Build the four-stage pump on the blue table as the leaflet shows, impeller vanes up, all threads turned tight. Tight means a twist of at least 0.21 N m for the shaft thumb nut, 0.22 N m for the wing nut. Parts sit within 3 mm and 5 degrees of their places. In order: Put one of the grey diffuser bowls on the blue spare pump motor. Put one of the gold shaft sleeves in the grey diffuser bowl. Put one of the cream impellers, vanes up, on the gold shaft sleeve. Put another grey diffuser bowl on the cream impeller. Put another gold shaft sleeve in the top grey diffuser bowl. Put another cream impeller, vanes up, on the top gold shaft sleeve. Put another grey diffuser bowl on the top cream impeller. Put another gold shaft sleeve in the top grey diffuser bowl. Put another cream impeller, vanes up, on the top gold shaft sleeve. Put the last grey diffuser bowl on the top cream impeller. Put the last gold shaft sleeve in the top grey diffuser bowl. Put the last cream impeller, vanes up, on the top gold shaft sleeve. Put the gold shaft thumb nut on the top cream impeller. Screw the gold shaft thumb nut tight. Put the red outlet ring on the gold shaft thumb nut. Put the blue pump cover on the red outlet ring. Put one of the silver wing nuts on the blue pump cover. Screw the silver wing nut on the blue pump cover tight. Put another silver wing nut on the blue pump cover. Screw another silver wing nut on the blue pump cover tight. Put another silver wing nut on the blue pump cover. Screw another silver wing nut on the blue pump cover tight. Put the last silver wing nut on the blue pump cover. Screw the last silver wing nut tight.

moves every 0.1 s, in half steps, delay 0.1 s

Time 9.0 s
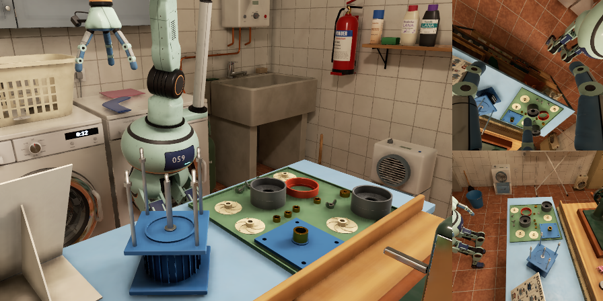C519 R417526512499600500576501565142t500418647i571541647m429541647e446468594

hold
R500494500
R500480500e498482501
R500464500e498464501
R502452499e498456501
R502450499e498458501
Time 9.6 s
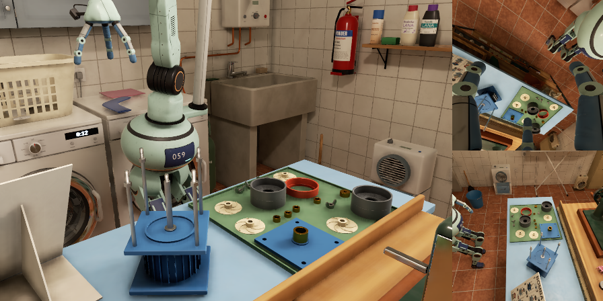C519 R417519512499600500576501565142t500418647i571541647m429541647e446462594

R500454500e498458501
R500460500e498456501
R499466498e498454501
R500482500e498460501
hold
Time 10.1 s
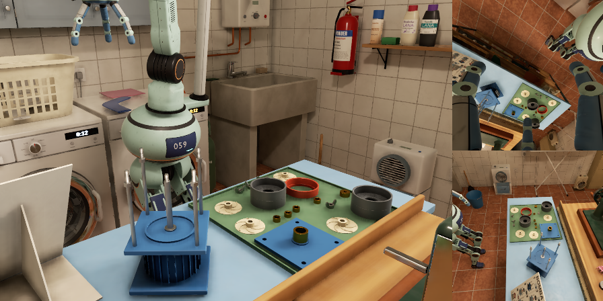C519 R417509512499600500576501565142t500418647i571541647m429541647e445450594

hold
hold
hold
hold
B500500502
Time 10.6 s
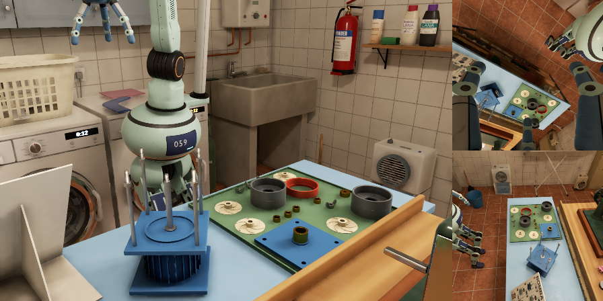C519 R417509512499600500576501565142t500418647i571541647m429541647e446450594

B500498506
B500496513
B501494520
B501492527
B501490533
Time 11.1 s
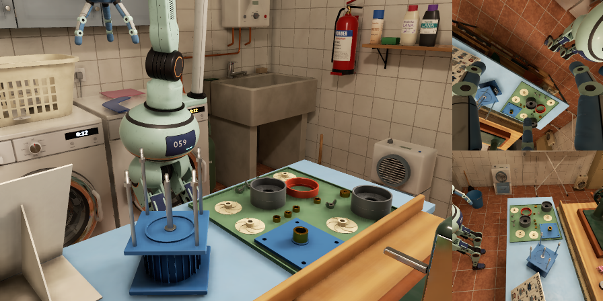C519 R422509509499600500572501570142t500418647i571541647m429541647e445450592

B501488540
B501486546
R499500498 B501485551
B502483557
B502482562
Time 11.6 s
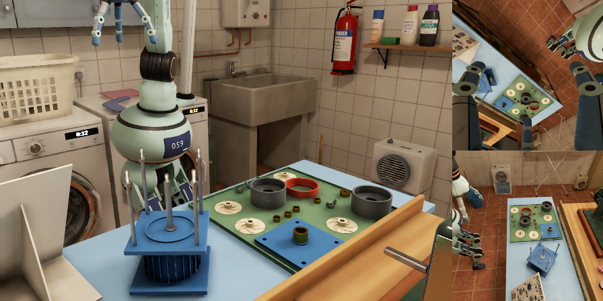C519 R436509500499600499558501582142t500418647i571541647m429541647e444450586

B502481566
B502479569
B502478573
B503477577
B503477579
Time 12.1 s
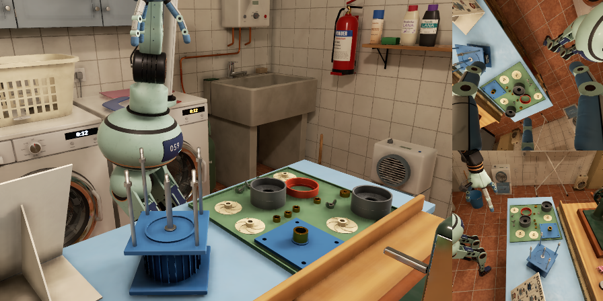C519 R459509492500600499534501594142t500418647i571541647m429541647e444450578

B503476581
B503476582
B503476583
B503476583
B503475584
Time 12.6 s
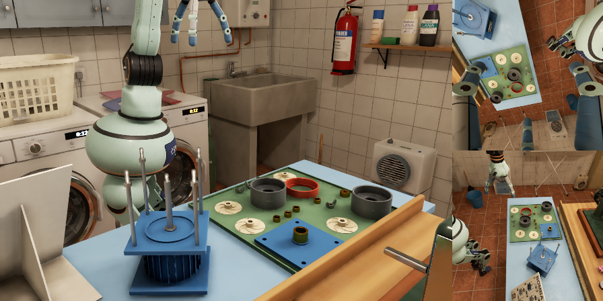C519 R488509492500600499503501600142t500418647i571541647m429541647e447450568

B503475583
B503476580
B503477578
B503478575
B503479573
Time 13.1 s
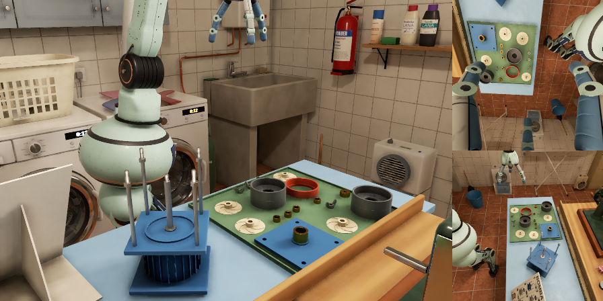C519 R515509500500600499472501596142t500418647i571541647m429541647e452450560

B502480569
B502481565
B502482560
B502483556
B501485550
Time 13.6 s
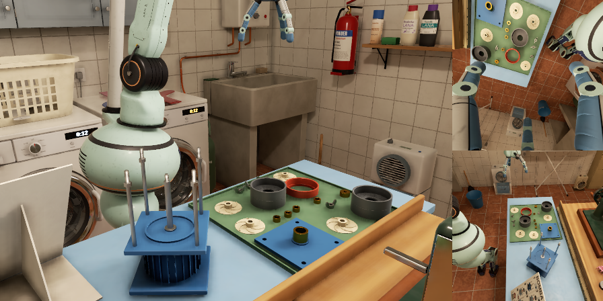C519 R534509512500600499450501587142t500418647i571541647m429541647e459450555

B501487543
B501489538
B501491531
B500493525
B500495518
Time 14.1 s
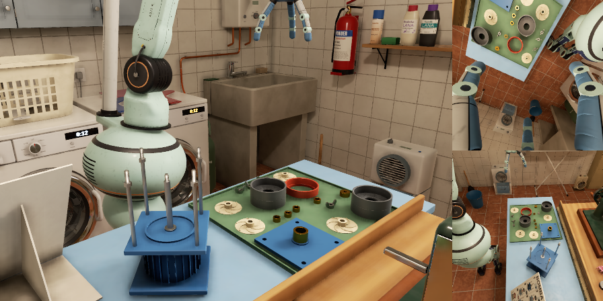C519 R543509520500600499439501579142t500418647i571541647m429541647e462450553

B500497512
hold
hold
hold
hold
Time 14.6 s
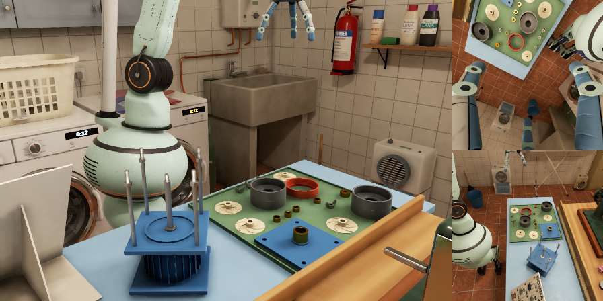C519 R544509522500600499437501578142t500418647i571541647m429541647e463450553

hold
R495524489500514500500t500505500i495497500m505497500
R491552478500532500500t500512500i490494500m510494500
R488576466500554500500t500511500i490494500m510494500
R485590459500572500500t500509499i492495499m508495499
R484596457500582500500t500505500i497498500m503498500
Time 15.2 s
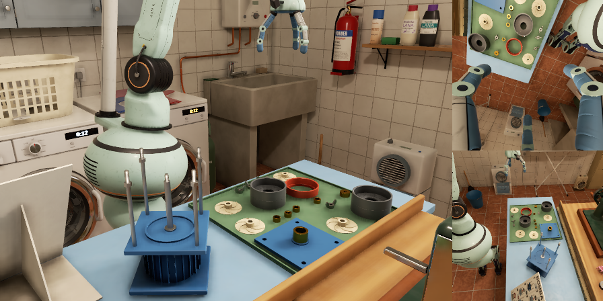C519 R542519517500600500457500590126t500429647i562535647m438535647e463450552

R484596457500590500500t500500501i497498501m503498501
R485594459498594501500t500510502i481489501m519489501
R486590460498594501500t500501500i499500500m501500500
R485588463498592501500t500509500i489494500m511494500
R485586463500594500500t500496499i509505499m491505499
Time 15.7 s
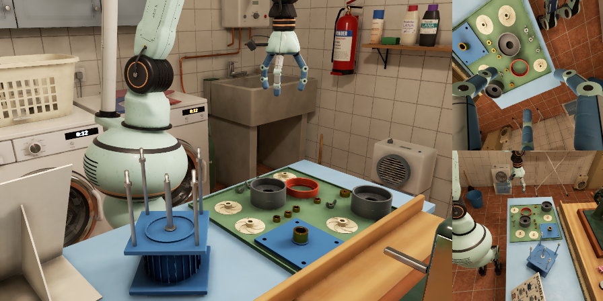C519 R538545506500600500539500592100t500438648i548528648m452528648e469451547

R486586462499594498500t500497499i507504499m493504499
R486586462498592501500
R486588462498592501500
R486592460498594501500
R485596459500592500500
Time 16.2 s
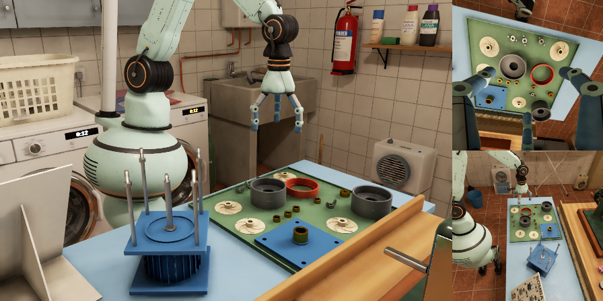C519 R534572494500600500598500519115t500434647i557533647m443533647e482458536

R485598459499586498500
R486590462497572499500
R487580469498558501500
R490560476500536500500
R494542485499516498500
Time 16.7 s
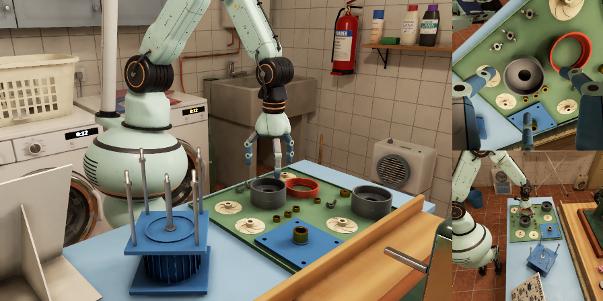C519 R530595485499600500589501455116t500434647i557533647m443533647e491467525

R497522493
hold
hold
R499508503498500501500
R499518503
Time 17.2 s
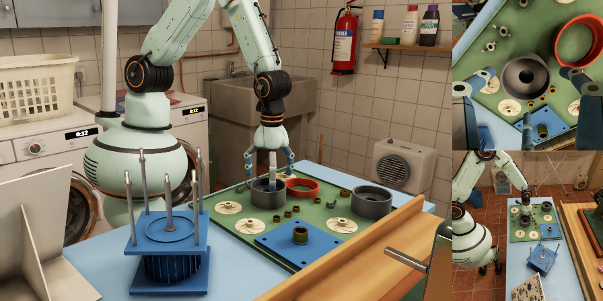C519 R530601483500600500586500449116t500434647i557533647m443533647e493470521

R499522503
R499522503
R499520503
R501518502
R500512500
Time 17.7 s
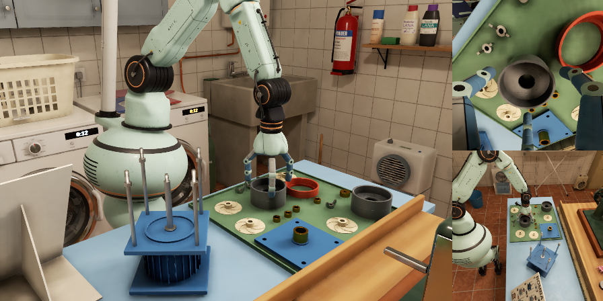C519 R529606483500600499586500449116t500434647i557533647m443533647e496472520

hold
hold
Rt500508500i496498500m504498500
Rt500514500i490495500m510495500
Rt500512500i490495500m510495500
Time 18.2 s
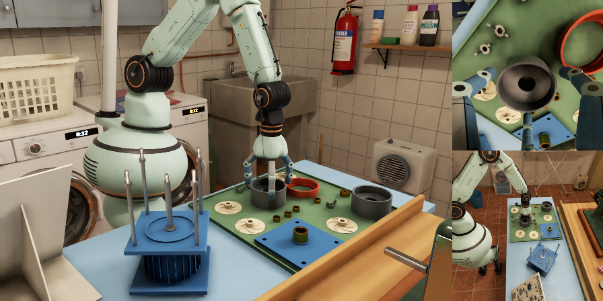C519 R529608483500600500586500449105t500441647i553531647m447531647e497473520

Rt500498500i501500500m499500500
Rt500497500i497498500m503498500
Rt500503500i491494500m509494500
Rt500511500i484491499m516491499
hold
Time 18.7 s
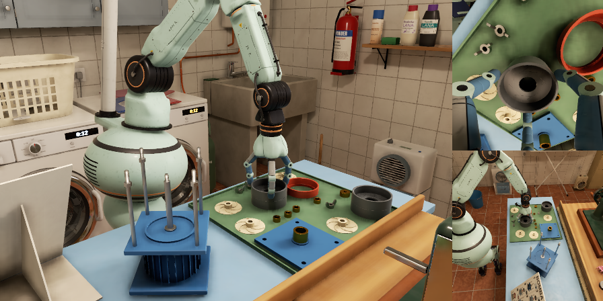C519 R529608483500600500586500449095t500444647i548527647m452527647e497473520

Rt500513499i485492498m516492498
Rt500512499i485492499m516492499
hold
Rm515491499
hold
R500496500
R500476500
R499450498
R495422493
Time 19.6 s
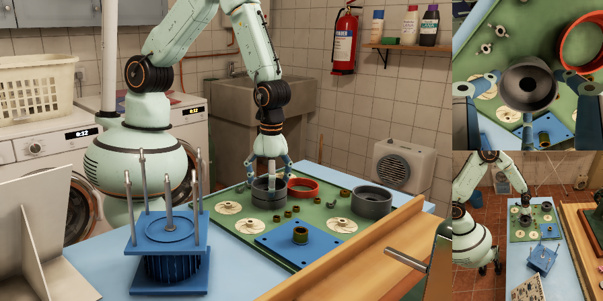C519 R530604483500600499586500449095t500445647i548527647m452528647e494470522

R490404487
R482400477
R475400467
R466406456
R460412445i484493499
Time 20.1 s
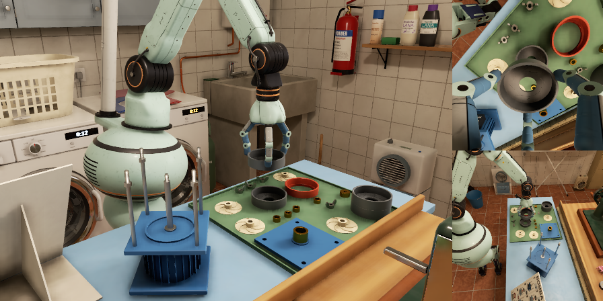C519 R525578477500600499586499449095t500445647i548527647m452528647e479459528

R454422437
R451432434
R446438427
R444446424
R440452419
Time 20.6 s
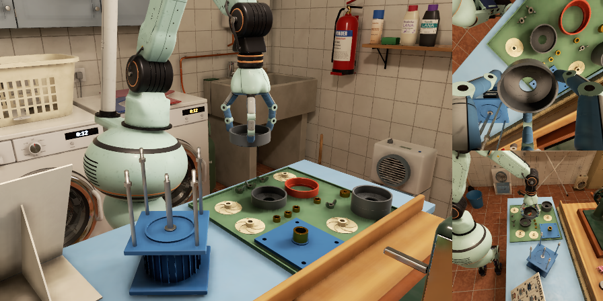C519 R510558459500600500586500449095t500445647i548528647m452528647e470455525

R438458418
R437466416
R437472416
R435478412
R436484414
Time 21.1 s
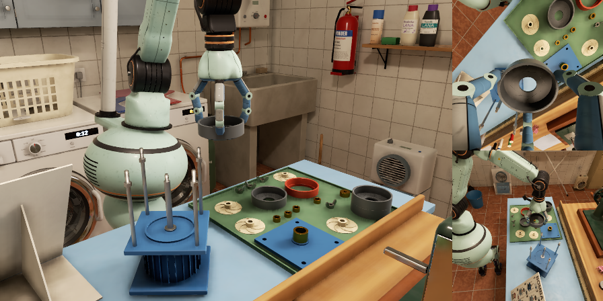C519 R494549439500600500586500449095t500445647i548528647m452528647e466457516

R433488413
R433494413
R442502422
R451510434
R466516456
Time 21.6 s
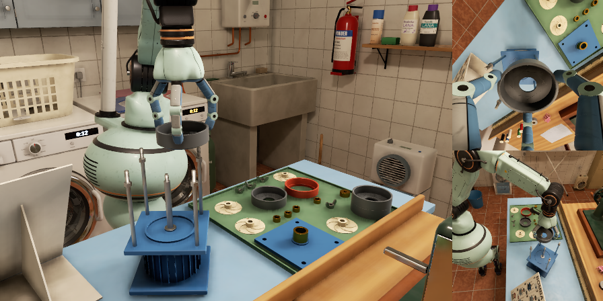C519 R475546414500600500586500449095t500445647i548528647m452528647e459466496

R478516474
R491510489
hold
hold
hold
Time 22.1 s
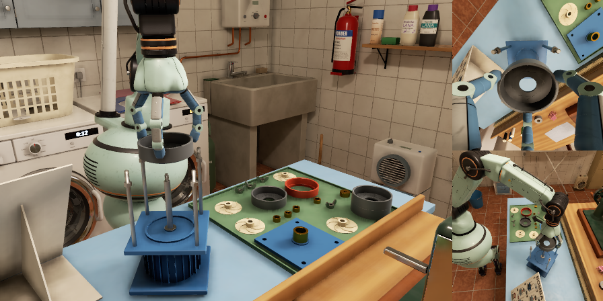C519 R471549409499600500586500449095t500445647i548528647m452528647e458468493

R496518502499500498500
R493540503499498498500
R494562502
R498580501
R500592500
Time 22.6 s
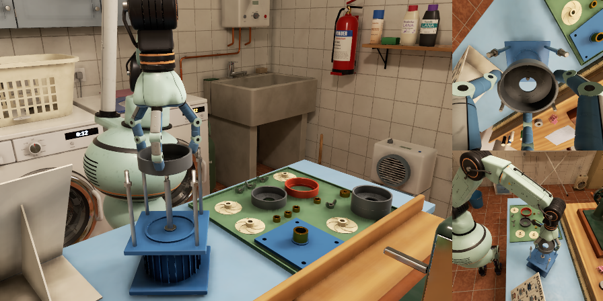C519 R470557410500600499586499449095t500445647i548528647m452528647e458469492

R500594500
R499586503
R499576503
R500560500
R500544500
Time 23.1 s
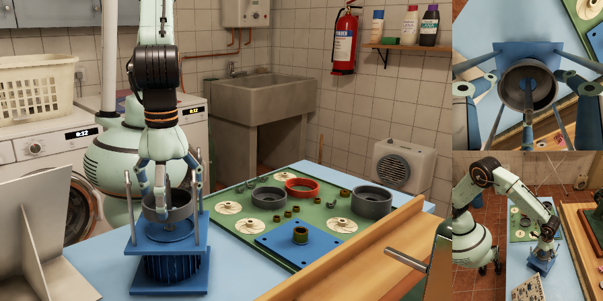C519 R470583410500600499586500450095t500445647i548528647m452528647e461477484

R500526500
R498516501
hold
hold
R500500500
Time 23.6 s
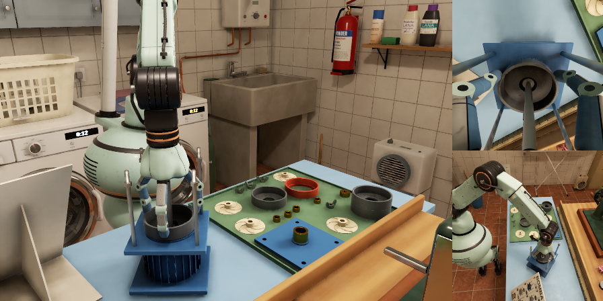C519 R470589410500600499586499449095t500445647i548528647m452528647e461479482

hold
Rt500508500i488494500m512493500
Rt500503500i496498500m504498500
Rt500499500i501501500m499500500
Rt500497500i503502500m497501500
Rt500495500i504502500m496502500
Rt500494500i505503500m495503500
Rt500496500i503502500m497502500
hold
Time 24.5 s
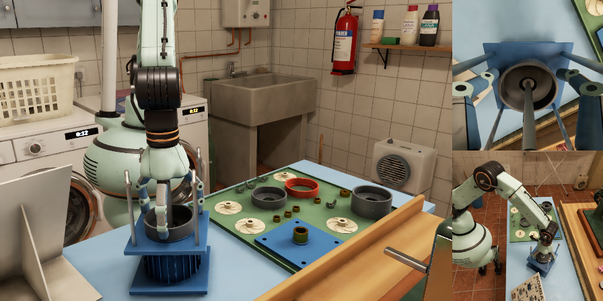C519 R470589410500600499586499449108t500438647i553531647m446531647e461479482

hold
hold
R500482500
R500460500t500509500i496497500m504498500
R500434500t500515500i491494500m510495500
R500416500t500513500i491494500m510494500
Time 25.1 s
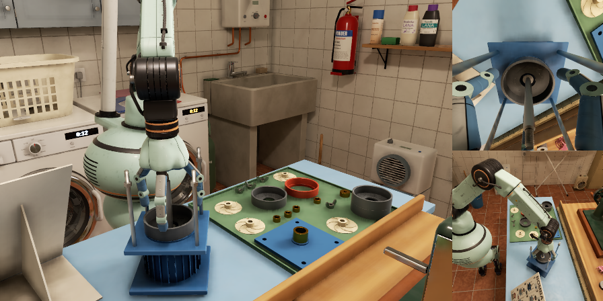C519 R470581410500600499586499450097t500446647i550529647m450529647e460475485

R503404501t500506500i490494500m510494500
R505398502i490494500m510494500
R515404509502502499500t500502500i490494500m510494500
R526418520502506499500t500509500i489494500m510494500
R538446528501508502500t500512500i489494500m511494500
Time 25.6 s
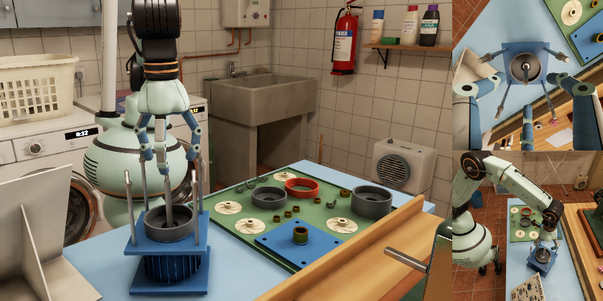C519 R473555412501600499585499447068t500455647i535520647m465520647e459467495

R546472537501508502500t500512500i489494500m511494500
R558502545500510500500t500513500i489494500m511494500
R567524552500512500500t500513500i495497500m505497500
R569544556502516499500t500506500i495497500m505497500
R569556556502518499500t500506500
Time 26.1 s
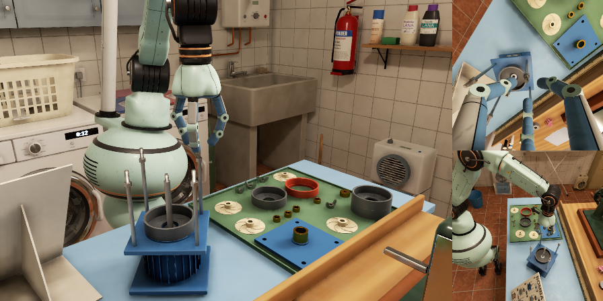C519 R487555423499600499580500440038t500473647i523513647m477514647e465464502

R565564553502518499500t500504499i494496498m506496498
R562568550500518500500t500501499i498499499m502499499
R560572551500518500500t500501500
R559574549500518500500i502501501
R558576545501520497500
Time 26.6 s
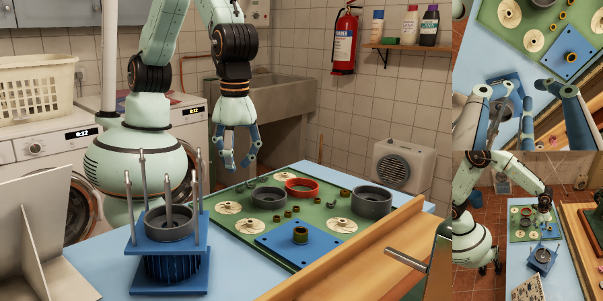C519 R505574437499600499568500427029t500477647i519511646m481511646e474466505

R555576544501520497500
R553576543500518500500
R553580543500516500500
R553582543499516498500
R550580542499514498500
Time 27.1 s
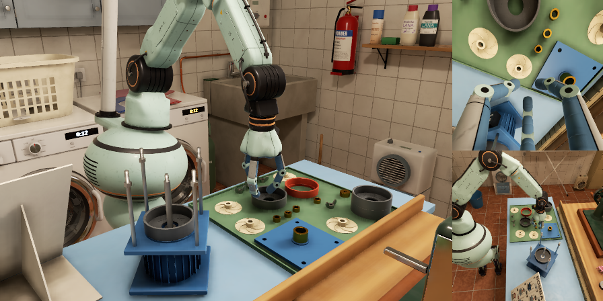C519 R522598450499600500553500415030t500477647i520511647m481511646e489476504

R545574535499512498500
R538564530499510498500
R527550523
R517534515500502500500
R507518506
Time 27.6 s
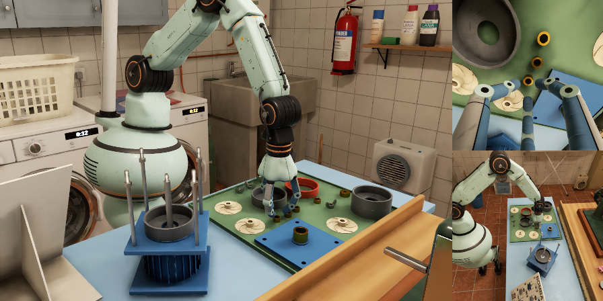C519 R531613457499600499547500412030t500477647i520511647m481511646e498484503

R503506501
hold
hold
R498508501
R498516501501500497500
R498518501
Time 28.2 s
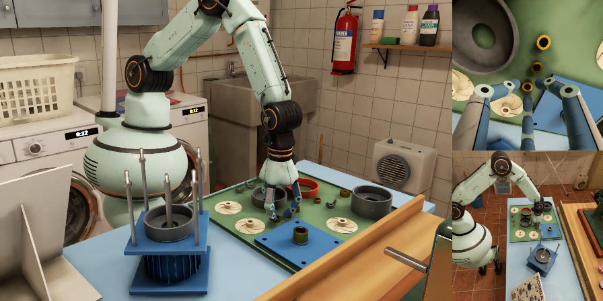C519 R532616457500600500547500412030t500477647i520511647m481511646e499487502

R498516501
hold
R500502500
Rt500506500i495497500m504497501
Rm508495501
Rt500506500m504498500
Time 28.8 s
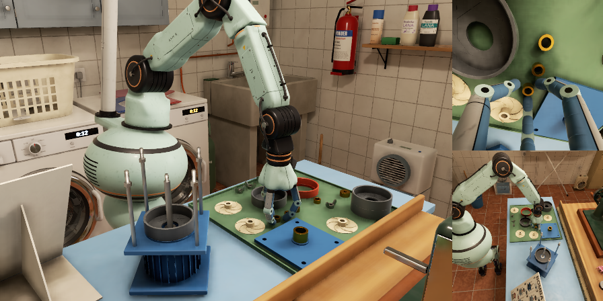C519 R531618457501600500547500412025t500480647i518510647m482510647e500488502

Rt500505500i495497500m505497500
Rt500502499i497499499m503498499
Rt500504498i493497497m507496497
Rt500507496i490494494m511494494
Rt500508496i489494494m511494494
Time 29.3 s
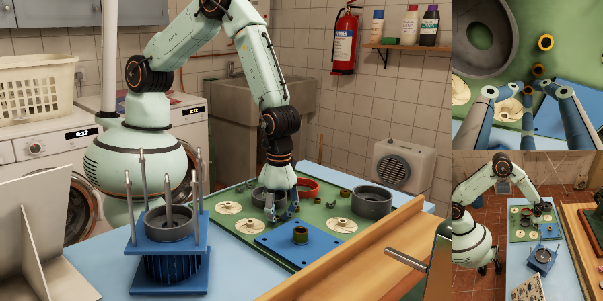C519 R531618457501600500547500412016t500485647i514508647m487507647e500488502

hold
hold
R500478500
R499452498500498500500
R496424495500494500500
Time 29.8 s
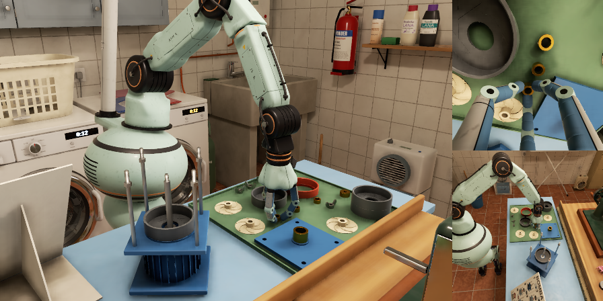C519 R532615457501600500547500412014t500485646i514508646m487507646e498485503

R491406493500492500500
R484400487500490500500
R476400480501486502500
R469402472501484502500
R463408468501486502500
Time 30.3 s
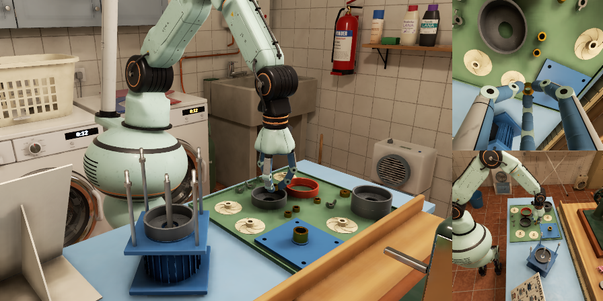C519 R527589454501600500556499417014t500485646i514508646m487507646e487470510

R454414463501484502500
R447418457500482500500
R443424452500482500500
R438432450501484502500
R434438445501484502500i490493494
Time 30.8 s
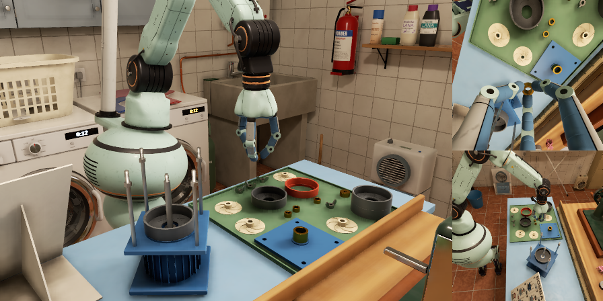C519 R512566443501600500568499427014t500485646i514508646m487507646e475463511

R430446442501482502500
R426454438500482500500
R424462436500484500500
R422470437499484503500
R419480436499484503500
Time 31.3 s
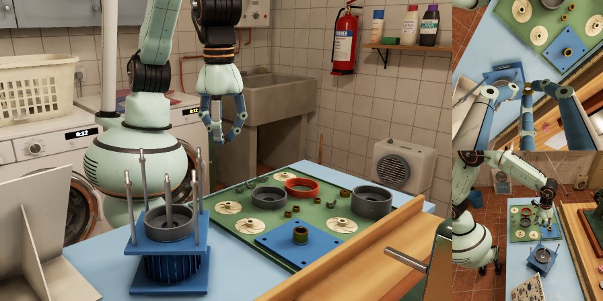C519 R492553427501600500579500439014t500485646i514507646m488507646e466463504

R421494435498486501500
R424510436500488500500
R437528448500492500500
R454540463498494501500
R475540482498496501500
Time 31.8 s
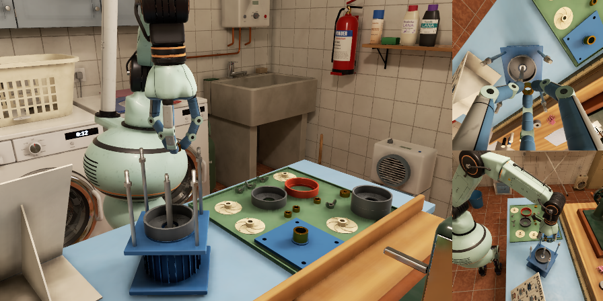C519 R472555411500600501585500448014t500485646i514507646m488507646e459469492

R491532493
R497518499
R500506500
hold
hold
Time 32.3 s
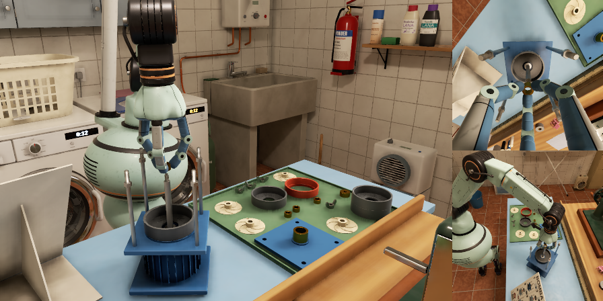C519 R470561409500600500586500449014t500485646i514507646m488507646e459470491

R502512499499498503500
R503524501
R503530501
R500530500
R500536500
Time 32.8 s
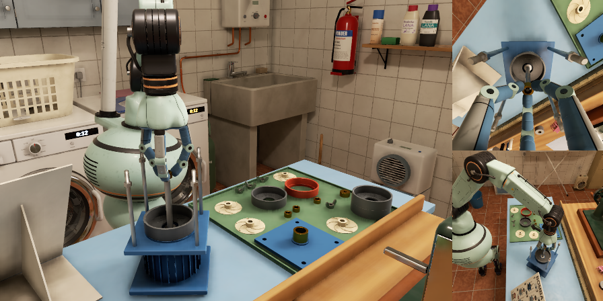C519 R470567409499600500586501450014t500485646i514507646m488507646e459472489

R500544500
R500558500
R498566501
R498566501
R498556501
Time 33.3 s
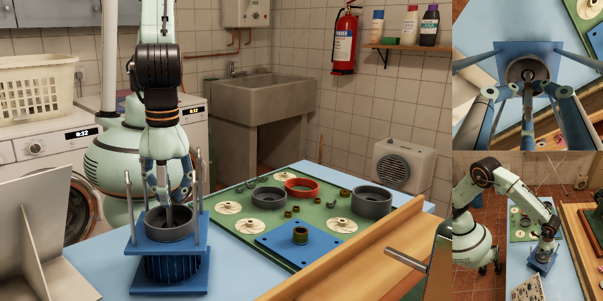C519 R470581409499600500587501450014t500485646i514507646m488507646e460476485

R500540500
R501526502
hold
R498502501
hold
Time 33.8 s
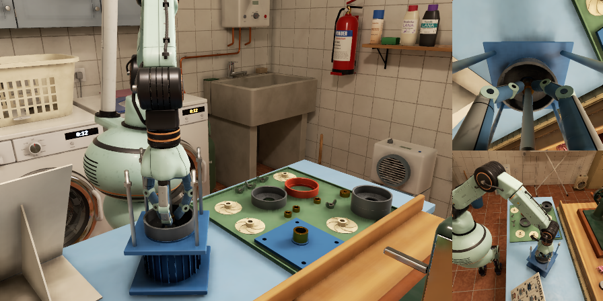C519 R470589409499600500587501450014t500485646i514507646m488507646e461479482

hold
Rt500505498i492496496m507495496
Rt500502499i497498499m503498499
Rt500499500i501500500m499501500
Rt500497500i503501500m497502500
Rt500495500i504502500m496502500
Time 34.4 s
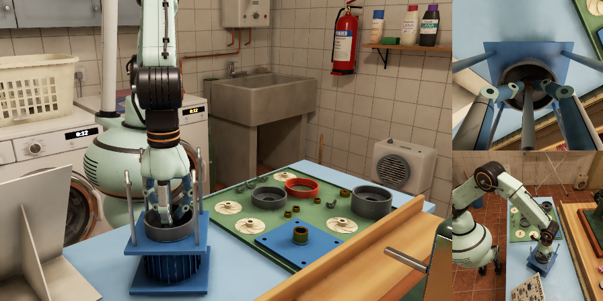C519 R470589409499600500586500450016t500485646i515508647m487508647e461479482

hold
Ri501501500m497501500
Ri500501500m498501500
Rt500499500
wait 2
R502480499
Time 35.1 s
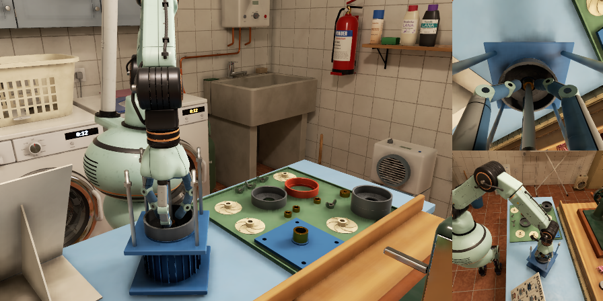C519 R470589409499600500586501450026t500479646i518510647m482510647e461479482

R502456499t500496500i503502500m496502500
R500430500
R500410500
R503396503
R508392508
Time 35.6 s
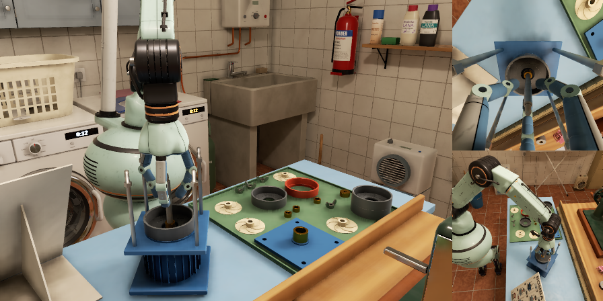C519 R470574409499600499586500450033t500475646i521512647m479512647e460474487

R520400518
R535414531
R547442545
R558468556
R568496565
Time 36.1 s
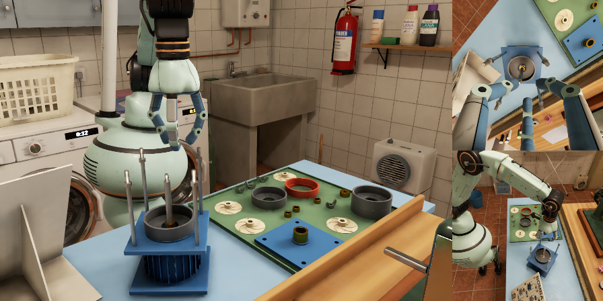C519 R477550416499600499586500450034t500475646i521512647m478512647e461465499

R573520571
R572542570
R566558564
R560572560
R555580555
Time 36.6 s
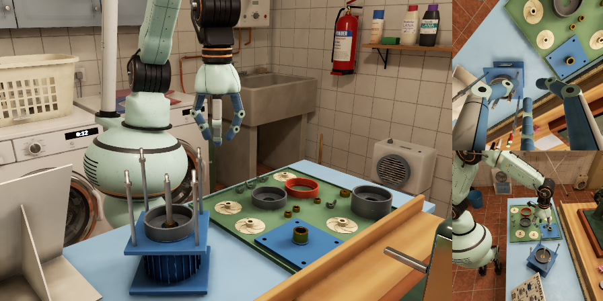C519 R496557434499600499586501450034t500475646i521512647m478512647e469461509

R548588547499502498500
R542594543
R536598535
R529600529
R523604525
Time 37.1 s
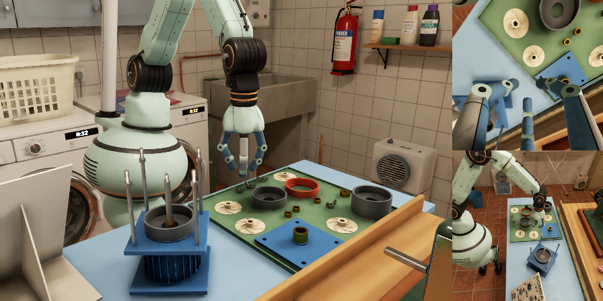C519 R510585447499600499586500449034t500475646i521512647m478512647e481468507

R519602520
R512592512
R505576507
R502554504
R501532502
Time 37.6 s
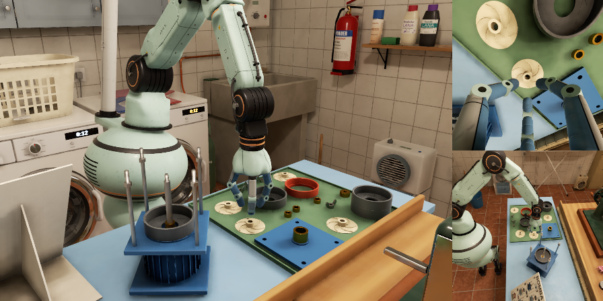C519 R514608451499600499586500449034t500475646i521512647m478512647e489478500

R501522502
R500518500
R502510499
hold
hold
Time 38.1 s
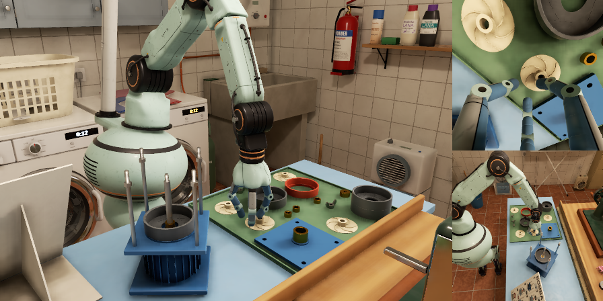C519 R515614451500600499586500449034t500475646i521512647m478512647e491482498

hold
R504490505
R513482510
R521486515
R527498517
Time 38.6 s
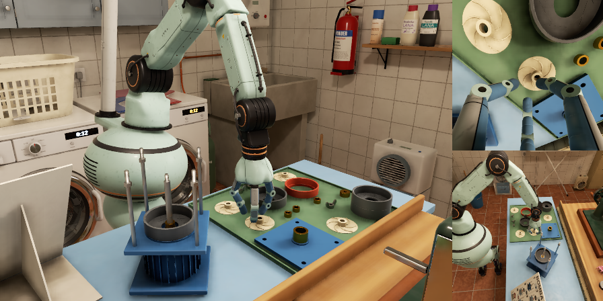C519 R517611453500600499586500449034t500475646i521512647m478512647e491480500

R521510515502500499500
R513516510
R506510504
hold
hold
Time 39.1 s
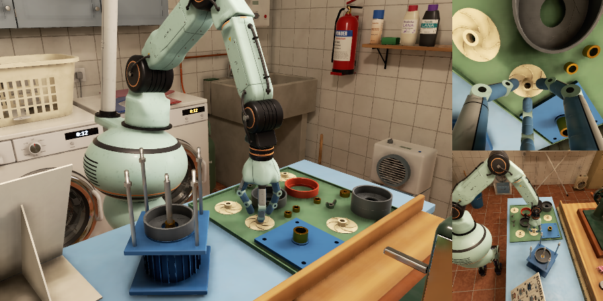C519 R521614455500600500586500449034t500475646i521512647m478512647e494482501

R500510500
R500518500
R501520502
R501516502
R500508500
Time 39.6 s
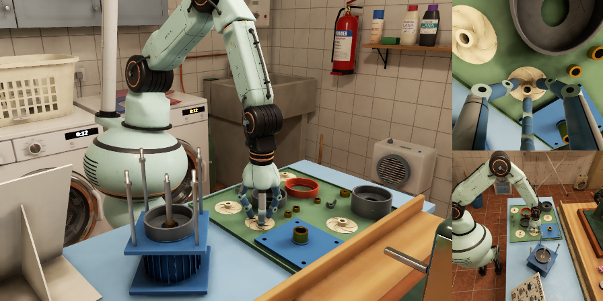C519 R521617456500600500586500449034t500475646i521512647m478512647e495484500

hold
Rt500505500i495498500m505498500
Rt500503500i499500500m501500500
Rt500504499i494497498m506497498
Rt500506498i490494496m510494496
Rt500507497i489494495m511494495
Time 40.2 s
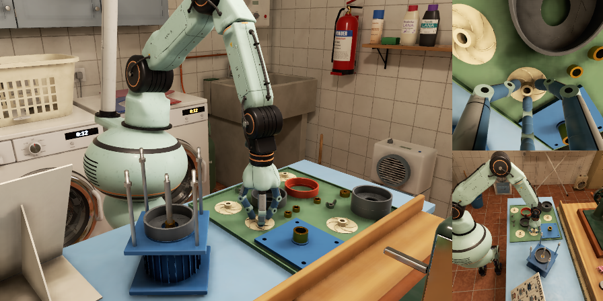C519 R521618455500600500586500449025t500479646i517510645m482510645e495485500

R500502500t500506498
Rt500506498i494496497
Rm506496498
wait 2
R500478500t500505498
R499452498
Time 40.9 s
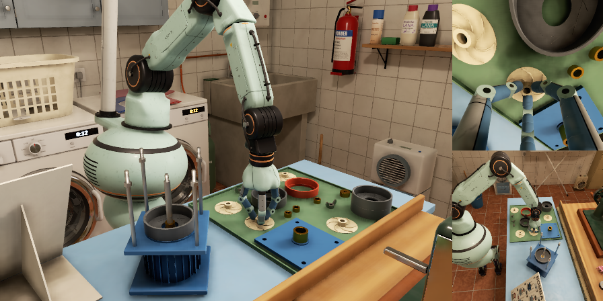C519 R521617456500600500586500449017t500482645i513508644m486508645e494484500

R498428496
R496410495
R492402492
R488400488
R484402483
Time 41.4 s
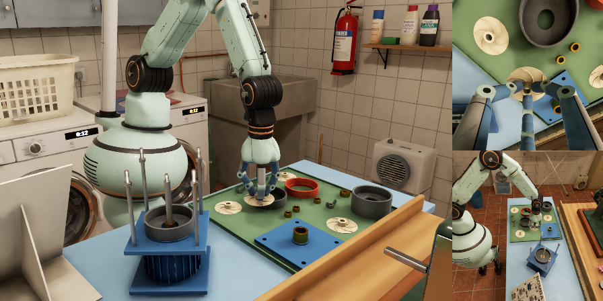C519 R520597454501600499586499449017t500482645i513508644m486508645e488473507

R478404479
R471406471
R466412464
R459418459
R453424455
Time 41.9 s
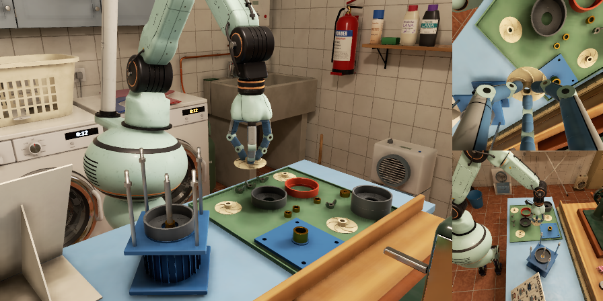C519 R512571448500600499586499449017t500482645i513508644m486508645e477463513

R446434449
R441442442
R435454438
R431464433
R428478430
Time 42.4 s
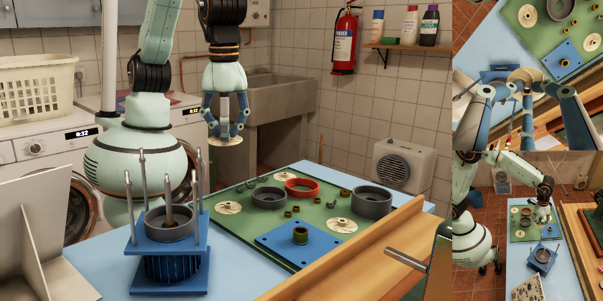C519 R497553434500600500586500449017t500482645i513508644m486508645e468461510

R428492430
R428506432
R432518435
R445532447
R458540461
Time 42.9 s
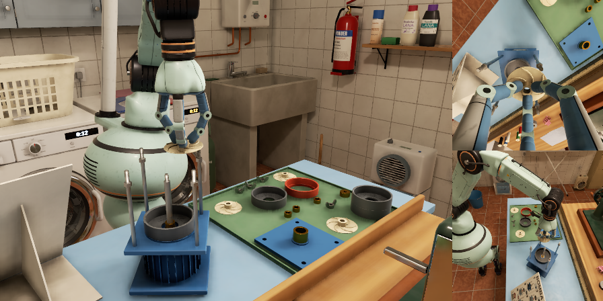C519 R477552415500600500586500449017t500482645i513508644m486508645e461466497

R476536478
R490528491
R499516498i495496498m506495496
R500506500498500501500
R501500502
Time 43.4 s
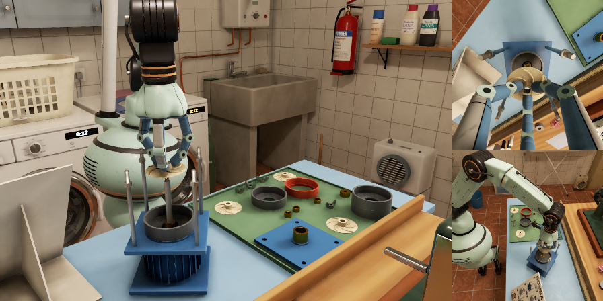C519 R470561409500600500586500449017t500482645i513508644m486508644e459470491

hold
hold
hold
R501512497
R501524497
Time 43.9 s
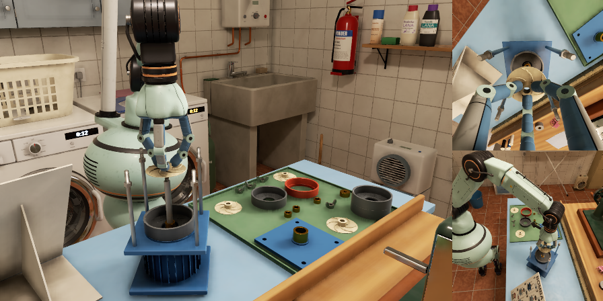C519 R470561410500600499586500449017t500482645i513507645m487507644e459470491

R501528497501498502500
R500530500
R500536500500500500500
R498546501
R498556501
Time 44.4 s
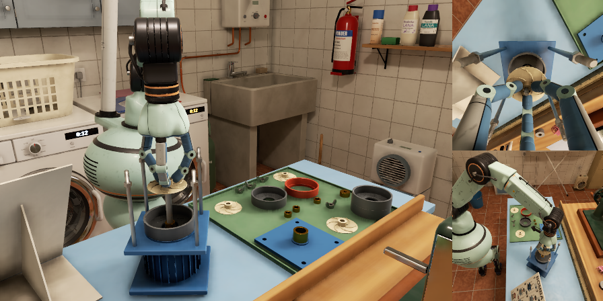C519 R470571409499600500586501449017t500482645i514507645m487507644e460473488

R500564500
R499566498
R497558499
R498542501m505496497
R500526500
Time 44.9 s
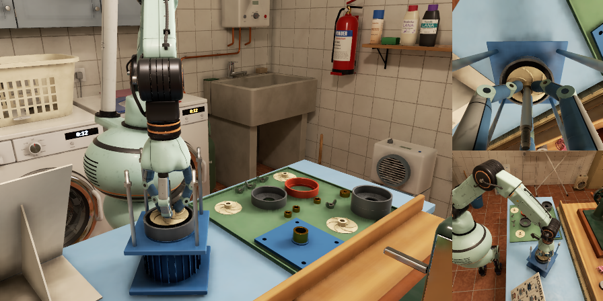C519 R470587409499600500586501449017t500482645i514507645m487507644e461479483

hold
hold
hold
Rt500503499i497498499m502498499
Rt500501500i499500500m501500500
Rt500498500i502501500m498501500
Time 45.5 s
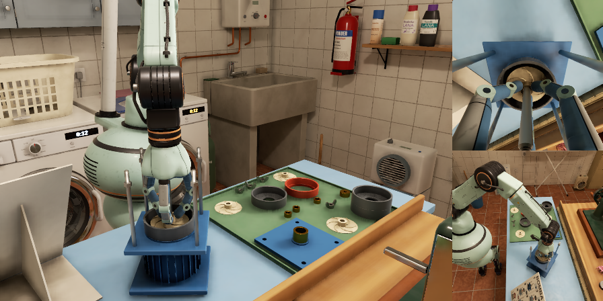C519 R470588409499600500586501449017t500482645i514507645m487508644e462479482

Rt500497500i502501500m498501500
hold
Rt500499500
Ri502501500m498501500
R500502500t500499501i503502501m497502501
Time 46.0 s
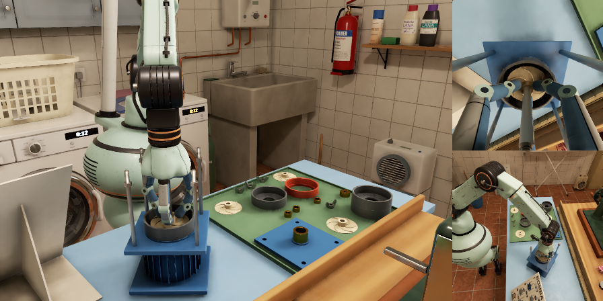C519 R470588409499600500586501449023t500479646i516509645m484509644e461479482

Rt500498501i504502501m496502502
Rt500498501i503502501
R500500500i503502501m498501501
R500490500t500498501
R500472500t500498500
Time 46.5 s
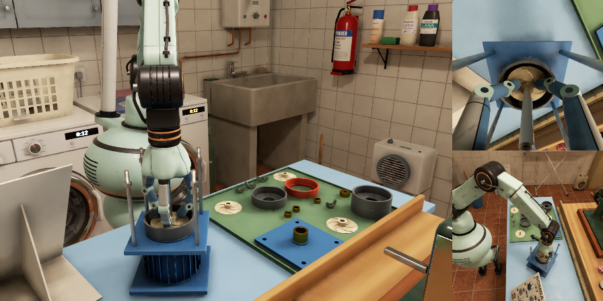C519 R470588409499600500586501449030t500477647i520511646m481511646e461479482

R500446500t500488500i510506500m489506500
R500422500t500477500i520512500m479512500
R500404500t500468500i529517500m471517500
R500396500t500469500i529517500m471517500
R503392503
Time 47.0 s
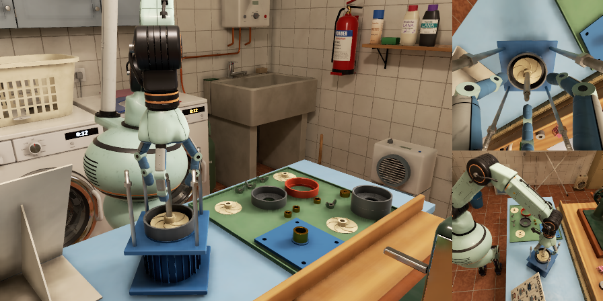C519 R470569409499600499586500449084t500449647i543525647m458524647e460473488

R510396513500502500500
R522414526500504500500
R531438539502504499500
R541466552502506499500
R551492565502506499500
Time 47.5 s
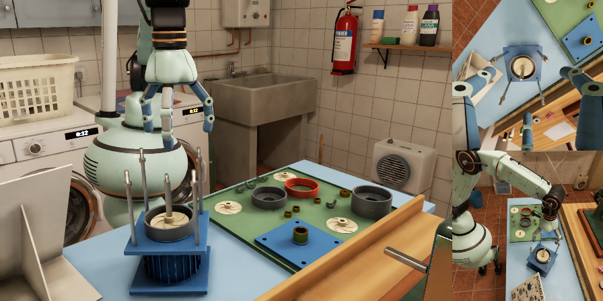C519 R476546416499600499585500447116t500435647i557533647m443533647e460465498

R559516573500506500500
R560536577500508500500
R560548577502508499500
R557554574502508499500
R556562572502510499500
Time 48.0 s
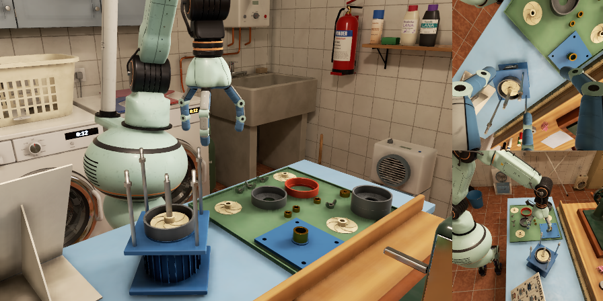C519 R494555438499600499580500440116t500435647i557533647m443533647e467459513

R553564571500510500500
R552566567500508500500
R551568565502508499500
R549572566502510499500
R548574564499508498500
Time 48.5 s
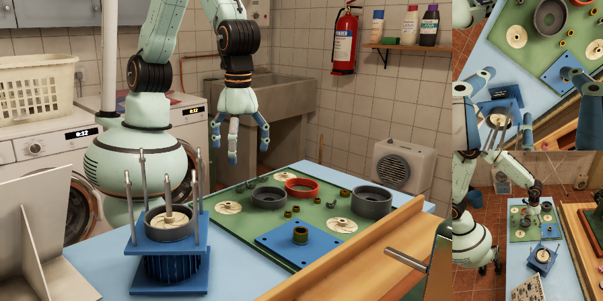C519 R508574456499600500575501433116t500434647i557533647m443533647e475460518

R548574564499508498500
R548576562502508499500
R547576561502508499500
R547578561499508498500
R543574556499506498500
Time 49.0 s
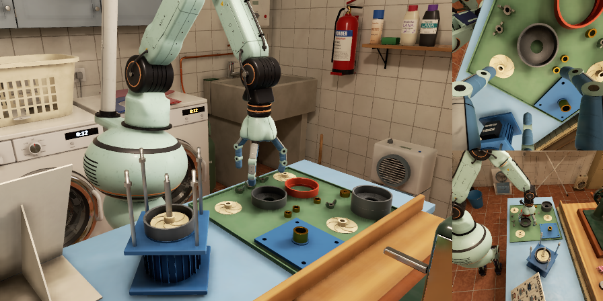C519 R522596473499600499569500428116t500434647i557533647m443533647e488467518

R538570549499504498500
R530558540501504497500
R520542526
R511526515
hold
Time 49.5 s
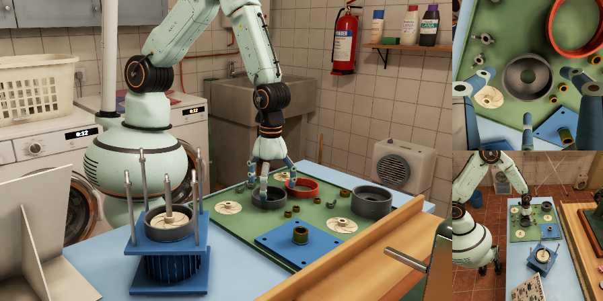C519 R529609482500600500567500426116t500434647i557533647m443533647e497474519

R501502502
hold
hold
R502510499
R503522501
R503524501
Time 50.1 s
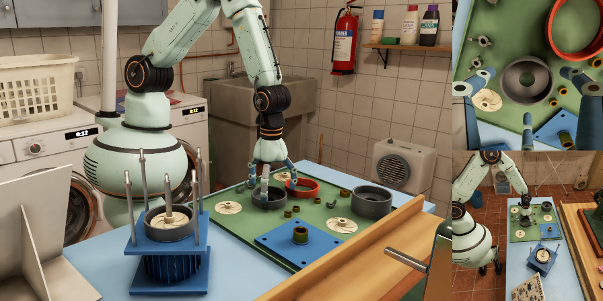C519 R530612483500600500567500426116t500434647i557533647m443533647e499476518

R502520499
hold
R500502500
hold
Rt500512500i490494500m510494500
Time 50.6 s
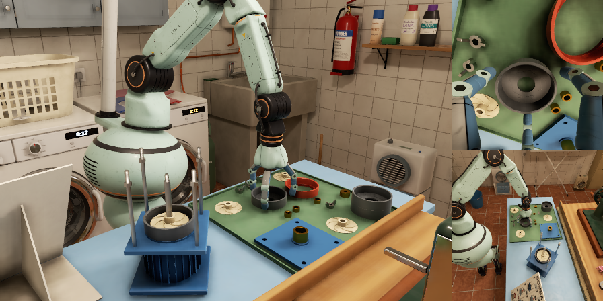C519 R530615483500600500567499426116t500434647i557533647m443533647e500478517

R500500500501500502500
Ri490494500m510494500
Rt500492500i496498500m504498500
Rt500495500i496498500m504498500
Rt500502500i490495500m510495500
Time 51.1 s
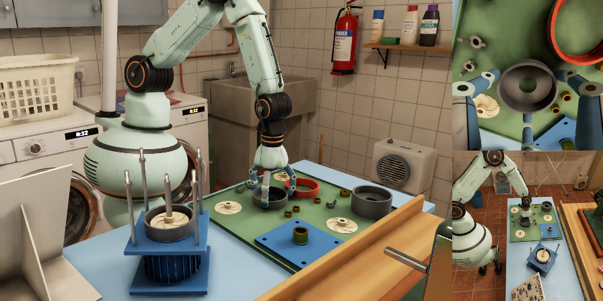C519 R530615483500600500567500426099t500440647i549528647m451528647e501478517

Rt500510500i486492499m515492499
Rt500510500i486492499
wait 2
R500476500
R499450498
R497424497500498500500
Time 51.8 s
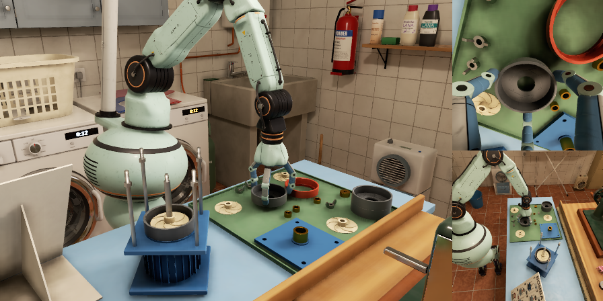C519 R530610483500600500567500426095t500441647i547526647m454526647e498475519

R495408493500496500500
R490398487500494500500
R484398478500494500500
R479402470500494500500
R474406463501492502500
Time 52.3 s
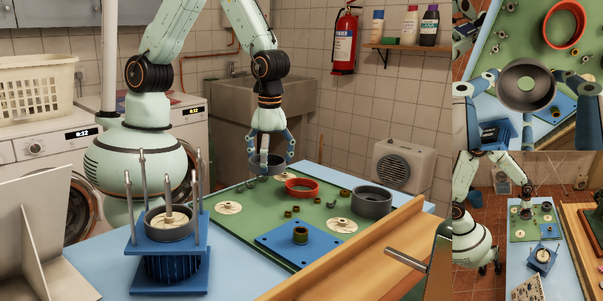C519 R527586479500600500570499429095t500441647i547526647m454526647e487464525

R469412457501492502500
R461418449501492502500
R456426440501492502500
R452432436500492500500
R447442431498492501500
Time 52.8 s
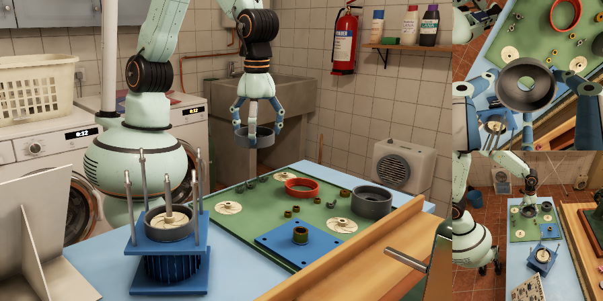C519 R515561464500600500576500435095t500441647i547526647m454526647e472456527

R444452428499492503500
R442460422501492502500
R441466421500492500500
R438472420498492501500
R436478418498492501500
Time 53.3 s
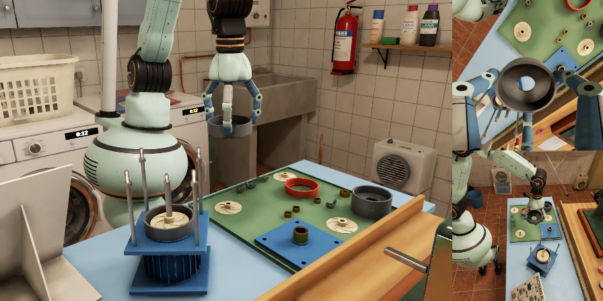C519 R500550445500600500581500441095t500441647i547526647m454526647e468456520

R438486418498492501500
R438492418498492501500
R437496416499492503500
R436502418501494502500
R441508425500496500500
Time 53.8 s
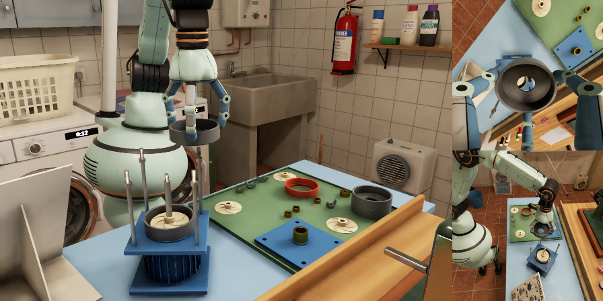C519 R482547423499600500585501447095t500441647i547526647m454526647e463461506

R449510435498496501500
R464512454
R477512471
R489506485
R498502494
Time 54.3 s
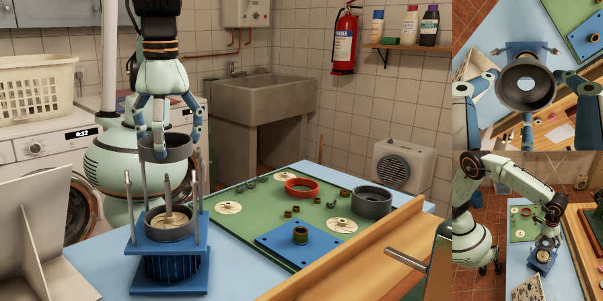C519 R471550409499600500586501449095t500441647i547526647m454526647e459468493

Ri486494499
hold
R501502502
R501516502499500498500
R500534500
R500554500
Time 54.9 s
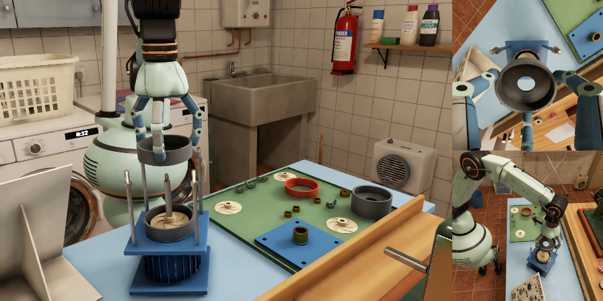C519 R471553409500600499586500449095t500441647i546527647m454526647e459469492

R500572500
R498582501
R498580501
R498570501
R500556500
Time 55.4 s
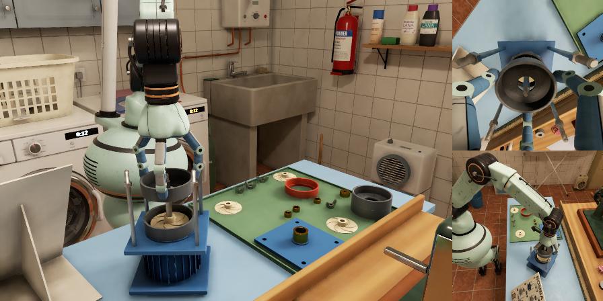C519 R471571409500600500586500449095t500441647i546527647m454526647e460473488

R500540500
R500528500
R499518503
R500512500
R500506500
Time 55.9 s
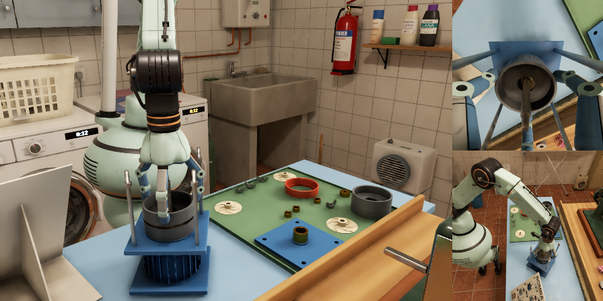C519 R471582409500600499586500449095t500441647i546527647m454526647e461477484

R500502500
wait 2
Rt500504500i493496500m507497500
Rt500501500i500500501m500500501
Rt500498500i502501500m498501500
Rt500496500i503502500m497502500
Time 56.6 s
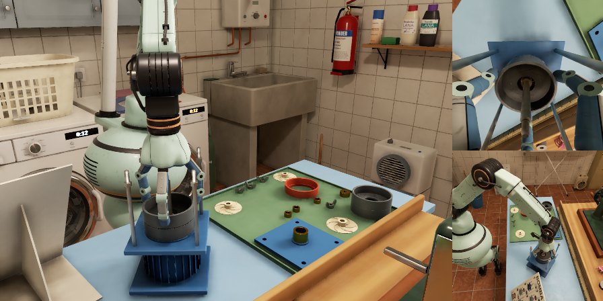C519 R471583409500600499586500449096t500440647i547527647m453527647e461477484

Rt500494500i506504500m493504500
Rt500497500i506503500m494504500
Rt500501500i504502500
hold
hold
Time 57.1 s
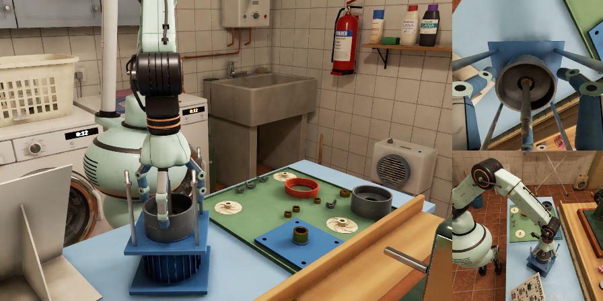C519 R471583409500600499586500449109t500437647i554531647m446531647e461477484

hold
R500480500t500501500
R500458500t500508500i496498500m504498500
R500434500t500514500i491495500m509495500
R503416501t500511500m509495500
R509404505i491495500m509494500
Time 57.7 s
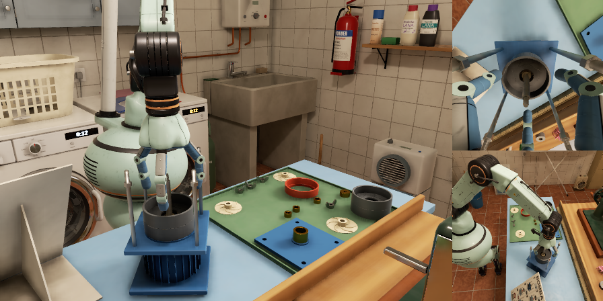C519 R471569409500600499586500449091t500449647i547527647m453527647e460472489

R516406513t500502500i490494500m510494500
R528426521500502500500t500503500i490494500m510494500
R539450531500506500500t500505500i490494500m510494500
R552476541500508500500t500511500i489494500m511494500
R563498552502508499500t500512500i489494500m511494500
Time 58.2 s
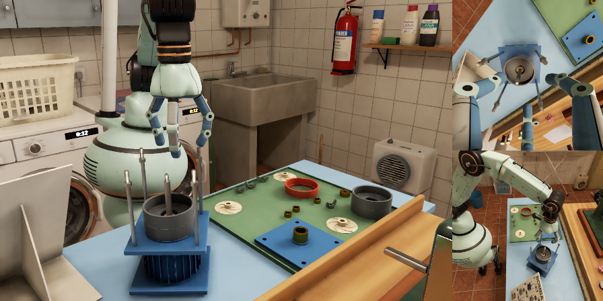C519 R480552416500600498584499446064t500456647i533519647m467519647e462465499

R569522556502508499500t500513499i489493499m511494499
R572540559500510500500t500513499i494497499
R571550557500512500500t500513500i495497500m505497500
R570558558502512499500t500501500i499499500m501499500
R566564555502512499500t500502499i493496498m506496498
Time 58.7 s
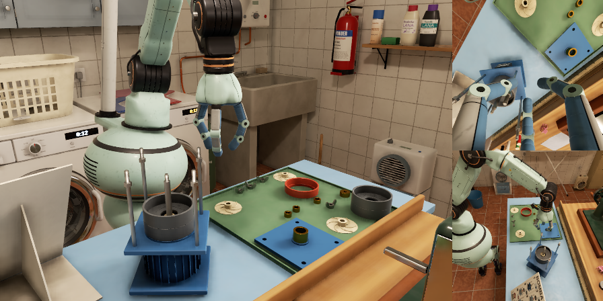C519 R497561430499600499579500439036t500474647i523513647m478513647e469464505

R565566551500512500500t500503500i497498500m502499500
R562568550500512500500t500506499i495497498m505498498
R560570551500512500500t500508498i493496497m508496497
R559570549499514498500t500499500i501500500m499501500
R559574547501514497500t500502500i497499500m502499500
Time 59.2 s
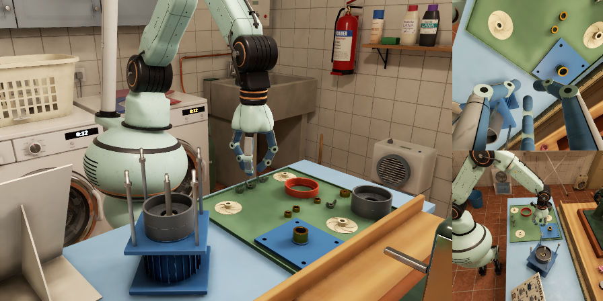C519 R517582445499600499570500429022t500480645i515509644m485509644e482469507

R556574546501512497500t500497502i504503503m495502503
R556576546500510500500t500499501i503502502
R556576546500510500500
R553576545499510498500i502501500m499501500
R547570539499508498500
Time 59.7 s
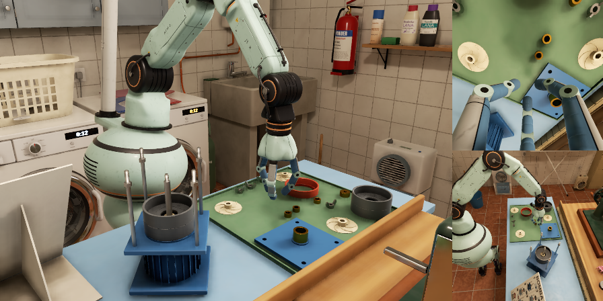C519 R533603458499600499562500422030t500477647i519511647m480511647e496479507

R539562531499506498500
R530548524
R520534516
R508518508502500499500
hold
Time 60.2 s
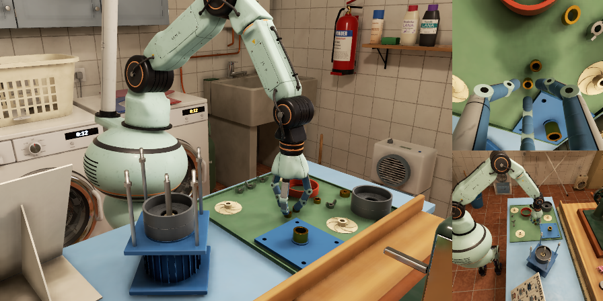C519 R540614463499600499560500420030t500477647i520512647m480511647e502486507

hold
hold
R500508500
R500516500
R500518500
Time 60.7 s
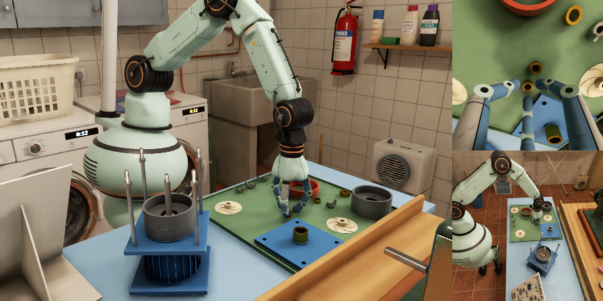C519 R540616463500600500560500420030t500477647i520512647m480511647e503488506

R500516500
hold
hold
Rt500505500i495497500m505497500
Ri492495500m508495500
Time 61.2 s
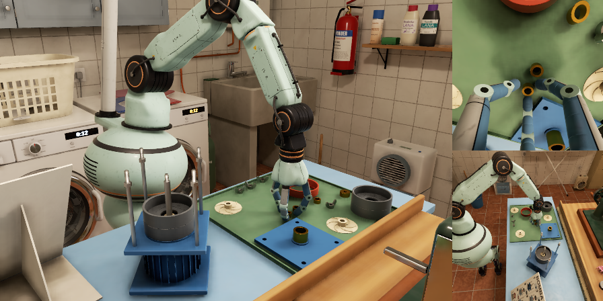C519 R540618463500600500560500420028t500478647i519511646m481511647e504489506

Rt500505500i496498500m504497500
Rt500505500i496497500m505497500
Rt500505500i497498500
Rt500502499i496498498m504498498
R500502500t500505497i492495495m508495495
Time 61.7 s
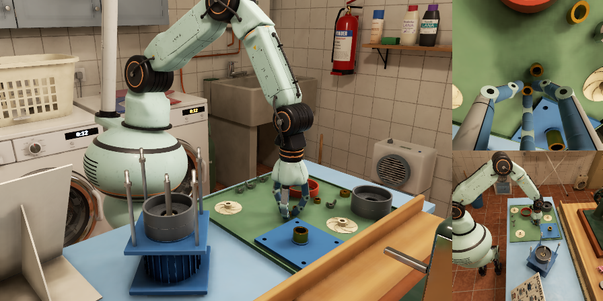C519 R540618463500600499560500420016t500484647i514508647m486508647e504489506

Rt500508495i489493493m511493493
Ri490494494
Ri490495495
hold
hold
R500478500
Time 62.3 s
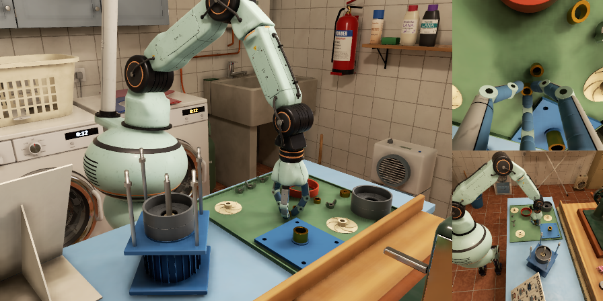C519 R540618463500600500560500420014t500484646i513507646m487507646e504489506

R499452498
R496428495500498500500
R491412493500494500500
R481404486500492500500
R474402480500492500500
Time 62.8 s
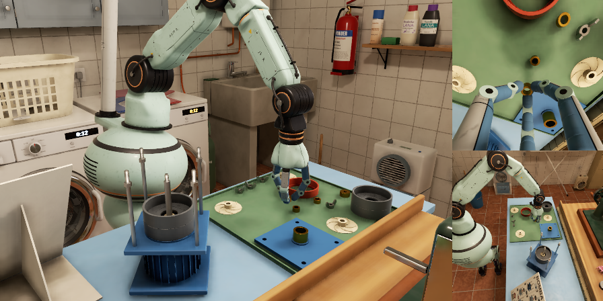C519 R539604462500600499562499421014t500484646i513507646m487507646e498480510

R469406472500492500500
R463412468501490502500
R454416463501490502500
R447420457501490502500
R443430452501490502500
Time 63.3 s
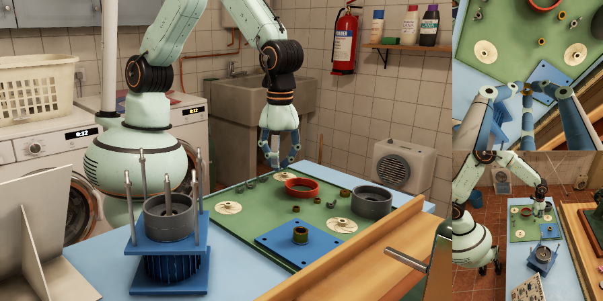C519 R527576454500600499569499428014t500484646i513507646m487507646e483466514

R440436449500488500500
R435440447500488500500
R429446445501488502500
R429452443499488503500
R428458441499490503500
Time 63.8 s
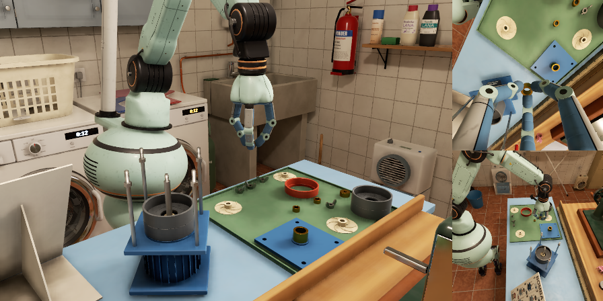C519 R511561441500600500576499435014t500484646i513507646m487507646e475462512

R425466440500490500500
R424474436500490500500
R421480435498490501500
R421488435499490503500
R422500437501492502500
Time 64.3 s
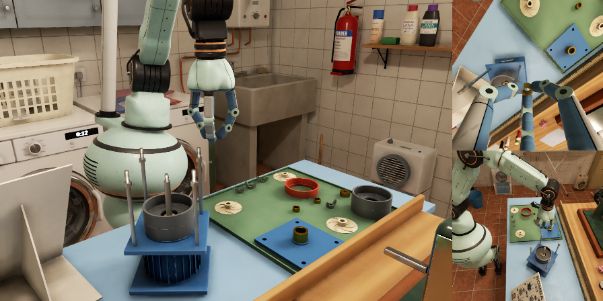C519 R490552425500600499582499443014t500484646i513507646m487507646e466463504

R423514441500492500500
R438528450498494501500
R455538465498496501500
R476540480
R491532493498498501500
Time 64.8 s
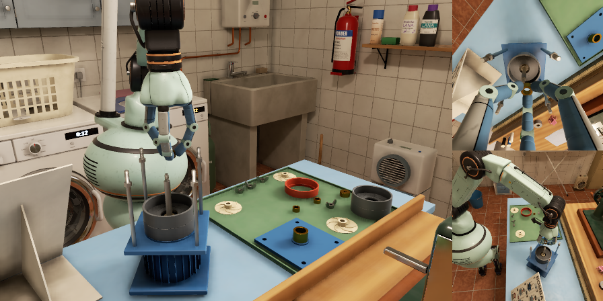C519 R471558410500600500586500448014t500484646i513507646m487507646e459469492

R497518499
hold
Rm509493495
hold
R502502499
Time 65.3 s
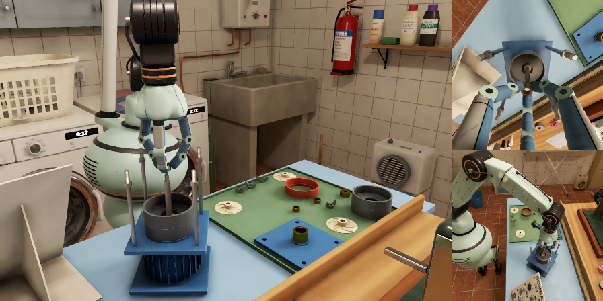C519 R470561410500600499586500449014t500484646i513507646m487507646e459470491

R503512501501500502500
R501524502
R500530500
R500532500
R500542500
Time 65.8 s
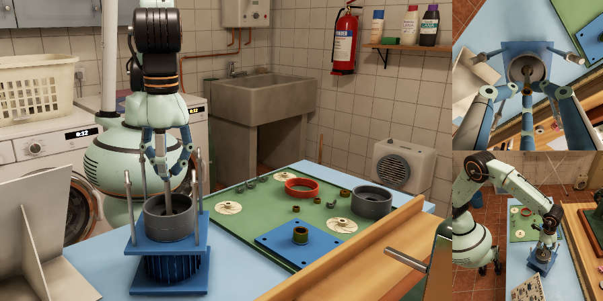C519 R471566410499600499586500449014t500484646i513507646m487507646e460472489

R500554500
R500562500
R498562501i492494496
R498550501
R500532500500500500500
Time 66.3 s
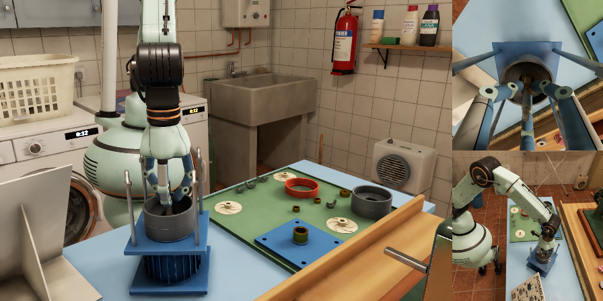C519 R470582410499600499586501449015t500484646i513507646m487507646e461477484

R500514500
hold
hold
R500500500t500504499i495497498m505497498
Rt500499500i499500500m501500500
Rt500498500i502501500m498501500
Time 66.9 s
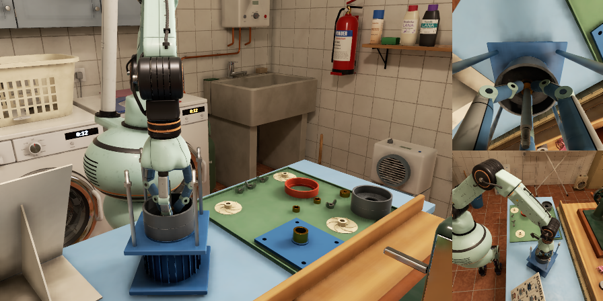C519 R470585409499600499586501449015t500483646i513507646m487507646e461478484

Rt500496500i504502500m496502500
hold
Rt500499500m497502500
Rt500499500i502501500
Ri501501500
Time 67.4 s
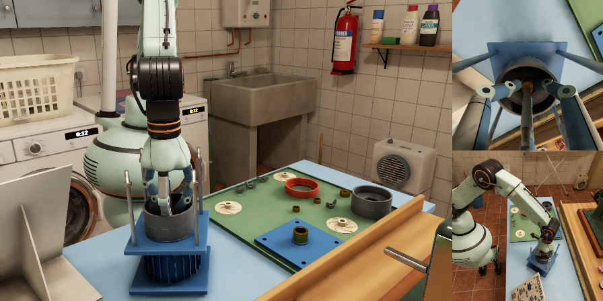C519 R470585409499600499586501449026t500479646i518510646m482510646e461478484

Ri501501500m499501500
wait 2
R500482500
R500460500t500496500i504502500m496502500
R500436500
R501416502i503502500
R503404507
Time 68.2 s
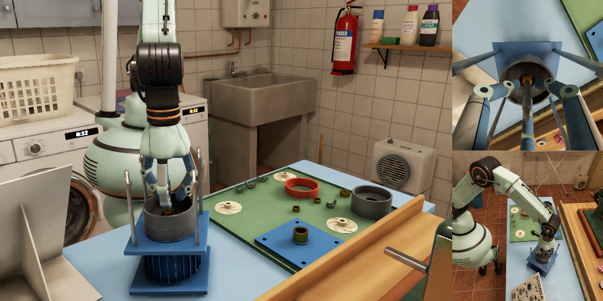C519 R471574410499600499586500449033t500475647i521512646m479512646e460473488

R507400517
R514412533
R523428551
R531450569
R536470582
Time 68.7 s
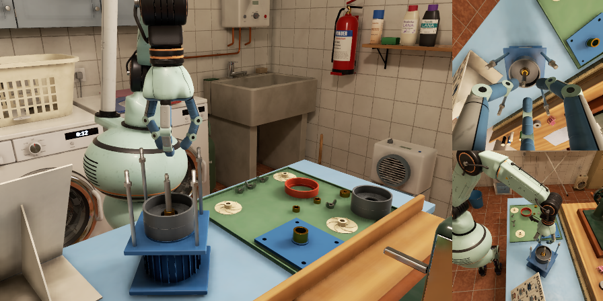C519 R474551418499600499586500449034t500475646i522512646m478512646e460462503

R540494592502500499500
R540514592
R540530590
R539542588
R536554582
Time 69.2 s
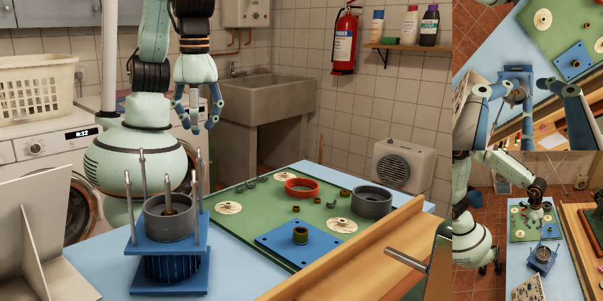C519 R486553443499600499586500449034t500475646i522512646m478512646e463455520

R532562578
R530570572
R528576566
R525582559
R522586554
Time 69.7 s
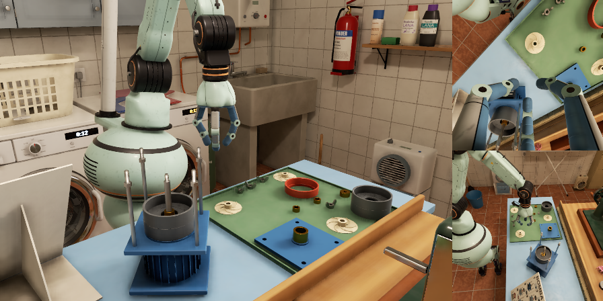C519 R494570461499600499586500449034t500475646i522512646m478512646e467454525

R519590546
R516594539
R513596531
R510594524
R506582515
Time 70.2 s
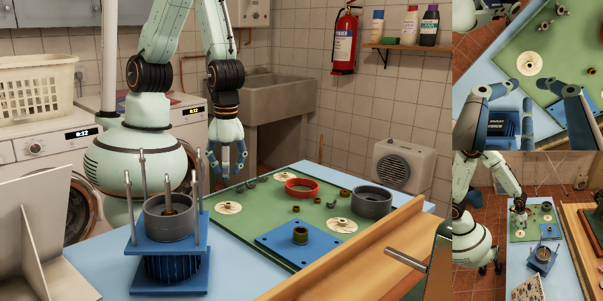C519 R500596473499600500586501449034t500475646i522512646m478512646e478462518

R503566507
R500544504
R499528503
R500520500
R500516500
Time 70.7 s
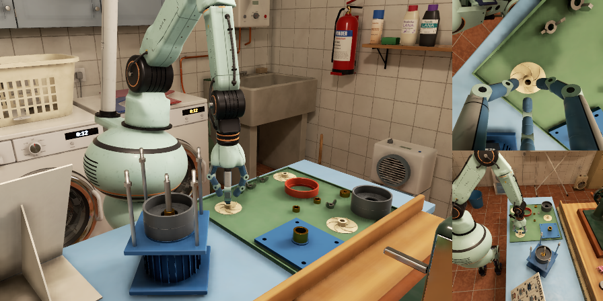C519 R500612476500600500586500449034t500475646i522512646m478512646e487470510

R500508500
hold
R500500500
hold
R500502500
R501510502
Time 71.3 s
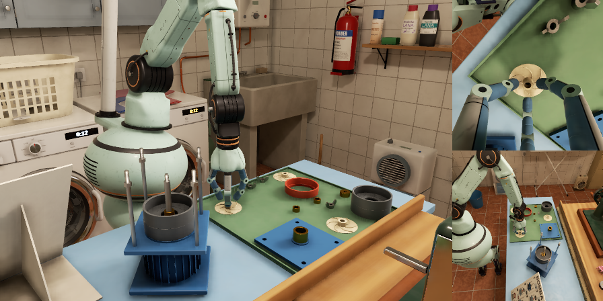C519 R501614476500600500586500449034t500475646i522512646m478512646e488472508

R503516501
R503518501
R502516499
R500508500
hold
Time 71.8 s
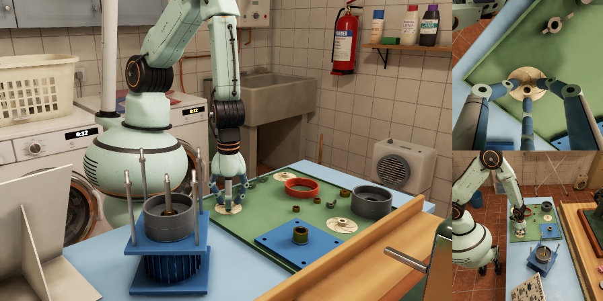C519 R501618476500600500586500449034t500475646i522512646m478512646e490475506

Rt500511500i491495500m510495500
Rt500503499i497498499m503498499
Rt500506498i492496497m508496497
Rt500508496i489494495m511494495
hold
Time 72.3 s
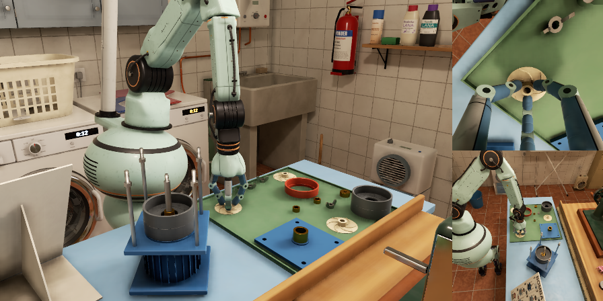C519 R501618476500600500586500449020t500481645i515509645m485509645e490475506

Rt500504499i496497499m505497499
hold
hold
Ri495498498
R500488500
R500466500
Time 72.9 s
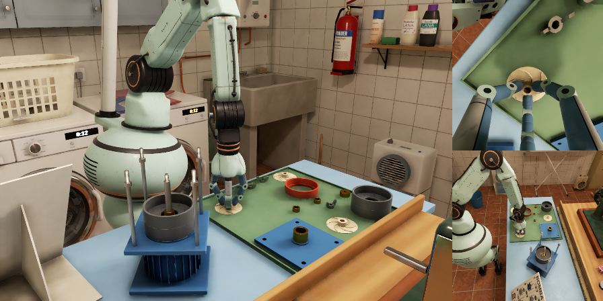C519 R501618476500600500586500449018t500483645i514508645m486508645e489474507

R499436498
R498410494
R495400489i495496498m506497497
R493394483500500500500t500505498i494496497m507496496
R493396477t500506498i493495497m508495496
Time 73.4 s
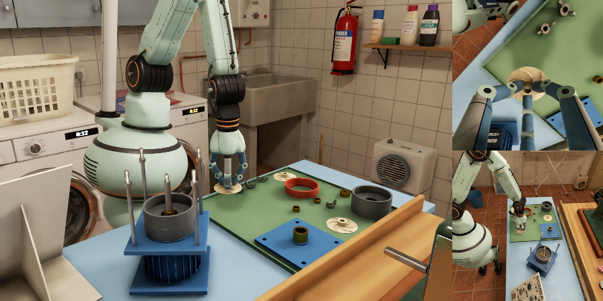C519 R500599475500600499586499449018t500483645i514508645m486508646e480463517

R490398470i492496496m508495496
R484402461
R480406452
R478410442
R475416435
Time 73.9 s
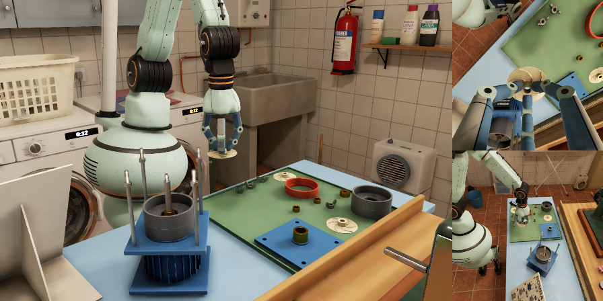C519 R496571466500600499586499449017t500483646i514508645m486508645e467454527

R470426428
R466436419
R463448411
R462460408
R458472405
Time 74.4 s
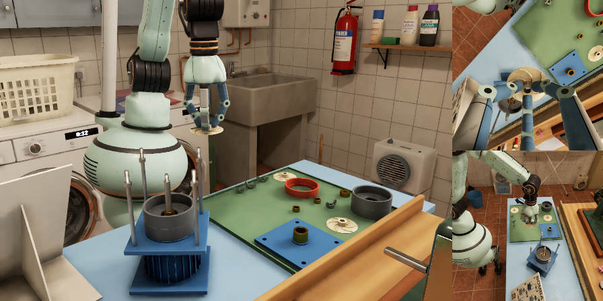C519 R487551445500600500586500449017t500483646i514508645m486508645e462454521

R457484401
R457500401
R459518402
R465536417i493495496m508496496
R472550438
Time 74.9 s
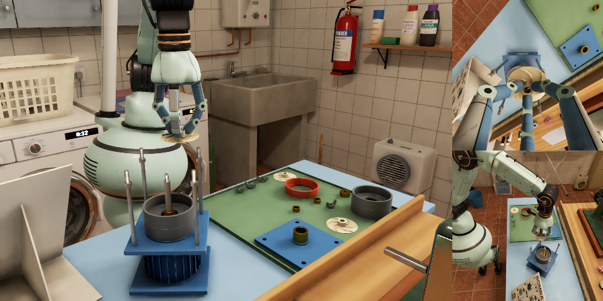C519 R474550417500600500586500449017t500483646i514508645m486508645e459465497

R481552460
R492542482
R498528494
hold
hold
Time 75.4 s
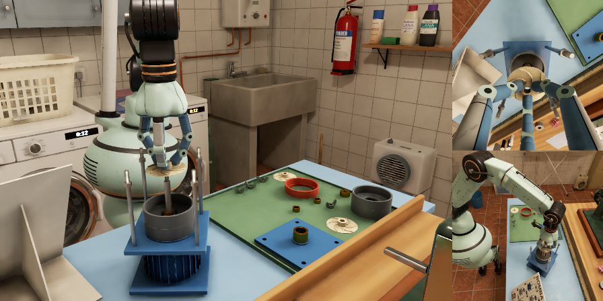C519 R470560409500600500586500449017t500483646i514508645m486508645e459470491

hold
R501512502
R500526500
R500530500
R500530500
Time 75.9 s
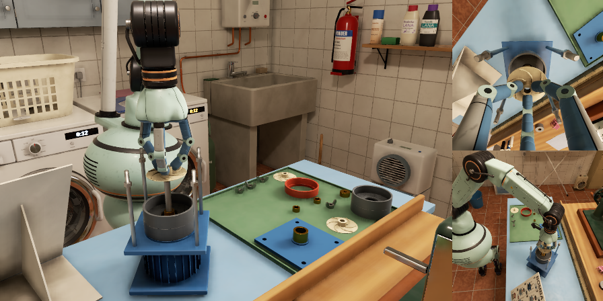C519 R470563409500600499586500449017t500483646i514508645m486508645e459471490

R500538500498500501500
R500548500
R500554500
R500554500
R498544501
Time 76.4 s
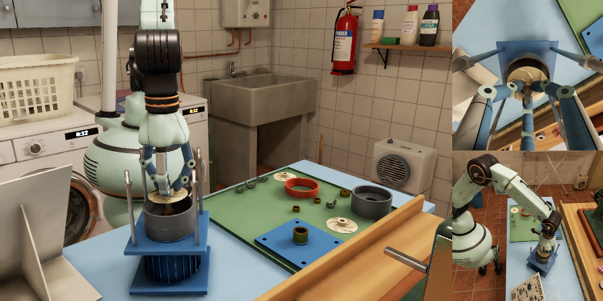C519 R470575409499600499586500449017t500483646i514508645m486508645e460474487

R498528501
R500514500
hold
hold
hold
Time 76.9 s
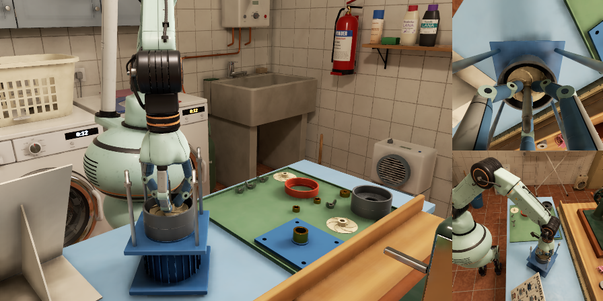C519 R470582409499600499586500449017t500483646i514508645m486508645e461476485

Rt500503498i496498498m504498498
Rt500501500i499500500m501500500
Rt500498500i502501500m498501500
Rt500496500i504502500m496502500
hold
Rt500497500
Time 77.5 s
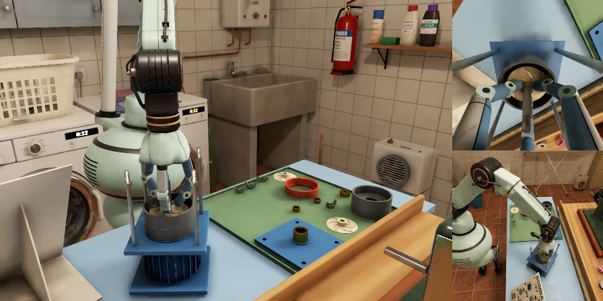C519 R470582409499600499586500449024t500479646i517510645m483510645e461476485

Ri502501501m497502501
Rt500498501i502502501
Ri502502501
Ri502501501m498501501
hold
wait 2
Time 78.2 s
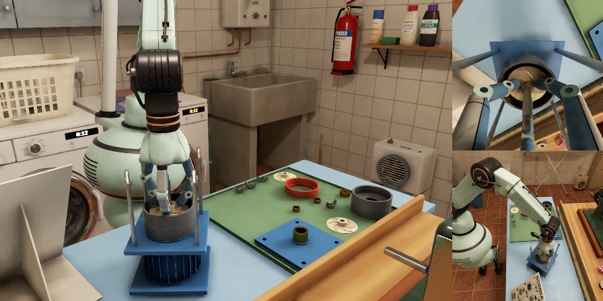C519 R470582409499600499586500449031t500476647i520511646m480512647e461476485

R500482500
R500458500t500494500i506503500m495503500
R500430500t500483500i515509500m485509500
R505412502t500472500i525515500m476514500
R516404508t500465500i531518500m469518500
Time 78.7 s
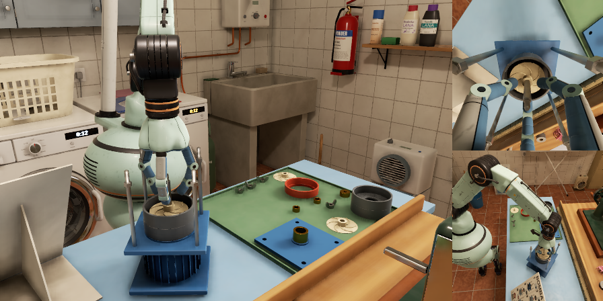C519 R470573409499600498586500449044t500470647i526514647m475515647e460473488

R532408515t500474499m476514499
R553426523i514508499
R572448533
R592472544m498501500
R606490551
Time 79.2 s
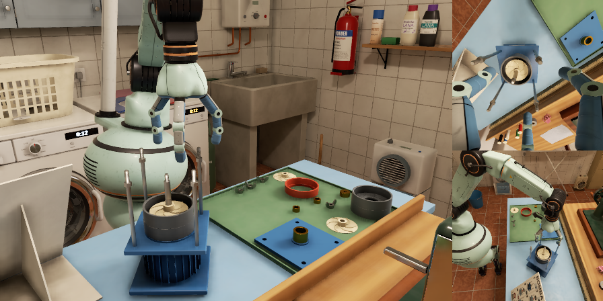C519 R484550415499600498586500449115t500434646i556532647m443533646e465466499

R611508553502500499500
R611520553
R611532553
R611538553
R608542552
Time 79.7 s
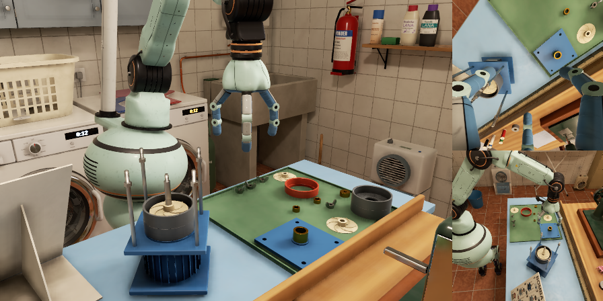C519 R511554428499600499586500449116t500434646i557533647m443533647e476467504

R606546551
R605550549
R606552551
R603554550
R601558549
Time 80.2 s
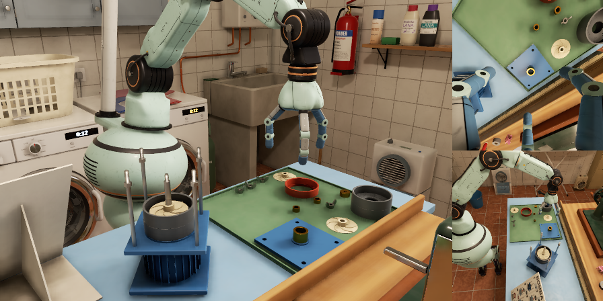C519 R541567442499600499586500449116t500434646i557533647m443533647e490475506

R601560549
R602562546501498497500
R602564546
R598564548
R595564547
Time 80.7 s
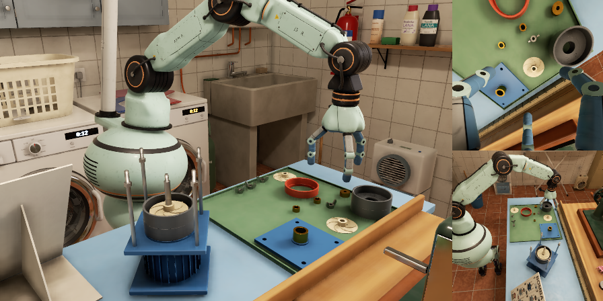C519 R572585456499600500586501449116t500434646i557533647m443533647e510496508

R591566542
R580560536
R567552531
R548540521
R531530513
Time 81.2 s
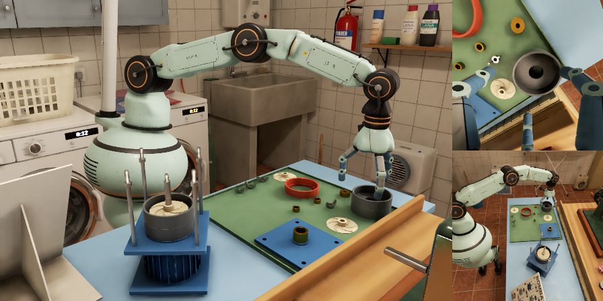C519 R594601467499600500586500449116t500434646i557533647m443533647e521522510

R516516506
hold
hold
hold
hold
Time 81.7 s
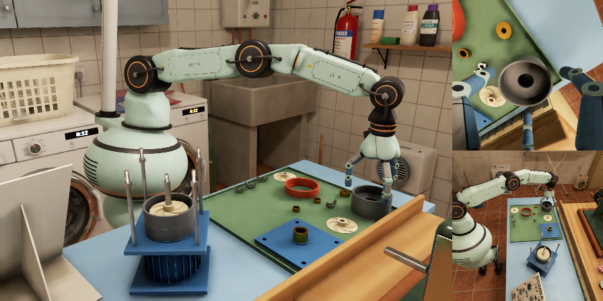C519 R597604468500600499586500450116t500434646i557533647m443533647e522525510

hold
R499510498
R497518497501500502500
R497520497
R499518498
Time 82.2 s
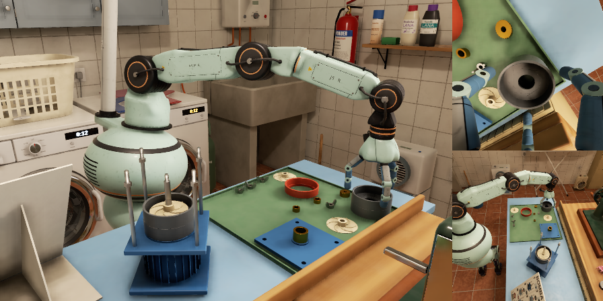C519 R596606468499600500586500450116t500434646i557533647m443533647e522527509

R500512500
hold
hold
R500500500t500514500i490494500m510494500
hold
Rt500511500i490494500m510494500
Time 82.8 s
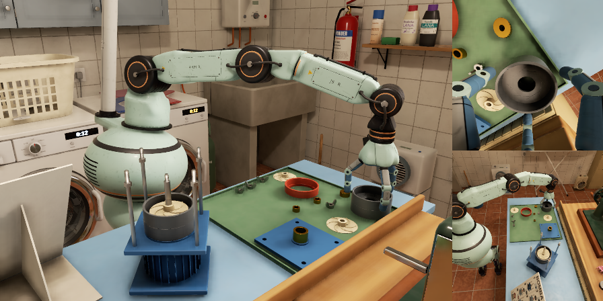C519 R596608468499600500586501450104t500441646i552530647m448530647e522529509

Rt500497500i498499500m501499500
Rt500501500i493496500m507496500
Rt500506500i487493500m512493500
Rt500508500i486493500m514493500
Rt500512500i483491499m517491499
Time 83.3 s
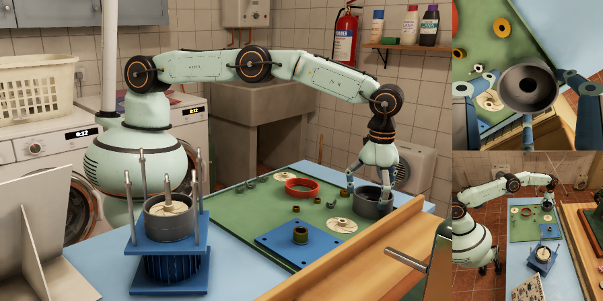C519 R596608468499600500586501450096t500444646i548527647m451527647e522529509

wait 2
R500478500
R497454499
R484426492
R470410484
R449404476
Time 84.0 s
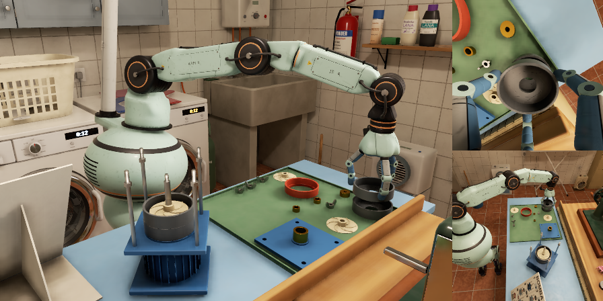C519 R594596466500600500586500449095t500445647i548527647m451527647e519516509

R430406468
R418414460
R411426457
R405432455
R403440454
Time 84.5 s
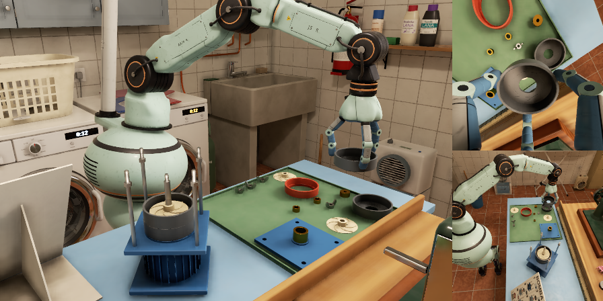C519 R573573457500600500586500450095t500445647i548527647m451527647e505488509

R398446452
R397450450
R397454450
R396458448
R393460447
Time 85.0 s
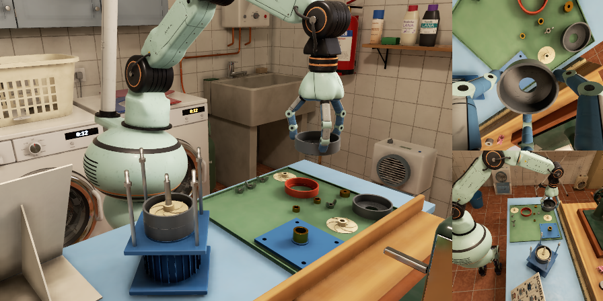C519 R548560445500600500586500450095t500445647i548527647m451527647e492476508

R392464448
R392468448
R392470448
R392474448
R389476447
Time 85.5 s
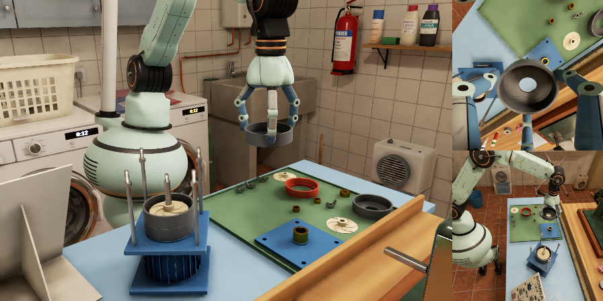C519 R515550430500600500586500450095t500445647i548527647m451527647e475466504

R392482448
R391486446
R392490448
R397496450
R411506457498502501500
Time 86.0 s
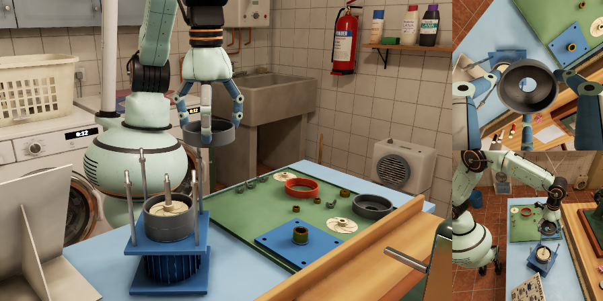C519 R485546416500600500586500450095t500445647i548527647m451527647e463466498

R427514465
R454520478
R476522488
R492514497
hold
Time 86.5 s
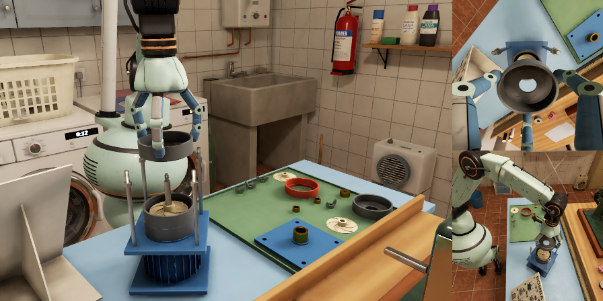C519 R470550410499600500586500449095t500445647i548527647m451527647e458468493

R500500500
hold
R500504500
R501518502501500502500
R499536503
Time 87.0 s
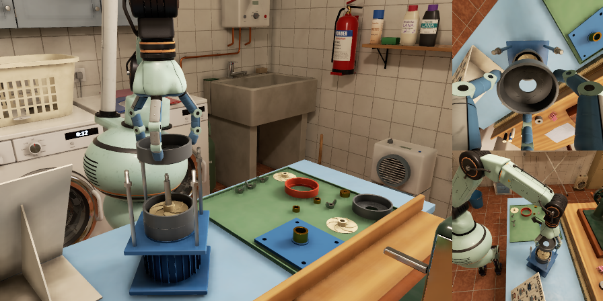C519 R470551410499600499586501449095t500445647i548527647m451527647e458468493

R500556500
R500572500
R500574500
R500566500
R498550501
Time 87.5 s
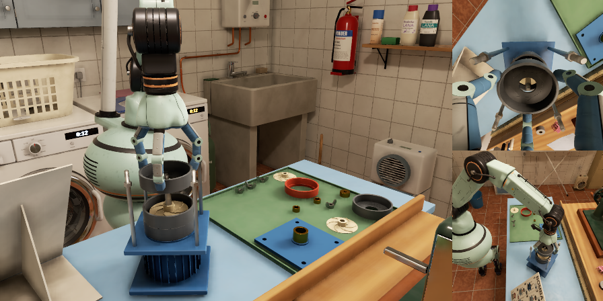C519 R470568410498600500586501449095t500445647i548527647m451527647e460473488

R498536501
R500524500
R500516500
hold
hold
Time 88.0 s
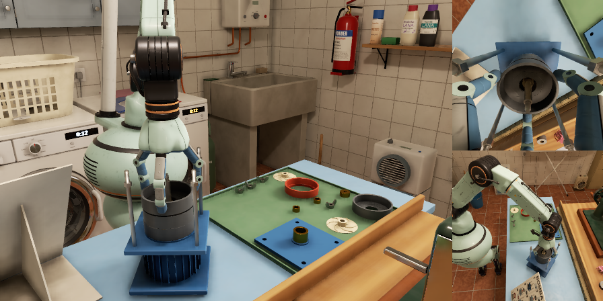C519 R470576410498600500586501449095t500445647i548527647m451527647e460475486

hold
R500500500t500506500i492496500m508496500
Rt500499500i500500501m500500501
Rt500498500i502501500m498501500
Rt500496500i503502500m497502500
Rt500494500i505503500m496503500
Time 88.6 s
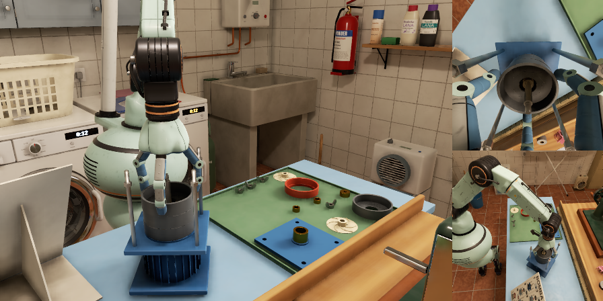C519 R470576410498600500586501449100t500442647i550528647m449528647e460475486

Ri504503500m496503500
Rt500498500m498502500
Rm500501499
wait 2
R500480500
R500456500t500506499i496498499m505497500
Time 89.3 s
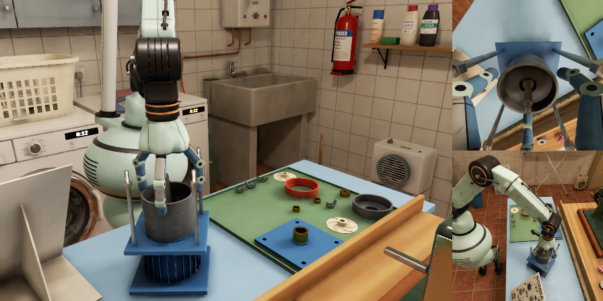C519 R470576410498600500586501449108t500438647i554531647m447531646e460474487

R501428502t500512499i491495499m511493500
R505410502t500511500i491495500m511493500
R515408511t500507500i489494500m511494500
R526414520t500504500i489494500m511494500
R539440531t500504500i490494500m510494500
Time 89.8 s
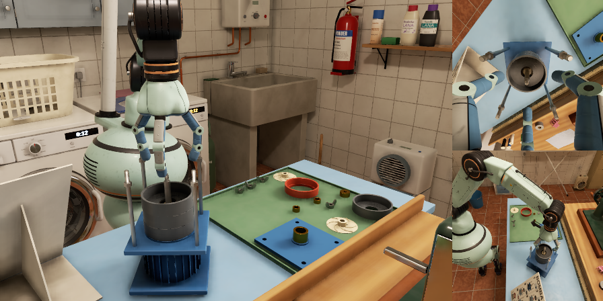C519 R472555411498600499586501449081t500450646i542524647m459524646e460467495

R552466541t500509500i490494500m510494500
R565494553502498499500t500512500i490494500m510494500
R575516560t500512500i490494500m510494500
R576536562t500512500i489494500m510494500
R574548562t500512500i491495500m504498500
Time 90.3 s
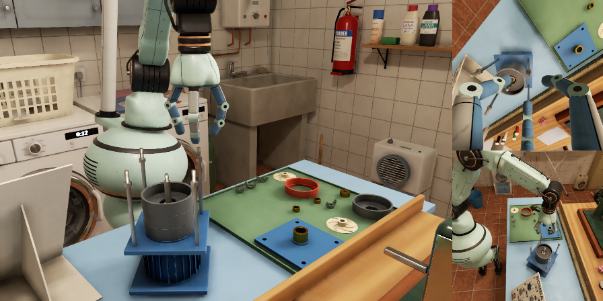C519 R489551425499600500586501450049t500464646i527516647m474515647e467463505

R573554561t500511500i495497500m504498500
R570560558t500505500i497498500
R569564556t500501500
R569568556t500503499i494496498m506496498
R566570555t500500501i499500500m501500500
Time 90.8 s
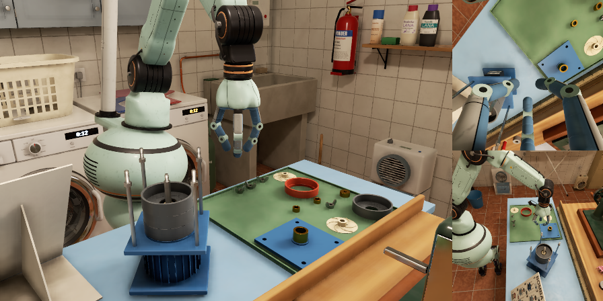C519 R509567440498600500586501450032t500475646i520511647m480512647e477465509

R564570554t500504499i495497498m505497498
R561572553t500500501i502502501m498501501
R561574553
R562574550t500499500
R559574549
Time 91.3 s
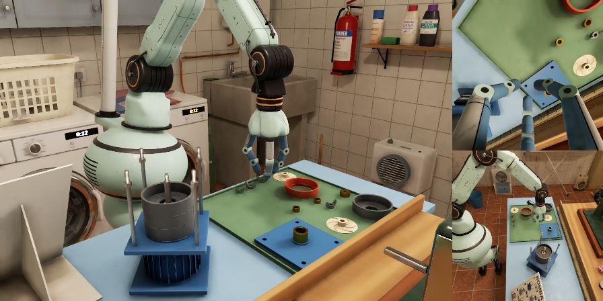C519 R525585453498600500586501450028t500477647i518511646m482511646e487470510

R559578549i501500500
R557578548498500496500
R553572543
R545564535
R532550526
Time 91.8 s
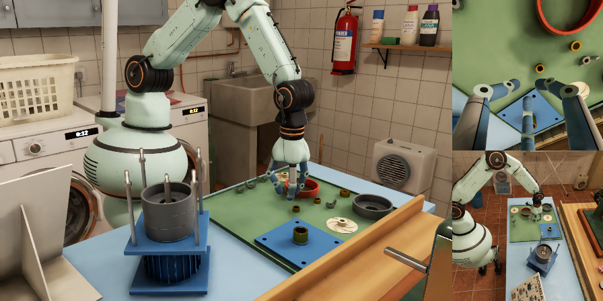C519 R542608467499600499586500450030t500477646i520511647m480511647e503484511

R520536518
R510518509
hold
R500500500
hold
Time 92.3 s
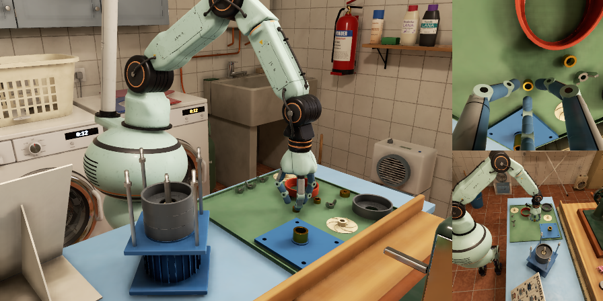C519 R546614470500600499586500450030t500477646i520511647m480511647e505487511

R500502500
R500508500
R499516498
R499518498
R500516500
R500510500
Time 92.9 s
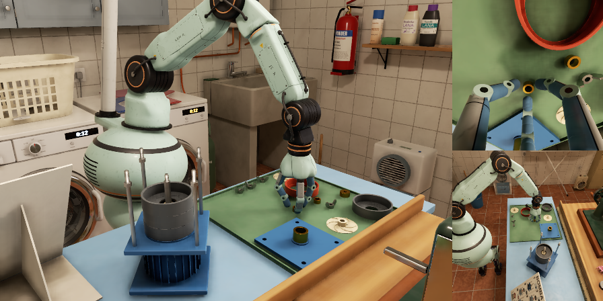C519 R546617470500600499586500450030t500477646i520511647m480511647e506489510

hold
R500502500t500505500i496498500m504498500
Rt500510500
Rt500504500i496498500m504498500
Rt500504500i496498500m504498500
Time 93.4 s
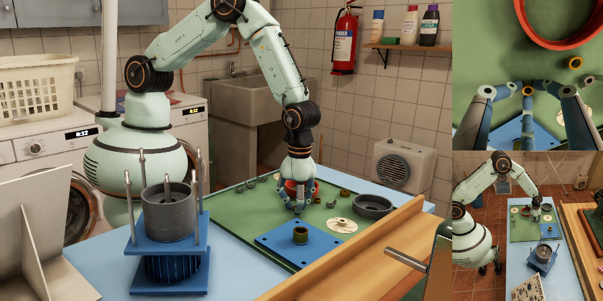C519 R547618470500600499587499450021t500484646i517510646m483509647e507490510

Rt500503500i496498500m504498500
Ri496498500m504498500
Rt500501499i497498498m503498498
Rt500504497i493496496m507496496
Rt500508496i489494494m511494494
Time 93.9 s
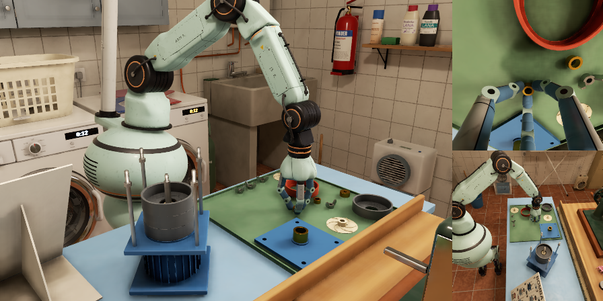C519 R546618470500600499586499450016t500485646i514508646m486508646e507490510

Rm510495495
hold
hold
R500476500t500506497
R499450498
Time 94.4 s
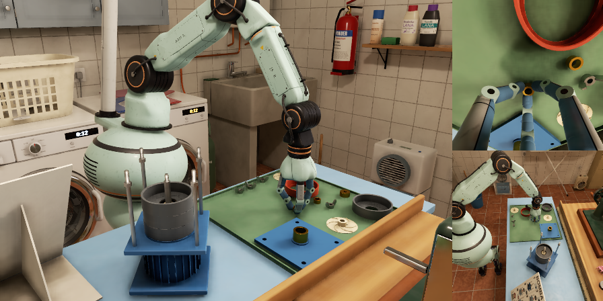C519 R546617470500600500586500450014t500486646i514508646m487507646e506488511

R493424494
R487404490
R480398482
R470400476
R460406467
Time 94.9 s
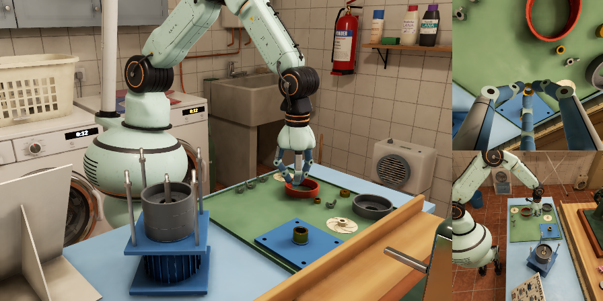C519 R543594467501600499586499450014t500486646i514508646m487507646e498477515

R453410461
R447418455
R442424450
R436430446
R431436444
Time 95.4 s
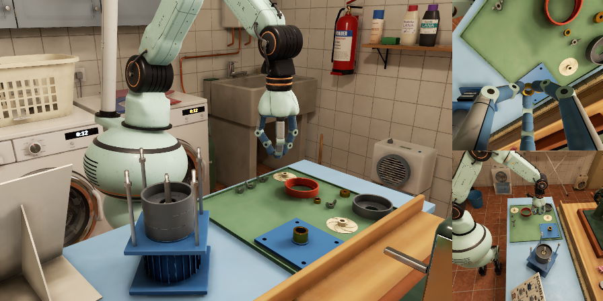C519 R526569454501600499586499450014t500486646i514508646m487507646e482464516

R428444441501502502500
R427450439
R424456436501500502500
R421462435
R418468432
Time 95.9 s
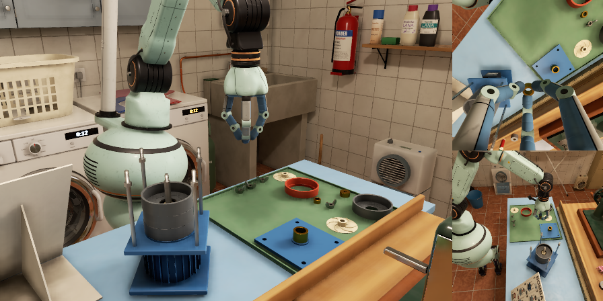C519 R505556438500600500586500449014t500486646i514508646m487507646e471461511

R420474432
R418482432
R417488431
R415500431
R419512436
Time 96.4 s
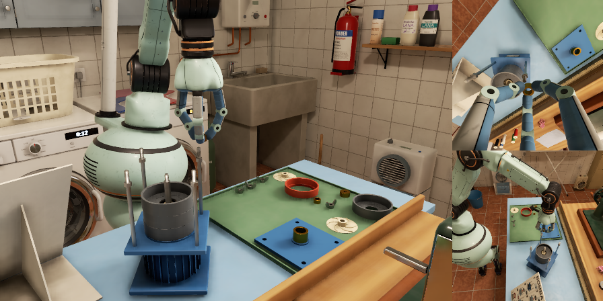C519 R484551421500600500586500449014t500486646i514508646m487507646e465463503

R433526443
R450538458
R470540476
R487534490
R497520499
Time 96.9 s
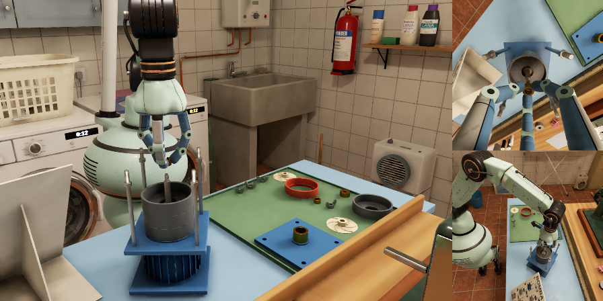C519 R470560410500600500586501449014t500486646i514508646m487507646e459470491

hold
hold
hold
R501510502
R503522501
R503526501
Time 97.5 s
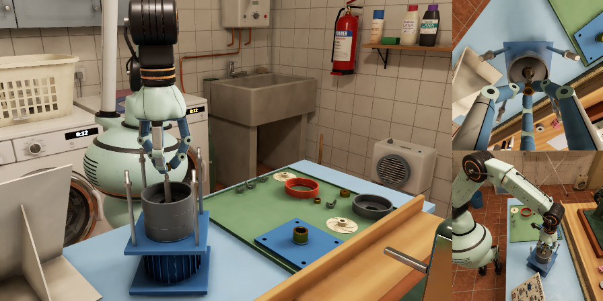C519 R470563410499600500586500449014t500486646i514508646m487507646e459471490

R500526500498500501500
R500528500
R500532500
R500540500
R500542500
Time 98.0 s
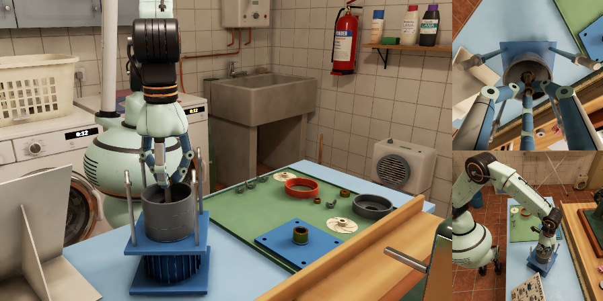C519 R470570410499600499586500449014t500486646i514508646m487507646e460472489

R500534500
R499524503
R498512501
R500504500
hold
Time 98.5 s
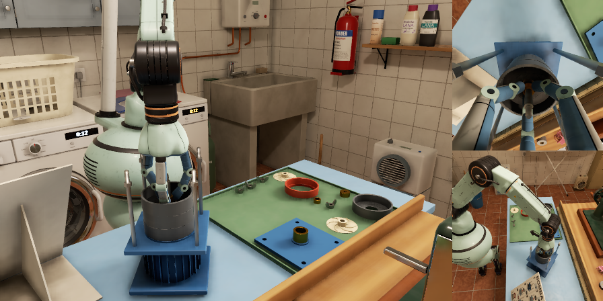C519 R470578410499600499586500449014t500486646i514508646m487507646e460475486

hold
Rt500505498i493495496m507497497
Rt500502499i497498499m503499499
Rt500499500i501501500m499501500
Rt500497500i503502500m497501500
Rt500496500i503502500m497502500
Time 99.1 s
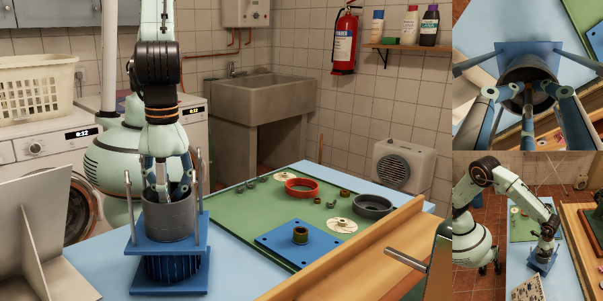C519 R470578410499600499586500449017t500485646i515509646m485508646e460475486

hold
Rt500497500m498501500
Rt500498500
Rt500498500m499501500
Rm499501500
Ri501500500
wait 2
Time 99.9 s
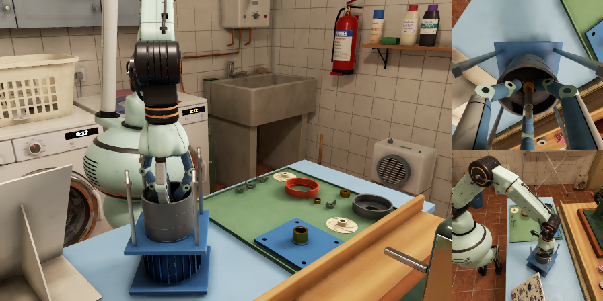C519 R470578410499600499586500449026t500479646i518510646m482511646e460475486

R500480500
R500458500t500496500i503502500m497502500
R500432500
R503414501
R515404505
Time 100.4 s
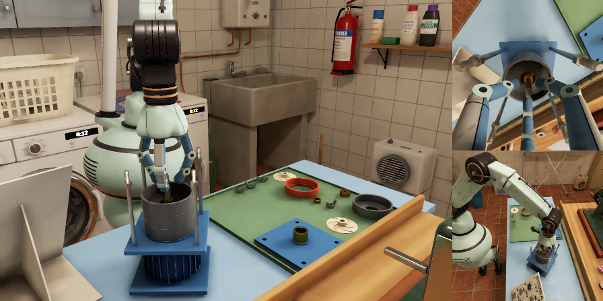C519 R470564410499600499586500449033t500476646i521512647m479512646e459470491

R528410510
R544432518
R558456526
R576482531
R589504537
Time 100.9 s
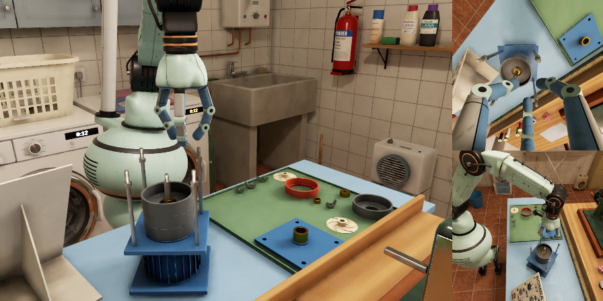C519 R484548415499600499586500449034t500475646i521512647m479512646e464466498

R594524539
R592536540
R590546538
R589552537
R586554536
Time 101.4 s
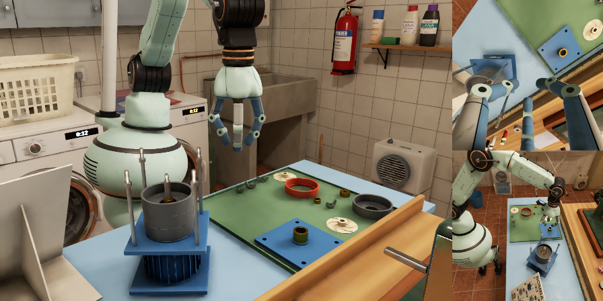C519 R507557425499600499586501449034t500475646i521512647m479512646e473468501

R584558536
R584562536
R581562533
R578564532
R578566532501500497500
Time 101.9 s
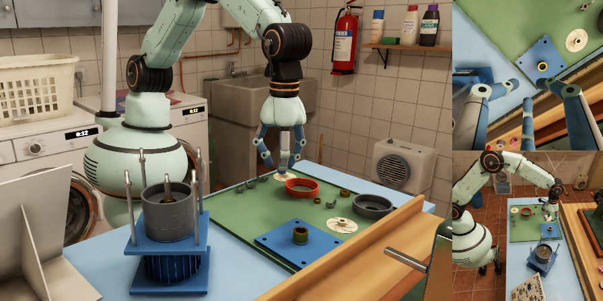C519 R532575435499600499586501449034t500475646i521512647m479512646e488478501

R578568532
R577568533
R577570533
R576572531499500498500
R574574532
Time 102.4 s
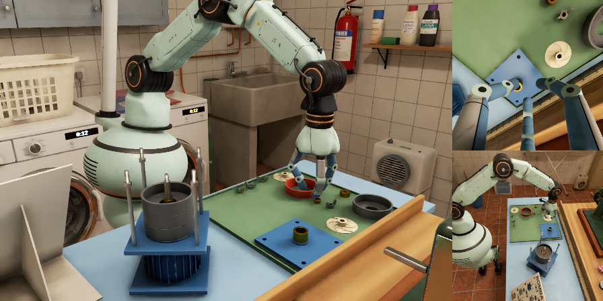C519 R554594443499600500586501449034t500475646i521512647m479512646e502492500

R571572531
R565568527
R557560522
R542548517
R526534511
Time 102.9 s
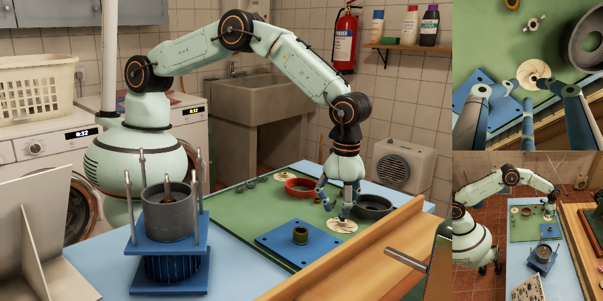C519 R571612450499600500586500449034t500475646i521512647m479512646e512509501

R510518504
hold
R500500500
hold
R500502500
R500508500
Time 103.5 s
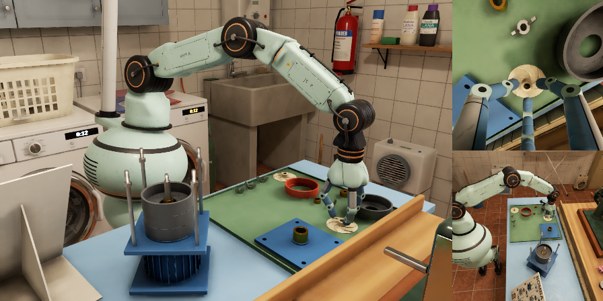C519 R572614451500600499586500449034t500475646i521512647m479512646e513511501

R500514500
R500516500
R500514500
R500508500
hold
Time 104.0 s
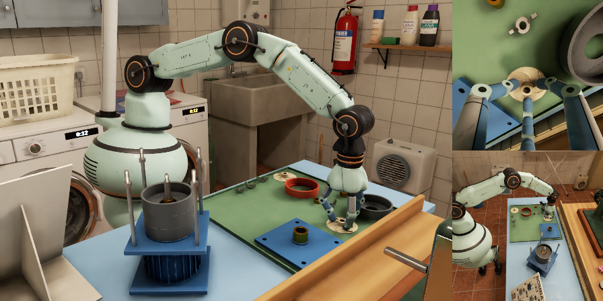C519 R572617451500600499586499449033t500475646i521512646m479512646e514514501

Rt500505500i495498500m504497500
Rt500503500i499500500m501499500
Rt500503499i494497498m505497498
Rt500506498i490494496m510494496
Rt500507497i489494495m511494495
Ri492496497m508496497
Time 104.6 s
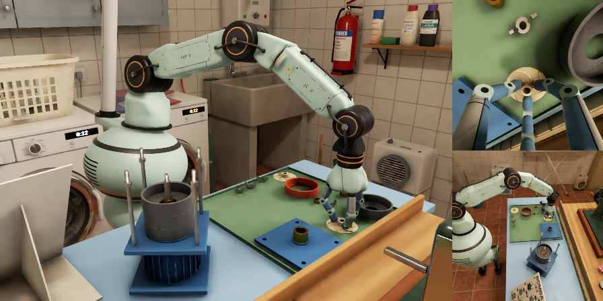C519 R572617451500600499586500449019t500481645i514508644m485508644e514514501

Rt500505498m507496497
hold
Ri494496497
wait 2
R499478498i493497497
R499450498
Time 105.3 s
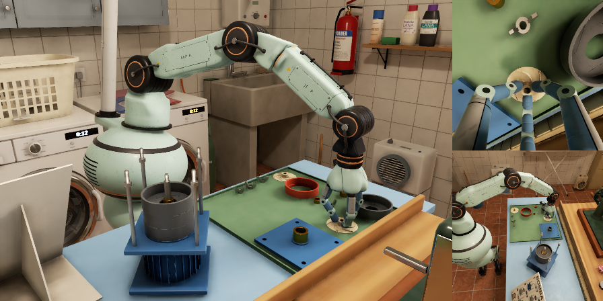C519 R572616451500600499586500449017t500482645i514507644m486508644e513513501

R492424497
R484408494
R471398488
R461400484
R450408480
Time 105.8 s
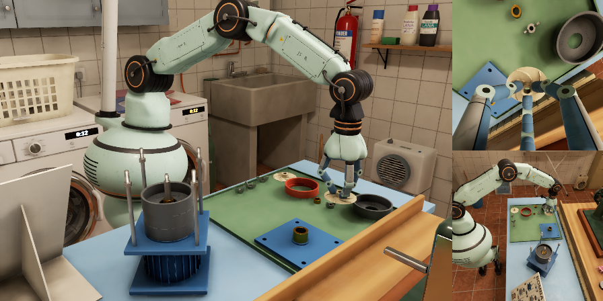C519 R566591448501600499586499449017t500482645i514508644m486508644e507496503

R442414474
R434420471
R429426469
R423432467
R418440465
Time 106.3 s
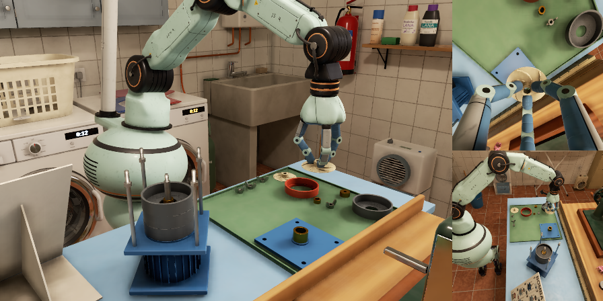C519 R547570441501600499586499449017t500482645i514508644m486508644e494480504

R413446463
R413450463
R410456462
R408462460
R406466461
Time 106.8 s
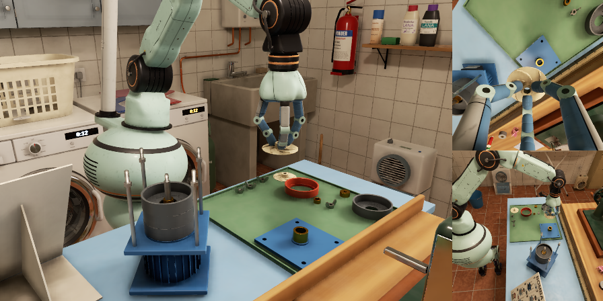C519 R522557430501600499586499449017t500482645i514508644m486508644e480470503

R406470461
R405476459
R402482456
R402488456
R402492458
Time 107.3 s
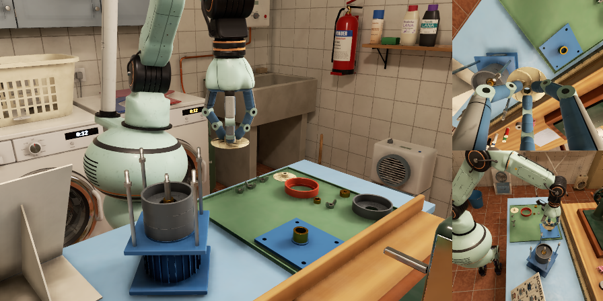C519 R496551420500600500586500449017t500482645i514508644m486508644e469467499

R402502458
R405514459
R421528466
R440536475
R464540487
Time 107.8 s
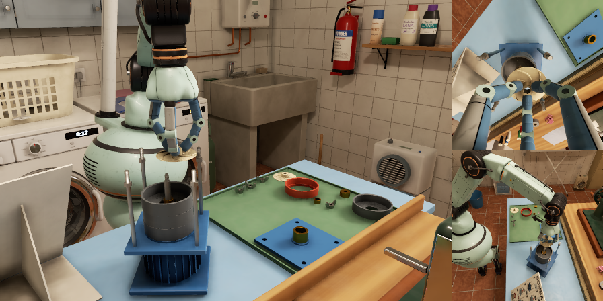C519 R472556410500600500586500449017t500482645i514508644m486508644e459469493

R484532494
R496520500
R500506500
hold
hold
R500512500
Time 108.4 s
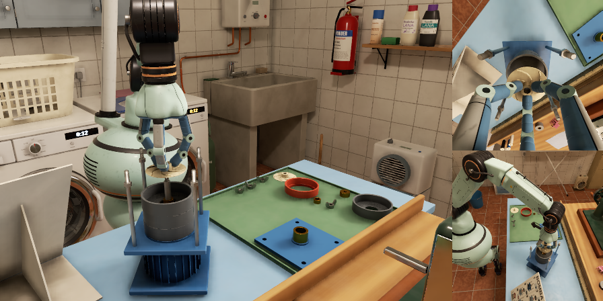C519 R470560409500600500586500449017t500482645i514508644m486508644e459470491

R500526500
R502532499
R500532500498500501500
R500538500i494496497m507498497
R500542500
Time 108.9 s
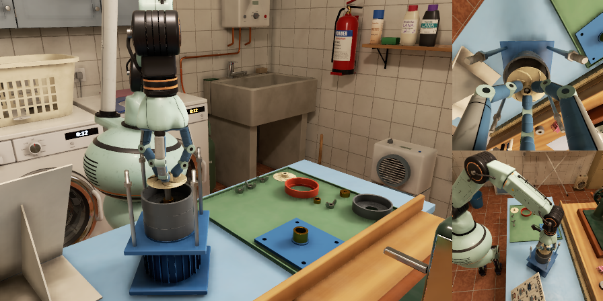C519 R470568409499600499586500449017t500482645i514508644m486508644e460472489

R500540500
R498528501
R498514501
R500506500t500502500i496498499m503498499
hold
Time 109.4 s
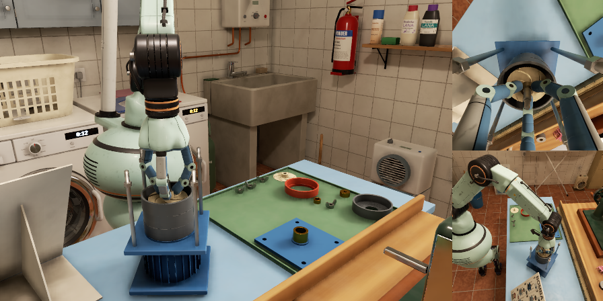C519 R470575409499600499586500449017t500482645i514507644m486508644e460474487

hold
Rt500502499i497499498m503499499
Rt500501499i499500499m501500499
Rt500499500i501501500m499501500
Rt500497500i502501500m498501500
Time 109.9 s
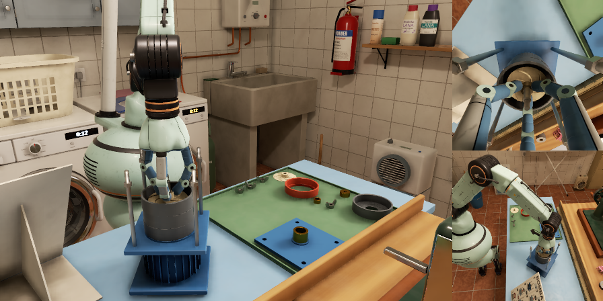C519 R470575409499600499586500449020t500481645i515508645m485509645e460474487

Ri502501500m498501500
hold
hold
hold
R500480500
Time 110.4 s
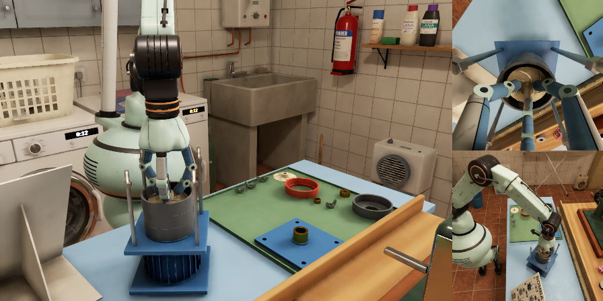C519 R470575409499600499586500449024t500479645i517509645m483510645e460474487

R500456500t500494501i506504501m494503501
R503430501t500481501i518511501m483510501
R508412503t500469501i528516501m472516501
R522410510t500463500i533520501m466519501
R540420518i525515500m474515500
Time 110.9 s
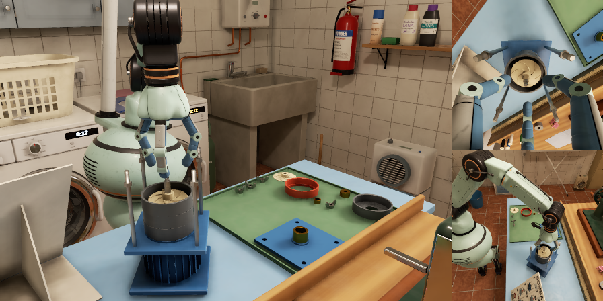C519 R472556410499600498586500449083t500448647i542524647m458524647e460468493

R561440527
R577464535
R594488543
R606506551502500499500t500499500i501501500
R609520554
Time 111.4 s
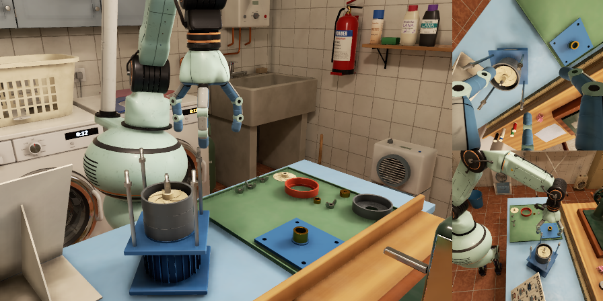C519 R495548421499600499586500449115t500435646i556533646m443533646e468466501

R609532554i501500500
R608542552
R606548551
R603552550
R603554550
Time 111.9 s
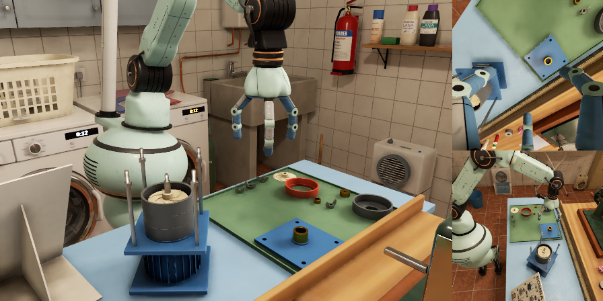C519 R525560435499600499586500449116t500434646i557533646m443533646e482470505

R603558550
R601560549
R600562547
R600566547
R597566546
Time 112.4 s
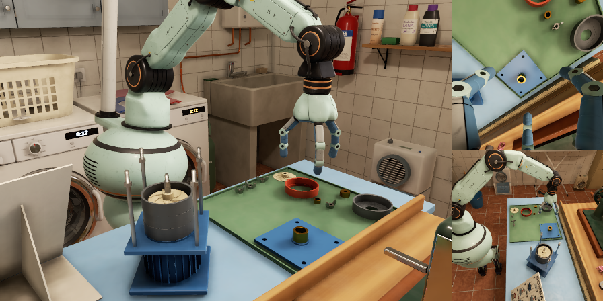C519 R550575446499600499586501449116t500434646i557533646m443533646e495479506

R597568546
R597570546
R595570545501500497500
R592572544
R589570541
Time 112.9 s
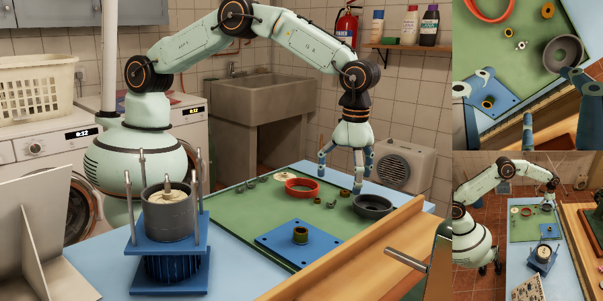C519 R580596460499600500586501449116t500434646i557533646m443533646e514504508

R578564537
R564556530
R545544520
R529532512
R516516506
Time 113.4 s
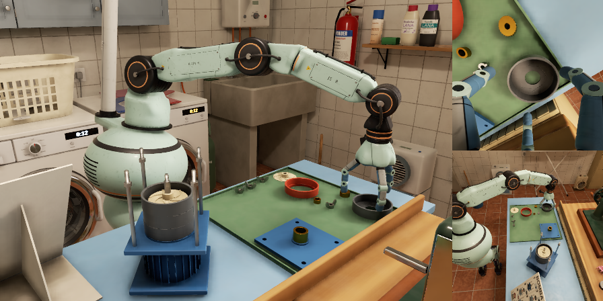C519 R595609467499600500586500449116t500434646i557533646m443533646e521524509

hold
hold
hold
hold
R505510496
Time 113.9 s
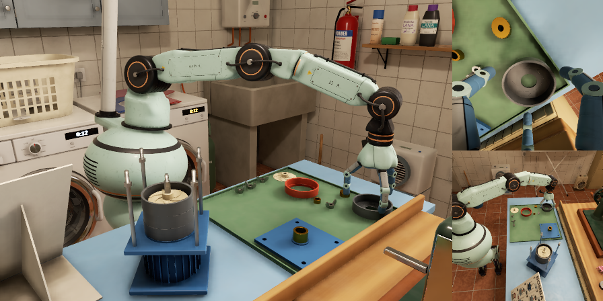C519 R596610468500600500586500449116t500434646i557533646m443533646e522528509

R508520494
R507524495
R502520499500498500500
hold
R500502500
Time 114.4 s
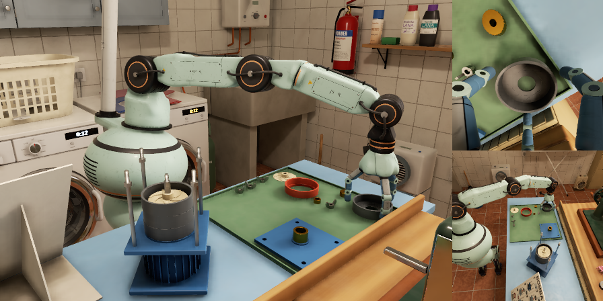C519 R597615467500600500586500450116t500434646i557533646m443533646e522535508

hold
Rt500507500i494497500m506497500
Rt500513500i489494500m511494500
Ri489494500m511494500
Rt500507500i495497500m505497500
Rt500494500
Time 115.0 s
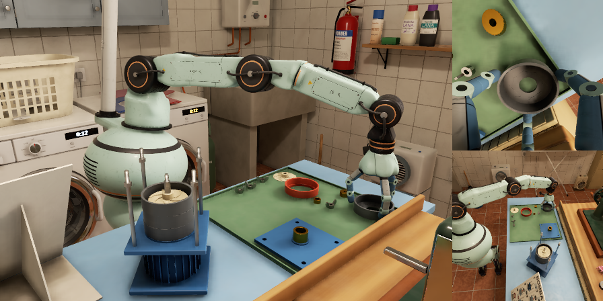C519 R597615467500600500586500450097t500444646i549529646m451528646e522535508

Rt500499501i492495500m508495500
Rt500505501i486492500m514492500
Rt500509500i484492499m516491499
hold
Rm515493499
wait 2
R500478500
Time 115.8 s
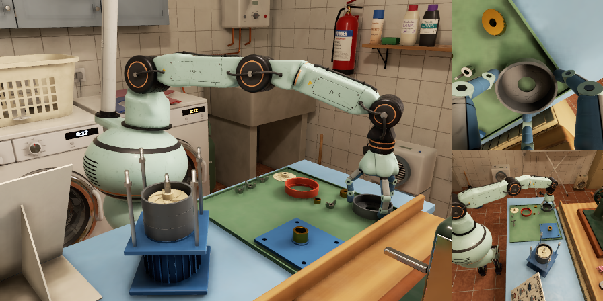C519 R597615467500600500586500450095t500442647i547526647m453526646e522535508

R497452497
R484426492
R468408485
R449400476
R432404468
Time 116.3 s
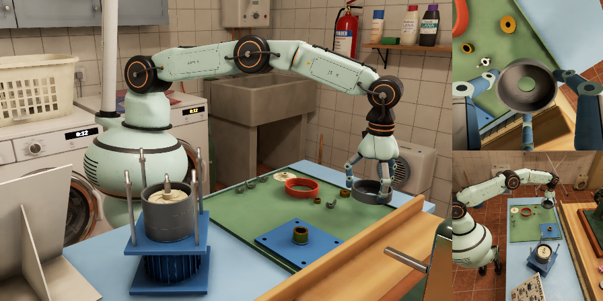C519 R594600465500600500586499450095t500442647i547526647m453526647e520519509

R419412462
R411420459
R406428457
R403434454
R399440451
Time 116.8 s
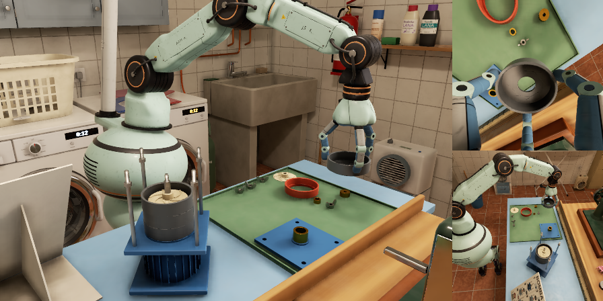C519 R569575454501600499586499450095t500442647i547526647m453526647e503486508

R399446451
R397450450
R394452449
R394456449
R392458448
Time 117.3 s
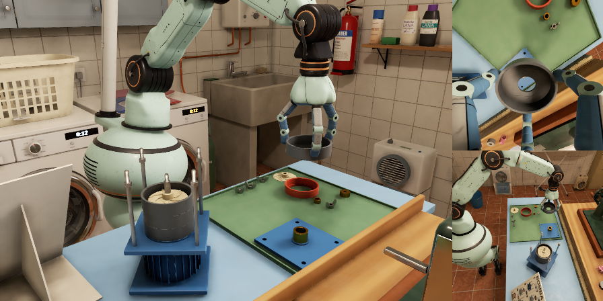C519 R540561441501600500586499450095t500442647i547526647m453526647e487473506

R392462448
R394464449
R392468448
R389470447
R391474446
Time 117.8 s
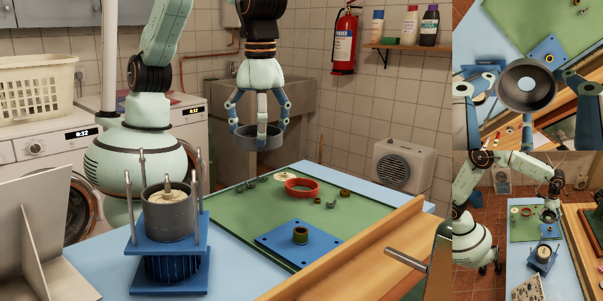C519 R510551427500600500586500450095t500442647i547526647m453526647e473467503

R391478446
R390486448
R395492451
R411500457
R429508465
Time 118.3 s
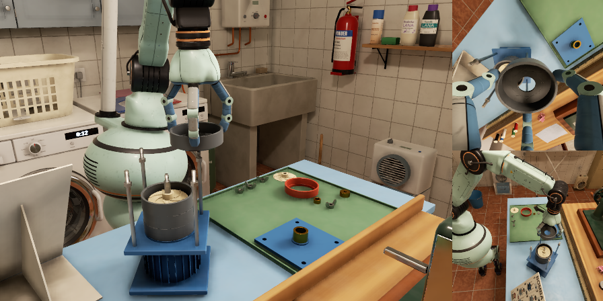C519 R480547413500600500586500450095t500442647i547526647m453526647e461467496

R454518478
R476522488
R492516497
hold
R500500500
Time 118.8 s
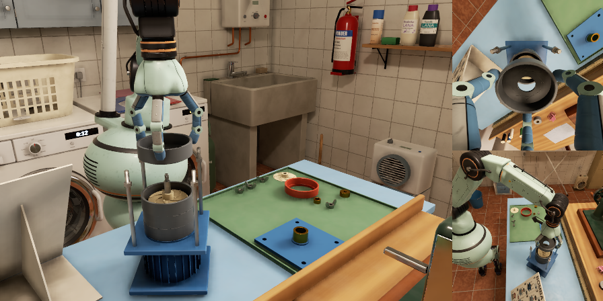C519 R471551409500600500586500450095t500442647i547526647m453526647e458468493

hold
R500502500
R499518503498500501500
R499538503498502501500
R498558501
R500566500
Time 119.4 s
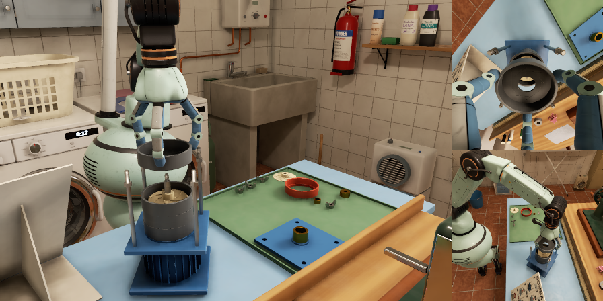C519 R471556409499600499586500449095t500442647i547526647m453526647e459469492

R500558500
R500542500
R498528501
R498518501
R500508500
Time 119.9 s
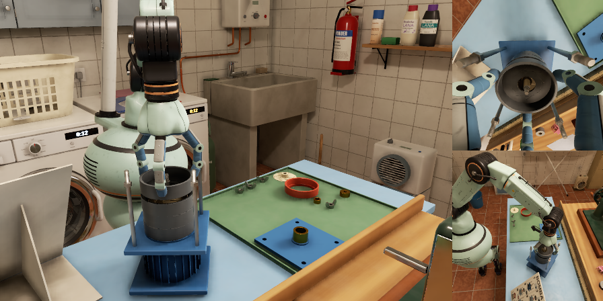C519 R470568409499600499586500449095t500442647i547526647m453526647e460472489

R500502500
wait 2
R500500500t500504500i492497500m507496500
Rt500501500i500500501m500500501
Rt500498500i502501500m498501500
Rt500496500i503502500m497502500
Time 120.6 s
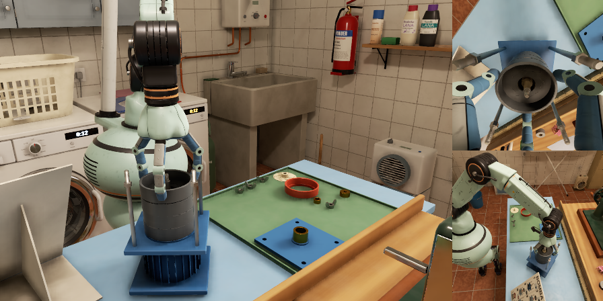C519 R470570409499600499586500449096t500441647i548526647m452526647e460472489

Rt500494500i506504500m494504500
Rt500497500i505504500
Rt500500499m497503500
Rt500502500
hold
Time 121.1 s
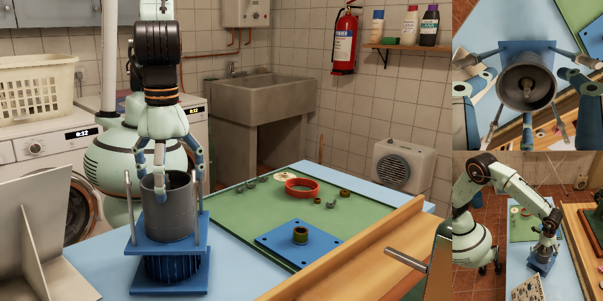C519 R470570409499600499586500449109t500438647i554531647m446531647e460472489

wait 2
R500480500
R501458502t500506500i496498500m504498500
R506440504t500512500i490495500m509495500
R512430508m509494500
R526436520500498500500t500507500i490494500m509494500
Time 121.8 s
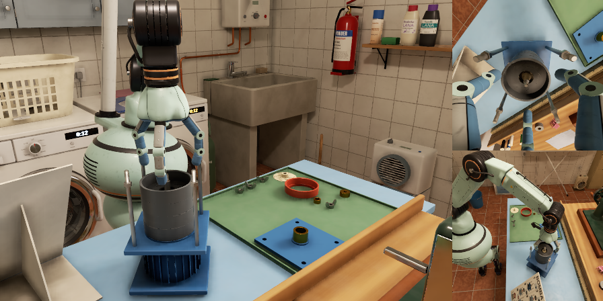C519 R471559410499600499586500449095t500446647i548528647m452528647e459470491

R539456531t500504500i490494500m510494500
R556478546502498499500t500503500i490494500m510494500
R571498555502498499500t500505500i490494500m510494500
R577516561500496500500t500511500i489494500m511494500
R576528564t500512500i489494500m511494500
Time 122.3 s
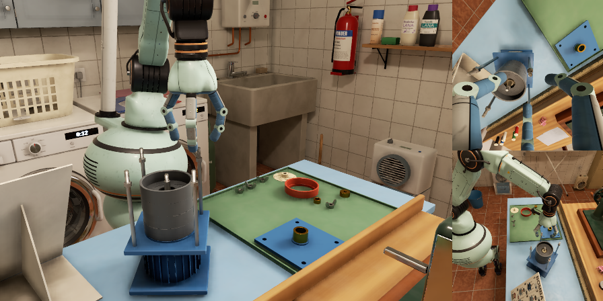C519 R488553423499600499587500451064t500456647i532519647m467519647e465464503

R576536562502496499500t500512500i489493500m511494500
R575540560502496499500t500513500i495497500m507496500
R572546559500496500500t500513500i495497500m506497500
R573550561t500503499i495497498m505497498
R571550557502496499500t500504498i489494496m510494496
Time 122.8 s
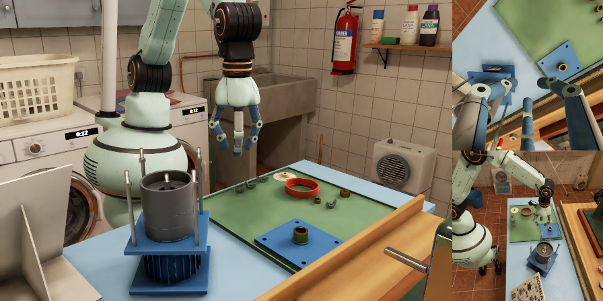C519 R509565439499600499589500454034t500474647i521512647m479512647e475464510

R571552557t500503499i497498499m503498499
R569554556501496497500t500508498i495497498m506497498
R569556556499496498500t500510497i493496496m508496496
R566558555500496500500t500499501i501501501m499501501
R567560557502496499500i506503503m493504503
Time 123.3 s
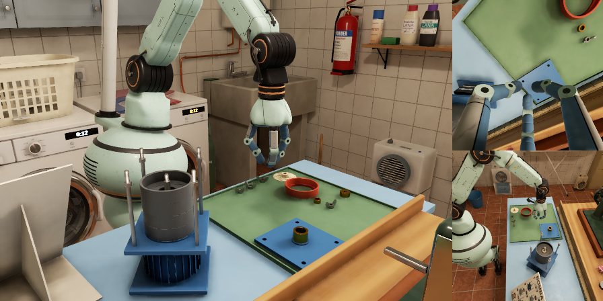C519 R526579453499600499590500457015t500483644i512507643m488507643e484467512

R568560554501496497500
R568560554499496498500t500498501
R565562553499496498500
R565562553501496497500i501501500
R565562551
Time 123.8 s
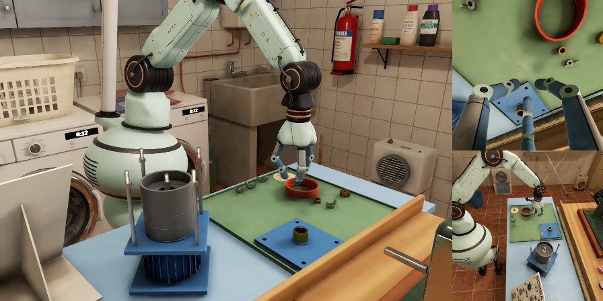C519 R545595467499600499592500461030t500477646i520511646m480512646e497476515

R563564552500496500500
R556560546
R548554538
R536542528
R523530519
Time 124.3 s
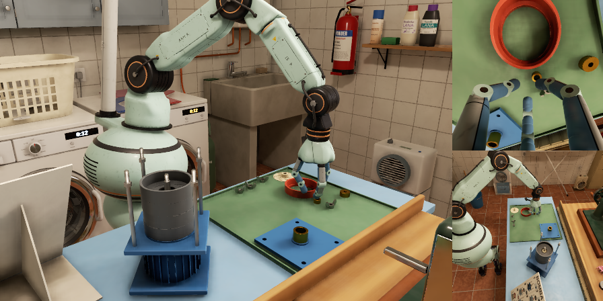C519 R561612480499600499593501462031t500477646i520512646m480512646e510488518

R510514509
hold
hold
hold
R502510499
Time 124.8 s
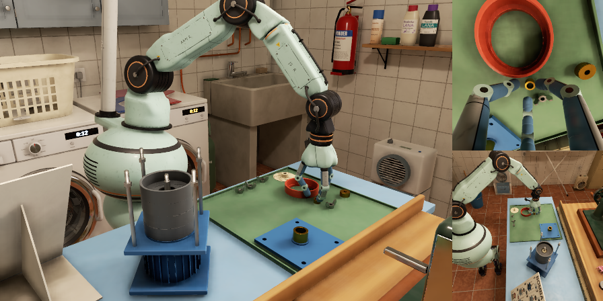C519 R563614481500600499593500462031t500477646i520512646m480512646e512492518

R502518499
R502520499502498499500
R502514499
R499508498499500498500
hold
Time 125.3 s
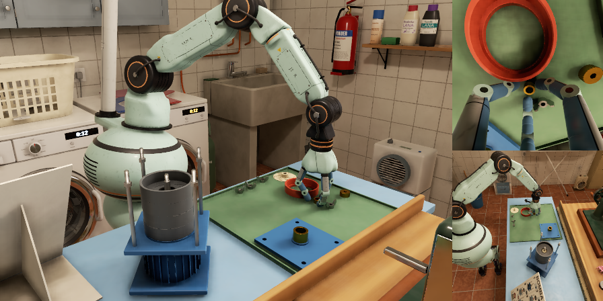C519 R563618481500600500593500463031t500477646i520512646m480512646e513494517

hold
Rt500506500i495497500m505497500
Rt500501500i498499500m502499500
Rt500505498i494496497m506496497
Rt500508497i490494495m510494495
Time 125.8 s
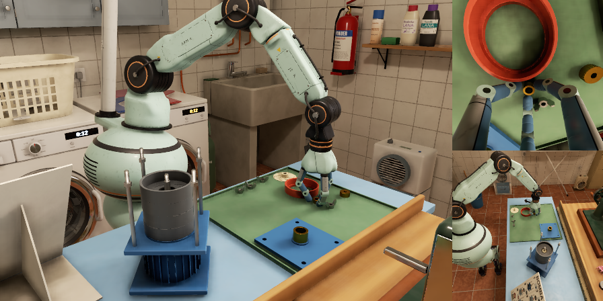C519 R563618481501600500593499463023t500480646i517510646m483510646e513494517

Rt500509497i489494495m511494495
Ri493496497m507496497
hold
hold
R497484499
R494468496
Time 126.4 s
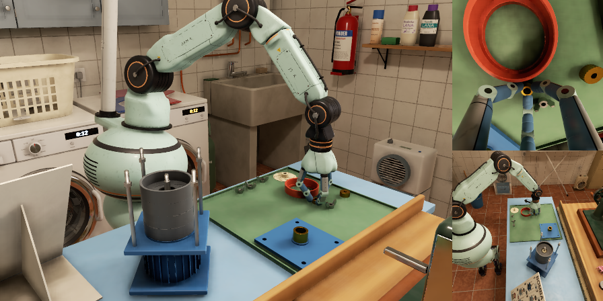C519 R563618481500600500593499463015t500484645i513507644m487508644e513493517

R480458484
R466452471500502500500
R451442460
R441436453501502502500
R436432451501502502500
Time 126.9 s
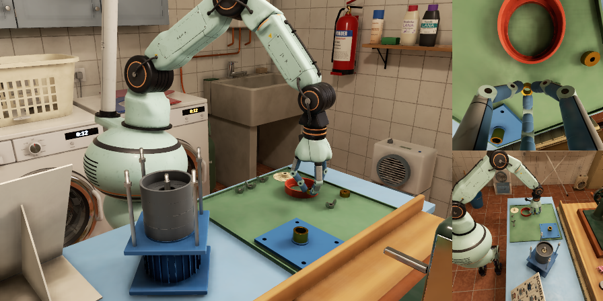C519 R554605474501600500593499462015t500484645i513507644m487508644e504482516

R435432449501504502500
R436434446
R435436447500504500500
R435438447
R432438446499504503500
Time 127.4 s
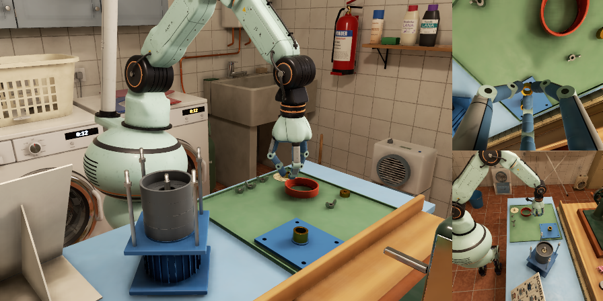C519 R536586460501600500591499459015t500484645i513507644m487508644e489470513

R432438446
R434440445501504502500
R434442445
R431444444498504501500
R431444444498504501500
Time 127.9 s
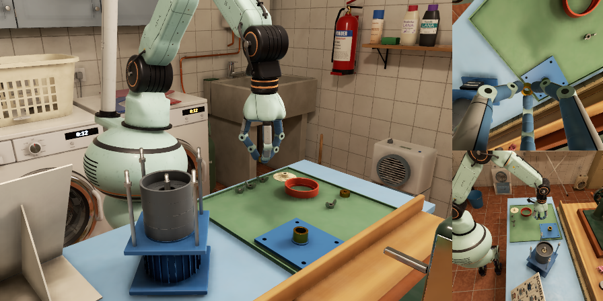C519 R517570445501600500590499456015t500484645i513507644m487508644e477464511

R430444442501504502500
R429448443501504502500
R428452441
R425454440498504501500
R424460438m505495497
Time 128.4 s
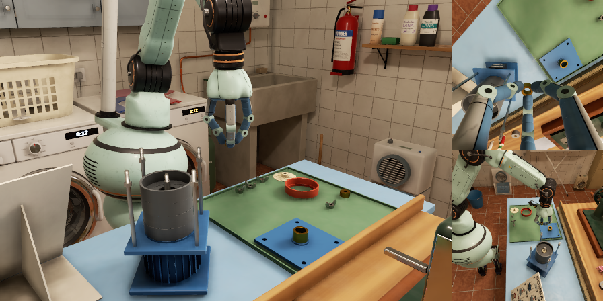C519 R497555430500600500588499453015t500484645i513507644m487508644e468462506

R424468436501504502500
R424478436
R429496443498502501500
R438514450498502501500
R455536465
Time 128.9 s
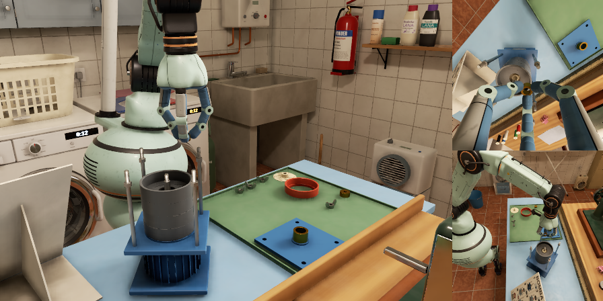C519 R476550414500600500587500450015t500484645i513507644m487507644e460467496

R471552477
R486550488498502501500t500506497i495496498m506497498
R496538495
R498520501
hold
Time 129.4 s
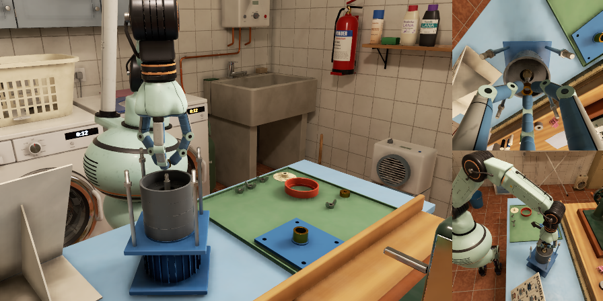C519 R470560409500600500586500450015t500484645i513507645m487508645e459470491

R501500502
hold
R502502499
R502510499
R502520499i494495497m506495497
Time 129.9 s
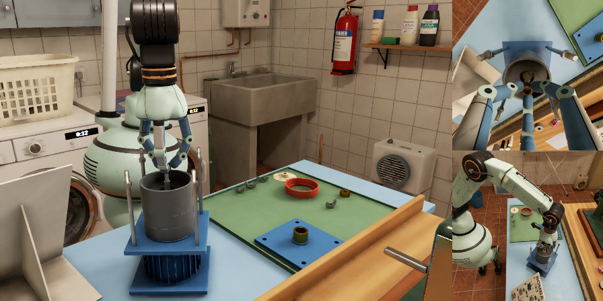C519 R470562409500600499586500450015t500484645i513507645m487508645e459470491

R500524500
R501524502
R500524500
R500524500
R500524500
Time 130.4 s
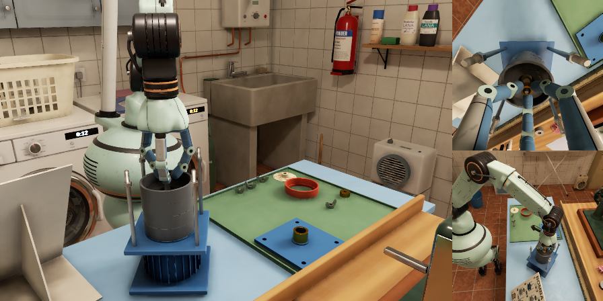C519 R471567409500600499586500450015t500484645i513507645m487507645e460472489

R500520500
R500512500
hold
hold
hold
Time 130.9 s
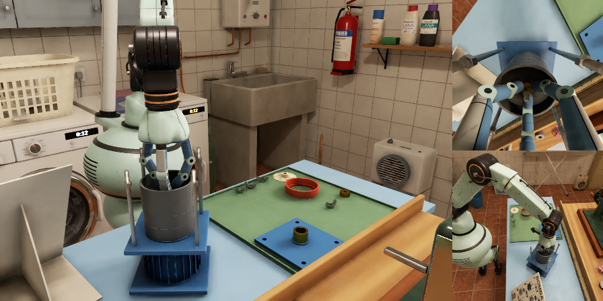C519 R471572409500600499586500450015t500484645i513507645m487507645e460473488

Rt500503499i497498499m503498499
Rt500499500i499500500m501500500
Rt500498500i502501500m498501500
hold
hold
hold
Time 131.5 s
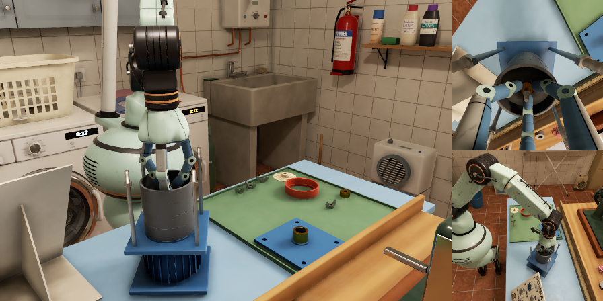C519 R471572409500600499586500450019t500481645i515508645m486508645e460473488

Rt500499500i502501500m498501500
Rt500498501i502502501m497502501
Ri503502501m497502501
Rt500498501
hold
Ri501501501
R500490500
R500470500
R501444502t500496500i503502500m496502501
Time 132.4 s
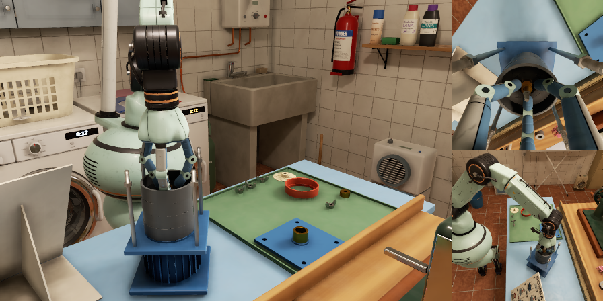C519 R471570409500600499586500450026t500479646i518511647m482510646e460472489

R502418504i503502500
R510408513
R519414529
R531434548
R542456565
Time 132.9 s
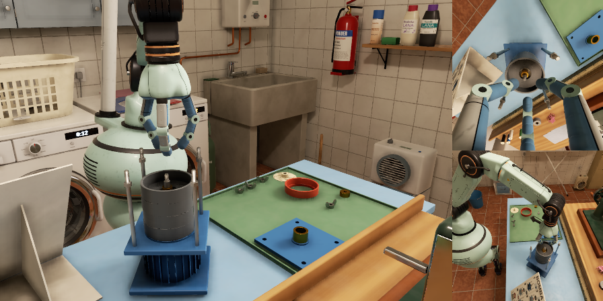C519 R473548414500600499586500449034t500475646i521512647m479512647e460464499

R554480582
R562504598
R566522607
R566536607
R565544605503502501500
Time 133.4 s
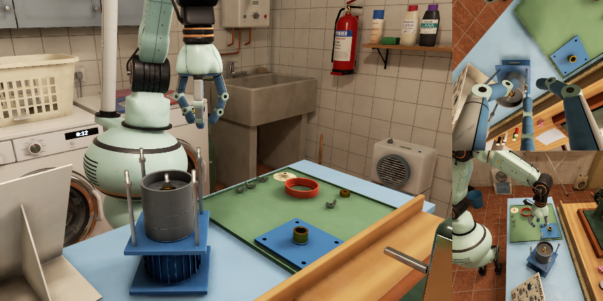C519 R490548439500600499586500450034t500475646i521512647m479512647e465456519

R566550600
R565556599502500499500
R563560599
R560562596
R560564596
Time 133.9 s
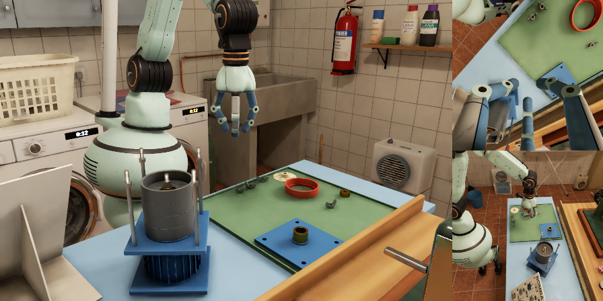C519 R508563466499600499586500449034t500475646i521512647m479512647e471454530

R559568595
R558570593
R557570591
R560572592
R559574590
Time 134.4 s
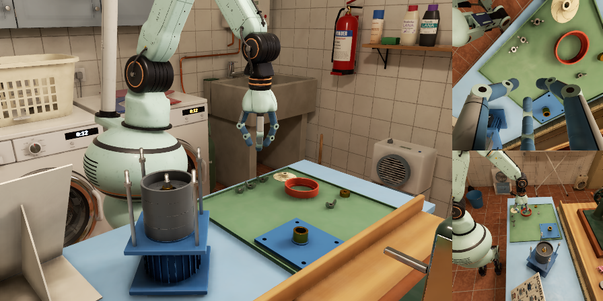C519 R525582492499600499586501449034t500475646i521512647m479512647e482459535

R558574588
R557576589
R556578587
R553574580
R547566567
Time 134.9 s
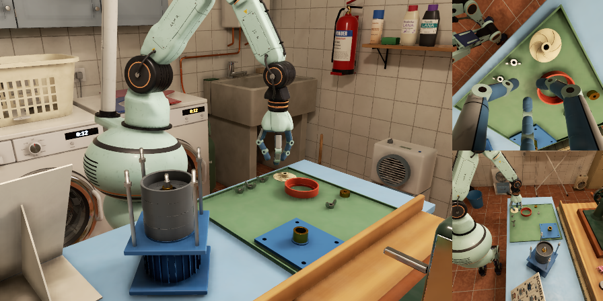C519 R539601514499600499586501449034t500475646i521512647m479512647e496467539

R535554553
R524540536
R515526520
hold
hold
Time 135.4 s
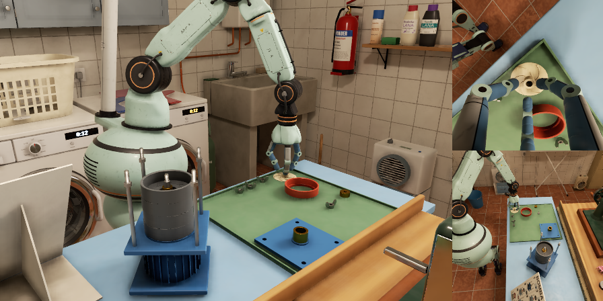C519 R548614527499600500586500449034t500475646i521512647m479512647e507477544

R502500499500500500500
R502500499
hold
R500504500
R503512501
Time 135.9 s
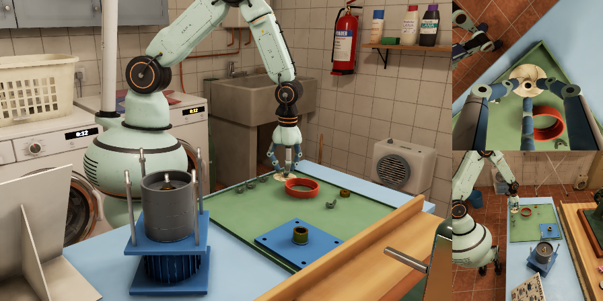C519 R548614527500600500586500449034t500475646i521512647m479512647e508477544

R503518501499500498500
R502518499
R500512500
hold
Rt500511500i491495500m509495500
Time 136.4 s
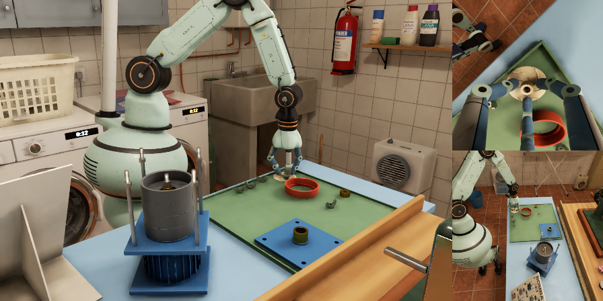C519 R549617527500600499586499449033t500475646i521512646m479512646e509479543

Rt500503499i496498499m504498499
Rt500506498i492495497m509495497
Rt500508496i489494494m511494494
Ri490494496
hold
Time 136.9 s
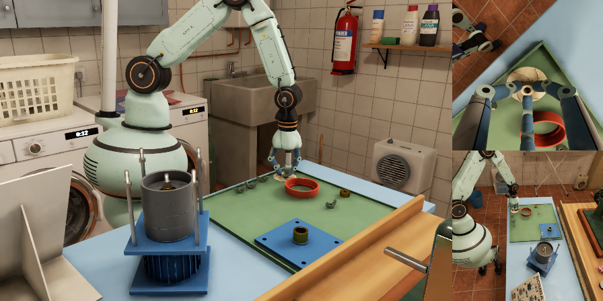C519 R549618527500600500586500449016t500483645i514508645m487508645e510479543

Rm508495497
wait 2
R499486498
R495470493
R484460478
R474456459
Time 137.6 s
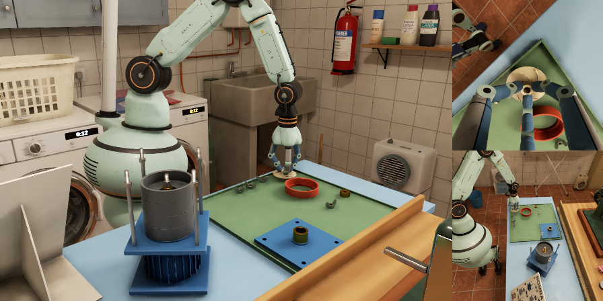C519 R547612525500600500586499449016t500482645i514508645m487507645e506475543

R464446439
R452438427
R446432418
R445432415
R444434413
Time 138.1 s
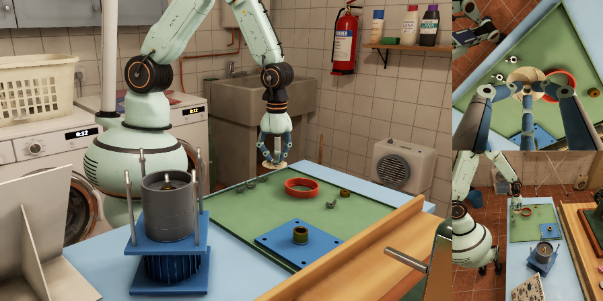C519 R534595505501600500586499449016t500482645i514508645m487507645e491464536

R444434413
R443434409
R443436409
R443436409
R443438409
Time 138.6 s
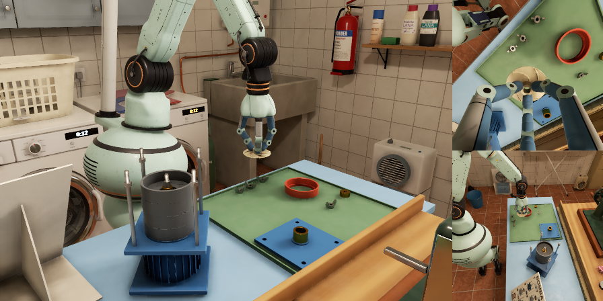C519 R518577481501600500586499449016t500482645i514508645m487507645e476456531

R444440406
R443440405
R441444405
R441446405
R440448404
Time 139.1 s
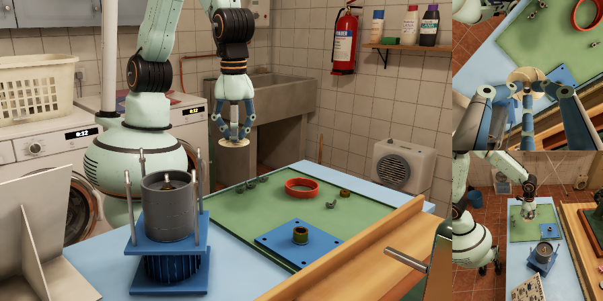C519 R501561455501600500586499449016t500482645i514508645m487507645e468455523

R440452402
R438456402
R437460401
R437468401
R439480400
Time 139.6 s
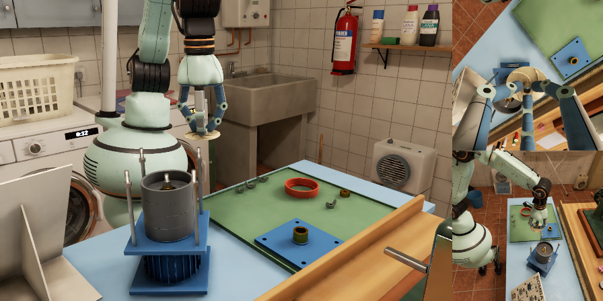C519 R483549429500600500586500449016t500482645i514508645m487507645e463459509

R443498409
R451516423
R464536444
R476548464
R488548481
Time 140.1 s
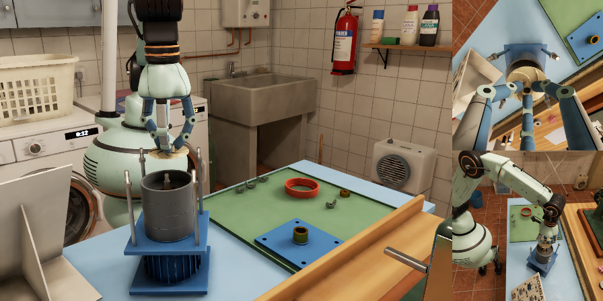C519 R471554411500600500586500449016t500482645i514508645m487507645e459467495

R497540493
R500522500
hold
hold
R500512500
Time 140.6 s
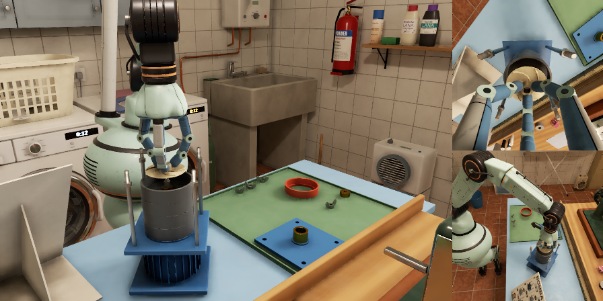C519 R470560409500600499586500449016t500482645i514508645m487507645e459470491

R502524499
R502528499
R501526502t500506498m507494496
R501524502
R500520500
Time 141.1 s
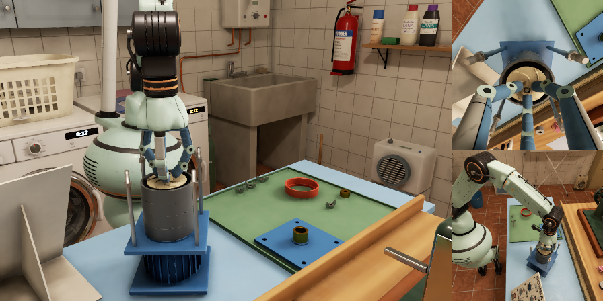C519 R470567409500600499586500449016t500482645i513508645m487507645e459471490

R500512500
R500504500
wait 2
Rt500503499i497497498m504498498
Rt500501500i499500500m501500500
Rt500498500i502501500m498501500
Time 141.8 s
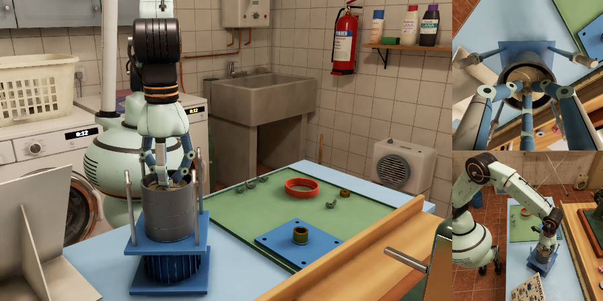C519 R471569409500600499586500449017t500482646i514508645m486507645e460472489

Rt500496500i503502500m496502500
hold
Ri503502500m496502500
Rt500499500i503502501m497502501
Rt500499500i503502501m497502501
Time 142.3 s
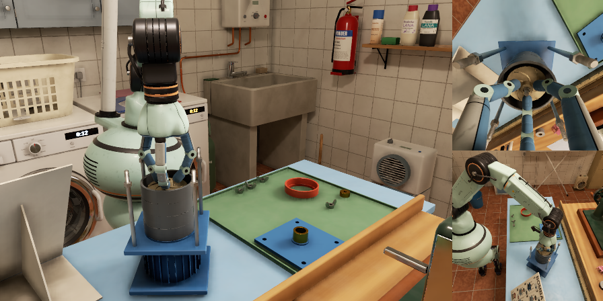C519 R471569409500600499586500449025t500478646i517510645m483509645e460472489

Rm498502501
Ri502501500
Ri501501500
hold
hold
R500480500
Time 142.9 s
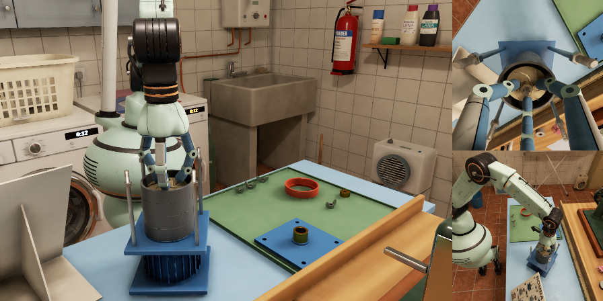C519 R471569409500600499586500449031t500477646i520512646m480511646e460472489

R500458500t500497500i503501500m497502500
R503436503
R511424506500502500500
R525432518500504500500
R541450531500504500500
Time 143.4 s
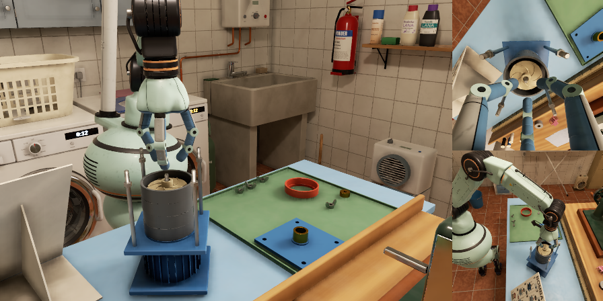C519 R472554410500600499585500448036t500474646i523513646m477513646e460467495

R562472546501508502500
R581492559503510501500
R593510567502510499500
R596526570500512500500
R597536572500514500500
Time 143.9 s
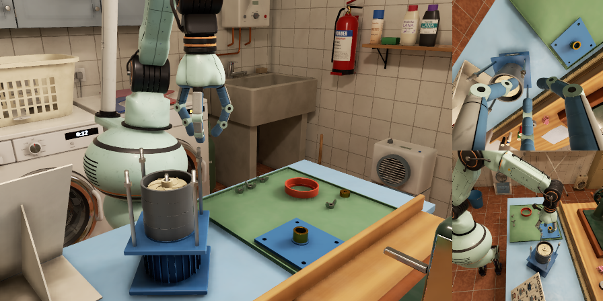C519 R490550423499600499582500442037t500474646i523513646m477513646e466463503

R597542572501514497500
R594548569501516497500
R594552569502516499500
R593554567502516499500
R592556566499516498500
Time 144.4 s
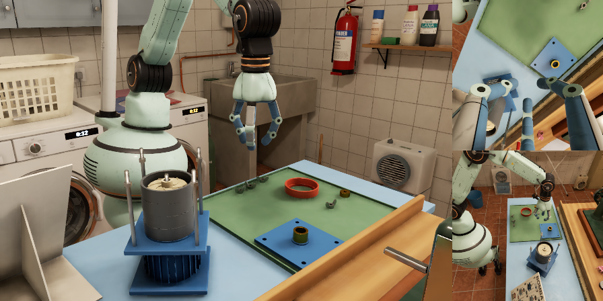C519 R517562442499600499572500431037t500474646i523513646m477513646e478464511

R590558566499516498500
R589560567501516497500
R589562567501516497500
R588562565500514500500
R590564564500514500500
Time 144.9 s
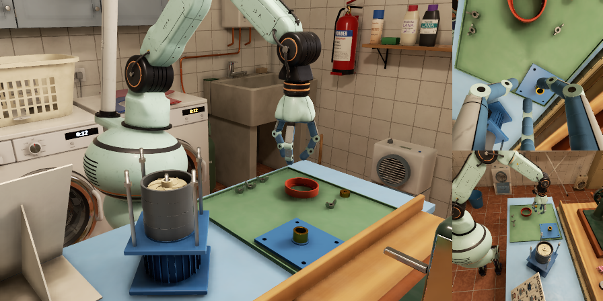C519 R545580462499600499560500420037t500474646i523513646m477513646e495474516

R589566563501514497500
R586566562501514497500
R587568563499514498500
R584570562499512498500
R581570559501510497500
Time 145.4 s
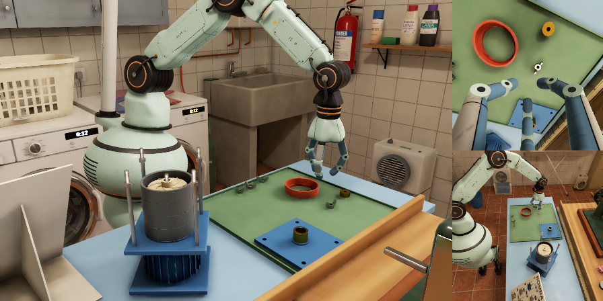C519 R567596478499600499550500413037t500474646i523513646m477513646e508485519

R571562551501508497500
R558552541499506498500
R543540530499504498500
R527528519
R514516507
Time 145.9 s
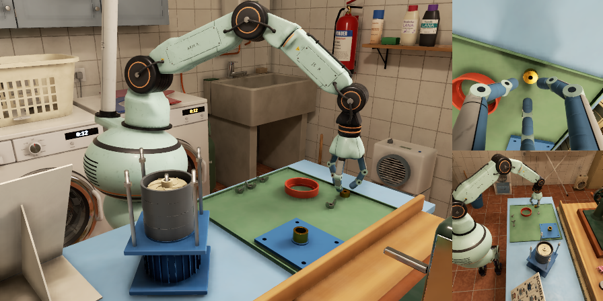C519 R585613491499600499543500410037t500474646i523513646m477513646e521504524

hold
hold
hold
hold
R500508500500510500500
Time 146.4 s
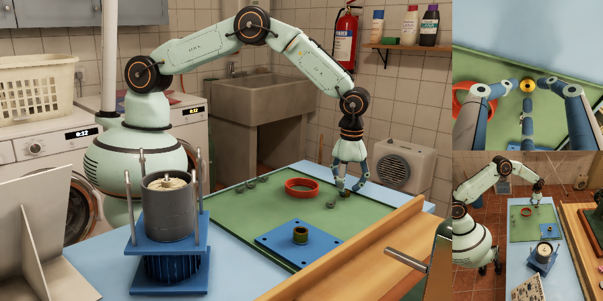C519 R586614491500600499543500410037t500474646i523513646m477513646e521504523

R500516500500520500500
R500520500500516500500
R500516500
R500510500
hold
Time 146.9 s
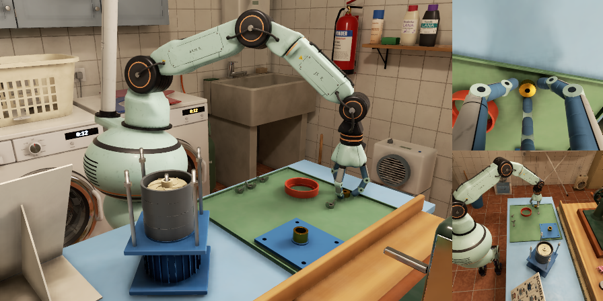C519 R586618491500600500534500406037t500474646i523513646m477513646e522507523

hold
Rt500505500i496498500m504498500
Rt500509500i492496500
Rt500504500i497498500m504498500
Rt500499500i496498500m504498500
Ri501501500m504498500
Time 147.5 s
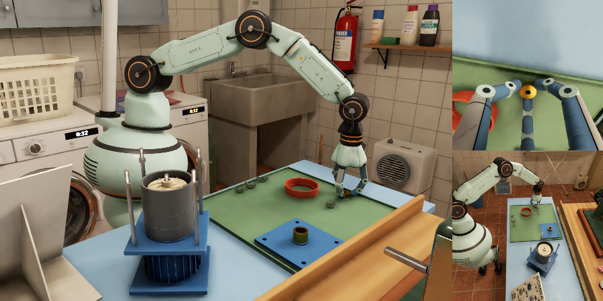C519 R586618491500600499534500406027t500479646i518511646m481511647e522507523

Rt500499500i500501500m502499500
Rt500504499i496498498m504498498
Rt500508498i491495496m507496496
Rt500509497i489493495m510494495
hold
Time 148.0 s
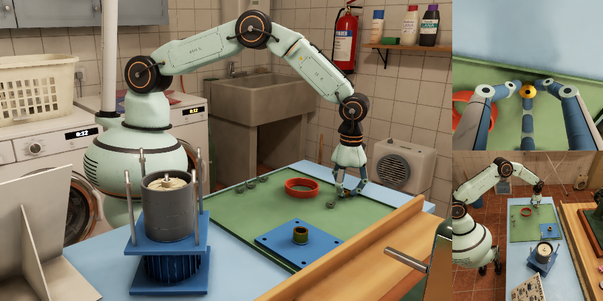C519 R586618491500600499534500406023t500481646i517510646m484509646e522507523

hold
Ri491495496
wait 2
R500478500
R499452498500496500500
R491424493500486500500
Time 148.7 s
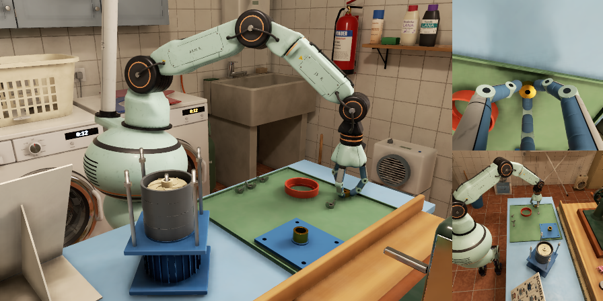C519 R587615491500600499534499406022t500481646i517510646m484509646e521504523

R481406486502474499500
R468394474502464499500
R453394465500458500500
R439404458501452502500
R432412450501448502500
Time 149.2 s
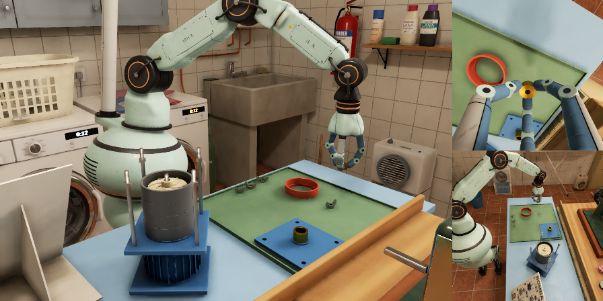C519 R578589485501600500561499421022t500481646i517510646m484509646e509484523

R424422443499446503500
R418428439499444503500
R413436437501440502500i490496496m509496496
R412442435501440502500
R410450434501438502500
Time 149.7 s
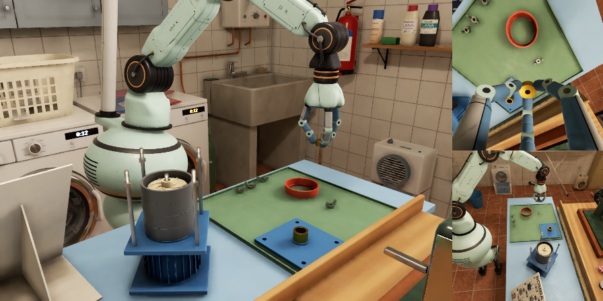C519 R556569470501600500593499463022t500481646i517510646m484509646e493470520

R407454433499436503500
R404458430498436501500
R403462428500436500500
R404468430501438502500
R404472430499438503500
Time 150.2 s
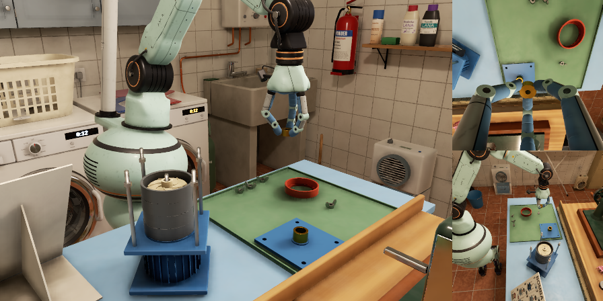C519 R532558453501600500599499516022t500481646i516510646m484509646e482464517

R403476428499438503500
R403480428499440503500
R400484427498442501500
R401488429500444500500
R400494427499446503500
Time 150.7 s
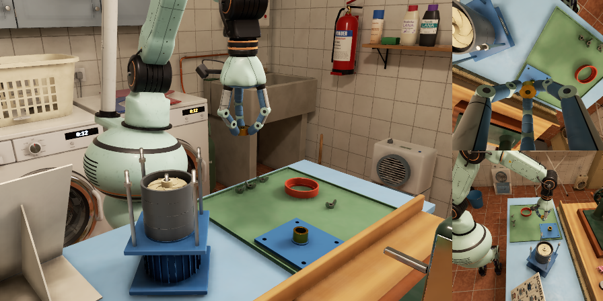C519 R502551432500600500571500571022t500481646i516510646m484509646e469462507

R402500426499448503500
R406510431498454501500
R410518436498460501500
R426528448498468501500
R444536460498476501500
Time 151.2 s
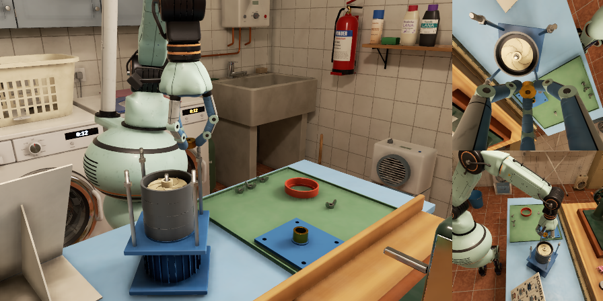C519 R476553414500600500534500594022t500481646i516510646m484509646e460467495

R469536478498486501500
R487530490
R499516498500498500500
hold
R500500500
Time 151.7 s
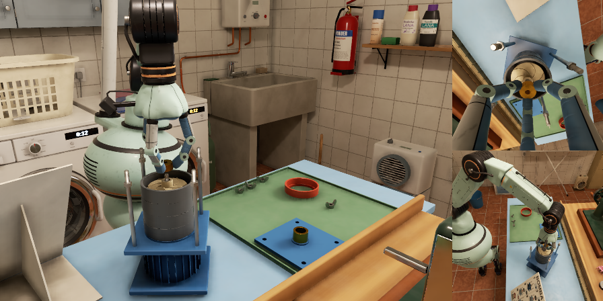C519 R470561410500600500525500597022t500481646i516510646m484509646e459470491

hold
hold
R500504500
R500510500
R500512500
R500510500
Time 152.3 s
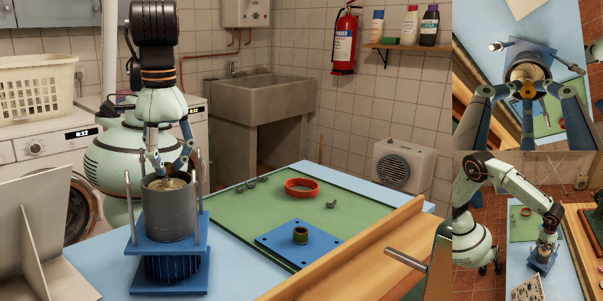C519 R470562409500600500525500597022t500481646i516510646m484509646e459470491

R500508500
R500508500
R500510500
R500510500
R500508500
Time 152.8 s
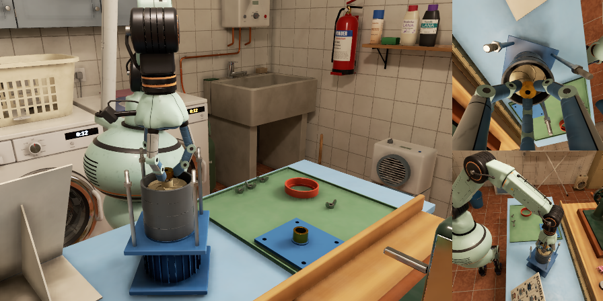C519 R470565409500600500525501597022t500481646i516510646m483510646e459471490

R500500500
hold
Rm510497496
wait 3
R498500501500508500500
R498500501498548501500t499507497i489495495m511496495
R498498501498590501500
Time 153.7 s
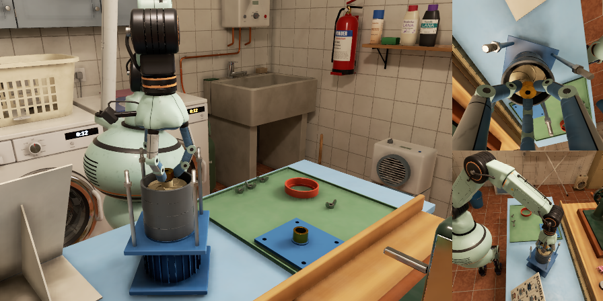C519 R470565409500600499532501595022t500481646i516510646m484510646e459471490

R498498501500608500500m511495495
R498500501500612500500m511494495
R498500501500614500500
R498498501500614500500
R500498500500614500500
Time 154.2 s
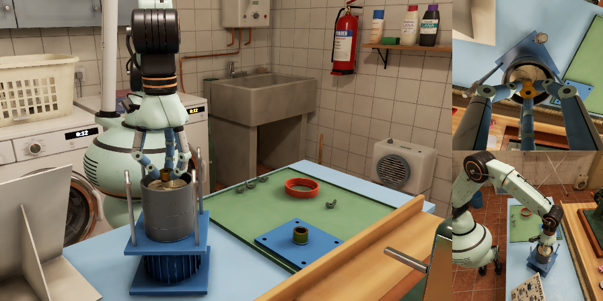C519 R470565410499600499595501532022t500482645i516510646m484511646e459471490

R500500500500612500500i488495494
R500500500499612498500m511493494
R500500500499614498500i488496494
R500498500500614500500
R500498500500614500500
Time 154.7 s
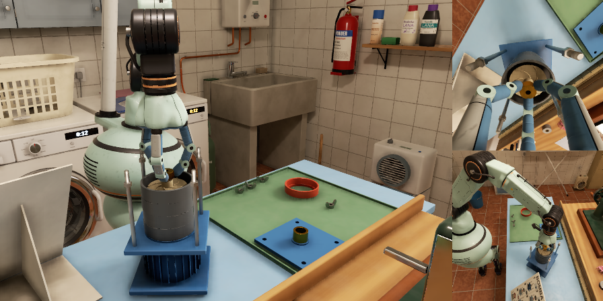C519 R470565410500600499574500432022t500482645i517510646m484511646e459471490

R500500500500614500500
R500498500499612498500
R499498498499612498500
R499500498500614500500
R500500500500614500500
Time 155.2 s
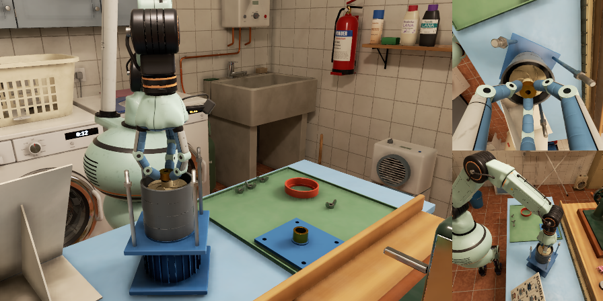C519 R470565410500600499466499406022t500482646i517510646m484510646e459471490

R500498500500614500500
R497498499499614498500
R497498499499614498500
R499498498500614500500
R499500498500612500500i488498495
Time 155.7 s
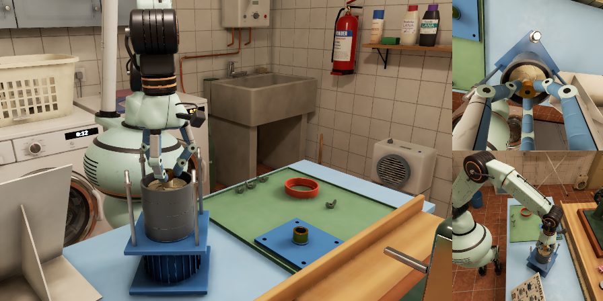C519 R470565410501600499403500474022t500481646i517510646m484510646e459471490

R498498501500612500500
R498498501500614500500
R498500501500614500500
R498500501500606500500t500505498i491498497m509495496
R498498501500570500500t500502499i497499499m503498499
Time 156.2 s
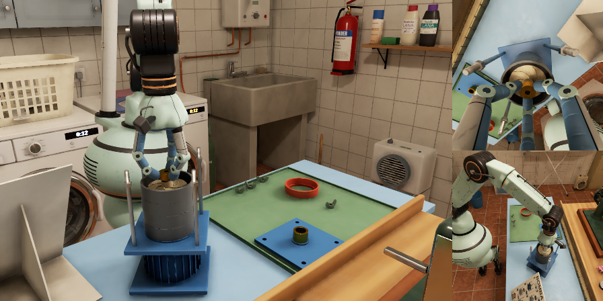C519 R470565409500600499439501579022t500481646i516510645m483510646e459471490

R498498501500534500500t500499500i501500500m499501500
R500500500t500497500i503502500m498502500
R500500500t500497500m498501500
hold
hold
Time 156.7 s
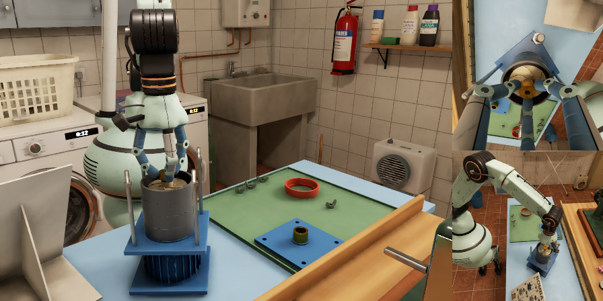C519 R470565409500600499460501591028t500478646i519512646m481511646e459471490

R498500501500450500500t500498500i502500500m498501500
R499500503501402502500
R499500503501384502500t500498501i502500501
R500500500500382500500
R499500498500382500500
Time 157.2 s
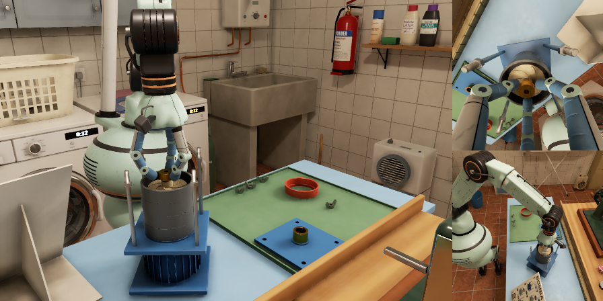C519 R470565410500600499416500554032t500476646i521512646m479512646e459471490

R499500498500384500500
R500500500500382500500
R500500500500382500500
R502500499500384500500
R501500497500382500500
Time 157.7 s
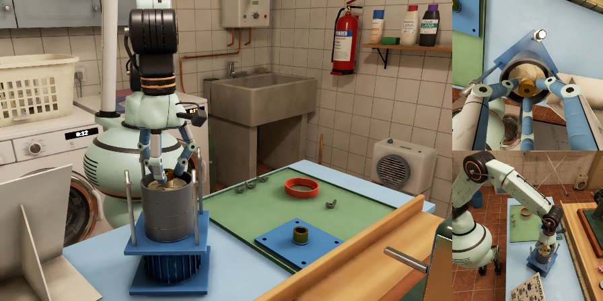C519 R470565410500600499414500448034t500475647i521512647m479512646e459471490

R501500497500384500500
R500500500500382500500
R500500500500380500500
R502500499500382500500
R502500499501382502500
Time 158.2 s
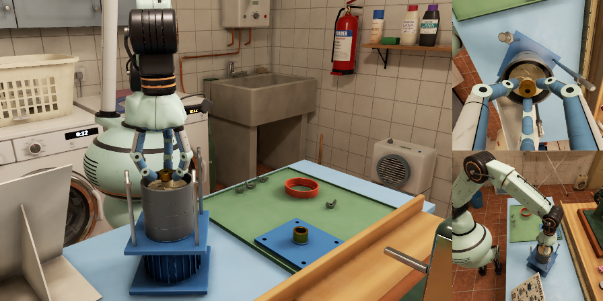C519 R470565409500600499509499400034t500475647i521512647m479512646e459471490

R503500501501382502500
R501500502500382500500
R501500502500380500500
R500500500500382500500
R500500500500384500500
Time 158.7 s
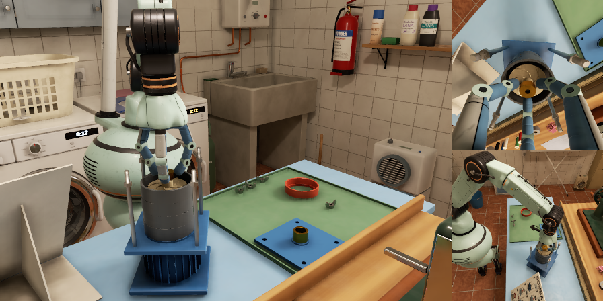C519 R470565410500600500594500465034t500475647i521512647m479512646e459471490

R499500503500382500500
R499500503498382501500t500505500i495498500m504498500
R500500500498384501500
R500500500501384502500t500506500i495497500m504498500
R498500501501382502500t500504500i496498500m504498500
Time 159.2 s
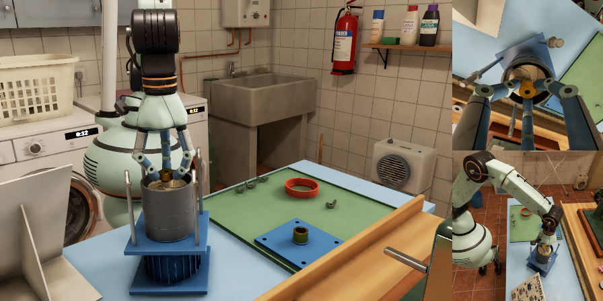C519 R470565410500600499565501576026t500479647i518511647m481511647e459471490

R498500501500398500500t500503498i497498498m503498498
R500500500500482500500t500506496i492495495m507496496
R503500501500570500500t500510495i488493493m512494493
R503500501500608500500t500508496i490494495m511494495
R502498499500616500500t500509496i488495494m510493495
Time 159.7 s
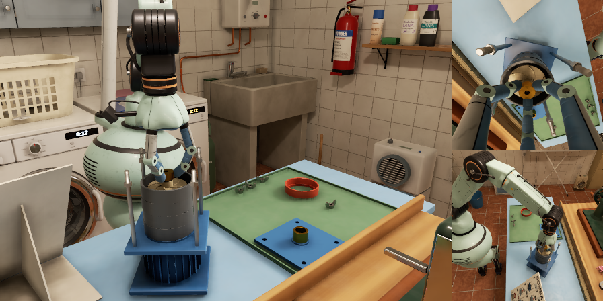C519 R470565410499600499542501591022t500481646i516509646m483510646e459471490

R502498499500618500500
R501498497500618500500
R499498498500618500500
R499498498500616500500
R499498498498616501500
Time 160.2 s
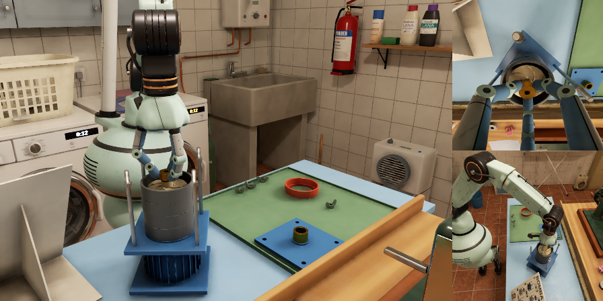C519 R470565410499600500600501503022t500481646i516508646m484510646e459471490

R498498496498618501500
R498498496499616498500
R497498497499616498500
R497498497500616500500
R497498497500618500500i487496494m509492495
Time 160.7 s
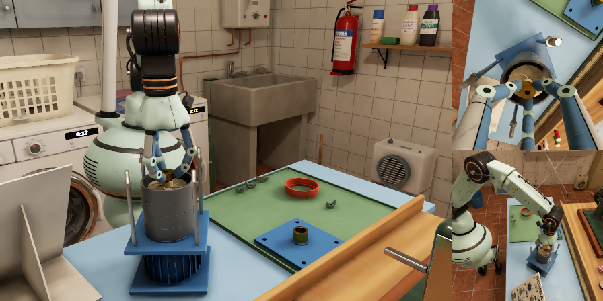C519 R470565410500600500548500412022t500481646i517508646m484510645e459471490

R497498499500618500500
R496498500500616500500
R496498500500616500500
R496498500500616500500
R496498502500616500500
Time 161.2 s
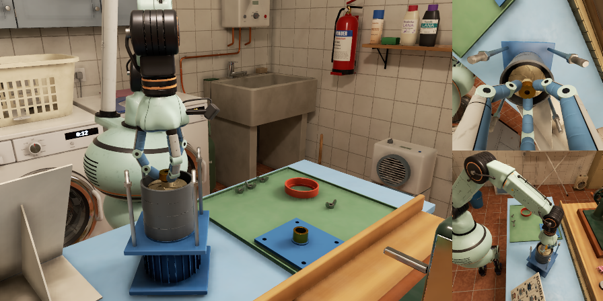C519 R470566409500600500435500424022t500481646i516509646m484510646e459471490

R496498502500618500500
R496498502500618500500
R497498503500618500500
R497498503500618500500
R499498503500616500500i487497494m509492495
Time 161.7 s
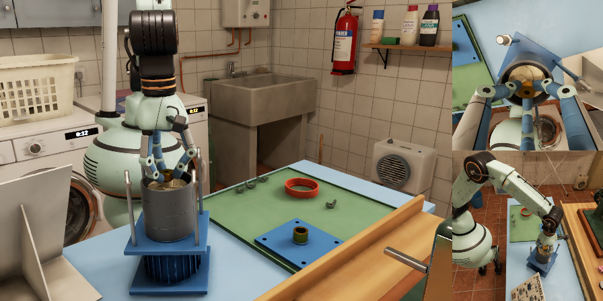C519 R470566409500600499401501514022t500481646i516509646m483510646e459471490

R499498503500616500500
R499498503500610500500t500507497i491498496m507494496
R501498502500572500500t500502499i497499499m503498499
R501498502500534500500t500499500i501500500m500501500
Rt500497500i503501500m498502500
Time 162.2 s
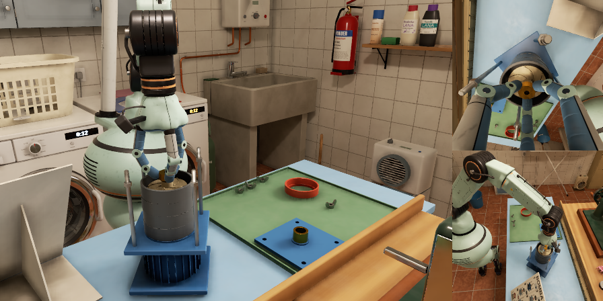C519 R470566410500600499457501591023t500480646i516509646m482510646e459470490

Rt500497500i503502500m497501500
hold
Ri502502500
R500500500500492500500t500499500i502501500m499501500
R500500500500452500500t500498500i502501500
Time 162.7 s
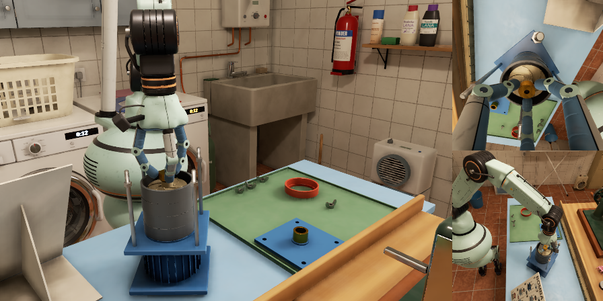C519 R470565410500600498459501591030t500477646i520511646m480511646e459470490

R500500500501406502500
R498502501501386502500m499501500
R499502498500384500500
R499500498500382500500
R500500500500382500500
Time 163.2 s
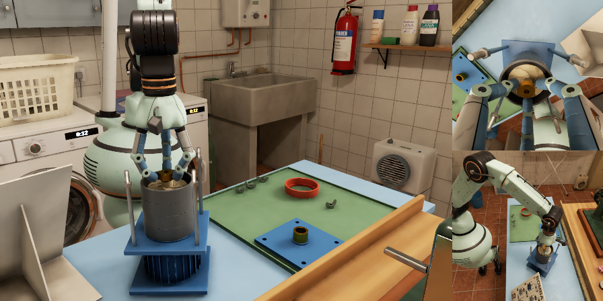C519 R470566410500600499403500524034t500475646i521512646m479512646e459471490

R500500500500382500500
R499500498500382500500
R499500498500382500500
R502500499500382500500
R502500499500382500500
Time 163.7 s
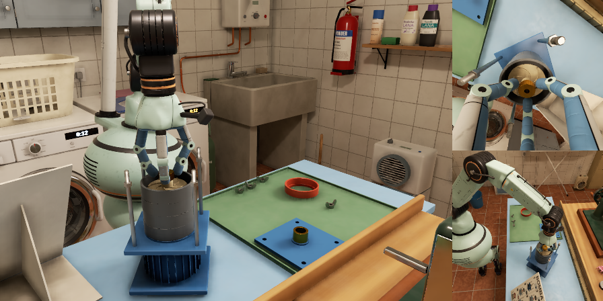C519 R470565409500600499436499423034t500475646i521512646m478513646e459471490

R502500499500382500500
R500500500500382500500
R500500500500384500500
R502500499501384502500
R502500499501384502500
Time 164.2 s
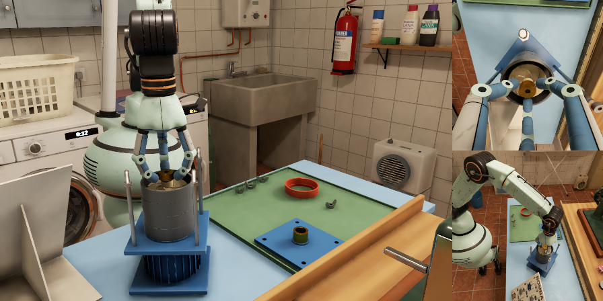C519 R470565409500600500531499405034t500475646i521512646m478513646e459471490

R501500502500382500500
R501500502500382500500
R500500500500380500500
R500500500500382500500
R501500502500382500500
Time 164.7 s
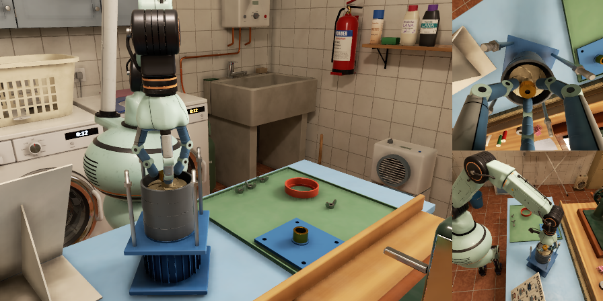C519 R470565410500600500599500486034t500475646i521512646m478513646e459471490

R501500502498382501500t500504500i497498500m503498500
R498500501498384501500
R498500501500384500500t500504500i496498500m503498500
R498500501501382502500t500504500i496498500m503498500
R498500501501398502500t500504500m504498500
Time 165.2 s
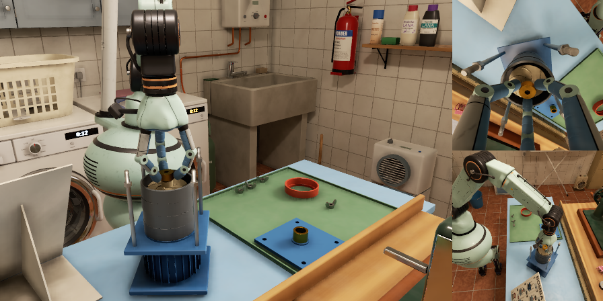C519 R470565410500600499557501582027t500479646i519510646m481511646e459471490

R501500502500480500500t500501500i497499500
R503500501499568498500t500503498i497498498m504499498
R502500499500610500500t500506497i492496496m508496496
R502500499500618500500t500510496i487495494m511493494
R502500499500616500500m510492494
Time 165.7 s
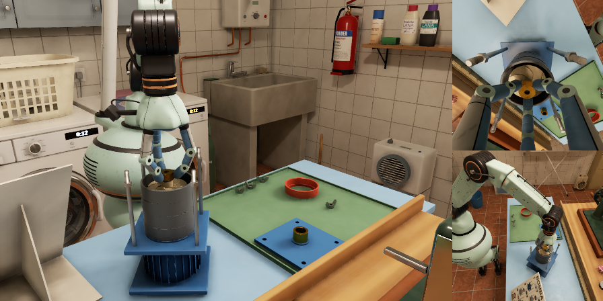C519 R470566410499600499569501572023t500481646i517508646m484511646e459471490

R500498500500618500500m509492495
R501498497500618500500
R501500497500618500500
R499500498499616498500
R498498496499616498500
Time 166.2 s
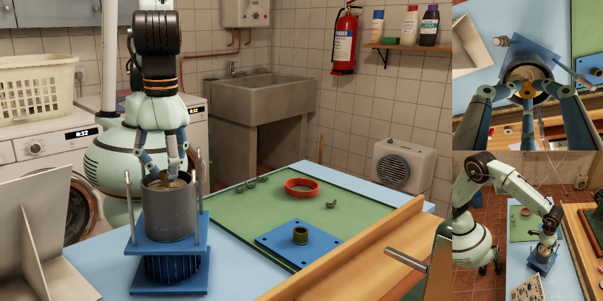C519 R470566410499600500598501481022t500481646i516508646m484510646e459471490

R498498496500616500500
R498500496500618500500
R497500497500616500500
R497500497500616500500
R497500499500618500500
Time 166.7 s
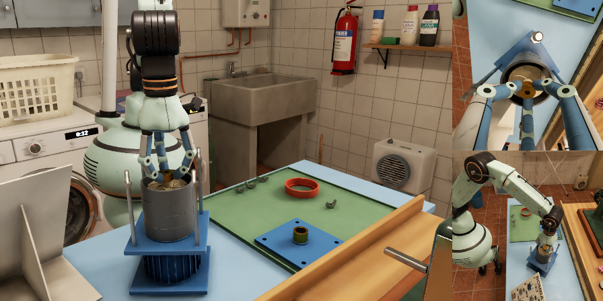C519 R470566410500600500517500401022t500481646i517508646m484510646e459471489

R496500500500618500500
R496500500500618500500
R496500500500616500500i487496494m508492495
R496500502500618500500
R496500502500618500500
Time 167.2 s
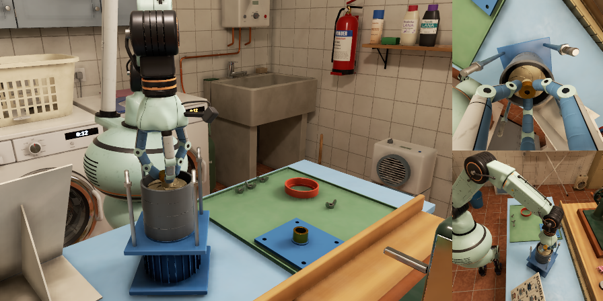C519 R470566409500600500419500441022t500481646i516508646m484510646e459471490

R496500502500618500500
R497498503500616500500
R497500503500616500500
R499500503500616500500
R500498504500618500500i489497495m509492495
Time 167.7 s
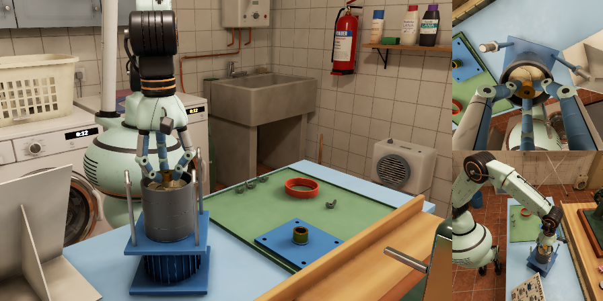C519 R470566409501600499406501535022t500481646i516508646m483509646e459471490

R500500504500612500500t500507497i492497496m507494496
R501500502501572502500t500502499i497499499m502498499
R501498502501532502500t500499500i501500500m499501500
Rt500497500i503502500m497502500
R501500502500502500500t500496500i503502500m496502500
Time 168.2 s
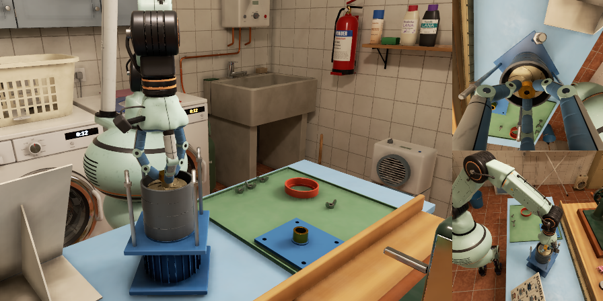C519 R470566410499600498459501591024t500480646i517509646m482510646e459471490

Rm497501500
Ri502502500m499500500
R500500500500492500500t500499500i502502500m500501500
R499500498500454500500
R497500499500414500500m500501500
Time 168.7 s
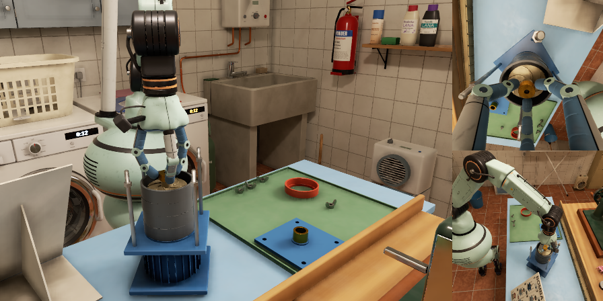C519 R470566410500600498453501588032t500476647i520512646m479512646e459471490

R498500501500396500500
R500500500500390500500
R499500498500390500500
R499500498500390500500
R500500500500390500500
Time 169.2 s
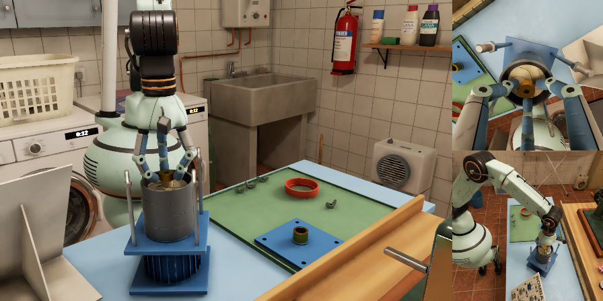C519 R470566410500600499402500519033t500476647i521512646m479512646e459471490

R500500500500392500500
R502500499500390500500
R501500497501392502500
R500500500501392502500
R500500500500392500500
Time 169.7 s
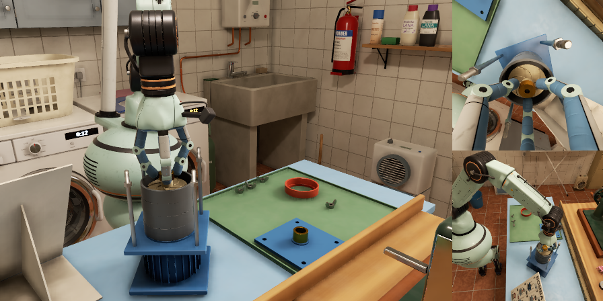C519 R470566409500600499433499425033t500476647i521512646m479512646e459471490

R502500499500390500500
R502500499500390500500
R502500499500390500500
R500500500500390500500
R500500500500390500500
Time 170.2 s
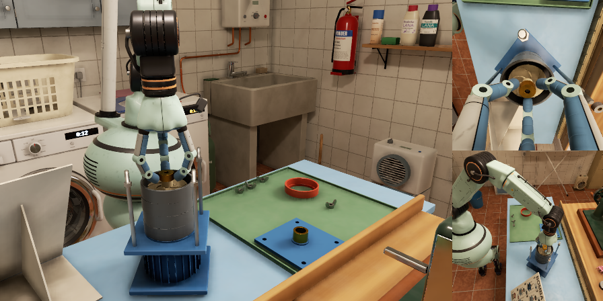C519 R470566409500600499530499405033t500476647i521512646m479512646e459471490

R500500500500392500500
R501500502501392502500
R501500502501392502500
R500500500500390500500
R500500500500390500500
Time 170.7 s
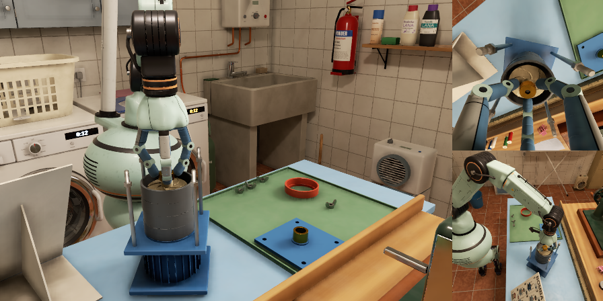C519 R470566410499600500597501477033t500476647i521512646m479512646e459471490

R501500502500390500500
R501500502500392500500t500505500i497498500m503498500
R500500500500390500500
R498500501500390500500t500505500i496498500m503498500
R498500501500392500500t500499500i496498500m504498500
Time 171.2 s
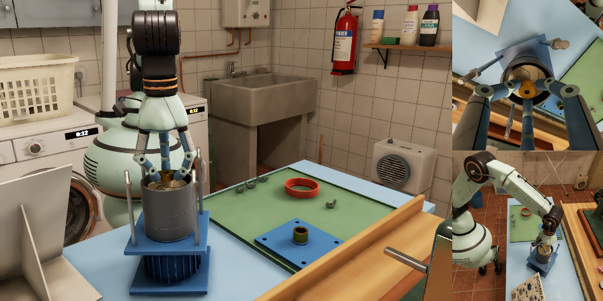C519 R470566410499600500569501573028t500479647i519511646m481511646e459471490

R498500501498406501500t500499500
R500500500498484501500t500503499i499499499m501499499
R501500502500570500500t500508498i495497497m506497497
R500500500500610500500t500510496i490495495m510494495
R502500499500618500500t500510496i488495494m511493494
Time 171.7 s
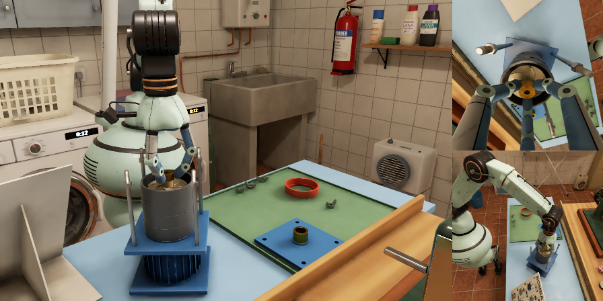C519 R470566410499600499540502591024t500480647i517509646m483510646e459471490

R502500499499618498500m511492494
R502500499499616498500
R502500499502616499500i488496495
R501500497502618499500
R499500498500618500500
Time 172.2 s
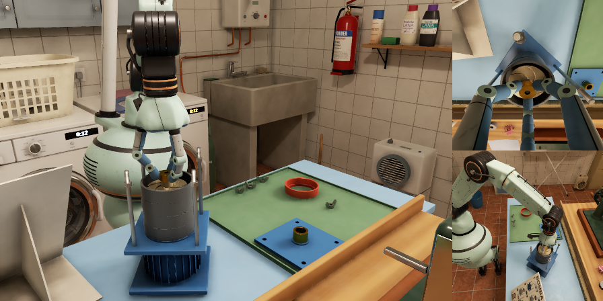C519 R470566410499600500600501504022t500482646i516508645m484510646e459471490

R499500498500616500500
R498500496500616500500i487497495m510492495
R498500496500616500500
R498500496500618500500
R497500497500616500500
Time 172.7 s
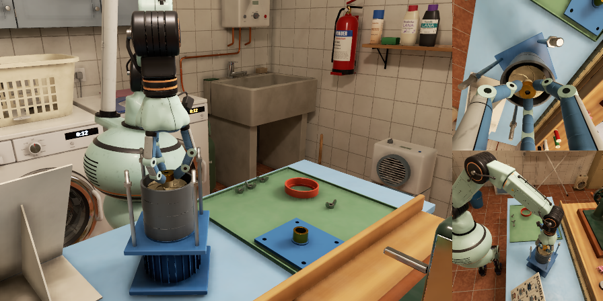C519 R470566410500600500538500408022t500482646i516509646m484510646e459472489

R497500497498616501500
R496500500498616501500
R496500500500616500500
R496500500500616500500i487498494
R496500500500618500500
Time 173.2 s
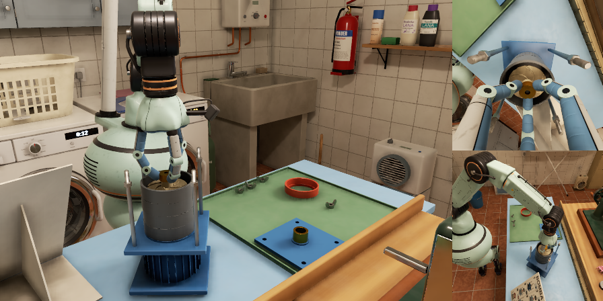C519 R470566409500600500444500417022t500481646i516509646m484510646e459471489

R496500502500616500500
R494500502500618500500
R496500502500616500500
R497500503500616500500
R497500503500616500500
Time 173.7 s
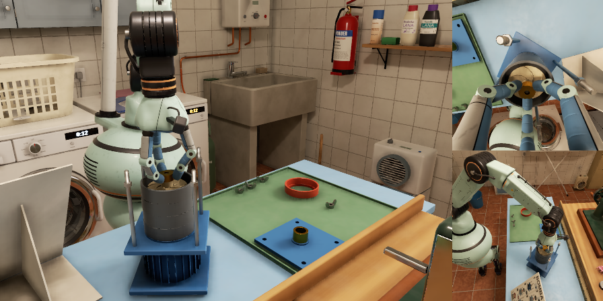C519 R470566409500600499403501524022t500481646i515509645m483509646e459471490

R498500505500618500500
R500500504500610500500t500507497i491499497m508495496
R499500503501574502500t500502499i497500499m503498499
R499500503501532502500t500499500i501500500m499501500
R501500502500510500500t500497500i503502500m498501500
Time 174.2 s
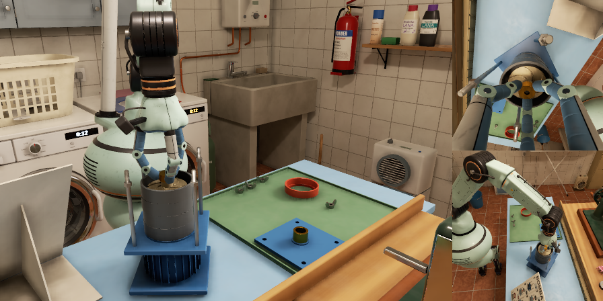C519 R470566409500600499457501590023t500480647i516509646m482510646e459471490

R501500502t500496500i503503500m497502500
Ri502502500
R500500500500500500500t500498500
R500500500500492500500t500499500i502501500
R500500500500450500500t500499500
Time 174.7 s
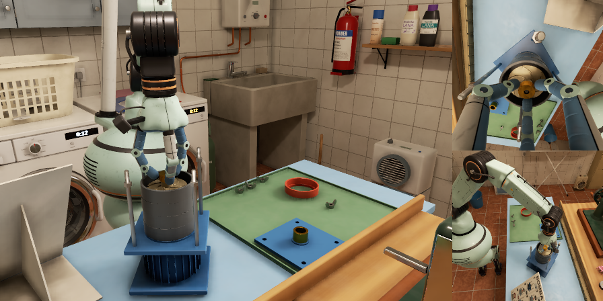C519 R470566410500600499459501591031t500476647i519511646m479512646e459471490

R500500500500406500500i502501501
R499500498500388500500
R499500498500384500500m499501500
R500500500500382500500
R500500500500382500500
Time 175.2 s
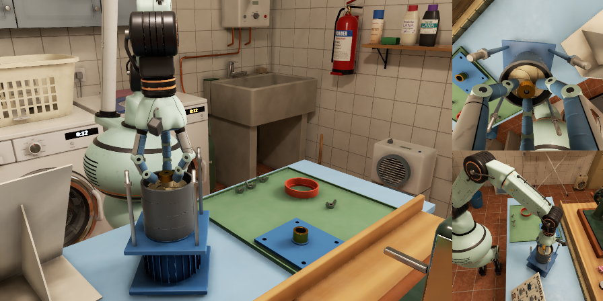C519 R470566410500600499403501523034t500475647i521513647m479512646e459471490

R500500500500382500500
R499500498500382500500
R499500498500382500500
R500500500500382500500
R502500499500382500500
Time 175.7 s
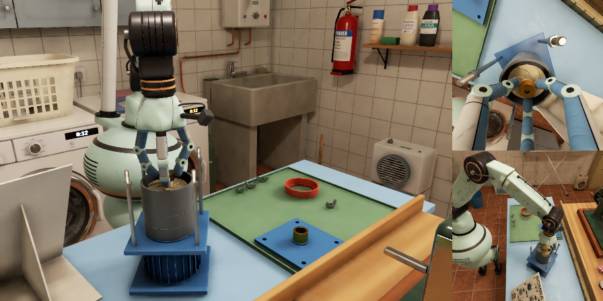C519 R470566409500600499428500430034t500475647i521513647m478513646e459471490

R502500499500382500500
R502500499500382500500
R500500500500382500500
R500500500500382500500
R500500500500382500500
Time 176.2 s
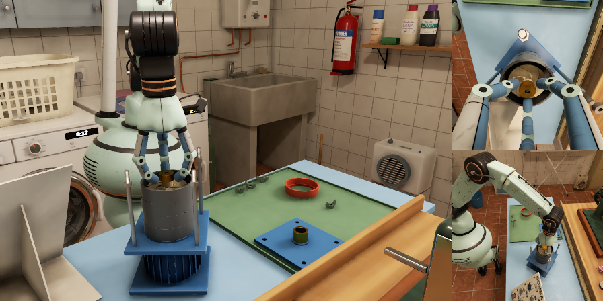C519 R470566409500600500531500405034t500475647i521513647m478513646e459471489

R503500501498384501500
R503500501498382501500
R501500502500382500500
R498500501501382502500
R498500501501384502500
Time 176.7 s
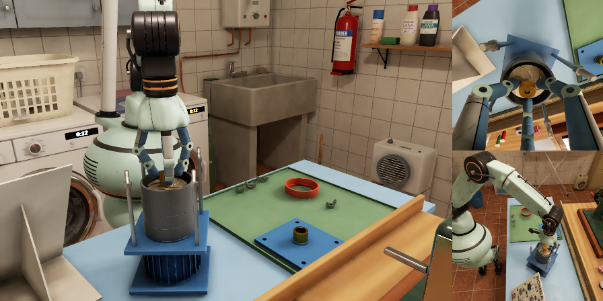C519 R470566410500600500600500497034t500475647i521513647m478513646e459471490

R501500502500382500500
R501500502500382500500
R498500501500384500500t500506500i495497500m505497500
R498500501500382500500t500504499i496498499m503498499
R500500500500390500500t500512495i485491492m515491493
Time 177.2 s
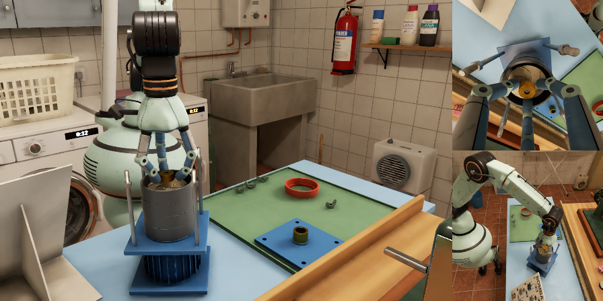C519 R470566410499600499556501583032t500476647i521512647m479512646e459471490

R500500500500432500500t500501500i496497500m504498500
R500500500500476500500t500501500i500500501m500500501
Rt500512495i487493493m514492493
Rt500523487i474485481m527485481
R500500500500508500500t500528483i469482475m533482474
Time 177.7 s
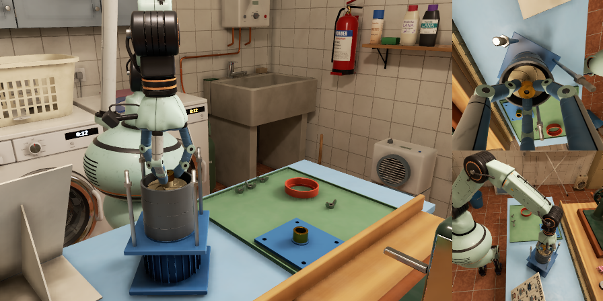C519 R470566410499600499507501600022t500481646i515509645m483509646e459471490

R501500502500546500500t500526484m532482475
R503498501500588500500i470484477m531481476
R503498501500608500500t500525485
R502498499500610500500i468486476m529480476
R502498499500610500500
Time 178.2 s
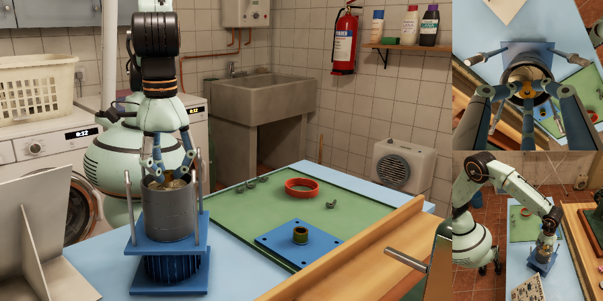C519 R470566410499600499566501575020t500482645i516506645m485510645e459471490

R502498499500612500500
R499498498500612500500
R499498498500612500500i468487476m528479476
R499498498500610500500
R499498498500610500500
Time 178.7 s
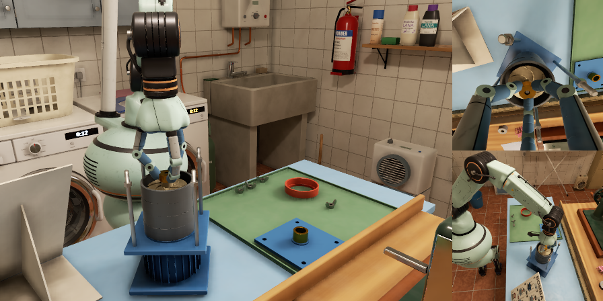C519 R470566410499600500599501489020t500482645i515507645m485510645e459471490

R498498496500610500500
R498498496500608500500
R497498497498598501500i467487476
R497498497498586501500
R497498497500578500500
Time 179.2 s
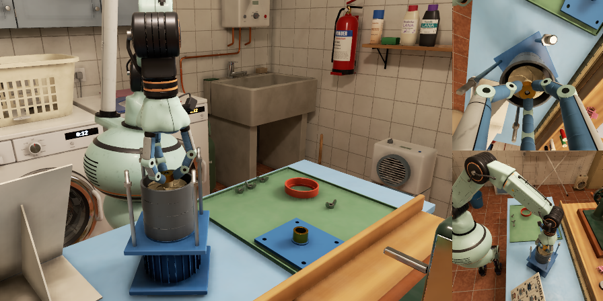C519 R470566410499600500537500407020t500482645i515507645m485510645e459471489

R497498497499578498500
R495498498500578500500
R496498500500578500500i467488476m528478476
R496498500500580500500
R496498500500578500500
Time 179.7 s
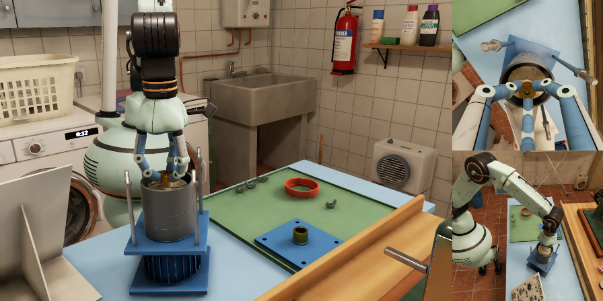C519 R470566409500600500472500404020t500482645i515507645m484510645e459471489

R496498500500578500500
R496498500500578500500
R494498502500578500500
R496498502500580500500
R496498502500580500500i467489476
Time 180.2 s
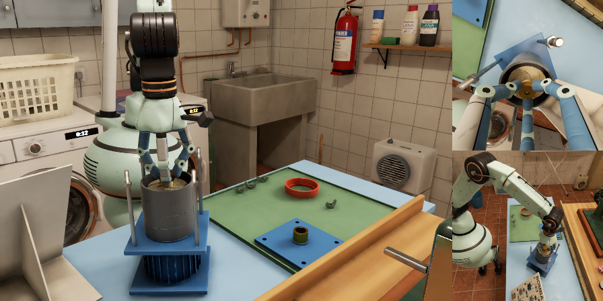C519 R470566409500600500414500448020t500482645i515507645m484509645e459471489

R496498502500580500500
R497498503500578500500
R497498503500580500500
R497498503500580500500
R497498503500576500500i465491477m527476476
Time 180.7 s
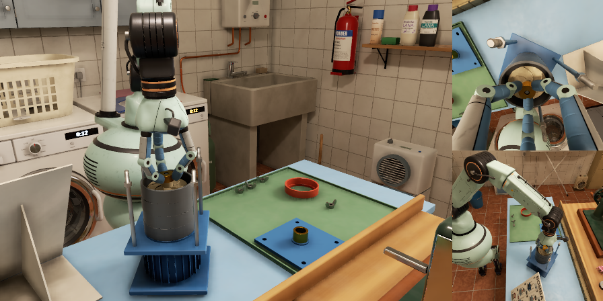C519 R470566409500600499404501528020t500482645i516506644m485511645e459471490

R499498503500556500500
R500500500500494500500i464494477m525474476
hold
Ri464494476m526473475
hold
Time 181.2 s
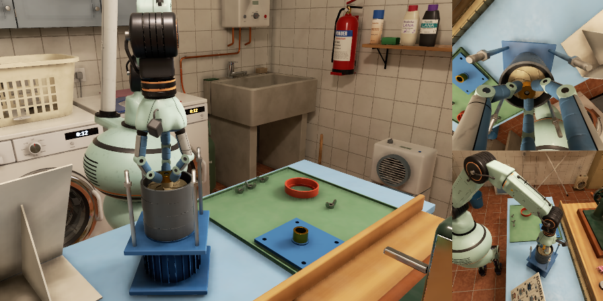C519 R470567409500600499410501544019t500482645i515506644m485511645e459471490

hold
Rt500521488i469494481m524477479
Rt500509496i487496494m511490494
Rt500499500i501500500m499500500
Rt500497500i502502500m498501500
Rt500496500i503503500m496502500
Rm497501500
hold
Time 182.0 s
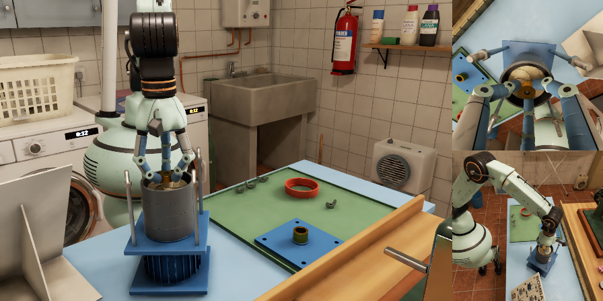C519 R470566409500600499410501544026t500479645i518507645m483512645e459471490

hold
Rt500498501i503503501m498500501
Rt500497501i503504501m497500501
Rt500497501i503504501
Rm498501501
hold
R500498500t500499500m499500500
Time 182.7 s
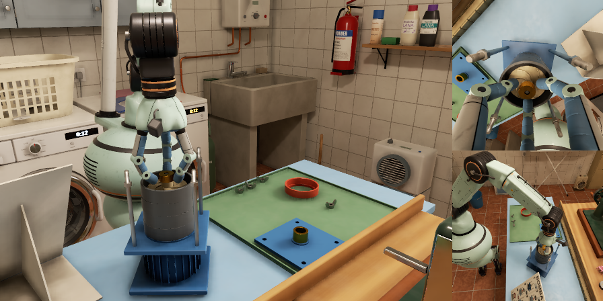C519 R470567409500600499410501544036t500474646i522513646m478513646e459471490

R501474502i501501501m499500500
R504446505500498500500t500496500i504502501m496502500
R513428516500486500500t500484500i514508500m486508500
R527426528500472500500t500473500i523513500m477513500
R539442542500464500500t500466500i530518500m470517500
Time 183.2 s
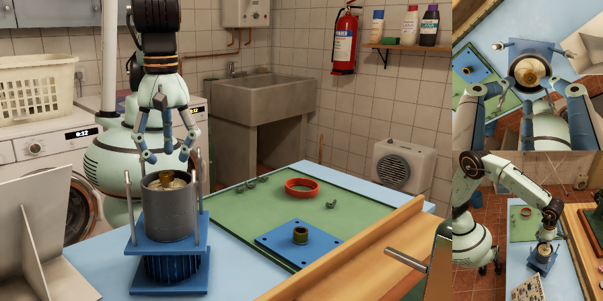C519 R473552413501600498406501535065t500458647i534520647m466520647e459466496

R550462553501458502500
R561484563501452502500i513508499
R567502572500444500500
R568516574502438499500
R568528574502434499500
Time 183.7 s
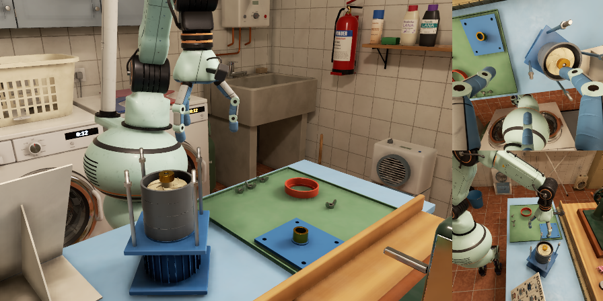C519 R490549430500600498401500486115t500434647i557533647m444533647e465460510

R567536572502432499500
R566540570500432500500
R563544569500428500500
R563548569502426499500
R563550567502426499500
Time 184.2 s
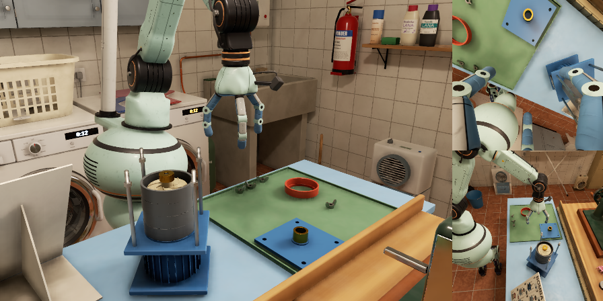C519 R508561449500600499432499427115t500434647i557533647m443533647e472459518

R563552567500424500500
R560552566500424500500
R559554564502426499500
R559558564502426499500
R558558562502428499500
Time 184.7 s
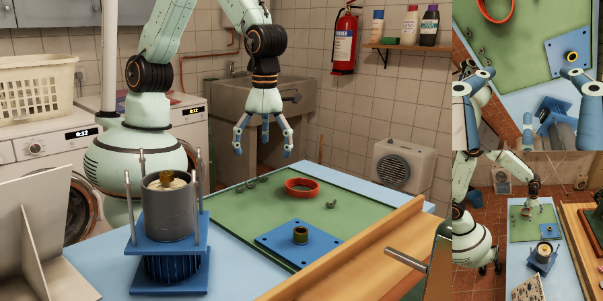C519 R524574465500600499490499400115t500434647i557533647m443533647e480461522

R557558563500430500500
R557560563499430498500
R558562562501434497500
R557562559502438499500
R555564559502440499500
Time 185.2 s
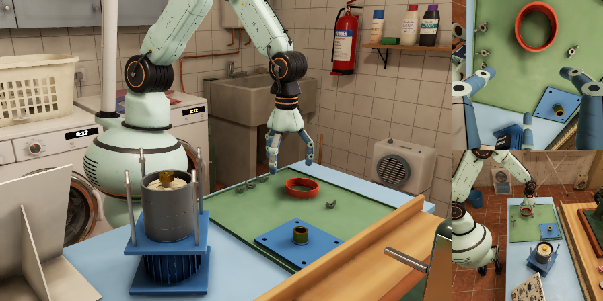C519 R542593484500600499558500419116t500434647i557533647m443533647e495470525

R555564559502446499500
R551562555500454500500
R543556547499462498500
R532544534501476497500
R523532523502488499500
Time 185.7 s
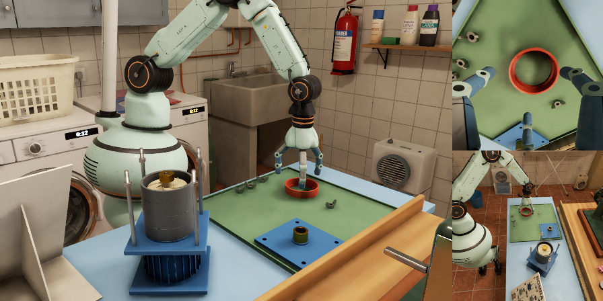C519 R555608497500600499585500447116t500434647i557533647m443533647e507480528

R512518512
hold
R501500502499500498500
hold
R500500500
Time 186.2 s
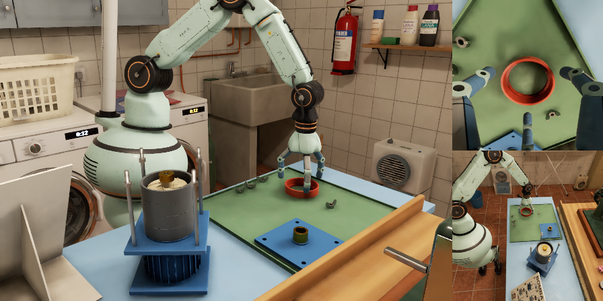C519 R556611499500600499586500449116t500434647i557533647m443533647e509482529

hold
R502508499
R504520498
R504524498
R500522500
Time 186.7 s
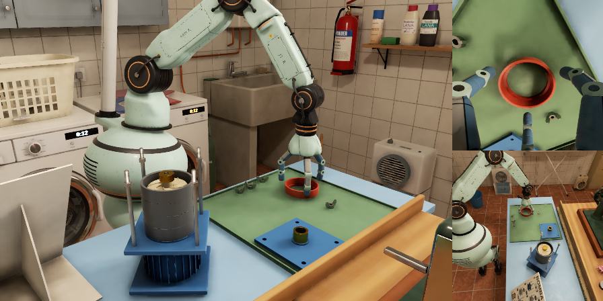C519 R557614499500600499586500449116t500434647i557533647m443533647e510483528

R498514501
hold
hold
Rt500505500i497498500m503499500
Rt500513500i490494500m510494500
Ri489494500
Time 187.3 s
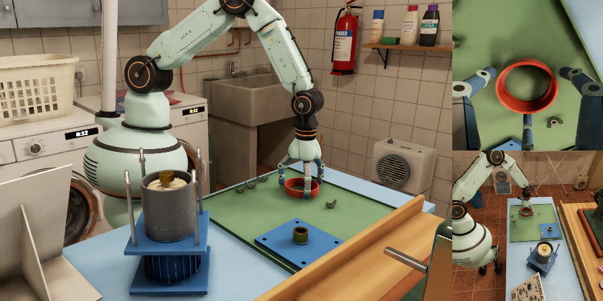C519 R557616499500600499586500449107t500440647i554531647m447531647e511485528

Rt500508500i496497500m508495500
Rt500495500m500500499
Rt500497500i494496500m505497500
Rt500503501i487493500m511494500
Rt500509500i484491499m515491499
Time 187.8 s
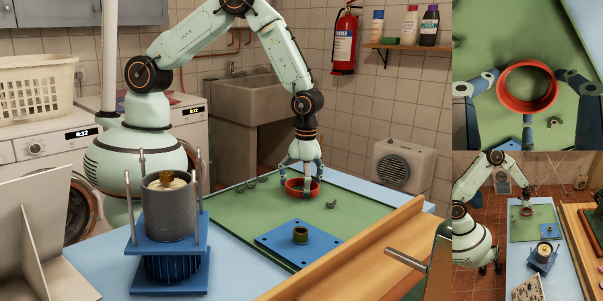C519 R557616499500600499586500449097t500441647i548527647m452527647e511485528

hold
Rm514493499
hold
Rm514494499
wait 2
R500482500
R499458498
R495430493
R491410489
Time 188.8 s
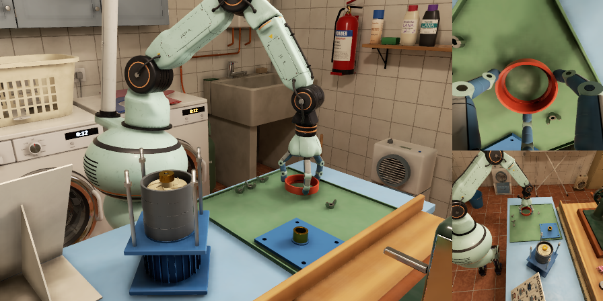C519 R556612499500600499586500449095t500442647i547526647m453526646e509482528

R481402480
R472406468
R463410459
R456416451
R451422445
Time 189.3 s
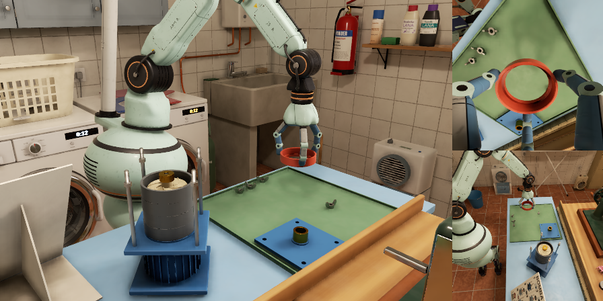C519 R549584491500600499586499449095t500442647i547526647m453526646e492466530

R448428442
R442436440
R440440434
R437448433
R436452429
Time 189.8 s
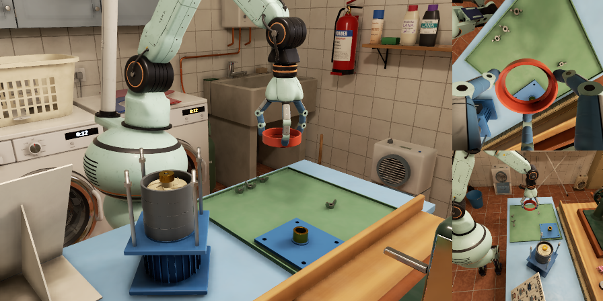C519 R535567476500600499586499449095t500442647i547526647m453526646e482460529

R436456429
R435458427
R432462426
R430466425
R429472423
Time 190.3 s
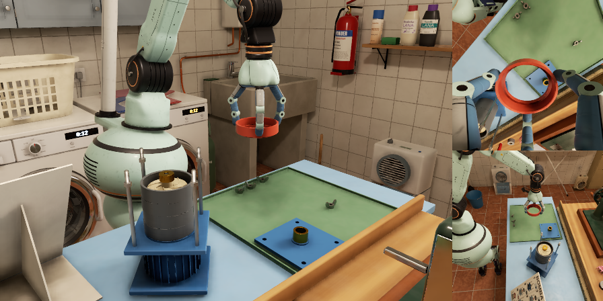C519 R516555457500600499586499449095t500442647i547526647m453526646e473457524

R431474423500500500500
R431476423
R429480423
R426484422
R428488422
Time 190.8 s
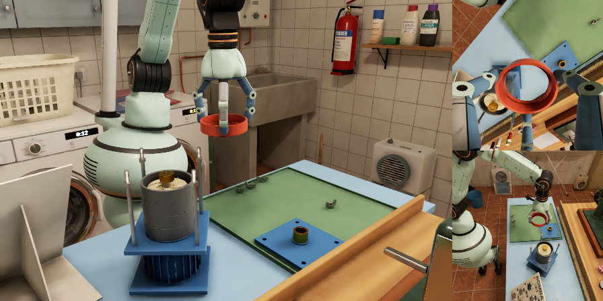C519 R494548434500600500586500449095t500442647i547526647m453526646e465459510

R428494422
R429500423
R434508430
R445516441
R463522459
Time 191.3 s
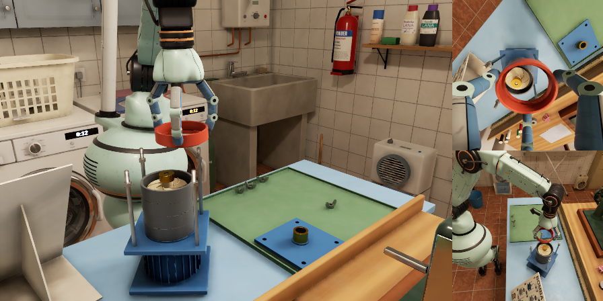C519 R476547415500600500586500449095t500442647i547526647m453526646e460465498

R480526478
R492518490
hold
R500500500498500501500
hold
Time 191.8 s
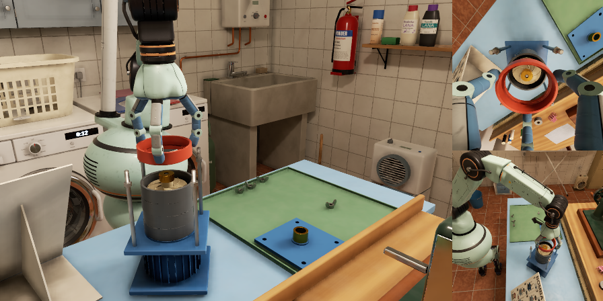C519 R471552409500600500586500449095t500442647i547526647m453526646e458468493

R501500502
R501512502
R501526502
R501538502
R500542500
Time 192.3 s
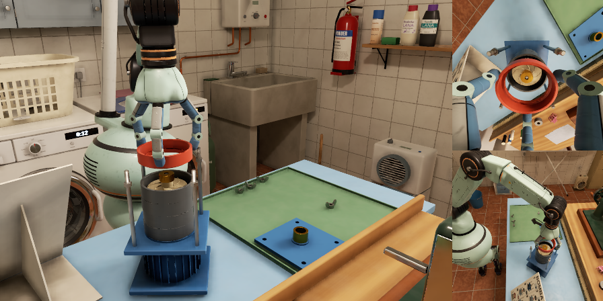C519 R471555409500600499586500449095t500442647i547526647m453526646e459469493

R498536501
R498526501
R500520500
R500514500
R500508500
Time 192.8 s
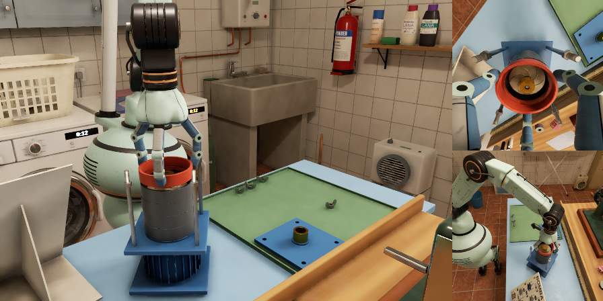C519 R470564409500600499586500449095t500442647i547526647m453526646e459471490

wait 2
Rt500507500i488494499m512495499
Rt500503500i495497500m505498500
Rt500499500i501500500m499500500
Rt500497500i502501500m498501500
Rt500495500i504502500m496502500
Rt500495500i506504500m494504500
Rt500498500i504503500
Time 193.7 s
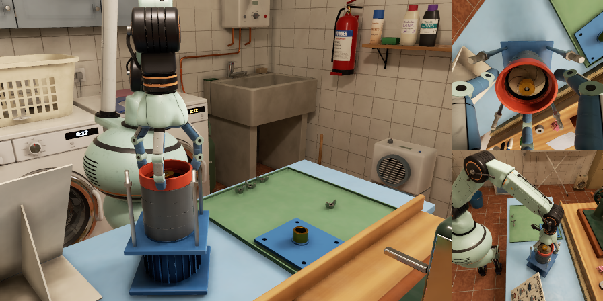C519 R470564409500600499586500449101t500439647i550528647m451527647e459471490

Rt500501500m497503500
Ri500501500
hold
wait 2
R503480501
R508460503500498500500t500506500i495497500m505497500
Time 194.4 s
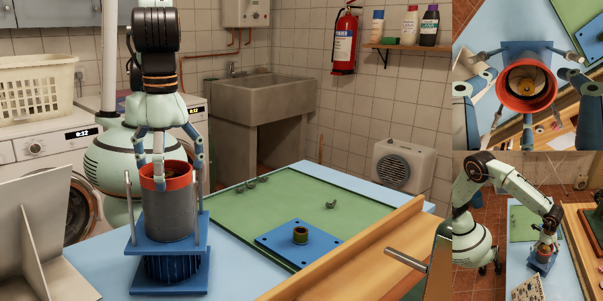C519 R471563409500600499586500449108t500438647i554531647m446531647e459470491

R523444508500494500500t500512500i490494500m510494500
R542438513500492500500i490494500m510494500
R564446519500488500500t500507500i490494500m510494500
R582462524500486500500t500504500i490494500m510494500
R592482529500484500500t500504500i490494500m510494500
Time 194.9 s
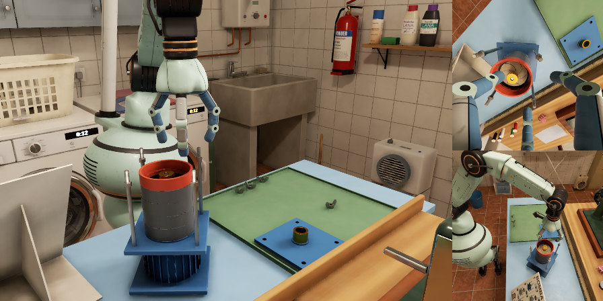C519 R484549414500600499590500457080t500450647i540523647m459523647e464467496

R599500530500480500500t500507500i489494500m510494500
R599516530500478500500t500512500i491495500m510494500
R597528529502478499500t500512500i495498500m505498500
R592540529502478499500t500508500i499500500
R588552528500478500500t500503499i493496499m506497499
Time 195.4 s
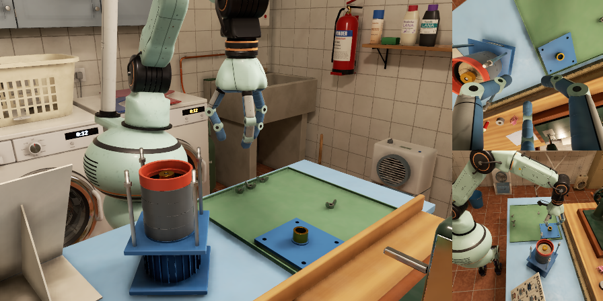C519 R509552421499600499597501474054t500463647i529517647m470517647e473470498

R582560526499478498500t500504500i498499500m502499500
R577568524499478498500t500505499i495497499m505497499
R569574521499478498500t500502500i502501500m499500500
R562582520501478497500
R555588518502478499500
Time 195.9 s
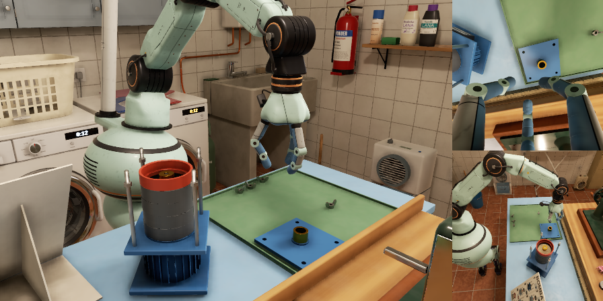C519 R532573427500600499600500497047t500468646i527516646m473515646e488481497

R545592514500480500500
R535596511499482498500
R525594509499484498500
R516582506499488498500
R510566502499490498500
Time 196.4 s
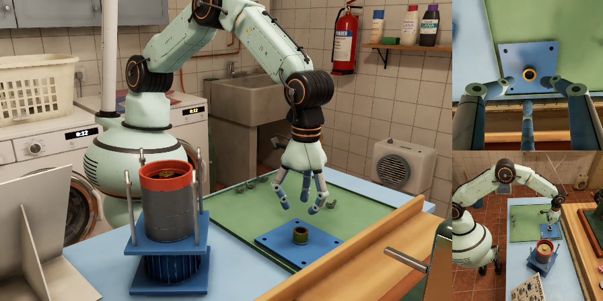C519 R541598430500600500599500513048t500468646i528516646m473516646e497494492

R504546500
R500530500
R500520500
R501516502
R500510500500498500500
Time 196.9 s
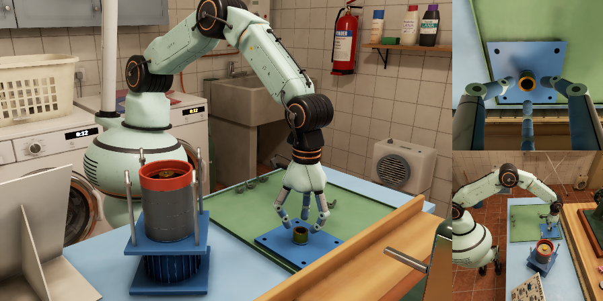C519 R541606430500600499599500516048t500468646i528516646m473516646e498498491

hold
hold
hold
R500508500500502500500
R500518500
R500522500
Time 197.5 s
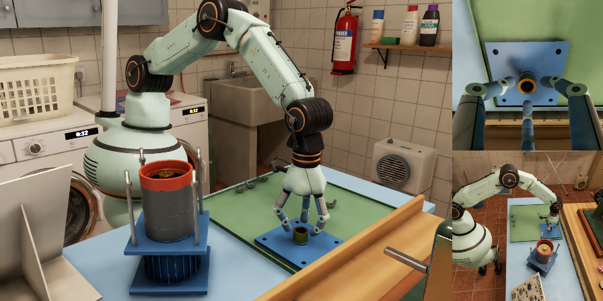C519 R541609430500600499599500516048t500468646i528516646m473516646e498499490

R500520500
R498520501
R500516500
R500508500
hold
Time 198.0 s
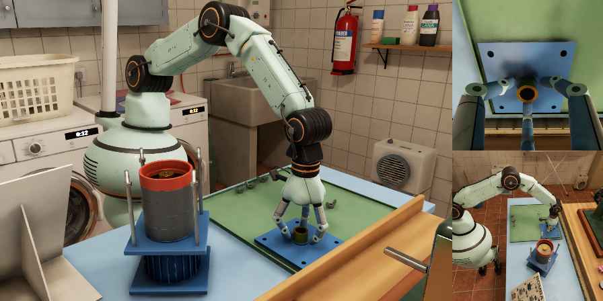C519 R541614430500600499599500516048t500468646i528516646m473516646e499502489

hold
R500500500t500505500i495497500m505497500
Rt500511500i490494500m510494500
Rt500511500i490494500
Rt500502499i497498499m503498499
Rt500508497i490494495m511494495
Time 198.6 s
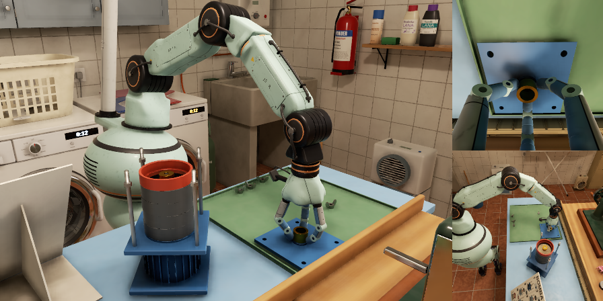C519 R541614430500600499599500516030t500477647i520511647m480512647e499503489

Rt500514494i484490491m518490491
Rt500514494i483490491m518489490
Rm517490491
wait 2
R500476500
R500450500500502500500
R497420499500506500500t500515493i482489490m519488489
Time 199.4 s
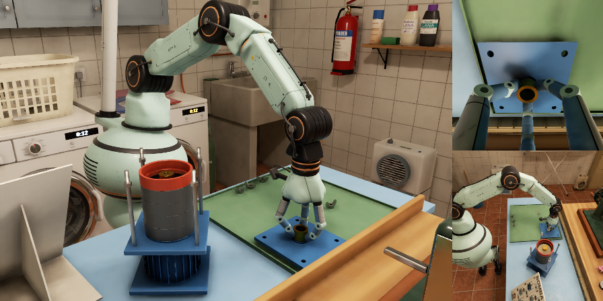C519 R541611430500600499599500515027t500478646i518511645m481511646e499502490

R493400499500510500500t500517492i480488488m522487487
R487390495500514500500t500519490i477487486m524486485
R480394493500516500500
R473396492500518500500
R468398490501520502500
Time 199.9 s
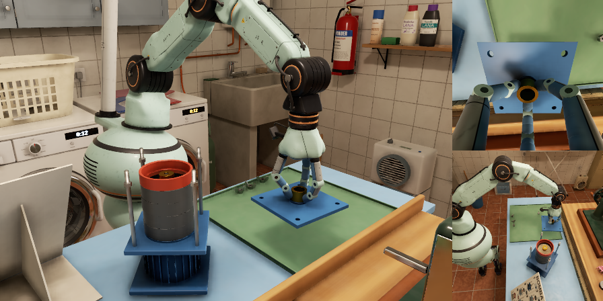C519 R538585429501600499600500504026t500479645i518511645m482511646e493488495

R458402487501520502500
R450406484500520500500
R440412482500520500500
R433418480501522502500
R425430477501522502500
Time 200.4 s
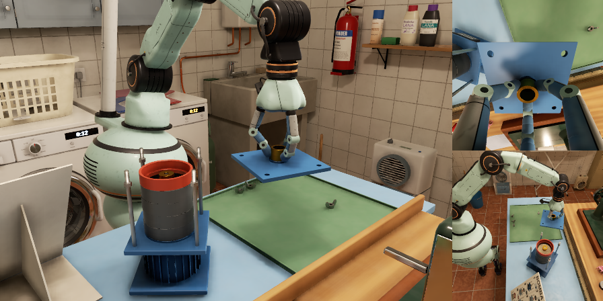C519 R522558425500600499598500482026t500479645i518511645m482511646e481474499

R420438475500522500500
R413448473500522500500
R408456471500520500500
R403466471501520502500
R403476471501518502500
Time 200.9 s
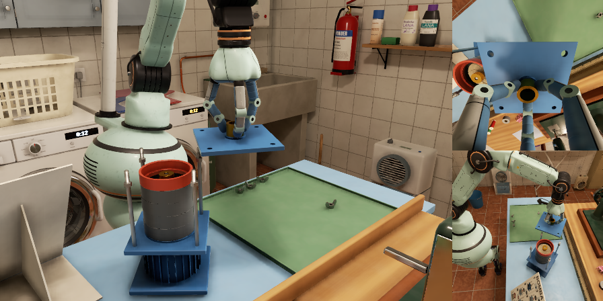C519 R500546418500600499593499464026t500479645i518511645m482511646e471468499

R403488471500516500500
R403496471500516500500
R416506474501514502500
R431514479501510502500t500518491i478486486m523485485
R453518487498506501500
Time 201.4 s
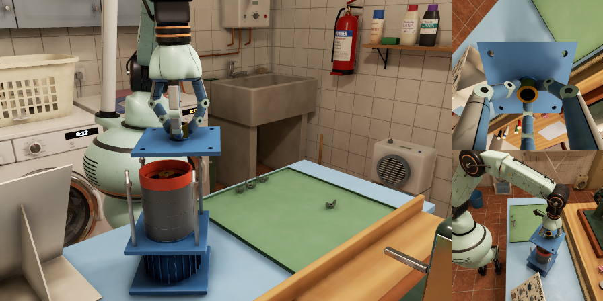C519 R475545411500600500587500451026t500479645i518511645m482511646e461467496

R474516494498504501500
R490508498
R497500499
hold
hold
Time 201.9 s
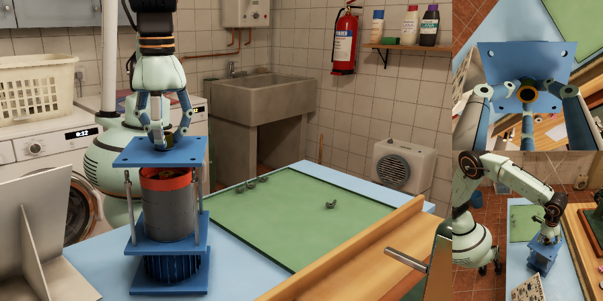C519 R470549410500600499586500449026t500479645i518511645m482510646e458467494

hold
R500500500
R500504500500498500500
R500508500
R500508500
R501506502
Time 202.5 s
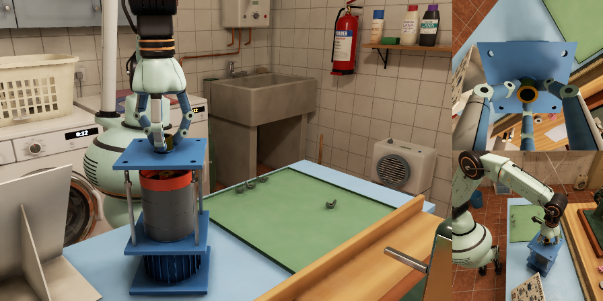C519 R470550409500600499586500450026t500479645i518511645m482510646e458468493

R501506502
R501506502
R500506500
R498506501
R498506501
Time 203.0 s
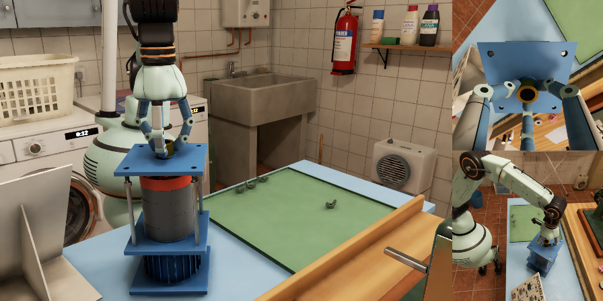C519 R470553409500600499586500450026t500479645i518511645m482510646e458468493

R500506500
R500506500
R501506502
R501506502
R500506500
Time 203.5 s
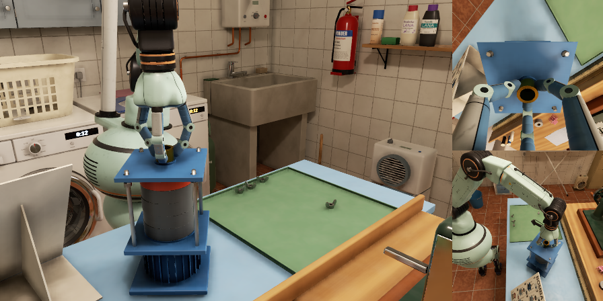C519 R470556409500600499586500450026t500479645i518511645m482510646e458469492

R500506500
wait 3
R498502501t500514494i483489491m518488489
Rt500505498i494496497m507496497
Rt500499500i501500500m499500500
Rt500497500i503501500m498501500
Rt500495500i504502500m496502500
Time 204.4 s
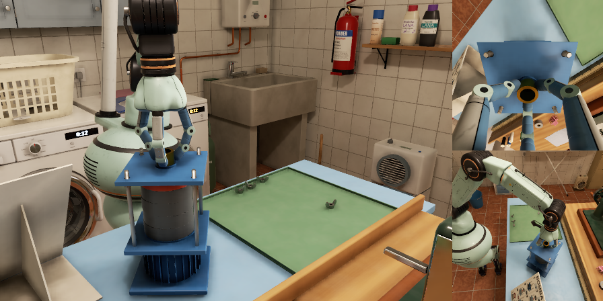C519 R470557409500600499586500450030t500477646i519512646m480512646e459469492

Rt500492500i506503500m493504500
Rt500494501i506503501
Rm496502501
hold
hold
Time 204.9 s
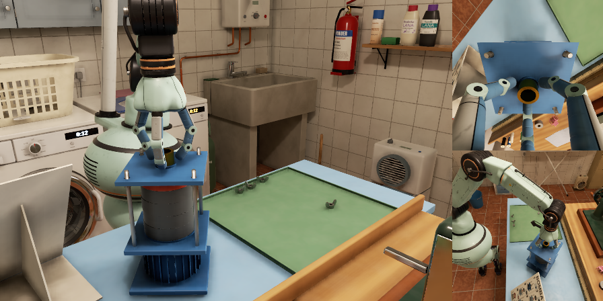C519 R470557410500600499586500450045t500470646i526515646m473515646e458469492

R504470505
R507444512500496500500t500505500i496498500m505498500
R514442529500494500500
R521458545500492500500i496498500m505497500
R531482565502490499500t500503499i496498499m504497498
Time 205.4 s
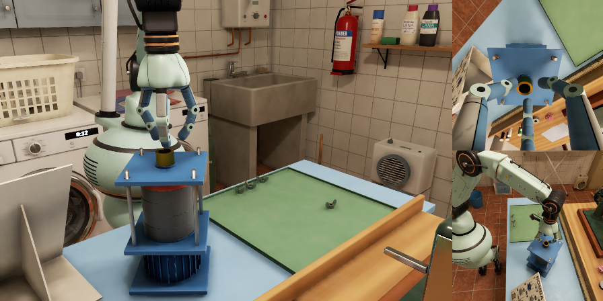C519 R473546415500600499588500453037t500474646i523513646m477513647e459464499

R538504582502486499500t500509497i488493496m512493495
R542522591500484500500t500503499i496498498m505497498
R543536593500484500500t500507497i491495496m509495496
R542546591502482499500t500495502i506503503m494504503
R541552589502480499500m493504503
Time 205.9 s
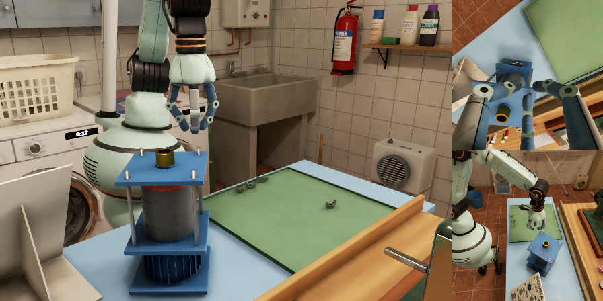C519 R485553439500600499594500467019t500481644i515509643m486508643e463456516

R540556585502480499500i507504503
R539558583503478501500
R539560583500478500500
R538562582500478500500
R536564582502480499500
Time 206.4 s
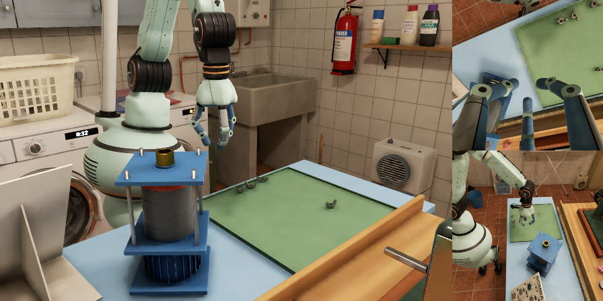C519 R496570462500600499599500487034t500475646i522513647m479512646e468454525

R536566582502480499500
R538568580500478500500
R537568578500480500500
R535570579502480499500
R534570577501482497500
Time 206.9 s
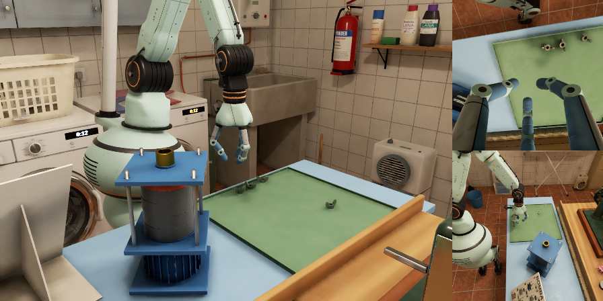C519 R507589484499600499600501506034t500475646i522513647m479512646e477458528

R536572576501484497500
R535570574502484499500
R532566567502486499500
R526562558502488499500
R520548542
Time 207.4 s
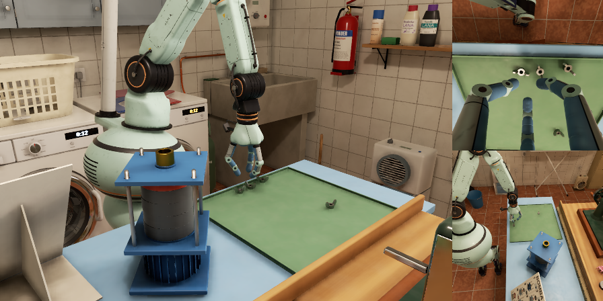C519 R516608503499600500598501520034t500475646i522513647m479512646e492466530

R513534527499498498500
R507518512
hold
hold
hold
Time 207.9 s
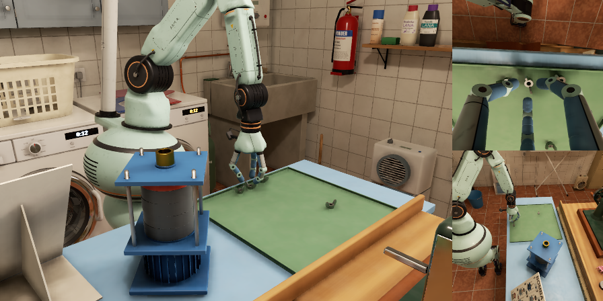C519 R518613507500600499598500521034t500475646i522513647m479512646e497469530

R503506501500514500500
R503514501500528500500
R503518501500528500500
R500518500500522500500
R500520500500514500500
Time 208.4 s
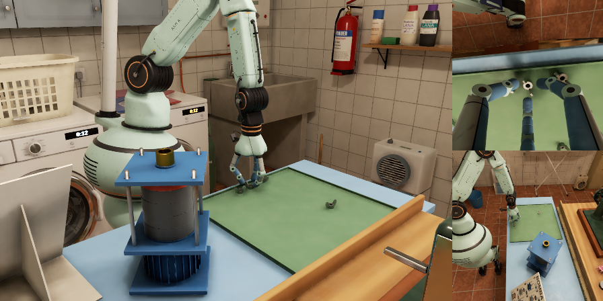C519 R518616507500600499600500502034t500475646i522513647m479512646e499472529

R500522500
R500514500
hold
Rt500512500i491495500m510495500
hold
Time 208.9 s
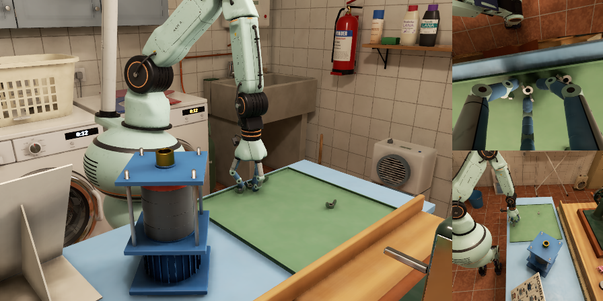C519 R518619507500600499600500500033t500475646i521512646m479512646e501474528

Rt500508500i493496500m507496500
Rt500503498i495497498m505497498
Rt500505497i492495496m507495496
Rt500508496i489493494m510494494
Rt500507497i490494495m509496495
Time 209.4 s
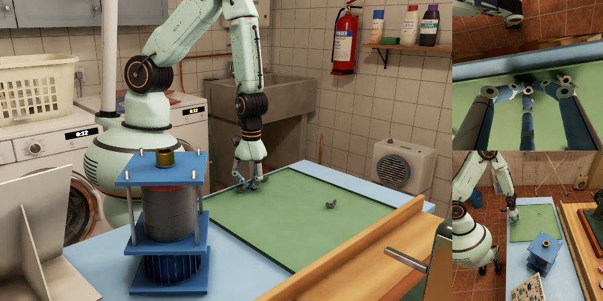C519 R518619507500600500600500500014t500486646i514508646m487506645e501474528

hold
hold
R500480500
R499454498
R497428488500496500500
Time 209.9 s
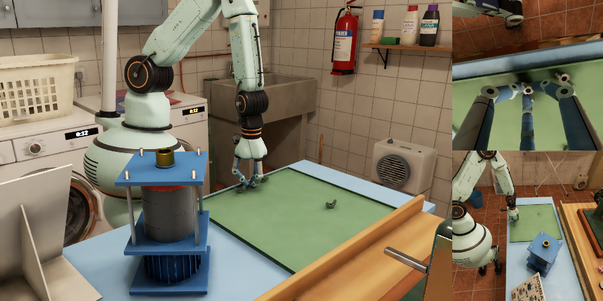C519 R518616507500600500600500500013t500486646i514508646m488507645e500473529

R494414474502490499500
R489410459502488499500
R486414445501486502500
R483420433499486503500
R480426426498484501500
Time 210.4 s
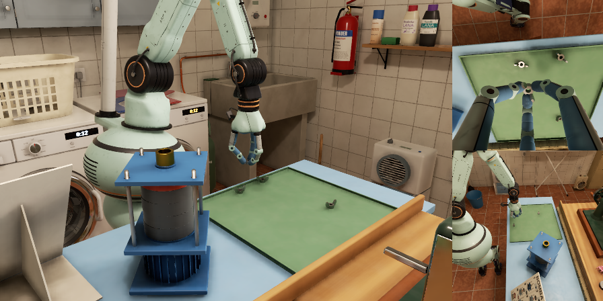C519 R515590494500600500599500512013t500486646i514508646m488507645e480458533

R478434420500484500500
R478438416501484502500
R477444414501482502500
R476448410498482501500i491493495m508497496
R475450409498482501500
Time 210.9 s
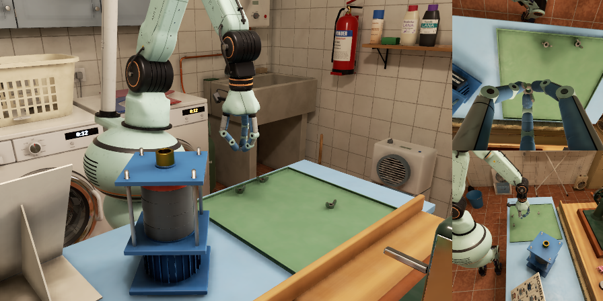C519 R508573471500600500596500528013t500486646i514508646m488507645e472455528

R475452409498482501500
R474458407498482501500
R474460407500482500500
R475462404500482500500
R474464402498482501500
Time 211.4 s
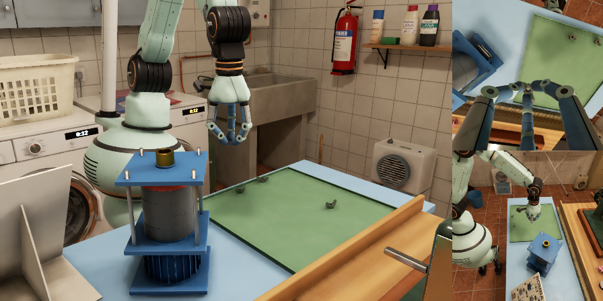C519 R500561446500600500590499544013t500486646i514507646m488507645e469458516

R473468403498482501500
R472468401498482501500
R472472401498484501500
R471474399498484501500
R473478399500486500500
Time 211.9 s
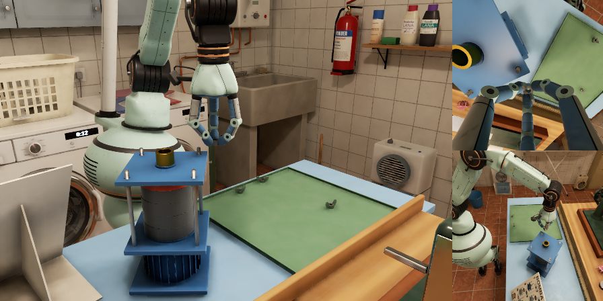C519 R493553422500600500582500557013t500486646i514507646m488507645e468464503

R474482400500488500500
R476488410498488501500
R477496423497490499500i489494495m508498497
R484504446
R491510467498498501500
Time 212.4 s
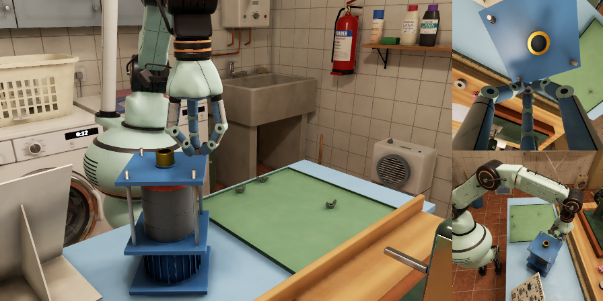C519 R485550397500600500576500565013t500486645i514507646m488507645e464482481

R498508484
hold
hold
hold
R500502500
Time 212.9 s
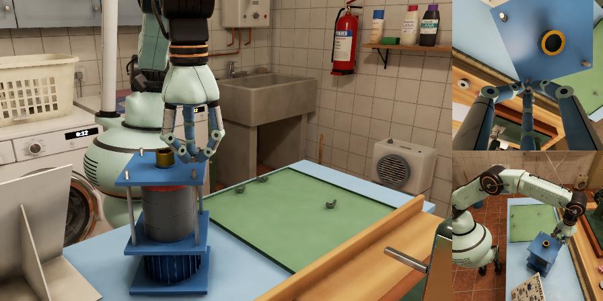C519 R484551395499600500575501566013t500486645i514508646m488507646e464484479

R500506500499500498500
R500510500
R500512500
R500512500
R500512500
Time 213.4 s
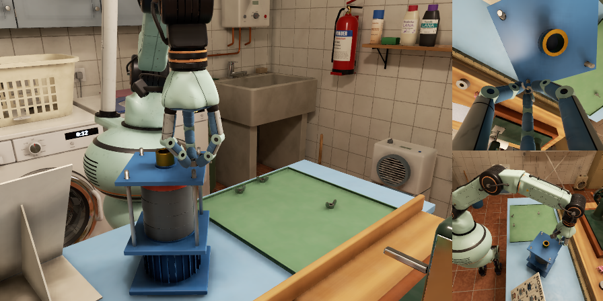C519 R484553395500600499575500566013t500486645i514508646m488507646e464484479

R500512500
R500510500
R500510500
R500512500
R500512500
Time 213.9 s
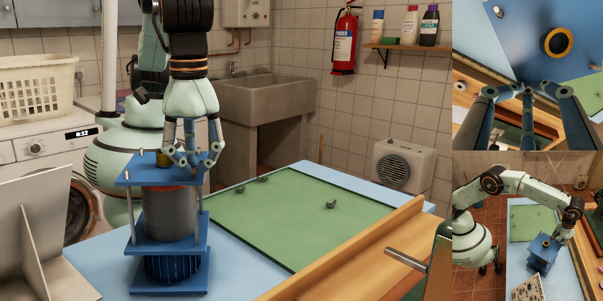C519 R484557395500600499575500566013t500486645i514508646m488507646e464484479

R500508500
hold
R500500500
Rt501506497i489494493m508497496
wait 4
R498500501500544500500t500503499i494496497m504498498
R498500501500582500500t500501500i499500500m501500500
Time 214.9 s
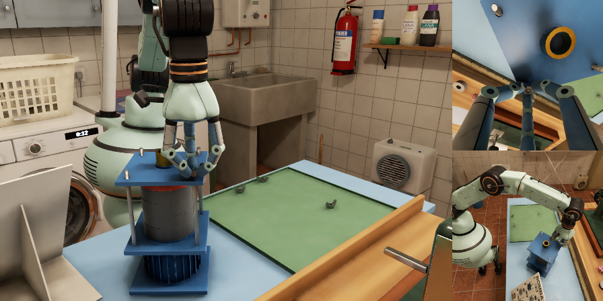C519 R484557395500600499578501562013t500486645i514508645m488507645e465484479

R498500501500560500500t500498500i502501500m498501500
R498498501500522500500t500496500i503502500m497502500
R501496502t500489500i508505500m491505500
R505492502t500484500i511507500m488507500
R510490502t500486501i508505501m490505501
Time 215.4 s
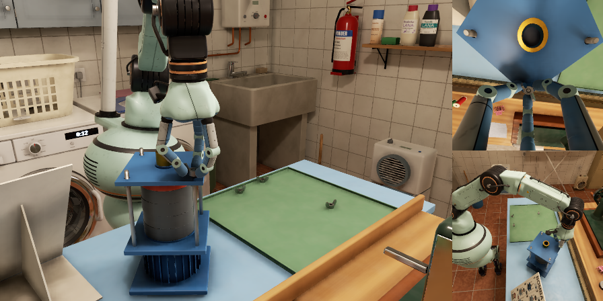C519 R484557395500600499595500531023t500481646i518510646m484509646e464484479

R510492502t500494501
R510496502t500500501
R508500503t500502500
hold
R502500499
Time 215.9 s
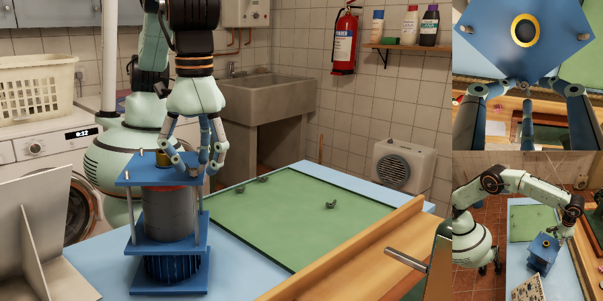C519 R487556396500600499595500531043t500470647i526515647m475514647e466484480

hold
hold
R500500520
R505500537
R520500537
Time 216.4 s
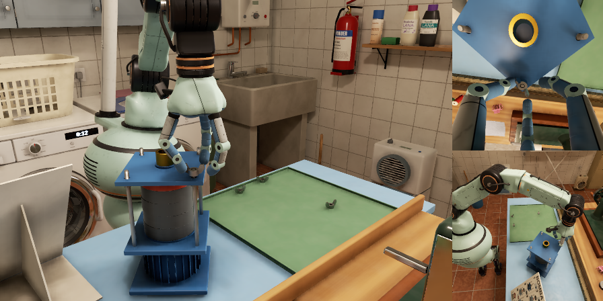C519 R487556397500600499595500531043t500470647i526515647m475514647e466482481

R534500525
R541502500
R537502480t500504499
R522502465t500505499
R504502457500500500500
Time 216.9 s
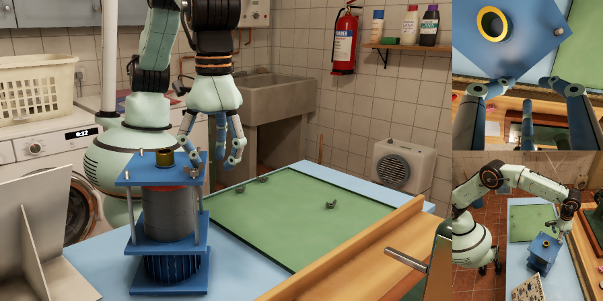C519 R495556400500600499595501531045t500468647i526515647m475514647e469482483

R482500462t500503499
R463502474t500499500
R457502496t500497501
R459502517t500495502
R473500533t500493502
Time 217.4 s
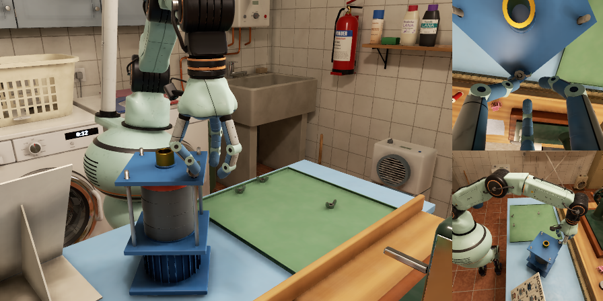C519 R490556394500600499595501531039t500477645i526515647m475514647e467488478

R492500542t500492503
R514502538t500492502
R532500526
R540502503
R538502482t500503499
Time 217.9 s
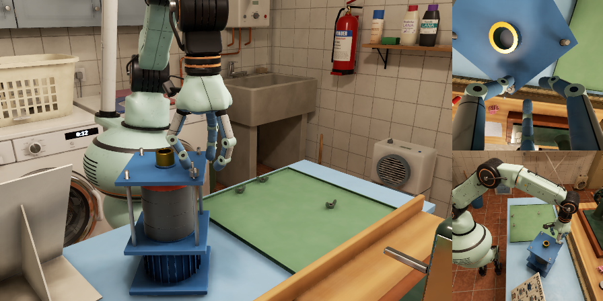C519 R491556402500600499595501531047t500465648i526515647m475514647e468479485

R524500464t500505499
R508500451t500506499
R482504458
R464504472t500502500
R457502496t500498501
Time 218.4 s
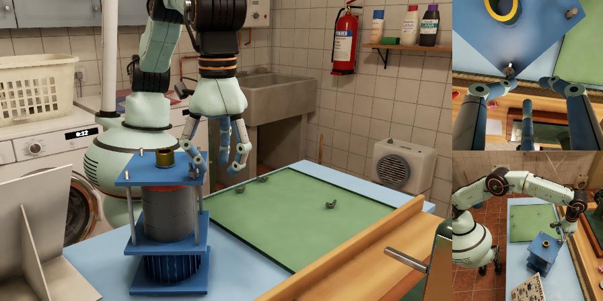C519 R494556394499600499595501530041t500474646i526515647m474514647e468489477

R458500518t500496501
R473500533t500495502
R492500542t500494501
R515500537t500497501
R532500526
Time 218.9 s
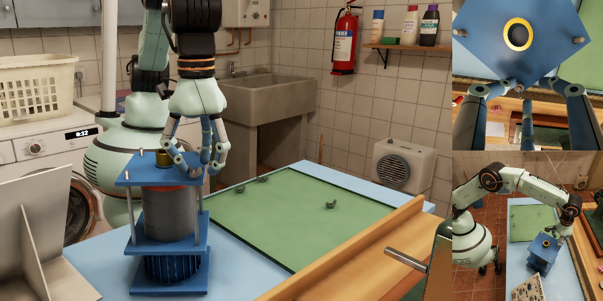C519 R488556400500600499595501531045t500468647i526515647m474514647e467479484

R541500505
R539500484t500504499
R525502466
R509502453t500505498
R483502459
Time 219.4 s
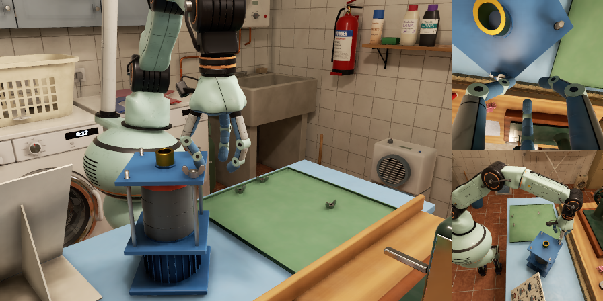C519 R496556398499600499595501530044t500470647i526515647m474514647e470487479

R464502472
R456502494
R458502513t500496502
R472500531t500494502
R489500541t500494502
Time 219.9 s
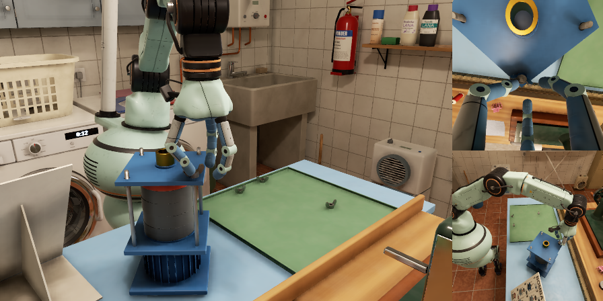C519 R488557395500600499595501531041t500473646i526515647m474514647e466483480

R512500540
R531500528
R539500505
R539500484t500504499
R526500468t500505499
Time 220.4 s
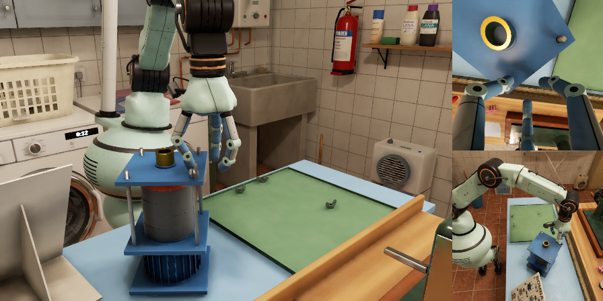C519 R492557402499600499595501531046t500465648i526515647m474514647e468480484

R510500452t500506499
R484504457
R466504471
R458502494
R459500511t500495501
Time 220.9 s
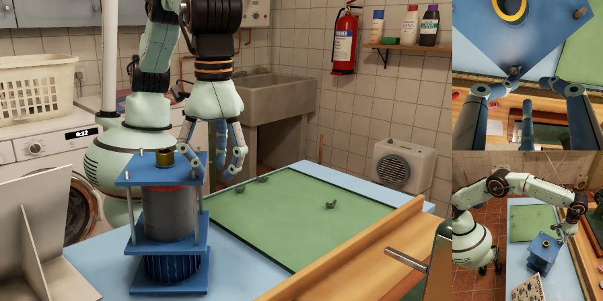C519 R492557393499600499595501531040t500475646i526515647m474514647e467488477

R470500506t500494501
R482500492t500494501
Rt500496501
Rt500499500
Rt500501500
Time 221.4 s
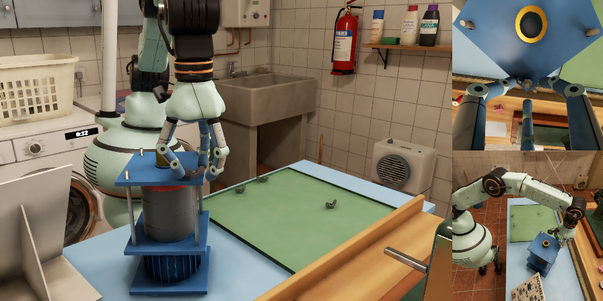C519 R486557393500600499595501531044t500469647i526515647m474514647e465487478

Rt500505500i496498500m505498500
Rt500505500
Rt500505500i496498500m505498500
Rt500503499i496498499m504498499
Rt500513495i484491493m516491493
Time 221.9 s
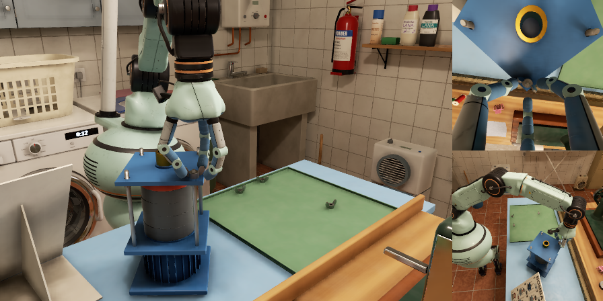C519 R486557393500600499595501531035t500474647i522513647m479513647e465486478

Rt500505498i494496497m506496497
Rt500512495i485491492m515491492
Rt500495503i505503503m492504504
Ri506504503
Ri508505504
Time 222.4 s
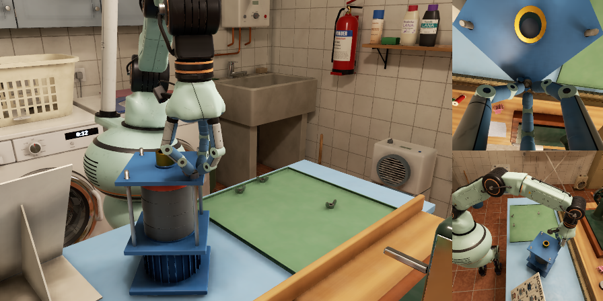C519 R487557394500600499595501531012t500485643i514508644m491505641e466486478

Rt500497501i504502502m495503502
Ri500500501
R500500500i499499499
R499500498500518500500
R496500495500552500500
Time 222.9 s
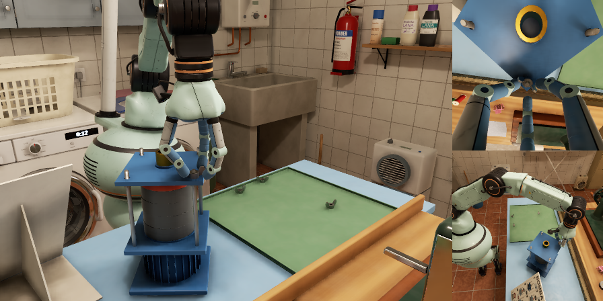C519 R486557393500600499597501526029t500478646i520511647m481511647e465487478

R493500494500576500500
R492500497500582500500
R493500499500584500500i498500500
R491500499500586500500
R492502501500578500500
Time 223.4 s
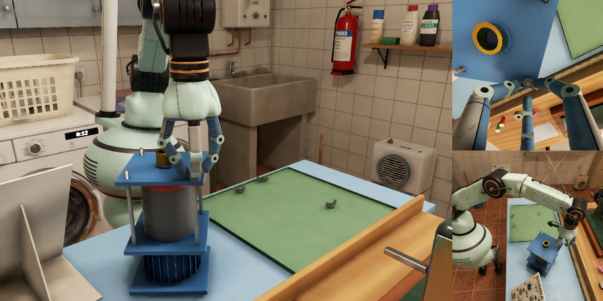C519 R484557392499600499591500459030t500478646i521511647m481511647e465487477

R494502502500570500500i497500500
R494500502499566498500t500499501
R494500502499562498500i496500499
R496500502500562500500
R497502503500562500500i494500498
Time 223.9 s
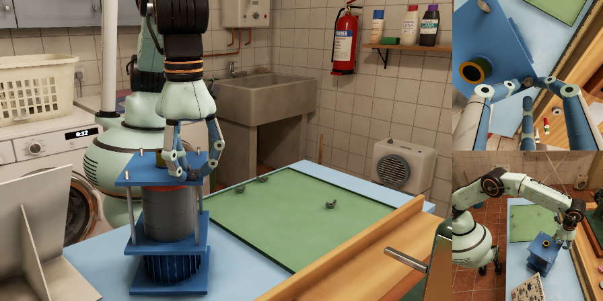C519 R482557393500600499548499412031t500478647i523511648m481511647e464486478

R498502505500562500500t500499500i493501498
R498502505500564500500i491501498
R502502504500554500500t500498500i489501497
R503502503500538500500i487501497
R502500499500492500500i486501497
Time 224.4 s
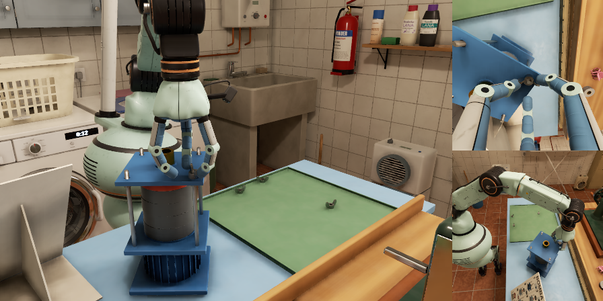C519 R481557394499600499497499400033t500478646i527509648m481511647e463484478

R503500497500480500500t500497501i485501496
Ri484501496
Ri484502496
Ri483502496
R502500499500496500500i482502495
R506498498500466500500
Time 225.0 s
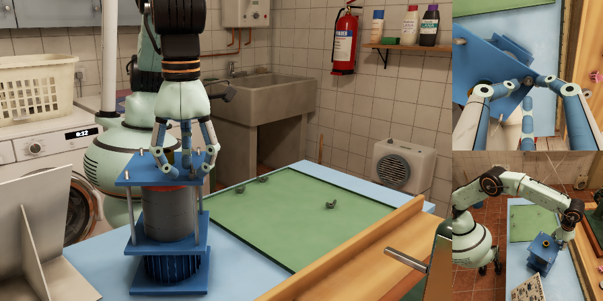C519 R481557394500600499507499400032t500477646i524510648m481511647e463485478

R509494496500438500500i481503494
R507476495500454500500
R502456499500482500500t500497500i490502495m498501500
R500438511500492500500i497500498
R503432523500490500500t500499500i510499503m498501500
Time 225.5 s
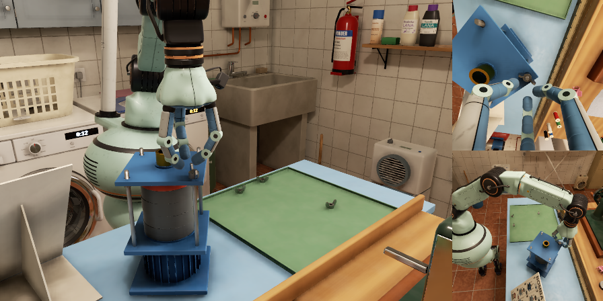C519 R483548394500600499539499408028t500474647i508514642m479512647e463484479

R511448541500488500500t500501500i513499504
R515472561500486500500i511499504
R519498581501482502500i506500502
R523520597501476502500
R524536598502474499500
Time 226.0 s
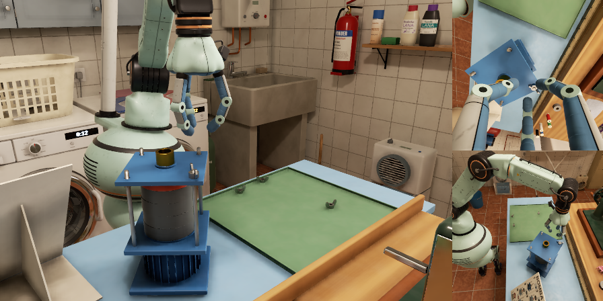C519 R487542409499600499551499414034t500475647i521512647m478512647e464472491

R524546598502474499500i501500500
R521552597502472499500
R520556596501470502500
R521560591501468502500
R522562588502468499500
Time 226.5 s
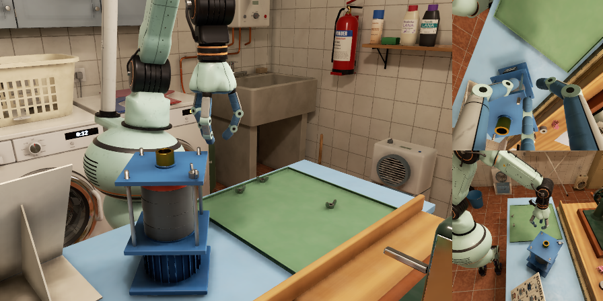C519 R494558438499600498574499433034t500475647i522513647m478512647e467459513

R520564589502468499500
R519566587502470499500
R518568586502470499500
R520568585500470500500
R520568585500470500500
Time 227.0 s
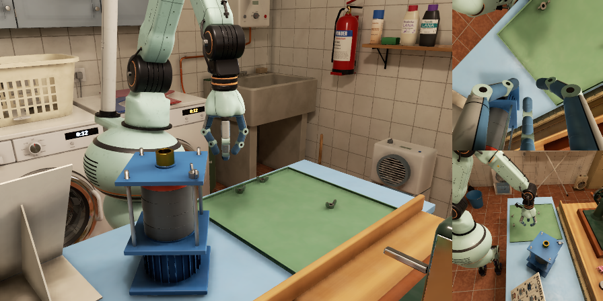C519 R500576462500600499591500458034t500475647i522512647m478512647e471457521

R518570584502470499500
R517572582502472499500
R519572581500474500500
R519572581500474500500
R518574579502476499500
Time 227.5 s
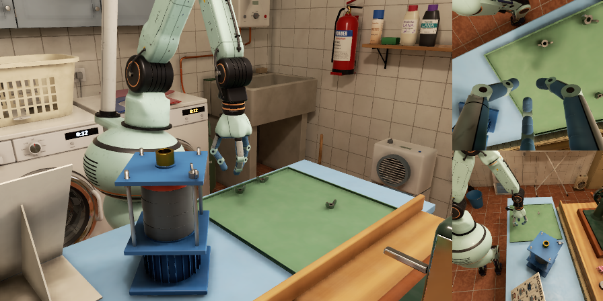C519 R505595482500600499598500481034t500475647i522512647m478512647e478459524

R516568569502480499500
R513562562500484500500
R510548546500490500500
R506534530
R504518514
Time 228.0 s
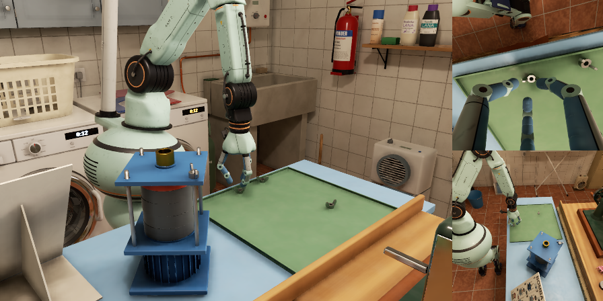C519 R509611498499600499600501496034t500475647i522512647m478512647e491467525

hold
hold
R502508499
R503518501502498499500
R503520501
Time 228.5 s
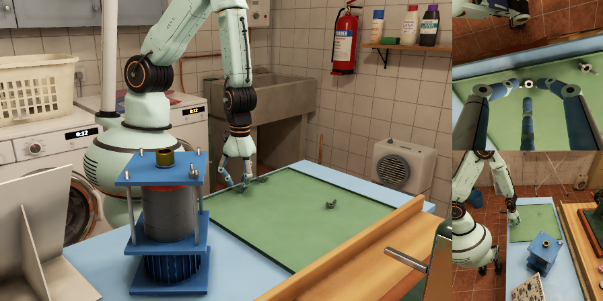C519 R510615500500600500600500496034t500475647i522512647m478512647e495470524

R502518499
R502518499
R500516500
R500510500
hold
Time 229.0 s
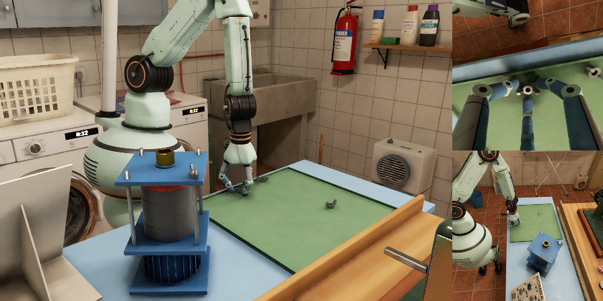C519 R510619499500600500600500497034t500475647i522512647m479512647e498473522

Rt500512500i490494500m510494500
Rt500504499i496498499m504498499
Rt500508497i491495496m509495496
Rt500510496i488493494m512493494
hold
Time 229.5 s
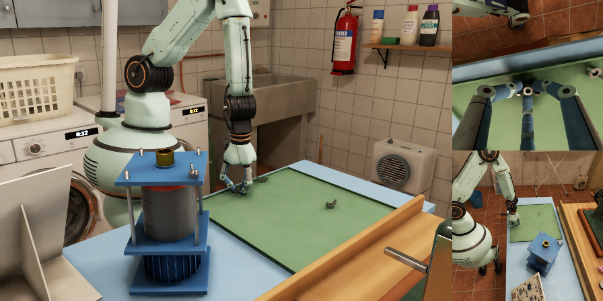C519 R510619499500600500600500497018t500483645i514508645m486508645e498473522

Rt500507498
Rt500505498i492497497
hold
Rm510495495
R500488500i491497496
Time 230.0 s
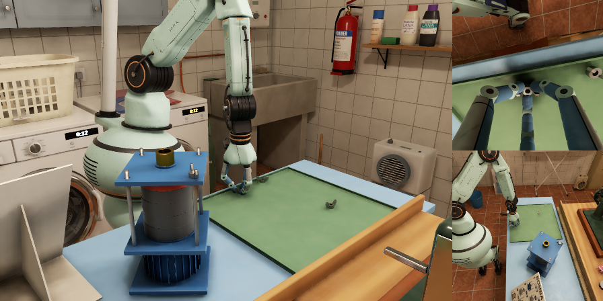C519 R510619499500600500600500497014t500486645i513507645m486507645e498473522

R500468500
R497442497499494498500
R491418489500488500500
R483408475500482500500
R476408462500478500500
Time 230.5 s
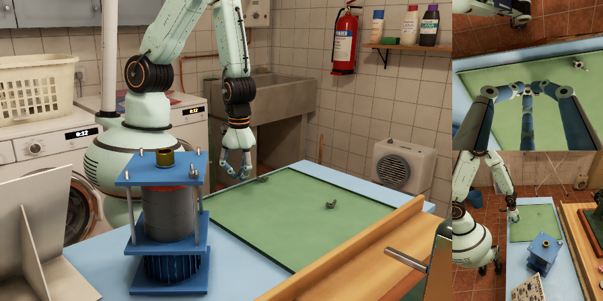C519 R509604498501600500600499503014t500486645i513507645m486508645e489464527

R467412453501474502500
R462418444501472502500
R459426437501470502500
R454432432501468502500
R452436427498468501500
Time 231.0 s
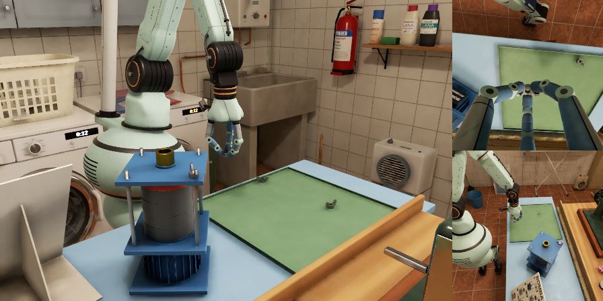C519 R498581483501600500596499528014t500486645i513507645m486508645e470454532

R449440424498468501500i491498496
R447446425501466502500
R446450423501466502500
R447454420498468501500
R446456416498468501500
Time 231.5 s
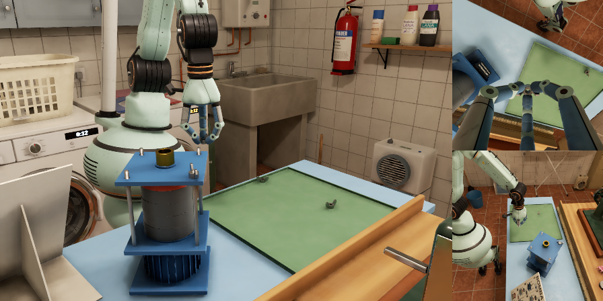C519 R482564461501600500581499559014t500486645i512507645m486508645e461452528

R444460417499468503500
R442462418499470503500
R442466418500472500500
R441468416500474500500
R445474419498478501500
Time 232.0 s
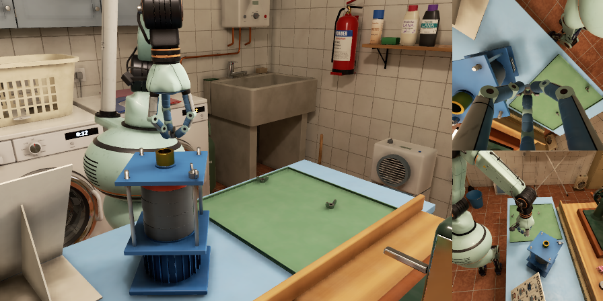C519 R465554439500600501562499579014t500486645i512507645m486508645e456454516

R450480428498482501500
R460486441498486501500
R472494458498490501500
R484500476
R494502490i490499496m511496495
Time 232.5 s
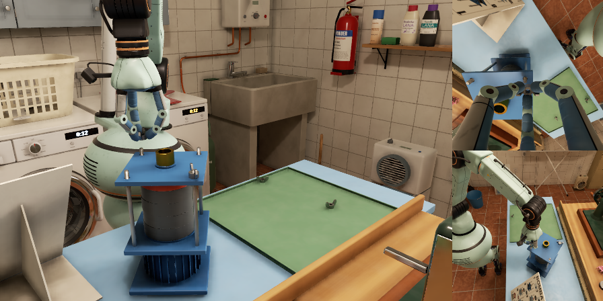C519 R456551425500600500552500585014t500486645i512507645m486508645e452458506

hold
hold
hold
R501502502
R501506502
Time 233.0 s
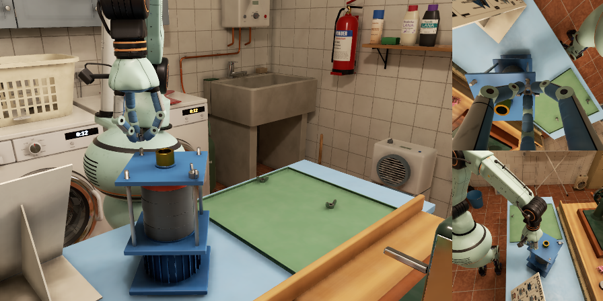C519 R455551424500600500552500585014t500486645i512508645m486508645e452458506

R500510500
R500512500
R500512500
R500512500
R500512500
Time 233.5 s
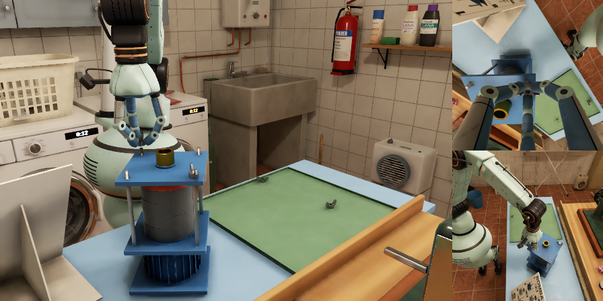C519 R455554424500600499552500585014t500486645i512508645m486508645e452459505

R500512500
R500512500
R500510500
R500510500
R500510500
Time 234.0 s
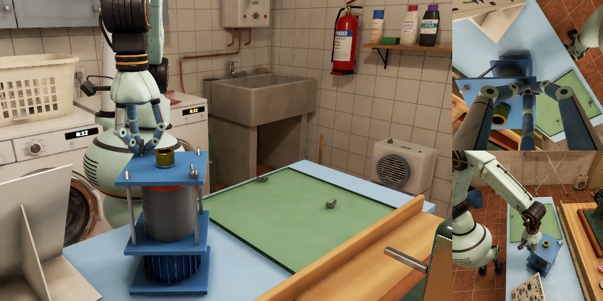C519 R455557424500600499552500585014t500486645i512508645m486508645e453460504

hold
R500500500t500503499i491498496
hold
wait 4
R500500500501544502500t500502499i494499498m507497497
R500500500501582502500t500501500i499500500m502499500
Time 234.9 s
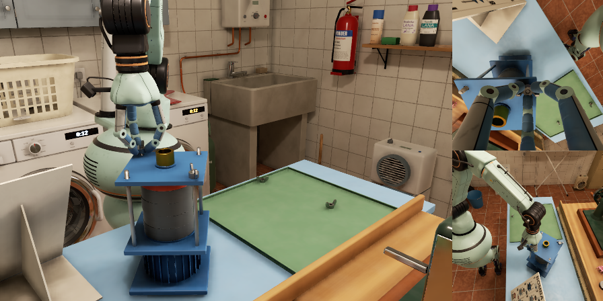C519 R455558424500600500563501578014t500486645i512507645m486508645e453460504

R500500500500560500500t500498500i501501500m499501500
R500498500500520500500t500496500i502502500m497502500
R503496501t500492500i505505500m494503500
R505494502t500488500i512509500m488506500
R508492503t500490501i513510501m491504501
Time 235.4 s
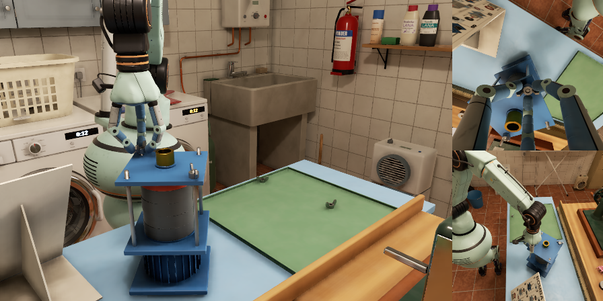C519 R456557424499600500581501558029t500477646i519510645m480512646e453459504

R510492504t500493501i512509501
R510496504i504502501
R508500503i499498500
Ri497497500
hold
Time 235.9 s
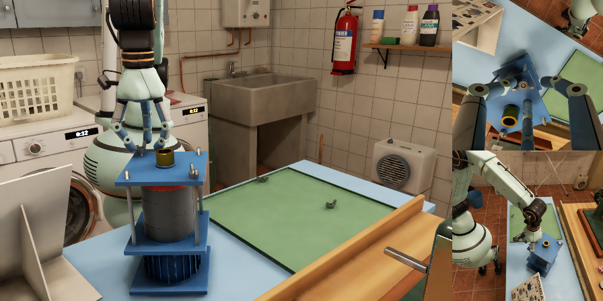C519 R458556425499600500581501558044t500471647i527516646m475514647e454459505

R500500500
hold
R500500504
R495500519
R495500535
R509500537
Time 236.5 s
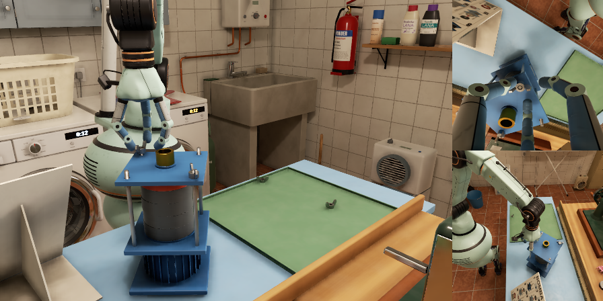C519 R458556428499600500581501558043t500471647i526515646m475514647e454458507

R526500532
R538500512
R540502492
R532502472500500500500
R515502459
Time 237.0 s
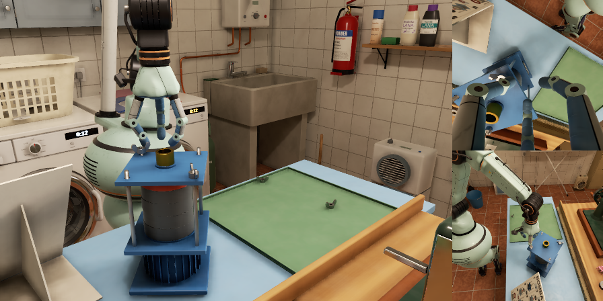C519 R465556432499600500581501558044t500469647i526515646m475514647e456457511

R493500457t500502500
R473502466t500499500
R461502484t500497501
R457502505t500495501
R468500526t500494501
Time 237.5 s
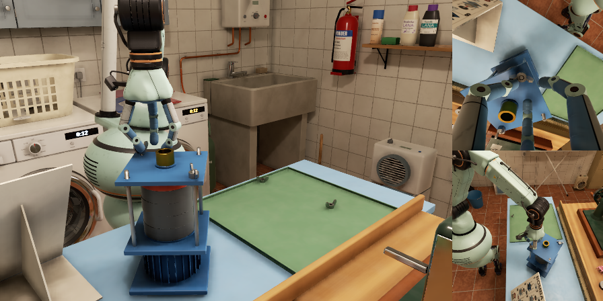C519 R461556424499600500581501558041t500474646i526515646m475514647e455460504

R482500540t500495501
R504500542t500497501
R523500534
R537500517t500502500
R542502496t500504499
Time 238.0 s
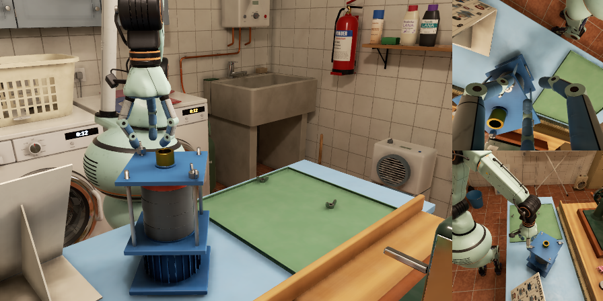C519 R462556433499600499581501558047t500465648i526515646m475514647e455456511

R533502475t500506499
R520502455t500506499
R498502453t500504499
R478502462
R461500484
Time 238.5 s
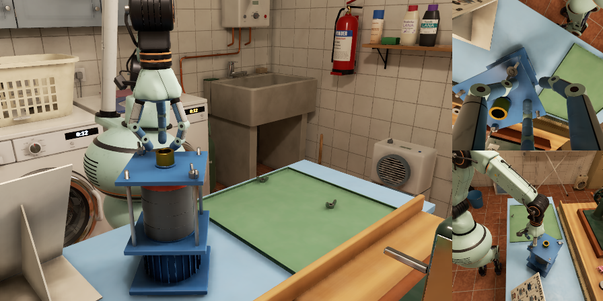C519 R465556425499600500581501558040t500475646i526515646m475514647e457459506

R457500505t500496501
R467500525t500495501
R481502538t500494502
R502502542t500496501
R524500536
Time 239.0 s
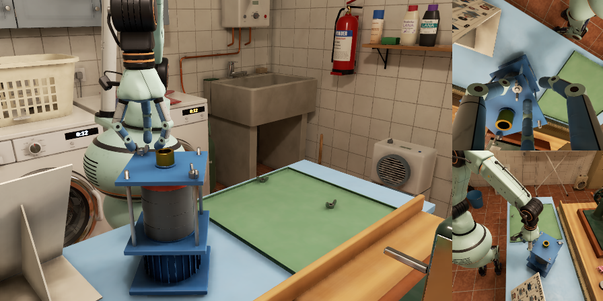C519 R458557430499600499581501558044t500468647i526515646m475514647e454458508

R537500517
R542500496t500504499
R533500475t500506499
R521500457t500506499
R499502455
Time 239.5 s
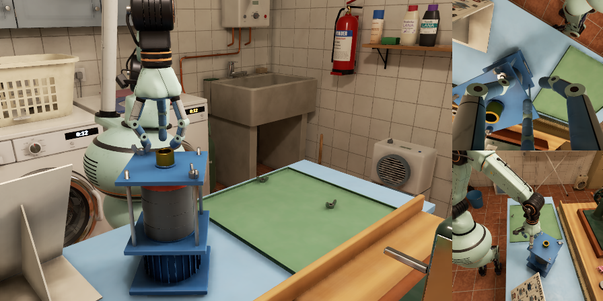C519 R466556430499600500582501558044t500469647i526515646m475514647e457458509

R478502462t500501500
R462502481t500498501
R458502502t500496501
R466500523t500494501
R479500537t500494501
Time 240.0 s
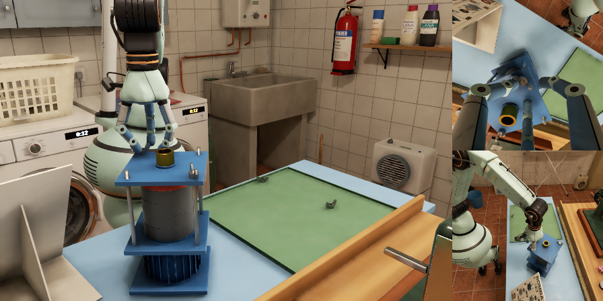C519 R459557426499600499581501558042t500472646i526515646m475514647e454459506

R501500543t500496501
R522500536
R536502518
R540502498t500504499
R534502477t500505499
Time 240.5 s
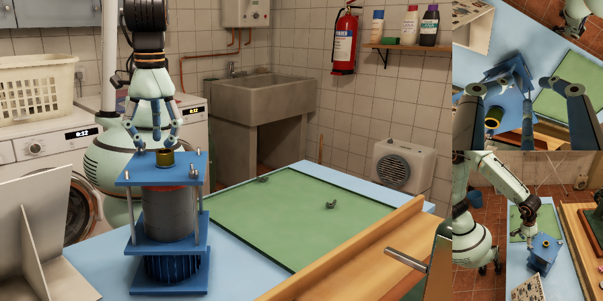C519 R463557433499600500581501558046t500465648i526515646m475514647e456457511

R524500458t500506499
R500502452
R478502462t500501500
R462502481
R459500500t500496501
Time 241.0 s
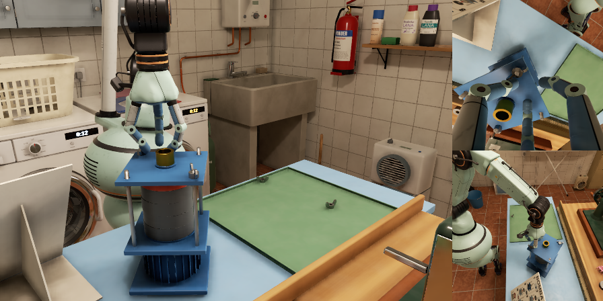C519 R462557424499600500581501558040t500475646i526515646m475514647e455460504

R471500499t500495501
R487500490t500495501
R495500489t500496501
Rt500499500
R500500500
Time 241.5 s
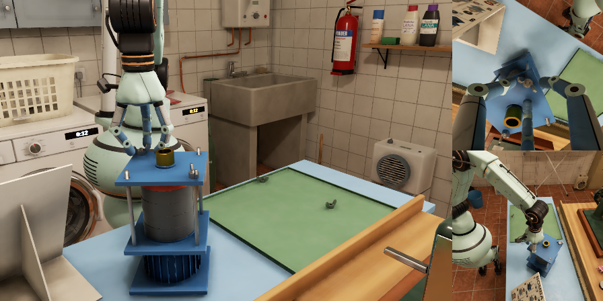C519 R458557423499600500581501558044t500469647i526515646m475514647e454460503

Rt500505500i496498500m504498500
hold
Rt500505500m505498500
Rt500504500i496498500m503498500
Rt500508497i491495497m510494496
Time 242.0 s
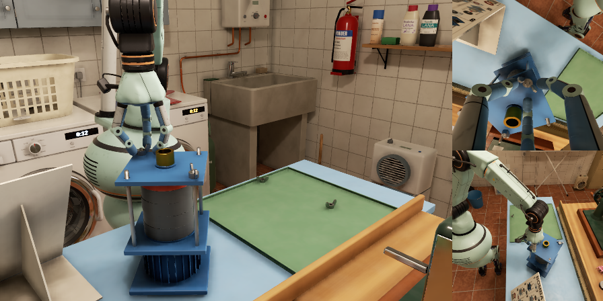C519 R458557423499600500581501558034t500475647i522513646m479512647e454460503

Rt500502500i498499500m501499500
Rt500509497i490494496m511494495
Rt500498502i502501502m496502502
Ri503502502
Rt500495502i504503502
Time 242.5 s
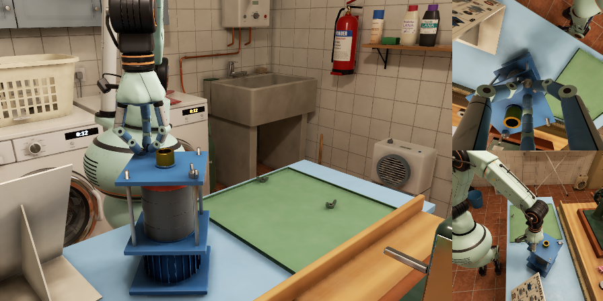C519 R458557423499600500581501558021t500481646i517510646m485509645e454460503

Ri502501501
R500500500500508500500i501500500
R498500496500542500500
R495500493500578500500
R492500492500594500500
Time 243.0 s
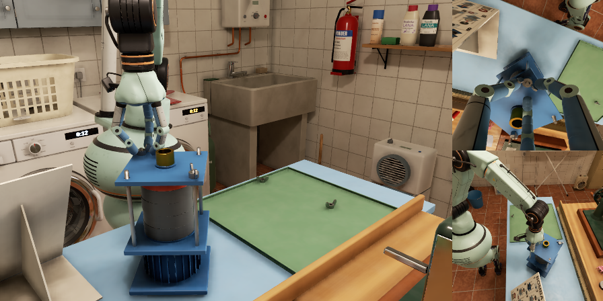C519 R458557423499600500592501539029t500478647i520511647m480511647e454460503

R491500495500598500500
R490500498500598500500
R491500499499596498500i498500500
R491500499499596498500t500499500
R492500501500598500500i498500499
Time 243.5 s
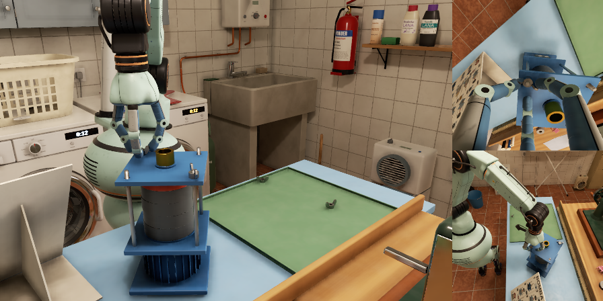C519 R455557421500600500582500443030t500478647i521511647m480511647e452461502

R493500503500600500500
R491500504500598500500i497500499
R492500506500598500500
R494500507500598500500
R495500509500598500500
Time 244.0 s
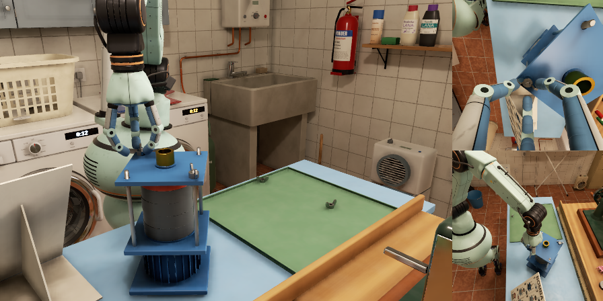C519 R454557423500600499512499401030t500477647i520511647m480511647e452460502

R495500509500598500500
R498500510500598500500
R499500509499596498500
R501500508499580498500
R502500506500566500500i496501499
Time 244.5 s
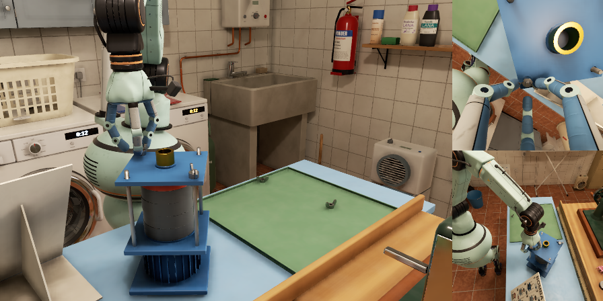C519 R453557425501600499429500429031t500477647i521511647m480511647e451459505

R502500506500558500500
R502500506500558500500
R503500503500558500500i493501498
R505500502500558500500
R505500502500558500500t500499500i491502498
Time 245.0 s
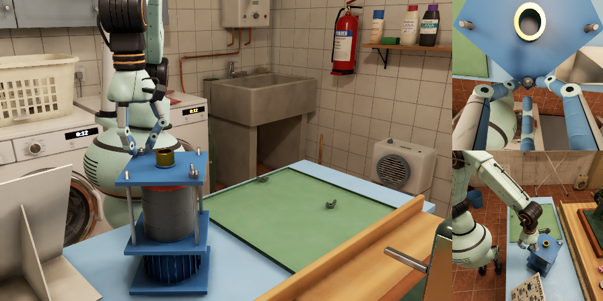C519 R454557427500600499401500483032t500478647i524511647m480511647e452458506

R504500500500556500500
R504500498500542500500t500499500i488502497
R503500497500528500500i487502497
R499500498500494500500t500498500i485502496
Ri484502496
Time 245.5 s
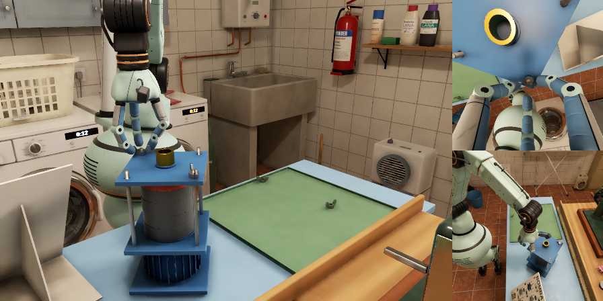C519 R455557428500600499400500509032t500478646i525511648m480511647e452458507

Ri484502496
Rt500498501i484502496
Ri483502495
R497500499500490500500
R495496493500458500500i482502495
R492488492502440499500i482502494
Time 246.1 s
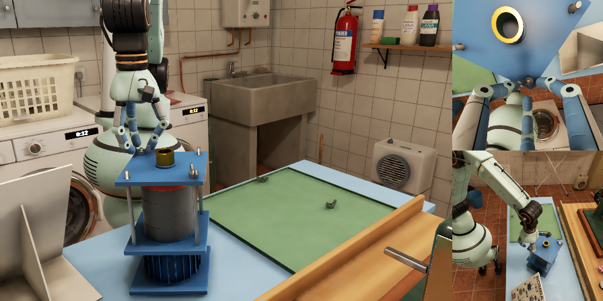C519 R454557427500600499400500497031t500477646i521512647m480511647e452458507

R494474496500460500500
R501458502500484500500t500496500i492502496m497502500
R512450508500490500500i504500500
R526456511501488502500t500498500i513499504
R546472518501484502500i514499504
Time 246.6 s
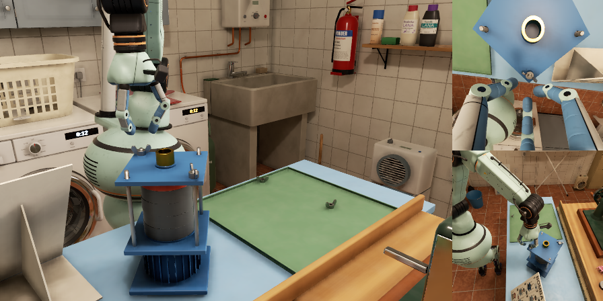C519 R456546427500600499405499468032t500472647i513514644m478513647e452456510

R568492528500478500500t500501500i510499503
R587512537502470499500
R598528544502464499500
R605540545500460500500
R605546543499456498500
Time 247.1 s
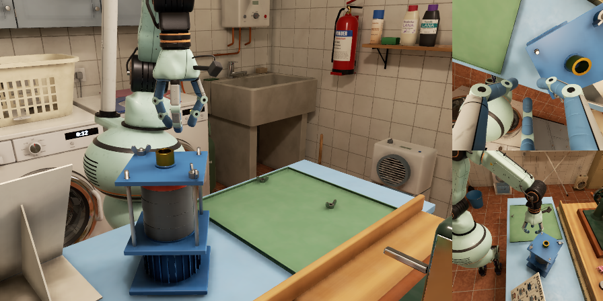C519 R478549436499600499417499445037t500473647i522513647m477513647e459456515

R603552544501452497500
R601558545502450499500
R600560543502450499500
R600560543499450498500
R600562543499448498500
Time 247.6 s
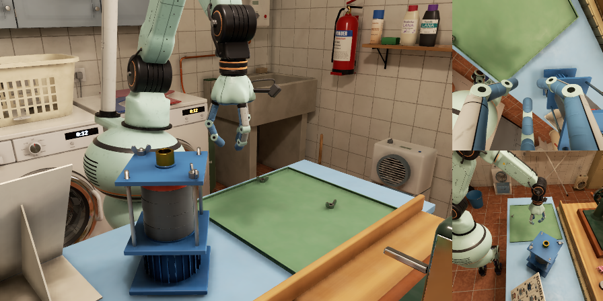C519 R508566449499600499454499411037t500473647i523513647m477513647e474460516

R598564542501448497500
R597564540501448497500
R594566539501448497500
R595568541499450498500
R595568541499452498500
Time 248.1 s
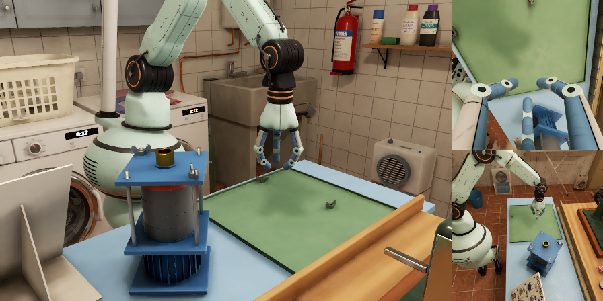C519 R535584460499600499502499400037t500473647i523513647m477513647e490471514

R595570541501454497500
R593570537501458497500
R592572538499462498500
R586568536499466498500
R573560530501472497500
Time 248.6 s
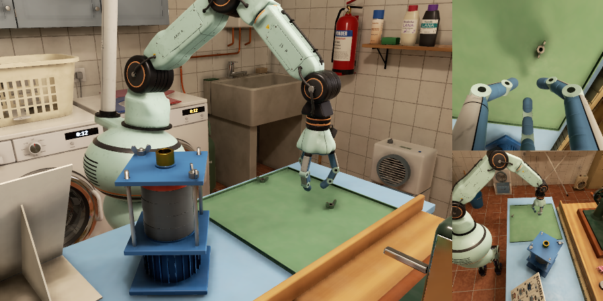C519 R559601469499600499537500407037t500473647i523513647m477513647e505484514

R559550523501480497500
R541538515499488498500
R525526509
R512512504
hold
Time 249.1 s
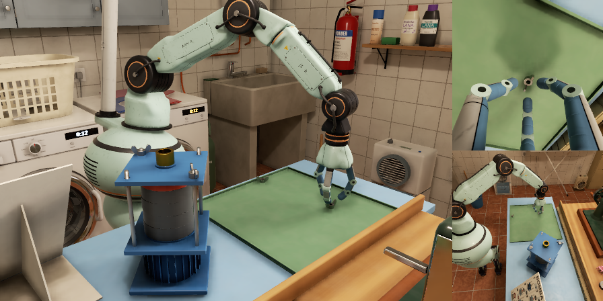C519 R571612474500600499549500413037t500473647i523513647m477513647e514497515

hold
R499508498502498499500
R500518500
R500522500
R500522500
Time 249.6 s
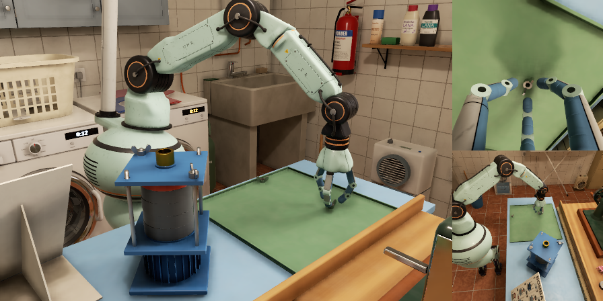C519 R571616474500600500550500413037t500473647i523513647m477513647e515500514

R500520500
R500516500
hold
hold
Rt500507500i495497500m505497500
Rt500513500i490494500m510494500
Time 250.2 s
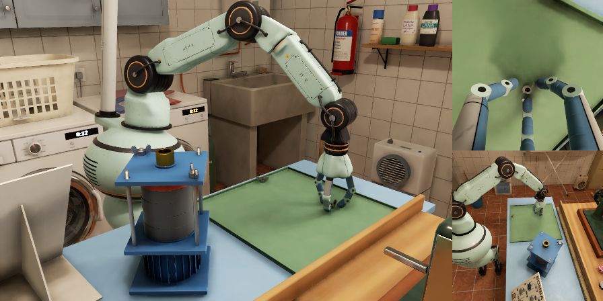C519 R571618474500600500549500413036t500474647i522513647m477513647e516501513

Ri489494500m510494500
Rt500503499i496498499m504498499
Rt500505497i493496496m507496496
Rt500509495i490494494m510494494
hold
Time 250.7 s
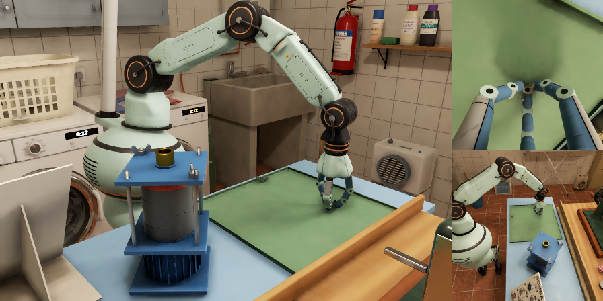C519 R571618474500600500549500413016t500484646i514508646m486508646e516502513

Rt500508497i493494496m506496497
Rt500507497
Ri493493496
hold
R500500500
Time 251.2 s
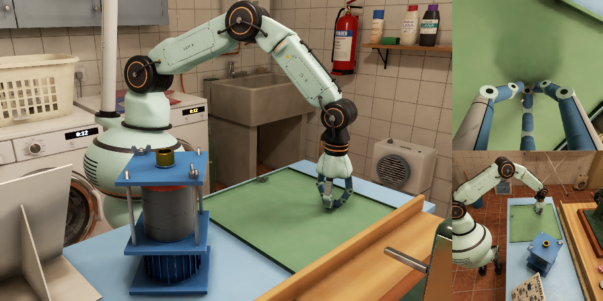C519 R571618474500600500549500413014t500485646i513508645m488507645e516502513

R499480498500498500500
R497452497t500508497m505495497
R488418492500496500500
R479398485500492500500
R462390472500490500500
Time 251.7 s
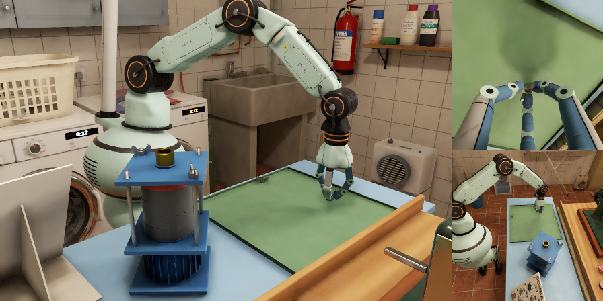C519 R569605473501600500552500414014t500484646i512508645m488507645e510491515

R447392461501490502500i494492496
R433398454501488502500
R424408447501488502500
R417418441499486503500
R413426437499486503500t500509496m504495498
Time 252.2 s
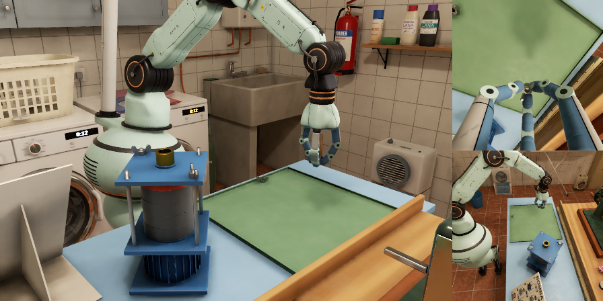C519 R552578461501600500561499421014t500484646i513507645m488507645e495474514

R408434434501486502500
R404440432501484502500
R402446430501484502500
R401450429499484503500
R400454427498484501500
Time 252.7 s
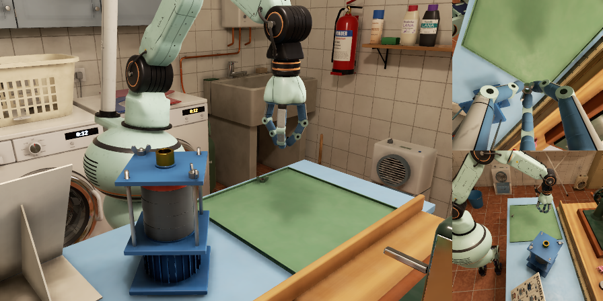C519 R529562445500600500571500429014t500484646i513507645m488507645e483467511

R398462428500486500500
R398466428501486502500
R398468426499484503500
R396472426499486503500i495492497m503495498
R395476425498486501500
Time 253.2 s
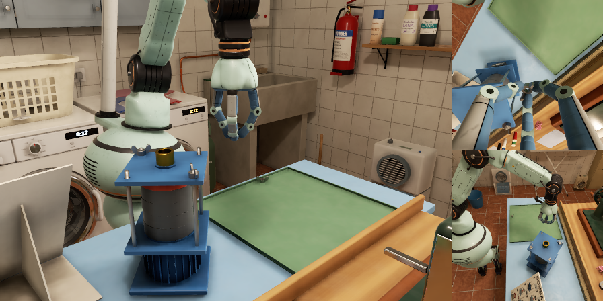C519 R501551426500600500580500440014t500484646i513507645m488507645e470465504

R395482425500486500500
R393486425501488502500
R398492426499490503500
R402498430498490501500
R417508441498492501500
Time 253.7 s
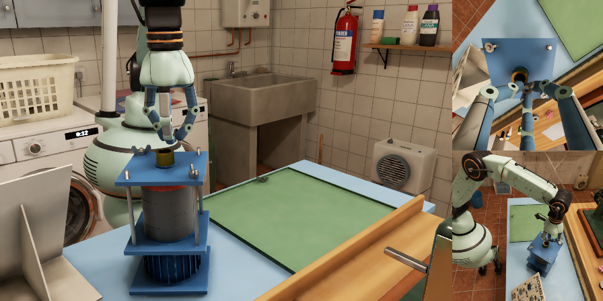C519 R471546406500600500587500450014t500484646i513507646m488507645e458470490

R436516455498494501500
R460522471
R480522484t500509495i495492496m502494498
R493512494
hold
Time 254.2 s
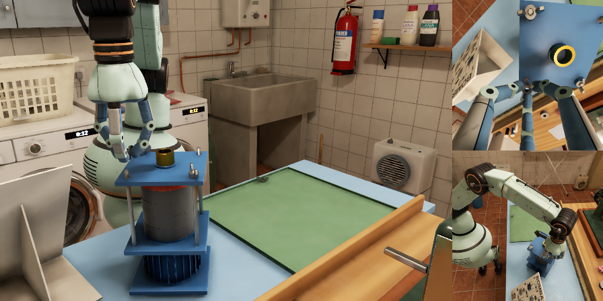C519 R455551395500600500589500455014t500484646i513507646m488506645e451477481

R500500500
R500500500500498500500
hold
hold
hold
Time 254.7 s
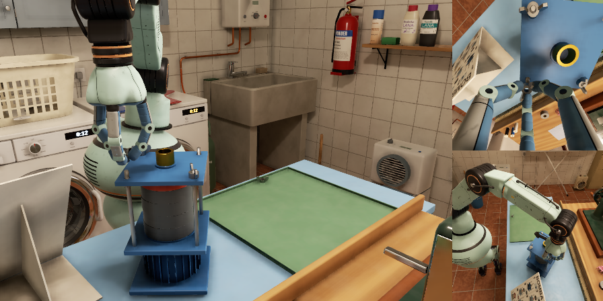C519 R455551395500600499590500455014t500484646i513507646m487506645e451477481

R502504499
R503510501500502500500
R503512501
R501510502
R500510500
R500510500
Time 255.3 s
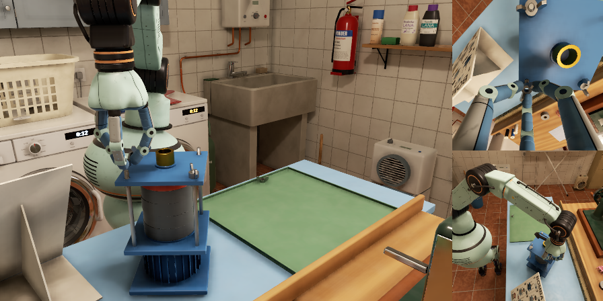C519 R456553395500600500589500455014t500484646i513507646m487506645e451477481

R500512500
R500512500
R500512500
R500512500
R500510500
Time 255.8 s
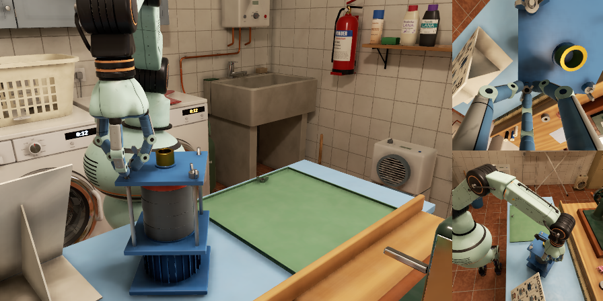C519 R456557395500600499589500455014t500484646i513507646m487506645e451478481

R500506500
hold
hold
R500500500
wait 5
R500500500500548500500
R499500498500596500500
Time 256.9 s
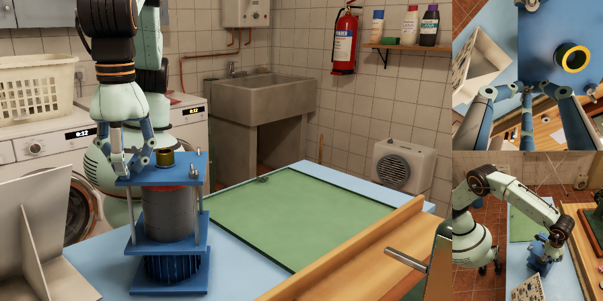C519 R456557395500600499587500450014t500484646i513506645m487506645e452478480

R497502499500612500500
R497502499500612500500t500508497i497495498m501496499
R497500499500614500500t500503499i499499499m500498499
R498500501500606500500t500499500i501501500m499500500
R498500501500566500500t500497500i503502500m497501500
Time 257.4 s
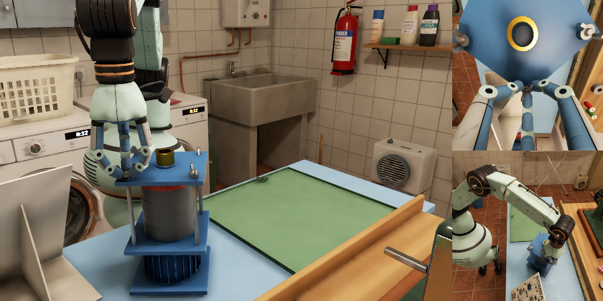C519 R455557395499600500510500400015t500483646i513506646m488507646e451479480

Rt500495500i504502500m495502500
R499496498500504500500t500487500i511507501m486506501
R498492496t500490500i510507501m484507501
R498492494t500494500m489506501
R497494493m497502500
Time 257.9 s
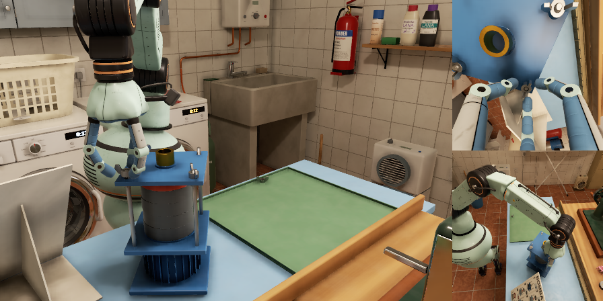C519 R455556394499600500480500402041t500471646i524513646m475514646e451479480

R497496493m501500500
R498498494
hold
hold
hold
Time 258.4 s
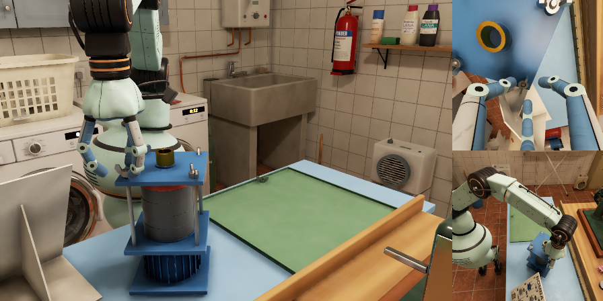C519 R454556393499600500480500402043t500470646i526514647m474515646e451480479

R517500489
R529500477
R520502466
R502502458
R480502463
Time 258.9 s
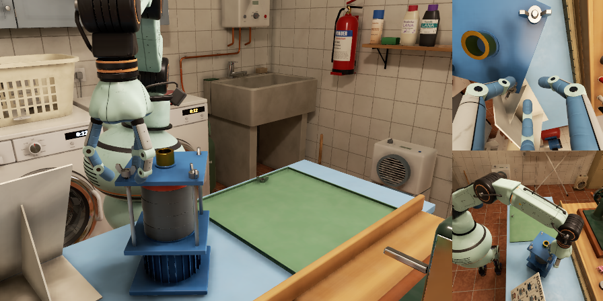C519 R458555388499600500481500402045t500468647i526514647m474515646e452485475

R464502476
R458502498t500505499
R460500519
R473500535
R494500544
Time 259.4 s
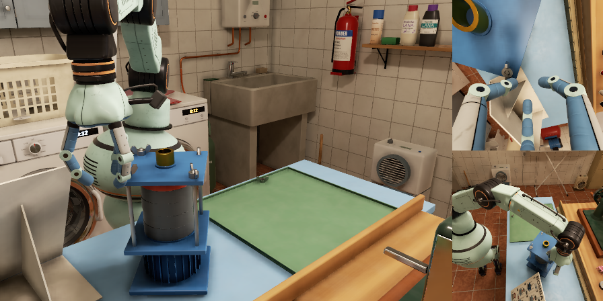C519 R450556386500600500480500402041t500474646i526514647m474515646e448488472

R518500538t500497501
R534502525t500495501
R541502505t500494502
R541500483t500494502
R527502467
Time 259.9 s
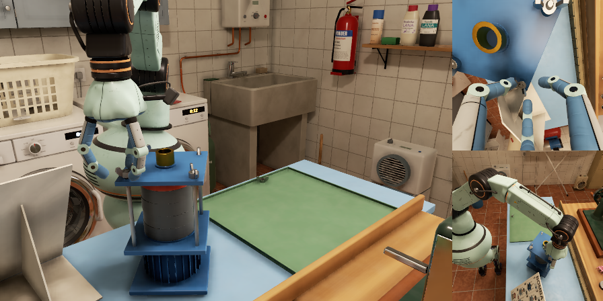C519 R457556391499600500481500402044t500469647i526514647m474515646e452483477

R506502458
R482502462
R465502473t500504499
R457500496t500505498
R455500517t500505498
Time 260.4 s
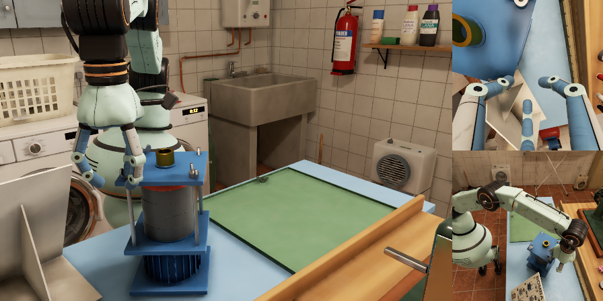C519 R454556383499600500480500402045t500468647i526514647m474515646e450491470

R472498536t500503499
R492500544
R516502539
R535502527t500496501
R542502506t500495502
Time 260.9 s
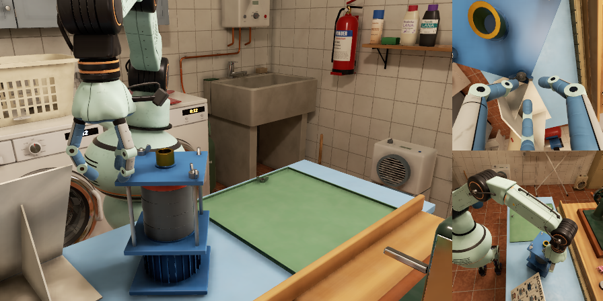C519 R452556392499600500480499402040t500475645i526514647m474515646e449481477

R540500486t500494502
R526502468
R508502456
R484502461
R468502474t500504499
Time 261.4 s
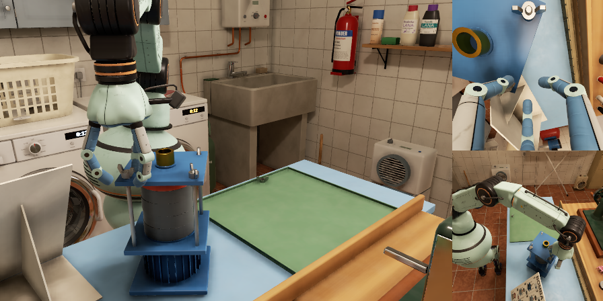C519 R458556386499600500481500402047t500465648i526514647m474515646e452488473

R459500495t500505499
R454500515t500506499
R468500533
R490500543
R515500541
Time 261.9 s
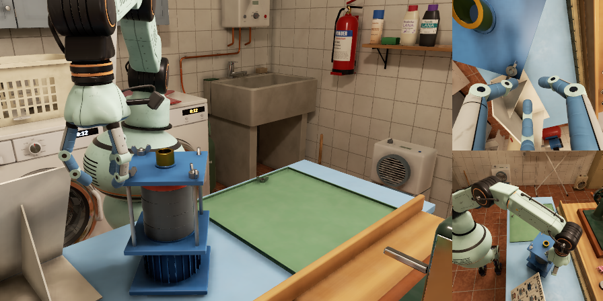C519 R449557389500600500480500402041t500475646i526514647m474515646e448483476

R534500529t500496501
R542502506t500495501
R540502486t500495501
R526502468t500496500
R508502458t500499500
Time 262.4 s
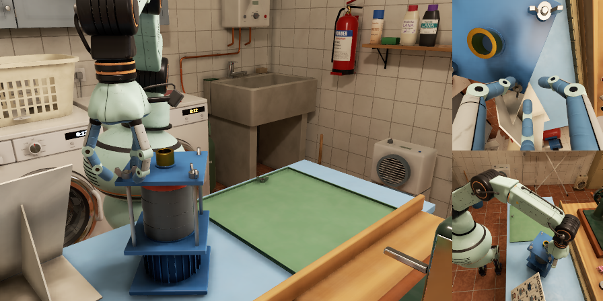C519 R458557390499600500481500402045t500468647i526514647m474515646e452482477

R486502462
R469500472t500504499
R458500494t500505499
R454500515t500506499
R468500533t500504499
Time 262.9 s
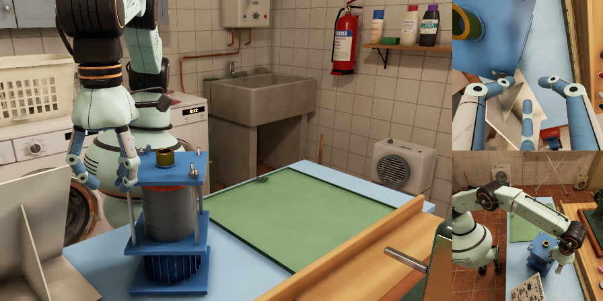C519 R452557384500600500480500402044t500469647i526514647m474515646e449491471

R487500542
R514500540t500498501
R529500529
R519502520t500495502
R502502516t500495501
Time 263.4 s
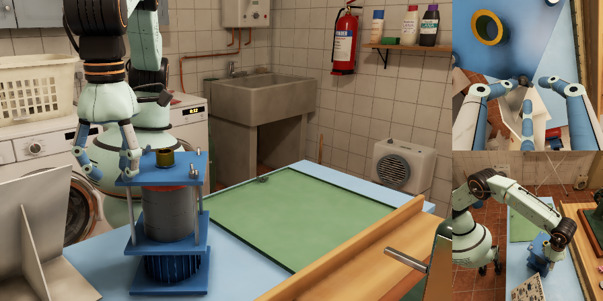C519 R453557393499600500481499402042t500473646i526514647m474515646e450480479

R498500510
hold
R500500500t500501500
Rt500505500i495498500m504498500
hold
Rt500505500m504498500
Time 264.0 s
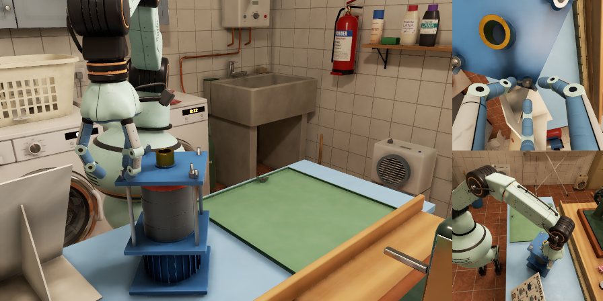C519 R453557394499600500481500402040t500472647i524513647m476514646e450479480

Rt500502500i499500500m501499500
Rt500508497i490494496m510494496
Rt500502500i499499500m502499500
Rt500509497i489493495m511494496
Rt500515493i481489489m517490490
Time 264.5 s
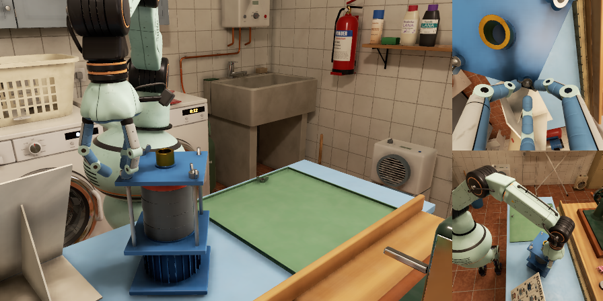C519 R453557394499600500481500402026t500479646i518510646m482510645e450479480

Rt500497501i503502501m497502502
Ri507504503
Rt500490504i510505504
Rt500496502i504502502
R500500500t500499500
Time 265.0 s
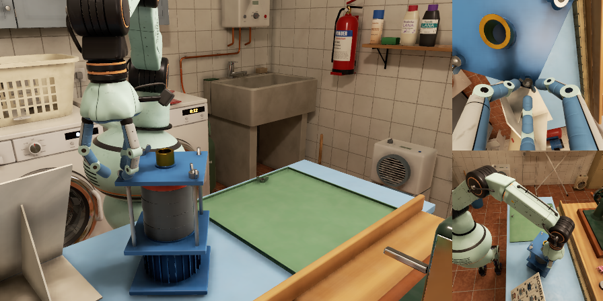C519 R453557394499600500481500402030t500477646i521512647m481511646e450479480

R499500503500522500500i499499500
R499500507500562500500t500501500
R499500509500588500500
R501500508500596500500
R504498509500598500500
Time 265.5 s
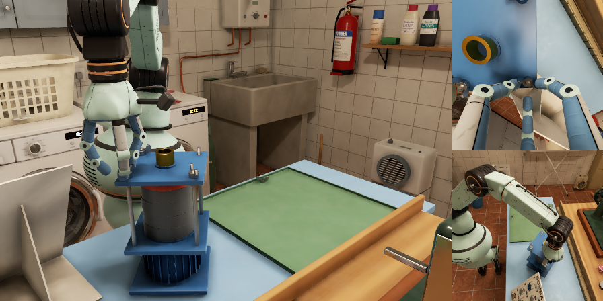C519 R452557396499600500437500422030t500477647i521511647m480511647e450478481

R504500509500598500500i498501499
R505500507500588500500
R504500505500572500500t500499500
R504500505500560500500
R505500502500558500500i497500499
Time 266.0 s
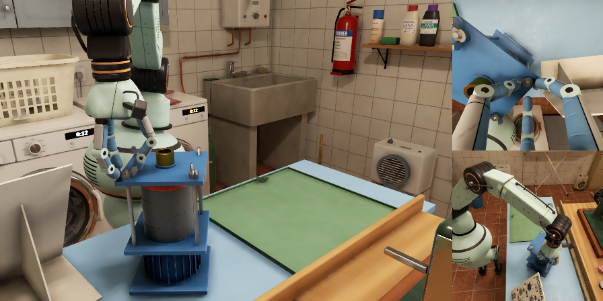C519 R454557398500600500400500491030t500478647i521511647m480511647e451476482

R505500502500556500500
R505500502498556501500
R504500500498558501500i495501499
R504500498500558500500i494501499
R504500498500558500500i492501498
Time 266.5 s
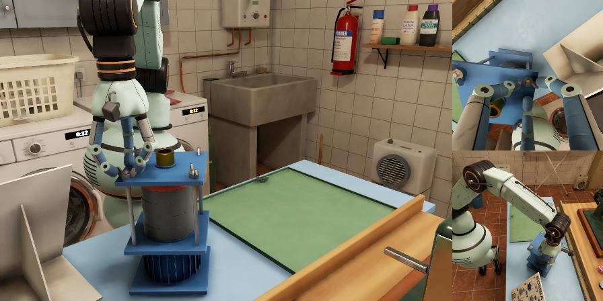C519 R455557399500600499410500543032t500478646i524511647m480511647e451475483

R503500497500558500500i490502498
R502500495500550500500i489502498
R497500499500496500500t500498501i487501497
Rt500497501i485501497
Ri484501496
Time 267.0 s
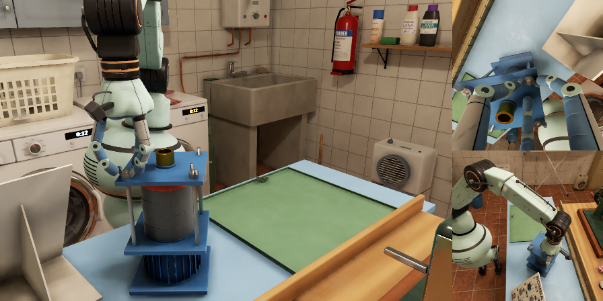C519 R456557399499600499423500564032t500478647i525511648m480511647e452475484

Rt500497500i485502496
Ri484502495
R499500498500498500500i483502495
R495498498500472500500
R490494498500440500500i482502495
R492478497500448500500t500498501i484501494
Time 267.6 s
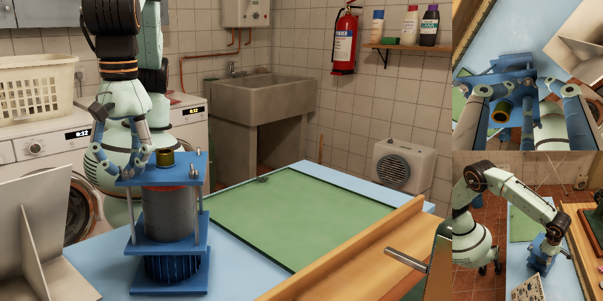C519 R456557398499600499417500556031t500477646i521512647m480511647e452475484

R498458501500472500500t500496501i491502496m497502500
R506442510500478500500t500496500i495502496
R513436521500470500500t500498500i510500503
R524444536502462499500t500501500i513499504
R533464553502456499500t500502500i512499504
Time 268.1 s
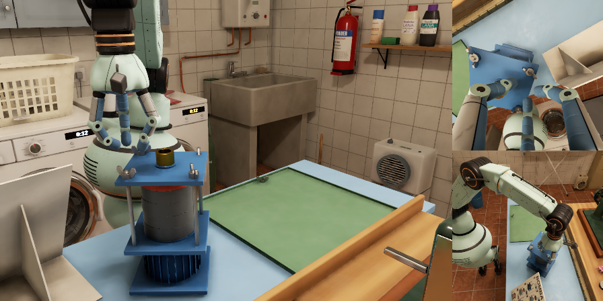C519 R457544401500600499402500519033t500472647i513514644m478513647e452470489

R549490575500442500500
R559512595501428502500
R565528603501416502500i502500500
R564538601502410499500
R559546595502408499500
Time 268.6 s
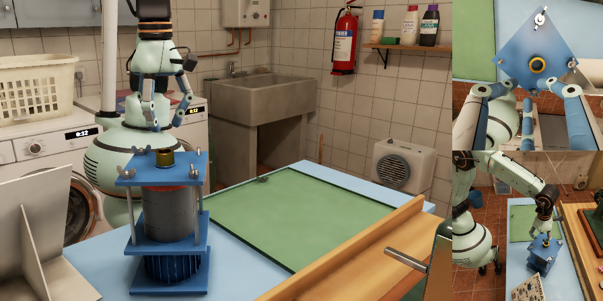C519 R472545424499600499411499455037t500474647i523514647m477513647e459458509

R556548592502406499500
R553550586502406499500
R552552584502406499500
R552554582502406499500
R549554581500406500500
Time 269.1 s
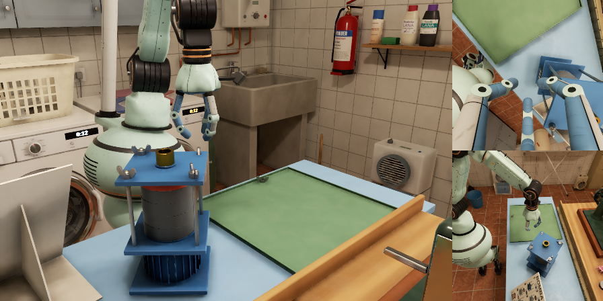C519 R487559448500600499479499402037t500474647i523513647m477513647e464454522

R549556581500406500500
R548556580502406499500
R550558579502406499500
R550560579502408499500
R548562580502408499500
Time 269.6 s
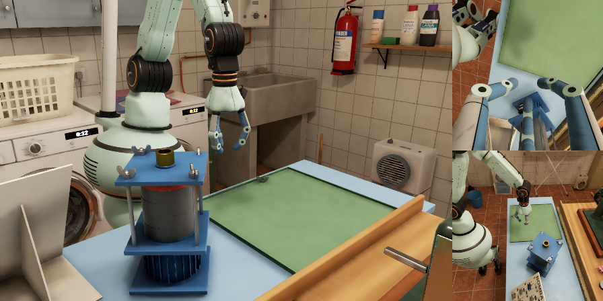C519 R500574468500600499556499417037t500474647i523514647m477513647e470455527

R550566583502406499500
R552568584500408500500
R553572586500410500500
R553574586502416499500
R555574585502420499500
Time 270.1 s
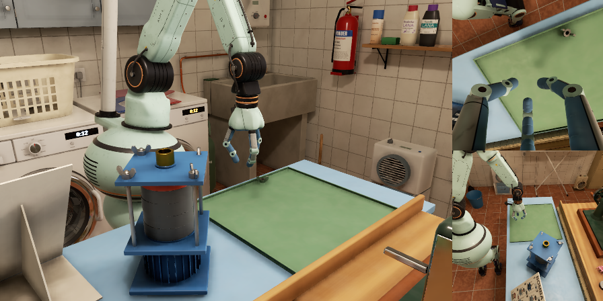C519 R516594493499600498600501499037t500474647i523514647m477513647e486461531

R547568576502434499500
R540562566502448499500
R530546546501466497500
R521534530501484497500
R511518515502494499500
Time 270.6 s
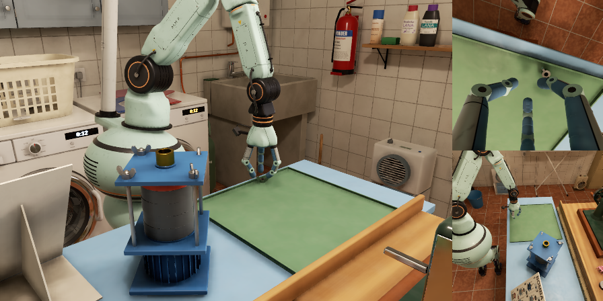C519 R528611510500600499588501547037t500474647i523514647m477513647e499470535

hold
R500500500
hold
hold
R502506499499502498500
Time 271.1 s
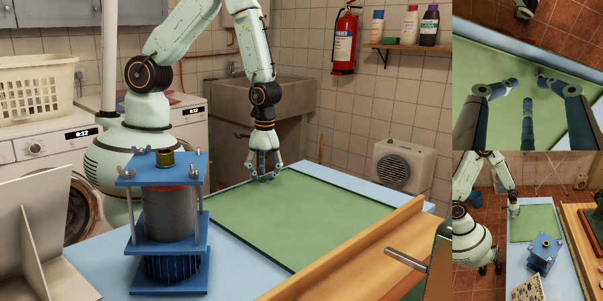C519 R528612512500600499588501548037t500474647i523514647m477513647e500471535

R502514499499504498500
R500518500500504500500
R500518500
R503512497
R508504492
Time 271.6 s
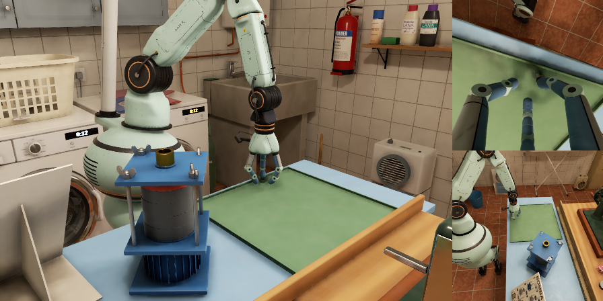C519 R529616512500600499589500546037t500474647i523513646m477513647e502474533

R509504490
R510504487i499501501
R510502487
R509502490
R506500493
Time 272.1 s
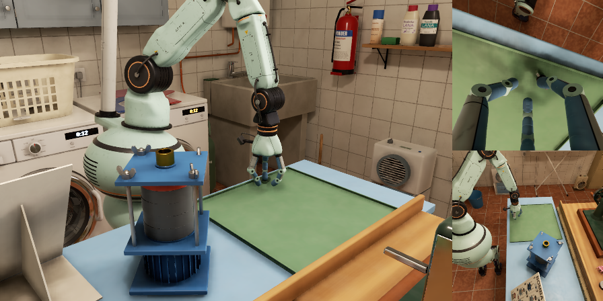C519 R531616509500600500589500546037t500474647i524512647m477513647e503475532

R504494498
R501492513
R499496529
R499498533
R499498529
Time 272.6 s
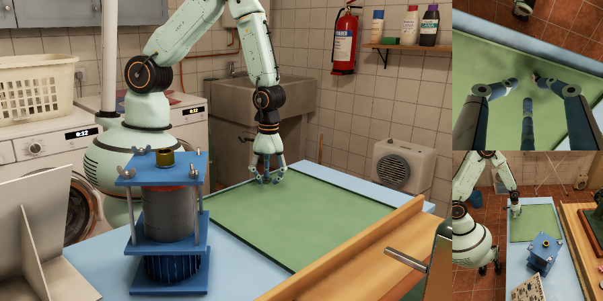C519 R532615511500600499589500546037t500474647i523514647m477513647e503474534

R501498517
R500500506
hold
hold
R500508500502498499500t500501500i499499500m501499500
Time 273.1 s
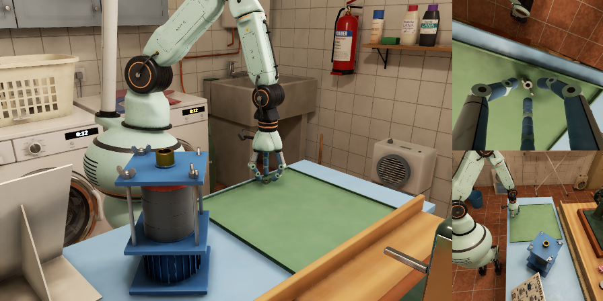C519 R532615515500600499589500546037t500474647i523514647m477513647e502473537

R498518501503496501500
R498520501
R500518500
hold
R500504500
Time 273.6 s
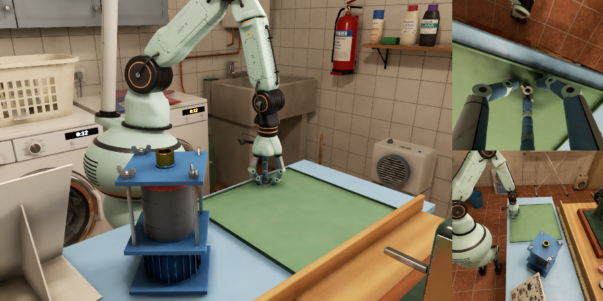C519 R531619516500600500588500548034t500475647i522513647m479512647e505476535

Rt500512500i490494500m510494500
Rt500504499i496498499m504498499
R500506500t500508497i491495496m509495496
Rt500510496i487493494m512493494
hold
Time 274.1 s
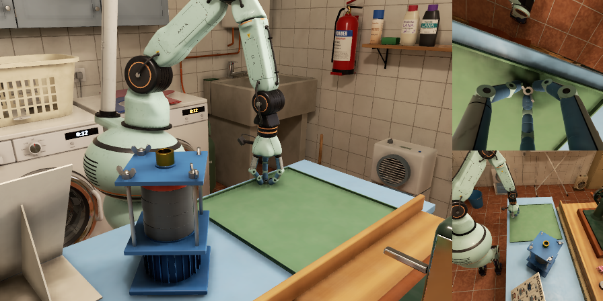C519 R531619515500600500588500548015t500484645i514508645m487507644e505476535

Ri491495496
Ri491495496m508497497
hold
hold
R500480500
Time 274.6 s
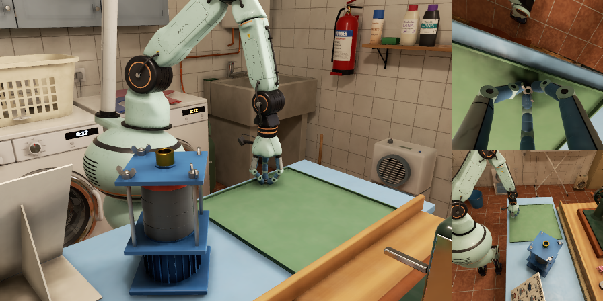C519 R531619515500600500588500548014t500485645i513508645m487506645e505476535

R498454496
R492428482500496500500
R484414466500494500500
R474412448500492500500
R469418435500490500500
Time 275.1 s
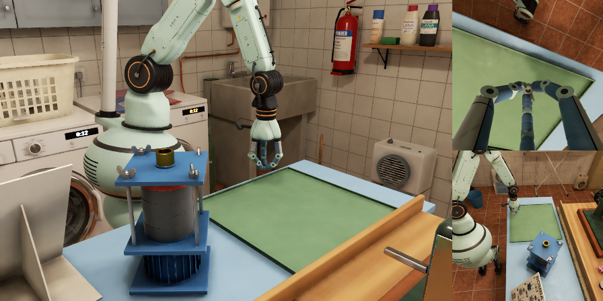C519 R528600508500600500586500551014t500486645i514508645m487506645e491464536

R466424428500488500500
R463432422499488503500
R460438419499488503500
R460440415499488503500
R459442413500486500500t500505497i490494495m509498496
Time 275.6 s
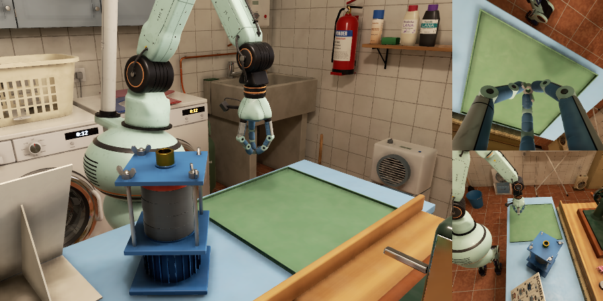C519 R517581487500600500580500560014t500486645i514508645m487506645e477456533

R459446411500486500500
R457450412499486503500
R456452410499486503500
R457454407498486501500
R457456407498488501500
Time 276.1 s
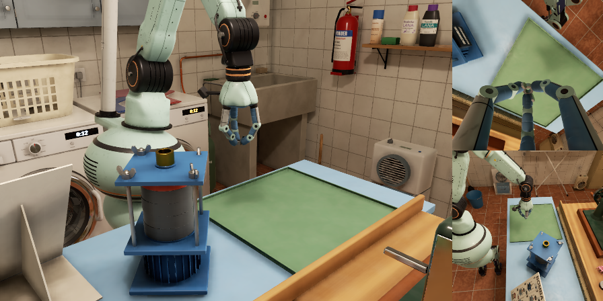C519 R504567463500600500571500571014t500486645i514508645m488507645e470455526

R455458408498488501500
R454458406498488501500
R454460406498490501500
R457464407500490500500
R460470415501490502500
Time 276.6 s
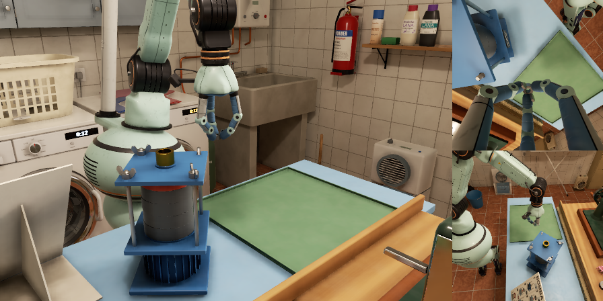C519 R492555438500600500563500578014t500486645i514508646m488507645e466458513

R463476422498492501500
R472486442498496501500
R480494463t500505498i489495495
R492498482
R498500494
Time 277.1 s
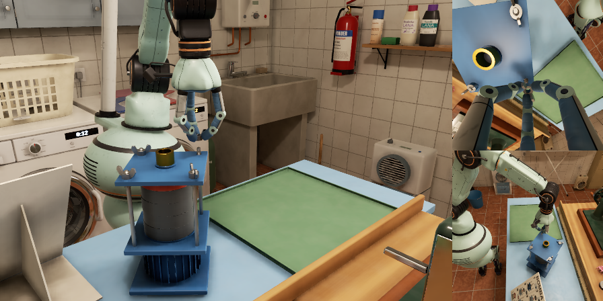C519 R485552424499600500560500580014t500485645i514508646m488507645e464462504

R500500500
Ri489495494
hold
R502504499498498501500
R504508498497498499500
R502512499
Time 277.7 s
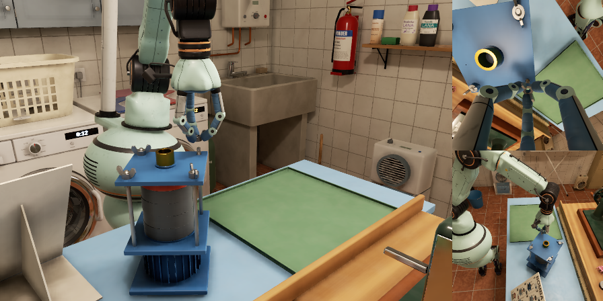C519 R485552424499600499560501580014t500486645i513508645m488507645e464462504

R500512500
R500512500
R500512500
R500510500
R500510500
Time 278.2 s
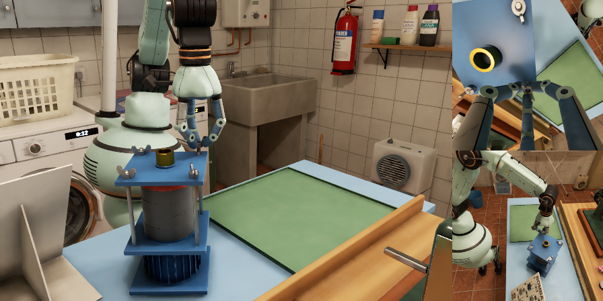C519 R485555424500600499559501581014t500486645i513508645m488507645e464463503

R500512500
R500512500
R500510500
hold
R500500500
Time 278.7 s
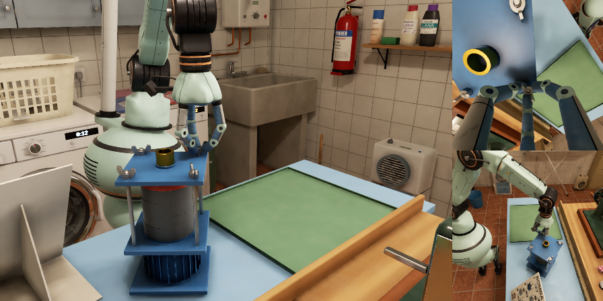C519 R485558424500600499559501581013t500486645i513508645m488507645e465463503

hold
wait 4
R500500500500546500500t500503499i493496496m506498497
R500500500500582500500t500501500i498499499m502500499
R498500501502560499500t500499500i501501500m499500500
R498498501502520499500t500497500i502502500m497502500
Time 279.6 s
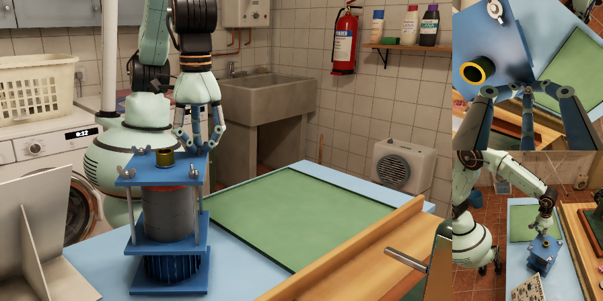C519 R485558424500600499584501554015t500485646i514508645m488507645e465463502

R503496501500504500500t500494500i504503500m495503500
R505494502t500486501i511507501m488507501
R506492504t500485500i509505501
R509492505t500491500
R509496505t500498500
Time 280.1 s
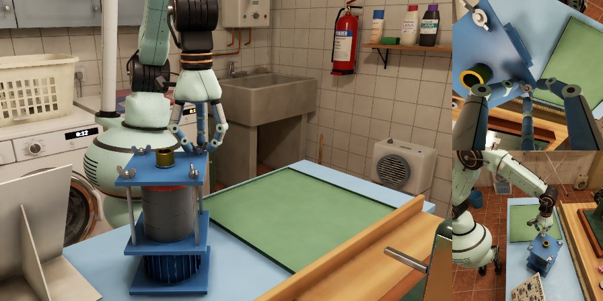C519 R486556424500600499586501550038t500472646i523514646m478513646e465463503

R508498503i501500500
R505500502i501500500
hold
hold
hold
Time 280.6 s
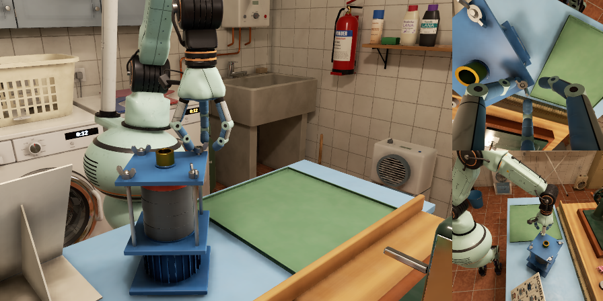C519 R487556425500600499586501551043t500470646i525515646m475515646e465463504

R497500519
R496500536
R511500541
R528500532t500502500
R539502510
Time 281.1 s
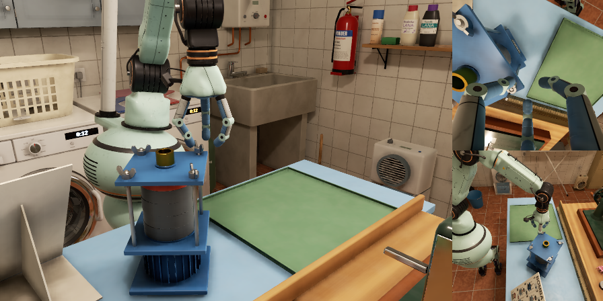C519 R490556432500600499586501551045t500467647i525515646m475515646e466460509

R541502489t500505500
R529502471
R513500458t500505499
R490500456
R471502467t500499500
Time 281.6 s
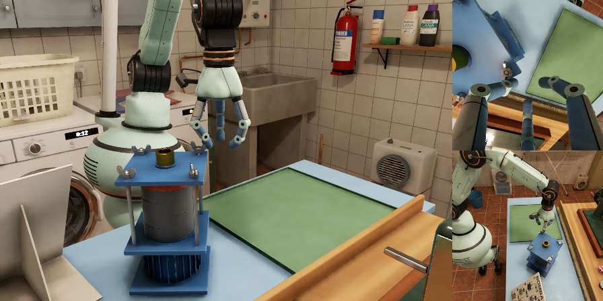C519 R495556425500600499586501550040t500475646i525515646m475515646e469465503

R458502487t500497501
R458500509t500495501
R468500528t500493502
R485502541t500493502
R509500542t500495501
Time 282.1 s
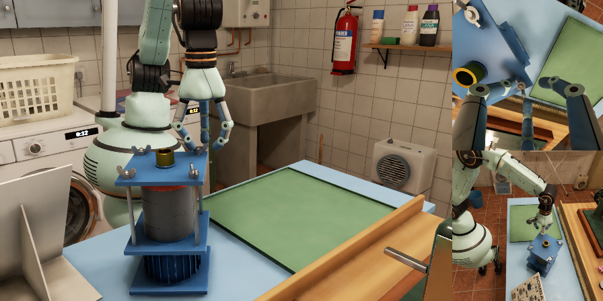C519 R487556427500600499586501551043t500470647i525515646m475515646e465462505

R529500533t500499500
R540502512
R540502492t500504499
R530502472t500506499
R516502454t500506499
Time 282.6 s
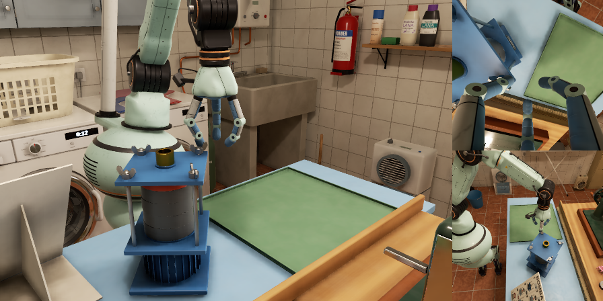C519 R495556430499600499587501550045t500468647i525515646m475515646e468463506

R493502453t500504499
R473500466
R460500486
R457500507t500496501
R468502528t500495501
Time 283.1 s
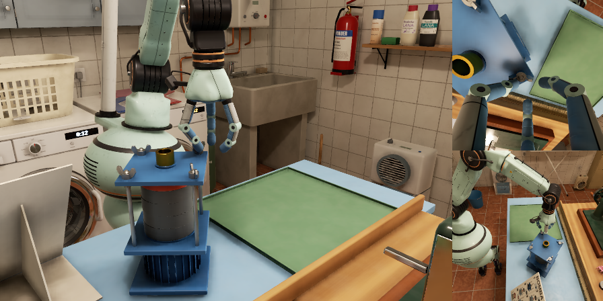C519 R490556424500600499586501550040t500475645i525515646m475515646e467465502

R485500541t500494501
R506500541t500496501
R525500533t500499501
R538502514t500502500
R543502493t500504500
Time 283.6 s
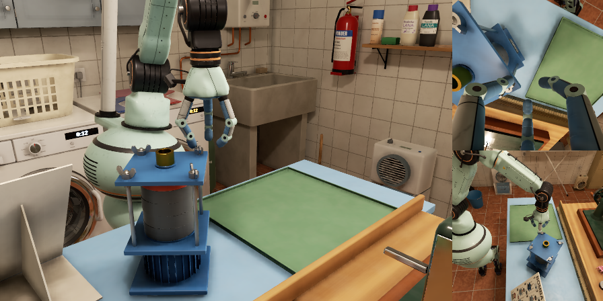C519 R492557432500600499586501551047t500465648i525515646m475515646e467461509

R532502474t500506499
R518502456t500506499
R494502455
R472500464
R459500485
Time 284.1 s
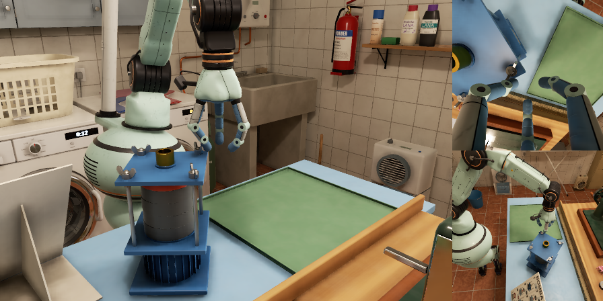C519 R493557424500600499586501550040t500475646i525515646m475515646e468465502

R457502507t500495501
R468502526t500494501
R482500540t500494501
R504500542t500496501
R525500535
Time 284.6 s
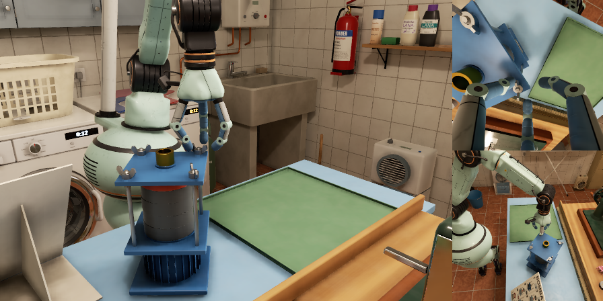C519 R488557430500600499586501551045t500467647i525515646m475515646e465461508

R539500516t500501500
R543502493t500504499
R532502474t500506499
R519500457t500506499
R494502455
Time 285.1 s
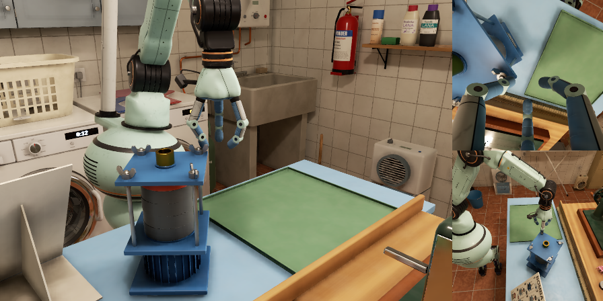C519 R496557428499600499587501550043t500471646i525515646m475515646e469464505

R474502463
R461502484
R460502502t500496501
R471500499t500494501
R485500491
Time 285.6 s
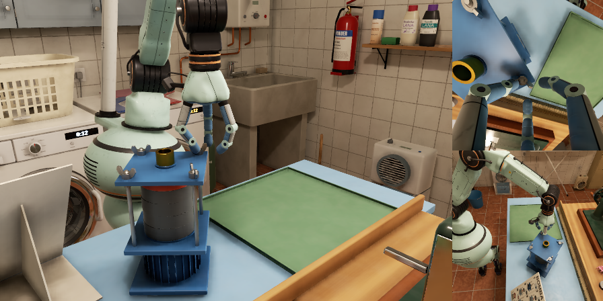C519 R488557424500600499586501551042t500473646i525515646m475515646e466464502

R494500492t500496501
R498500496
Rt500501500
Rt500505500i496498500m503498501
hold
Rt500505500i496498500m504498500
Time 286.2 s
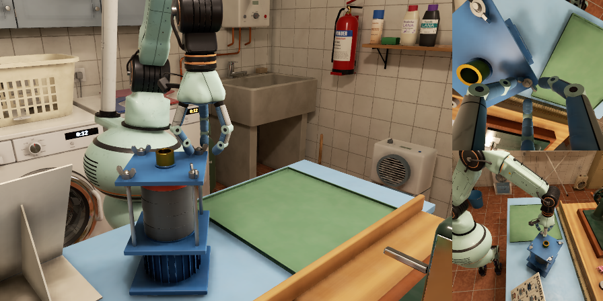C519 R487557423500600499586501551040t500472647i524514647m476514647e466464501

Rt500501499i499499499m502499499
Rt500509497i489493496m512493495
Rt500503500i498499500m502499500
Rt500510497i488493495m512493495
Rt500518491i478487486m521488487
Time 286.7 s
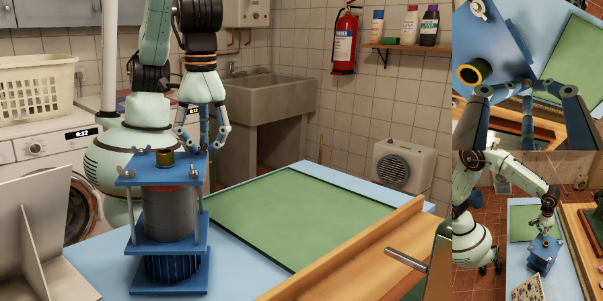C519 R487557423500600499586501551023t500480645i517510645m484509645e466464502

Rt500497501i503502502m496502502
Rt500491504i508505504
Rt500489505i511505505m484509508
Rt500496502i505503502m493504503
Ri501500500
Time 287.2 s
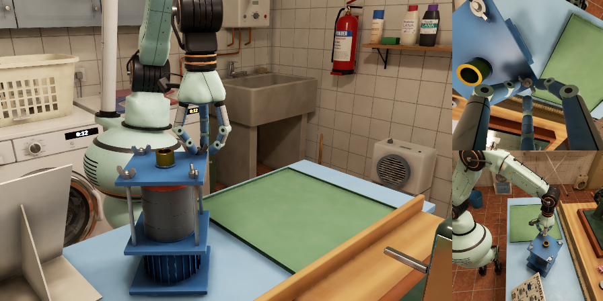C519 R487557423500600499586501551030t500477647i521512647m481511646e466464501

R498500501500506500500i499499499
R497500497500534500500
R496500495500566500500i499500500
R495500493500580500500
R493500494500582500500
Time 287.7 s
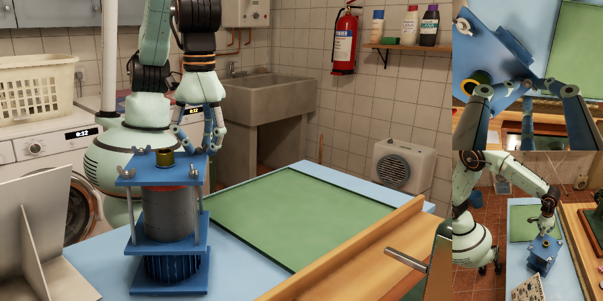C519 R487557422500600499598500519031t500477647i520512647m480511647e465465501

R492500497500582500500
R493500499500580500500
R494500500500574500500t500500499i498499499
R494500500500568500500
R494500500500562500500
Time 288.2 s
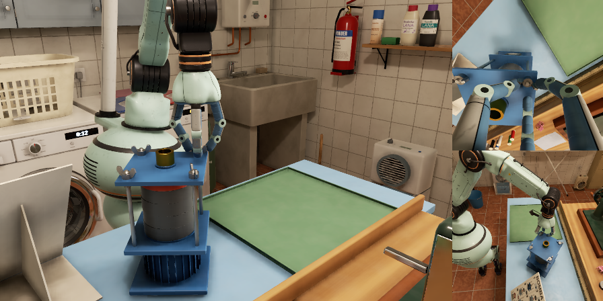C519 R485557421499600499582500443030t500477646i521511647m480511647e465465501

R494500500500562500500
R494500502499562498500i497500499
R495500504499564498500t500500501i495500499
R498500505500564500500i493501498
R500500504500560500500t500499501
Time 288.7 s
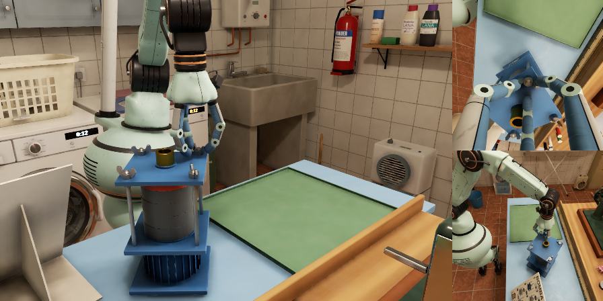C519 R483557421500600499542499409032t500478646i525510648m480511647e464464501

R502502504500546500500i490501497
R504502505500530500500t500498501i488500497
R504500498500486500500i486500497
Rt500496501i484500496
Ri484500496
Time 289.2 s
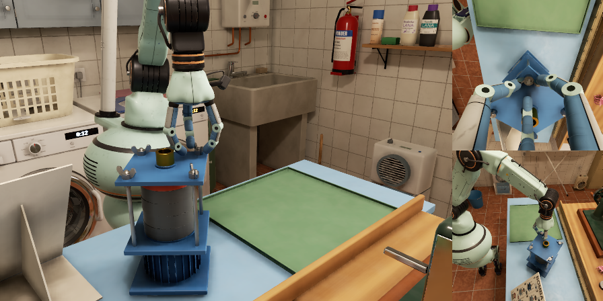C519 R482557422500600499526499403033t500478647i526510648m480511647e463464501

Ri484501496
Ri483501495
R504498500500482500500i482501495
R509496501500448500500i481502494
R509484501500442500500i482501494
R503468503500470500500t500498501
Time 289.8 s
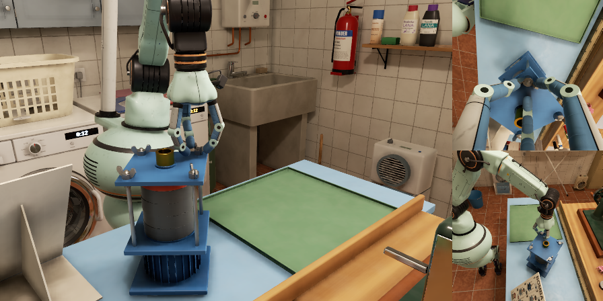C519 R483557422500600499544499410030t500477647i519512647m480511647e464464501

R495450513
R487442527t500501500i503499501
R481442547t500490499i521505504m490506500
R473448565t500487499i525507504m487508500
R471458575
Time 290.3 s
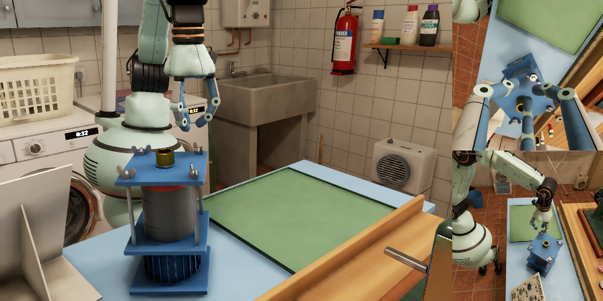C519 R481544428500600499556499417030t500474647i513513644m478512647e461458510

R468468578i510504501
R470480573t500498500
R474488563
R481492547i501500500
R488496533
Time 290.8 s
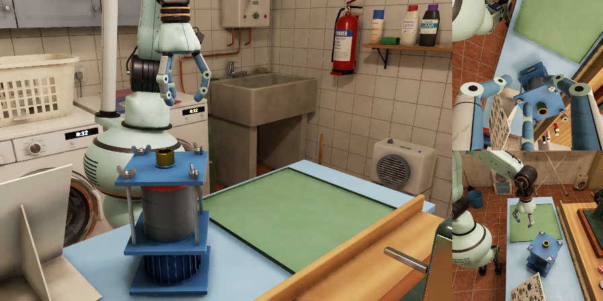C519 R473536449500600498556499417060t500462646i532519647m467519647e455449532

R493498520
hold
R498500501
hold
hold
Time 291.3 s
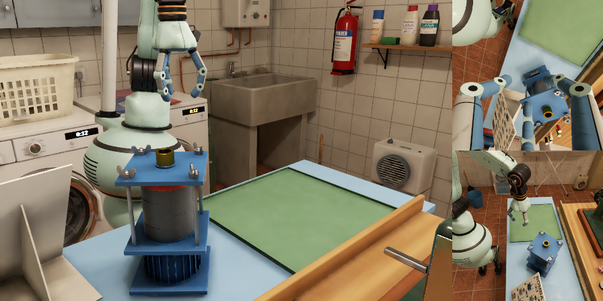C519 R472536453500600499556499417060t500462646i533519647m467519647e455449535

hold
hold
hold
hold
hold
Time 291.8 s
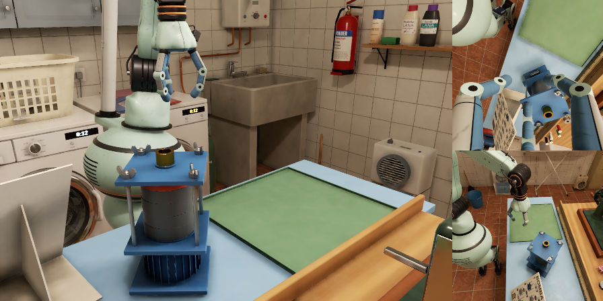C519 R472536453500600499556500417060t500462646i533519647m467519647e455449534

hold
hold
hold
hold
hold
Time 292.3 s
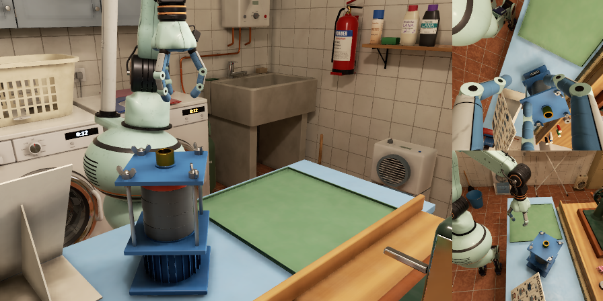C519 R472536453500600499556500417060t500462646i533519647m467519647e455449534

done
